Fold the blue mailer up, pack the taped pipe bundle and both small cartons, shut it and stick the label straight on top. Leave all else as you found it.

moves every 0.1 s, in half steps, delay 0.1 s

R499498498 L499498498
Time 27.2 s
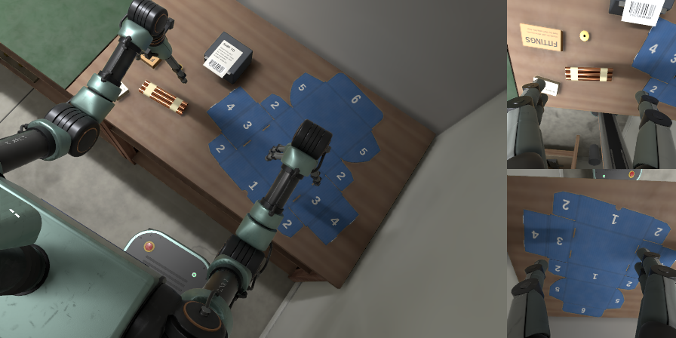C575 R549772322500600500414500551126t500425646i512574647m488574647e510738257 L455774396500600500586500449126t500575645i512426647m488426647e414729328

Lt500502499i500498499m500498499
Lt500510494i500490495m500490495
Lt500519488i500480489m500480489
Lt500522483i500476484m500476484
Lt500517486i500481487m500481487
Lt500510491
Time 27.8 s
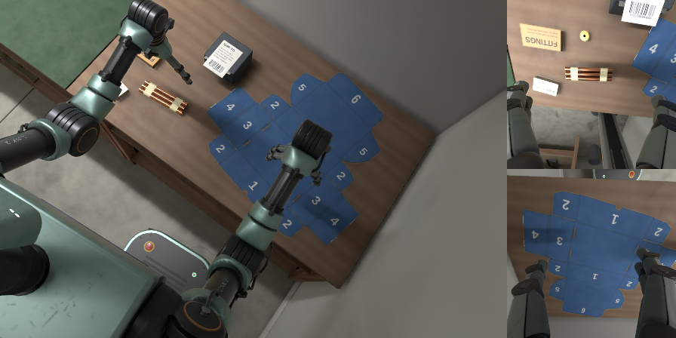C575 R549772323500600500414500551126t500425646i512574647m488574647e510738257 L455774396500600500586500449126t500595632i512405634m488405634e414729329

Li500496496m500496496
hold
hold
Rt500498499i500503499m500503499
Rt500490494i500510495m500510495
Rt500481487i500520488m500520488
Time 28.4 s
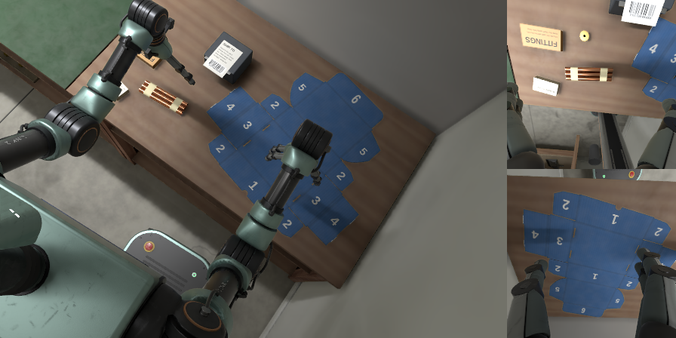C575 R549772323500600500414500551126t500425645i512574647m488574647e510738257 L455774396500600500586500449126t500602626i512400630m488400630e414729329

Rt500477483i500524484m500524484
Rt500482485i500519486m500519486
hold
Rt500496496
hold
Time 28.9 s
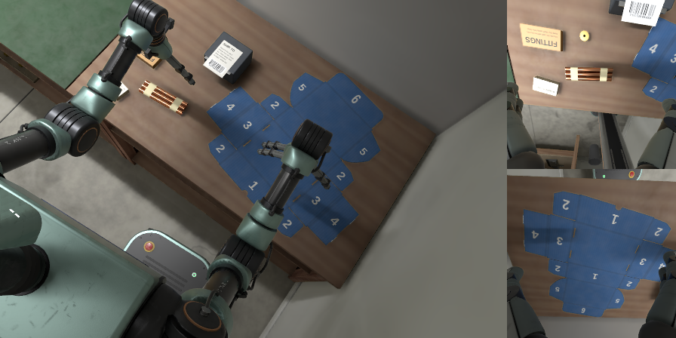C575 R549772323500600500414500551126t500399626i512600630m488600630e510738257 L455774396500600500586500449126t500602626i512400630m488400630e414729329

Rt500500501i500499500m500499500 Lt500499501i500501501m500501501
R499498498501504502500t500509508i500490506m500490506 L499498498502500499500t500491508i500510506m500510506
R499498503503512505500t500512510i500487508m500487508 L503496501503502496500t500488510i500513508m500513508
R502498508505522509500t500512510i500488509m500488509 L506496503503504496500t500487510i500512508m500512508
R505500513507534512500t500513510i500489508m500489508 L510494506504504495500t500487510i500510507m500510507
R509498516508546518500t500513509i500487508m500487508 L514494508505504493500t500488508i500513508m500513508
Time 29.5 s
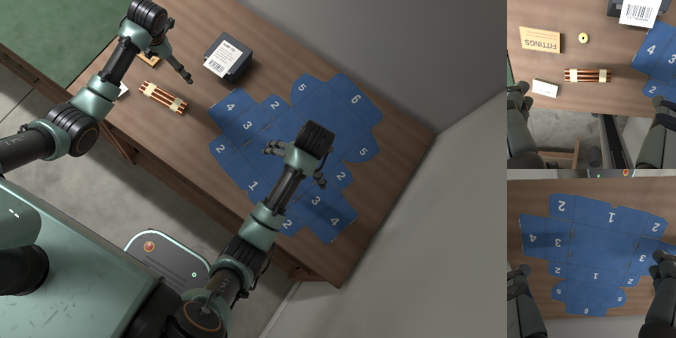C575 R549772324496600502418496558126t500409635i512588638m488588638e512738257 L456774397502600501585499448126t500591635i512411637m488411637e414729328

R510498517508554523500t500514507i500485506m500485506 L517494511507506492500t500487508i500513508m500513508
R512496521508558523500t500513505i500486504m500486504 L519492514508508489500t500487505i500513505m500513505
R511494524508558523500t500510503i500490502m500490502 L525492516511510487500t500490503i500512503m500512503
R511492524508558523500t500505501i500487501m500487501 L526492518512510484500t500494501i500511501m500511501
R512490525507560521500t500503500i500488500m500488500 L531490519512512484500i500512500m500512500
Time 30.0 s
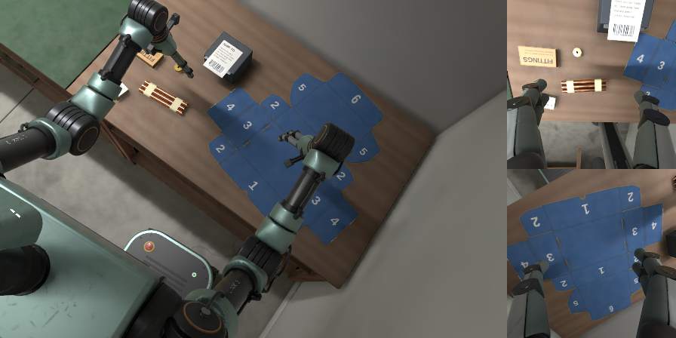C575 R551772330481597514456479587123t500428646i512569647m488569647e520735256 L461772401510599507582496443125t500572646i512430647m488430647e414729329

R513492527505558522500t500506500i500489500m500489500 L532490524514512483500t500496499i500511499m500511499
R516492528505558522500t500510500i500489500m500489500 L534490524513512482500t500491499i500511499m500511499
R516492528508558523500t500510500i500489500m500489500 L534490524514514481500t500490500i500511500m500511500
R516492528510558522500t500509500i500489500m500489500 L535488526514514481500t500490500i500513500m500513500
R514492524510558522500t500509500i500489500m500489500 L534490524514512481500t500491500i500513500m500513500
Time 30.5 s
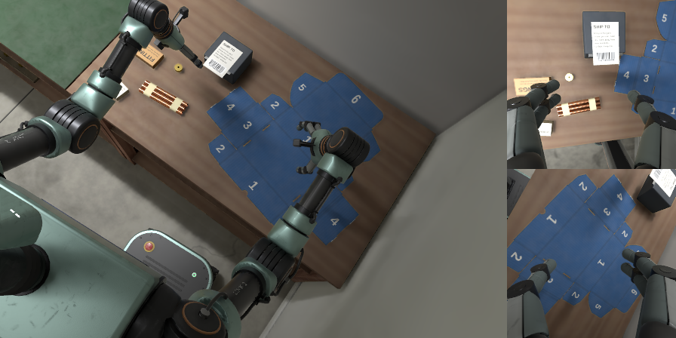C575 R555770338474591532512470595094t500440646i512550647m488550647e526732254 L471770407527595516574491433097t500562646i512448646m488448646e414728330

R512492525510560522500t500509499i500490500m500490500 L535490526514512481500t500491500i500512500m500512500
R514492524510560522500t500509499i500495500m500495500 L534490524514514481500t500491500i500512500m500512500
R513492523511558524500t500510500i500497500m500497500 L534490524514514481500t500491500i500512500m500512500
R512490521511556524500t500510500 L532490525513512482500t500490500i500506500m500506500
R510492517511556524500t500502500i500496499m500496499 L535490526514512483500t500490500i500505500m500505500
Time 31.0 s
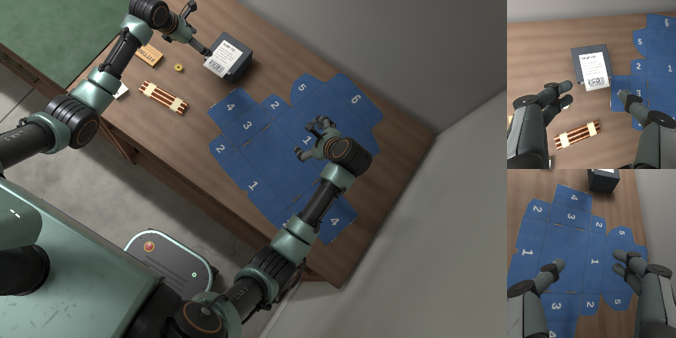C575 R560769345479582553564471571069t500453646i512539647m488539647e527734250 L481768415545586523563488423064t500548646i512466647m488466647e414726332

R511492516509558525500t500512498i500487498m500487498 L535490526515514482500t500489500i500504500m500504500
R511490516509558525500t500503500i500498500m500498500 L533490523514514481500t500488500i500503500m500503500
R511490516509556525500t500514498i500494499m500494499 L531490522513512482500t500496499i500504499m500504499
R511490516507556526500t500498501i500506501m500506501 L527492519512510484500t500486496i500512497m500512497
R514490517508556527500 L523492517509508488500t500496499i500502500m500502500
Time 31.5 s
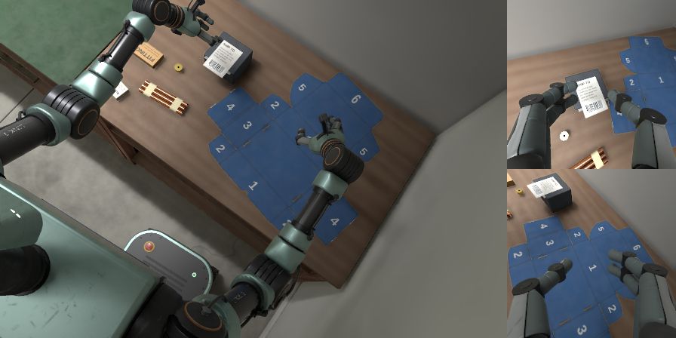C575 R563767351492574567595486527050t500465645i512532646m488532646e524737246 L491766422561575527551488415043t500533646i512472646m488472646e415721337

R515490519508556527500t500494501i500506501m500506501 L519494514508508489500t500488498i500506499m500506499
R516490516507554526500 L517494511508508489500t500503502i500494502m500494502
R513488516508548523500 L514494508507506492500
R511490512507538517500 L508494507504504495500
R507492508504526511500 L505494504504502495500
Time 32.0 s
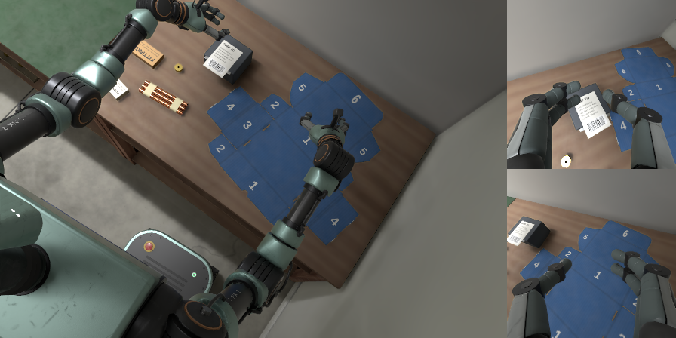C575 R568764356509569572597509478058t500462646i512537647m488537647e520738248 L497765426570566527544490411035t500527645i512475646m488475646e417715341

R502494503504516507500 Li500499500m500499500
L498496497
hold
hold
hold
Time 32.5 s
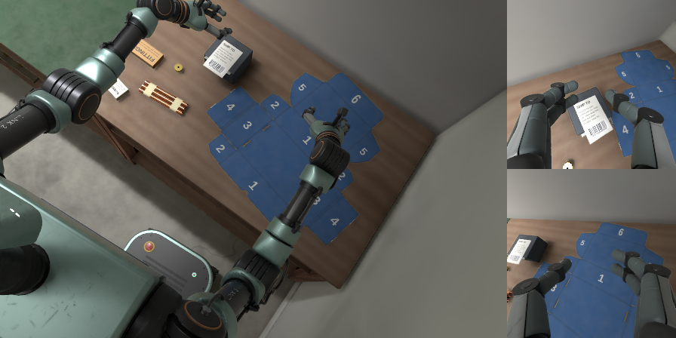C575 R569764357515568572593515466059t500462646i512537647m488537647e518738249 L498764427571564528543491410039t500529646i512473647m488473647e418714342

R499498498
hold
R498496497 L496494493
hold
hold
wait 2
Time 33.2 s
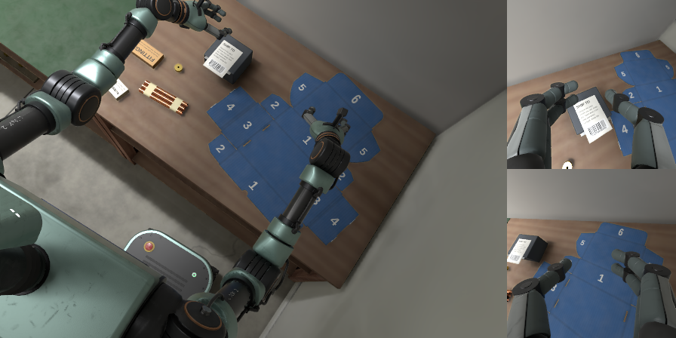C575 R569763357515568572593515466059t500462646i512537647m488537647e518738249 L498764427571564528543491410039t500529646i512473647m488473647e417715341

L498496497
B497494498
B492481493
B485466488
B480455485
B478449483
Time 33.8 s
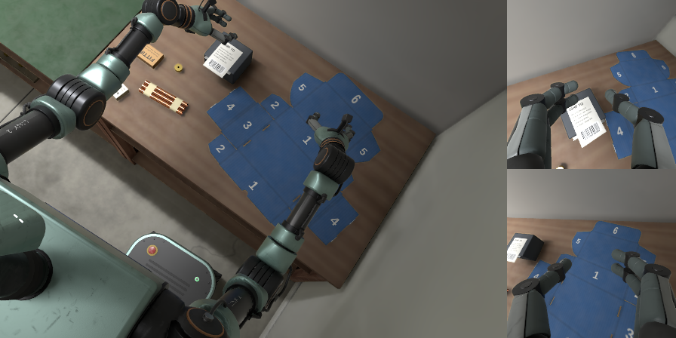C575 R574763350516568571592515465059t500462646i512537647m488537647e523739241 L504765422572564526541490410039t500529646i512473647m488473647e423715335

B479451482
B482459485
B487472490
B494488496
hold
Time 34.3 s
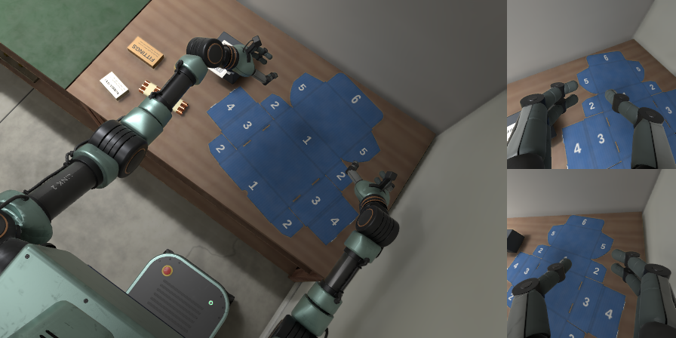C575 R598764317519568571590516460059t500462646i512537647m488537647e537738215 L532763392573565523536492407039t500529646i512473647m488473647e443715315

R489496509
hold
hold
hold
hold
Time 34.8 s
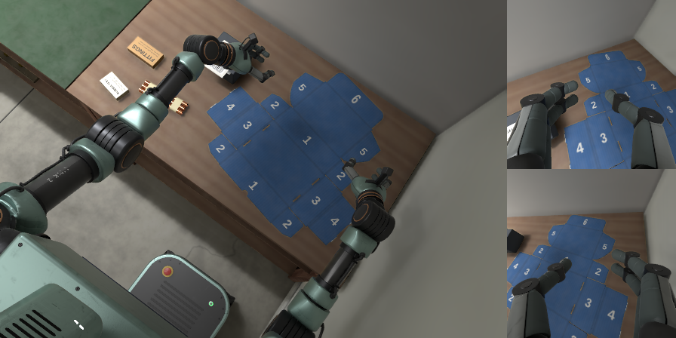C575 R595763320520568570590515460059t500462646i512537647m488537647e537738215 L529765395573564522536490407039t500529646i512473647m488473647e443715315

hold
hold
hold
hold
R498500497 L498498497
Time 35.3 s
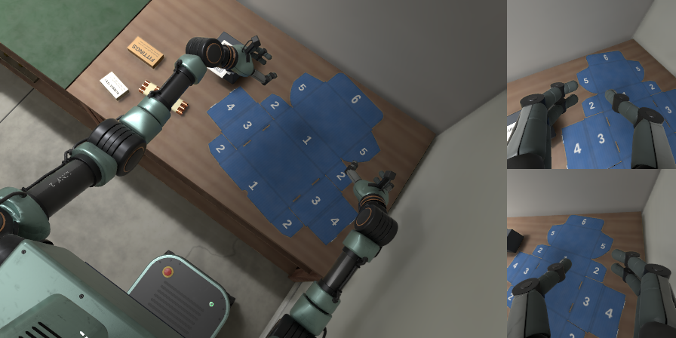C575 R596763319520568571590515460059t500462646i512537647m488537647e538738214 L530764394573565522536491407039t500529646i512473647m488473647e444715315

R499508496e502508503 L500506493e502504503
R499518496e502520503 L498518494e502518503
R499532498e503534505 L497532495e502530503
R499540498e502538503 L497540499e503532505
R497552499e499542503 L497552499e504532507
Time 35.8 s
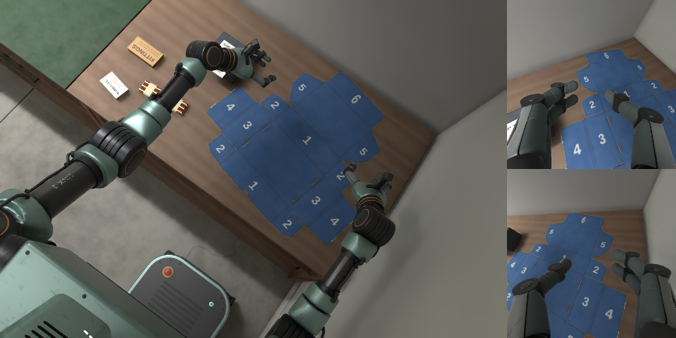C575 R596768319520568571590515460059t500462646i512537647m488537647e538743214 L530768394573564522536491407039t500529646i512473647m488473647e444719314

R499548498e499540503 L498548497e503532505
R499544498e501540504 L497542495e502534503
R498538497e501538504 L498534497e503534505
R498536497e501540504 L498534497e503534505
R497538499e501540504 L498538497e502536503
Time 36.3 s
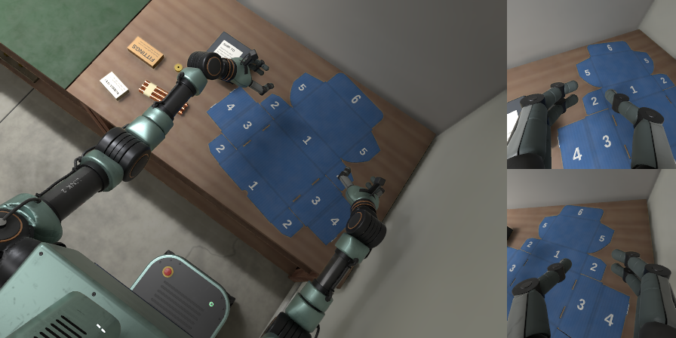C575 R596781319520568571590515460059t500462646i512537647m488537647e537754214 L530781394573565522536491407039t500529646i512473647m488473647e444730315

R499538498e502540506 L498538497e502536503
R499540498e501540504 L498540497e502534503
R499538498e502540503 L498536497e502536503
R499540498e501540504 L498538497e503534505
R497538499e501540504 L498538497e502534503
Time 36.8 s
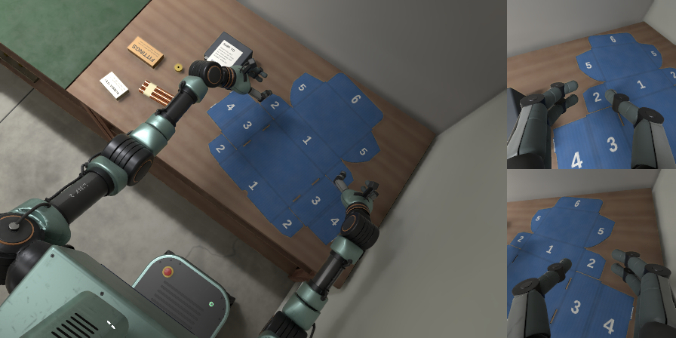C575 R596792319520568570590515460059t500462646i512537647m488537647e537765214 L530792394573564522536491407039t500529646i512473647m488473647e444741315

R496540498e501540504 L496538498e502536503
R499536498e502540503 L496536498e502536503
R499538498e502540503 L496538498e502538503
R499536498e503540505 L498536497e502538503
R499530498e503538505 L498528497e501538502
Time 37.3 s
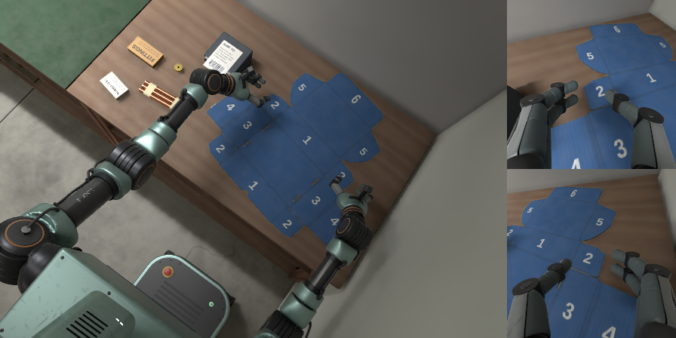C575 R596803319520568571590515460059t500462646i512537647m488537647e537776214 L530803394573565522536491407039t500529646i512473647m488473647e444752315

R499520498e503530505 L498520497e501530502
hold
hold
hold
hold
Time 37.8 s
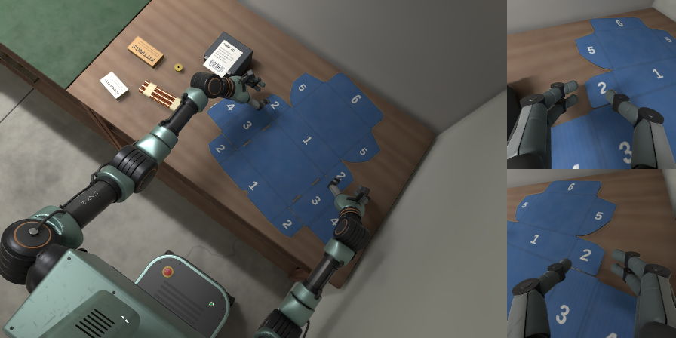C575 R596807319520568571590515460059t500462646i512537647m488537647e538783215 L530808394573564522536491407039t500529646i512473647m488473647e444759315

hold
E500498
E498486
E495470
E494462
E495469
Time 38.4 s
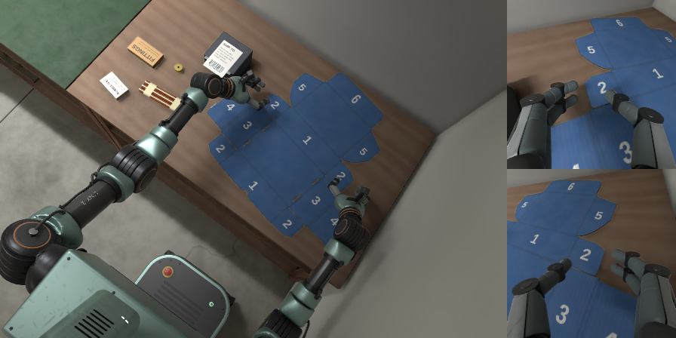C575 R596807319520568570590515460059t500462646i512537647m488537647e538783215 L530808394573564522536491407039t500529646i512473647m488473647e444759315

hold
hold
hold
hold
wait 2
R488524501 L493522493
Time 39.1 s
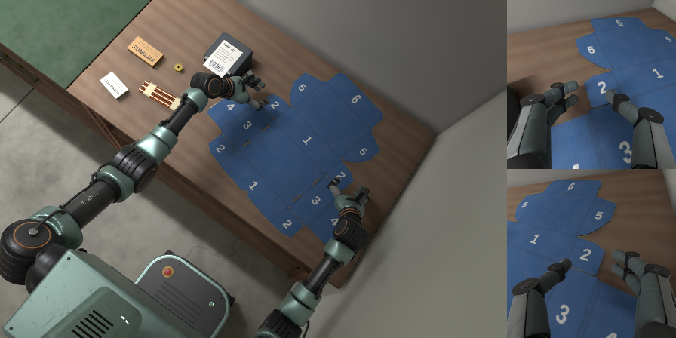C575 R596807319520568571590515460059t500462646i512537647m488537647e538783215 L530808394573564522536491407039t500529646i512473647m488473647e444759315

R479546505 L490544490
R475544505 L488544489
R477522506 L489524491
R473508499500498500500 L481508484
R464508493498496501500 L469506473497500499500
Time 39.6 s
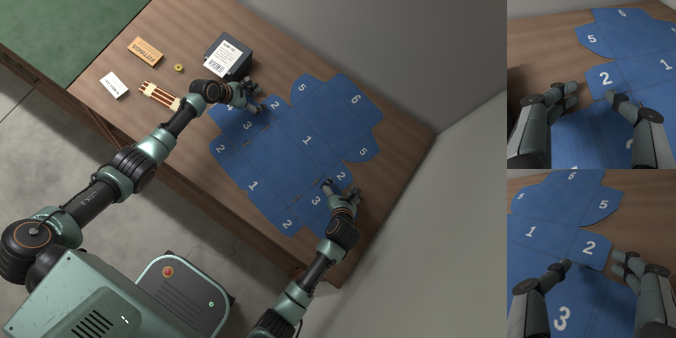C575 R593815320520568571590515460059t500462646i512537647m488538647e533784215 L529815393573564523536491407039t500529646i512473647m488473647e443760314

R458508488498492501500 L456506465494500499500
R454508483499490503500m500498500 L449504458493498500500m500499500
R454508479499488503500 L445504456493498500500
R456508475498486504500 L444504454493498500500
R456508472498484504500m500496500 L443504452492498498500
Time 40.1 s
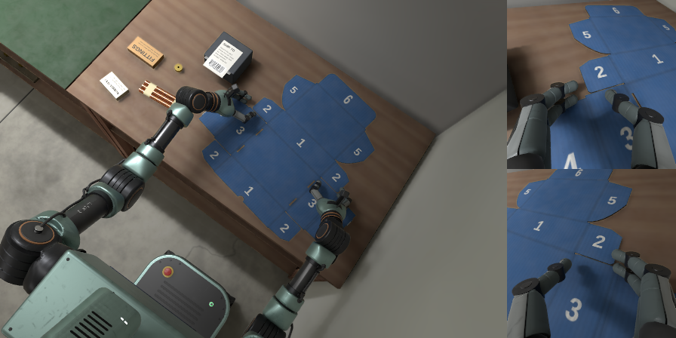C575 R583815317516567572593514466060t500462646i512537647m488540647e528787211 L519815385574564522537489408040t500529646i512473647m488472647e433774304

R457506469499484506500m500495500 L441504451491498497500m500501500
R457506466501482504500 L437504448491500497500
R459508465499480503500 L436504447489500498500
R459508465498480504500m500494500 L437504448488500496500m500502500
R460506467498482504500 L439504450488498496500
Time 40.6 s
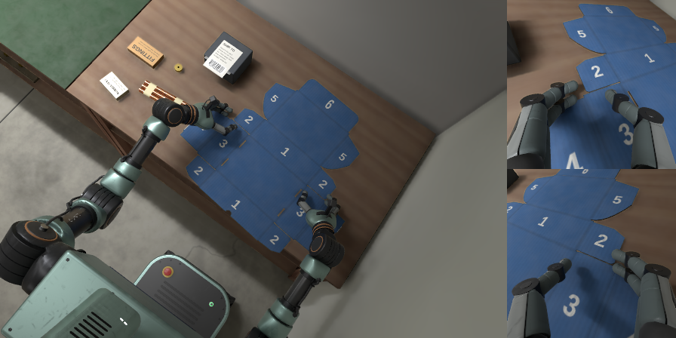C575 R573815310505568574597514481060t500462646i512537647m488539646e525790202 L503815372575564519538483409040t500529646i512473647m488471646e417784294

R461506469498482504500m500494500 L441504451491498497500m500502500
R461506469498482504500 L443504452491500497500
R463506472499484503500 L448504456491500497500
R466506475499486503500 L451504458492498498500
R467506477498488504500m500495500 L454504459492498498500
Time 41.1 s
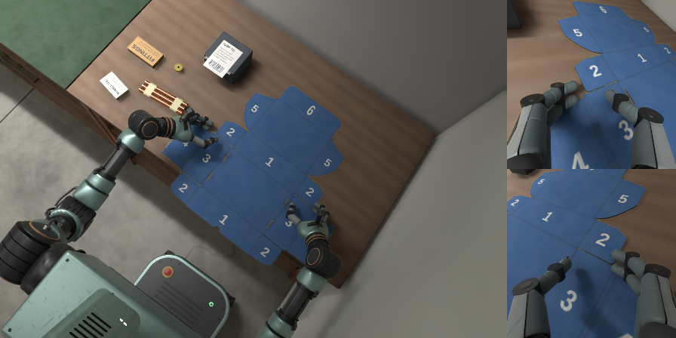C575 R563815302494568573599513496059t500462646i512537647m488538646e524791195 L489815361577562516538475411039t500529646i512473647m488473646e399788287

R470506477498488504500 L459504462493500497500
R479506483 L474504477m500500501
hold
hold
Rm500494500 L499504496m500499501
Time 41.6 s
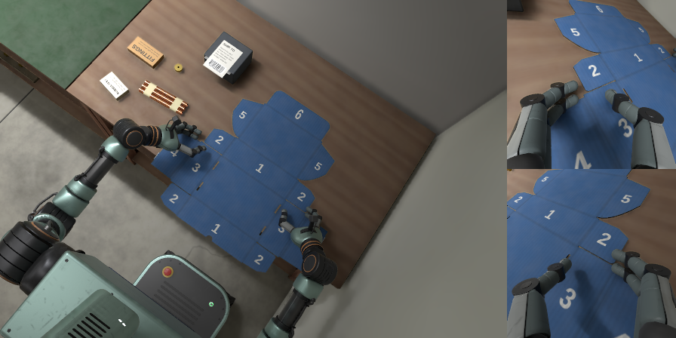C575 R558815298489568572599513503059t500462646i512537647m488538646e523791191 L481814354578561514538472412039t500529646i512473647m488473646e388787283

R496504501 L501502497
R490486507 L505490504
R479472512501498504500 L511478512497500499500
R459474514510492500500m500498500 L514478520496500498500m500499500
R434490507520482494500m500503500 L515488521493500497500m500500499
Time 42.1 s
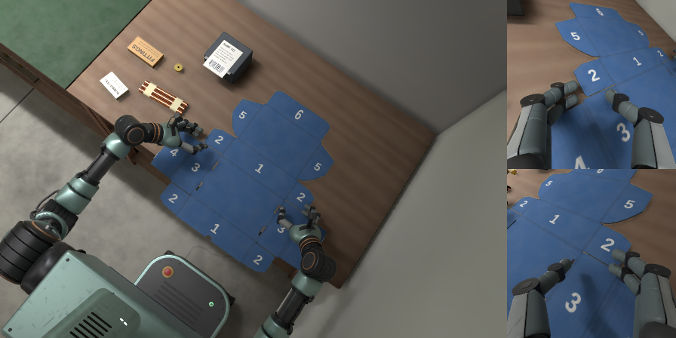C575 R555812300487568572599515504057t500462646i512537647m488533647e522791193 L482812356578562514538471412039t500529646i512473647m488472647e389787284

R401500498534470489500m500504500 L514496520491502497500
R379504491544462486500 L515498521488502496500
R373508486549460486500m500502500 L514498524483504497500
R380510486549460486500 L515498526481504496500
R407510489541466489500 L518498526478506496500
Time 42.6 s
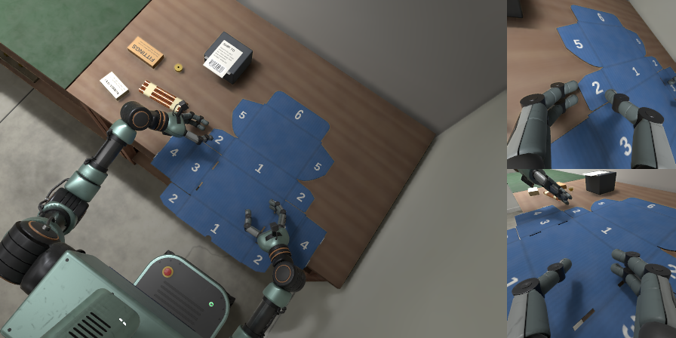C575 R527812300470543585594497535058t500462646i512537647m488537646e501793186 L486811362580560504535460416039t500529646i512473647m488472646e396785292

R437512493529476492500 L518500526477506494500
R467524494514486495500 L517500525477504494500
R489532495506494498500 L518500522477504494500
R499524496507498495500 L518498522478504493500
R499508496510500493500 L516496523479504495500
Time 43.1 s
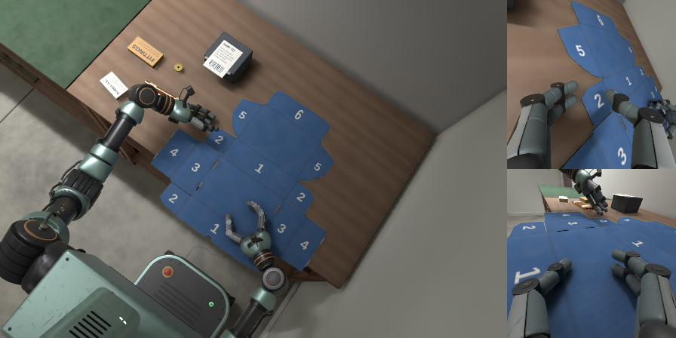C575 R515817299458528586587484547059t500461646i512537647m488537646e493791183 L491812369583555488529440425039t500529646i512473647m488472646e406780304

R498506494514500488500 L513498522483504497500
R498506494519500485500 L516498523486504497500
R499506496517500486500 L515500519489502498500
R501504497514500488500 L517498515492502498500
R501504497 L528498505
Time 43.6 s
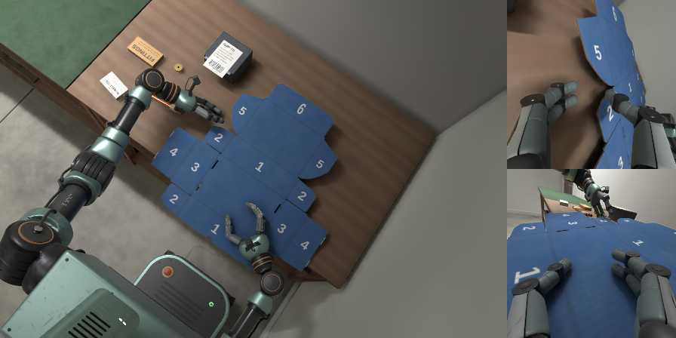C575 R514817298461519590585470544059t500462646i512537647m488537646e492791181 L495811375584550478524429434039t500529646i512473647m488472646e416771314

L543498495
Rm500501500 L561498482
Rt500499500 L569498474
L565498472
L549498476
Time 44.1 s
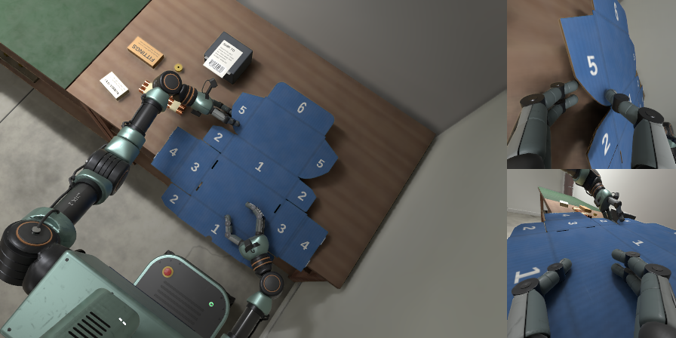C575 R514817298461518590584468543059t500461646i512537647m488537646e492791181 L509811372584550477524429434039t500529646i512473647m488472646e425768315

R502506499494502502500 L528494481502500496500
R503508501487502509500 L509490484503504493500
R502510503480502516500 L497486485502506489500
R502512503475502520500 L494480485503510486500
R502512503475502520500 L491476480505512487500
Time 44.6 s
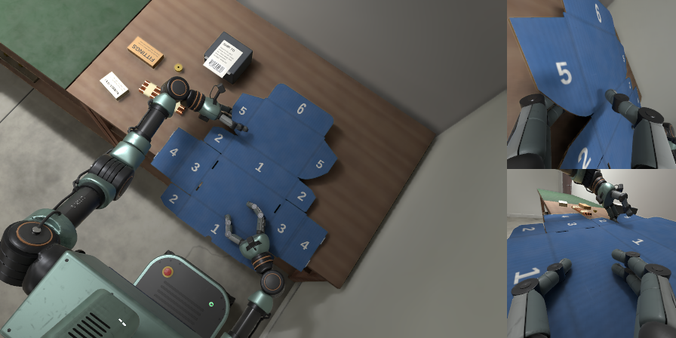C575 R514817298460523589587480545059t500461645i512537647m488538646e493791182 L514809367586545475518429432040t500529646i512471647m488472646e428770312

R501512502480502516500 L490472478508514487500
R502512499487502509500m500500501 L489468471512516489500i500505499
L489466466518522490500i500506499
L488466462522526490500i500507498
L485472457525530487500i500508498m500503500
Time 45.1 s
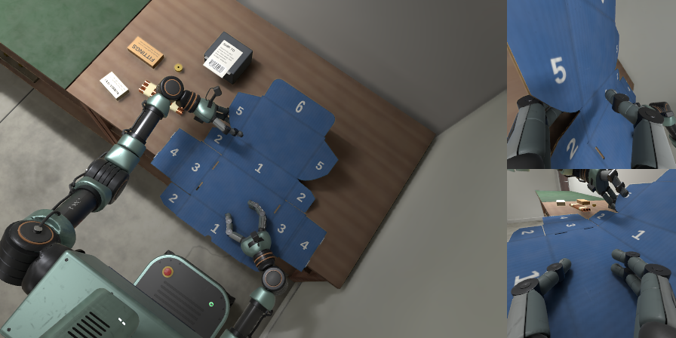C575 R515817299459528587589491545059t500461646i512537647m488537646e493791184 L511802361586540467500436423043t500529646i512468647m488470647e424773310

Rm500502501 L480480450527532483500i500508499
L476488448529534475500i500508499
L474496448530534469500m500504500
L471500447529532468500i500507499
L472506453527526469500m500504499
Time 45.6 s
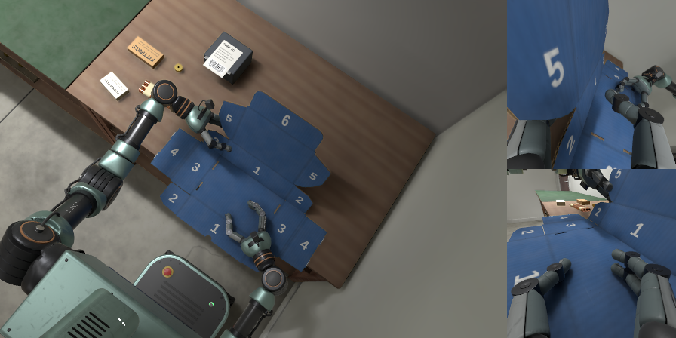C575 R515817299459528587589490545059t500461646i512537647m488537646e493791184 L504798348582533453466462414040t500529646i512472646m488471647e420777306

Rm500502502 L473514458526522470500
L475522464527520472500i500504499
R499516498 L476526466528516471500
R499516498496502505500m500503501 L476524466533512470500
R497516499497506507500 L477524463536508468500i500502500
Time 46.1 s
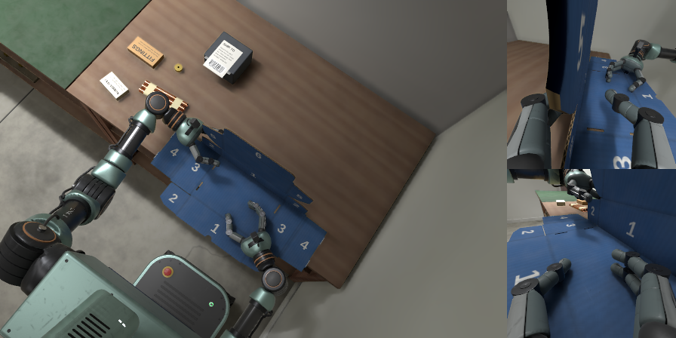C575 R515817299460527587589490544059t500461646i512537647m488536647e493791184 L498802339581524446445496416038t500529646i512475646m488472647e414781301

R496516501500508507500 L478522464537504469500i500501500
R496518501503510508500 L480522465537500472500
R496516501502510506500m500504500 L483524468533500474500i500500501
R497516502499508506500 L483526473531500478500i500499500
R498516501497504507500 L487524478523500484500i500499500m500505499
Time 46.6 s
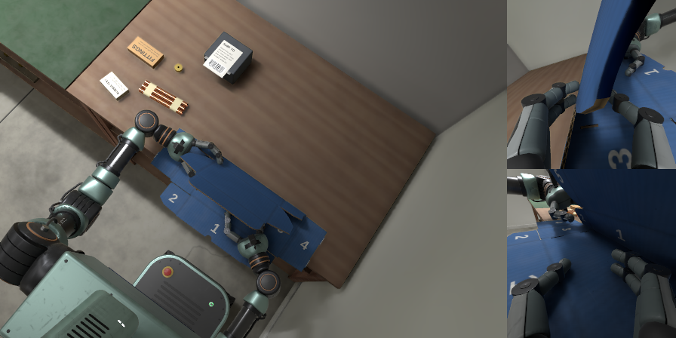C575 R514817299466521592593490536059t500461646i512537647m488537647e490791182 L493807330585519451448537423039t500529646i512475647m488471647e405786291

R499516498496502505500m500504501 L490520482516500489500i500498500
Lm500506499
L499504498m500507499
Rm500504501 L507492510489502508500i500499500m500508499
L515480521475502517500m500509499
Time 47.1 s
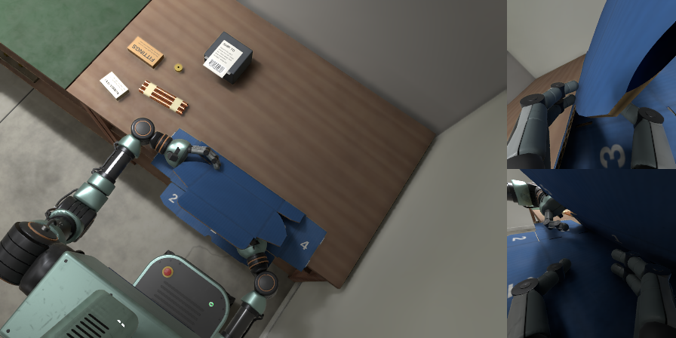C575 R514817299468520593593490534059t500461646i512537647m488537646e488790182 L491810328587518453451548427040t500529646i512473646m488470647e401788287

Rm500504501 L524472532464500525500
L529474538460500530500
L526484541461498532500
L523494540461496532500m500502499
L517502539464494532500m500501499
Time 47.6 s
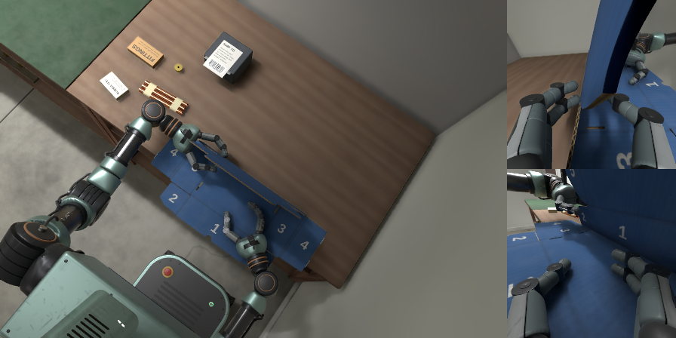C575 R514817299468520593593490535059t500461646i512537647m488537646e488790182 L497804337582522447444509417038t500529646i512473646m488476646e411783298

L517502542466492531500m500500499
Rm500505501 L510502542472490529500m500499500
L499504544479488529500m500498500
L469502558490482531500m500498501
R500510500 L441500573503478532500m500498501
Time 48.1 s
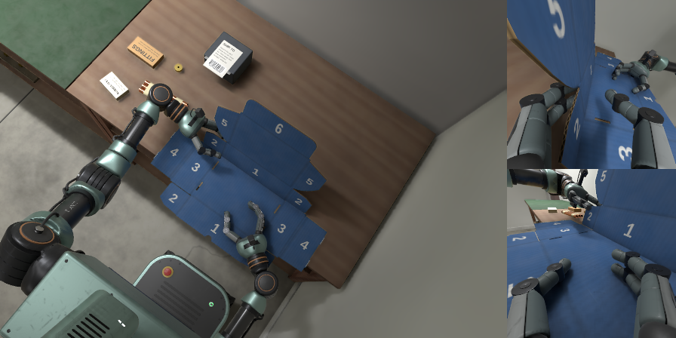C575 R514817299468520593593490535059t500461646i512537647m488537646e488790182 L499805348580530447454472415038t500529646i512473646m488475646e418776308

R499490498 L420496570518484529500m500498501
R500468500 L415490557529492524500
R503460501497496499500 L431488513531504513500m500499500
R504464499500492493500m500498500 L449490465530518498500
R508474502501484484500m500496499 L452494417529532482500
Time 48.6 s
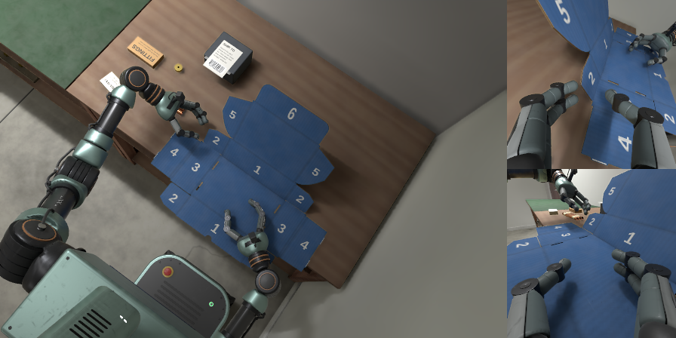C575 R514812300466522591593491537062t500461646i512537647m488542647e487790182 L480804361575554462465482408039t500529646i512472646m488473647e404774311

R513478505501478477500 L448496400528536473500
R518482512503470469500 L464498430518526480500
R519486514503466466500 L486500473
R516492509501476477500 L501500497
R507498503499492491500
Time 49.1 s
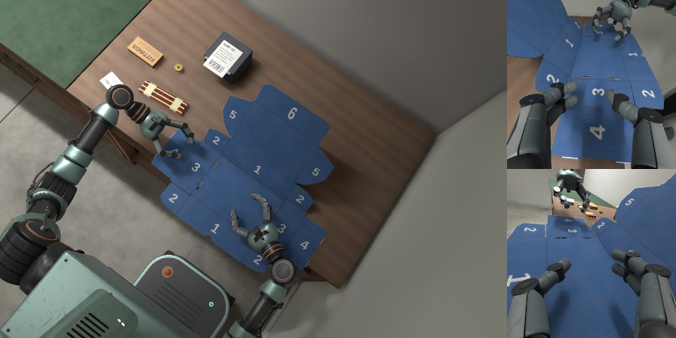C575 R518807302452531582577469556060t500461646i512537647m488538646e499793189 L471804345574550455447503416040t500529646i512472646m488472647e390779302

hold
R497496495
hold
hold
L504500499
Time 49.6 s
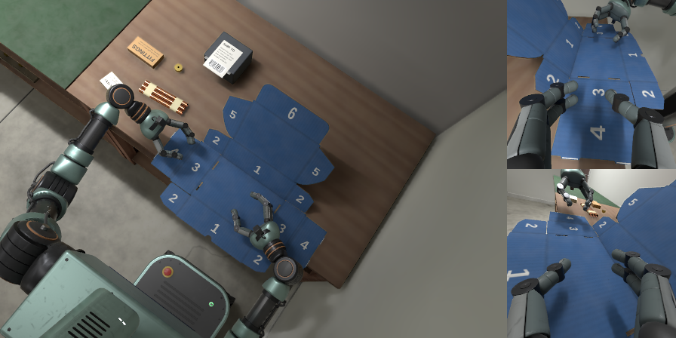C575 R518807302451532581575468558060t500461646i512537647m488538646e501793190 L471804345574550455446503416040t500529646i512472646m488472647e390779302

R502500499 L504500499
L502500499
hold
hold
R512496506502480479500
R522494514504462461500
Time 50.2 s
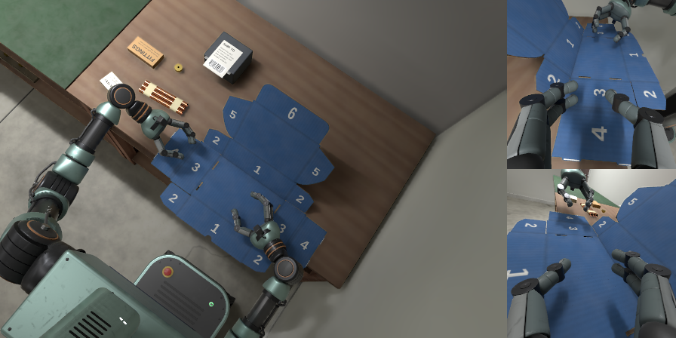C575 R518807303451532581575468558060t500461646i512537647m488538646e501793190 L472804345574550455446503416040t500529646i512472646m488472647e390779302

R518494512503470469500
R507498503501488487500
hold
R499496496500500500500
hold
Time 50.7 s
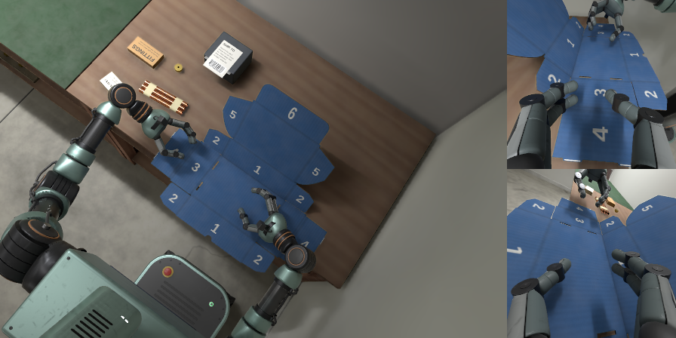C575 R521807305444541572556454569060t500461646i512537647m488538646e509793197 L472804346574550455446503416040t500529646i512472646m488472647e390779302

hold
R498502508503486491500t500508500i500491500m500492500 L504500461510494498500
R497502517508470480500t500512500i500488500m500488500 L506500418521488495500
R496502519509462474500t500512500i500488500m500488500 L504502390527484493500
R498504521509458472500t500512500i500487500m500488500 L505502385530482491500
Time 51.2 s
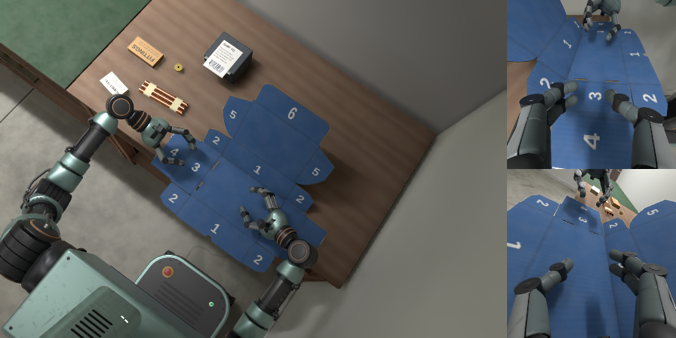C575 R521808307440543567545449573047t500467646i512531647m488532647e511792202 L472805338576552462450510414040t500529646i512472646m488472647e383781294

R499506523511456470500t500512500i500487500m500488500 L506504379534482489500
R500508524509456472500t500512500i500487500m500488500 L504508380535480488500
R499510520507462475500t500506500i500494500m500493500 L502510391534480486500
R497508517507470478500t500506500i500495500m500495500 L500510402534480486500
R499508513506476481500t500503499i500496499m500498499 L497512412534482486500
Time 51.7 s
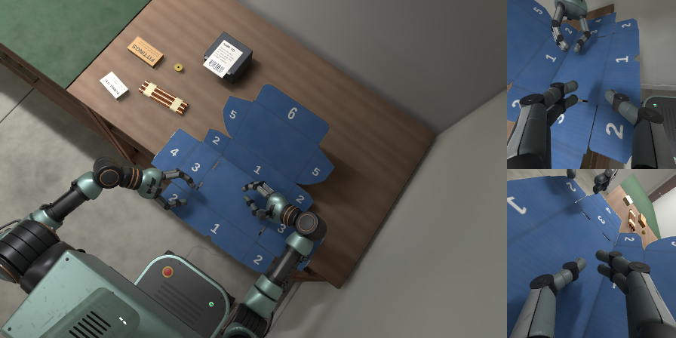C575 R520810312430554546501436577013t500484646i512514647m488515647e517787220 L474807309585552492468540414040t500529646i512472646m488472647e365781259

R500510507504484488500t500509497i500491497m500493498 L492516422534484486500
R499510506503490493500t500503499i500497499m500497499 L489520432536486485500
R498512501501494497500t500506497i500496498m500495498 L491524445536490485500
R500514500t500497501i500504501m500501501 L492532454533492484500
R500516500t500496502 L500540478522496490500
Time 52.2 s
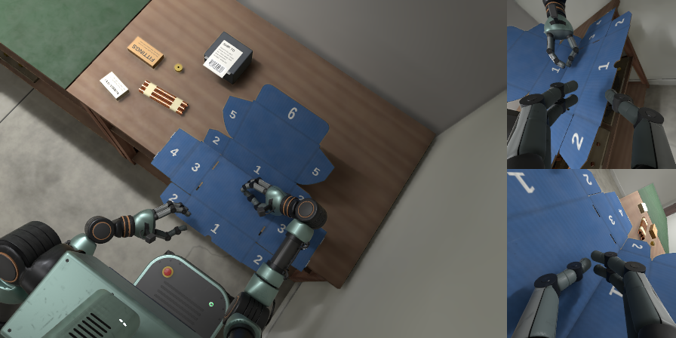C575 R520813314429560538484435574000t500491644i512507645m488510645e518784226 L472811290591537520487569429040t500529646i512472646m488472647e374771216

R500516500 L509548506511498495500
R500518500 L519536528
R500520500 L523514537
R499520498 L521484530496502505500
R500516500t500493503 L513460515491504508500
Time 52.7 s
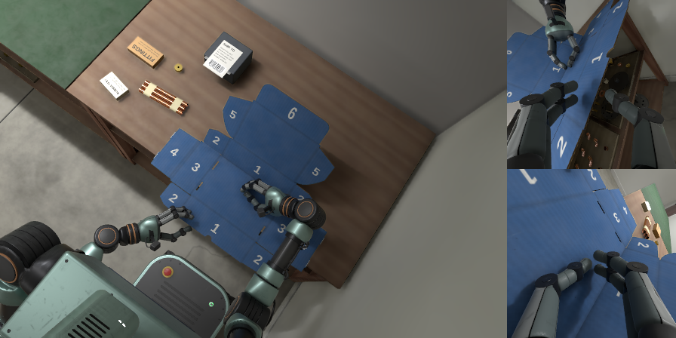C575 R520817314429560538484434574001t500493643i512511646m488511646e518784226 L475820292592530526493577436040t500529646i512472646m488472647e380774216

Rt500490504 L512444514486504515500
Rt500488505 L516436523481506518500
Rt500486506 L528436537476506522500
Rt500484506 L538442551473506524500t500495499
Rt500483506 L547458565469506526500
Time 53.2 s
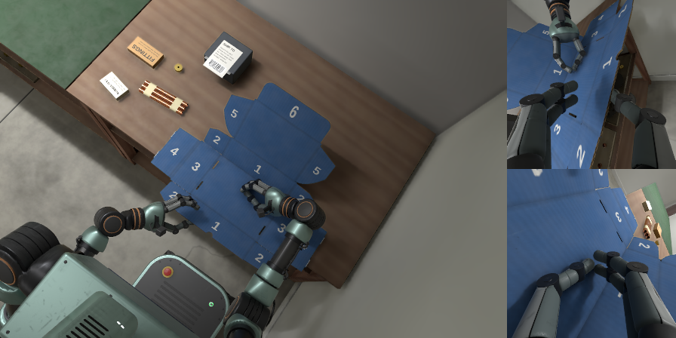C575 R520817314430560538484435574000t500495642i512511646m488511646e518784226 L479807297588545516480565427044t500533646i512472646m488472647e384779222

Rt500481507 L553474573468506527500t500493499
Rt500480507 L552492571469508526500t500492499
Rt500478507 L547508565470508523500t500492499
Rt500477507 L540518555475506520500t500493499
Rt500475507 L531524544479506515500t500494499
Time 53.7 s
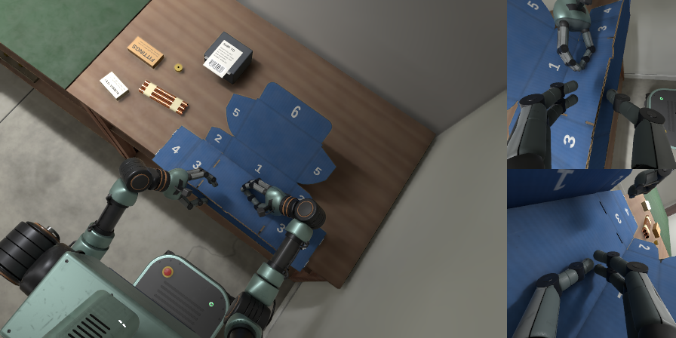C575 R520817315430560538484434573000t500494642i512511646m488511646e518784226 L491803313575566495463536414040t500530646i512472646m488472647e405793255

Rt500475507 L522524531485504510500
Rt500474508 L515522521492504506500
Rt500473508 L509516513497502502500
Rt500472507
Rt500472507 L491492487511498495500
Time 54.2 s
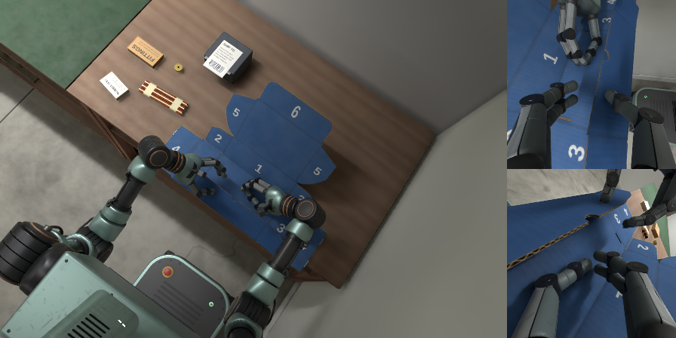C575 R520817315430560539484434573002t500492644i512511646m488511646e519784226 L496807320569571484458521412040t500529646i512472646m488472647e413792268

Rt500471507 L470468457527494483500t500493499
L453458440533492477500
Rt500470507 L447468442528494478500
L448484456520496484500t500499499
L448494470515498487500
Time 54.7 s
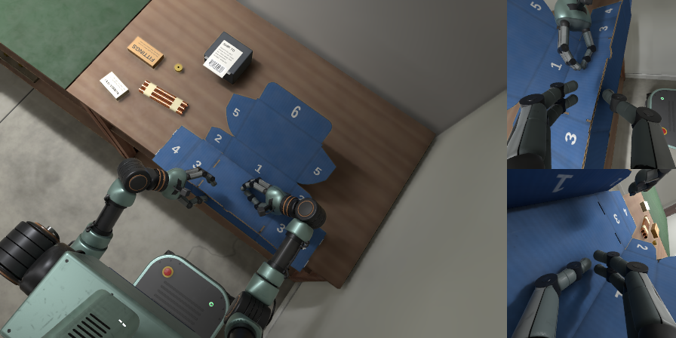C575 R520816316430560539484433573003t500491644i512511646m488511646e519784226 L487801311577563501466542416035t500524645i512472646m488472647e399792250

Rt500470506 L460498481509498492500t500502500
L482498491t500504501
Rt500470506 Lt500504501
Rt500470506
hold
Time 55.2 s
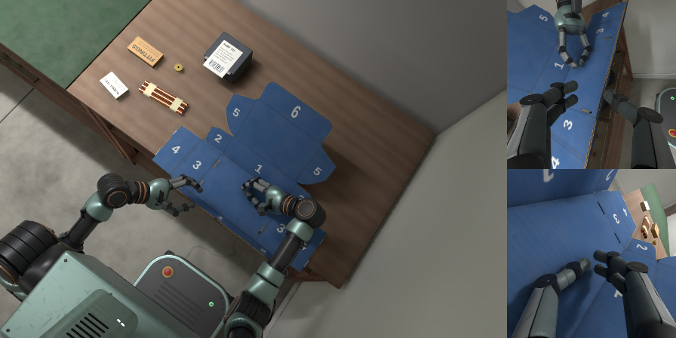C575 R520816316430560539484433573004t500490644i512511646m488511646e519784226 L479800306581558506470550419038t500527645i512472646m488472647e382787245

hold
L485514510492506498500
L470526523483510497500
L460532533479512495500
L460530533479512495500
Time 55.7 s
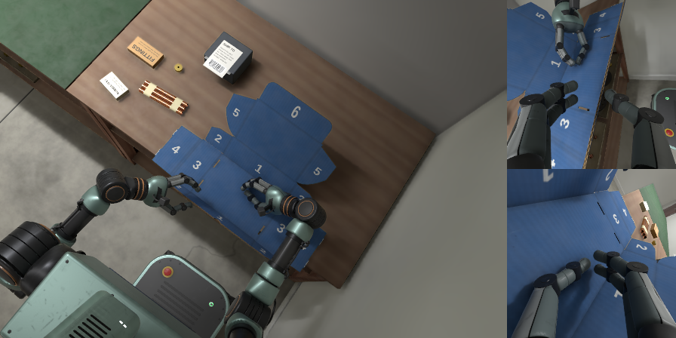C575 R520816316429559539484433573004t500490644i512511646m488511646e519784226 L477803308582558500468546417039t500528645i512472646m488472647e373785255

Rt500470506 L463532535477514494500
L462538541471520493500
L469536546470522492500
L484524543473520492500
L512510542480520492500
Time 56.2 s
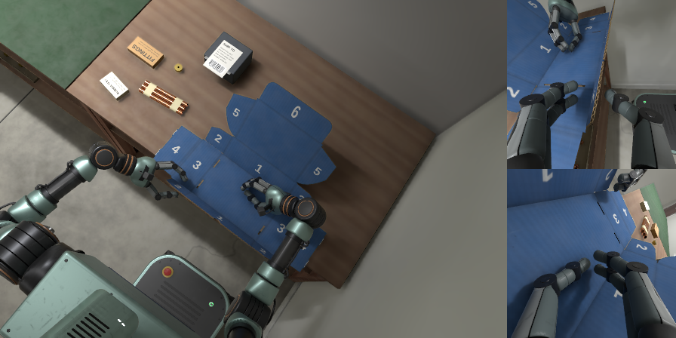C575 R520816316430560539484434573004t500490644i512511646m488511646e519784226 L466812319583550474457528414039t500528645i512472646m488472647e364778276

L557494558488522494500
L594484554494522495500
L610484514497522495500
L602490471498520494500
L570500447499516496500
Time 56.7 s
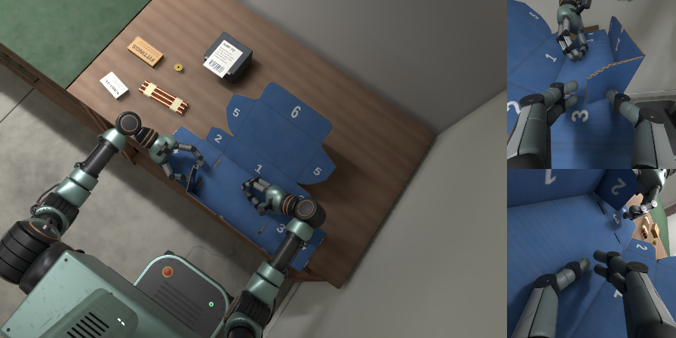C575 R520816316430560539484434573005t500489644i512511646m488511646e519784226 L481811329579540453442521421041t500530646i512472646m488472647e394786289

L541506447499512498500
L518504470t500499500
L501500497500500500500
L479496522501494502500
Rt500471505 L460494545504490502500t500501500
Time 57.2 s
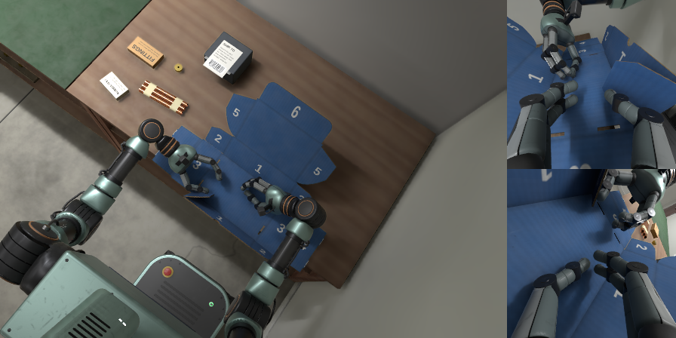C575 R520816316430559539484433573005t500489644i512511646m488511646e519784226 L491811320575538446436522427038t500528645i512472646m488472647e405789285

L448492563502488503500
L444494580493484505500
Rt500471506 L447500595477480509500
L458506600460476513500
Rt500471507 L477508596450472515500
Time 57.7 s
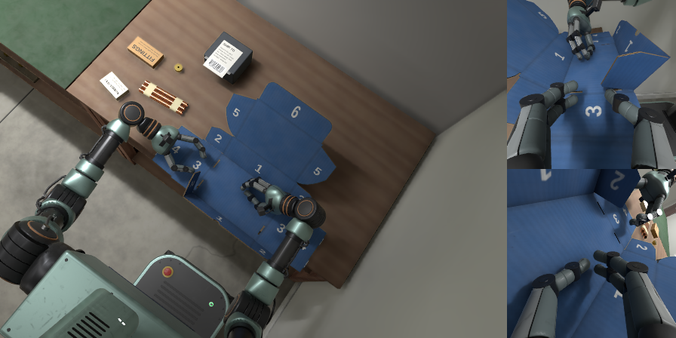C575 R520816316430560539484433573005t500489643i512511646m488511646e519784226 L478810339580538453445515418039t500528645i512472646m488472647e395783296

L494508587444472517500
L516502562447476518500
L532496546449478518500
Rt500472507 L538494537452480521500
L538492530456484521500
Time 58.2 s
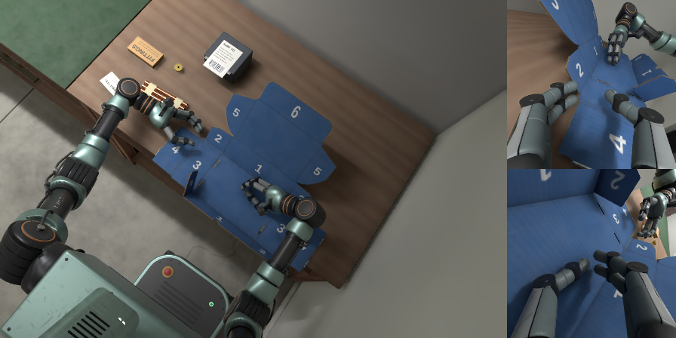C575 R520816316430560539484434573005t500489644i512511646m488511646e519784226 L478811359585528456466466412039t500528645i512472646m488472647e406774312

L531492520465490517500
L532494504478494510500
L540496484492496506500
L544498469
Rt500472507 L541498461
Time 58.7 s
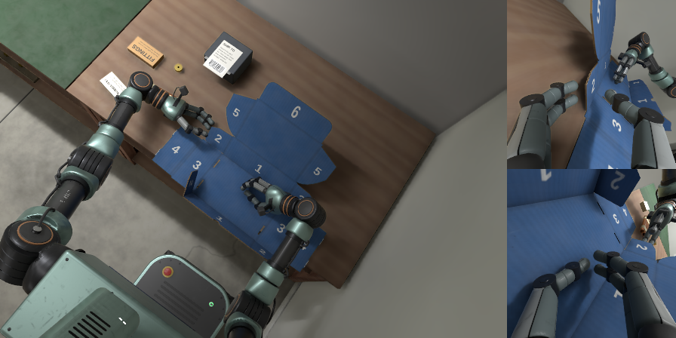C575 R520816316430560539484434573005t500489644i512511646m488511646e518784226 L488810363586527456479440423039t500528645i512472646m488472647e415769316

L529490461
L506480452504500502500
L484472443505502504500
L477470436507502503500
L501474428507504503500
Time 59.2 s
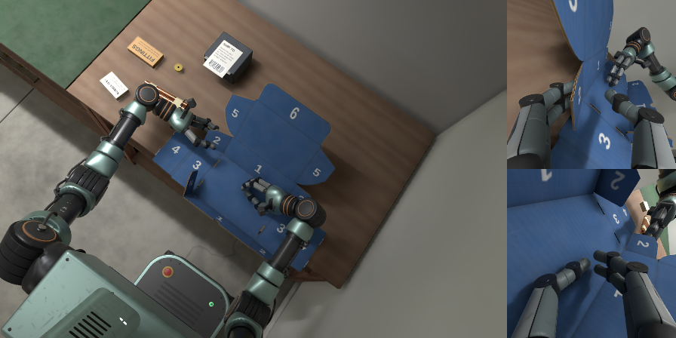C575 R520816316430560539484434573004t500490644i512511646m488511646e518784226 L492807351585530457480442421040t500528645i512472647m488471647e409779305

L539484419508506504500m500503499
L563498429509504506500m500504499
L569516452508504504500m500501500
L552518476507504503500
hold
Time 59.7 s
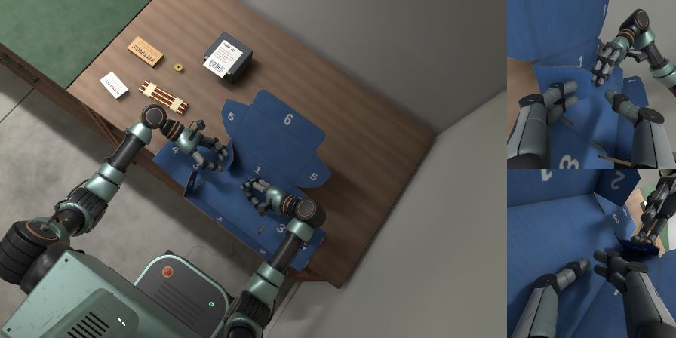C575 R520816316430560539484433573004t500490644i512511646m488511646e519784226 L500805334582536457480447418039t500528645i512472646m488473646e410786292

L490496507499500498500
L464484518494498499500
L442478528493498497500
L425476535495498496500i500500501
L423488536502500492500
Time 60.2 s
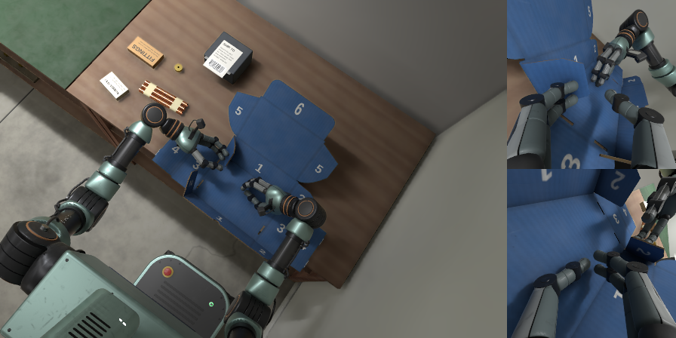C575 R520816316430560539484433573004t500490644i512511646m488511646e519784226 L497803337583535456480446418039t500528645i512473646m488472647e407785294

L427502536515504487500
Rt500472506 L435516533531510481500
L438524531544512476500i500500499
L447528522551510475500
L460528509546504478500
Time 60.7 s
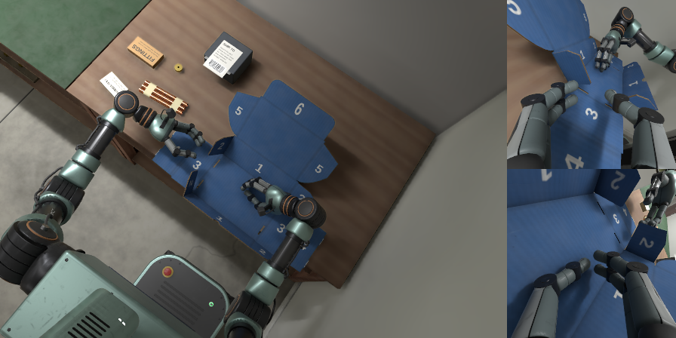C575 R520816316430560539484434573004t500490644i512511646m488511646e519784226 L478805346585532458469466411039t500528645i512473647m488472647e393781300

L465528488536494482500i500499500
L467526462526486485500
L459524434516480489500
L452518414509476492500
L448516400504472492500
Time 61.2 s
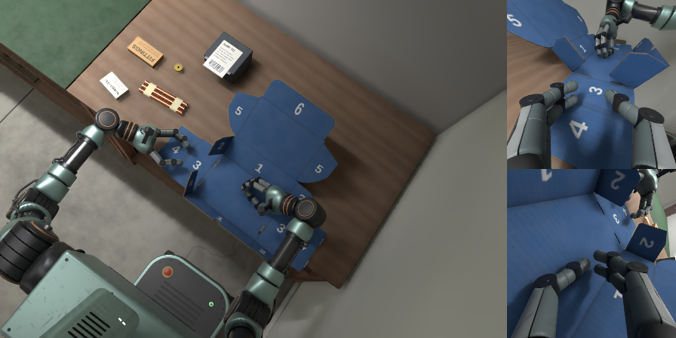C575 R520816316430560539484434573004t500490644i512511646m488511646e519784226 L467812341592529474473499404039t500528645i512472646m488472647e375780288

L446516391500470493500
L450516389497470495500
L459514406498474497500
L475508447499486498500
hold
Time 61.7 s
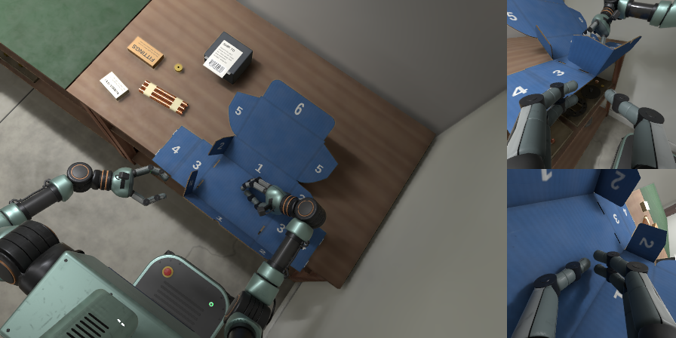C575 R520816316430560539484433573004t500490644i512511646m488511646e519784226 L454816315597525498498501400039t500528645i512472646m488472647e349767264

hold
L503500501
hold
L503500498
hold
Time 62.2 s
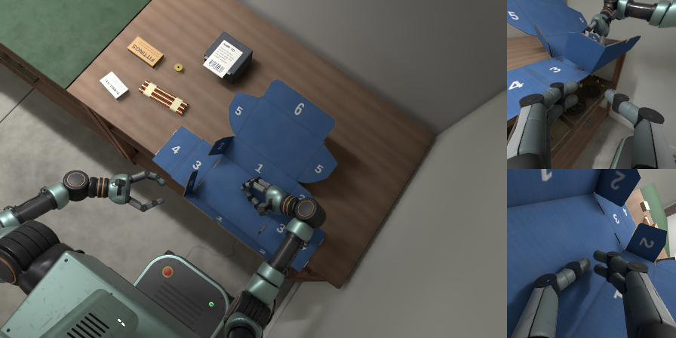C575 R520816316430560539484434573004t500490644i512511646m488511646e519784226 L453816313597524500500500400039t500528645i512472646m488472647e347765263

hold
hold
L506534498500488490500
L510566498500476483500
L516564499500478483500
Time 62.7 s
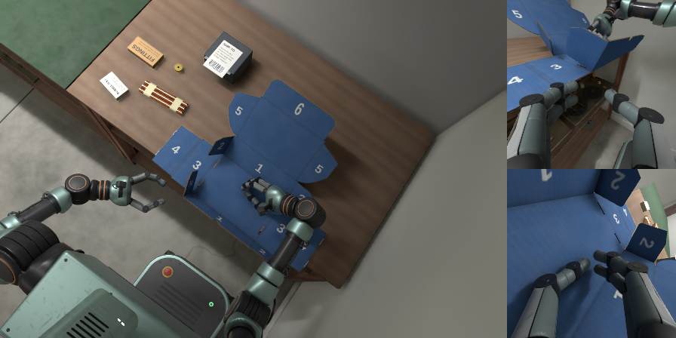C575 R520816316430560539484434573004t500490644i512511646m488511646e519784226 L454821313598520505506500400039t500528645i512472646m488472647e350768259

L519546504501484487500
L529524514503492493500
L536508521501496497500
L537500525
L530496523500502500500
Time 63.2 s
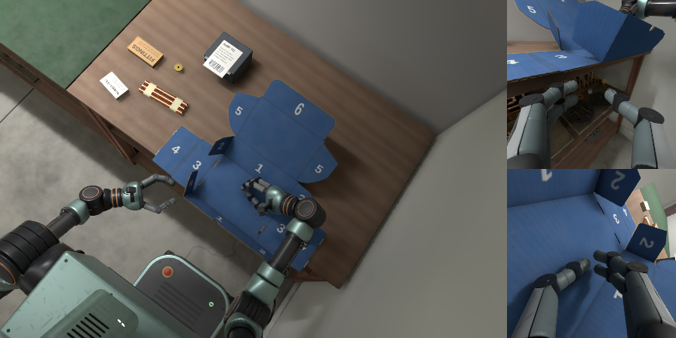C575 R520816316430560539484434573004t500490644i512511646m488511646e519784226 L461829317598511516516500401039t500528645i512472646m488472647e365780251

L516472516499506506500
L503446508501514512500
Rt500472505 L496442505507532514500
L500452507516550516500
L508464519526556513500
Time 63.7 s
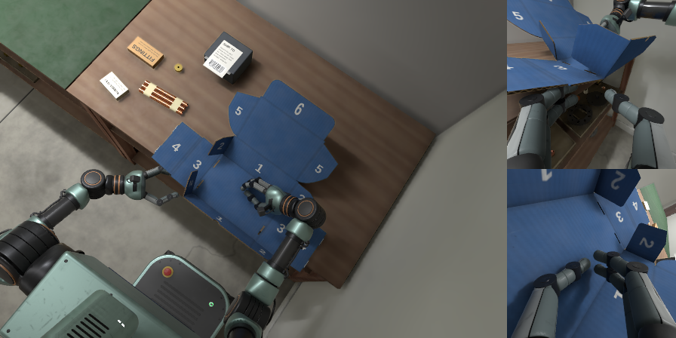C575 R520816316430560539484434573004t500490644i512511646m488511646e519784226 L463820319598519499499504400039t500528645i512472646m488472647e362779259

Rt500471506 L518478529535552508500
L529482538539548500500
Rt500472507 L542480546535546495500
L557470551518544490500i500498501
L571458550504544488500i500497501
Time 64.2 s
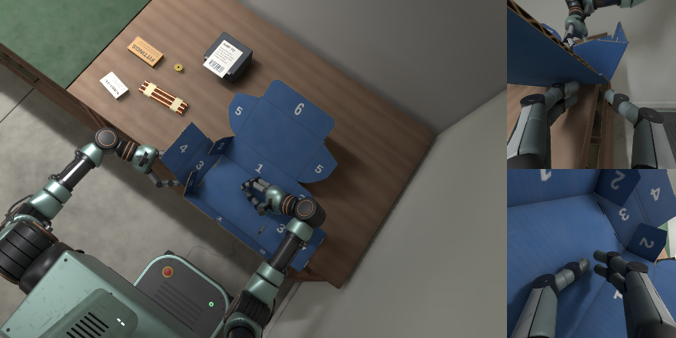C575 R520816316430560539484434573005t500489643i512511646m488511646e519784226 L469815328589527463456531416038t500528645i512474646m488472647e374782281

L575454528496536488500
L572456499494526492500i500496501
L563464476497514495500i500495501
Rt500473507 L553474468
L542484469i500496501
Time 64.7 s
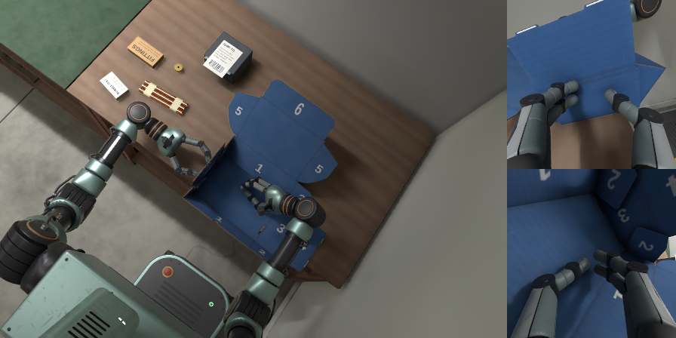C575 R520816316430560539484434573005t500489644i512511646m488511646e518784226 L485804331579519442439533428039t500528645i512473646m488472647e401784295

L535488473
Rt500473507 L525492483i500501500
L512494492t500501501i500502500
Rt500473507 L492486506
L471472518500496500500
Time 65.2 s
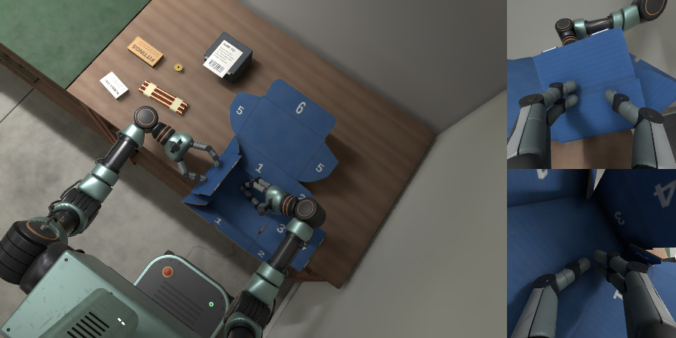C575 R520816316430560539484434573005t500489644i512511646m488511646e519784226 L490802327579520442439533428040t500528645i512471647m488472647e404786292

Rt500473507 L446462530500494500500
L427458539501492502500
L409468537502486503500
L394480530505478507500
L399488516505476507500
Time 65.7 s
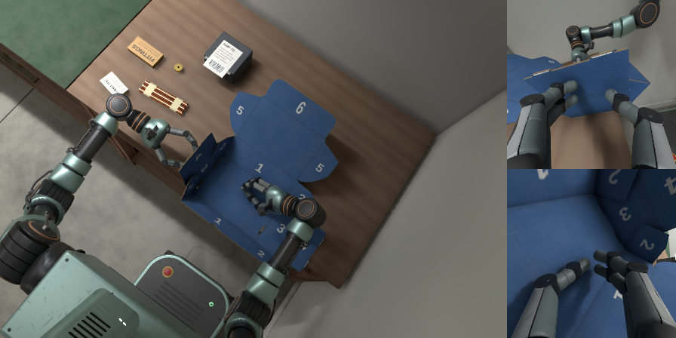C575 R520816316429559538484434573004t500490644i512511646m488511646e519784226 L472793336583523450445533424040t500529646i512472647m488472647e387781297

L420488507502478506500
L465476505500490507500
L512458506500502510500
L553440510499512513500
L572430509500518517500
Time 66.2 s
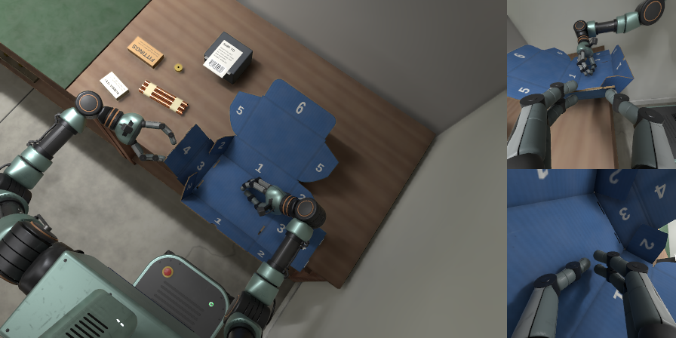C575 R520816316430560539484434573004t500490644i512511646m488511646e519784226 L461786339586530458450531419040t500529646i512472647m488472647e365769297

L578436500500520522500
L572452489500518522500
L568480472504514524500
L565510460510508525500
L568536450514500527500
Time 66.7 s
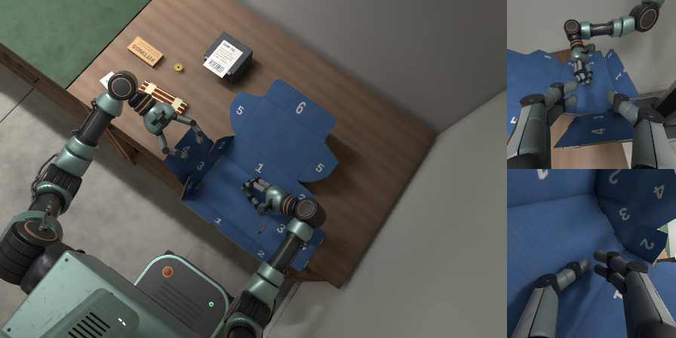C575 R520816316430560538484434573004t500490644i512511646m488511646e519784226 L480776336571547447433520429040t500529646i512472647m488472647e393776307

L570554447517496527500
L568566448517496525500
L561572455515496521500
L556588458513496518500
L547600465512498514500
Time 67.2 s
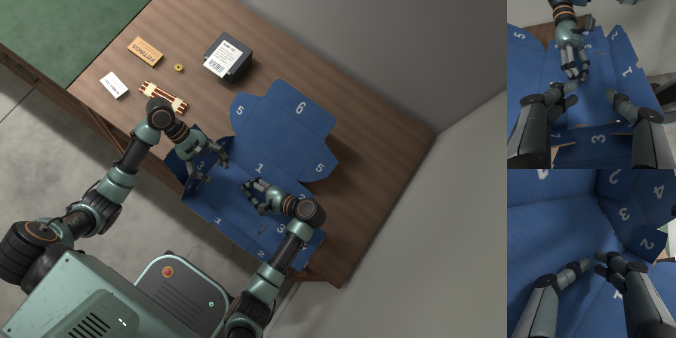C575 R520816316430560539484434573004t500490644i512511646m488511646e519784226 L497792323560567456431515429040t500529646i512472647m488472647e418785292

L535602473508500509500
L525596480505500507500
L515574490
L505550497
R501512487 L500530500503500501500
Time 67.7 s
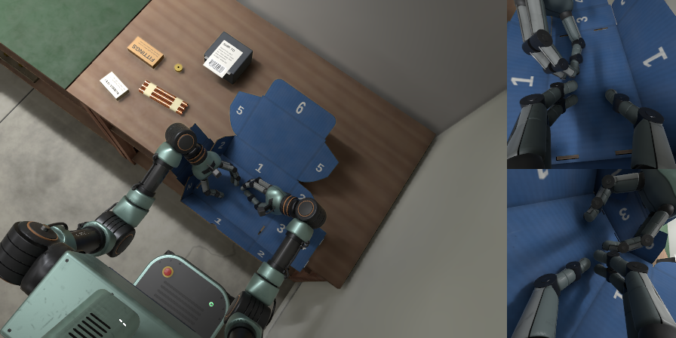C575 R520816316430559539484434573004t500490644i512511646m488511646e519784226 L504816318555573459430514430040t500529646i512472647m488472647e427788278

R507502483 L498522501
R517488479t500474505 L499524503
R524476478t500478503
R518482487t500485502
Rt500495500
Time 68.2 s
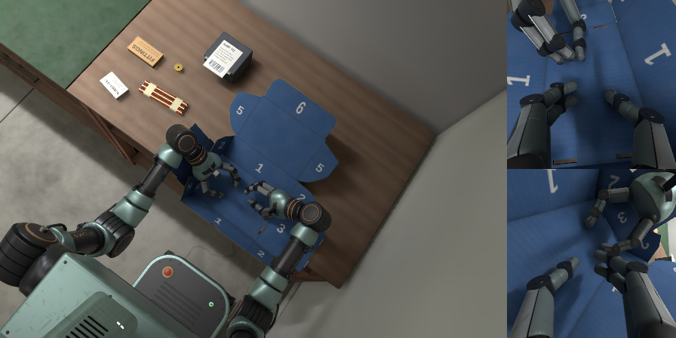C575 R523812311430560538484434574024t500470650i512511646m488511646e520784224 L504816317555572459430514430039t500528645i512472647m488472646e427788278

Rt500502499
R501500502t500507499
Rt500513498
Rt500515497 Lt500501502
R501500504t500512497
R502500506t500507498
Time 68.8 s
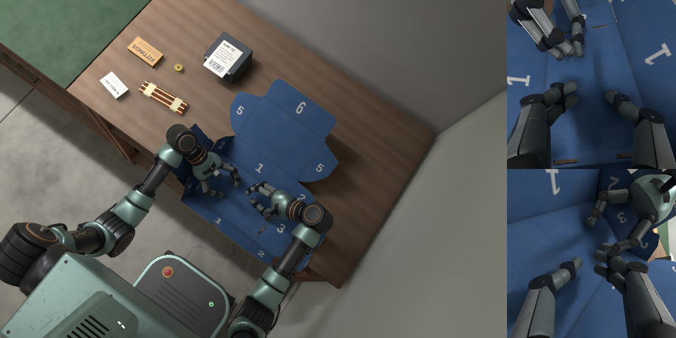C575 R524811311430560538484435574014t500480648i512511646m488511646e521784224 L504816317555572459430514430039t500529645i512472647m488473646e427788278

Rt500504499 L498524501503498501500
hold
Lm500499501
hold
R501496497498504501500t500494500i500506500m500506500 Lt500502502
R500478478492518510500t500486500i500515500m500515500
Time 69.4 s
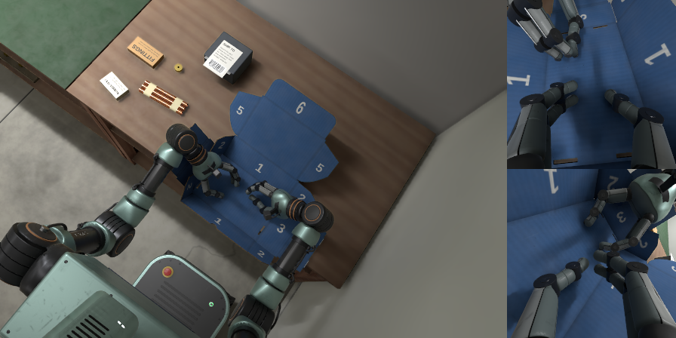C575 R524811312430560538484435574007t500487646i512511646m488511646e521784224 L504816317555572458430513430039t500528645i512472647m488473647e427788278

R495462457485530520500t500485500i500516500m500516500
R490460446483534524500i500511500 L500524500
R484462443483534524500 Lt500502501
R479470442482532523500 Lm500498500
R474474435482534523500
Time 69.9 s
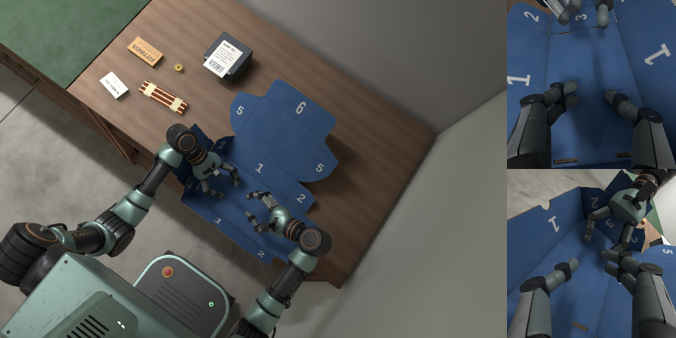C575 R521802300432554549516445582039t500472646i512527646m488528646e518790210 L504816317555572458430513430039t500529646i512472647m488473647e427788278

R466478424481538525500
R457482418481538528500
R455486422483534524500
R463498436486524519500
R479526463492512510500
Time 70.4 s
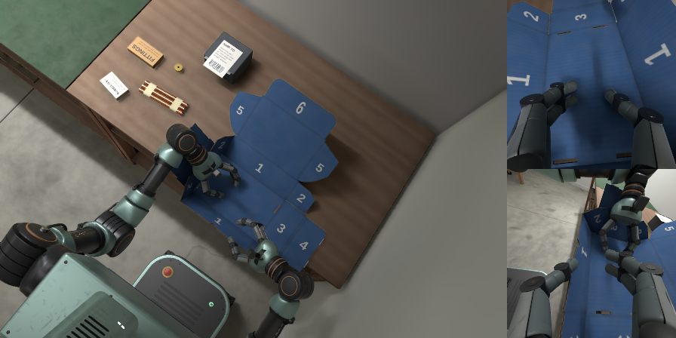C575 R511797279439549562552466578039t500472646i512527646m488528646e508792181 L504816317555573458430513430039t500528645i512472647m488472646e427788278

R491546487
R499548503 L501520502t500503502
R504540512 L503516501
R508528521 L502512499t500504502
R510518525 L503508498
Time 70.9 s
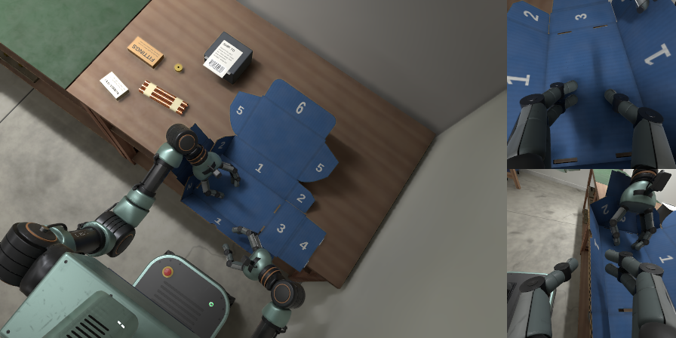C575 R509806277440549563556469577039t500472646i512527646m488528646e503791174 L504816317555573459430513430040t500528646i512472647m488472647e428788278

R506508515 Lt500503501m500501500
hold
hold
R502498499
L501508494502498499500
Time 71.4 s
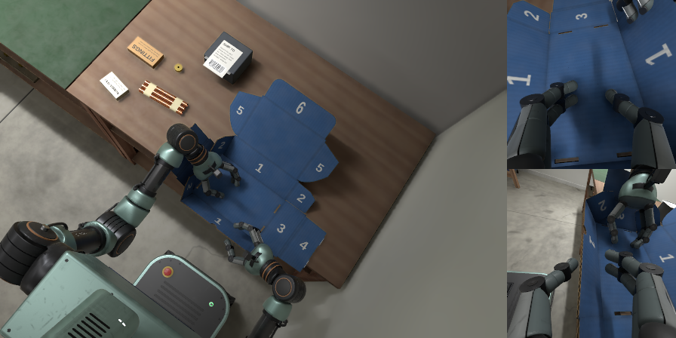C575 R510808280440549563556469577039t500472646i512527646m488528646e503792177 L504816318555573459430513430041t500529646i512472647m488472647e428788278

Rt500505500i500495500m500495500
hold
Rt500505500
Rt500505500i500496500m500495500
Rt500505500i500496500 Lt500502500
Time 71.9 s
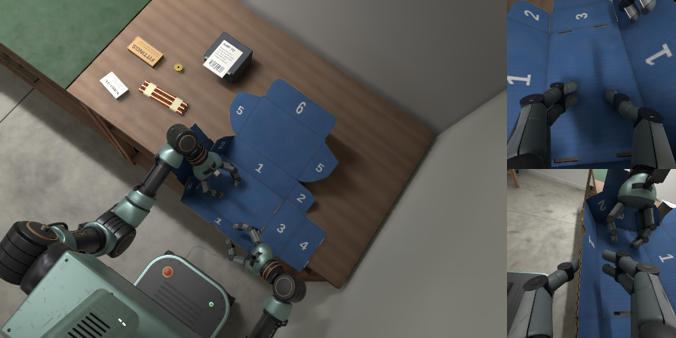C575 R510808280440549563555469577029t500477646i512523646m488523646e503792178 L504816318555573459430513430040t500529646i512472647m488472647e428788277

Rt500505500i500496500m500495500
Rt500505500i500496500m500495500
Rt500505500i500496500m500495500
Rt500505500i500496500m500495500
Rt500505500i500496500m500495500 Lt500501501
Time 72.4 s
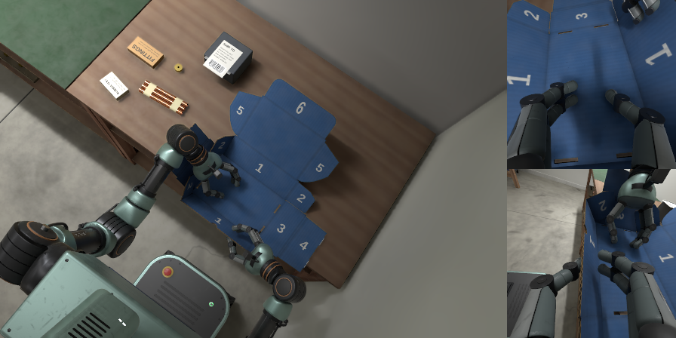C575 R510808280440549563555469577015t500484646i512517646m488516646e503792177 L504816317555573460430513430040t500529645i512472647m488472647e428788277

Rt500505500i500496500m500495500
Rt500506500i500496500m500495500
Rt500506500i500495500m500495500
Rt500501500i500495500m500495500
Ri500495500m500500499
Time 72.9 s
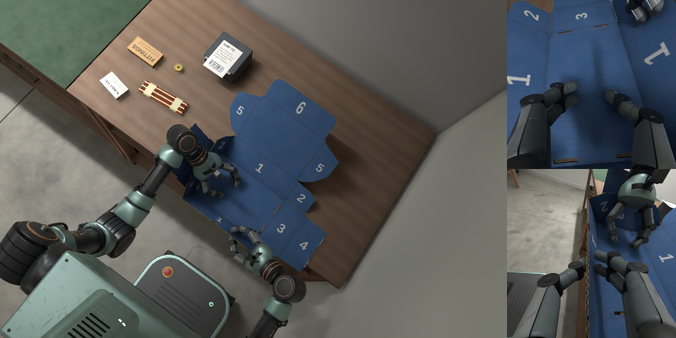C575 R510808280440549563555469577003t500491646i512511646m488511647e503792177 L504816317555573460430513430040t500529645i512472647m488472647e428788277

Ri500495500m500500499
Rt500502499i500498500m500498499 L501508497
Rt500507497i500498498m500494498
Rt500512495i500495497m500490497 Lt500501502
Rt500514494i500492496m500488496
hold
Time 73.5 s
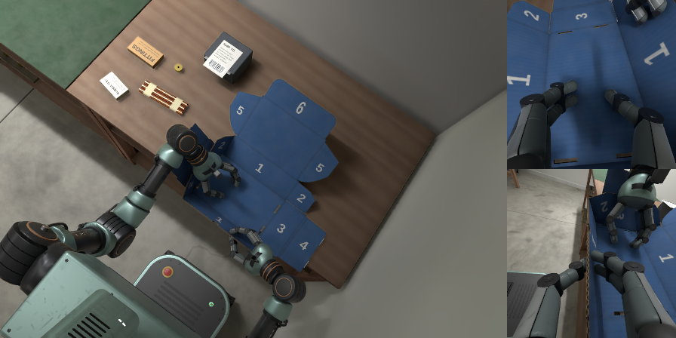C575 R510808280440549563555469577000t500492645i512507646m488510647e503792178 L504816317555573459430513430040t500529646i512472647m488472647e428788277

Rt500512494m500488495 Lt500502501
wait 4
R499500496
R498500494 Lt500502500
hold
hold
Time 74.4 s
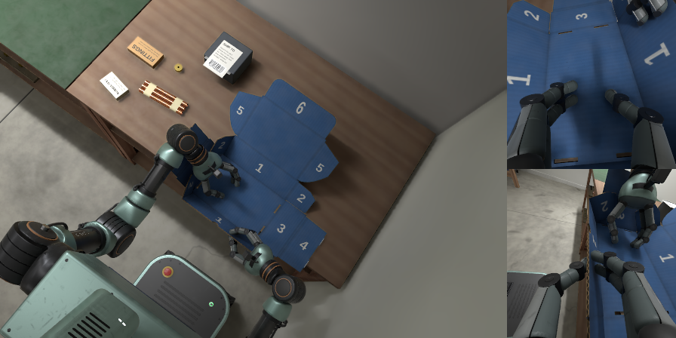C575 R510808280440549563555469577000t500493645i512506646m488510647e503791177 L504816317555573459430513430040t500529646i512472647m488472647e428788277

hold
B500501500
Lt500501501 B500509500
B500524500
B500540500
B499551500
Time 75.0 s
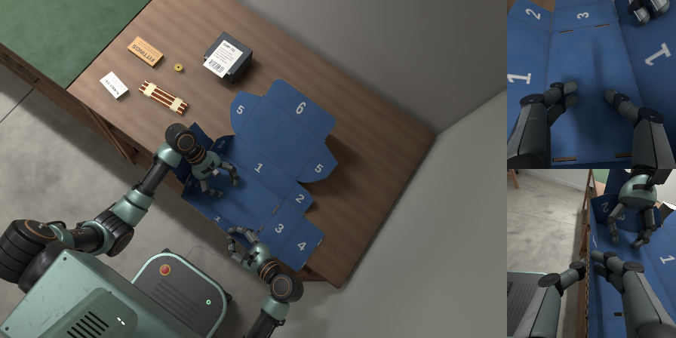C575 R507808282439548563556469577000t500493645i512506646m488510647e500791179 L502816319555573460430513430039t500528645i512472647m488472647e425788279

B499555500
B499551501
Lt500504501 B500538501
Lt500505501 B500522500
hold
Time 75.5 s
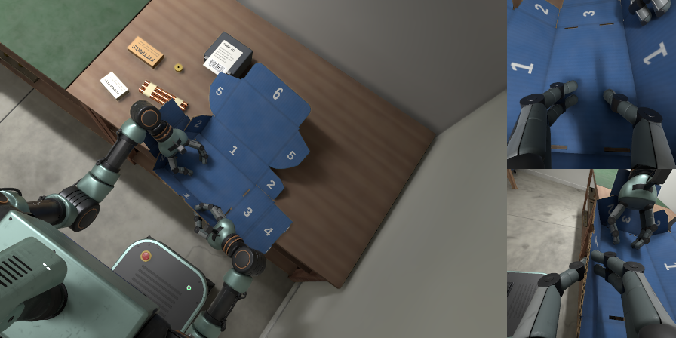C575 R483808297440550563555469577000t500492645i512507646m488509646e478791193 L478816335556572460431514429037t500526645i512472647m488472647e403788293

Lt500506502
hold
Lt500506502
Lt500506501
hold
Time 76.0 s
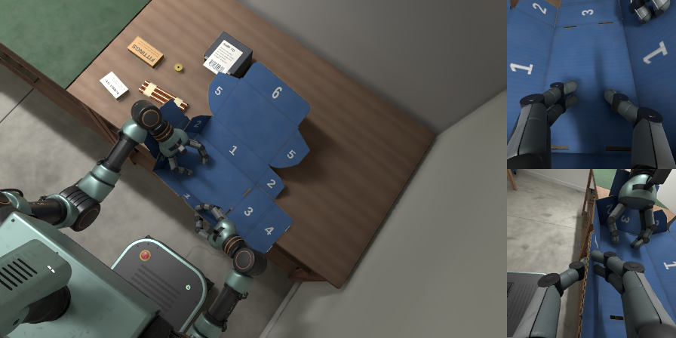C575 R485808297440549563556469577000t500492645i512507646m488509646e477791194 L479816335555573460430514430038t500527645i512472647m488472647e402788295

Lt500507501
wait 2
R500498500t500507497i500495498m500494498 L499502498500500500500
R501500497t500501500i500499500m500499500 L497504499
R511500488503498501500t500499500i500501500m500501500 L497508499t500507502
R523502474503496501500t500498500i500503500m500503500 L496510498
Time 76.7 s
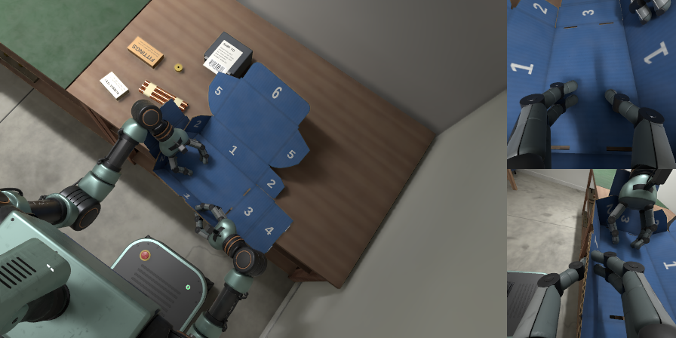C575 R485808297440549563556469577000t500491646i512507646m488509646e478791194 L479816335555573459430513429040t500529645i512472647m488472647e402788295

R540506460506494501500t500497499i500504499m500503499 Lt500506501
R555508452507490503500t500492500i500507500m500507500
R567514453508490504500t500485500i500515501m500515500
R576516459509490503500t500484500i500516501m500516500
R571516473508490502500m500510500
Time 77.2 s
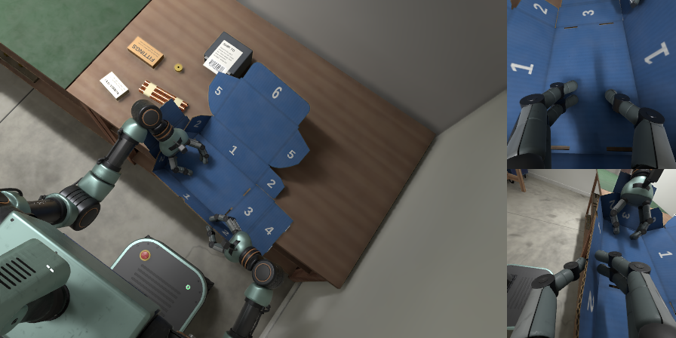C575 R496810287435545561551466579018t500482646i512516646m488518647e498785181 L479816335555573459430513429040t500529645i512472647m488473647e402788295

R565510492508490502500m500504500
R558486538507490503500 Lt500506502m500499500
R544464581504492502500
R502462601501492502500
R456478591501492502500
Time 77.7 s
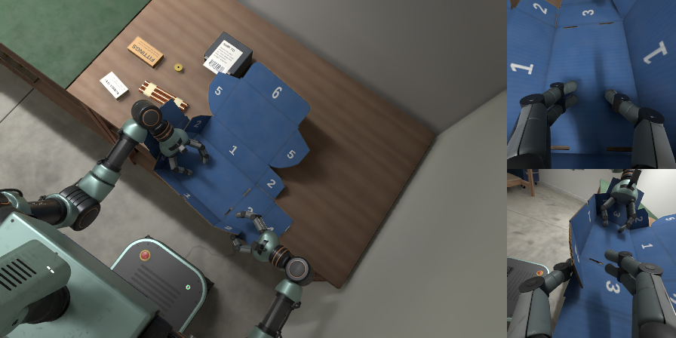C575 R513809291428539558545462581040t500470646i512527647m488528646e511784191 L479816335555573459430513429040t500529645i512472647m488472646e402788295

R436498562501494502500 L496510498
R437510536t500502499
R461510515500500500500 Lt500505501
R487504502t500501500
R520496486
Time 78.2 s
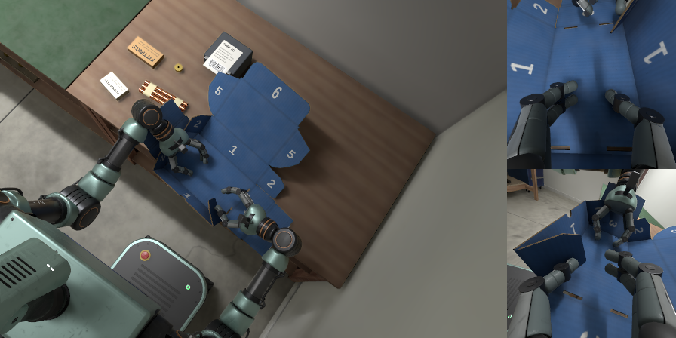C575 R501808306425538555541462583038t500472645i512527647m488528646e500790209 L479816335555573459430513429040t500529645i512472647m488472646e402788295

R545488474500502500500t500499501
R565484464499504498500 Lt500505502
R576486462497506499500
R579494470490512507500
R578506480480518516500
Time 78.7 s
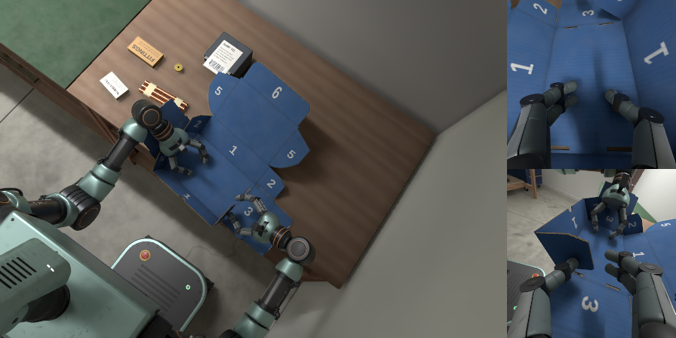C575 R514806299427539556543463582039t500472646i512527647m488528646e511786201 L479816335555573459430513429040t500529645i512472647m488472646e402788295

R574516490469524526500 Lt500505501
R575520499459530536500
R568518511455534541500
R555514520457534540500
R546508534460534540500
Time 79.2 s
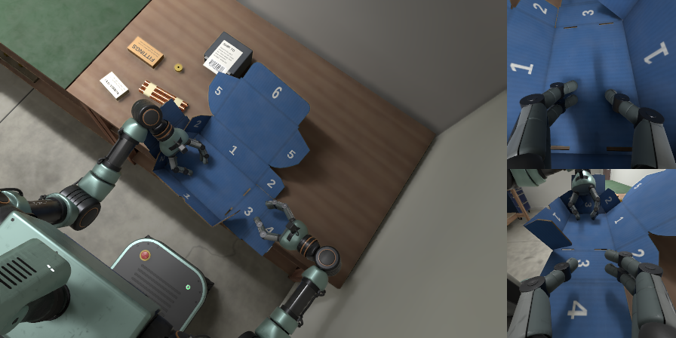C575 R534809297430537561566501575039t500472646i512527647m488528646e522781203 L479816335555573459430513429040t500529645i512472647m488472646e402788295

R541502545461536542500
R538498551459536543500
R535498551461536542500 Lm500501500
R528498544470530533500 Lt500504502
R521498537480522524500
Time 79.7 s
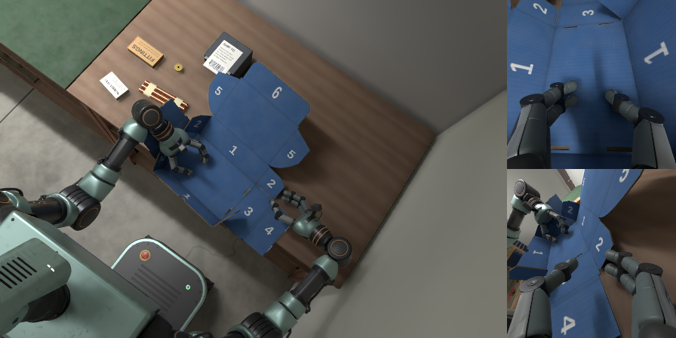C575 R546810309437536569575552542039t500472646i512527647m488528646e525779214 L480816335555573459430513429040t500529645i512472647m488472646e402788295

R495498535489510512500
R472500537495504503500 Lt500504501
R460498533
R456494524
R446474496502498496500 Lm500499500
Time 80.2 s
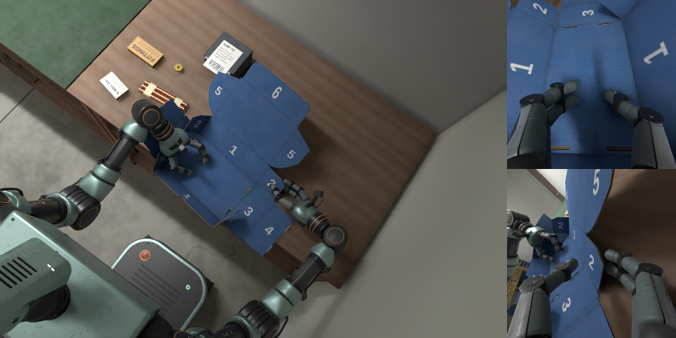C575 R544810318440536572572564528039t500472646i512527647m488528646e523779221 L479816335555573459430513429039t500529646i512472647m488473646e402788295

R430454466
R416454471504496495500
R404470506504494495500
R413494539504494495500m500498500
R434516553502496496500
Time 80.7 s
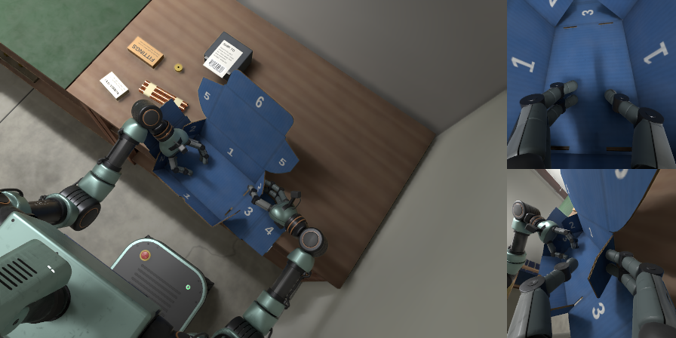C575 R525802316440537571574560531040t500472646i512529647m488529647e512786211 L479816335555573459430513430039t500528645i512472647m488472646e402788295

R459522543 Lm500500501
R483512521502498499500i500499500
R505498494
R527484472498500501500
R543476453498502504500
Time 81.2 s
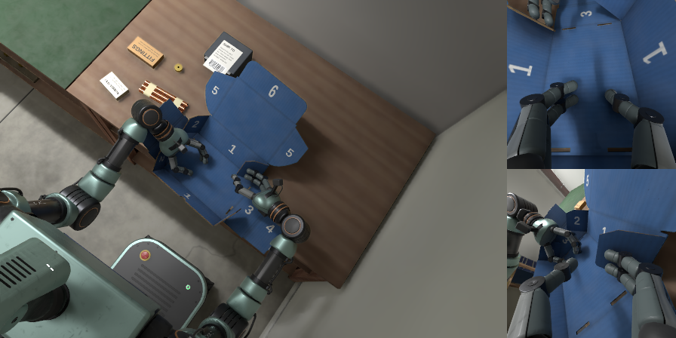C575 R516805323439537570574558533039t500471646i512527646m488528647e505788218 L479816335555573459430513429039t500529645i512472647m488473647e402788295

R554474441498502504500i500501500 Lm500499500
R552480442501500502500
R542492449505498497500
R530504459513492491500
R527512462523484484500
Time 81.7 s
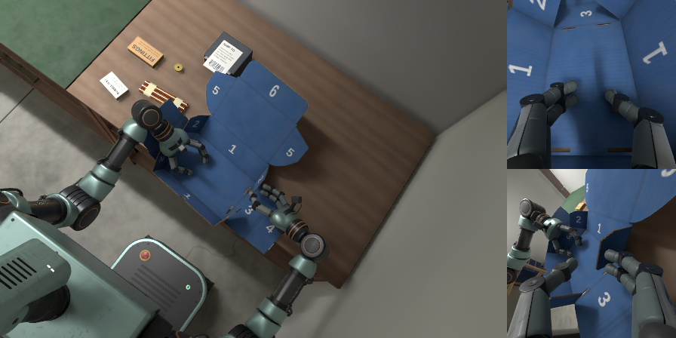C575 R528800310439536571574559533039t500471646i512527646m488528647e517784205 L479816335555573459430513429039t500529645i512472647m488472647e402788295

R525520466533478477500
R522528468538474471500
R517538471545468466500 Lm500499500
R510546476550464460500
R504538485543470468500
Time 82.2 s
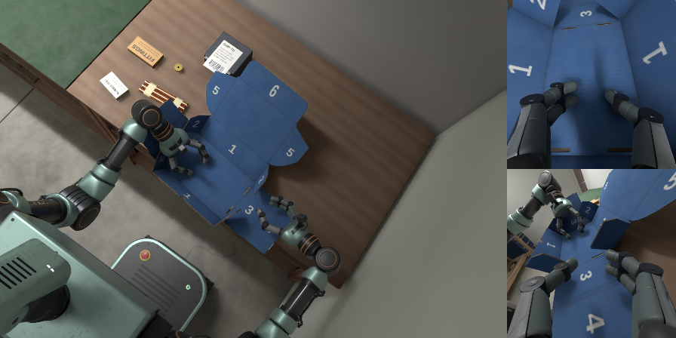C575 R535806300432530567574528562039t500471646i512527646m488528647e521781203 L479816335555573459430513429039t500528645i512472647m488472647e402788295

R500518493522484482500 Lt500504501
hold
hold
hold
hold
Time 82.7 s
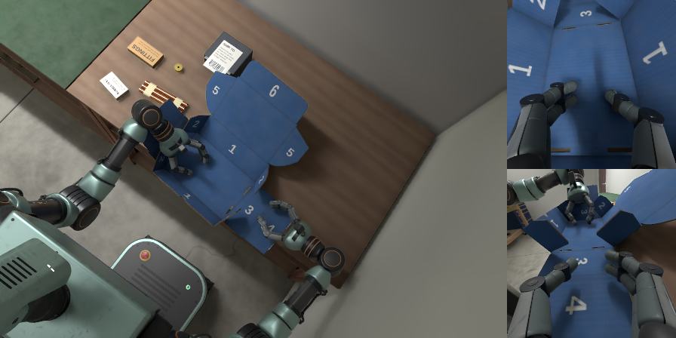C575 R535812298427527563566503575039t500471646i512527646m488528647e522781207 L479816335555573459430513429039t500528645i512472647m488472646e402788295

hold
R497498502
hold
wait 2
Rt500492500i500509500m500508500 Lm500499501
Rt500483500i500517500m500517500
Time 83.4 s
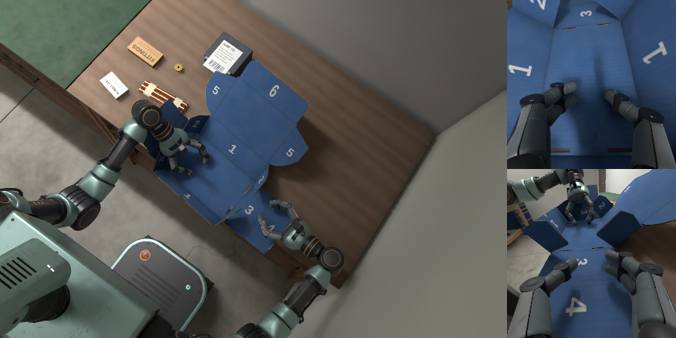C575 R535811298427527563566503575040t500471646i512528646m488528647e522781207 L479816335555573459430513429039t500528645i512472647m488472646e402788295

Rt500476500i500524500m500524500
Rt500474500i500526500m500527500
Rt500473499i500523500m500527499
Rt500477498i500523498m500523498
Rt500477494i500528492m500526492
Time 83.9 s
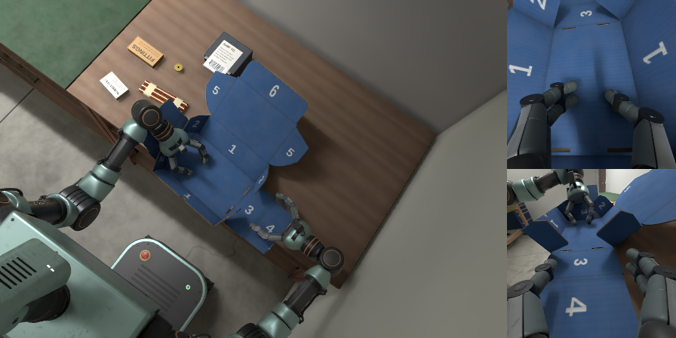C575 R535811298427527563566503575112t500434646i512562647m488564647e522781207 L479816335555573459430513429039t500529645i512472647m488473647e402788295

Rt500475487i500530486m500527486
Rt500474482i500528484m500527484 Lm500498500
R499502506500498500500t500480485i500518488m500519488
R494510519503492501500t500489490 L497512499
R487516534504484502500t500497496 L497512499t500504502
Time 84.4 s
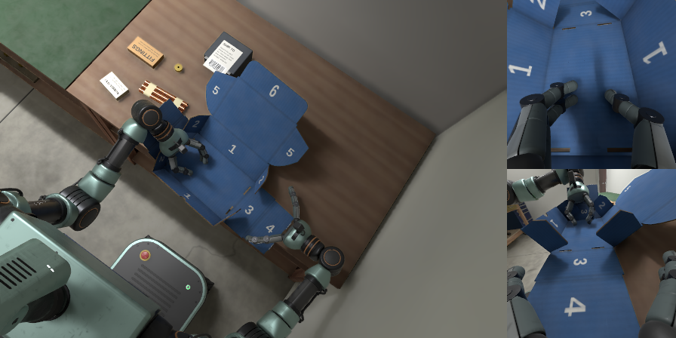C575 R535812299427527562565503576126t500399628i512600630m488601630e522781207 L479816335555573459430513429039t500528645i512472647m488472647e402788295

R481516540504482502500 L497514499
R480512541503484501500 L497516499
R475510537500486500500
R471506535500490500500
R463502538500494500500
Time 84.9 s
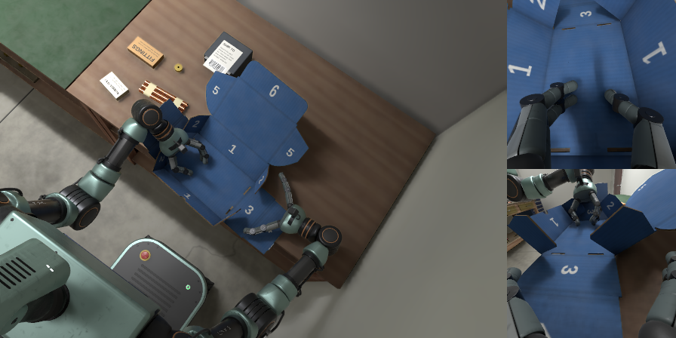C575 R530816308418524552554502584126t500399626i512601629m488603628e522779225 L479816335555573459430513430040t500528645i512472647m488471647e402788295

R459500539 Lm500500501
R462498533500498500500
R467500523502498499500
R476496507503498498500
R482494488505498497500 Lt500504501m500501500
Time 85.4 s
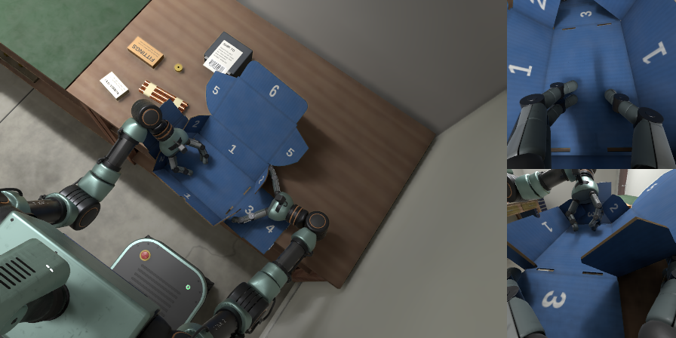C575 R520816316417524550552501586126t500399626i512601629m488603628e517780232 L479816335555573459430513429040t500528646i512472647m488472647e402788295

R483490475507498495500
R478490469508498494500i500501499
R477494470509498496500
R476498473508500497500
R479498480508502497500i500501499
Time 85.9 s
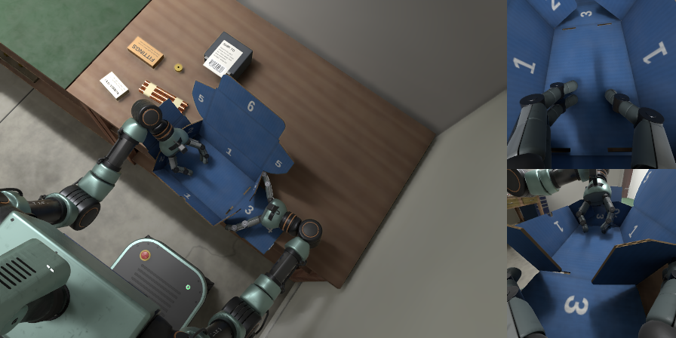C575 R515814310417524550550493586126t500399626i512602629m488603628e512785223 L479816335555573459430513429040t500529645i512472647m488472647e402788295

R480498485507504495500i500501499
R484500494505508497500
R487498502502512499500
R487498509500516500500
R488498511500516500500 Lt500503501m500501499
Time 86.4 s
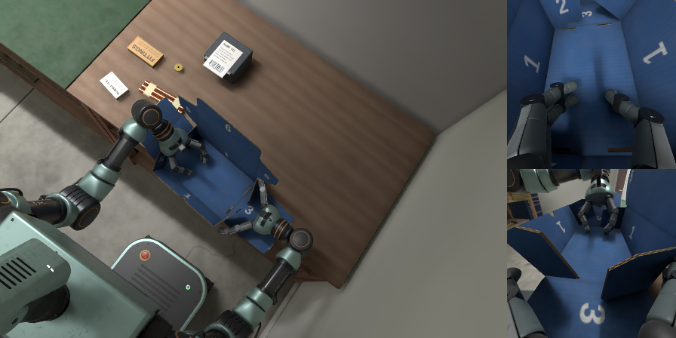C575 R511814308422524557557489582126t500399626i512602628m488603628e508788214 L480816335555573459430513429040t500529645i512472647m488472647e402788295

R491498508501510502500
hold
Lm500501500
hold
R498498501499500498500t500505505m500494504
R499492503496502501500
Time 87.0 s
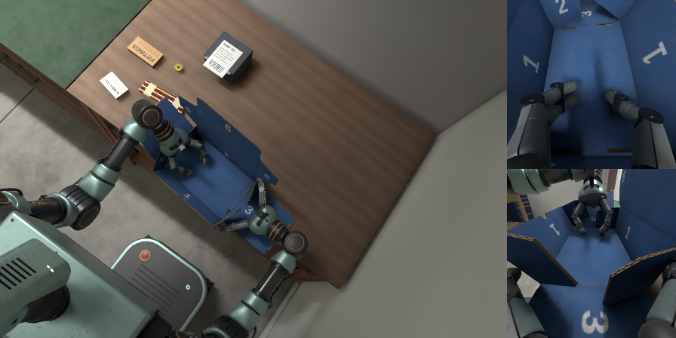C575 R510814309425523562562489578126t500399626i512602628m488603628e505789211 L479816335555573459430513430040t500528645i512472647m488472646e402788295

R502488506492502506500
R505486507491502508500t500501501i500499501m500501499
R503486505491502508500t500504503i500496504m500499501 Lm500501501
R501490504t500506504i500494505m500497502
hold
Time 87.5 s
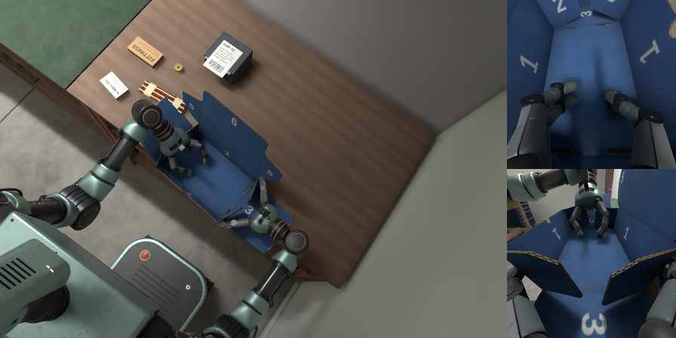C575 R511811310425524562564497577126t500402630i512602629m488598632e506788212 L479816335555573459430513430040t500528645i512472647m488472646e402788295

Lt500503502
Ri500496502m500498501
Ri500497502
Rm500498502
Rt500505503i500497502m500497502 L497512499t500507501i500497500m500497500
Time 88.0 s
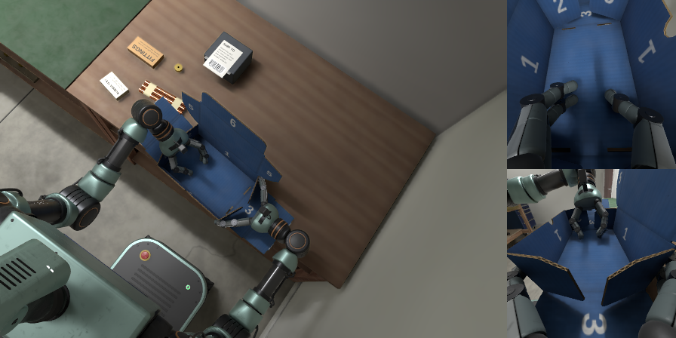C575 R511811310425524562564498577126t500405631i512599631m488595634e506788212 L479816335555573459430513430039t500528646i512472647m488472647e402788295

Rt500505504i500496503m500496503 L498496501501504502500t500518501i500488500m500487500
Rt500506504m500495503 L499474506501506502500t500529499i500481499m500475499
Rt500506504i500497502 L500452507500506500500t500536497i500478499m500474499
R498498497t500506504i500496503m500495503 L497440507498504501500t500515498m500484499
Rt500506504i500495503m500494503 L488430511497500502500t500501500i500491500m500494500
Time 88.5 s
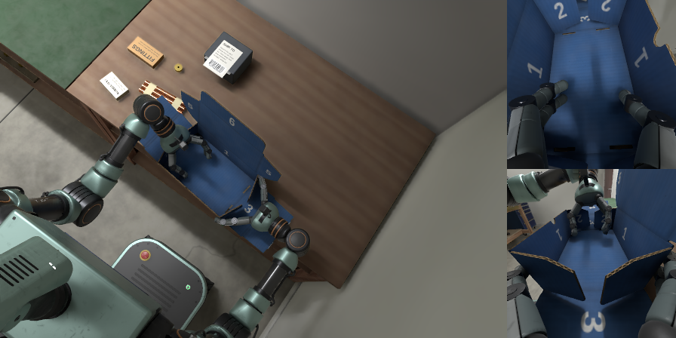C575 R511811311425524562564498577126t500407633i512597632m488592635e506789212 L480812336553573457428512432085t500555646i512455647m488451647e404787298

Rt500504503m500495503 L477426519497496502500t500494501
Rm500494503 L465432530497494502500
Rt500502502i500498501m500496502 L455446536498494504500m500501500
Rt500501501i500499500 L442468546499496506500t500499500
Rm500499500 L437492549501500504500
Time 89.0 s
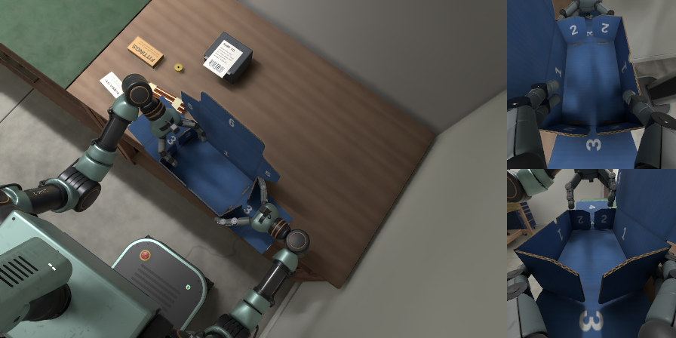C575 R511811310425524562564498577126t500408634i512594634m488590637e506788211 L473795342552574457430508429093t500556645i512446647m488445647e401784308

Rt500501501m500500499 L439504549502500503500
Ri500501500m500501500 L450510540503500505500
Rm500501500 L472532519503500505500
L491556504505500504500
Rt500501500i500499500 L504566495
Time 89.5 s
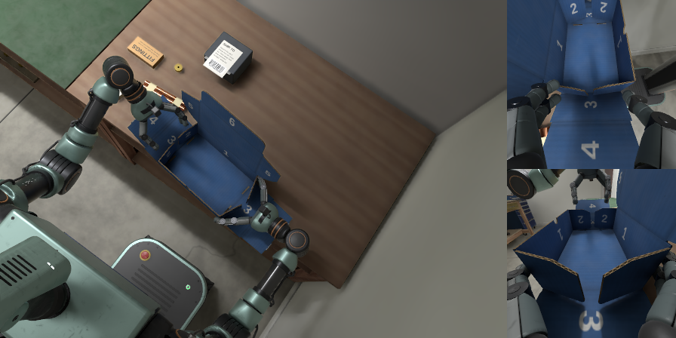C575 R511811310425524562564498577126t500408634i512595633m488591636e506788212 L460797353549577459430507429092t500555645i512446647m488446647e389782317

Rm500500499 L505562494501500502500
L511536488
L517506483
Rm500501500 L526490475499500498500
L534488469498500497500
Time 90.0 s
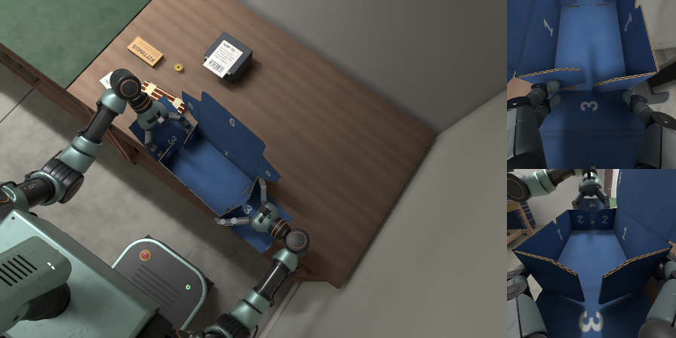C575 R511811310425524562564498577126t500407634i512594633m488591635e506788211 L462808351548578460430506429092t500555645i512446647m488446647e391785312

Rm500501500 L541492461497500495500
L546498458497500495500
L553502453495500493500
L553504453495500493500
L535504466
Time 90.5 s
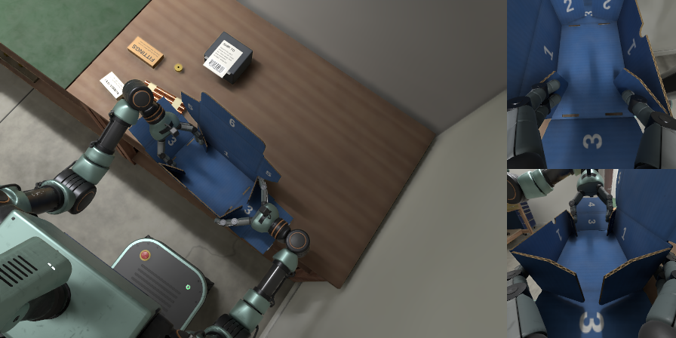C575 R511811310425524562564498577126t500407633i512594633m488593635e506788211 L473807342551575457430507429091t500554645i512446647m488446647e400786304

hold
hold
L498498501t500501500
Lm500499500
hold
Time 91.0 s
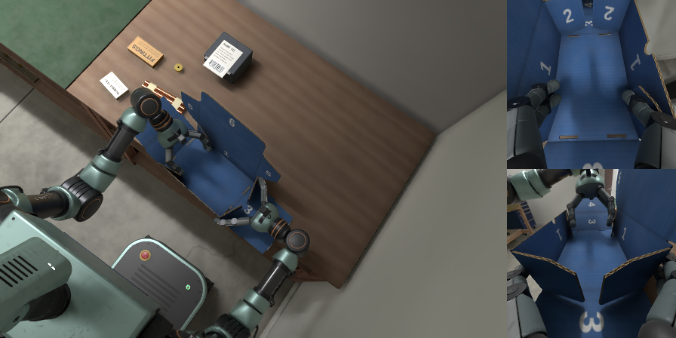C575 R511811310425524562564498577126t500407633i512594633m488593635e506788212 L478808338552573456430507429091t500555645i512446647m488447647e404786300

R498498497 L497498499
L494498499
hold
hold
hold
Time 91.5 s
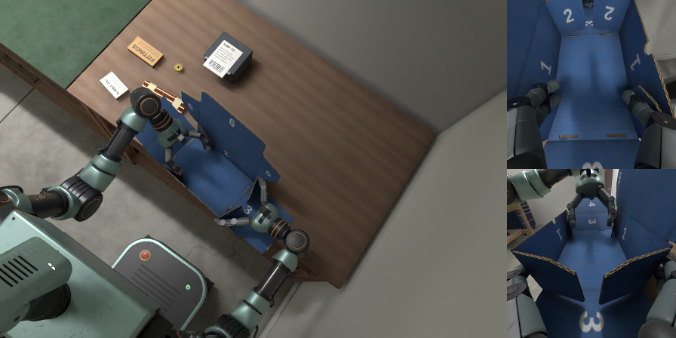C575 R511811310425524562564498577126t500407633i512594633m488593635e506789211 L478808338552573456430507429092t500555645i512446647m488447647e403786300

Rt500504503i500499501m500498501 L486456512499508491500t500492500i500508500m500508500
Rt500508505i500496502m500494503 L473418524499512484500t500488500i500512500m500512500
Rt500512507i500493504m500490505 L461418532499512481500i500512500m500511500
Rt500510506i500494504m500492505 L449446528494506480500t500494500i500512500m500512500
Rt500506503 L423472519485498479500t500496500i500512500m500512500
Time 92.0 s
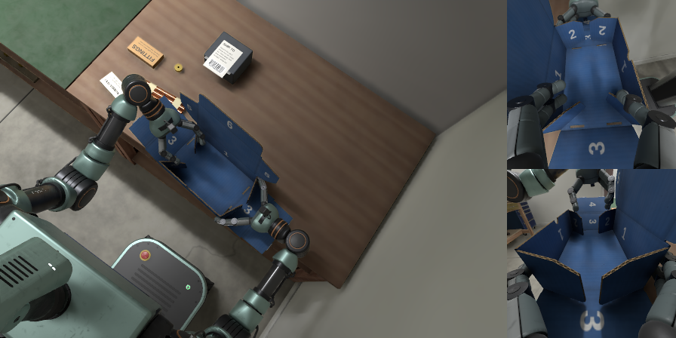C575 R511811310425524562564498577126t500411636i512592635m488589636e506788211 L473796342555568453426513434071t500545645i512456647m488457647e398785309

Rt500502502i500499501 L397494506480490478500t500496500i500512500m500512500
Rt500500501i500500499 L377508491475482478500t500492500i500505500m500505500
Rt500499500i500501499m500497502 L368510478471478479500t500488500i500505500m500505500
Ri500499500m500499501 L373512471468474478500t500496499i500504499m500504499
Ri500501500m500499500 L387512474470470477500t500487497i500514497m500514497
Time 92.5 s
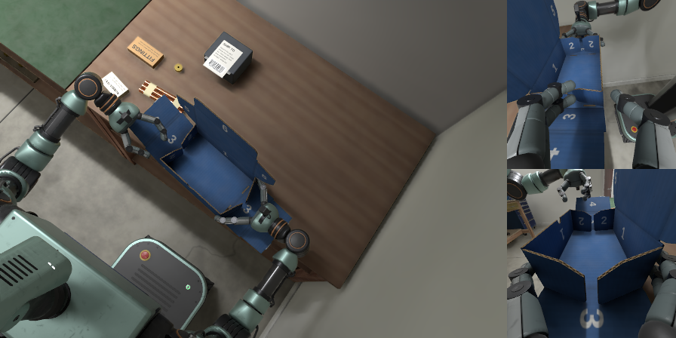C575 R511811310425524562564498577126t500412637i512590636m488587638e506788211 L447793343572547449437514424049t500535646i512469647m488469647e356781311

Rm500500499 L407524482474466479500t500498500i500501500m500501500
L434542490480460482500t500490498i500506499m500506499
Rt500500499 L458562495485454486500t500501501i500495501m500495501
L469578497490450490500
Rm500500501 L473582497493452493500
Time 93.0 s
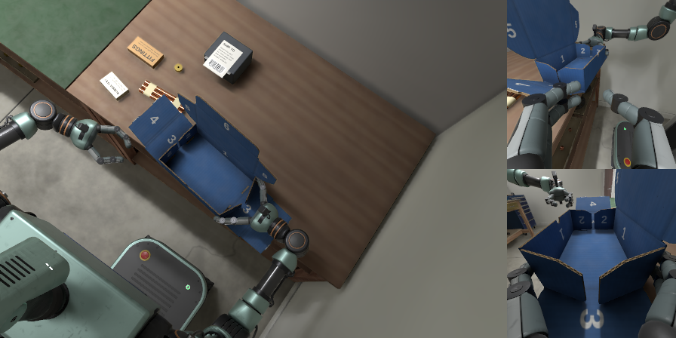C575 R511811310425524562564498577126t500411636i512591635m488589636e506788211 L426801340592524469467505406032t500525644i512477646m488477646e323761301

L482566495497464495500t500502501
Rt500501501 L495548503498476497500
Rm500499500 L514522520
L530506535500500500500
Rt500501501 L537498543503506501500
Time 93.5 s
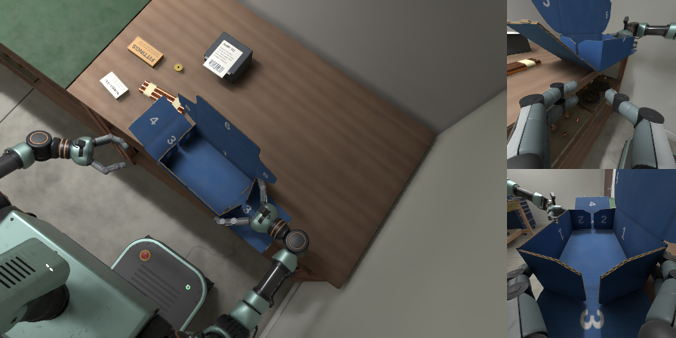C575 R511811310426524562564498577126t500410636i512592635m488590637e506788212 L424817342598519496495502400039t500529645i512472646m488473646e325768288

L537486535508514502500
L534458518516530506500
Rm500501500 L532446507525542507500
Ri500499500m500500501 L534452513531546503500
Rm500501500 L538466523534546496500
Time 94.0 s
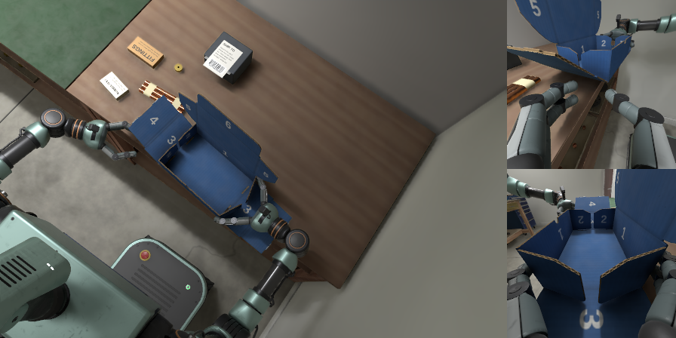C575 R511811310425524562564498577126t500409635i512592635m488590636e506788212 L433810349595523478475512404040t500529646i512472646m488473646e335774298

L541474528536544492500
L543478526534538489500
Rm500499500 L543482524531534486500
L541486518529528482500
L540486516528524478500
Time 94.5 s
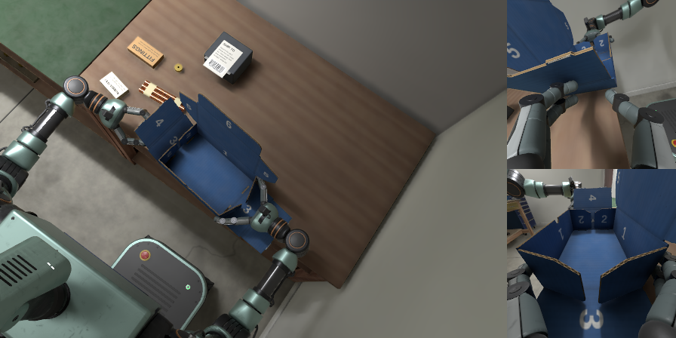C575 R511811310425524562564498577126t500409636i512592635m488590636e506788211 L443804356584527452445542428040t500529646i512472646m488473646e358780313

L538488513527522476500
L535490505527520476500
L531490496529520472500
L528490488534520469500
L527490483538518464500i500500501
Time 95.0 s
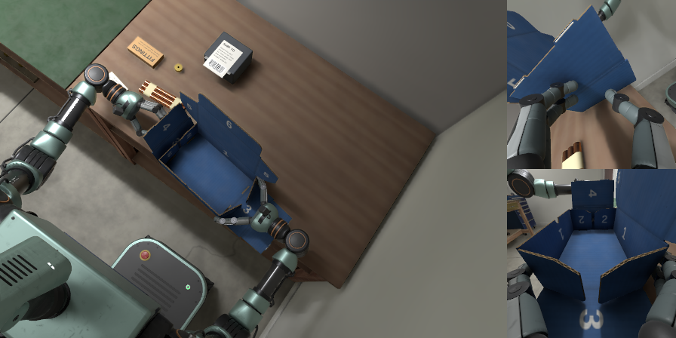C575 R511811310425524562564498577126t500409636i512592634m488590636e506789211 L453801358578522442446570454040t500529646i512472646m488473646e374780320

L526490482541518461500
L526490482541518461500
L525492480539516465500
L521494481537512472500
L517496483535510480500
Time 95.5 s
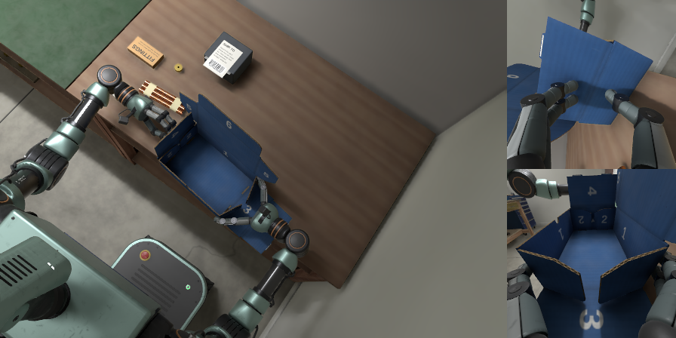C575 R511811310425524562564498577126t500409636i512592634m488590636e506788211 L460799354575519436469595491040t500529646i512472647m488473646e381781320

L513496484534508489500
L510496483532504497500
L507498483529502507500
L509500484527500518500i500499500
L510502486527500525500
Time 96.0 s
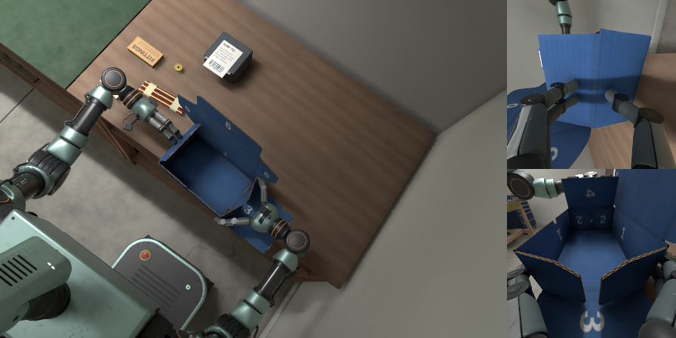C575 R511811310425524562563498577126t500408635i512592635m488590636e506788211 L464799350573532439477595522040t500529646i512472647m488473646e382783316

L510506486529498531500
L511510488529498531500
L509512489527498528500i500501500
L508512490523498526500
L506512491522496524500
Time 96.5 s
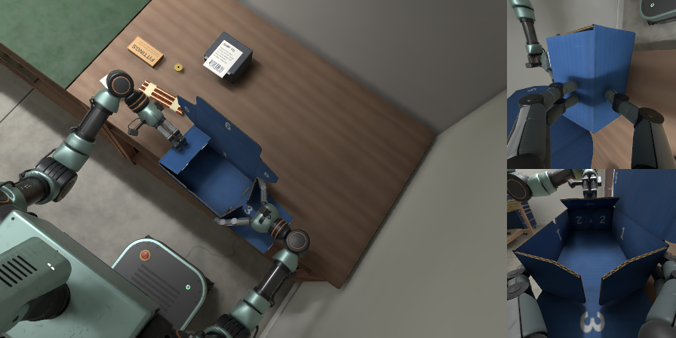C575 R511811310425524562563498577126t500408635i512592635m488590636e506788211 L466801348562562451456579544040t500529646i512471647m488473646e387785312

L504514492520496522500i500502500
L504516492518498519500
L504518492517498517500
L503520493514498517500i500502500
L501518494511498512500
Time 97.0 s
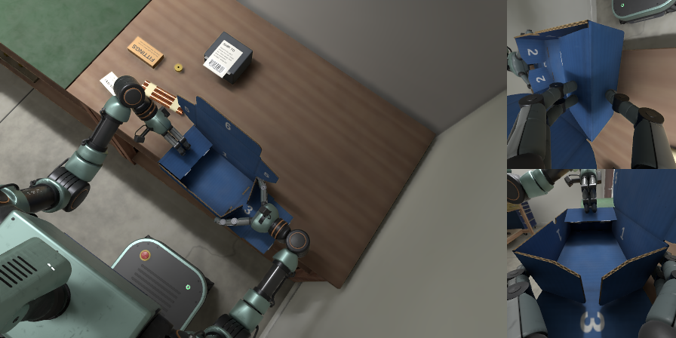C575 R511811310425524562563498577126t500408635i512592635m488590636e506788211 L467805347550579465443561555040t500529646i512472646m488472646e395786306

L499512496506498508500
hold
Li500503500m500500501
hold
Rt500502501 L497508499501498502500t500494498i500505499m500504499
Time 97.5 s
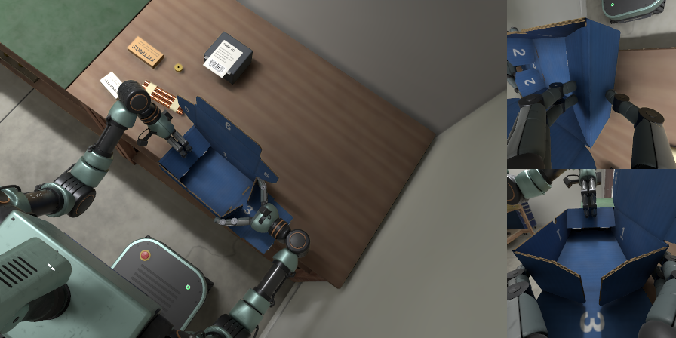C575 R511811310425524562563498577126t500408635i512592635m488590636e506788212 L468807346545584469439554558041t500529646i512471646m488472647e399787303

Rt500501500i500499500 L493516497505496507500t500494499m500505499
R501498497t500499499i500501499m500501499 L489524498508496509500
R512494486498502501500t500497498i500504498m500503498 L488524496510496510500t500498500m500504499
R526492475497500502500t500496497i500506497m500505497 L488524496508496511500t500499500i500505500m500504499
R538492464495500503500t500493494i500508495m500507496 L490520500508496511500t500496499i500506500m500506499
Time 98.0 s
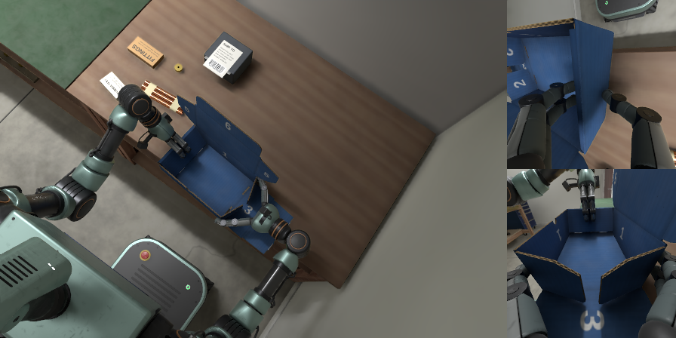C575 R512811309425524562564499577126t500407634i512592634m488591635e507788210 L466811346542587474436548559034t500524644i512473646m488474646e399788300

R541492461496500501500i500504498m500506497 L491518501508498509500t500494499i500506499
R539494465495500496500t500497497m500504498 L492514503508498509500t500494499i500507499m500506499
R533498470496498491500 L492514503506498508500t500494499i500507499m500507499
R529500475497498485500 L494512502506498508500t500495499i500508499m500508499
R524502478499498484500 L492512503505498507500t500495499i500510498m500510498
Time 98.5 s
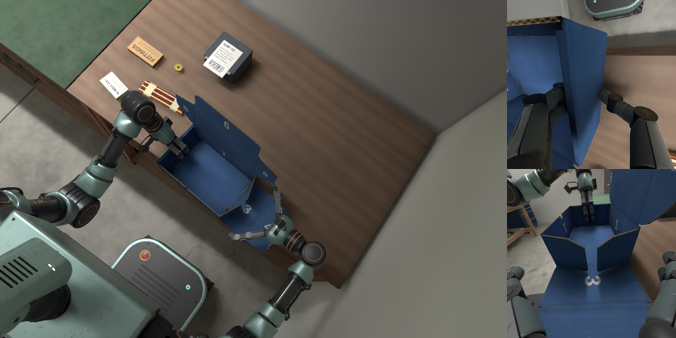C575 R522810300426528561563501577126t500401628i512599631m488599631e515785204 L465814347536592481431539561024t500518643i512476646m488477646e402788296

R514500488498498490500 Lt500495498i500511497m500511497
R503500498 Lt500494498i500512497m500512497
hold
Lt500493498i500513497m500513497
Lt500492497
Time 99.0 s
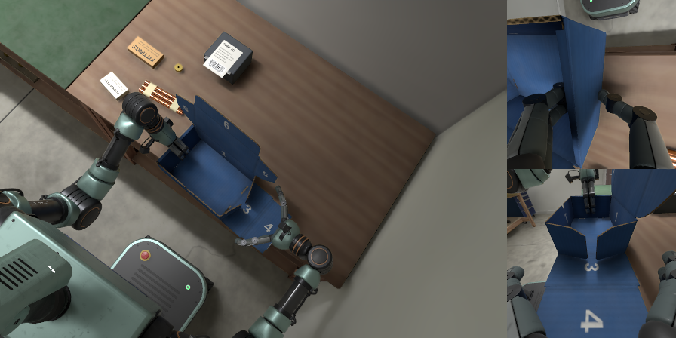C575 R526810297427534559562497578126t500401628i512599631m488599631e517783202 L465814347534593483431537562023t500517643i512477646m488477646e403788295

Lt500491497i500514496m500514496
R497498502 Li500515496m500515496
R495498503 Lt500490496
Lt500489496i500516495m500516495
hold
Lt500488495i500517495m500517494
hold
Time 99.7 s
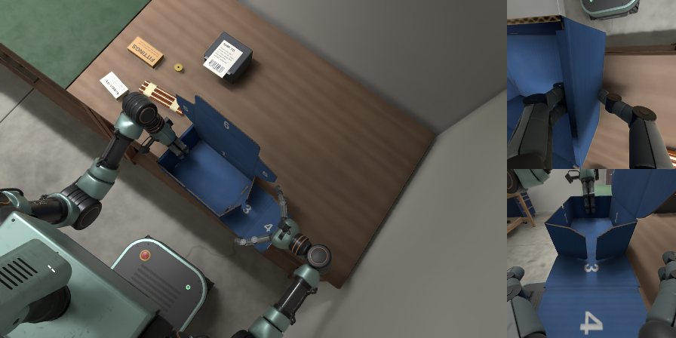C575 R526810297427534559562497578126t500401628i512599631m488599631e517783203 L465814347534593483430537562022t500516643i512477646m488478646e403788295

R497498502499500496500t500508506i500492504m500492504 Lt500486494i500518494m500518494
R497498502497500492500t500512510i500488508m500488508
R497498502495498489500t500511509i500488508m500488508 L494510502
R497500502494498487500t500510508i500489507m500490507 Lt500484493i500519494m500519494
R493498505494498487500t500512507i500486508m500486508
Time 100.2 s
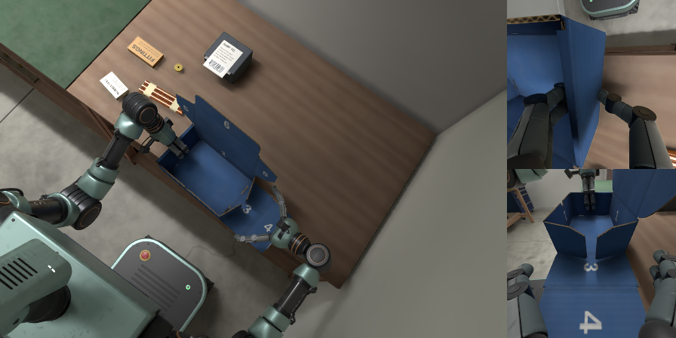C575 R526810298428538558562496579126t500411636i512589638m488589638e517783202 L465814347534593483430536562021t500516643i512478645m488479645e403788295

R492500506495498489500t500512507i500487507m500487507 Lt500483492i500520493m500520493
R492500506496498491500t500511505i500489505m500488505
R492500506496498491500t500508502i500490502m500489502
R490498507496498491500t500506501i500487501m500488501
R489498508497500492500t500504500i500488500m500488500
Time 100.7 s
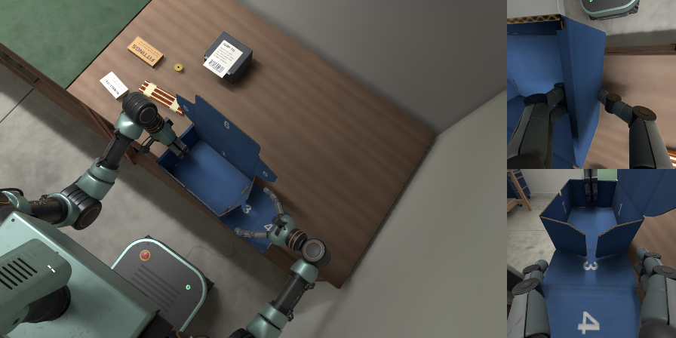C575 R525811299432548555560493580126t500427645i512571647m488570647e516784203 L465814347534593483430536562020t500516643i512478645m488479645e403788295

R487500509498500494500t500506500i500489500m500489500
R486500507498498494500t500510500i500496500m500496500
R485500510498498494500t500510500i500496500m500496500
R485500510t500509500i500497500m500497500
R484500511498500497500t500501501i500495500m500495500
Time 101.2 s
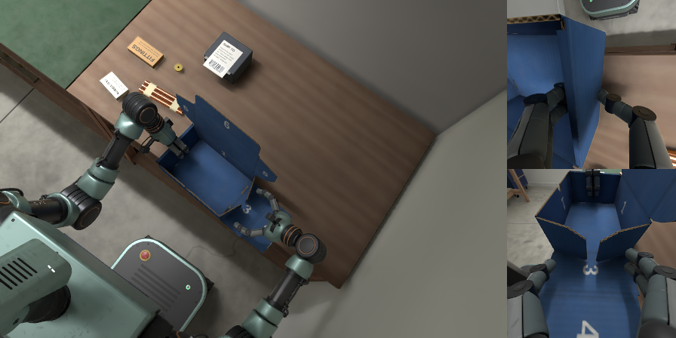C575 R522811301434553553558491581101t500439646i512557647m488557647e514785205 L465814347534593483430536562020t500516643i512478645m488479645e403788295

R484500511t500498500i500498500m500498500
R480502516t500502500
R468502524i500497500m500497500
R455500536503500501500t500514500i500490500m500490500
R442500546504500502500t500521500i500484500m500484500
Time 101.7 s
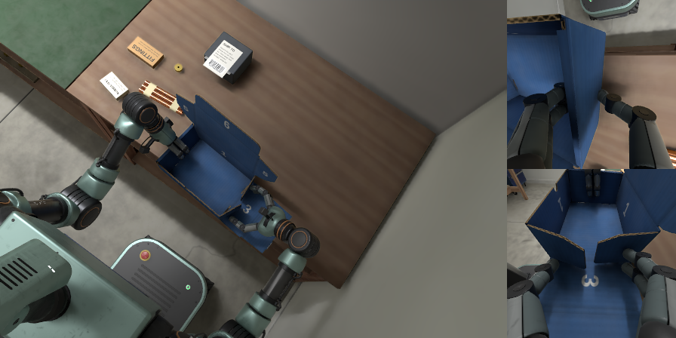C575 R517812305435554553558491581093t500443646i512553647m488553647e509787209 L465814347534593483430536562020t500516643i512478645m488479645e403788295

R433500554503500505500t500499499i500504500m500504500
R428500557t500491499i500511500
R434502553502500503500t500485499i500515500
R446502542t500490499i500510499
R465506527
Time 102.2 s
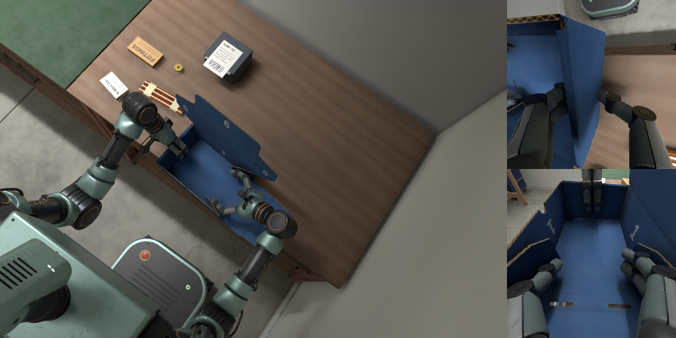C575 R501812318433551555559491580090t500446646i512553647m488552647e495791221 L465814347534593483430536562020t500516643i512478645m488479645e403788295

R480514514
R490524507500500500500i500502499
R495532503t500499499i500501499
R497532502i500500499 L496506501
L496498501
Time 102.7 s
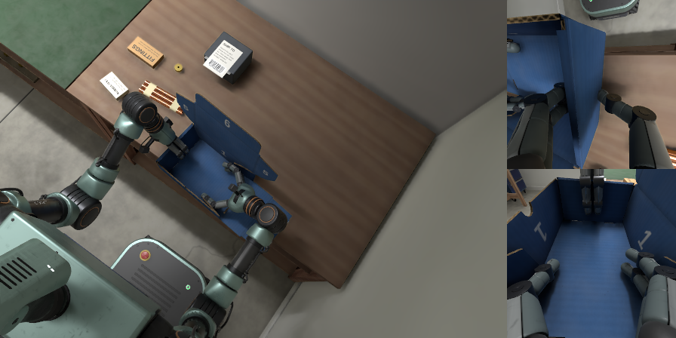C575 R496817322433550555558490581094t500444645i512557646m488552647e490791225 L465814347534593484430536562020t500516643i512478645m488479645e403788295

R497520499t500499500i500501500m500503499 L497490499500500500500
Ri500500501m500504499 L497482499
Rt500500501m500505499 L498478501
Rt500501501i500498500m500506499 Lt500479491i500517494m500517494
Rt500501501
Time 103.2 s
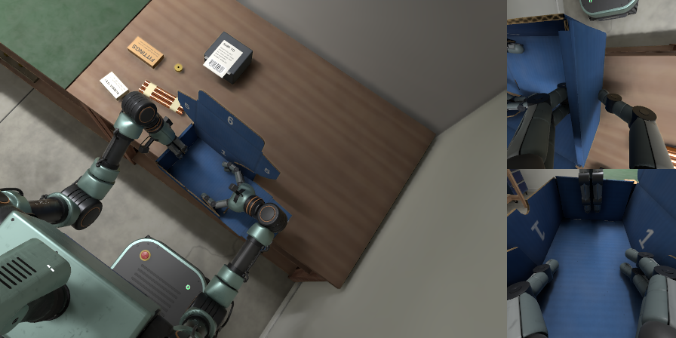C575 R496816322432549555558491581094t500442644i512557647m488551647e490791225 L464813347533593484430536562016t500517644i512483645m488484645e404788295

Rt500501501i500498500m500506499 L498490501t500478490m500515494
Rt500502501
Rm500507499 Lt500477489i500513495m500514494
Rm500507500
Rt500502502
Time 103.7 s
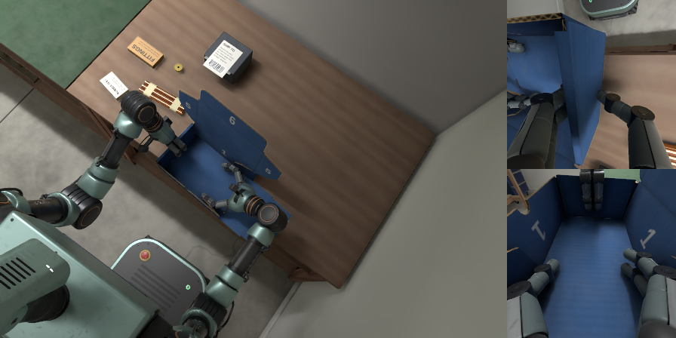C575 R496816322431549554558491581093t500443645i512554647m488552646e491790225 L464812347533593484430536562011t500515644i512487644m488488644e404788296

Rm500507500 L500496500
Rt500503501m500508499 L500502500
L501512497t500477489i500512496m500513495
L501522497
Rm500508500 L501528497
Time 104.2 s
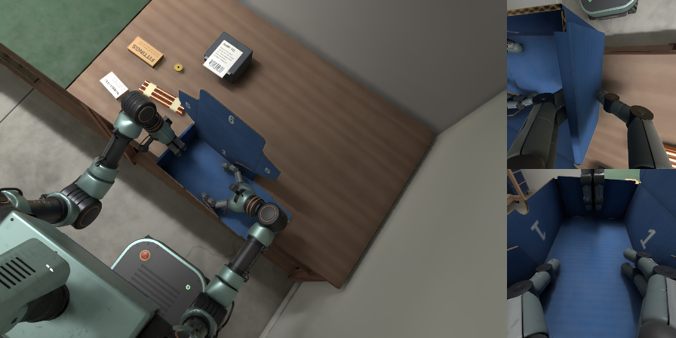C575 R496817322432549554558492581092t500445646i512554647m488553647e491790225 L464814348533593484430536562007t500514644i512490644m488490644e403788296

L502534496
L501536494i500514494m500515494
Rm500504499 L503532493
Lt500485493
Rt500500501m500503499
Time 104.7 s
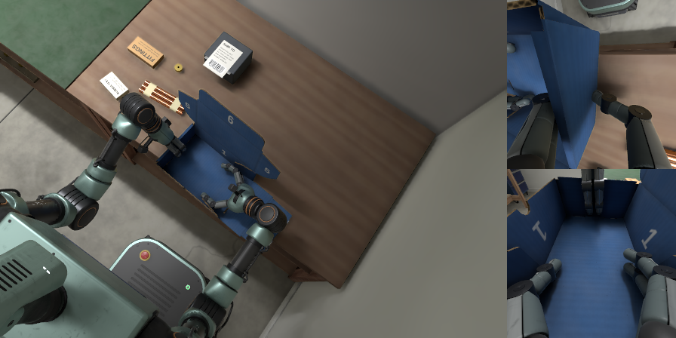C575 R495817322432549554558492581092t500446646i512554647m488557647e491790225 L464816348534593485430536562003t500508640i512488645m488488645e402788296

hold
Rt500499500m500502499
Rm500501499
L506526491
Rt500499500m500501500 L506530491
Rt500498500m500501500 L506534491
Rm500500501 L506534491
Rt500498501m500499500 L506534491
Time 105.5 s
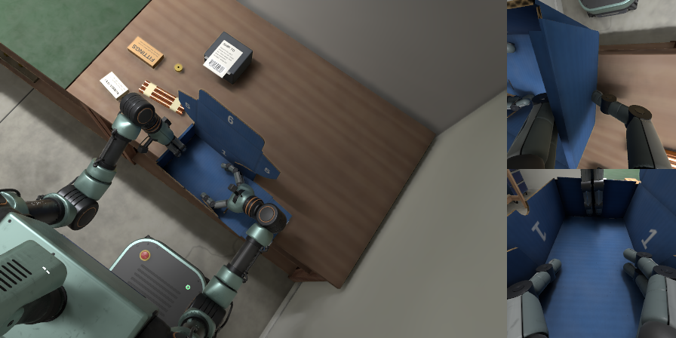C575 R495817322432549554559492581092t500446645i512554647m488556646e490790225 L464816348535593485431536562002t500507639i512488645m488488645e402788296

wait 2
Rt500498500m500499500
hold
Rm500498500
hold
Rt500497500 L508534490
Rm500498500 L508536490
L508540490
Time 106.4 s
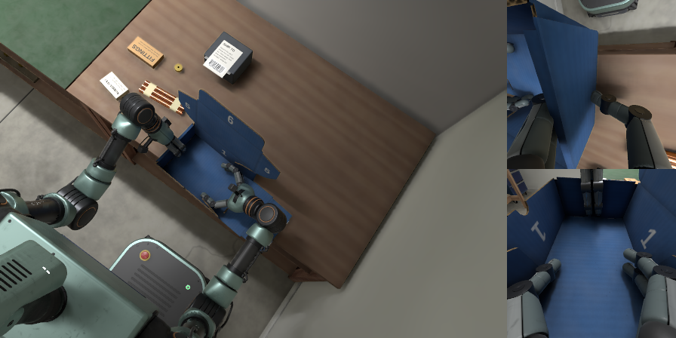C575 R495817322432549555559492581092t500445646i512554647m488555647e491790225 L463816349535593485431536563002t500506638i512487645m488487645e401788296

L508542490
Rm500498500
Rm500497500
hold
L506540488
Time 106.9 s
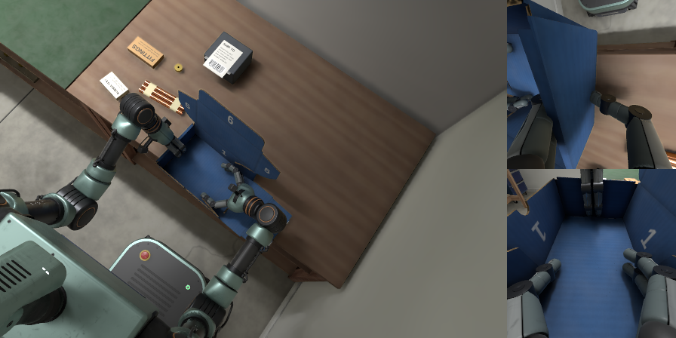C575 R495817322432549555559492581092t500445646i512554647m488555646e491790225 L463817349535593486431536563001t500505637i512486645m488487645e401788296

hold
hold
R503494498t500503500i500495500m500493500 L503528493497500502500t500492498i500512495m500512495
R509474492t500511500i500488500m500487500 L501516497498500501500t500498500i500504499m500504499
R528468481499500496500t500511500i500488500m500487500 L499508498500500500500t500501500i500499500m500499500
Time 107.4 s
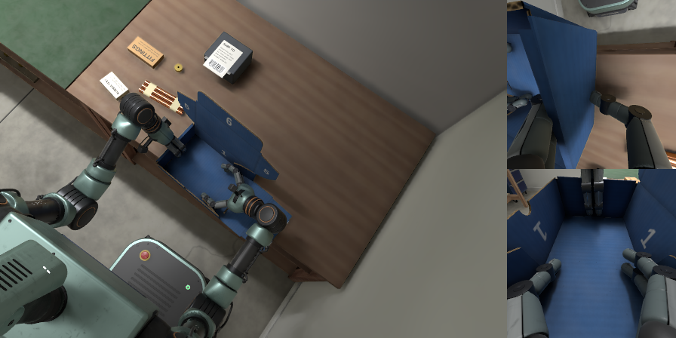C575 R496816321433550554559492581087t500447646i512551647m488550646e490791225 L463817349535593485431536563002t500505637i512486645m488486645e401788296

R549482461497500492500t500508500i500488500m500488500 L497500499t500502500i500499500m500499500
R566492444496500491500t500505500i500488500m500488500 L496496498t500504501i500498500m500498500
R575494436495500493500t500504500i500488500m500488500 L496496498t500505502i500496500m500496500
R580494432t500505500i500494500m500495500 L495496496t500521505i500486500m500485500
R576492435t500511500i500495500m500495500 L498496497t500530506i500478500m500478500
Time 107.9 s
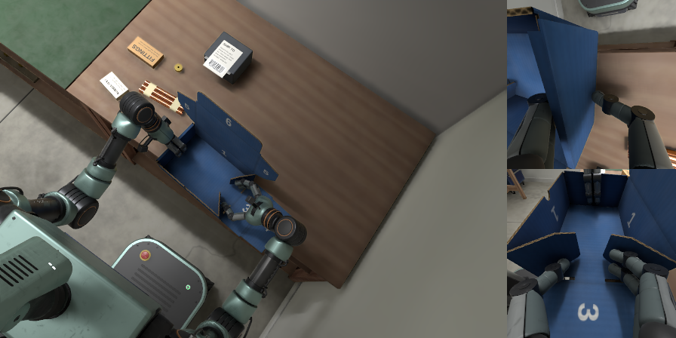C575 R511812310436556553558491581056t500459646i512533647m488531647e502790215 L463816349535593485431536563012t500510639i512481646m488481646e401789296

R567492442t500505500i500499500m500499500 L499494498t500534505i500473500m500473500
R548494454t500510498i500490498m500490498 L499492498499500498500t500530502i500472500m500472500
R518498466501506502500t500503500i500497500m500498500 L496484501491500497500t500536500i500473500m500473500
R491502470505512504500t500506499i500496499m500496499 L492472506478500493500t500539497i500479500m500479500
R470506460508524509500t500515497i500490498m500491498 L489456508468500488500t500531496
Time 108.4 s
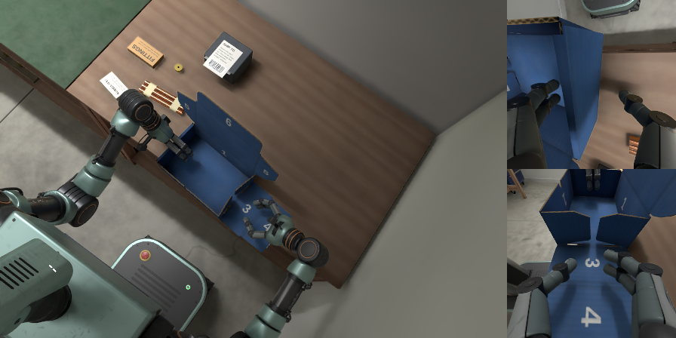C575 R524811297437555555561491579039t500470645i512526646m488525646e515784202 L464812349536591482431539561099t500557646i512441647m488441647e400788297

R459508448512534514500t500501501i500502501m500502501 L489442505466502482500t500516496
R450512432515542519500i500504501 L491422501470502477500t500496501
R448512429519546521500 L494410499475500474500t500491503
R446514426522550521500t500497500 L497412499477500474500t500491503
R443518425520552522500 L497424499480500475500
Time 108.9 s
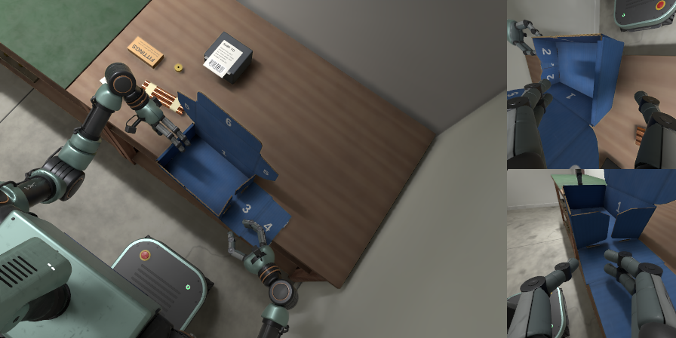C575 R513813282453537580585493553038t500472646i512527646m488527647e508776169 L462793349551575459441566548121t500572644i512433647m488433647e391784314

R447520430518550522500 L502438496482500478500
R465514454512534514500 L526460477486500483500
L552480456491500487500
L575492440492500489500
L580500437493500493500
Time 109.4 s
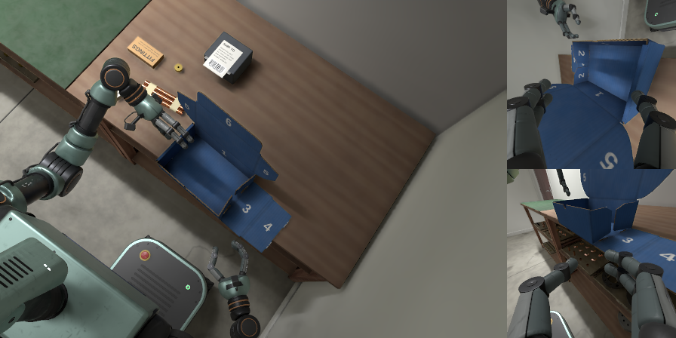C575 R504816271476524594597500525039t500471645i512527646m488527647e491766151 L469781343562560450453580538119t500569645i512433647m488433647e391782316

L563514447493500493500
L537532462494500492500
L522554475494500492500
L517570483494500492500
L514570488495500493500
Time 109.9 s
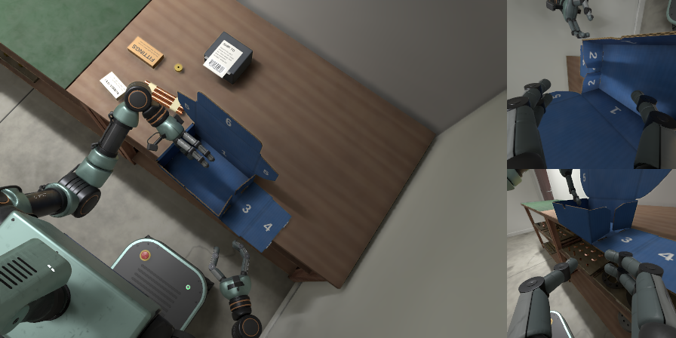C575 R505816271475524594597500526039t500471645i512527646m488527647e491766151 L483790332566553446459585533119t500569645i512433647m488433647e402786303

L510562490
L504550495499500498500
L498536497
L497526499
L497522499
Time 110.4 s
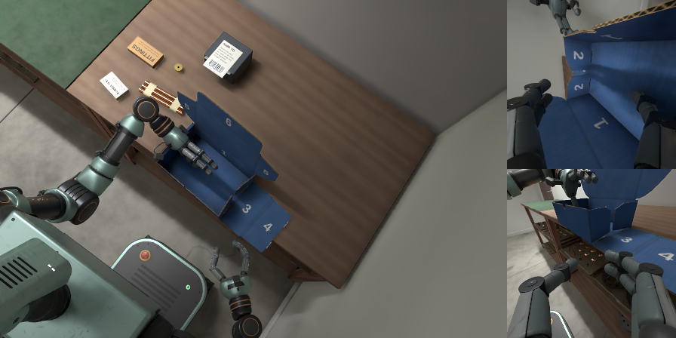C575 R505816271475524594597500526039t500471645i512527646m488527647e491766151 L485803331567550445461587531117t500567646i512433647m488433647e401788299

R499500498 L499522498
L501522497t500506499
Lt500509498
Lt500512497
Lt500514497
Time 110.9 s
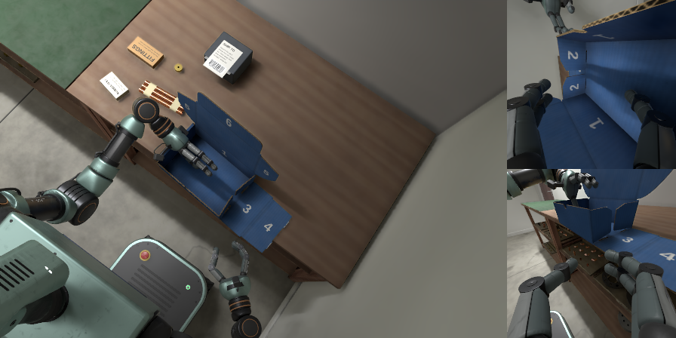C575 R504816270475524594597500526039t500471645i512527646m488527647e491766151 L485805331566553446460585534109t500559647i512433647m488433647e401787299

Lt500516496
Lt500518496
Lt500520495
R502500503 Lt500521494
R504500502 Lt500522493
Lt500524493
Lt500525492
Lt500526491
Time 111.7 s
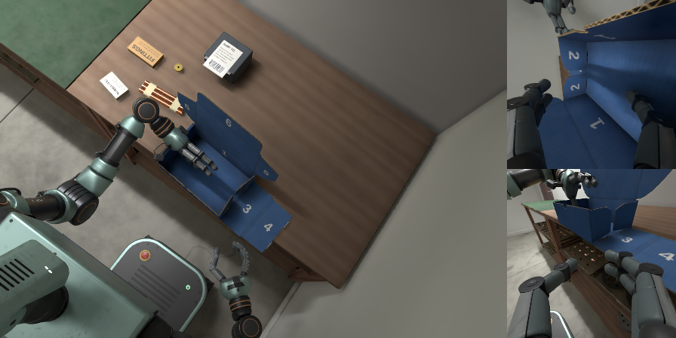C575 R505816271475524594597500526039t500471645i512527646m488527647e492766151 L485805331566552446460586533111t500561647i512433647m488433647e401787299

Lt500527490
R501520504503508501500 Lt500528490
R498552508511518502500 Lt500528489
R496566515517524503500 Lt500529489
R496556519515520504500 Lt500529488
R502534528511512502500 Lt500530488
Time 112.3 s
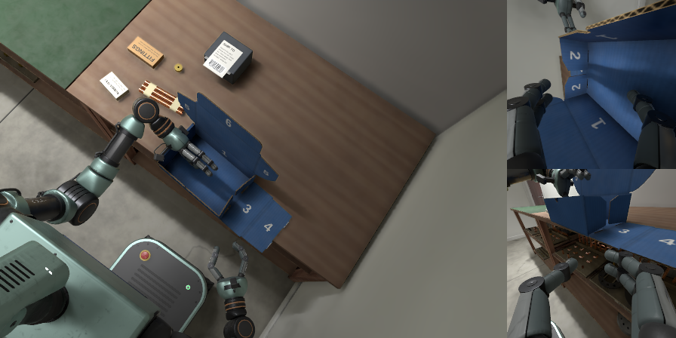C575 R505825272485516598599500515039t500471645i512527646m488527647e479773157 L485804331567551446461586533113t500563647i512433647m488433647e401787299

R513518540506506501500 Lt500531487
R518506543 Lt500532486
R519500541500500500500
R513486530497496499500 Lt500532485
R507458514492492498500 Lt500533485
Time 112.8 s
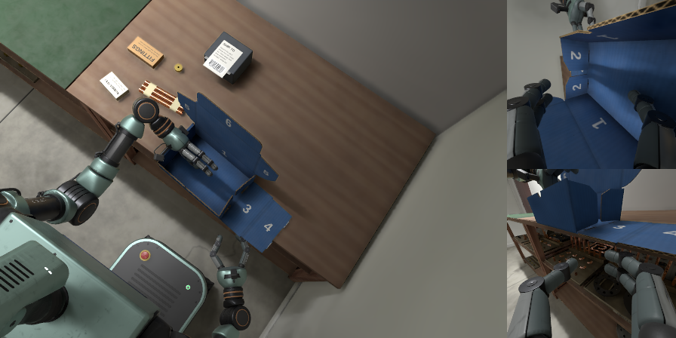C575 R507829280491510599600500509039t500471645i512527646m488527647e475781167 L485804331567551446461586533114t500564646i512433647m488433647e401787299

R507444503487478495500 Lt500533485
R508444502485458486500 Lt500534484
R517456510490446475500
R525470522499444467500 Lt500534484
R531482534507450464500i500502501 Lt500534484
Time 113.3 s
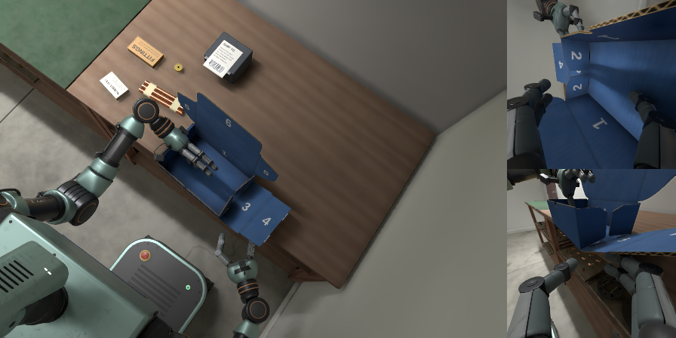C575 R509818282467522592593492536039t500471645i512526646m488527647e493778164 L485804330567551446461586533116t500566646i512433647m488433647e401787299

R535484546512452465500
R533488550516458467500 Lt500533483
R530488550521464471500i500503501
R526488548525468473500
R522488546528472473500i500504501 Lt500533484
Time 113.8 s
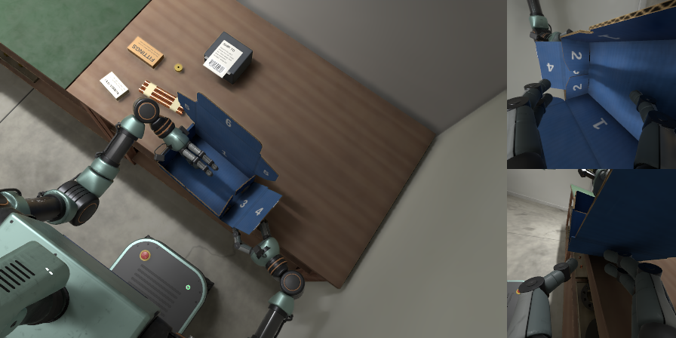C575 R517814291440527575564460565038t500471645i512526646m488527647e507784184 L486804330567551446461586533116t500566645i512433647m488433647e401787299

R516490540531476474500i500505501 Lt500532485
R512488535532478473500 Lt500531485
R505482528535478473500i500505501 Lt500531485
R497472524540478470500i500505501 Lt500531486
R490464521543480468500
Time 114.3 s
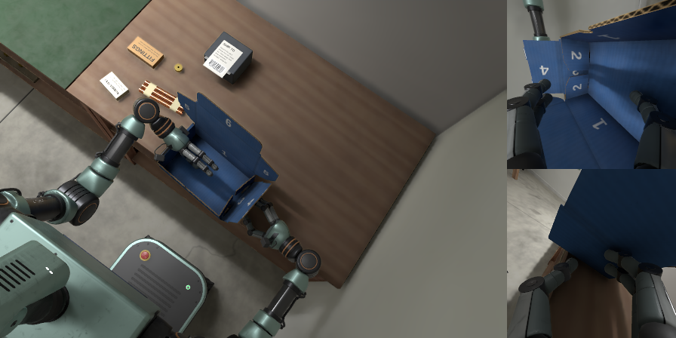C575 R521810300429522567536429561039t500471645i512527647m488527647e512785201 L486804330567551446461586532116t500566645i512433647m488433647e401788298

R488456521545482466500 Lt500530487
R485458520542484466500
R484466519539486468500
R483478517532488468500
R483490514524490468500i500501500
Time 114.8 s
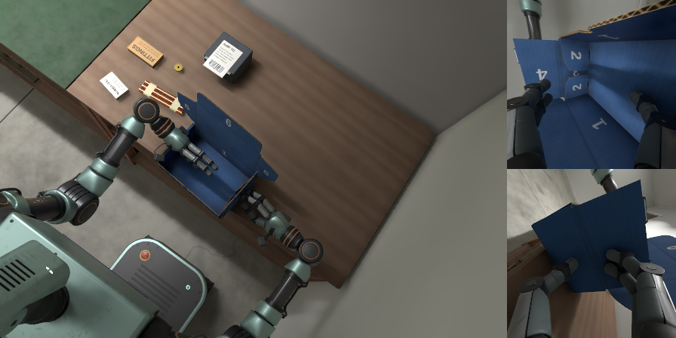C575 R518800305425519563503405531040t500471645i512530647m488527647e513786206 L485804330567551446461586532115t500565645i512433647m488433647e401788299

R484498511516492470500
R484500511507496471500i500499500
R484500511497498471500
R484502511487498470500m500501500
R484506511478500469500i500498499
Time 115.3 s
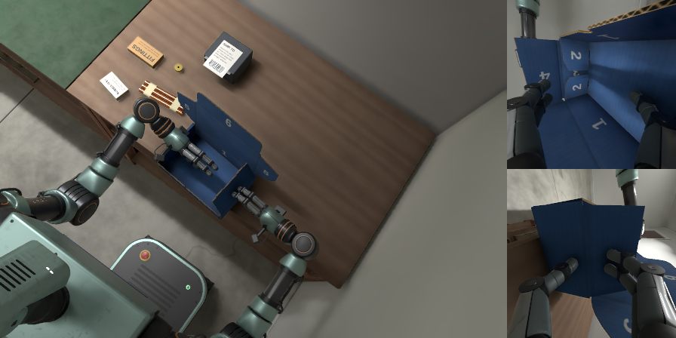C575 R514799307428532561474405519040t500471645i512530647m488527647e511787207 L486804330567551446461586533115t500565645i512433647m488433647e401787299

R485508510474502467500
R488510511474502467500i500497499m500501500
R490514510477502470500i500497500 Lt500531487
R490516510476502473500
R491516508478504476500i500496500
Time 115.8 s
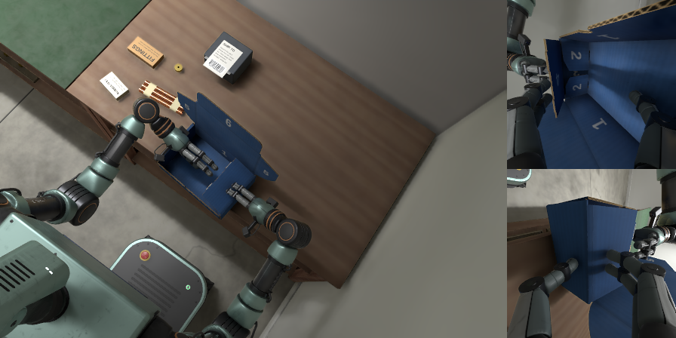C575 R511801309441562553449421535041t500471645i512530646m488528646e505789215 L485804330567551446461586533115t500565645i512433647m488433647e401787299

R493518507481504477500
R493520507482502478500
R493520507485502481500
R493522507486502483500 Lt500532486
R495522506488502486500
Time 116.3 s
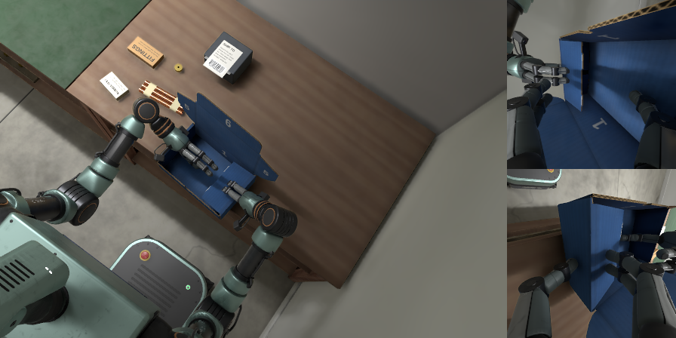C575 R510805310457579543436439547040t500471645i512528646m488528646e495790225 L485804330567551446461586533115t500565645i512433647m488433647e401787299

Rt500500501
Ri500496501m500499501
R499512503
Rt500501500i500495501
Rm500498500
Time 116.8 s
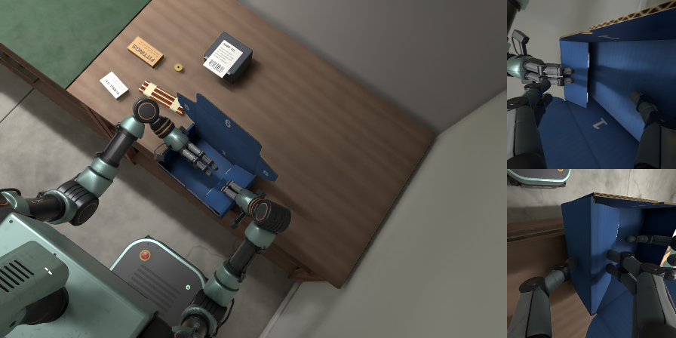C575 R510806310462583540433445550041t500470646i512529647m488529647e491790228 L485804330567551446461586533116t500566645i512433647m488433647e401787299

hold
Rt500501500m500500499 Lt500531486
hold
hold
Ri500497499
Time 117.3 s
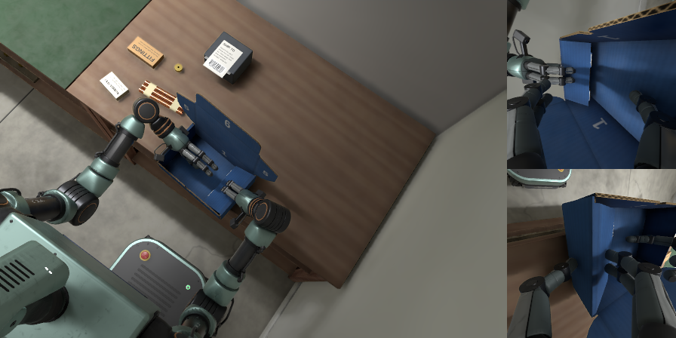C575 R510807310462584540433446550039t500471646i512527647m488527646e490790228 L485804330567551446461586533116t500566645i512433647m488433647e401787299

Rt500502500i500496499
R499514503496502498500t500501499i500498499m500496500
R503522501493502493500t500501500i500499500
R504526499490502490500m500496500
R506528498490502490500t500506499i500495499m500497499
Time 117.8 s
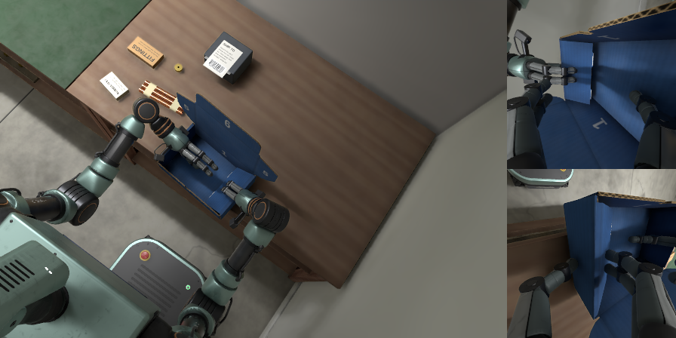C575 R510808310464585538432448551038t500472645i512527647m488526646e489790229 L485804330567551446461586533116t500566645i512433647m488433647e401787299

R506526498490502490500t500516495i500487496m500489497
R506522498490502490500t500524490i500480493m500481494
R505520497492502491500t500521491i500481494m500482494
R505518497493502493500t500518493i500482495m500482495
R507520495493502493500i500481495
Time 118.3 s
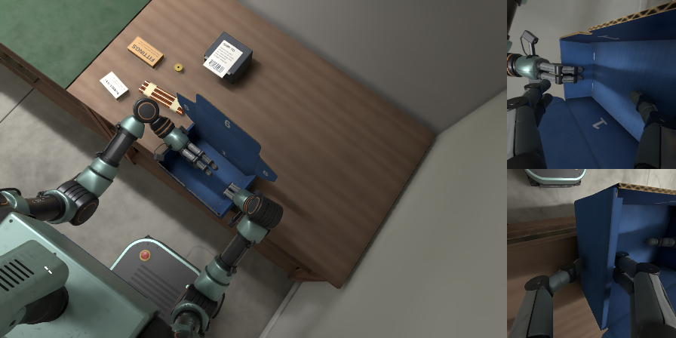C575 R511813309472590533428458555020t500483642i512521644m488520644e484790231 L485804330567550446462586532116t500566645i512433647m488433647e401787299

R507522495492502491500 Lt500532486
R507524495t500516492m500482494
hold
hold
R506522498
R504508499
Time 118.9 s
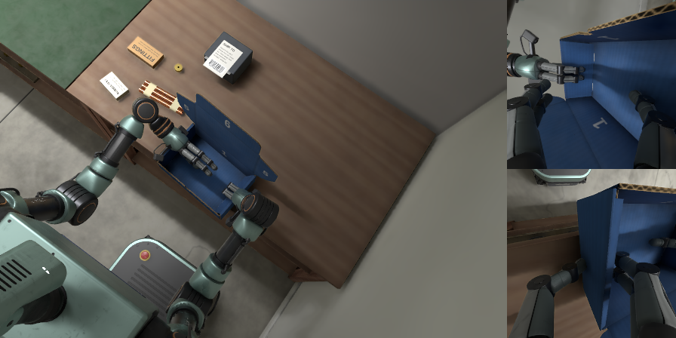C575 R511813309477592531426462556019t500485642i512522645m488521645e482789232 L485804330568550446462587533115t500565646i512433647m488433647e401787299

R501494502497500499500 Lt500532485
R499486503500500500500
R498480504t500517492i500483494m500485495
Rt500521491i500483494m500484495
R499486503503500501500 Lt500533484
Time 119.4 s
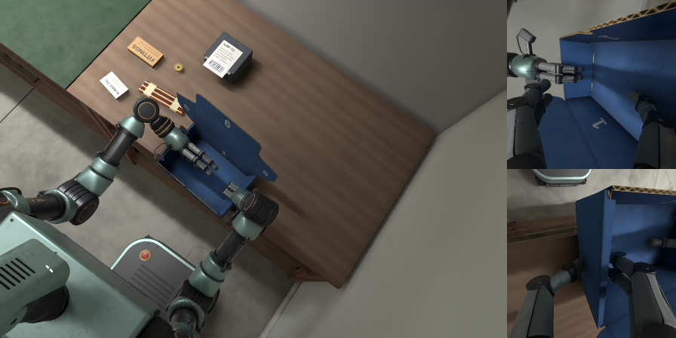C575 R511812309477592530426463556018t500483643i512518646m488518645e481789234 L485804331567551446461586532115t500565646i512433647m488433647e401788299

Rt500522490i500483494
Rt500523489m500484494
hold
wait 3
R501498502 Lt500534484
R501506502
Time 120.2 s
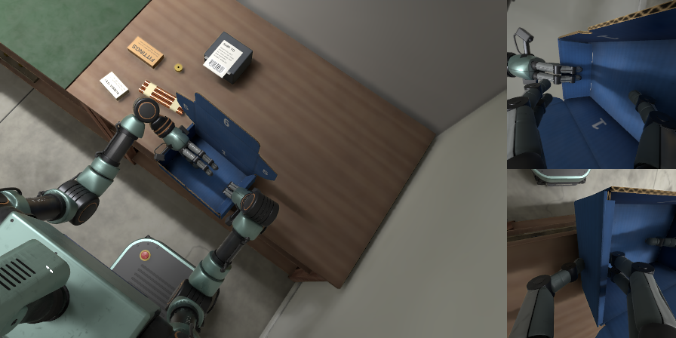C575 R511811310477592531426462556017t500483644i512517646m488517646e481789234 L485804331567551446461586532115t500565646i512433647m488433647e401787299

R500518500
R497526499
R497538499
R497550499t500521490i500480492m500482492
R497556500
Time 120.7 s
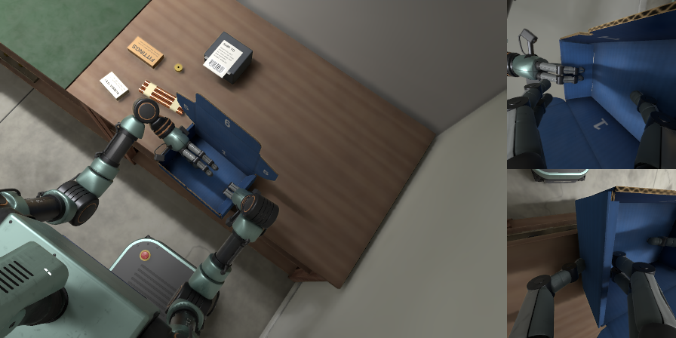C575 R512812310477591534426461555017t500485643i512519646m488518646e481789232 L486804330567551446462586533117t500567645i512433647m488433647e402787299

R496556501 Lt500531486
R494554502t500517493m500479493 Lt500530486
hold
hold
R498526501494500502500 Lt500529487
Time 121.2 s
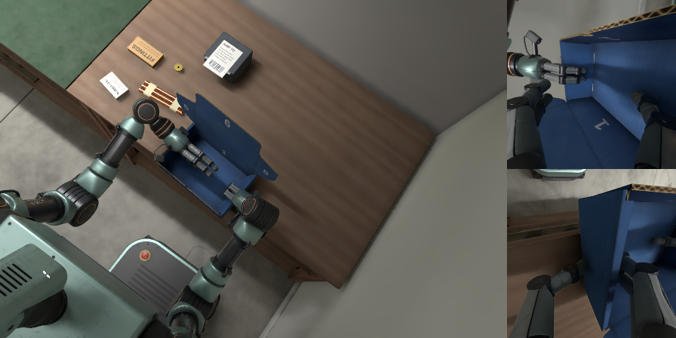C575 R512814309477591535426461554017t500489639i512523646m488522645e482790231 L486803330568551446462586534118t500568645i512433647m488433647e402787299

R503504498496500501500t500515495
R506490498497500499500 Lt500529487
R508482497502500499500
R508484497t500517492i500479492
Rt500520490i500483493m500483494
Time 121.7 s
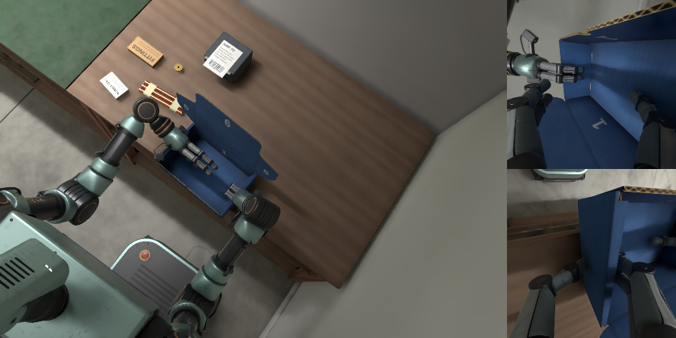C575 R513812309477591534426461554012t500488642i512516646m488516646e483790231 L485804331567550446462586532114t500564646i512433647m488433647e401788299

Rt500519490i500488495
Rt500519490i500487495
Rm500486494
Rt500519490i500485494m500485494 Lt500532485
Rm500484494 Lt500533485
hold
R501500497t500520489i500484493m500483493
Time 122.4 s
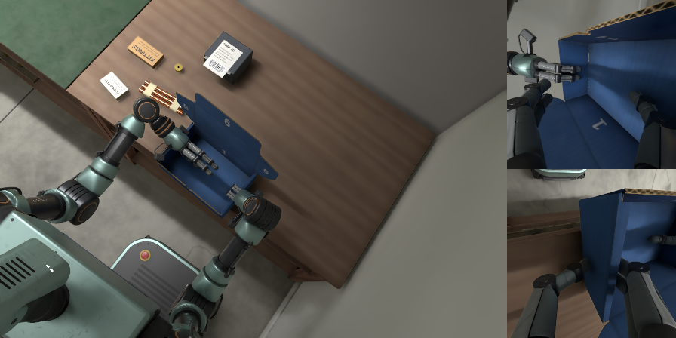C575 R513812309477591535426461554004t500492642i512513646m488513646e483790230 L486804331567551446461586533115t500565645i512433647m488433647e401788299

R501508497
R501520497
R500532500
R499544498i500482493m500481492
R497552499t500514493i500479491m500479491
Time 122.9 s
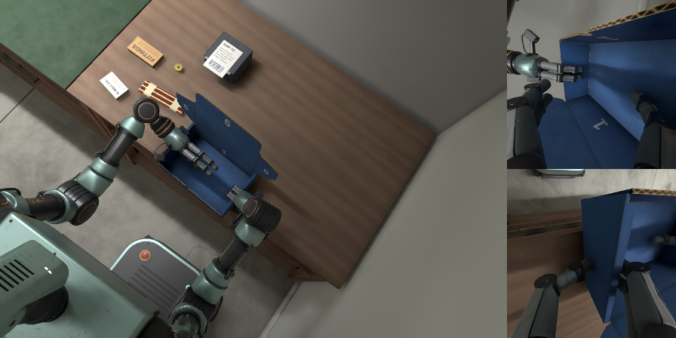C575 R514813309478590536426460554003t500495640i512514646m488514647e483790229 L486804331567550446462586533116t500566645i512433647m488433647e402787299

R496552501
R494552502
Rt500508499i500476490m500476490 Lt500530486
hold
hold
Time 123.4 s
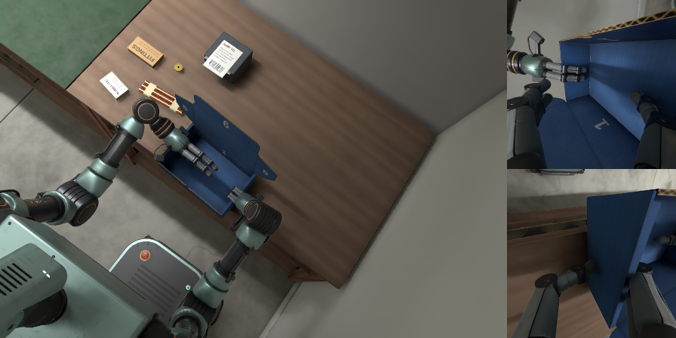C575 R514815309478590538426459553000t500500635i512517647m488517647e484790227 L486803330568551446462586534117t500567645i512433647m488433647e402787299

L497520502t500502499i500508500m500508500
R492544503 L497512502t500492500i500512500m500512500
R494540502 L497494502495498503500t500491501i500512500m500511500
R494534502496500501500 L501468504t500493500i500512500m500511500
R494528502 L498446508499498503500t500493500i500512500m500511500
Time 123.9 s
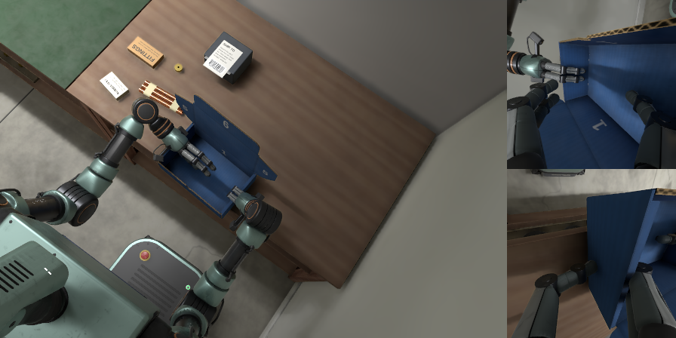C575 R514815309478590537425460553000t500500636i512517647m488517647e484791228 L485803330567551446460586533097t500559646i512445647m488445647e401788298

R495522503498500501500 L492436513t500494500i500512500m500511500
R498514504 L479428522503500505500t500493500i500512500m500511500
R500510507500500500500 L465424527505500507500t500492500i500512500m500512500
R506506515 L447420522505500507500t500491500i500511500m500512500
R514504520 L431426509t500491500i500505500m500506500
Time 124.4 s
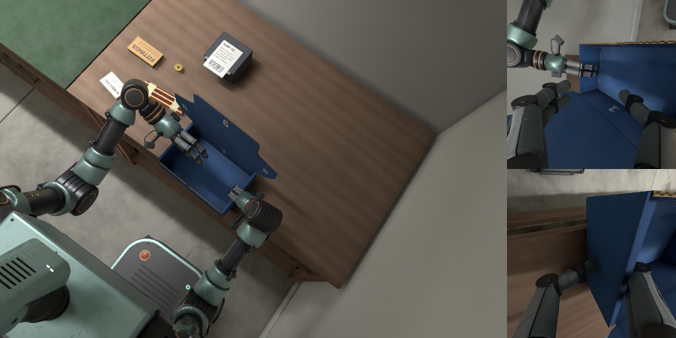C575 R515814310478590538425459552000t500500637i512517648m488517648e484791228 L479785335565556448456583535068t500548646i512464647m488462647e401786305

R521502527500498500500 L424436496495496503500t500491500i500504500m500505500
R526502533500496500500 L423446490485492506500t500489500i500503500m500504500
R531502542500496500500 L434458492472484509500t500498500i500503500
R534504545500496500500t500509496 L446468499462478512500t500490498i500510498m500511498
R534504545500496500500 L459474507455472512500t500498500i500501500m500501500
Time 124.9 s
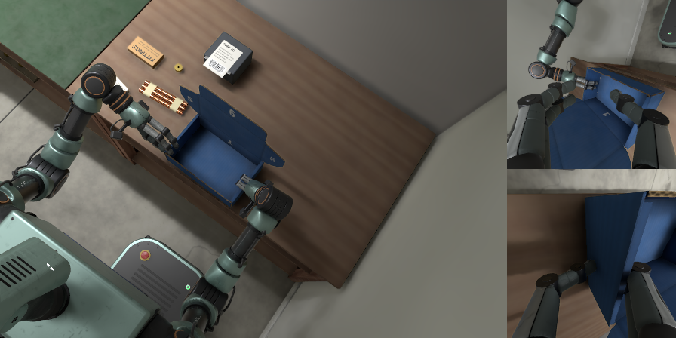C575 R521814319477590537424459550000t500499638i512516648m488517648e491788235 L461770335566553447449583520050t500536646i512470647m488469647e381783315

R534504545500496500500 L466474511449468514500t500489499i500506499m500506499
R530502540 L471476511447468515500t500499501i500496501m500496501
R527502532502498499500 L471476511448468517500
R520502522 L471476511448468517500
R513502515 L469474512447466515500i500498500m500498500
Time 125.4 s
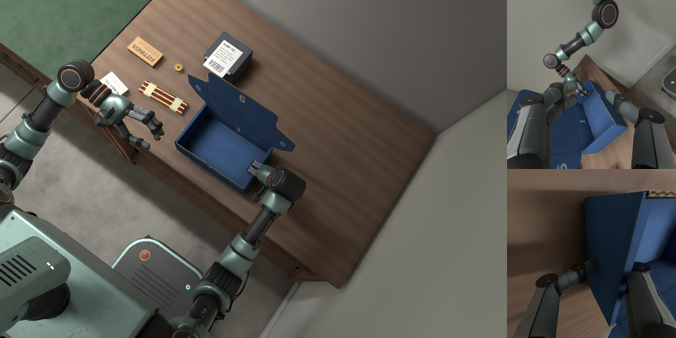C575 R529814330475590536422459548000t500499637i512516648m488517648e500782244 L452763338575538447439572466042t500530646i512471647m488471647e359777319

R507502507500500500500 L470474509447466515500
L470476509447468515500
L474478508451470514500
L479480508459474511500
L483484504470480509500
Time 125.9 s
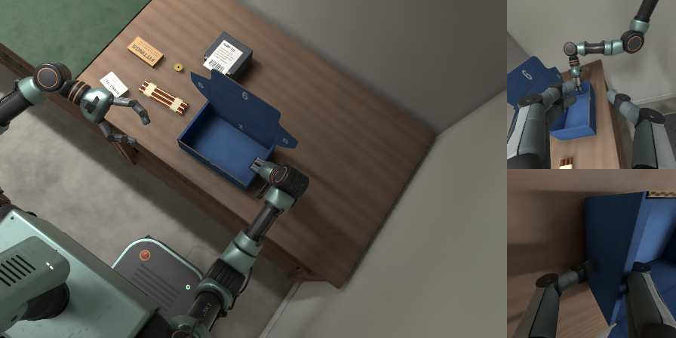C575 R530814332475590536422459547000t500499637i512516648m488517648e502780246 L445756341586527456448537423044t500531646i512470647m488470647e334761321

L490490502480488506500
L494494499490494502500
hold
hold
hold
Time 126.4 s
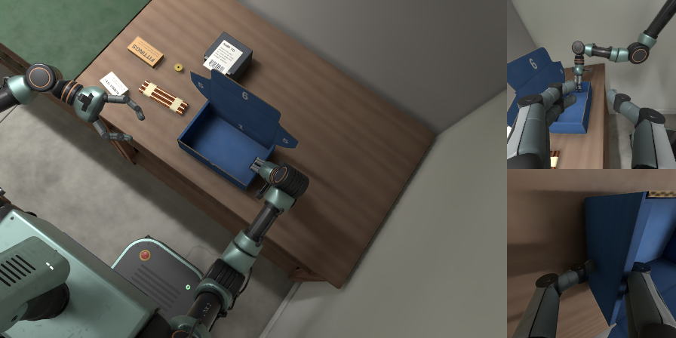C575 R530814332475590536422459547000t500499637i512516648m488517648e502780246 L443754342588524459454525415044t500531646i512470647m488470647e326748322

hold
hold
L499498496
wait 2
L499500496
hold
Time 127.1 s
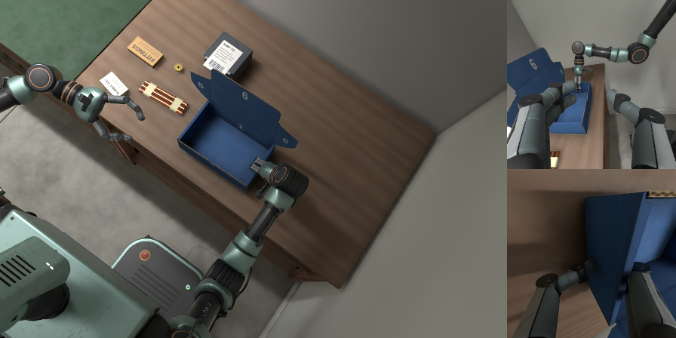C575 R530814332475590536422459547000t500499637i512516648m488517648e502780246 L443754342588524459454525415044t500531646i512470647m488470647e325748322

Rt500507497i500482492m500481492
Rt500502499i500494498m500493498 L501498497
Rt500499500i500501500m500501500
Rt500498501i500502500m500502500
R499502498t500497501i500503499m500503499
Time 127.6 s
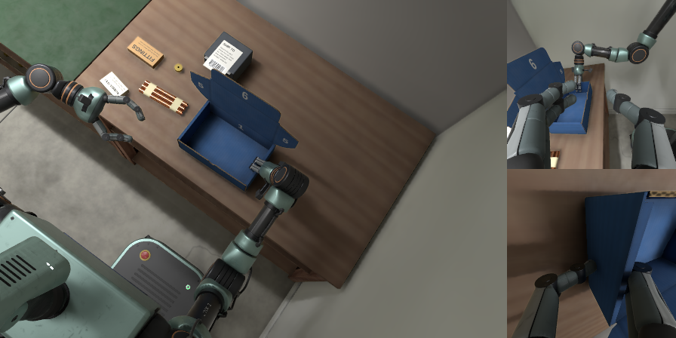C575 R531814331475590536422459548003t500499637i512519648m488519649e502780246 L443755342588524459454525415044t500531646i512470647m488470647e325748322

Rt500495501i500503499m500503499
Rt500480506i500510499m500510499
Rt500468507i500514499m500513499
Rt500476506i500511499m500510499
hold
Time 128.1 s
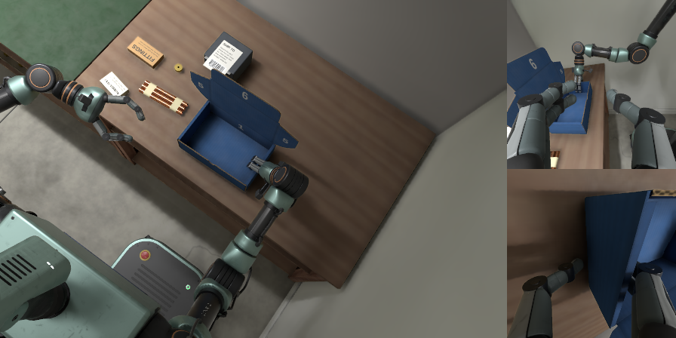C575 R530815332475590536422459548039t500474644i512530647m488530647e501781246 L443755342588524459454525415044t500531646i512470647m488470647e325748322

Rt500496501i500502500
Rt500496501
Rt500495501
R501496497499500503500t500494501i500499500
R501488497497498507500
R502474499496496515500t500495501
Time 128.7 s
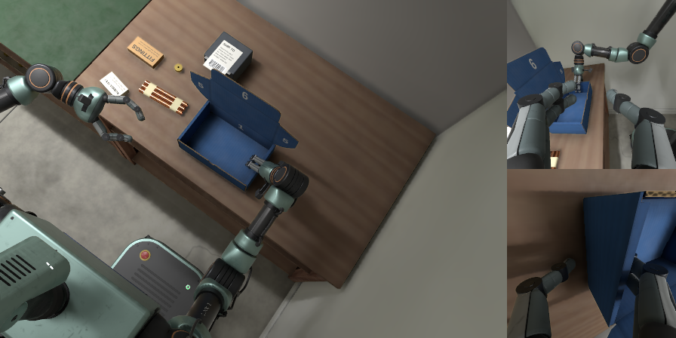C575 R530814332474590536422459548050t500466646i512533647m488533647e502780246 L443755342588524459454525415044t500531646i512470647m488470647e325748322

R503456501495496521500t500499500
R504438499497494524500t500502500
R503424498498494526500
R500422493506496523500
R496424488517496517500
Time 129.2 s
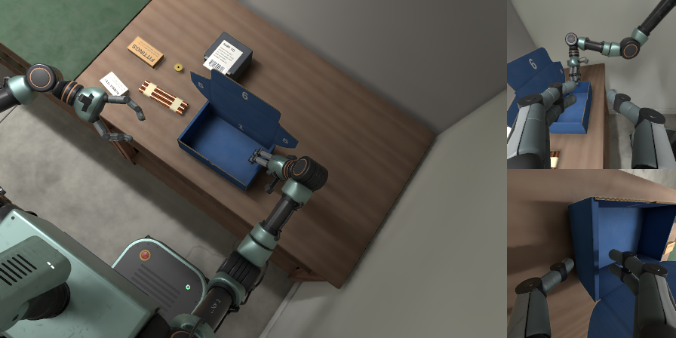C575 R530800332456584532430446546051t500465646i512533647m488533647e511774251 L443755342588524459454525415044t500531646i512470647m488470647e325748322

R482436478531496510500
R468452468541498503500
R453466457547498497500
R446476454546498492500
R451482458537498494500
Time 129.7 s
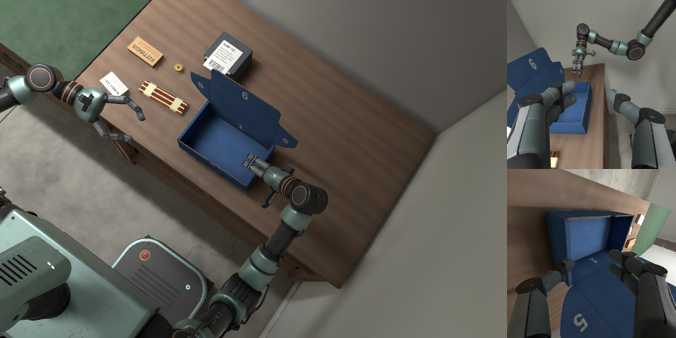C575 R523786325452568555431432524051t500465646i512533647m488533647e512781237 L443755342588524459454525415044t500531646i512470647m488470647e325748322

R467486470525500497500
R484492484513500498500
hold
R499498498
hold
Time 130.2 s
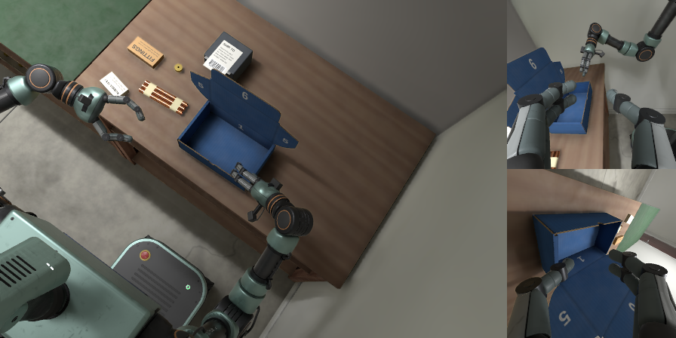C575 R517784321454560565428431513051t500465646i512533647m488533647e508787223 L443755342588524459454525415044t500531646i512470647m488470647e325748322

L499498498501500502500t500504500i500496500m500496500
L498506508502500506500t500512500i500488500m500488500
L500516524505500511500t500520500i500480500m500480500
L501530548506500520500
L503544571511500529500
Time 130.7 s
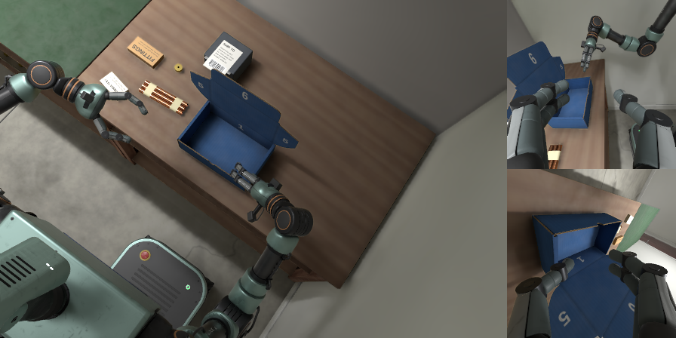C575 R517783320454560565429431513051t500465646i512533647m488533647e507787223 L443757346586530460452524416073t500546646i512456647m488456647e328752322

L503554588512498535500
L504560597514498541500
L504564600515498543500
L504562600515498543500
L502564601515500543500
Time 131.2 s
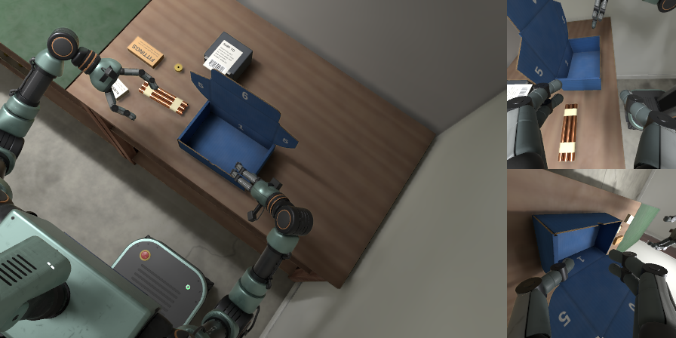C575 R517784321454560565429431513051t500465646i512533647m488533647e507787223 L443774371571561465446516417085t500552646i512450647m488450647e356768329

L502562601515500543500
L503564603516498545500
L502562598517498542500
L503558588515500539500
L502550579514500534500
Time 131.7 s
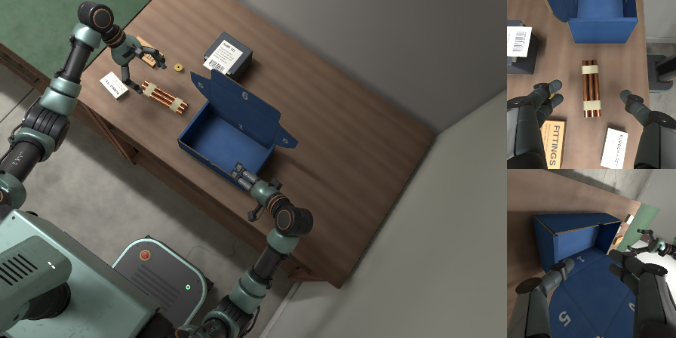C575 R517784321454560565429431513051t500465646i512533647m488533647e507787223 L444792398543586474443504418085t500552646i512450647m488449647e386762341

L499536559513500525500
L497526541510500518500
L496514522507500510500
hold
hold
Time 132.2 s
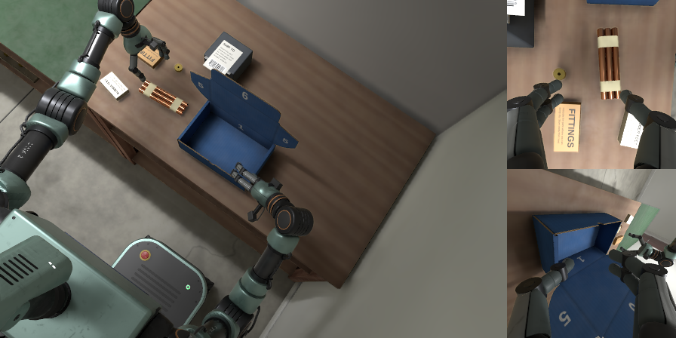C575 R517784320454560565429431513051t500465646i512533647m488533647e507787223 L444799410528594479442499419085t500552646i512450647m488449647e400748347

hold
hold
hold
R499498496
hold
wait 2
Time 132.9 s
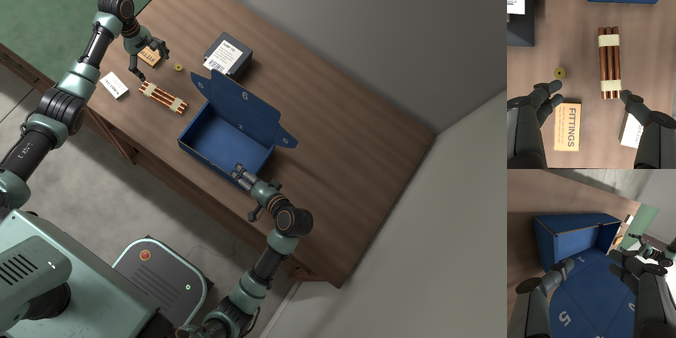C575 R517784320454560565429431513051t500465646i512533647m488533647e508787223 L444799410528594480442500419085t500552646i512450647m488449647e400749347

B502503500
B507513500
B514527500
L496502505500500500500 B520540500
B522545500
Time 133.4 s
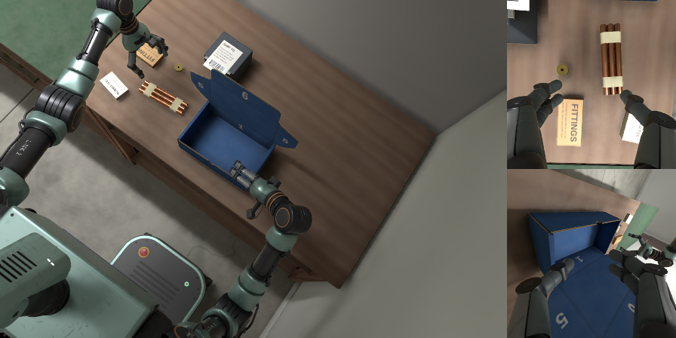C575 R515783324453560565429431512051t500465646i512533647m488533647e505787228 L442798414527594481442500419085t500552646i512450647m488449647e397748352

B521542500
B516531500
L504490485 B508516500
hold
hold
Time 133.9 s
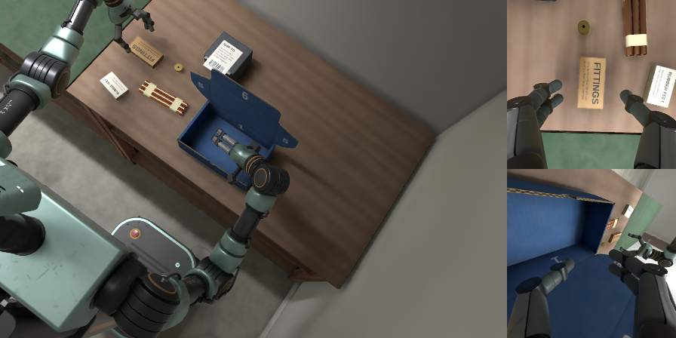C575 R503784345454561564428432513051t500465646i512533647m488533647e495787246 L430801435528594480442499419085t500552646i512450647m488449647e387749370

hold
hold
hold
hold
hold
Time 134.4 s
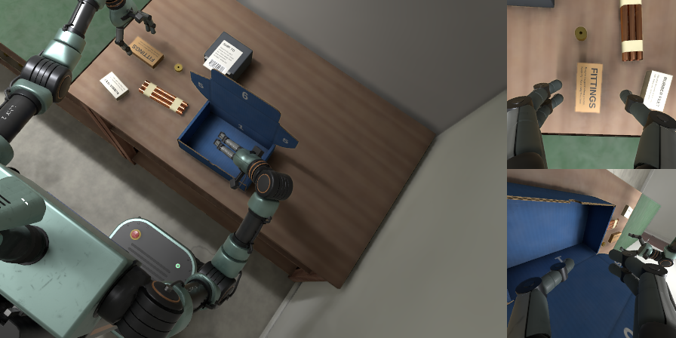C575 R505784343454560565429431513051t500465646i512533647m488533647e495787245 L432800433527594480442500419085t500552646i512450647m488449647e388749369

hold
hold
hold
L499506498
L501512497
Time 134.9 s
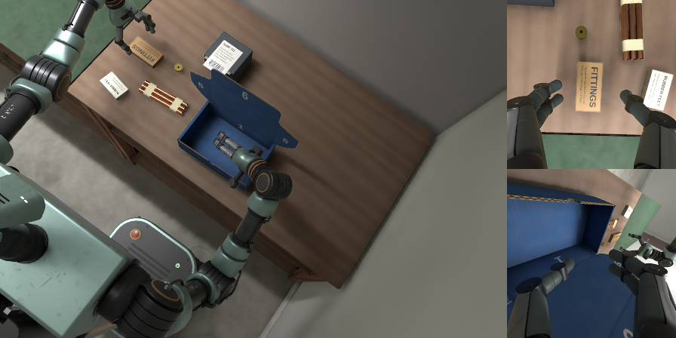C575 R504784343454560565429431513051t500465646i512533647m488533647e495787245 L432799433527594480442500419085t500552646i512450647m488449647e388749369

L502522496
L503532493
L504540495
L504548495
L504542495
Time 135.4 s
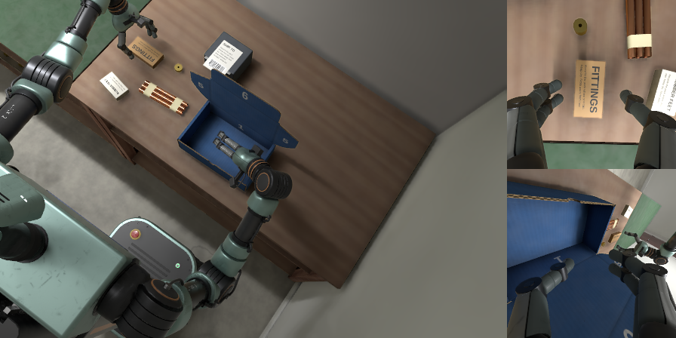C575 R504784343454560565429431513051t500465646i512533647m488533647e495787245 L432807433527594480442500419085t500552646i512450647m488449647e389749369

L501536494
L502526496
L502516496
hold
hold
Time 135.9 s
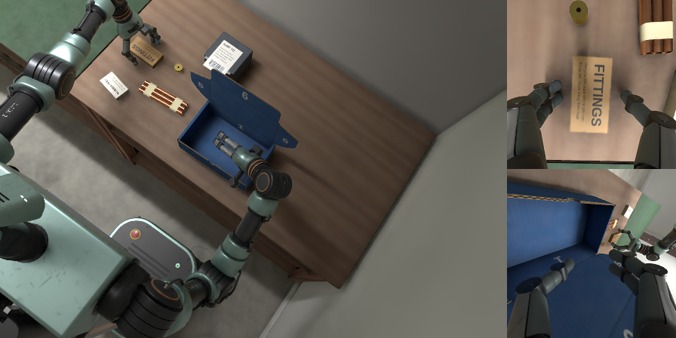C575 R504784343454560565429431513051t500465646i512533647m488533647e495787245 L433816432527594480442500419085t500552646i512450647m488449647e391746370

hold
hold
hold
R497498499 L497498495
hold
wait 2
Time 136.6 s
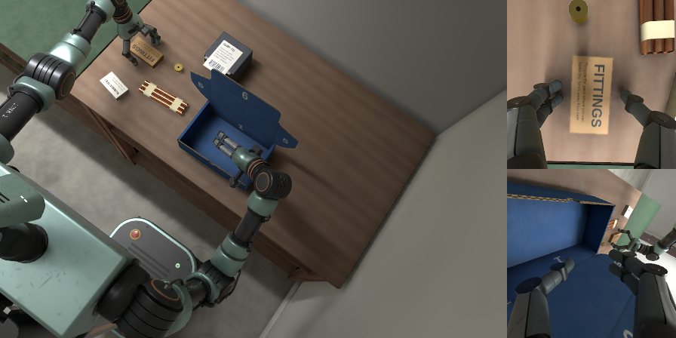C575 R504784343454560565429431513051t500465646i512533647m488533647e495787246 L433816432528594480442500419085t500552646i512450647m488449647e391746370

Lt500489500i500508500m500508500
Lt500486500i500512500m500512500
Li500512500m500512500
Li500512500m500512500
Lt500495500i500512500m500512500
Lt500489500i500511500m500512500
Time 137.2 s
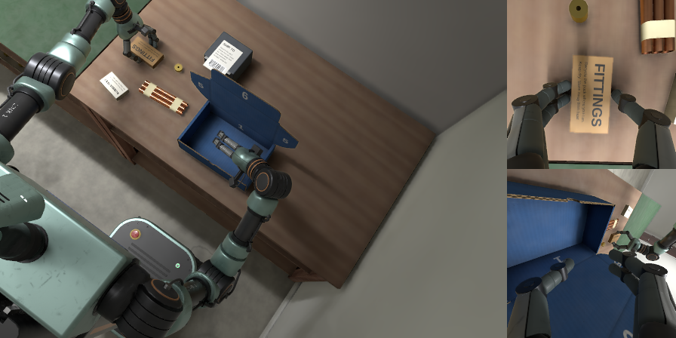C575 R504784343454560565429431513051t500465646i512533647m488533647e495787246 L433816433528594481442500419058t500538646i512464647m488462647e391746370

Lt500499500i500500499m500500499
Lt500496499i500502499m500499500
Lt500493498i500505498m500502499
Li500507499m500504500
Lt500491498i500509498m500507499
Li500510499
hold
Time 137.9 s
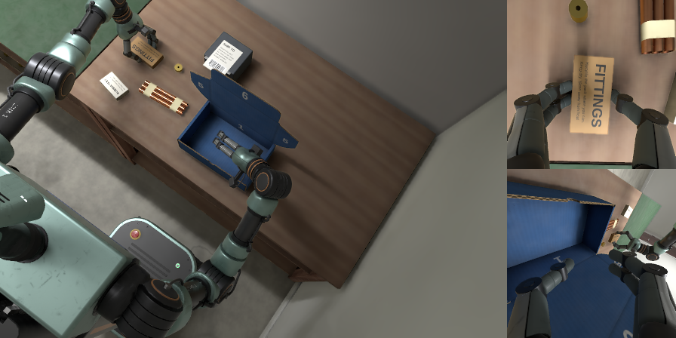C575 R504784343454560565429431513051t500465646i512533647m488533647e495787246 L433817433528594480442500419051t500534645i512467646m488466646e391746370

Li500509499
hold
L497494495
L497488495
L498476494
L498466494
L500458490502500499500
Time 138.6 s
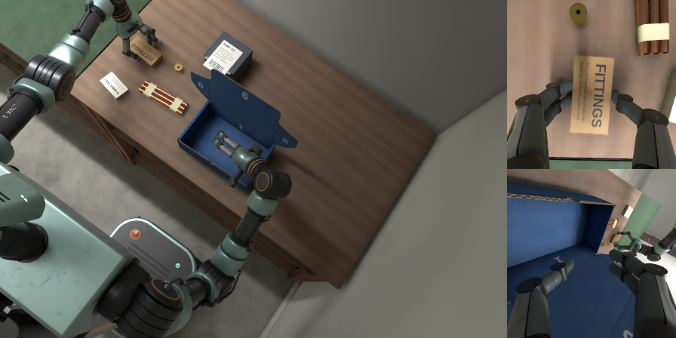C575 R504784343454560565429431513051t500465646i512533647m488533647e495787246 L433814432527594480442500419051t500535645i512467647m488466646e390748369

L505454479502500496500
L508460463504500495500
L511468449507498495500
L513476438508498494500
L517480430511498492500
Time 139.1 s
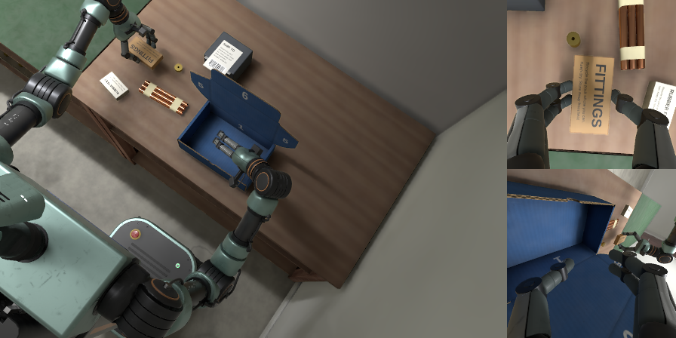C575 R504784343454560565429431513051t500465646i512533647m488533647e495787246 L435805424530594485443505418051t500535645i512467647m488466646e385760363

L520484423511498492500
L517486430509500492500
L513488452505500494500
L506494477
L502498492
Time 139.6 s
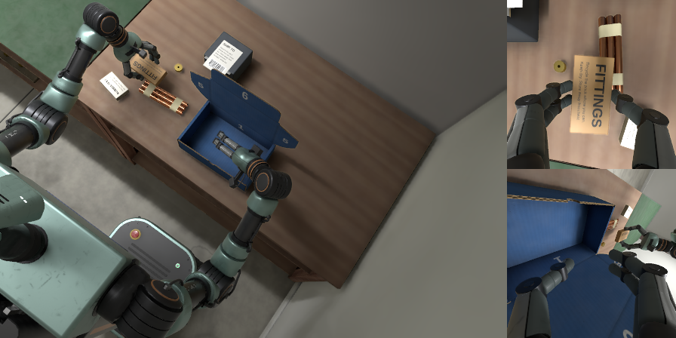C575 R504783343454560565429431513051t500465646i512533647m488533647e495787246 L439802409536593493444515418051t500535645i512467647m488466646e379775350

hold
hold
hold
L499496498502500499500
R499498496
hold
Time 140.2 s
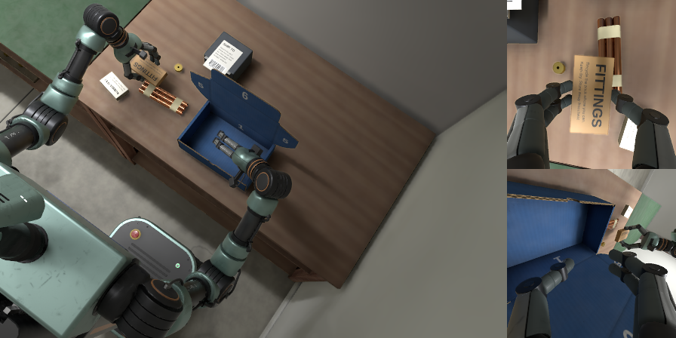C575 R504784343454560565429431513051t500465646i512533647m488533647e495787246 L439802408536593492444515418051t500535645i512467647m488466646e378775349

hold
hold
R498490497e499492503 L499488498e503490501
R498474497e499476503 L498474497e503476501
R499458498e501462504 L498458497e503460501
R499450498e503454505 L498450497e504454502
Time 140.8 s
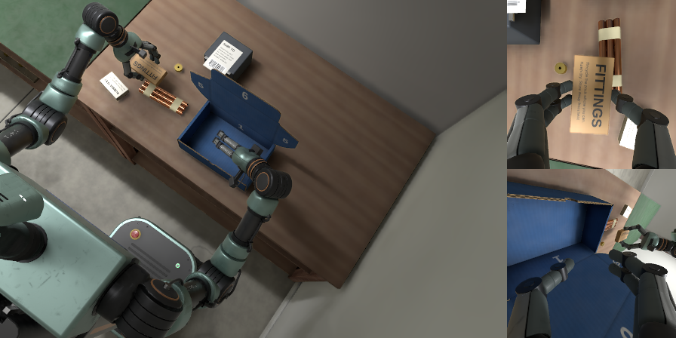C575 R504781343454560565429431513051t500465646i512533647m488533647e495785245 L439799409537593493444516418051t500535645i512467647m488466646e378773349

R498450497e503454505 L499448498e505454504
R499454498e501456502 L499454498e504456502
R501468497e497462499 L501468497e502462499
hold
hold
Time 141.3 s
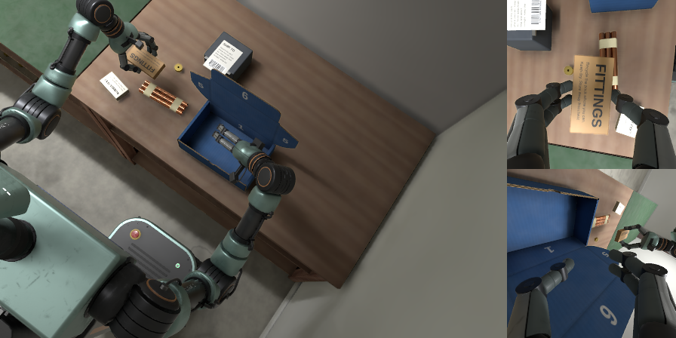C575 R504770343454560565429431513051t500465646i512533647m488533647e495773246 L439788408537593493444516418051t500535645i512467647m488466646e378762349

L499498498
hold
hold
B500499500
B497492500
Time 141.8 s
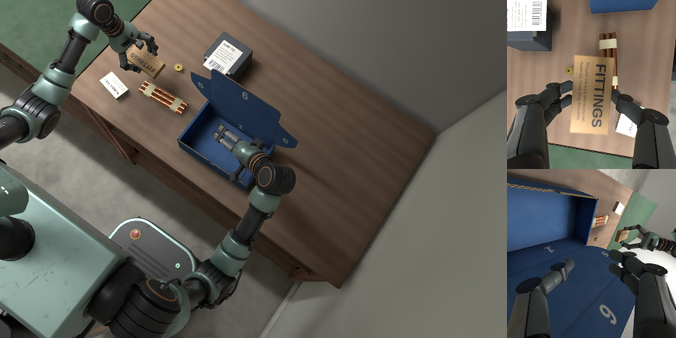C575 R504770343454560565429431513051t500465646i512533647m488533647e495773245 L439788409537593493444516418051t500535645i512467647m488466646e378762349

B492480500
B486467500
B482456499
B479447499
B477443499
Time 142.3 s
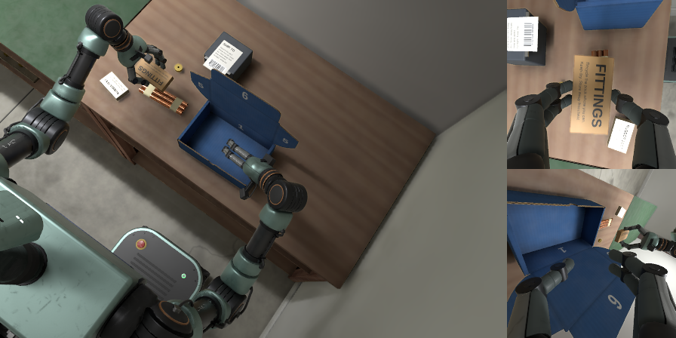C575 R513770329454561565429431513051t500465646i512533647m488533647e503773234 L448788395537593492444516418051t500535645i512467647m488466646e386762338

B477443499
B477444499
B480451500
B483459500
B488470500
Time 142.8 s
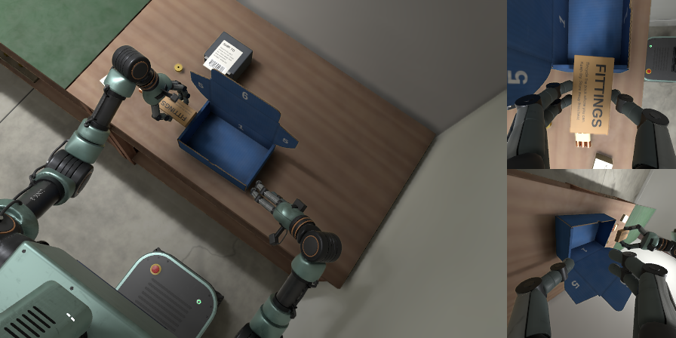C575 R531769302454560565429431513051t500465646i512533647m488533647e520773207 L466788368536593493444516419051t500535645i512467647m488466646e403762312

R493498505 B493482499
L493500505
hold
hold
hold
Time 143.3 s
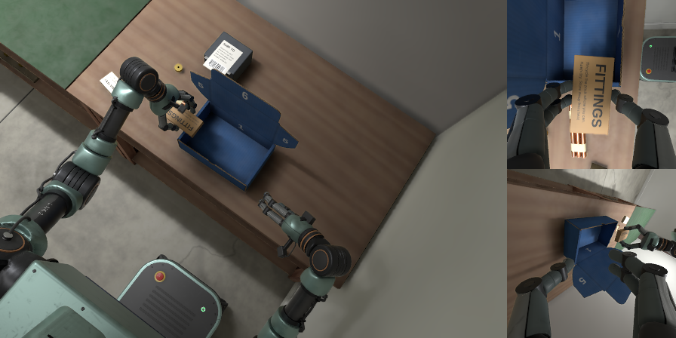C575 R534770298454560565429431513051t500465646i512533647m488533647e524773200 L470788363536593492444515419051t500535645i512467647m488466646e408761304

hold
hold
hold
hold
hold
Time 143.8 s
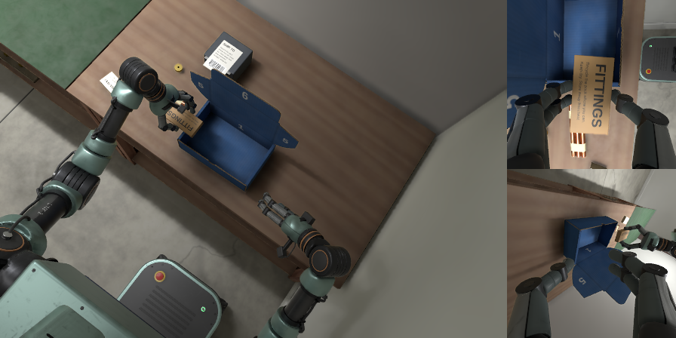C575 R534769297454560565429431513051t500465646i512533647m488533647e524773200 L470788363536593493444516419051t500535645i512467647m488466646e408762304

hold
L512498489498500501500
L531498478
L559502466495498503500
L578504455493498505500
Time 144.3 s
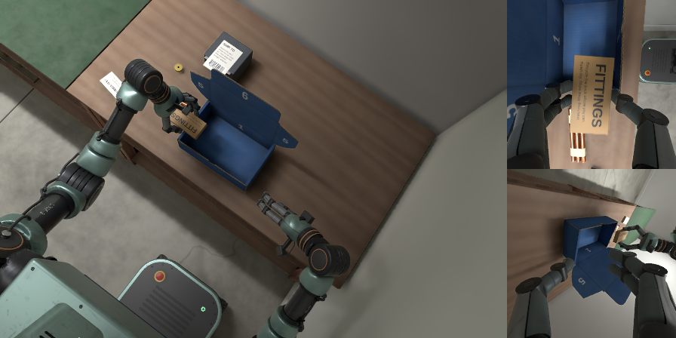C575 R534769297454560565429431513051t500465646i512533647m488533647e524773200 L474788361536593492444514418051t500535645i512467647m488466646e411762303

L596506445492498506500
L605506441490498507500
L605510441490498507500
L600516447492498506500
L583530461493498505500
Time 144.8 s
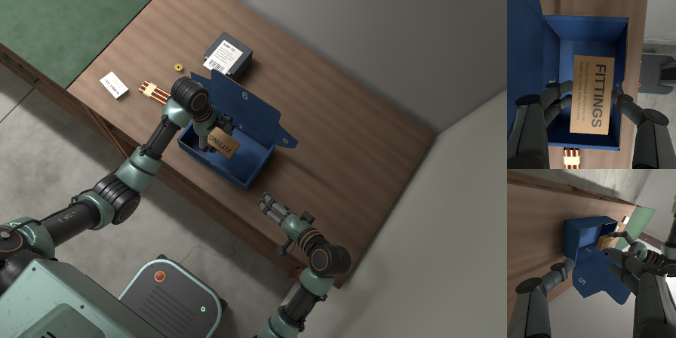C575 R534770297454560565429431513051t500465646i512533647m488533647e524773200 L500791346530594484445504417051t500535645i512467647m488466646e434759295

L561546479495498503500
L537562496
L517570507
L504568509
L501558504
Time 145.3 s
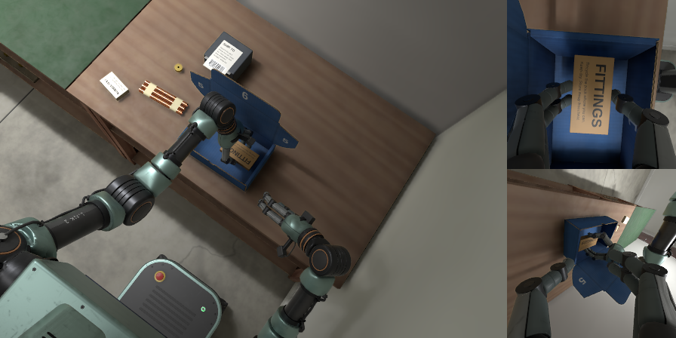C575 R534770297454560565429431513051t500465646i512533647m488533647e524773200 L513807343528594481446499416051t500535645i512467647m488466646e444753294

L498540501
L497528500
L497516500
L498506497
hold
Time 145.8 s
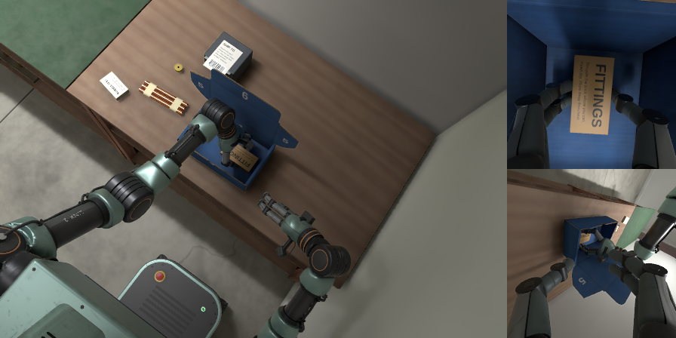C575 R534769297454560565429431513051t500465646i512533647m488533647e524773200 L513816344529594481446500416051t500535645i512467647m488466646e443752296

hold
L499500498t500495499i500505499m500503500
Lt500501500i500501500m500501500
Lt500501500i500498500m500498500
Lt500502500i500497500m500497500
Lt500503500i500496500m500495500
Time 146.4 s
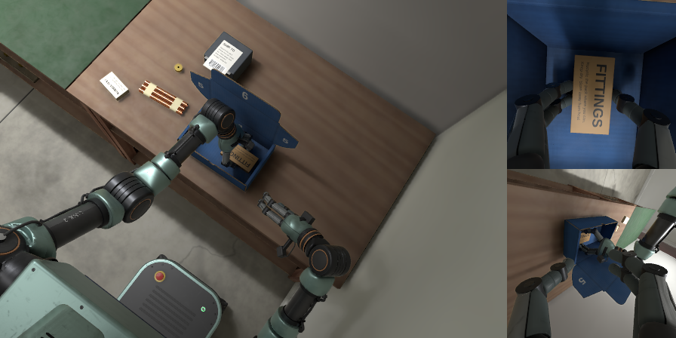C575 R534769297454560565429431513051t500465646i512533647m488533647e524773200 L513816344529594482446500416054t500537645i512466647m488466646e443752295

Lt500506500i500493500m500492500
Lm500491501
Lt500503500m500492501
Lm500493501
Lm500494501
L497496500m500494501
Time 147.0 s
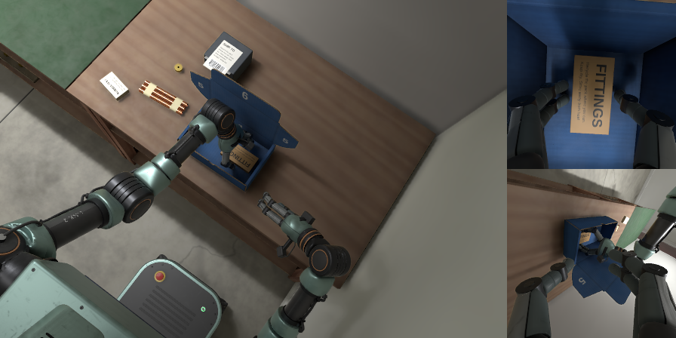C575 R534769297454560565429431513051t500465646i512533647m488533647e524773200 L513816344529594482446500416067t500542645i512459647m488459646e443752295

L497490500
L498480497
L497466495m500503500
L494448492m500505499
L490432490
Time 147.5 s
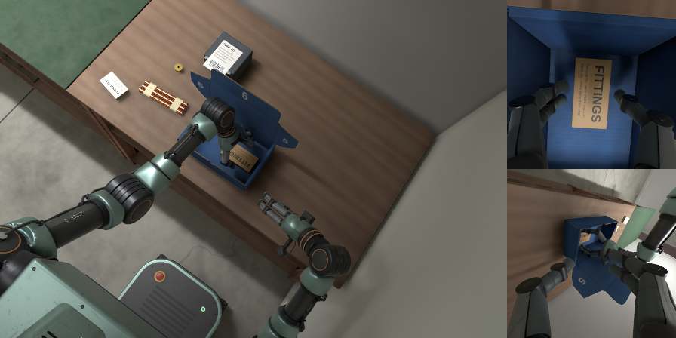C575 R534769297454560565429431513051t500465646i512533647m488533647e524773200 L513811344529594482446500416069t500542645i512459647m488455647e443753295

L491424487
L490426485m500501500
L491438487
L490456490
L493472493
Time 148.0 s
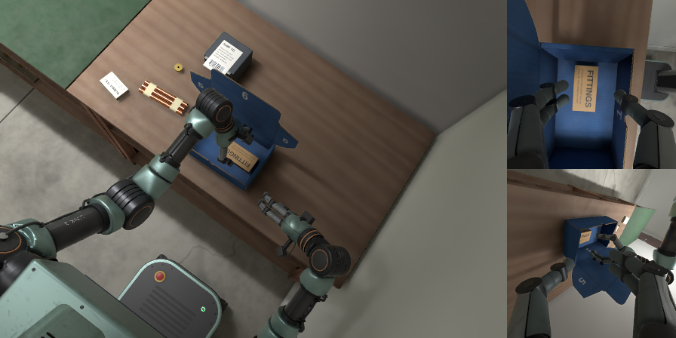C575 R534769297454560565429431513051t500465646i512533647m488533647e524773200 L511794341529594482446500416067t500543645i512459647m488459646e444755292

hold
L499496498
hold
hold
hold
hold
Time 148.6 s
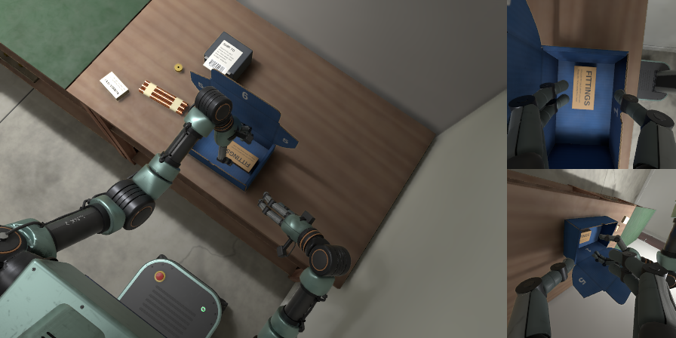C575 R534769297454560565429431513051t500465646i512533647m488533647e525773200 L511791340529594482446500416067t500543645i512459647m488459646e444755291

L497498500
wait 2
L497498500
hold
L496498501t500504500i500496500m500496500
L486498508502500499500t500507500i500493500m500493500
L472498515503500498500t500506500
L449498528507500495500
L429498542508500494500
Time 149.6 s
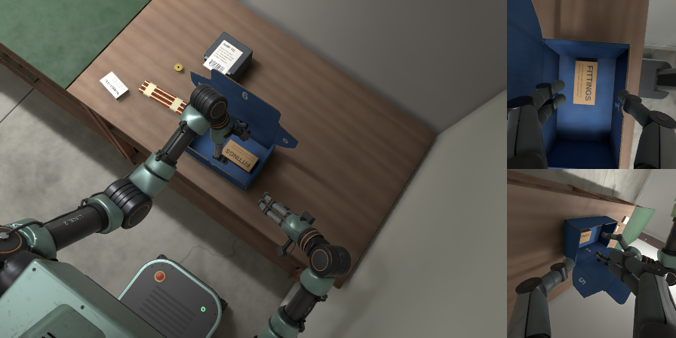C575 R534770297454560565429431513051t500465646i512533647m488533647e524773200 L507791343530594483446502416079t500548645i512453647m488453646e442756292

L410500553510500493500
L400500560511500492500
L396498564513500491500
L396498564513500491500
L399500561513502494500
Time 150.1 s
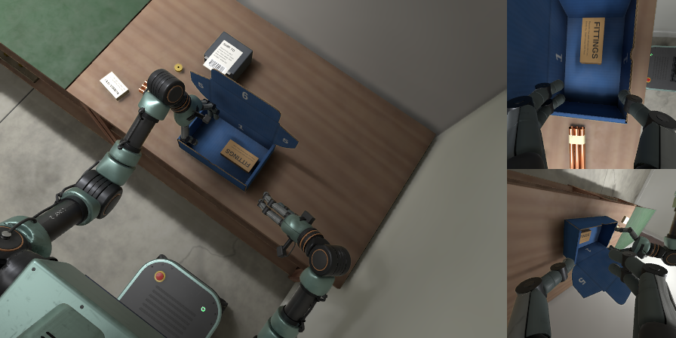C575 R534769297454560565429431513051t500465646i512533647m488533647e525773200 L483791359536593493446515417080t500549645i512452647m488452646e422762299

L397500562512502496500
L396502561508502501500
L398506557507506507500
L398510557506508515500
L400512556504510519500
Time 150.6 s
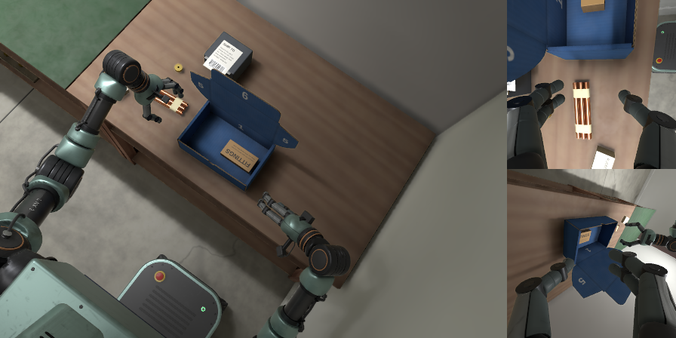C575 R534769297454560565429431513051t500465646i512533647m488533647e525773200 L456793375535594500443521420080t500549645i512452647m488452646e399760307

L399514554502510523500
L400514553503510525500
L398514552504512527500
L398514552504512527500
L407512548503510525500
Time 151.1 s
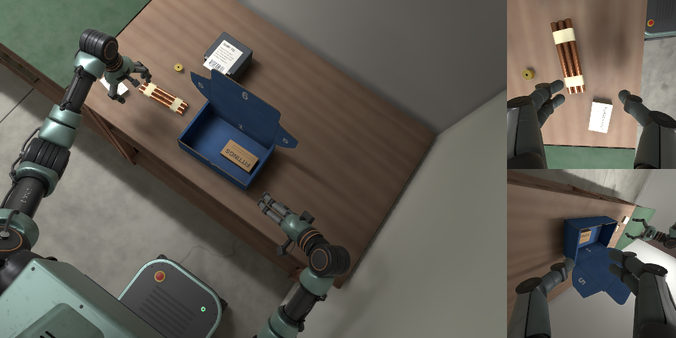C575 R534769297454560565429431513051t500465646i512533647m488533647e524773200 L428797390515599499432509427080t500549645i512452647m488452646e393751315

L421510541502508520500
L445506529503506515500
L461504518502504510500
L483500507
L494498499
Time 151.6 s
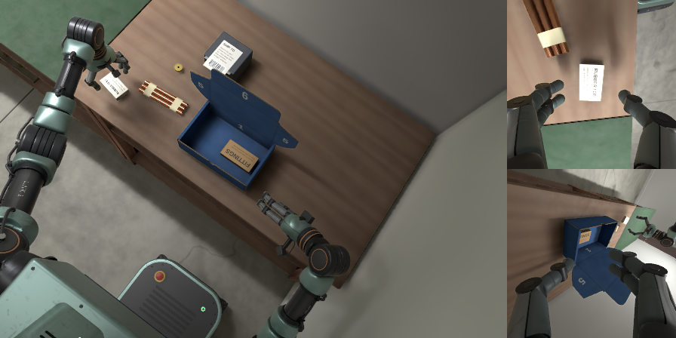C575 R534769297454560565429431513051t500465646i512533647m488533647e524773200 L412800399501600500427500431080t500549645i512452647m488452646e394744321

hold
hold
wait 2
L502498496
R502498496 L504496495
hold
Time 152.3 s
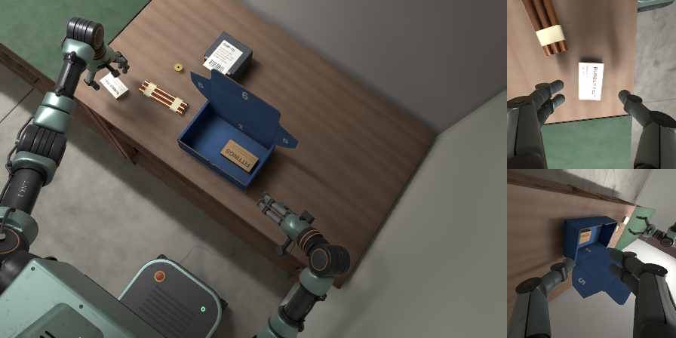C575 R534769297454560565429431513051t500465646i512533647m488533647e524773200 L412800399500600500427500431080t500549645i512452647m488452646e394744321

hold
hold
L499504498
L499512498
L499524498
L500534500
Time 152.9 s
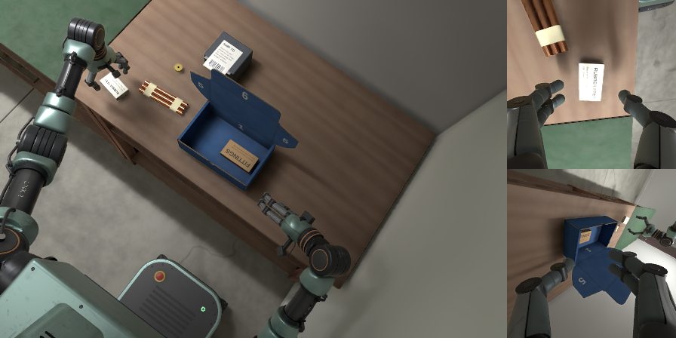C575 R534769297454560565429431513051t500465646i512533647m488533647e525773200 L412801399500600500427500431080t500549645i512452647m488452646e394744321

L500542500
L498544501501500502500
L498544501
L500538500
L499526498
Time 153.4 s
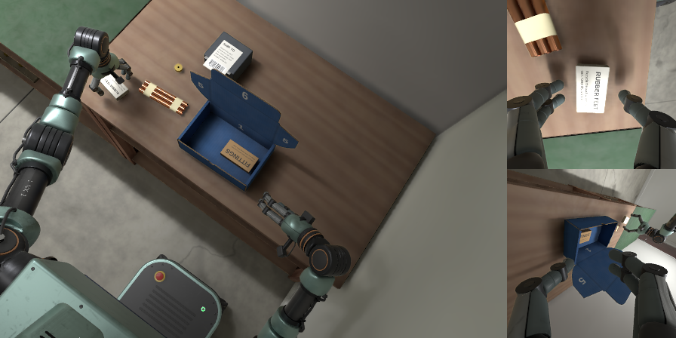C575 R534769297454560565429431513051t500465646i512533647m488533647e525773199 L412813400500600500427500431080t500549645i512452647m488452646e398743322

L498516497
L499506496
L500500497
hold
hold
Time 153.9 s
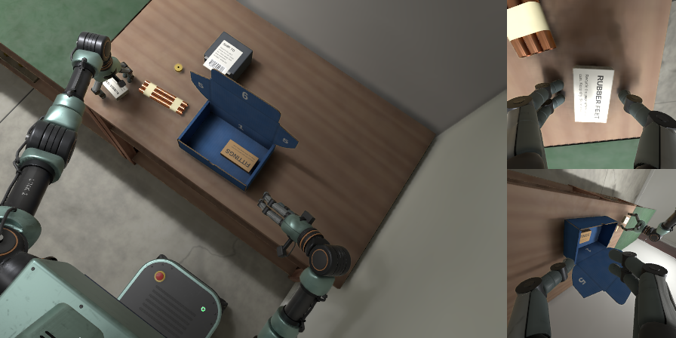C575 R534769297454560565429431513051t500465646i512533647m488533647e525773199 L412818401500600500427500431080t500549645i512452647m488452646e400741323

Lt500494500i500504500m500505500
Lt500487500i500512500m500512500
Li500512500m500512500
Lt500489500i500512500m500512500
Lt500489500i500512500m500512500
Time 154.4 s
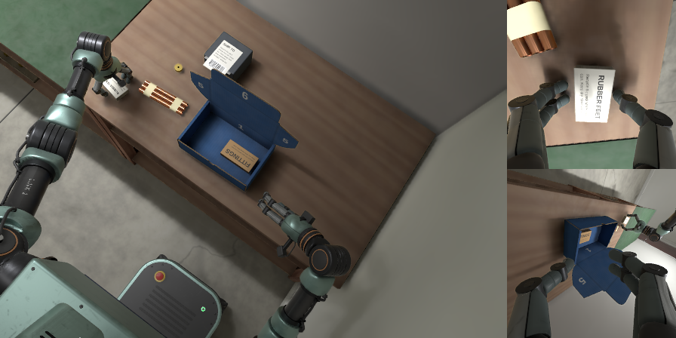C575 R534769297454560565429431513051t500465646i512533647m488533647e525773199 L412818401500600500427500431061t500539645i512460647m488461646e400741323

Lt500489500i500512500m500512500
Lt500499500i500501500m500501500
Lt500497498i500501499m500502499
Lt500493498i500503499m500505499
Lt500491498i500504499m500506499
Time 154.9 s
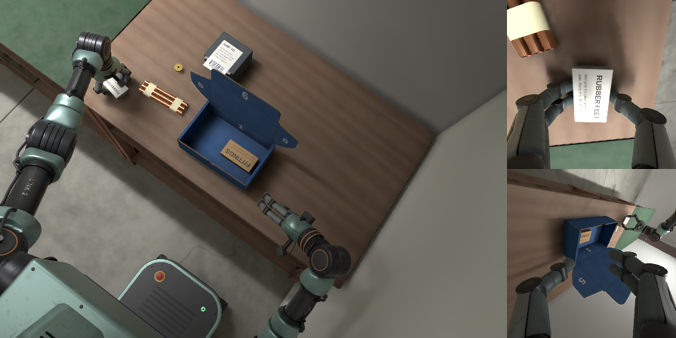C575 R534769297454560565429431513051t500465646i512533647m488533647e525773199 L412818401500600500427500431047t500532645i512468646m488468647e400741323

Lt500491498i500506499m500508499
Li500507499
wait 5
L497498495
hold
hold
hold
L499490496
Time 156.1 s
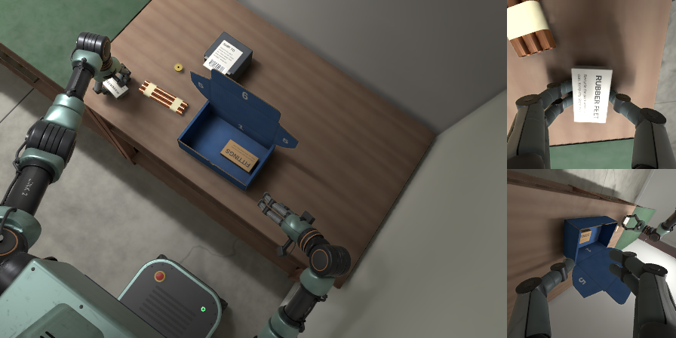C575 R534769297454560565429431513051t500465646i512533647m488533647e525773199 L411818401500600500427500431045t500531645i512468646m488469647e400741323

L499480496
L500466497
L505456494
L518450485500498500500
L536450475
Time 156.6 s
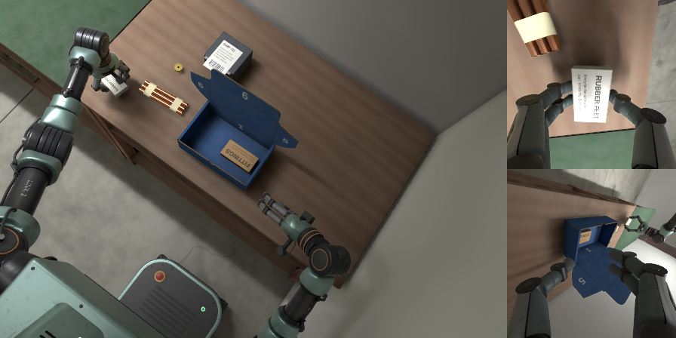C575 R534769297454560565429431513051t500465646i512533647m488533647e525773199 L412811400500600500427500431045t500531645i512468646m488469647e397743322

L563456461500496500500
L584462449
L602466440500496497500
L607468437500494497500
L608468434
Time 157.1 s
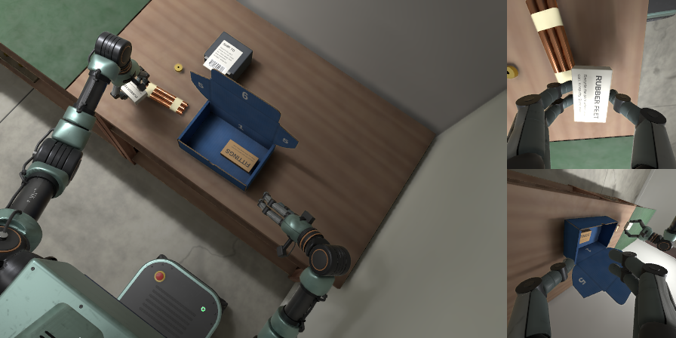C575 R534769297454560565429431513051t500465646i512533647m488533647e525773200 L432801388501600501430501429045t500531645i512468646m488469647e400752315

L608468434500496500500
L608470434500494500500
L610470435502494499500
L609474436502492499500
L609482433500488497500
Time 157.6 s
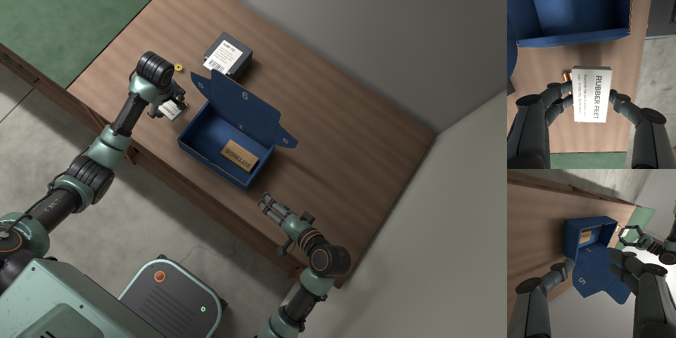C575 R534769297454560565429431513051t500465646i512533647m488533647e525773200 L461793372501600502434502425045t500531645i512468646m488469647e418757307

L605494434502486496500
L598504438504484495500
L580524454503484498500
L563544471502488499500
L539562492502494499500
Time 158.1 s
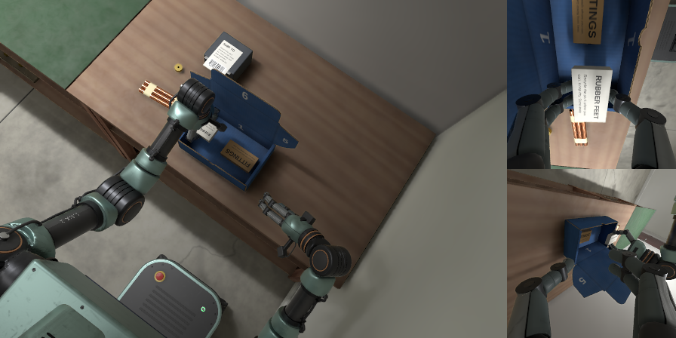C575 R535769297454560565429431513051t500465646i512533647m488533647e525773200 L487796357503600504444505417045t500531645i512468646m488469647e437758294

L521570505
L507568510500498497500
R497498500 L502558506
L498544501
L499528498
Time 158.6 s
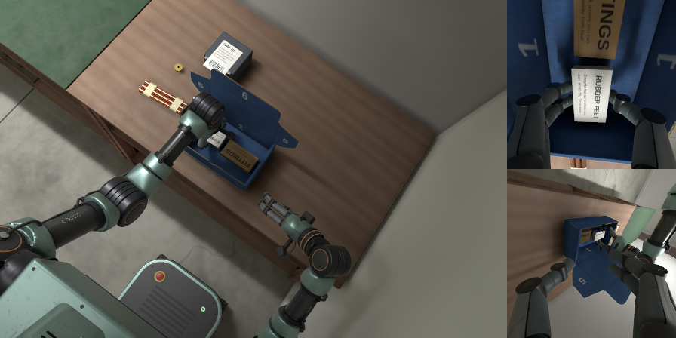C575 R534770297454560565429431513051t500465646i512533647m488533647e525773200 L491813358503600505446506416045t500531645i512468646m488469647e439757293

L499516498
L499508498
hold
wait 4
R497498500 L497498500
R496498501 L496498501t500492499m500508498
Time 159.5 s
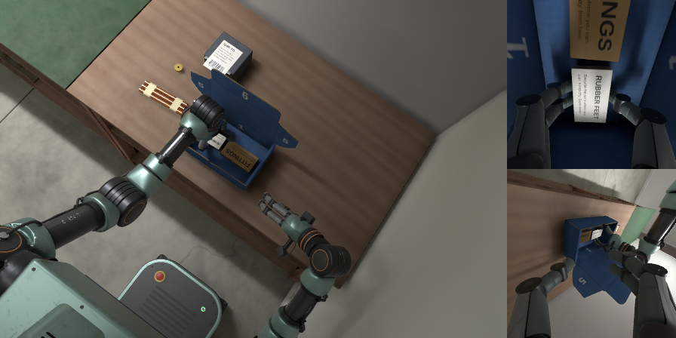C575 R534770297454560565429431513051t500465646i512533647m488533647e525773200 L492816358504600505446506416045t500531645i512468646m488469647e439757294

hold
hold
hold
Lt500496499i500503499m500504499
Lt500499500i500499500m500500501
Lt500501500i500498500m500498500
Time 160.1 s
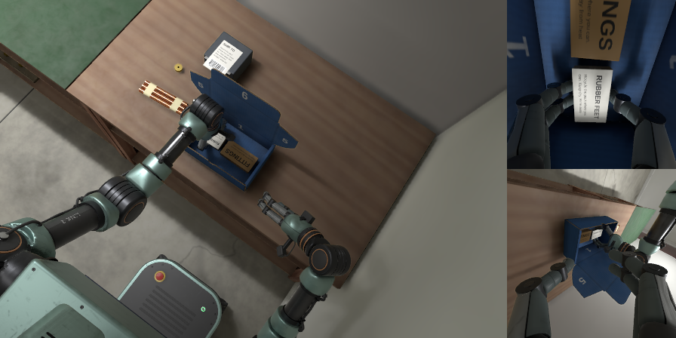C575 R534770297454560565429431513051t500465646i512533647m488533647e524773200 L491816359504600505446506416046t500532645i512468646m488469646e438757294

Lt500503500i500497500m500497500
Lt500504500i500497500m500497500
Lt500508500i500495500m500495500
Lt500508500i500496500
Lt500507500
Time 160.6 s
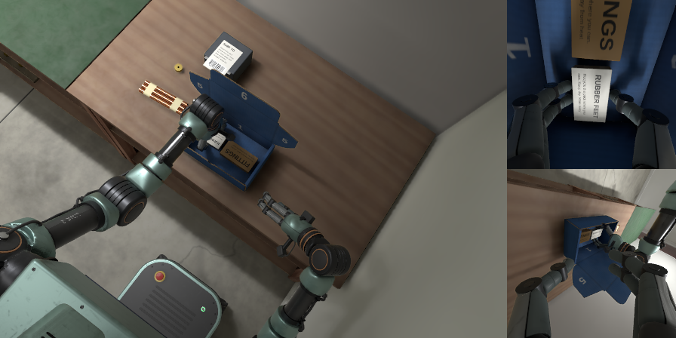C575 R534770297454560565429431513051t500465646i512533647m488533647e524773200 L491816359504600505446506416056t500537645i512463646m488464647e439757294

Lt500505500
hold
L499496498
L499490498
L498478497t500499500
L498466497t500498500
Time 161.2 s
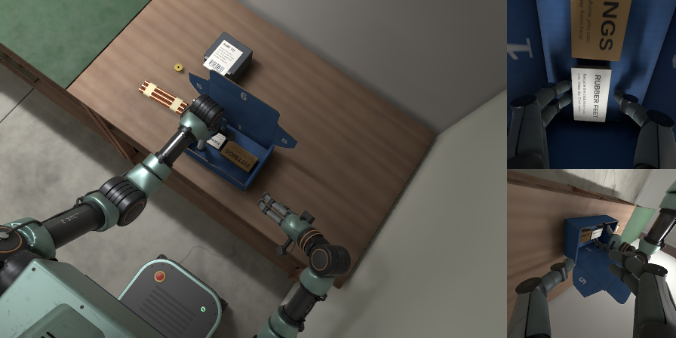C575 R534770297454560565429431513051t500465646i512533647m488533647e524773200 L491816359504600505446506416064t500542645i512462646m488462647e439757294

L495450493t500497500
L493434490
L489426488
L488426486
L490440485
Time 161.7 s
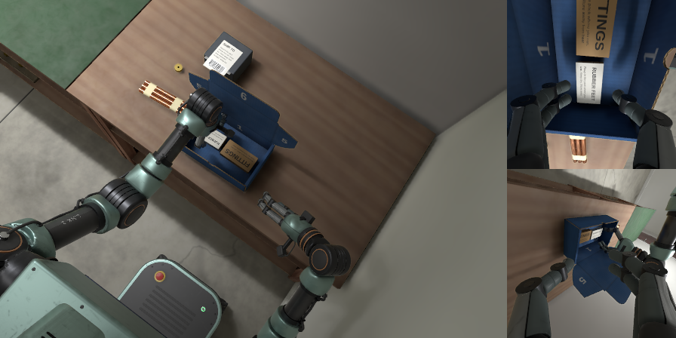C575 R534770297454560565429431513051t500465646i512533647m488533647e524773200 L490802357504600505446507416061t500540645i512462646m488462647e439758292

L492456489
R499498498 L494472492
hold
hold
L497498500
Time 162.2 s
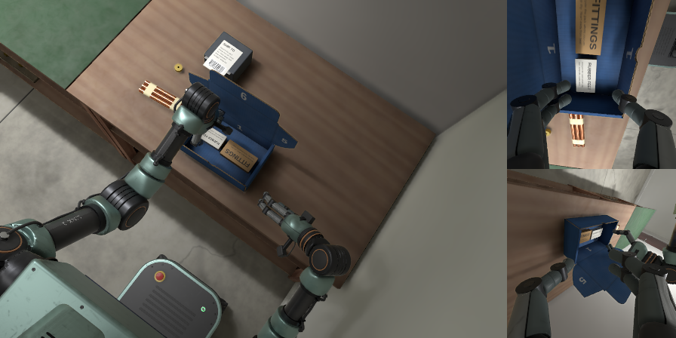C575 R534770297454560565429431513051t500465646i512533647m488533647e524773200 L489792355504600505446506416061t500540645i512462646m488462647e440758292

hold
L491498504t500507500i500492500m500492500
L479498512502500499500
L458498527505498497500t500506500
L432498543508498494500
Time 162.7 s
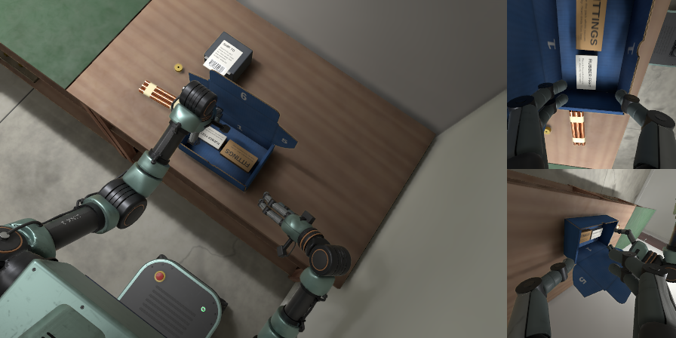C575 R534770297454560565429431513051t500465646i512533647m488533647e524773200 L486792357504600506446507416073t500545645i512455646m488456647e438758293

L415498557510498493500
L405502567508496494500
L405510577
L417520583497496502500
L430528581492496506500
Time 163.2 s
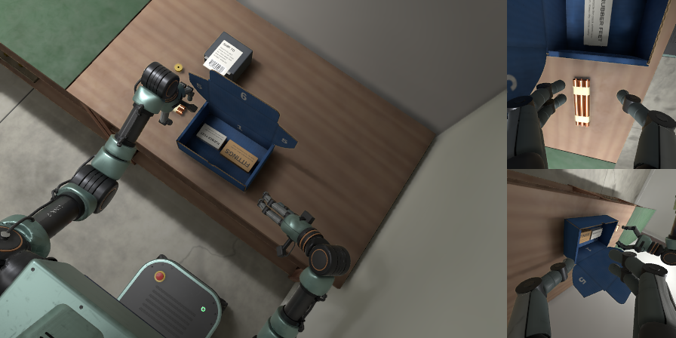C575 R534769297454560565429431513051t500465646i512533647m488533647e524773200 L464794374508599511449514415075t500547645i512454646m488454647e420761302

L447530574489496508500
L458528562489496508500
L469520546490496507500
L478514528493498505500
L491504511
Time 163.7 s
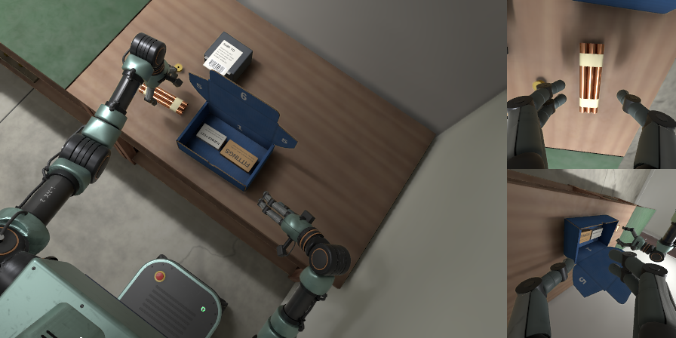C575 R534770297454560565429431513051t500465646i512533647m488533647e524773200 L452801391501600501452501412075t500547645i512454646m488454647e418747317

L496500501501500502500
hold
hold
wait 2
L499498496
L501496494
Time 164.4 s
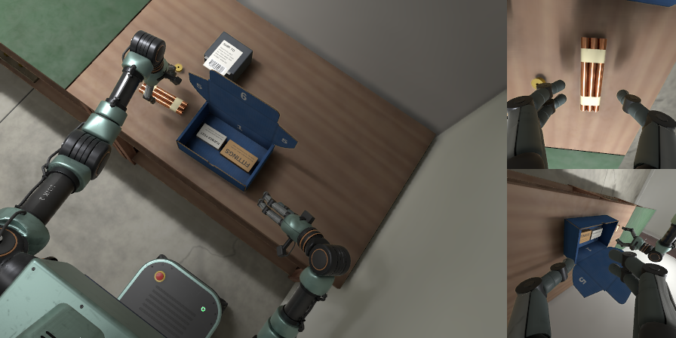C575 R534770297454560565429431513051t500465646i512533647m488533647e524773200 L451802392500600501452501412075t500547645i512454646m488454647e418744319

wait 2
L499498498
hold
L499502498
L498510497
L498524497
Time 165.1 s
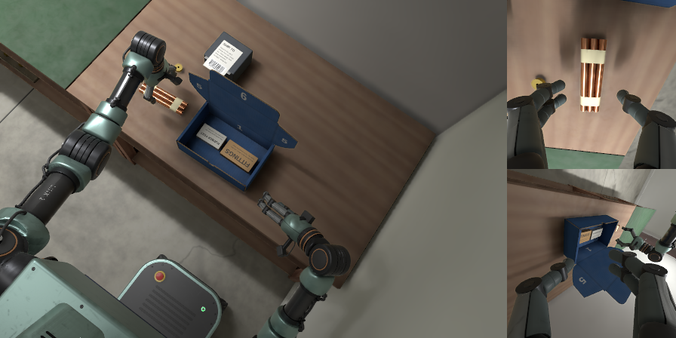C575 R534769297454560565429431513051t500465646i512533647m488533647e524773200 L451802392500600501452501412075t500547645i512454646m488454647e419744318

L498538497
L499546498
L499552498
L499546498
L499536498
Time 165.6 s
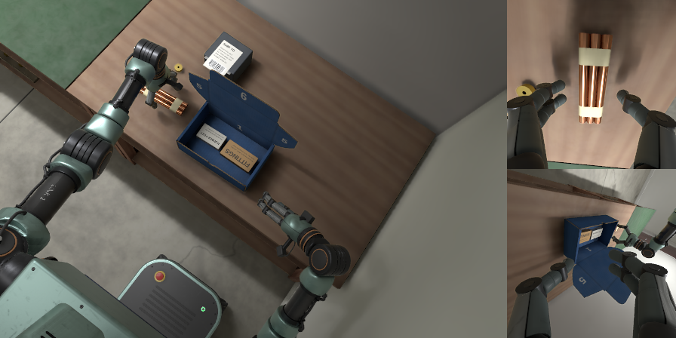C575 R534769297454560565429431513051t500465646i512533647m488533647e524773200 L451813393500600501452501412076t500547645i512454646m488454647e420743319

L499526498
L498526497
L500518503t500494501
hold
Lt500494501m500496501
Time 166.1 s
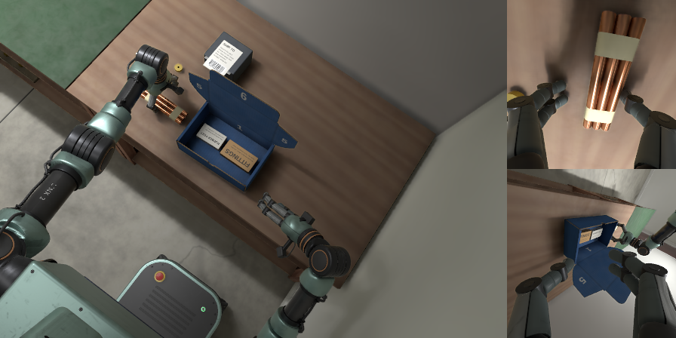C575 R534769297454560565429431513051t500465646i512533647m488533647e524773200 L451818393500600501452501412076t500550645i512456646m488458646e422739321

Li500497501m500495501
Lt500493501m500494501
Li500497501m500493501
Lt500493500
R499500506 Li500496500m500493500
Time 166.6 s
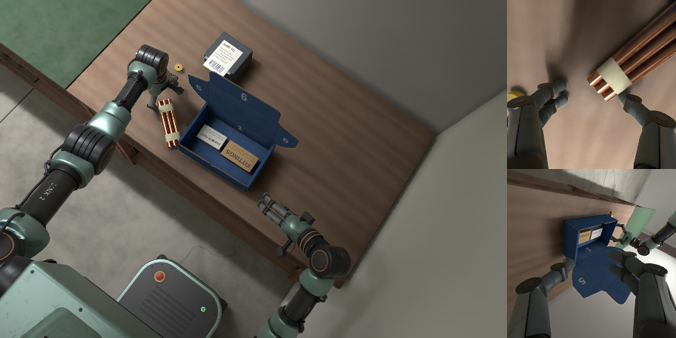C575 R534769297454560565429431513051t500465646i512533647m488533647e524773200 L451818392500600501452501412076t500549646i512456647m488456647e422738321

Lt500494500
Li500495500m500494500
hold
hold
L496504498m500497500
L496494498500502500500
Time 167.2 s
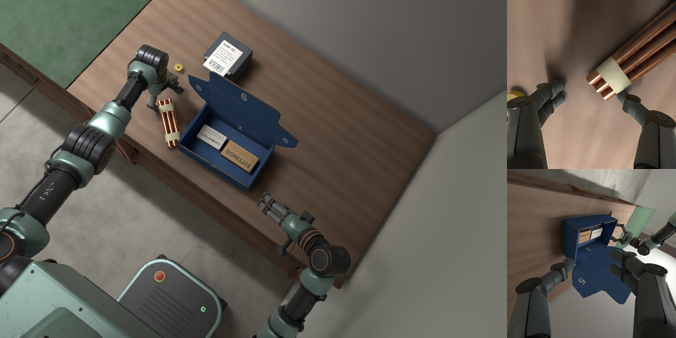C575 R534769297454560565429431513051t500465646i512533647m488533647e524773201 L451818393500600501452501412077t500547646i512454646m488452647e422738321

L499480496500504500500m500499500
L500466490500508500500t500499500i500500501m500502500
L504462478500518500500t500503500i500502500m500503500
L505468465500530500500t500504500i500503500m500503500
L511480453500542500500
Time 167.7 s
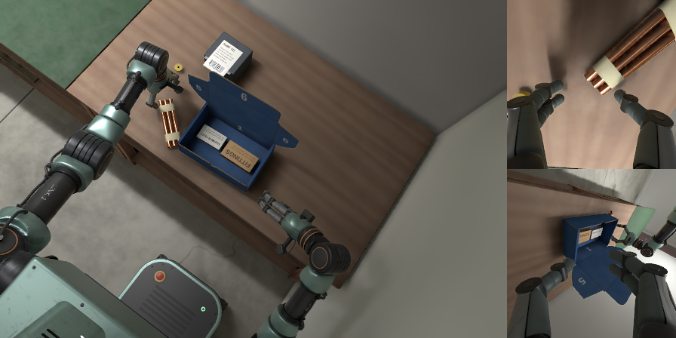C575 R534770298454560565429431513051t500465646i512533647m488533647e524773200 L451813391500600501446501416075t500543646i512452647m488452647e420745318

L515490445500552500500
L517496441500558500500m500501500
L516500442500558500500
L515506448499552498500
L512512458497542500500
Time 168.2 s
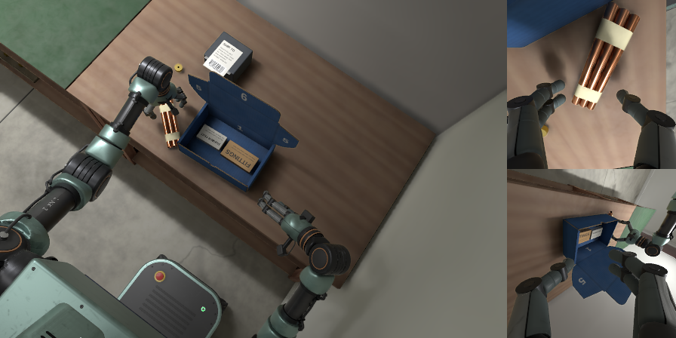C575 R534770298454560565429431513051t500465646i512533647m488533647e524773200 L455810378501600501413501450076t500546646i512454647m488453647e416758307

L509522467498532501500
L505528479500520500500
L502530489
L499526496
L499516498
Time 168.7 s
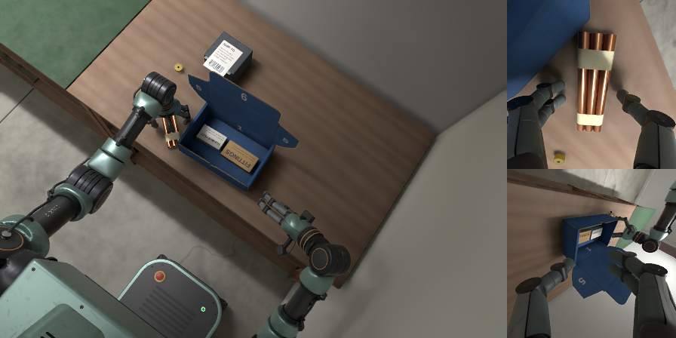C575 R534770298454560565429431513051t500465646i512533647m488533647e524773200 L458817370501600500404501473076t500546646i512454647m488454647e416762302

L499510498t500501500
hold
hold
hold
L496510498
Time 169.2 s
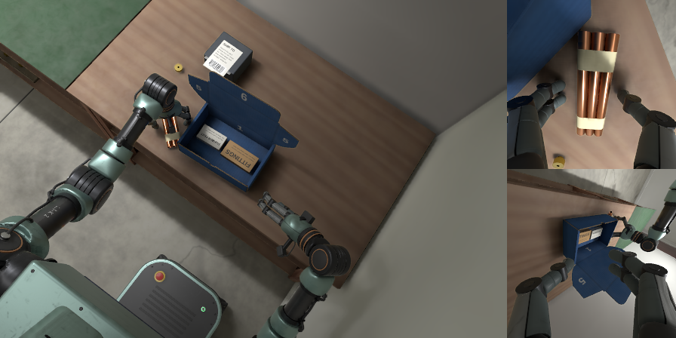C575 R534770297454560565429431513051t500465646i512533647m488533647e524773200 L458818370501600500404501473076t500548646i512455647m488454646e417762302

Li500499500
hold
hold
R497498500 Lt500499500
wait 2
Li500499500
hold
Lt500492500i500508500m500509500
Lt500488500i500512500m500512500
Li500512500m500512500
Lt500488500i500512500m500512500
Lt500488500i500512500m500512500
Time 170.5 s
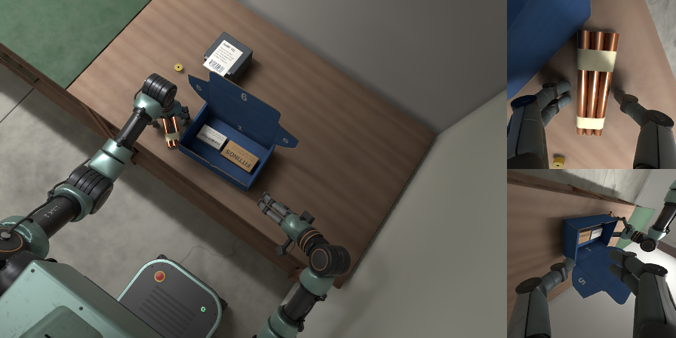C575 R534769297454560565429431513051t500465646i512533647m488533647e524773200 L458818371501600501404501473061t500541645i512463646m488463646e417762302

Lt500488500i500512500m500512500
Lt500488500i500510500m500510500
Lt500488500i500499500m500499500
Lt500496499i500502499m500502499
Lt500488497i500509498m500509498
Lt500481494i500517496m500517496
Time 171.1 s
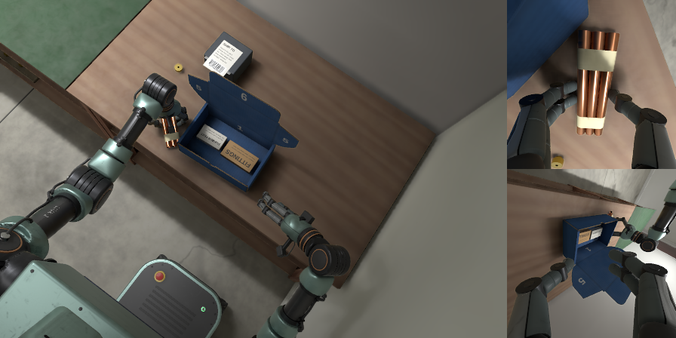C575 R534769297454560565429431513051t500465646i512533647m488533647e524773200 L457818371500600500404500473045t500534646i512472646m488472646e417761302

Lt500478493i500517495m500517495
R499498498 Lt500477493i500517495m500517495
hold
hold
hold
hold
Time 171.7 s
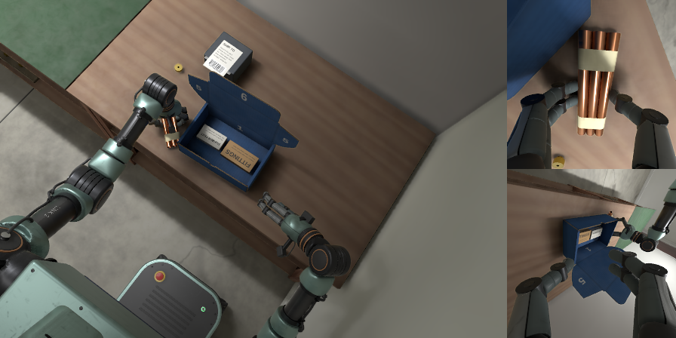C575 R534769297454560565429431513051t500465646i512533647m488533647e524773200 L458818371501600501404501473042t500533645i512475646m488474646e417762302

hold
L496504498
L495496496
L490484497
L489468498
L489450498502496499500
L490438497502494499500
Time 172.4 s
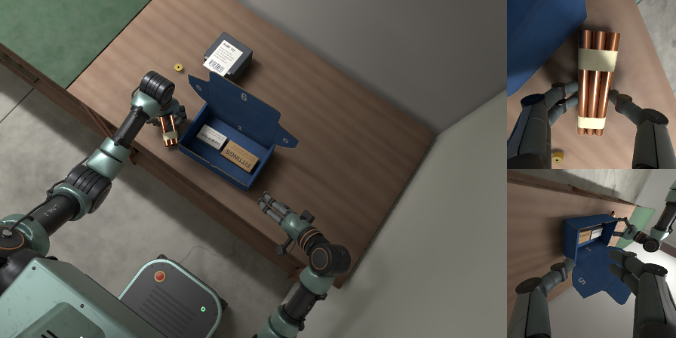C575 R534769298454560565429431513051t500465646i512533647m488533647e524773200 L456814371501600500404501473042t500533645i512475646m488474646e415762302

L490430497500494500500
L493426497500492500500
L503432493500488500500
L514442488499482498500
L534460479500476497500
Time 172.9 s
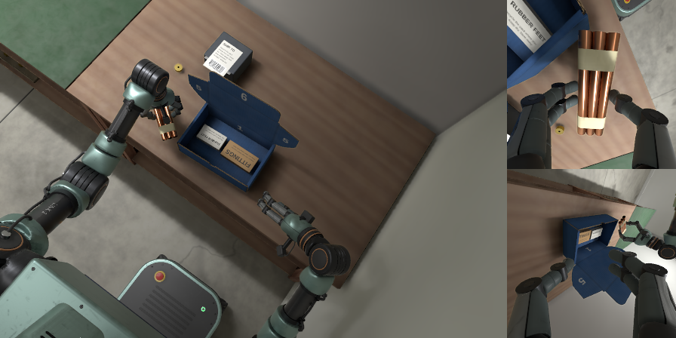C575 R534769297454560565429431513051t500465646i512533647m488533647e524773200 L456797370501600501407502464042t500533645i512475646m488474646e414761304

L554476472502472499500
L572488464502466499500
L582494460502464496500
L585500457502462496500
L585500457502462496500
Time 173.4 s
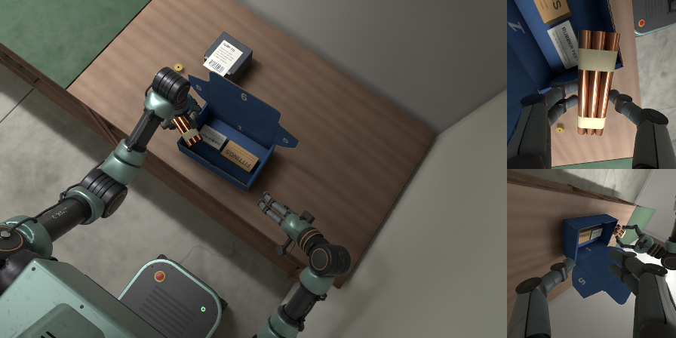C575 R534769297454560565429431513051t500465646i512533647m488533647e524773200 L472793362504600503421504439042t500533645i512475646m488474646e426761299

L584500460502462496500
L581502463502462496500
L573512468500468497500
L564524477500474497500
L550540487500484497500
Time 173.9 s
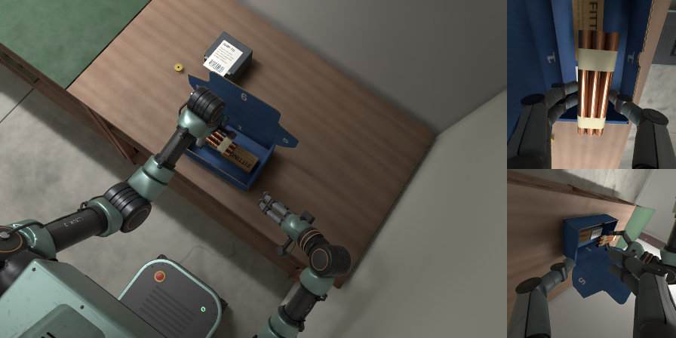C575 R534769297454560565429431513051t500465646i512533647m488533647e524773200 L494795353505600505445507417042t500533645i512475646m488474646e441757290

L532550497502492499500
L516554501502496499500
L506550501
L499540498
L499528498
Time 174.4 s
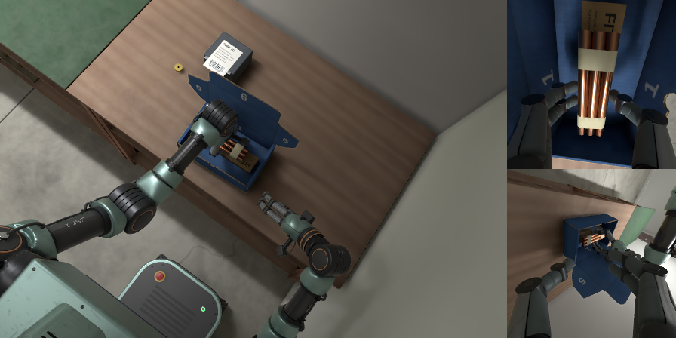C575 R534770297454560565429431513051t500465646i512533647m488533647e524773200 L501809352505600506450508414042t500533645i512475646m488474646e445756289

L499514498
L497506500
hold
hold
hold
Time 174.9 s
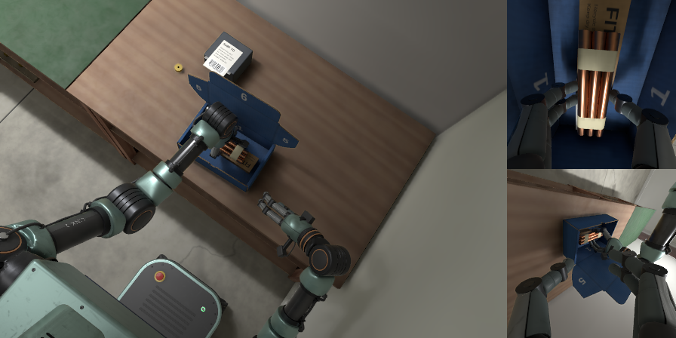C575 R534769297454560565429431513051t500465646i512533647m488533647e524773200 L501812352505600506450508414042t500533645i512474646m488474646e444756289

Lt500489498i500509498m500509498
Lt500500501i500501500m500501500
Lt500502500i500499500m500499500
Lt500502500i500498500m500498500
Lt500503500i500497500m500497500
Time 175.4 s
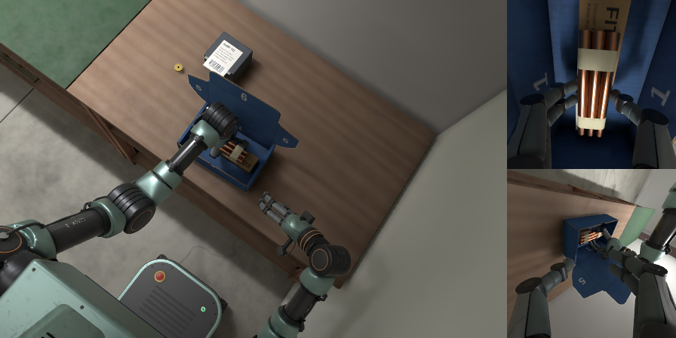C575 R534770297454560565429431513051t500465646i512533647m488533647e524773200 L501812352505600506450508414046t500535645i512473646m488472646e444756289

L499498498t500505500i500492500m500492500
L499498498t500504500
Lt500501500i500494500
Lt500498500
hold
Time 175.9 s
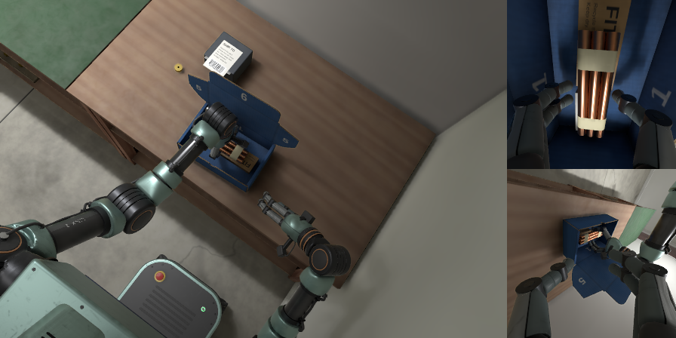C575 R534769297454560565429431513051t500465646i512533647m488533647e524773200 L501812352505600506450508414057t500539645i512464646m488465646e444756289

L499494498
L499486498
L496472498
L493456497
L489442495
L485434493
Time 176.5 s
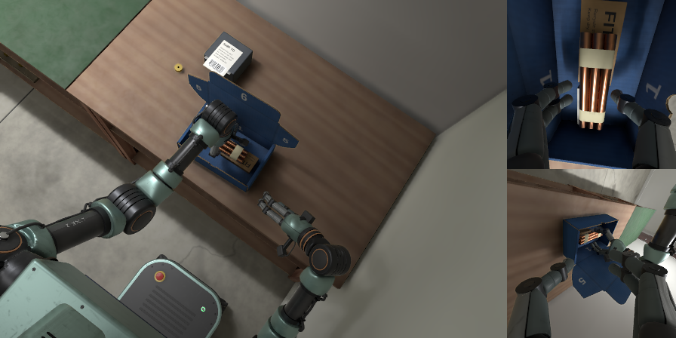C575 R534770297454560565429431513051t500465646i512533647m488533647e524773200 L501807352505600506450508414056t500538645i512464646m488464646e444756289

L483438490
L484452492
L488470494
hold
hold
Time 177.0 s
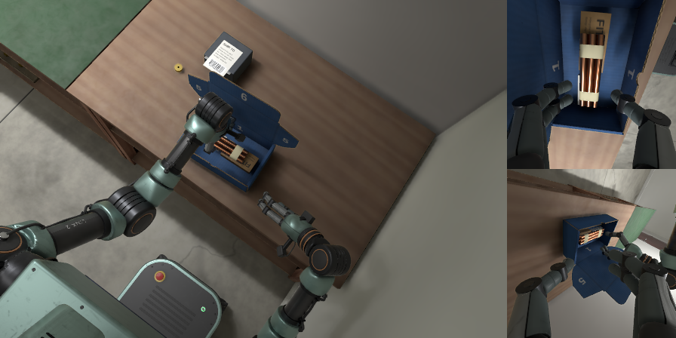C575 R534769297454560565429431513051t500465646i512533647m488533647e524773200 L497794350505600506450508414056t500537645i512464646m488464646e445756288

hold
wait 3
L496498501
hold
hold
hold
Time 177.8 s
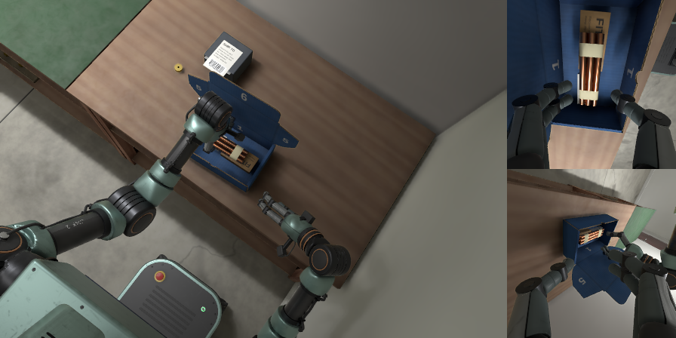C575 R534769297454560565429431513051t500465646i512533647m488533647e524773200 L497793351505600506450508414056t500537645i512464646m488464646e445756288

R500496500496504505500t500503499i500498499m500498499 L499496498499498498500t500495500i500505500m500505500
R504494502491510511500t500509498i500494499m500494499 L498492501498496497500
R509492506482518520500t500504499i500497500m500497500 L497488502497492492500t500495500i500505500
R511490509477524526500t500509498i500493499m500493499 L495486503495490489500t500494499i500504499m500504499
R514486510473530534500t500497501i500501501m500501501 L494484502492486486500t500498500i500501500m500501500
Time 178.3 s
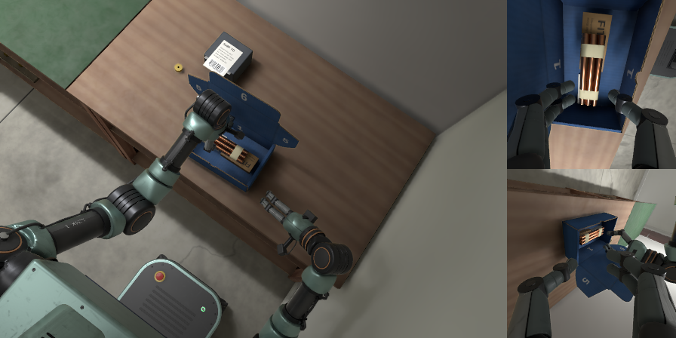C575 R535769298453561564436427523041t500471645i512529646m488530646e526772202 L497792351507600505453508412048t500533645i512468646m488468646e444756289

R514484510468532537500 L492480503490484485500t500494499i500505500m500505500
R516484508466534539500 L491476504489482484500t500501501i500500501m500500501
R517482510466536539500m500501500 L489470505488480479500
R517484507465536537500 L488468504487478478500
R517482507463536538500 L485468503484478477500i500499500
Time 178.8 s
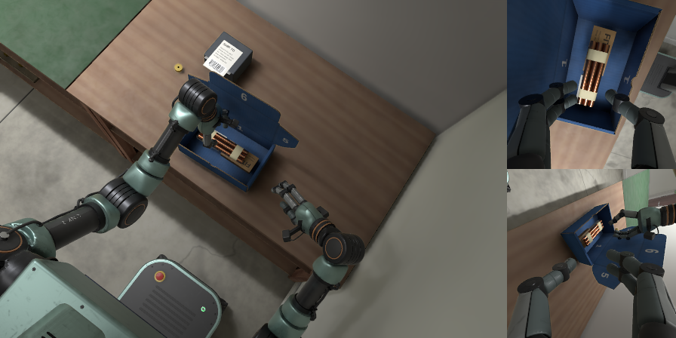C575 R540766301451563560474423558044t500469646i512530647m488530647e531768208 L496787352522598498468506406042t500530646i512471647m488471647e438758293

R517482507465538537500 L481466504482480478500
R516480508465538537500 L480464502482482478500
R515480507464538535500 L476458500481482477500
R515478504465536534500 L474456498479484478500
R516478506464538535500 L472450498478484479500
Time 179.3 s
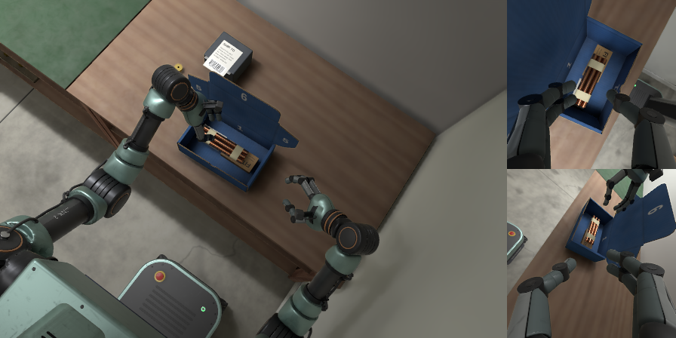C575 R545761303449565556521446582044t500469646i512530647m488530647e536763214 L492778353542590490486495401044t500531646i512470647m488470647e426760300

R516476506464538535500 L472448498476486480500
R513476505463538534500 L472444498476488483500
R513476505463538534500 L470442499476488483500
R511476505463538534500 L470442499476488487500
R512474504463538534500 L469442497478490489500
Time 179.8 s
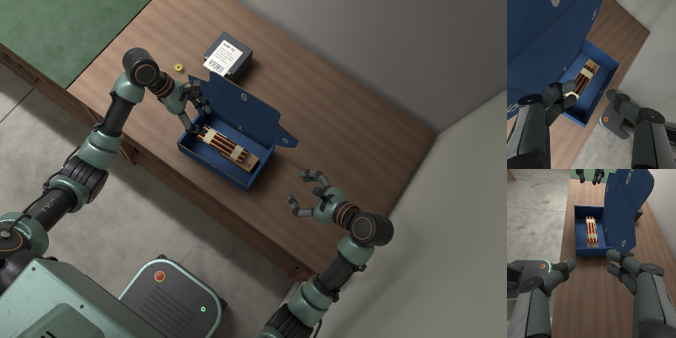C575 R549756305446567552560487579044t500469646i512530647m488530647e540758219 L485764353558578479497476403044t500531646i512470647m488470647e413758308

R511474502463538534500 L474446498480492492500
R511476502463536531500 L477454499481492494500
R510478500465534530500 L480462499485492496500
R507480500468530525500 L483470500488494496500
R506484498477522519500 L487476499490496497500
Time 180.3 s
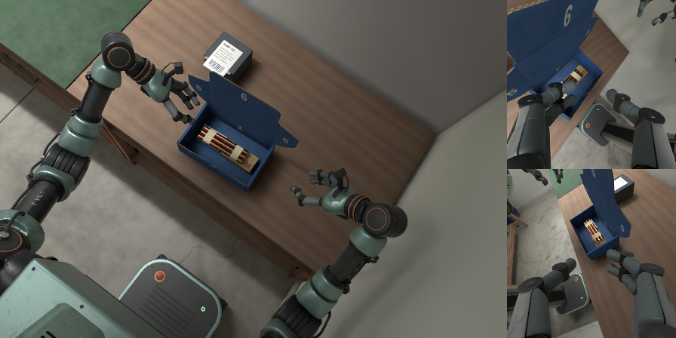C575 R552750306443567547580531552044t500469646i512530647m488530647e544752224 L479751353566570471503459409044t500531646i512470647m488470647e403753314

R503488498486514512500 L492482499
R500494497492508506500 L496490498497500500500
hold
hold
hold
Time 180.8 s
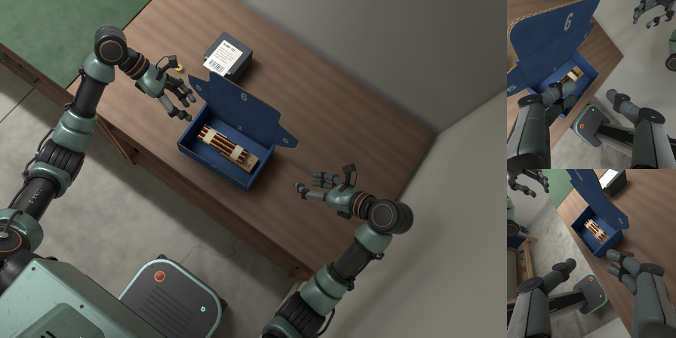C575 R553747306442568545581545537044t500469646i512530647m488530647e545749226 L477747353567567468504455411044t500531646i512470647m488470647e402752315

hold
hold
R499498496 L499500496
hold
R499498496
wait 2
B503502500
B512510500
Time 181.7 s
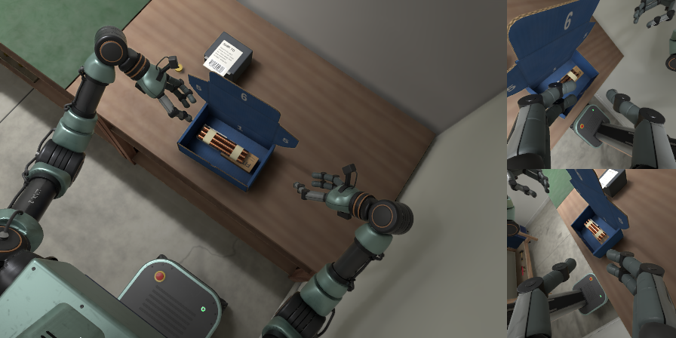C575 R553747306442568545581545537044t500469646i512530647m488530647e545749226 L477748353567567468504455411044t500531646i512470647m488470647e402752315

B524520500
R497500510500500500500 B535528500
B542533500
B544534500
B540532500
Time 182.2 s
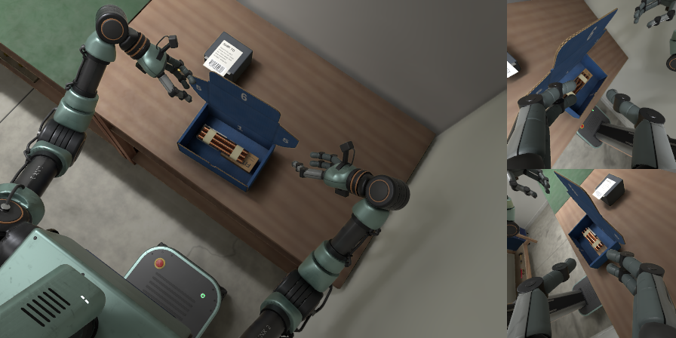C575 R552747323442567546581545537044t500469646i512530647m488530647e544749243 L476748370567567469504455411044t500531646i512470647m488470647e401752332

B531525500
B520516500
hold
hold
hold
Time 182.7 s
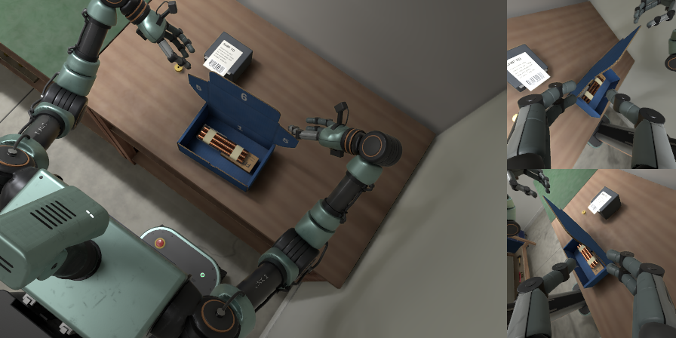C575 R551747342442568545581545537044t500469646i512530647m488530647e543750261 L475748389567567468503454411044t500531646i512470647m488470647e399752350

hold
hold
hold
hold
hold
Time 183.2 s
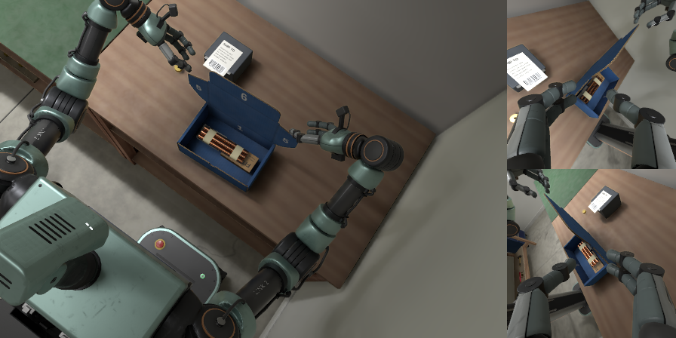C575 R551747341442567546581545537044t500469646i512530647m488530647e543749260 L475748388567567468504455411044t500531646i512470647m488470647e400752350

hold
hold
R498530504497500502500 L502528496497498502500
R495562513494498502500 L506560498496498505500
R484568519493498500500 L518566495496498505500
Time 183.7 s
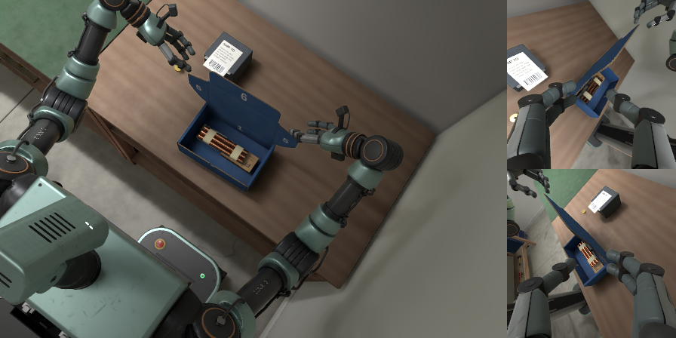C575 R551749341442567545581546537044t500469646i512530647m488530647e543750261 L475749387567567468504454411044t500531646i512470647m488470647e400753349

R473554521495500496500 L528552488501500504500
R463544524495500493500 L536544477503500508500
R460536523496500491500 L539536472506500508500
R465526520496500491500 L537526476506500508500
R476514514493502493500 L527516483504498509500
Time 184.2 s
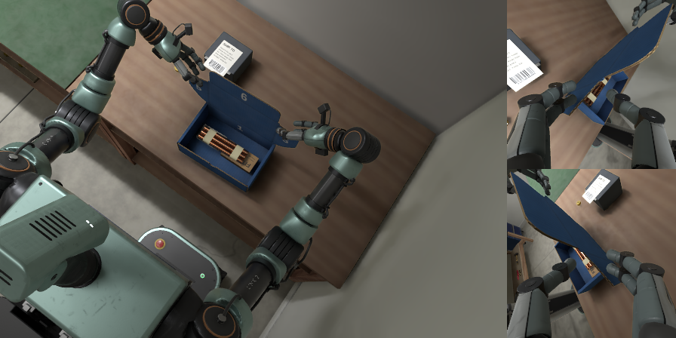C575 R544764347443572541582545535045t500469646i512530647m488530647e533754265 L483764384563571469507455411044t500531646i512470647m488470647e407759342

R487504506486510498500 L514506492496490512500
R496498501480520502500 L503498498488482518500
R500494497477530506500 L497494500484472519500
R500494497476536507500 L498494497484462519500
R497496492482540503500 L495496493490458514500
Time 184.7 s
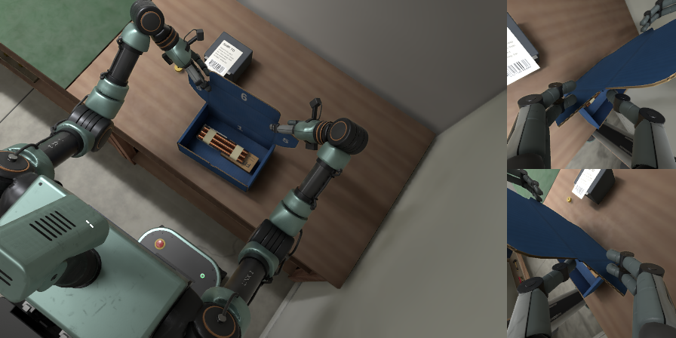C575 R541766350449577537586548518045t500469646i512530647m488530647e529754268 L486766383557577472524452416044t500531646i512470647m488470647e414759340

R492498489492542499500 L494496487499458508500
R489498484498540497500 L491498484502460503500
R487498482499540498500 L491498480501460502500
R487498485498540504500 L492498481494460499500
R488498486498538511500 L493498483488462496500m500501499
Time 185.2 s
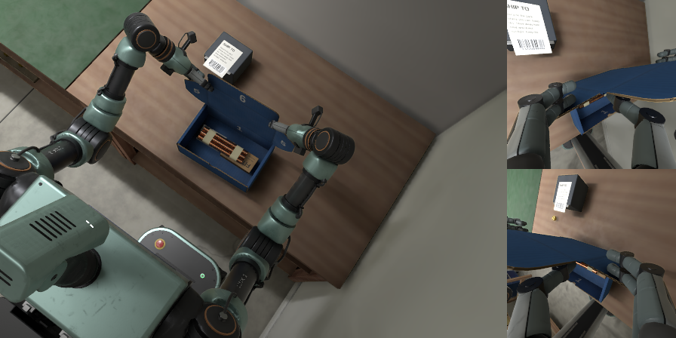C575 R540766347464581547585549481045t500468646i512530647m488531647e522761264 L485766380559581491556451433045t500531646i512470647m488469647e412765333

R489498488498536518500 L494496485483464493500t500501500m500502499
R488498486501532522500m500498499 L493496483480468489500
R489496484502526523500 L492496481479474488500t500502499
R489496484502520528500 L490496482478482486500
R490498485503512532500 L491496484473488482500
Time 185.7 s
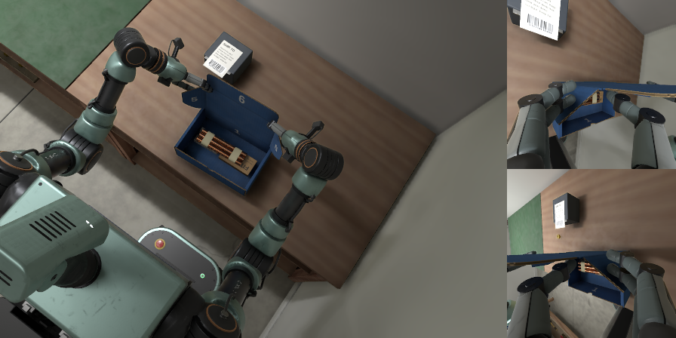C575 R537766344468576557568560458045t500469646i512530647m488531646e518767257 L483766377565576498569439460045t500531645i512470647m488469647e405769328

R490498485504506534500 L492498486472492481500m500503500
R493498490503504522500 L495498489481496487500
Rm500497500 Lt500501501
R496498498 Lm500504499
hold
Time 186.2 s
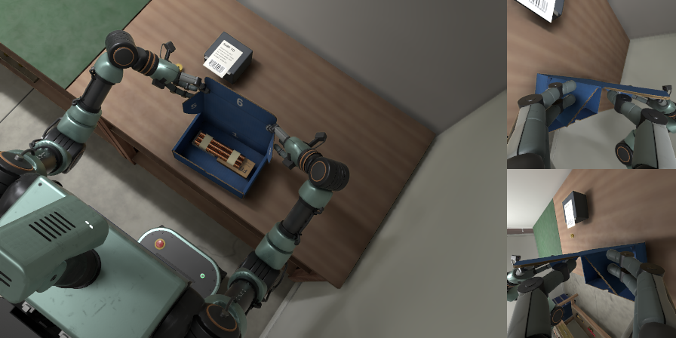C575 R535765342457567561551574456045t500469646i512530647m488532646e522768250 L482765374574566489563426476046t500532645i512470647m488468647e395769329

Rm500496500 Lm500505499
R498498497501498502500t500497500i500503500m500498500 L500498497499500498500t500504501i500497500m500502500
R490496490510490518500t500489500i500511500m500508500 L495496486490506482500t500514500i500488500m500492500
R485492482522480538500t500485500i500516500m500515500 L488492472479516463500t500521500i500485500m500485500
R485492482526476550500t500487500m500516500 L486490473471520455500t500520499m500485499
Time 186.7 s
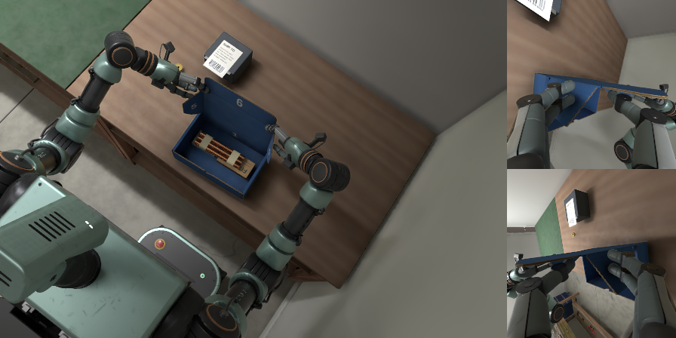C575 R535765341452563561549577459052t500465646i512533647m488534647e524768249 L482765373577562487559422477052t500535646i512466647m488466647e392769329

R493490490524478552500t500490499i500507499m500512499 L492490486466520455500t500514498m500489499
R500490497520482549500t500493499m500507499 L499492498464518459500m500494499
R504492499518486546500m500503500 L500494503466514463500t500503499
R505494497517490545500t500497500m500499500 L497494502469510463500t500492501i500502500m500505501
R505496494518492543500t500499500m500500501 L493494500472508464500t500485501i500506499m500511501
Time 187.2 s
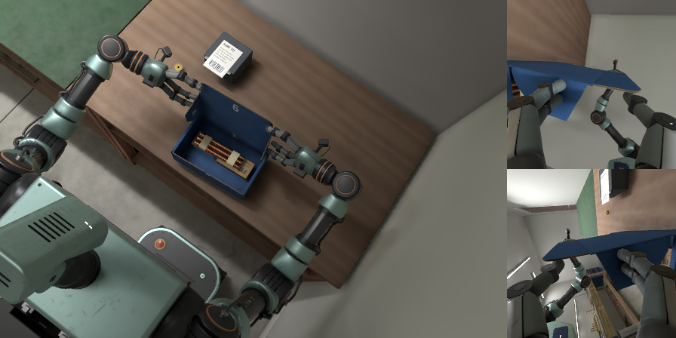C575 R533762339422523558516597482082t500451645i512546646m488553646e531767243 L480762370589523461523403496088t500556644i512455647m488448645e383767329

R503498493514494537500t500506500i500497500m500494501 L493496497475506468500t500481500i500510499m500515501
R499500496509494530500t500513500i500492500m500489501 L498500497477506477500t500482499i500514499m500516500
R497502502493492525500t500519499i500488500m500485500 L504502499475508493500t500505501i500497501m500499501
R496506508477490523500t500516499i500489500m500486500 L511502502470512509500i500491501m500494501
R494504512471490521500t500491500i500508501m500499500 L513504501468512517500t500511500i500488501m500491500
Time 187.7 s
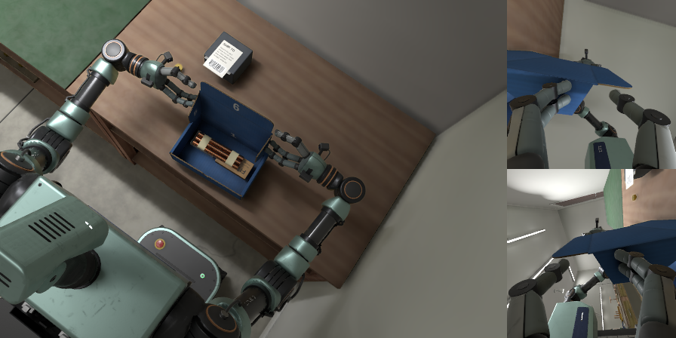C575 R535762338416495554486598488064t500462645i512539645m488547646e533765245 L478762372589494454503402518058t500537645i512463645m488460646e387768329

R491504511472492515500t500486501i500513502 L514504495474510518500i500489501m500495500
R483498507478496496500t500487501i500516502m500505501 L512500486492504520500i500491501
R472494502483500475500i500514502 L512496479514500527500i500490501
R468492500488502462500i500513501m500501501 L513494474527496528500i500490501
R468496500491504460500i500511501 L512494475531496527500i500492501m500501500
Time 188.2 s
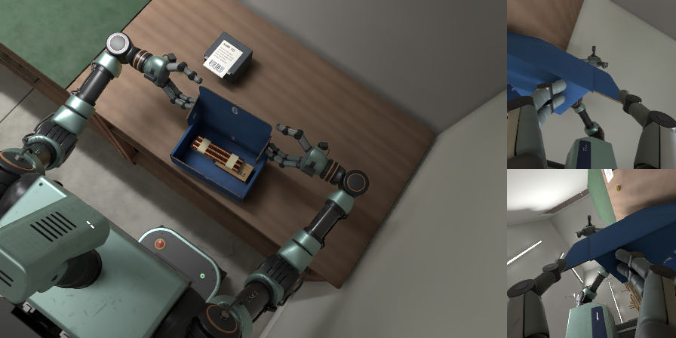C575 R535763339414507551486593465075t500454646i512544646m488547647e534764248 L480764372586507450524407529078t500547645i512454646m488452647e389767332

R473500492503502469500 L504500475528498515500i500495501
R479504483512500479500i500499500 L494502475523500498500i500503500m500501500
R480506472521500485500i500493500 L485506469524500488500i500506500m500501501
R477508464528500485500 L481508462527500483500i500506500m500502501
R475512461532500483500i500495500 L477510460529500482500
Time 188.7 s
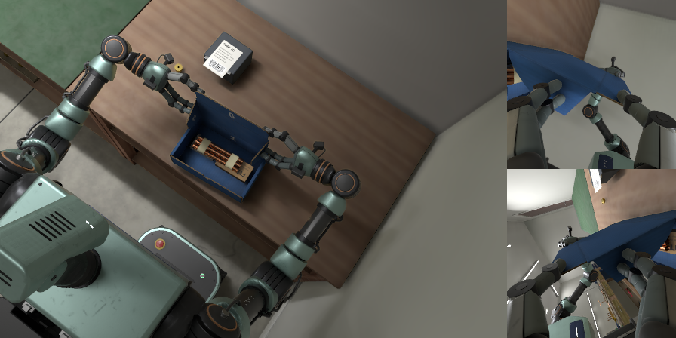C575 R530764336420526554510595469079t500453646i512551647m488547647e530768243 L479764366586526456532405507079t500547645i512450647m488453646e384768328

R475514461532498483500i500495500m500499500 L478514462529500482500
R479516466527498483500i500495500 L480516468529500482500t500499501
R480518468527500483500i500495500 L481518469527502483500m500501500
R481520469528500485500 L482520471526502484500
R482522471527498486500i500496500 L482522471526500484500
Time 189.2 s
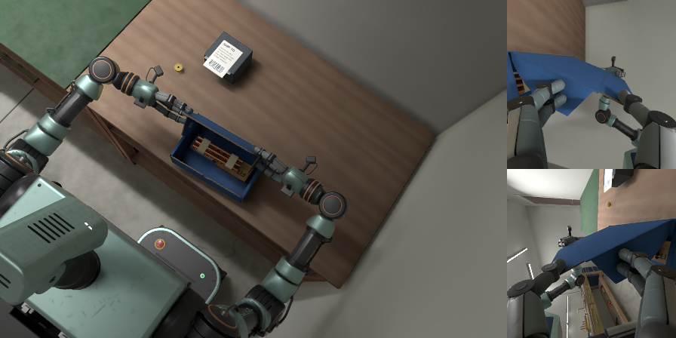C575 R525768327423523560525597494078t500452646i512547647m488546647e525772228 L474768357590523462517403481078t500548646i512453647m488454647e371769319

R483524473526498484500 L483524473526500484500t500498500
R483524473526500484500t500502500 L483524473524500486500
R489516481519500489500m500500499 L487516482516500489500
R494506492 Lm500499500
Ri500501500
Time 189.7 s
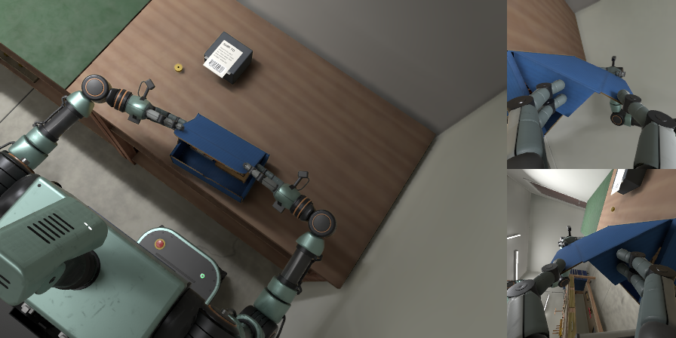C575 R521774320426519564537592514076t500452646i512544647m488546647e522774217 L470774351592519467505408461077t500547646i512453647m488454647e362768311

Rt500502499m500499500
Rt500499500i500504500m500502501
R499502496492496506500t500490500i500514500m500511501 Lt500499499
R499506491481492511500t500478500i500522500m500523500
R498504487475490513500t500478500i500520500m500524499
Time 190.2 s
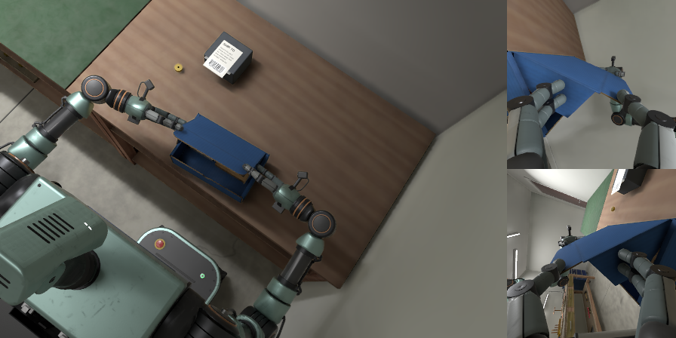C575 R521774320425520563536593513083t500450646i512549647m488550647e522774218 L469774351592519467505408460076t500547646i512453647m488454647e362768311

R496500488472490512500t500487499m500522496
R495500486470490513500t500494499m500506499
R495502486470490513500t500498500m500497501
R497504485472488512500t500499500
R496506483473488514500t500501500m500496501
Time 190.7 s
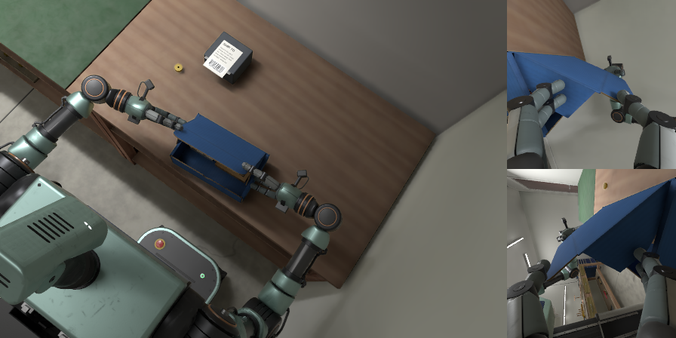C575 R520776317417525550524597491126t500429645i512569647m488574645e524773223 L470774351592519467505408461076t500547645i512453647m488454647e362768311

R496502483473490514500
R494500485472490512500 Lt500500501
R495498489482492510500
R493498493496496508500
R489500498506500508500
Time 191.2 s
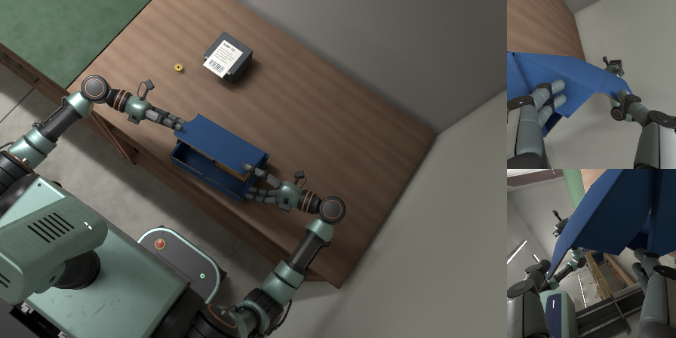C575 R519777313410525537514595471123t500430645i512569647m488570647e525773228 L470774351592519467505408461077t500547646i512453647m488454647e362768311

R485502503511500509500
R481502508516498513500
R478500511520496515500
R486500508517496510500
hold
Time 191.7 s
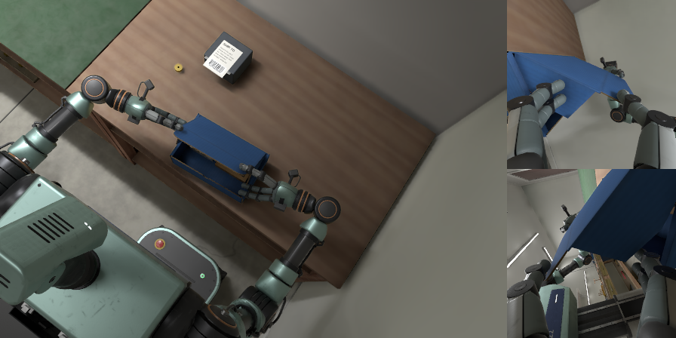C575 R515777315408511537505598482123t500430645i512569647m488570647e521774230 L469774351592519467505408461077t500547646i512453647m488454647e362768311

R499498498 Lt500499499m500500499
hold
Lt500498500i500502500m500503500
L496496501t500490500i500510500m500511501
L487494506t500488500i500511500m500513501
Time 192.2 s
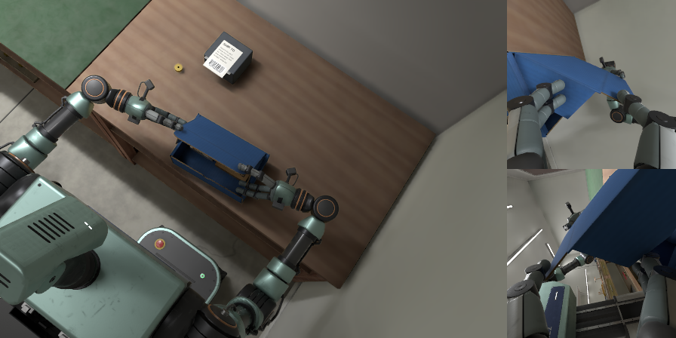C575 R514777316407508537503599485123t500430645i512569647m488570647e521774231 L470774351592519467505408461076t500547645i512454647m488454646e362768311

L475490517t500489500i500511500
L464488525t500491499i500506499m500506499
L464490535502502499500t500481496i500515497m500515497
L471496545504506499500t500475493i500520496m500520496
L491512557508512497500t500504501i500498501m500498501
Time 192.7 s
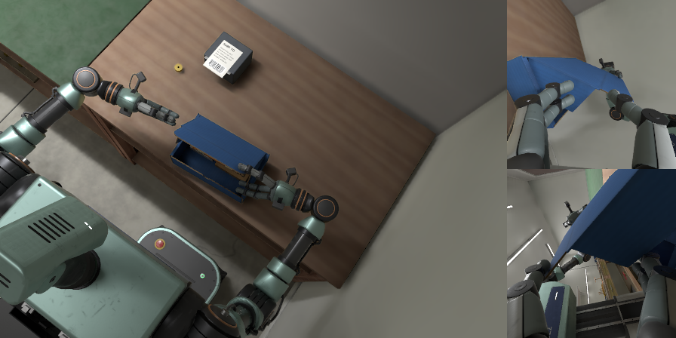C575 R514777316407508537503599485123t500429645i512569647m488570647e521774231 L463772357592519466504408460043t500530644i512469646m488469646e356762317

L513528567512516496500i500491502m500490502
Rt500500501 L534540566514518495500
L545546564515520497500
L552548556515522497500
L562546542513522498500t500501500
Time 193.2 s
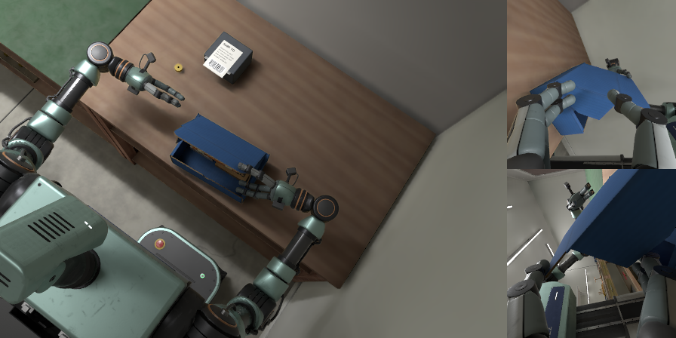C575 R514777316407508537503599485124t500428646i512569647m488570647e521774231 L467780374587520455494413451048t500533645i512468647m488468646e379766329

Rt500502500 L569542522510520498500
L577532492507518500500
L587526468506516501500
L594518449503514500500
L594514439501510502500
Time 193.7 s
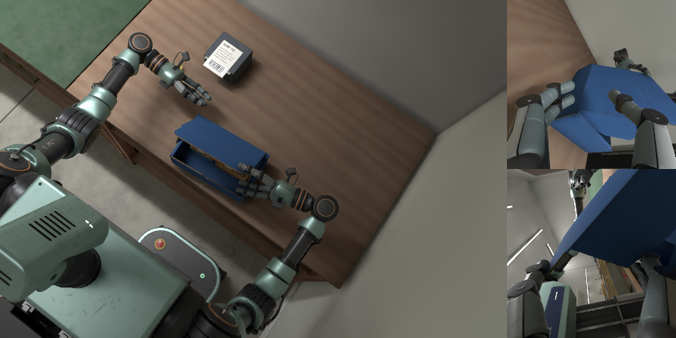C575 R514777316407508537503599485124t500429645i512569647m488570647e521774230 L486791377578521441482417447049t500534645i512468647m488467646e408761340

L588508438501506502500
L587504439501504502500
Rt500502501 L581502441502504499500
L572504442
L556506448503500498500
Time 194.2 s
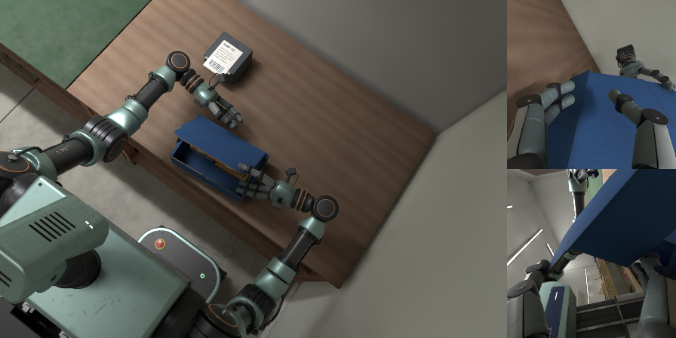C575 R514777316407508537503599485124t500429645i512569647m488570647e521774230 L510793361573522436479417448049t500534645i512468647m488467646e425760334

L539508455506500498500
Rt500502500 L524508464508500497500
L513506474507500495500
Rt500502500 L505504482505500497500
L504502488505500497500
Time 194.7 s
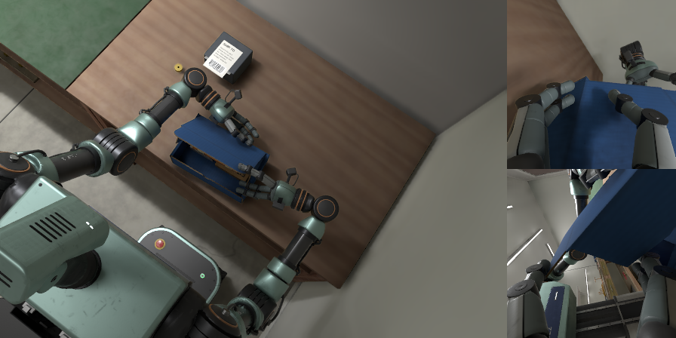C575 R514777316407508537503599485123t500430645i512569647m488570647e521774230 L520796350574523436477421444049t500534645i512468647m488467646e430762326

hold
L498500497
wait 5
Rt500501501 L497496500
hold
hold
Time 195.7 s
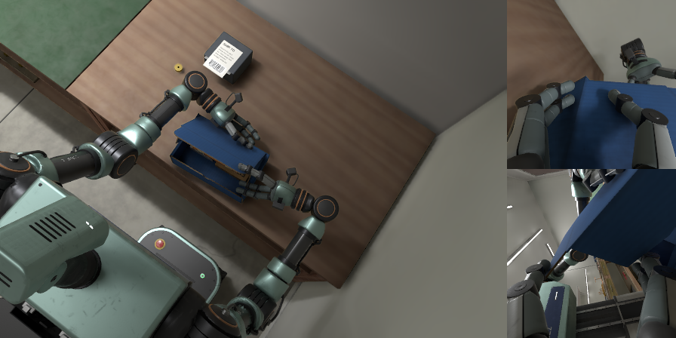C575 R514777316407508537503599485123t500429646i512569647m488570647e521774230 L521796349574523437475422442049t500534645i512468647m488467646e430763325

Rm500499500
R499500496508502497500t500501500i500491500m500491500
R503500493514506495500t500500499i500488500m500488500
R500502490516508491500i500493500m500488500 L498498497
R496504491516508491500i500505500m500489500
R494506492516506491500t500501501m500488500
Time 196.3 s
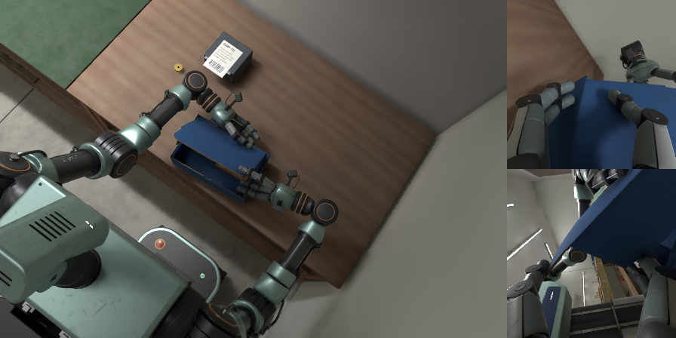C575 R515777315409509541506599492114t500429645i512562647m488558647e520775227 L521796349574523437475422442049t500534645i512468647m488467646e430763325

R495506493515506490500m500488500
R497506495513506491500m500488500
R498508497513508491500m500488500
R496508498511508492500m500488500
R496506498510508490500m500488500
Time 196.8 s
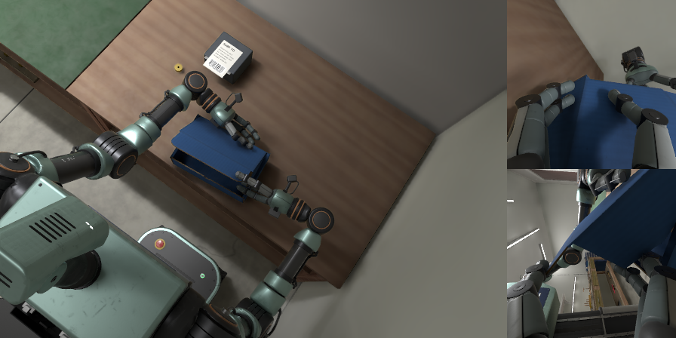C575 R514780314412510547513599502110t500428645i512568647m488540647e519775221 L521796349574523437475422442049t500534645i512468647m488467646e430763325

R496506498509508491500m500488500
R497508500509506491500t500512502i500495501m500498499
R498508501507506493500t500524504i500486503m500494498
R498508501507508493500t500533503i500476504m500488496
R498506501504508492500t500531502i500474504m500486496 Lm500503500
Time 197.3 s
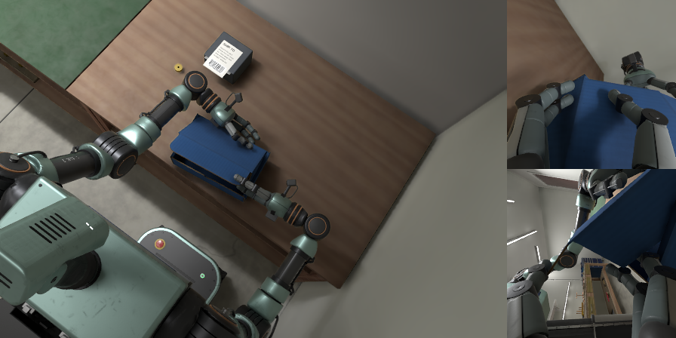C575 R514782313416511553517598508097t500434646i512567647m488528646e517776217 L521796349574523437475422442051t500534645i512468647m488465647e430763325

R498506501503508493500t500527499i500470500m500485496 Lm500504500
R501506504501510494500t500524496i500473498m500488497 Lm500505500
R501506504498510497500t500523495i500478497m500489498 Lm500506500
R502504503496508498500t500525494i500482497m500488498 Lm500507500
R502504503494508499500t500527492i500479495m500483497 Lm500508499
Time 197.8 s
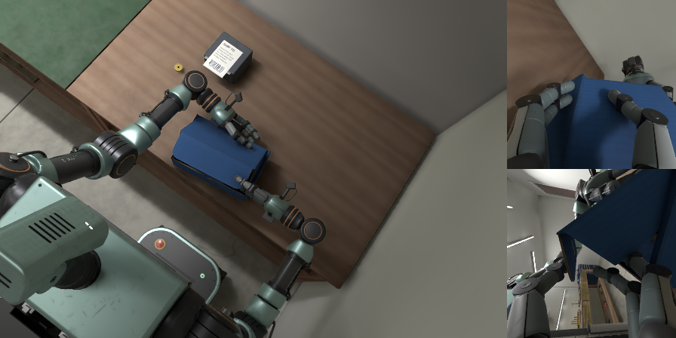C575 R514784314421513560521598507045t500462646i512540648m488508641e515776214 L521796349574523437475422442051t500534645i512468647m488463647e430763325

Rt500524493i500479495m500483497
Rt500520493i500479495m500485497 Lm500508499
R498498501499500498500t500517495i500487498m500488497 Lm500508499
R498498501t500513497i500493500m500491498 Lm500509499
Rt500508499i500498501m500495499
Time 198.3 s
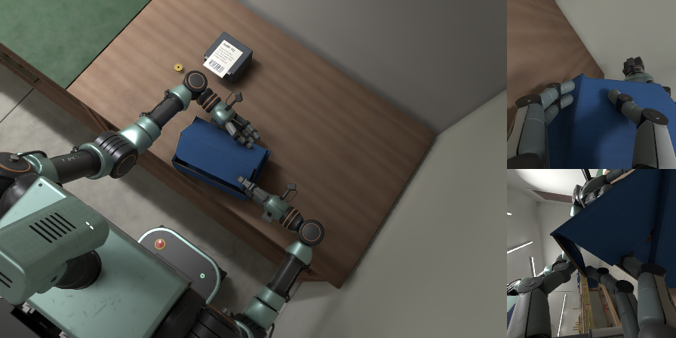C575 R515785315423514562521598504023t500472644i512527645m488496643e515776213 L521797349574523437475422442051t500534645i512468647m488465647e430763325

Rt500505499i500499501m500497499 Lm500509499
Rt500503500i500500501m500499500
R504502499487490492500t500502500i500499500 Lm500510499
R515506497469476480500t500501500m500501500 L498498497500496500500
R524508496460472472500t500500499i500500499m500502499 L499498498500494500500
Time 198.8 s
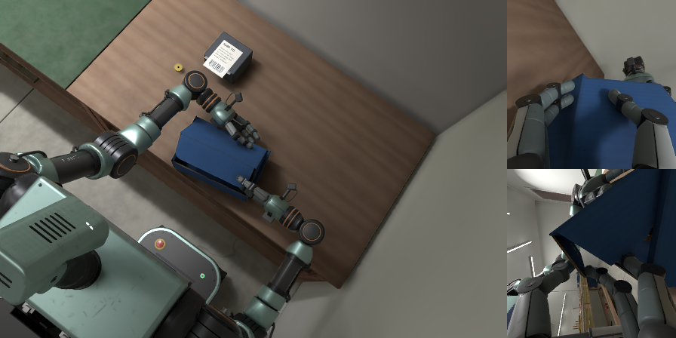C575 R515785314422517560522597501027t500469645i512531647m488496644e516776214 L521796349574524437475422442050t500534645i512468647m488465647e430763325

R527508496464478466500t500500499i500502499m500503499 L497498500500494500500m500510498
R525504497472488461500t500500499i500503499m500504500 L496496498500494500500
R519498499482496454500t500496500i500510500m500517502 L498496497500494500500
R514496500491502452500t500492500i500515500m500525503 L498496497503494498500
R510496500498506455500t500492500i500510500m500529502 L497496495507494495500
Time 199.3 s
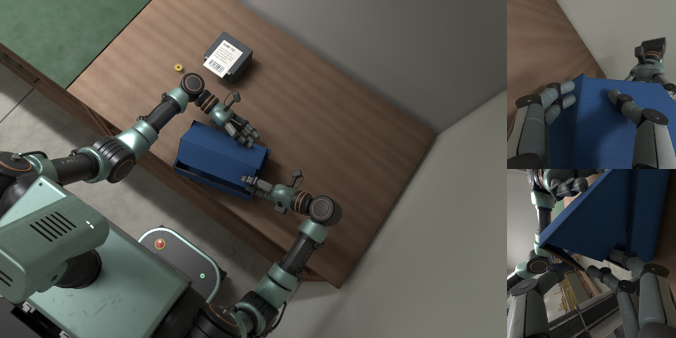C575 R521787313425554538552584483042t500460645i512535646m488503644e522774226 L521797350578524442479423440049t500534645i512468647m488469646e428766322

R504502499501506460500t500494500i500502500m500525501 L495498493510496493500m500506499
R498508497501506467500i500496500 L495500493514498492500m500505499
R495518493502504474500t500499501i500493500m500509500 L496502491519500492500m500504499
R493524490502504482500 L494504487522500489500m500503499
R491526491501504487500t500500501 L494504487520500491500m500502500
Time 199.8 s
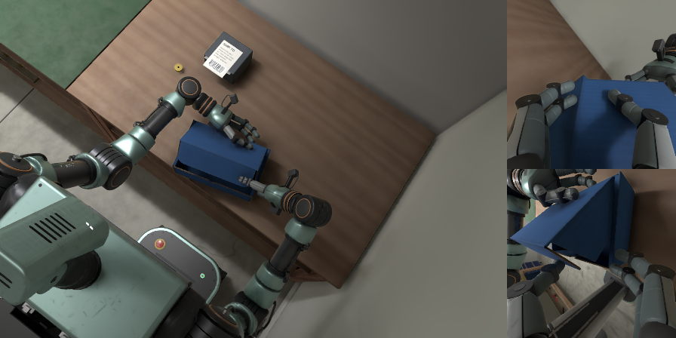C575 R523789313448574542575564481070t500452645i512541646m488535646e515776226 L521796349581526447477431431047t500534645i512468647m488471646e425768318

R493524493t500501501 L495504489517500493500t500501501m500501500
R494522495499502496500 L496506491514500495500m500500501
R495522496498502494500t500501500 L497506492514502495500t500502501m500499500
R493522497t500502500 L497506492511502495500
R494522499 L497504492511500495500m500499500
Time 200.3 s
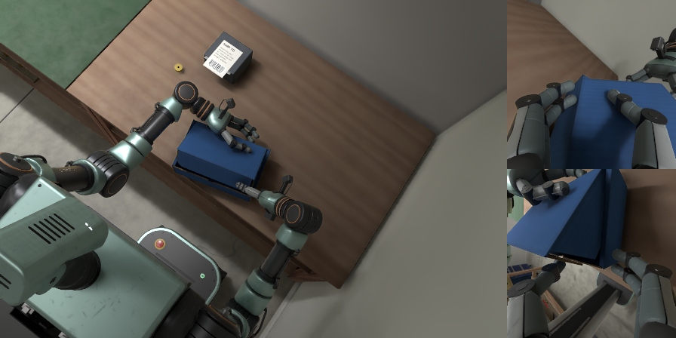C575 R522795310453577543579558481068t500453646i512538646m488537646e510777222 L520797348583528451473444422047t500533646i512468647m488470646e424771314

R496522498499502498500 L497504492511500495500t500502500m500499500
R496520498t500501500 L497504492512500496500m500498500
R496520498499504498500t500502500 L495504493512500496500
R497518500 L495504493509500496500t500503500
R497512500499502498500 L497502495508500497500
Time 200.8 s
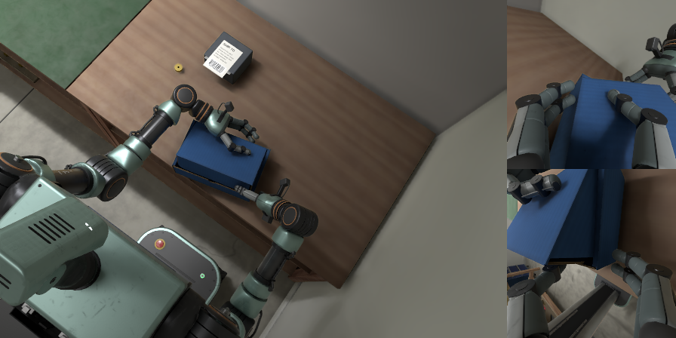C575 R522800309454578544580557481067t500454645i512538646m488537646e507778220 L520798347584529454470453417048t500533645i512468647m488468646e422772312

L498502497
hold
hold
Lt500502501
hold
hold
hold
hold
hold
Lt500502500
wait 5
R500500503
hold
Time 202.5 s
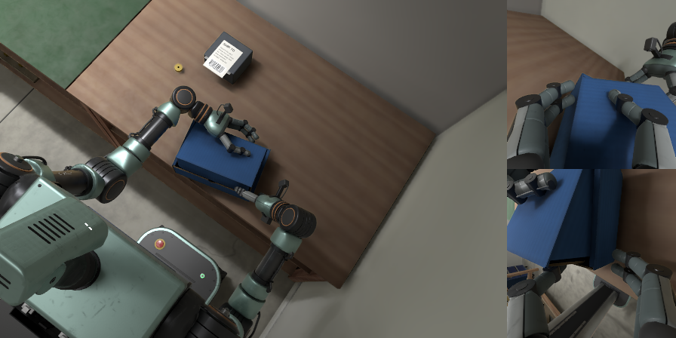C575 R521802309455578544580557481066t500454645i512538646m488537646e506778219 L520798347584529455470456416050t500534646i512468647m488468646e422772311

hold
hold
hold
hold
hold
hold
hold
Lt500501500
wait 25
R498508501 L497502495505496497500
R497516500 L495502493509492496500
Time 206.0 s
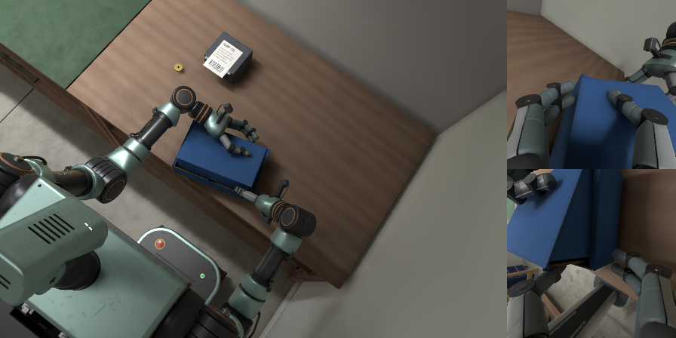C575 R522802309455578544580557481066t500454645i512538646m488537646e507778219 L520798347584529455470456415050t500534645i512468647m488468646e422772311

R496516498 L494504492512490496500
R497510495 L495504493512492496500
R496504491 L495504493513494494500
R496500483 L495506493514496495500t500502501
R494500475 L497508492517500496500
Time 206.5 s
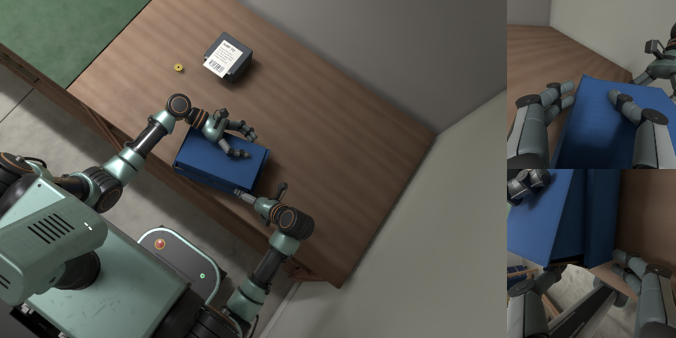C575 R521805308455578544580557481066t500455646i512538646m488537646e505778217 L519798346589529464474466409050t500534645i512468647m488467646e419774305

R497498468t500499500 L497508492518502495500
R508492460t500501500 L497506492517500493500
R524486454t500503500 L496508491517500496500
R540478445t500506500 L497508492518500495500
R547472442 L497508492518500495500
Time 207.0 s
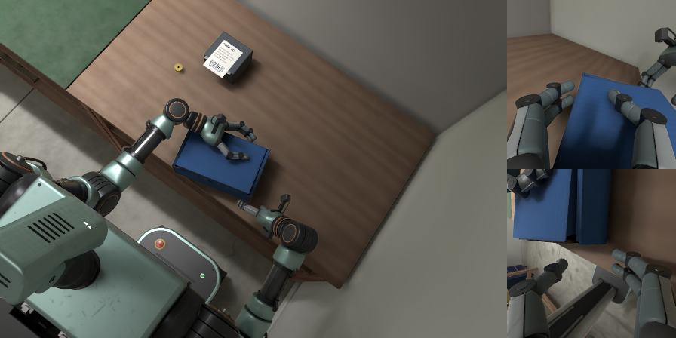C575 R524803298456578544580557480064t500457646i512538646m488537646e511776206 L519800346590529468473481406049t500533646i512468647m488467646e418775301

R534478461 L498506494512500496500
R511490485 Lt500503500
Rt500501500
hold
hold
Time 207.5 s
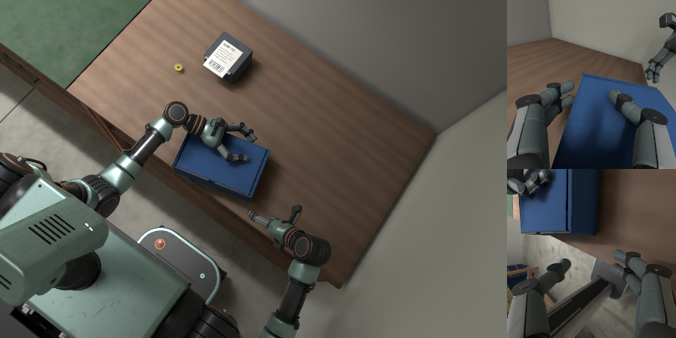C575 R530800292455578544580557480060t500461646i512538646m488537646e524768194 L519800345591529470473487405050t500534646i512468647m488467646e418776299

hold
R499500498
hold
R498500501
hold
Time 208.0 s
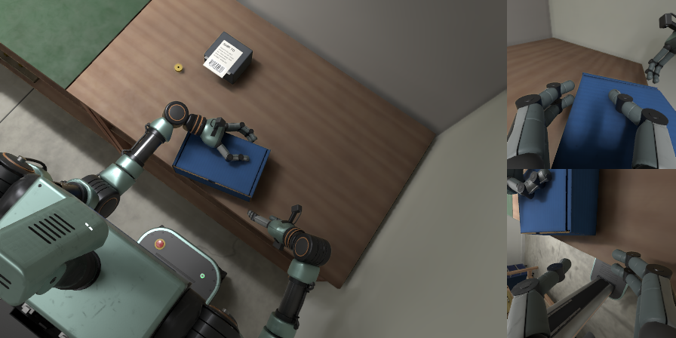C575 R530800292455578544580557480060t500461646i512538646m488537646e524768195 L519800345591529470473488405050t500534645i512468647m488467646e418776299

hold
hold
R498496501504496499500 L497496502t500496500i500505500m500505500
R497494507508492497500 L495486506t500495500
R499492513514486495500 L488468514i500505500
R499490520519480496500 L477456519t500495500i500504500m500498500
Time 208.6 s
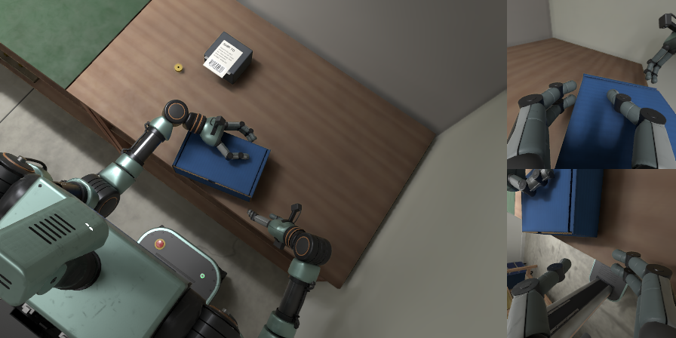C575 R530800293454577545581557485060t500461646i512538646m488537646e524769195 L518798346591529470473488405043t500531646i512471647m488470646e418776300

R498488526525472494500 L456454521t500494498i500504499m500504499
R497486531531466493500 L437456525504498499500t500484495i500512497m500513497
R497484531535464490500 L432468536514494500500t500499500i500501500m500504500
R499484533535464490500 L438482548527492500500t500496500i500504500m500503500
R499484533535464490500 L457500564541488503500t500507503i500495502m500497502
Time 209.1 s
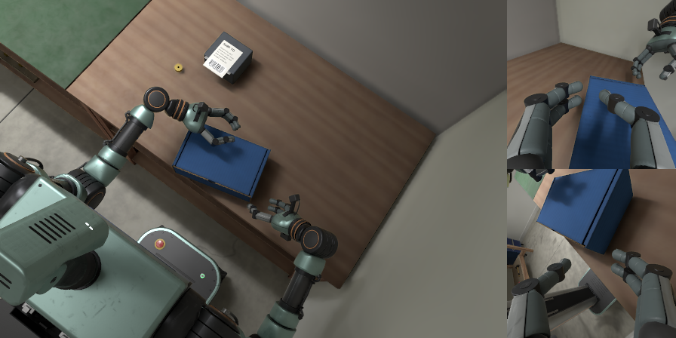C575 R530797301446568550583550523059t500461646i512538646m488537646e525770201 L505789354591532475475495403026t500521644i512479645m488477645e408777303

R501484533536464492500 L472510578552484505500
R501484533536464492500 L479514585561484503500
R501484533534464493500 L480512587563484502500
R499484533533464491500 L478510584563484502500
R497484534535464490500 L472508578564484504500
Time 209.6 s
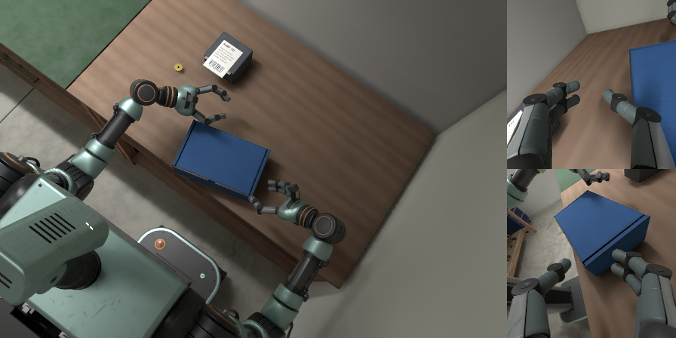C575 R530793310433556549572531562059t500461646i512538646m488537646e526772214 L498792376592540506488542410034t500526646i512475647m488475647e399777308

R500484534535464490500 L467512567563484507500
R500484534535464490500 L465516559563482510500
R501484533533464491500 L464520550561482513500
R500484532533466491500 L462524544561482518500
R500486527529470492500 L468522537555484520500
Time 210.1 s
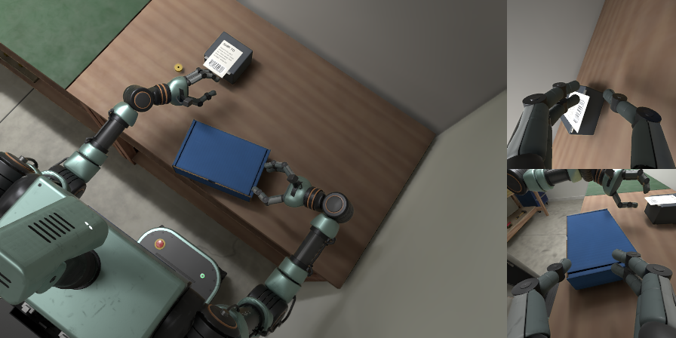C575 R530789319422547541548502588059t500461646i512538646m488537646e527771230 L490796394585534540492584446034t500526646i512475647m488475647e395777305

R499488523524476493500 L473518531548486520500
R500490517517482496500 L482510523536490516500
R500492510510488498500 L489508515522494511500
R498494504506494498500 L495504506512496506500
hold
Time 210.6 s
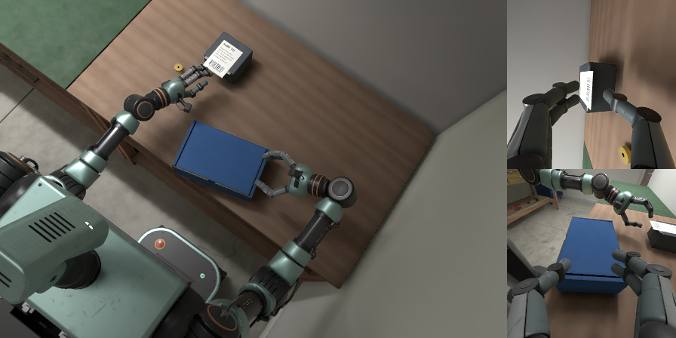C575 R530786324417544535531485594059t500461646i512538646m488537646e529769241 L484800402576529558483595476034t500526646i512475647m488475647e395778302

hold
L499496498
Rt500504500i500496500m500496500 L500498500
Rt500505500i500495500m500495500 L503500505
Rt500505500i500495500m500495500 L507504510
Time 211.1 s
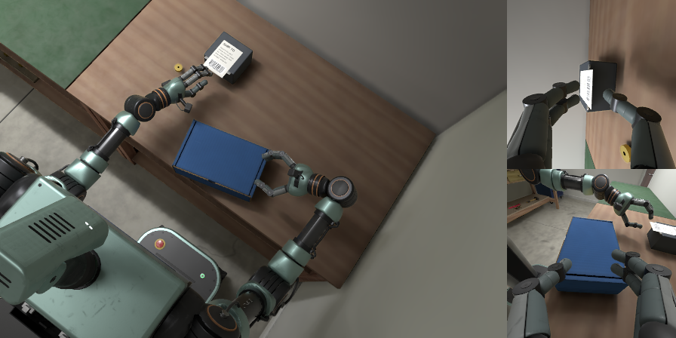C575 R530786324417544535531484594056t500463646i512536646m488536646e529769241 L484800402575529559482596476034t500526646i512475647m488475647e395778301

Rt500505500i500495500m500495500 L513506518500498500500
Rt500505500i500495500m500495500 L517506525500496500500
Rt500505500i500495500m500495500 L520506525
Rt500505500i500495500m500495500 L516504523500498500500
Rt500505500i500495500m500495500 L511502516
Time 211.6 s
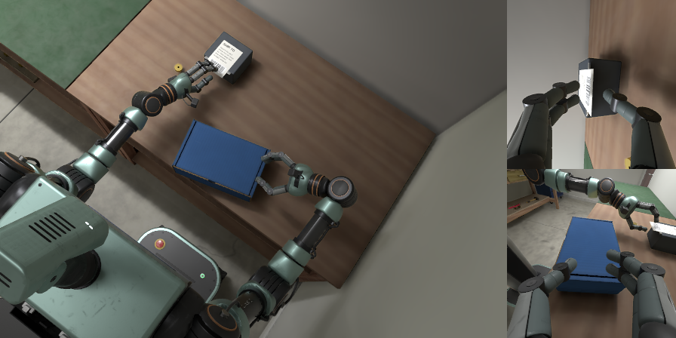C575 R530786324417544535531484594041t500470646i512529646m488528647e529769241 L489802408574529560483596476034t500526646i512475647m488475647e400777306

Rt500505500i500495500m500495500 L507500510
Rt500505500i500495500m500495500
Rt500505500i500495500m500495500
Rt500505500i500495500m500495500 L499498498
Rt500505500i500496500m500495500
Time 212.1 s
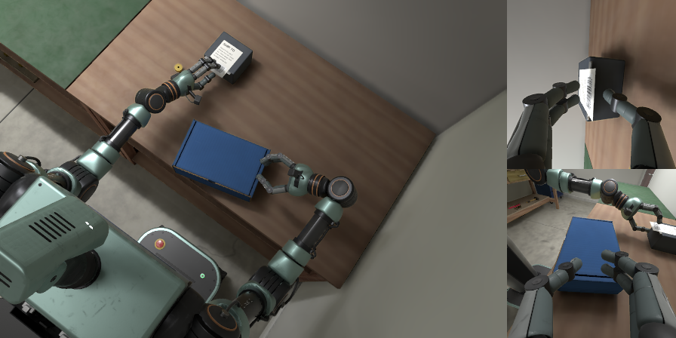C575 R530786324417544535531484594026t500478646i512521646m488521647e529769241 L490802410574529561483595476034t500526646i512475647m488475647e403777308

Rt500505500i500496500m500495500 Lt500497500i500503500m500503500
Rt500505500i500496500m500495500 Lt500494500i500506500m500505500
Rt500505500i500496500m500495500 Lm500505500
Rt500505500i500495500m500495500 Lt500494500i500506500m500505500
Rt500505500i500495500m500495500 Lt500494500i500506500m500505500
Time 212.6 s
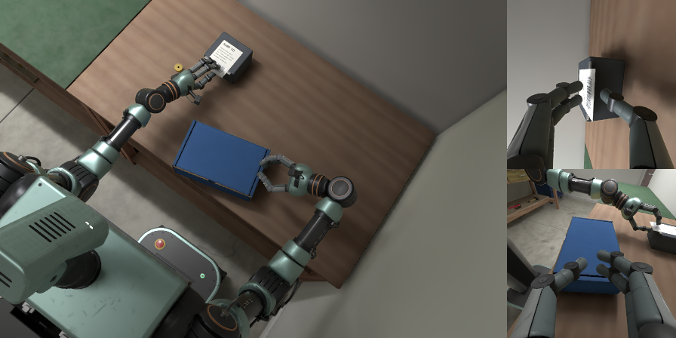C575 R530786324417544535531484594012t500486646i512516646m488514647e529769241 L490802410574529561483595476024t500521646i512480647m488480647e403777308

Rt500505500i500495500m500495500 Lt500494500i500506500m500505500
Rt500505500i500495500m500495500 Lt500494500i500506500m500506500
Rt500505500i500495500m500495500 Lt500494500i500506500m500506500
Ri500495500m500495500 Lt500494500i500506500m500506500
Ri500495500 Lt500494500i500506500m500506500
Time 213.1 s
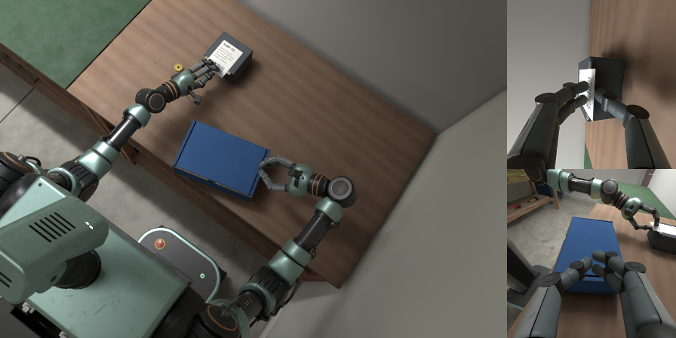C575 R530786324417544535531484594000t500493646i512508647m488507647e529769241 L490802410574529561483595476006t500512646i512489647m488488647e403777308

Rt500506497i500496498m500496498 Lt500494500i500506500m500506500
Rt500512494i500492496m500491496 Lm500506500
Rt500516491i500489494m500487493 Lt500496498i500504498m500503498
Rt500511495i500492497m500491496 Lt500492495i500506496m500506496
Rt500504498i500498499m500496498 Lt500489493i500508495m500508495
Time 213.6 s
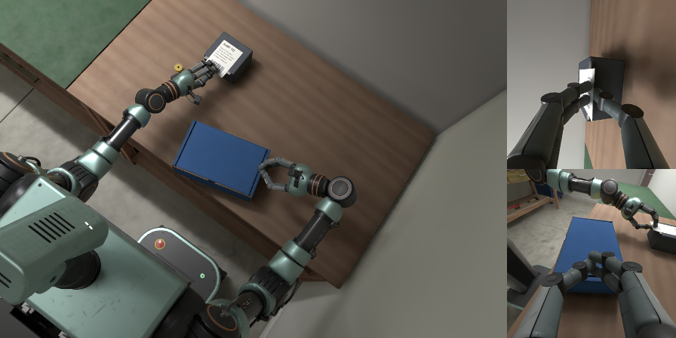C575 R530786324417544535531484594000t500498644i512504645m488503646e529769241 L490802410574529561483596476000t500507646i512493647m488492647e403777308

Rt500501500i500500501m500499500
Rt500500499i500501500m500499500 Lt500490495i500509496m500509496
Rm500499500 Lm500509497
Rt500501499
Ri500499500 L496498498
L496494498
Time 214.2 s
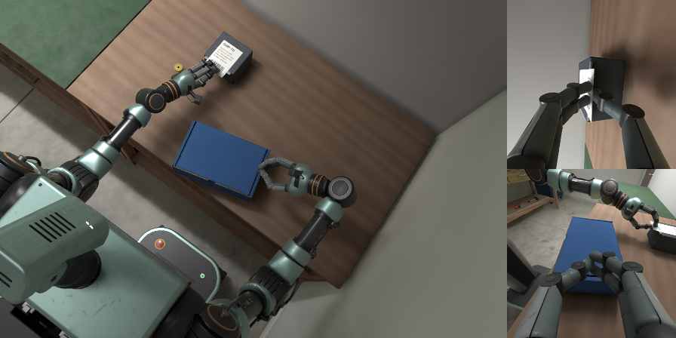C575 R530786324417544535531484594000t500496644i512505646m488504647e529769241 L491802410574529561483596476000t500506645i512493646m488492647e403777308

L496490498
L496482498
L496474498
Rt500503500m500498499 L495460496
L493450493
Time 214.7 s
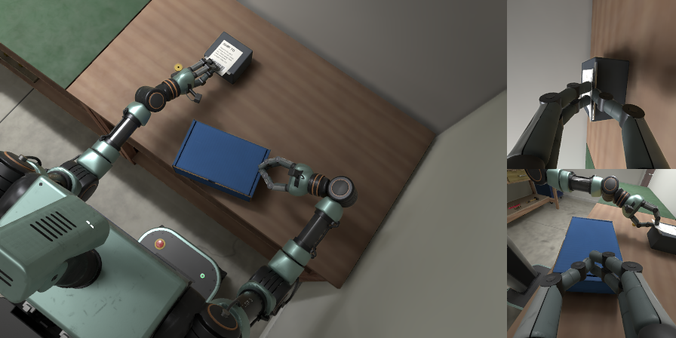C575 R530786324417544535531485594000t500496644i512505646m488504647e529769241 L491799410574529561483595476000t500506645i512494646m488493647e402777308

L495444489
Rt500501499 L496440483500504497500
L496446466500516497500
L494458446500528497500
Rt500502499 L494476426500542497500
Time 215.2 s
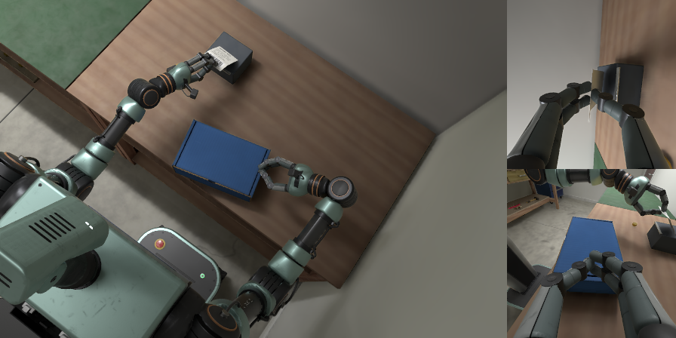C575 R530786324417544535531485594000t500496645i512505646m488504646e529769241 L489786406577528557482596477000t500506645i512494646m488493647e398777307

L496486407502554496500
L498494396502560496500
L501498394501564494500
L502498391501566494500
L501498394503566493500
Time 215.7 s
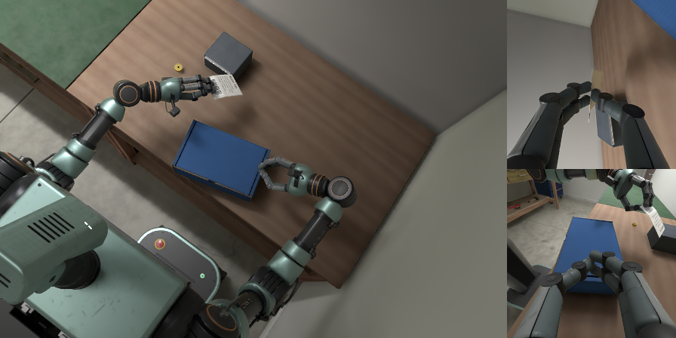C575 R530786324417544535531484594000t500496645i512505646m488504646e529769241 L489782381595526516476596487000t500506645i512494646m488493647e387776308

L502498391501566494500
L503498393501564494500
L505498399501562494500
L504500409500556497500
L503500432500542497500
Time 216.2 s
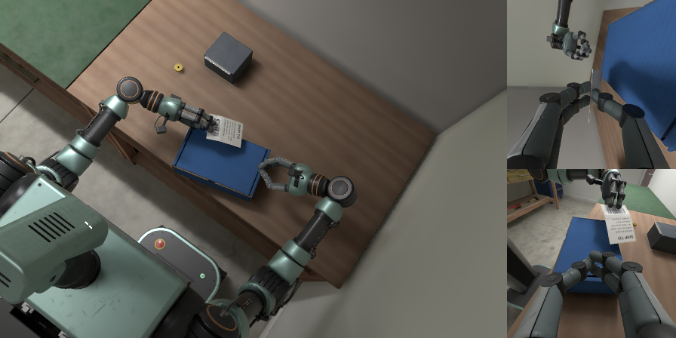C575 R530786324417544535531484594000t500496645i512505646m488504646e529769241 L490782352590521462478598502000t500506645i512494646m488493647e391776309

L503500452500528497500
L500498473500516500500
hold
hold
hold
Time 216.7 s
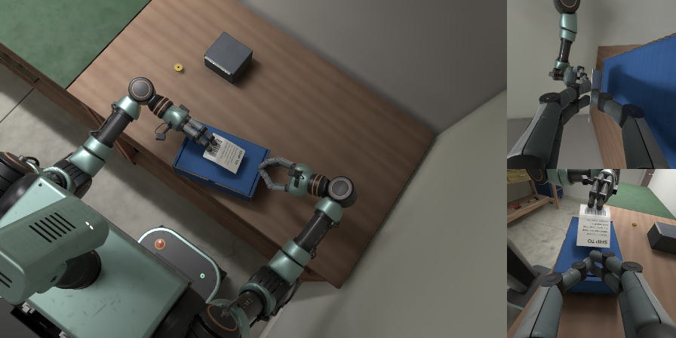C575 R530786324417544535531484594000t500496645i512505646m488504646e529769241 L490782341579520443480598507000t500506645i512494646m488493647e398777309

hold
hold
L500500500
hold
hold
L499498498
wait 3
R485500503500498500500 L499510498499500498500
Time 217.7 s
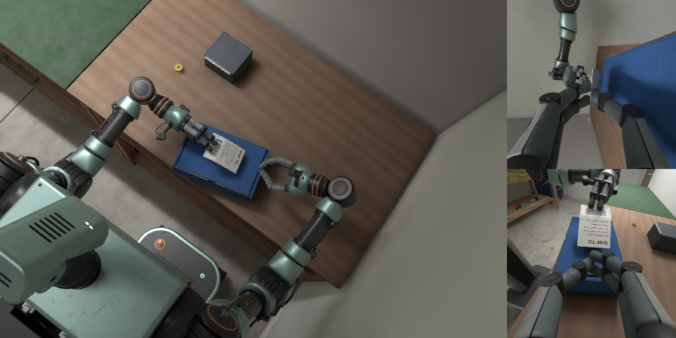C575 R530786324417544535531484594000t500496645i512505646m488504646e529769241 L491783341579520443480598507000t500506645i512494646m488493647e399777309

R471502511500494500500 L502520499497500500500
R463504514500494500500 L500524500
R465504513500494500500 L498522501497498502500
R465506510500494500500 L499522498497498502500
R466508511500494500500 L499520498497498502500
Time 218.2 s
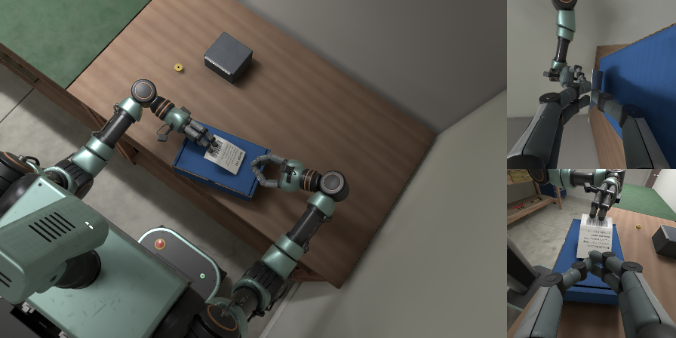C575 R523787327416544532528485595000t500496645i512505646m488504646e525769245 L491787341580519443480598505000t500506645i512494646m488493647e399777309

R466510511500494500500 L499516498500500507500t500491497m500509496
R465510513500492500500 L497514500503500515500
R465514513500492500500 L496510501508500521500
R462518512500492500500 L496510501511500526500
R466520511500494500500 L494508499512500528500
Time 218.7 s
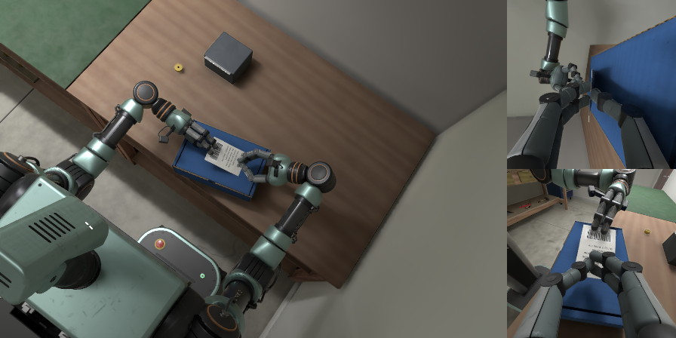C575 R514791330414544526521485596000t500496645i512505646m488504646e518770250 L491792341578528444470595506000t500505645i512493647m488493647e400777309

R472520510502494499500 L496504498511500529500
R483518504 L497502500512500531500
R494516499 L499500498511500529500
R499512498 L499498498507500520500
R499512498
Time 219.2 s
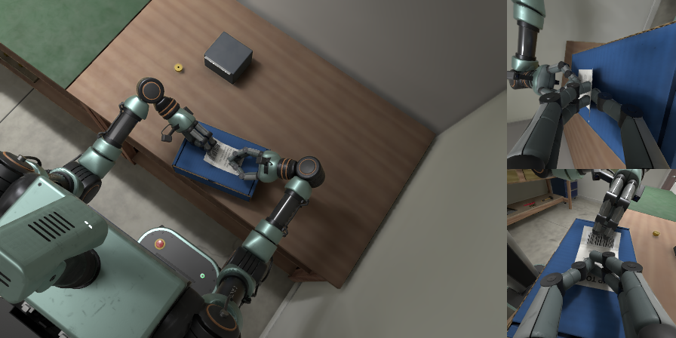C575 R509796332413544523517484597000t500496645i512505646m488504646e514770253 L490795342567553448446583515000t500506645i512493647m488493647e405777308

R499512498
R499512498
hold
hold
R500512497 Lt500494497i500507498m500508497
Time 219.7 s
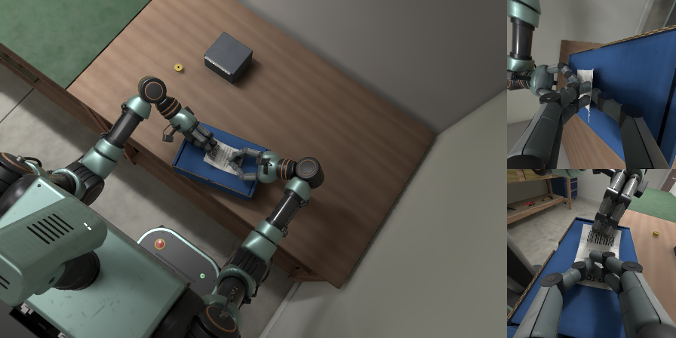C575 R509797332413543523517483597000t500496645i512505646m488504646e515770253 L490794342565556449443581516000t500506646i512493647m488492647e407776308

Lt500498499i500502499m500503499
Lt500501500i500499500m500499500
Rm500498500 Lt500502500i500498500m500498500
Lt500503500i500496500m500496500
Lt500504500i500495500m500496500
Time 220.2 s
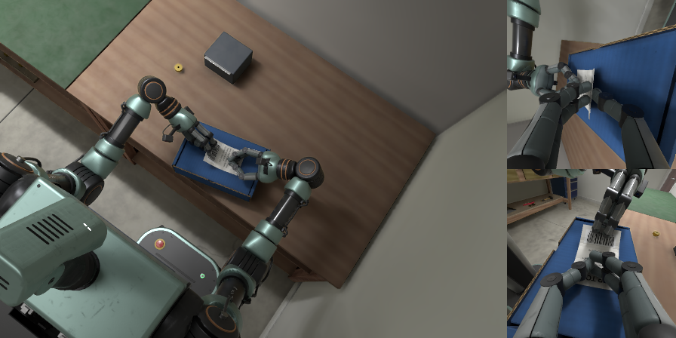C575 R509797332413543523517483597000t500496645i512505646m488504646e515770254 L490794342565556448443581516000t500507646i512492647m488491647e407776308

Lt500510500i500494500m500494500
Lt500510500i500495500m500496500
Lt500508499
hold
Rm500499500
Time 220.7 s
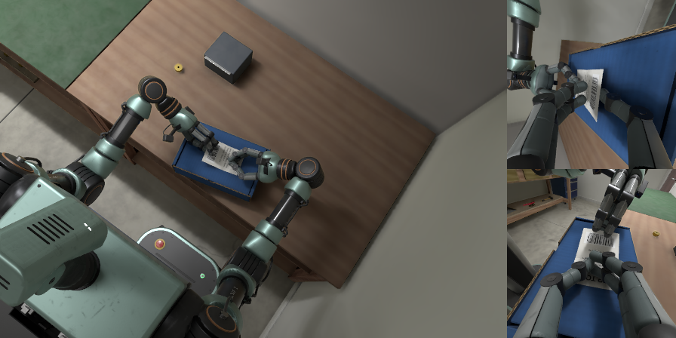C575 R509797332413543523517483597000t500496645i512505646m488504646e515770254 L490794342565556448443581516016t500518646i512486647m488485647e407776308

L496498501
Lt500499500
L494496502
L491494501t500498500
L490494502
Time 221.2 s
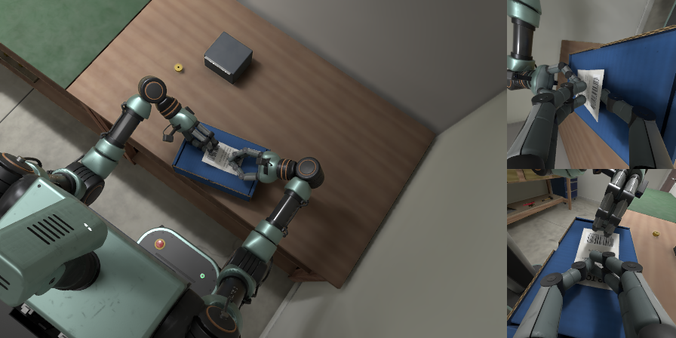C575 R509797332413543523517483597000t500496645i512505646m488504646e515770254 L490794342565556448444581516017t500519646i512485647m488485647e407776308

L488494504t500498500
Rt500501499 L486494505t500497499
L486494505
L486494508
L486494508
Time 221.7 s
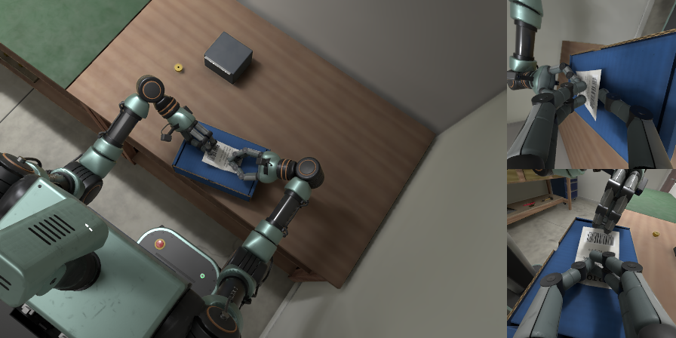C575 R508797332413543523517483597000t500496644i512505646m488505646e515770254 L489793342565555448444581516016t500517646i512485647m488485647e405776308

L483492507t500497498
Rm500497499 L481492508
Rt500502500 L477492509
L477490509t500500501
L474490508499500498500t500501501
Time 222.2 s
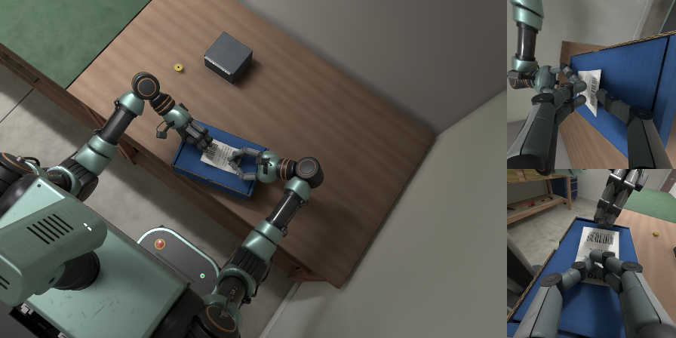C575 R508797333413543523517483597000t500496644i512505646m488505646e515770254 L485792343565556448443581516013t500515644i512485647m488485647e402776310

L469488512499500496500t500501501
L463486514499500496500t500501500
L462486515498500497500
L472490510
hold
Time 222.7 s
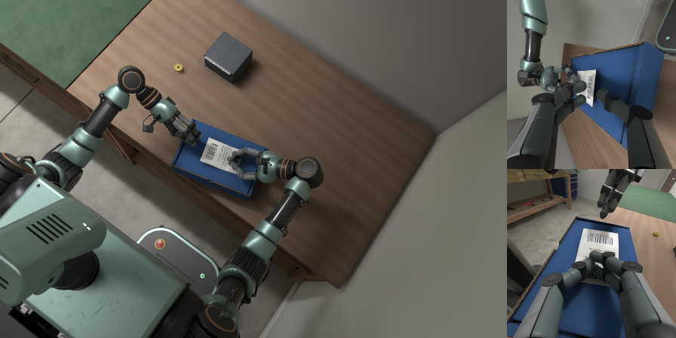C575 R508797333413543523517483597000t500496645i512505646m488505646e515770254 L476789347566554448446582515014t500516645i512485647m488485647e391775315

hold
hold
hold
L502500499
hold
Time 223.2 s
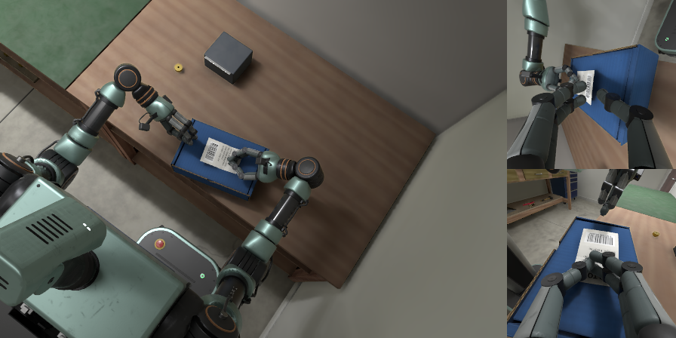C575 R508797333413543523517483597000t500496645i512505646m488505646e515770254 L475788347567553448446583515014t500516645i512485647m488485647e390774315

L503500500
hold
L502500499
hold
hold
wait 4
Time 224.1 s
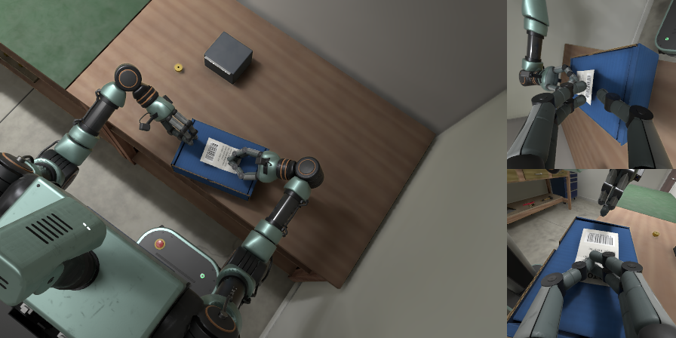C575 R508797333413543523517483597000t500496645i512505646m488505646e515769254 L475789347567553448446583515014t500516645i512485647m488485647e390774315

hold
hold
hold
hold
hold
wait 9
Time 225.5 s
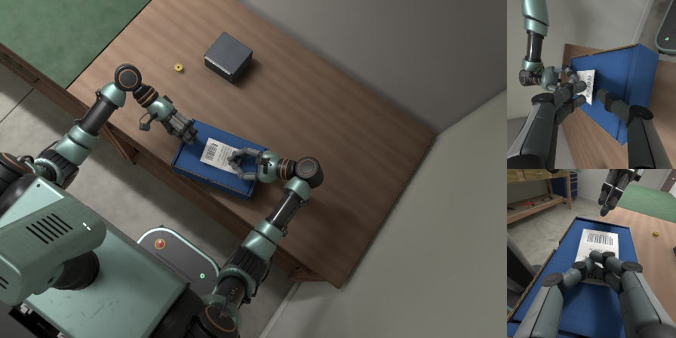C575 R508797333413543523517483597000t500496645i512505646m488505646e515770254 L475789347567553448446583515014t500516645i512485647m488485647e390774315

hold
hold
hold
hold
hold
hold
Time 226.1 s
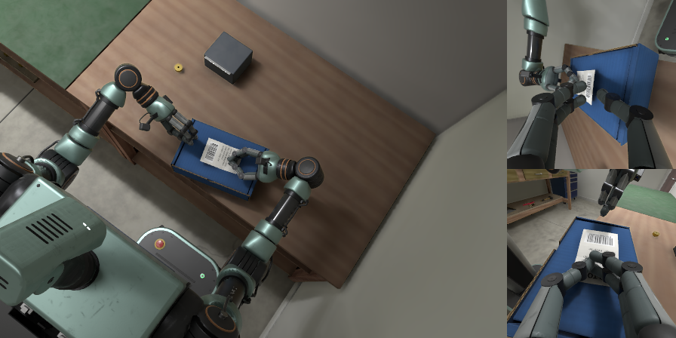C575 R508797333413543523517483597000t500496645i512505646m488505646e515770254 L475789347567553448446583515014t500516645i512485647m488485647e390774315

hold
hold
hold
hold
hold
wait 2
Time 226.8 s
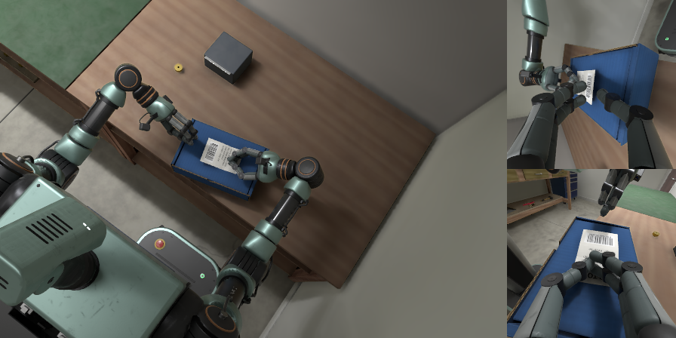C575 R508797333413543523517483597000t500496645i512505646m488505646e515770254 L475789347567553448446583515014t500516645i512485647m488485647e390774315

hold
hold
R494494499 L477486502
R486480505496500501500 L452472505
R466478514499496506500 L440464505
R453488516503492508500 L439464504
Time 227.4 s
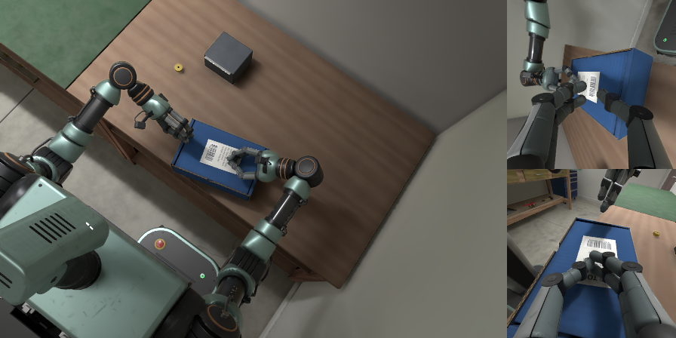C575 R507796333413543522517485597000t500496645i512505646m488504646e513770254 L471786348566553448445582515014t500516645i512485647m488485647e384773317

R464504511503494508500 L439466504
R483514504 L439466504
R496518498 L443466503
R499518498 L443466503
R500512497500500500500 L441466503
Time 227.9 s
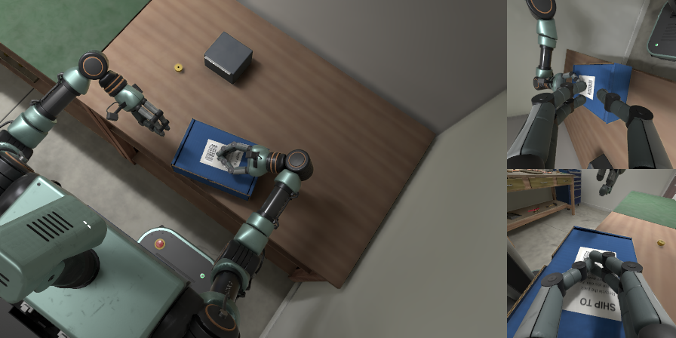C575 R500797336410539520514484598000t500496645i512505646m488504646e510769257 L455777350567553448446582515014t500516645i512485647m488485647e361762324

R499506496 L443470503
R496488498 L465482503
R491472501498498501500 L490492502
R472472510502494506500
R460488513502492510500
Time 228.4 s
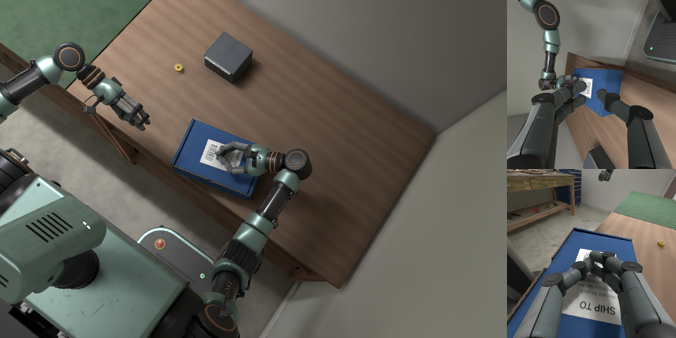C575 R499795337410538519514484598000t500496645i512505646m488504646e509769258 L444771351567553448446583515014t500516645i512485647m488485647e345745329

R467508509501494509500
R482518503
R494522499
R499522498
R500514497500500500500
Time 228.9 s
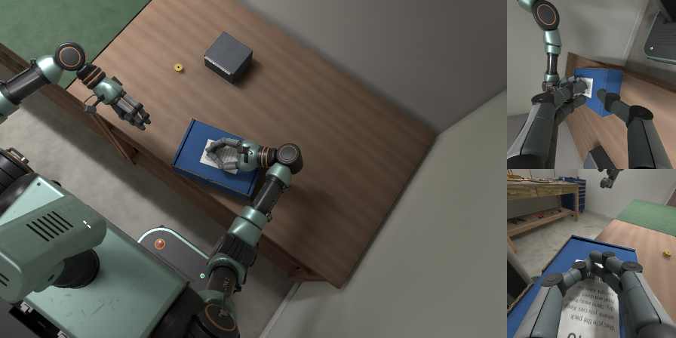C575 R492796339407533516511484598000t500496645i512505646m488504646e507767261 L444771351567553448446583515014t500516645i512485647m488485647e345745329

hold
hold
hold
hold
L500498497
R504504495t500499500i500501500m500501500 Lt500508500i500492500m500492500
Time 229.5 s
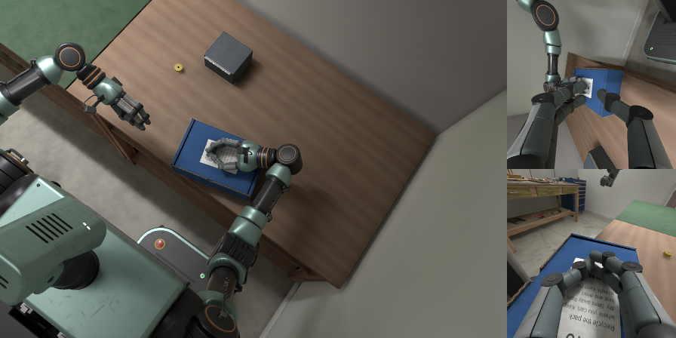C575 R492797339407533516511483598000t500496645i512505646m488504646e507767262 L444771351567553448446583515014t500516645i512485647m488485647e345745329

R505496494t500488501i500511501m500512501 Lt500516500i500484500m500484500
R512484489t500478501i500520501m500523501
R519466482t500474500i500524500m500525500
R528454470
R539452455500502497500 L499498496502500499500
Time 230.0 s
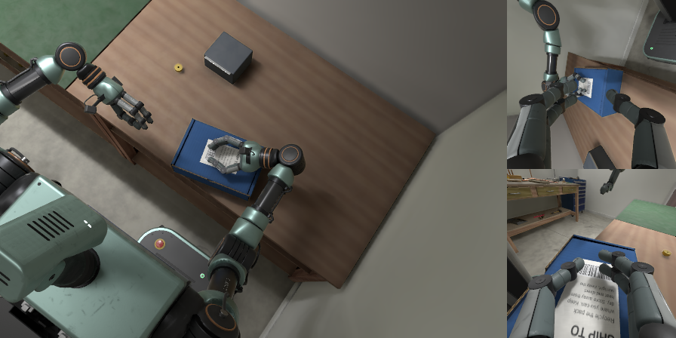C575 R494794338407533516511484598029t500477646i512522647m488523647e508768260 L444771351567553448446583515044t500531645i512470647m488470647e345745329

R553456440500506497500t500497500 L499498496
R563464426500508497500i500501500
R573468412501508494500
R574466407500508493500
R570466409498504494500
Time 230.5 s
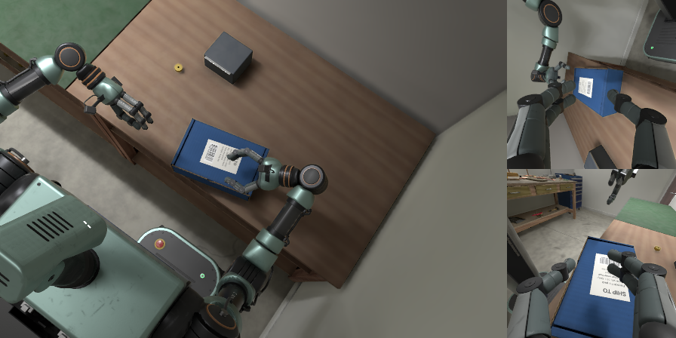C575 R509784322410537521516483597047t500467646i512531647m488531646e516772245 L444771351567553448446583515046t500532645i512469647m488469647e345745329

R566468417497500495500
R553474436498498497500
R535484456499498498500
R520490473499500498500
hold
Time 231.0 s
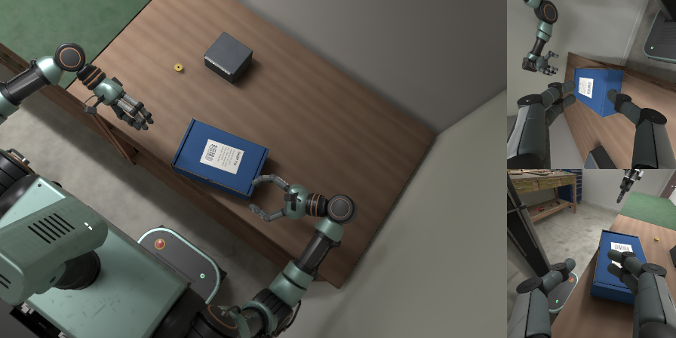C575 R524777303412542522516484597047t500467646i512531647m488531646e531770227 L444771351567553448446583515046t500532645i512469647m488469647e345745329

hold
R499498498
hold
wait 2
L497498495
hold
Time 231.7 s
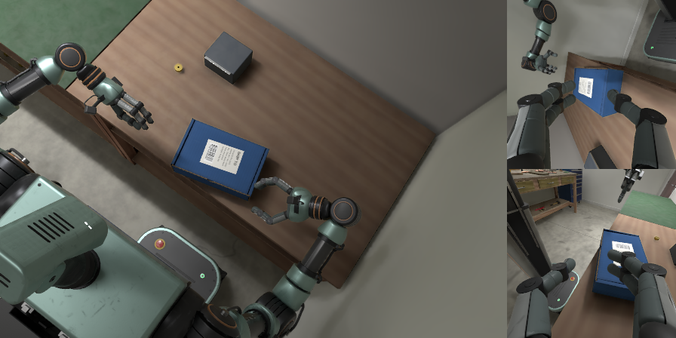C575 R525776302412542522516484597047t500467646i512531647m488531646e532769226 L444771351567553448446583515046t500532645i512469647m488469647e345745329

hold
hold
L500496497
hold
hold
hold
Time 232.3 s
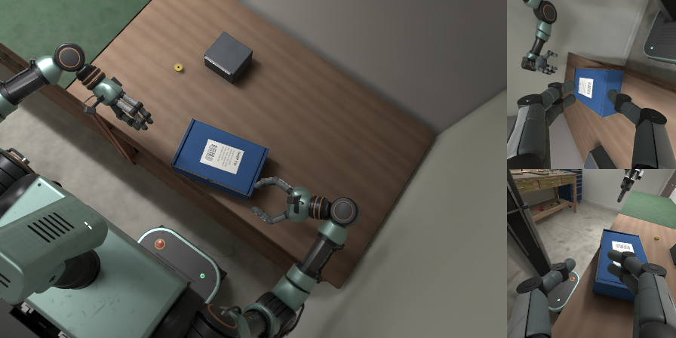C575 R525776302412542522516484597047t500467646i512531647m488531646e532769226 L444771351567553448446583515046t500532645i512469647m488469647e344744329

hold
hold
hold
hold
hold
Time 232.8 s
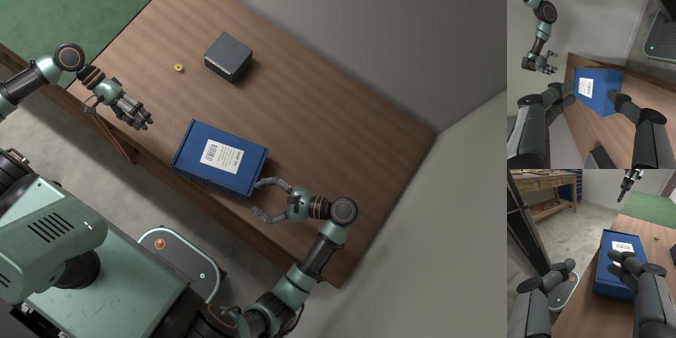C575 R525776302412542522516484597047t500467646i512531647m488531646e532770226 L444771351567553448446583515046t500532645i512469647m488469647e344744329

hold
hold
hold
hold
hold
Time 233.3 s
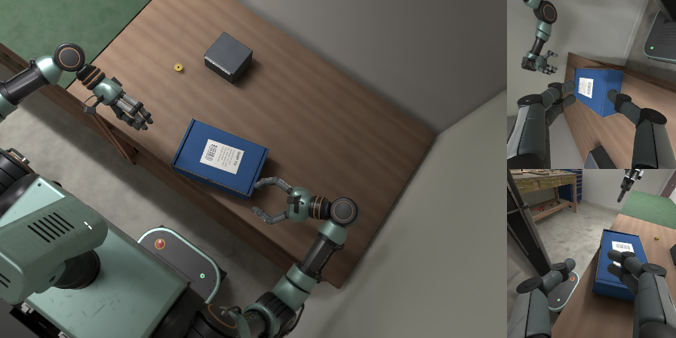C575 R525776302412542522516484597047t500467646i512531647m488531646e532770226 L444771351567553448446583515046t500532645i512469647m488469647e344744329

done
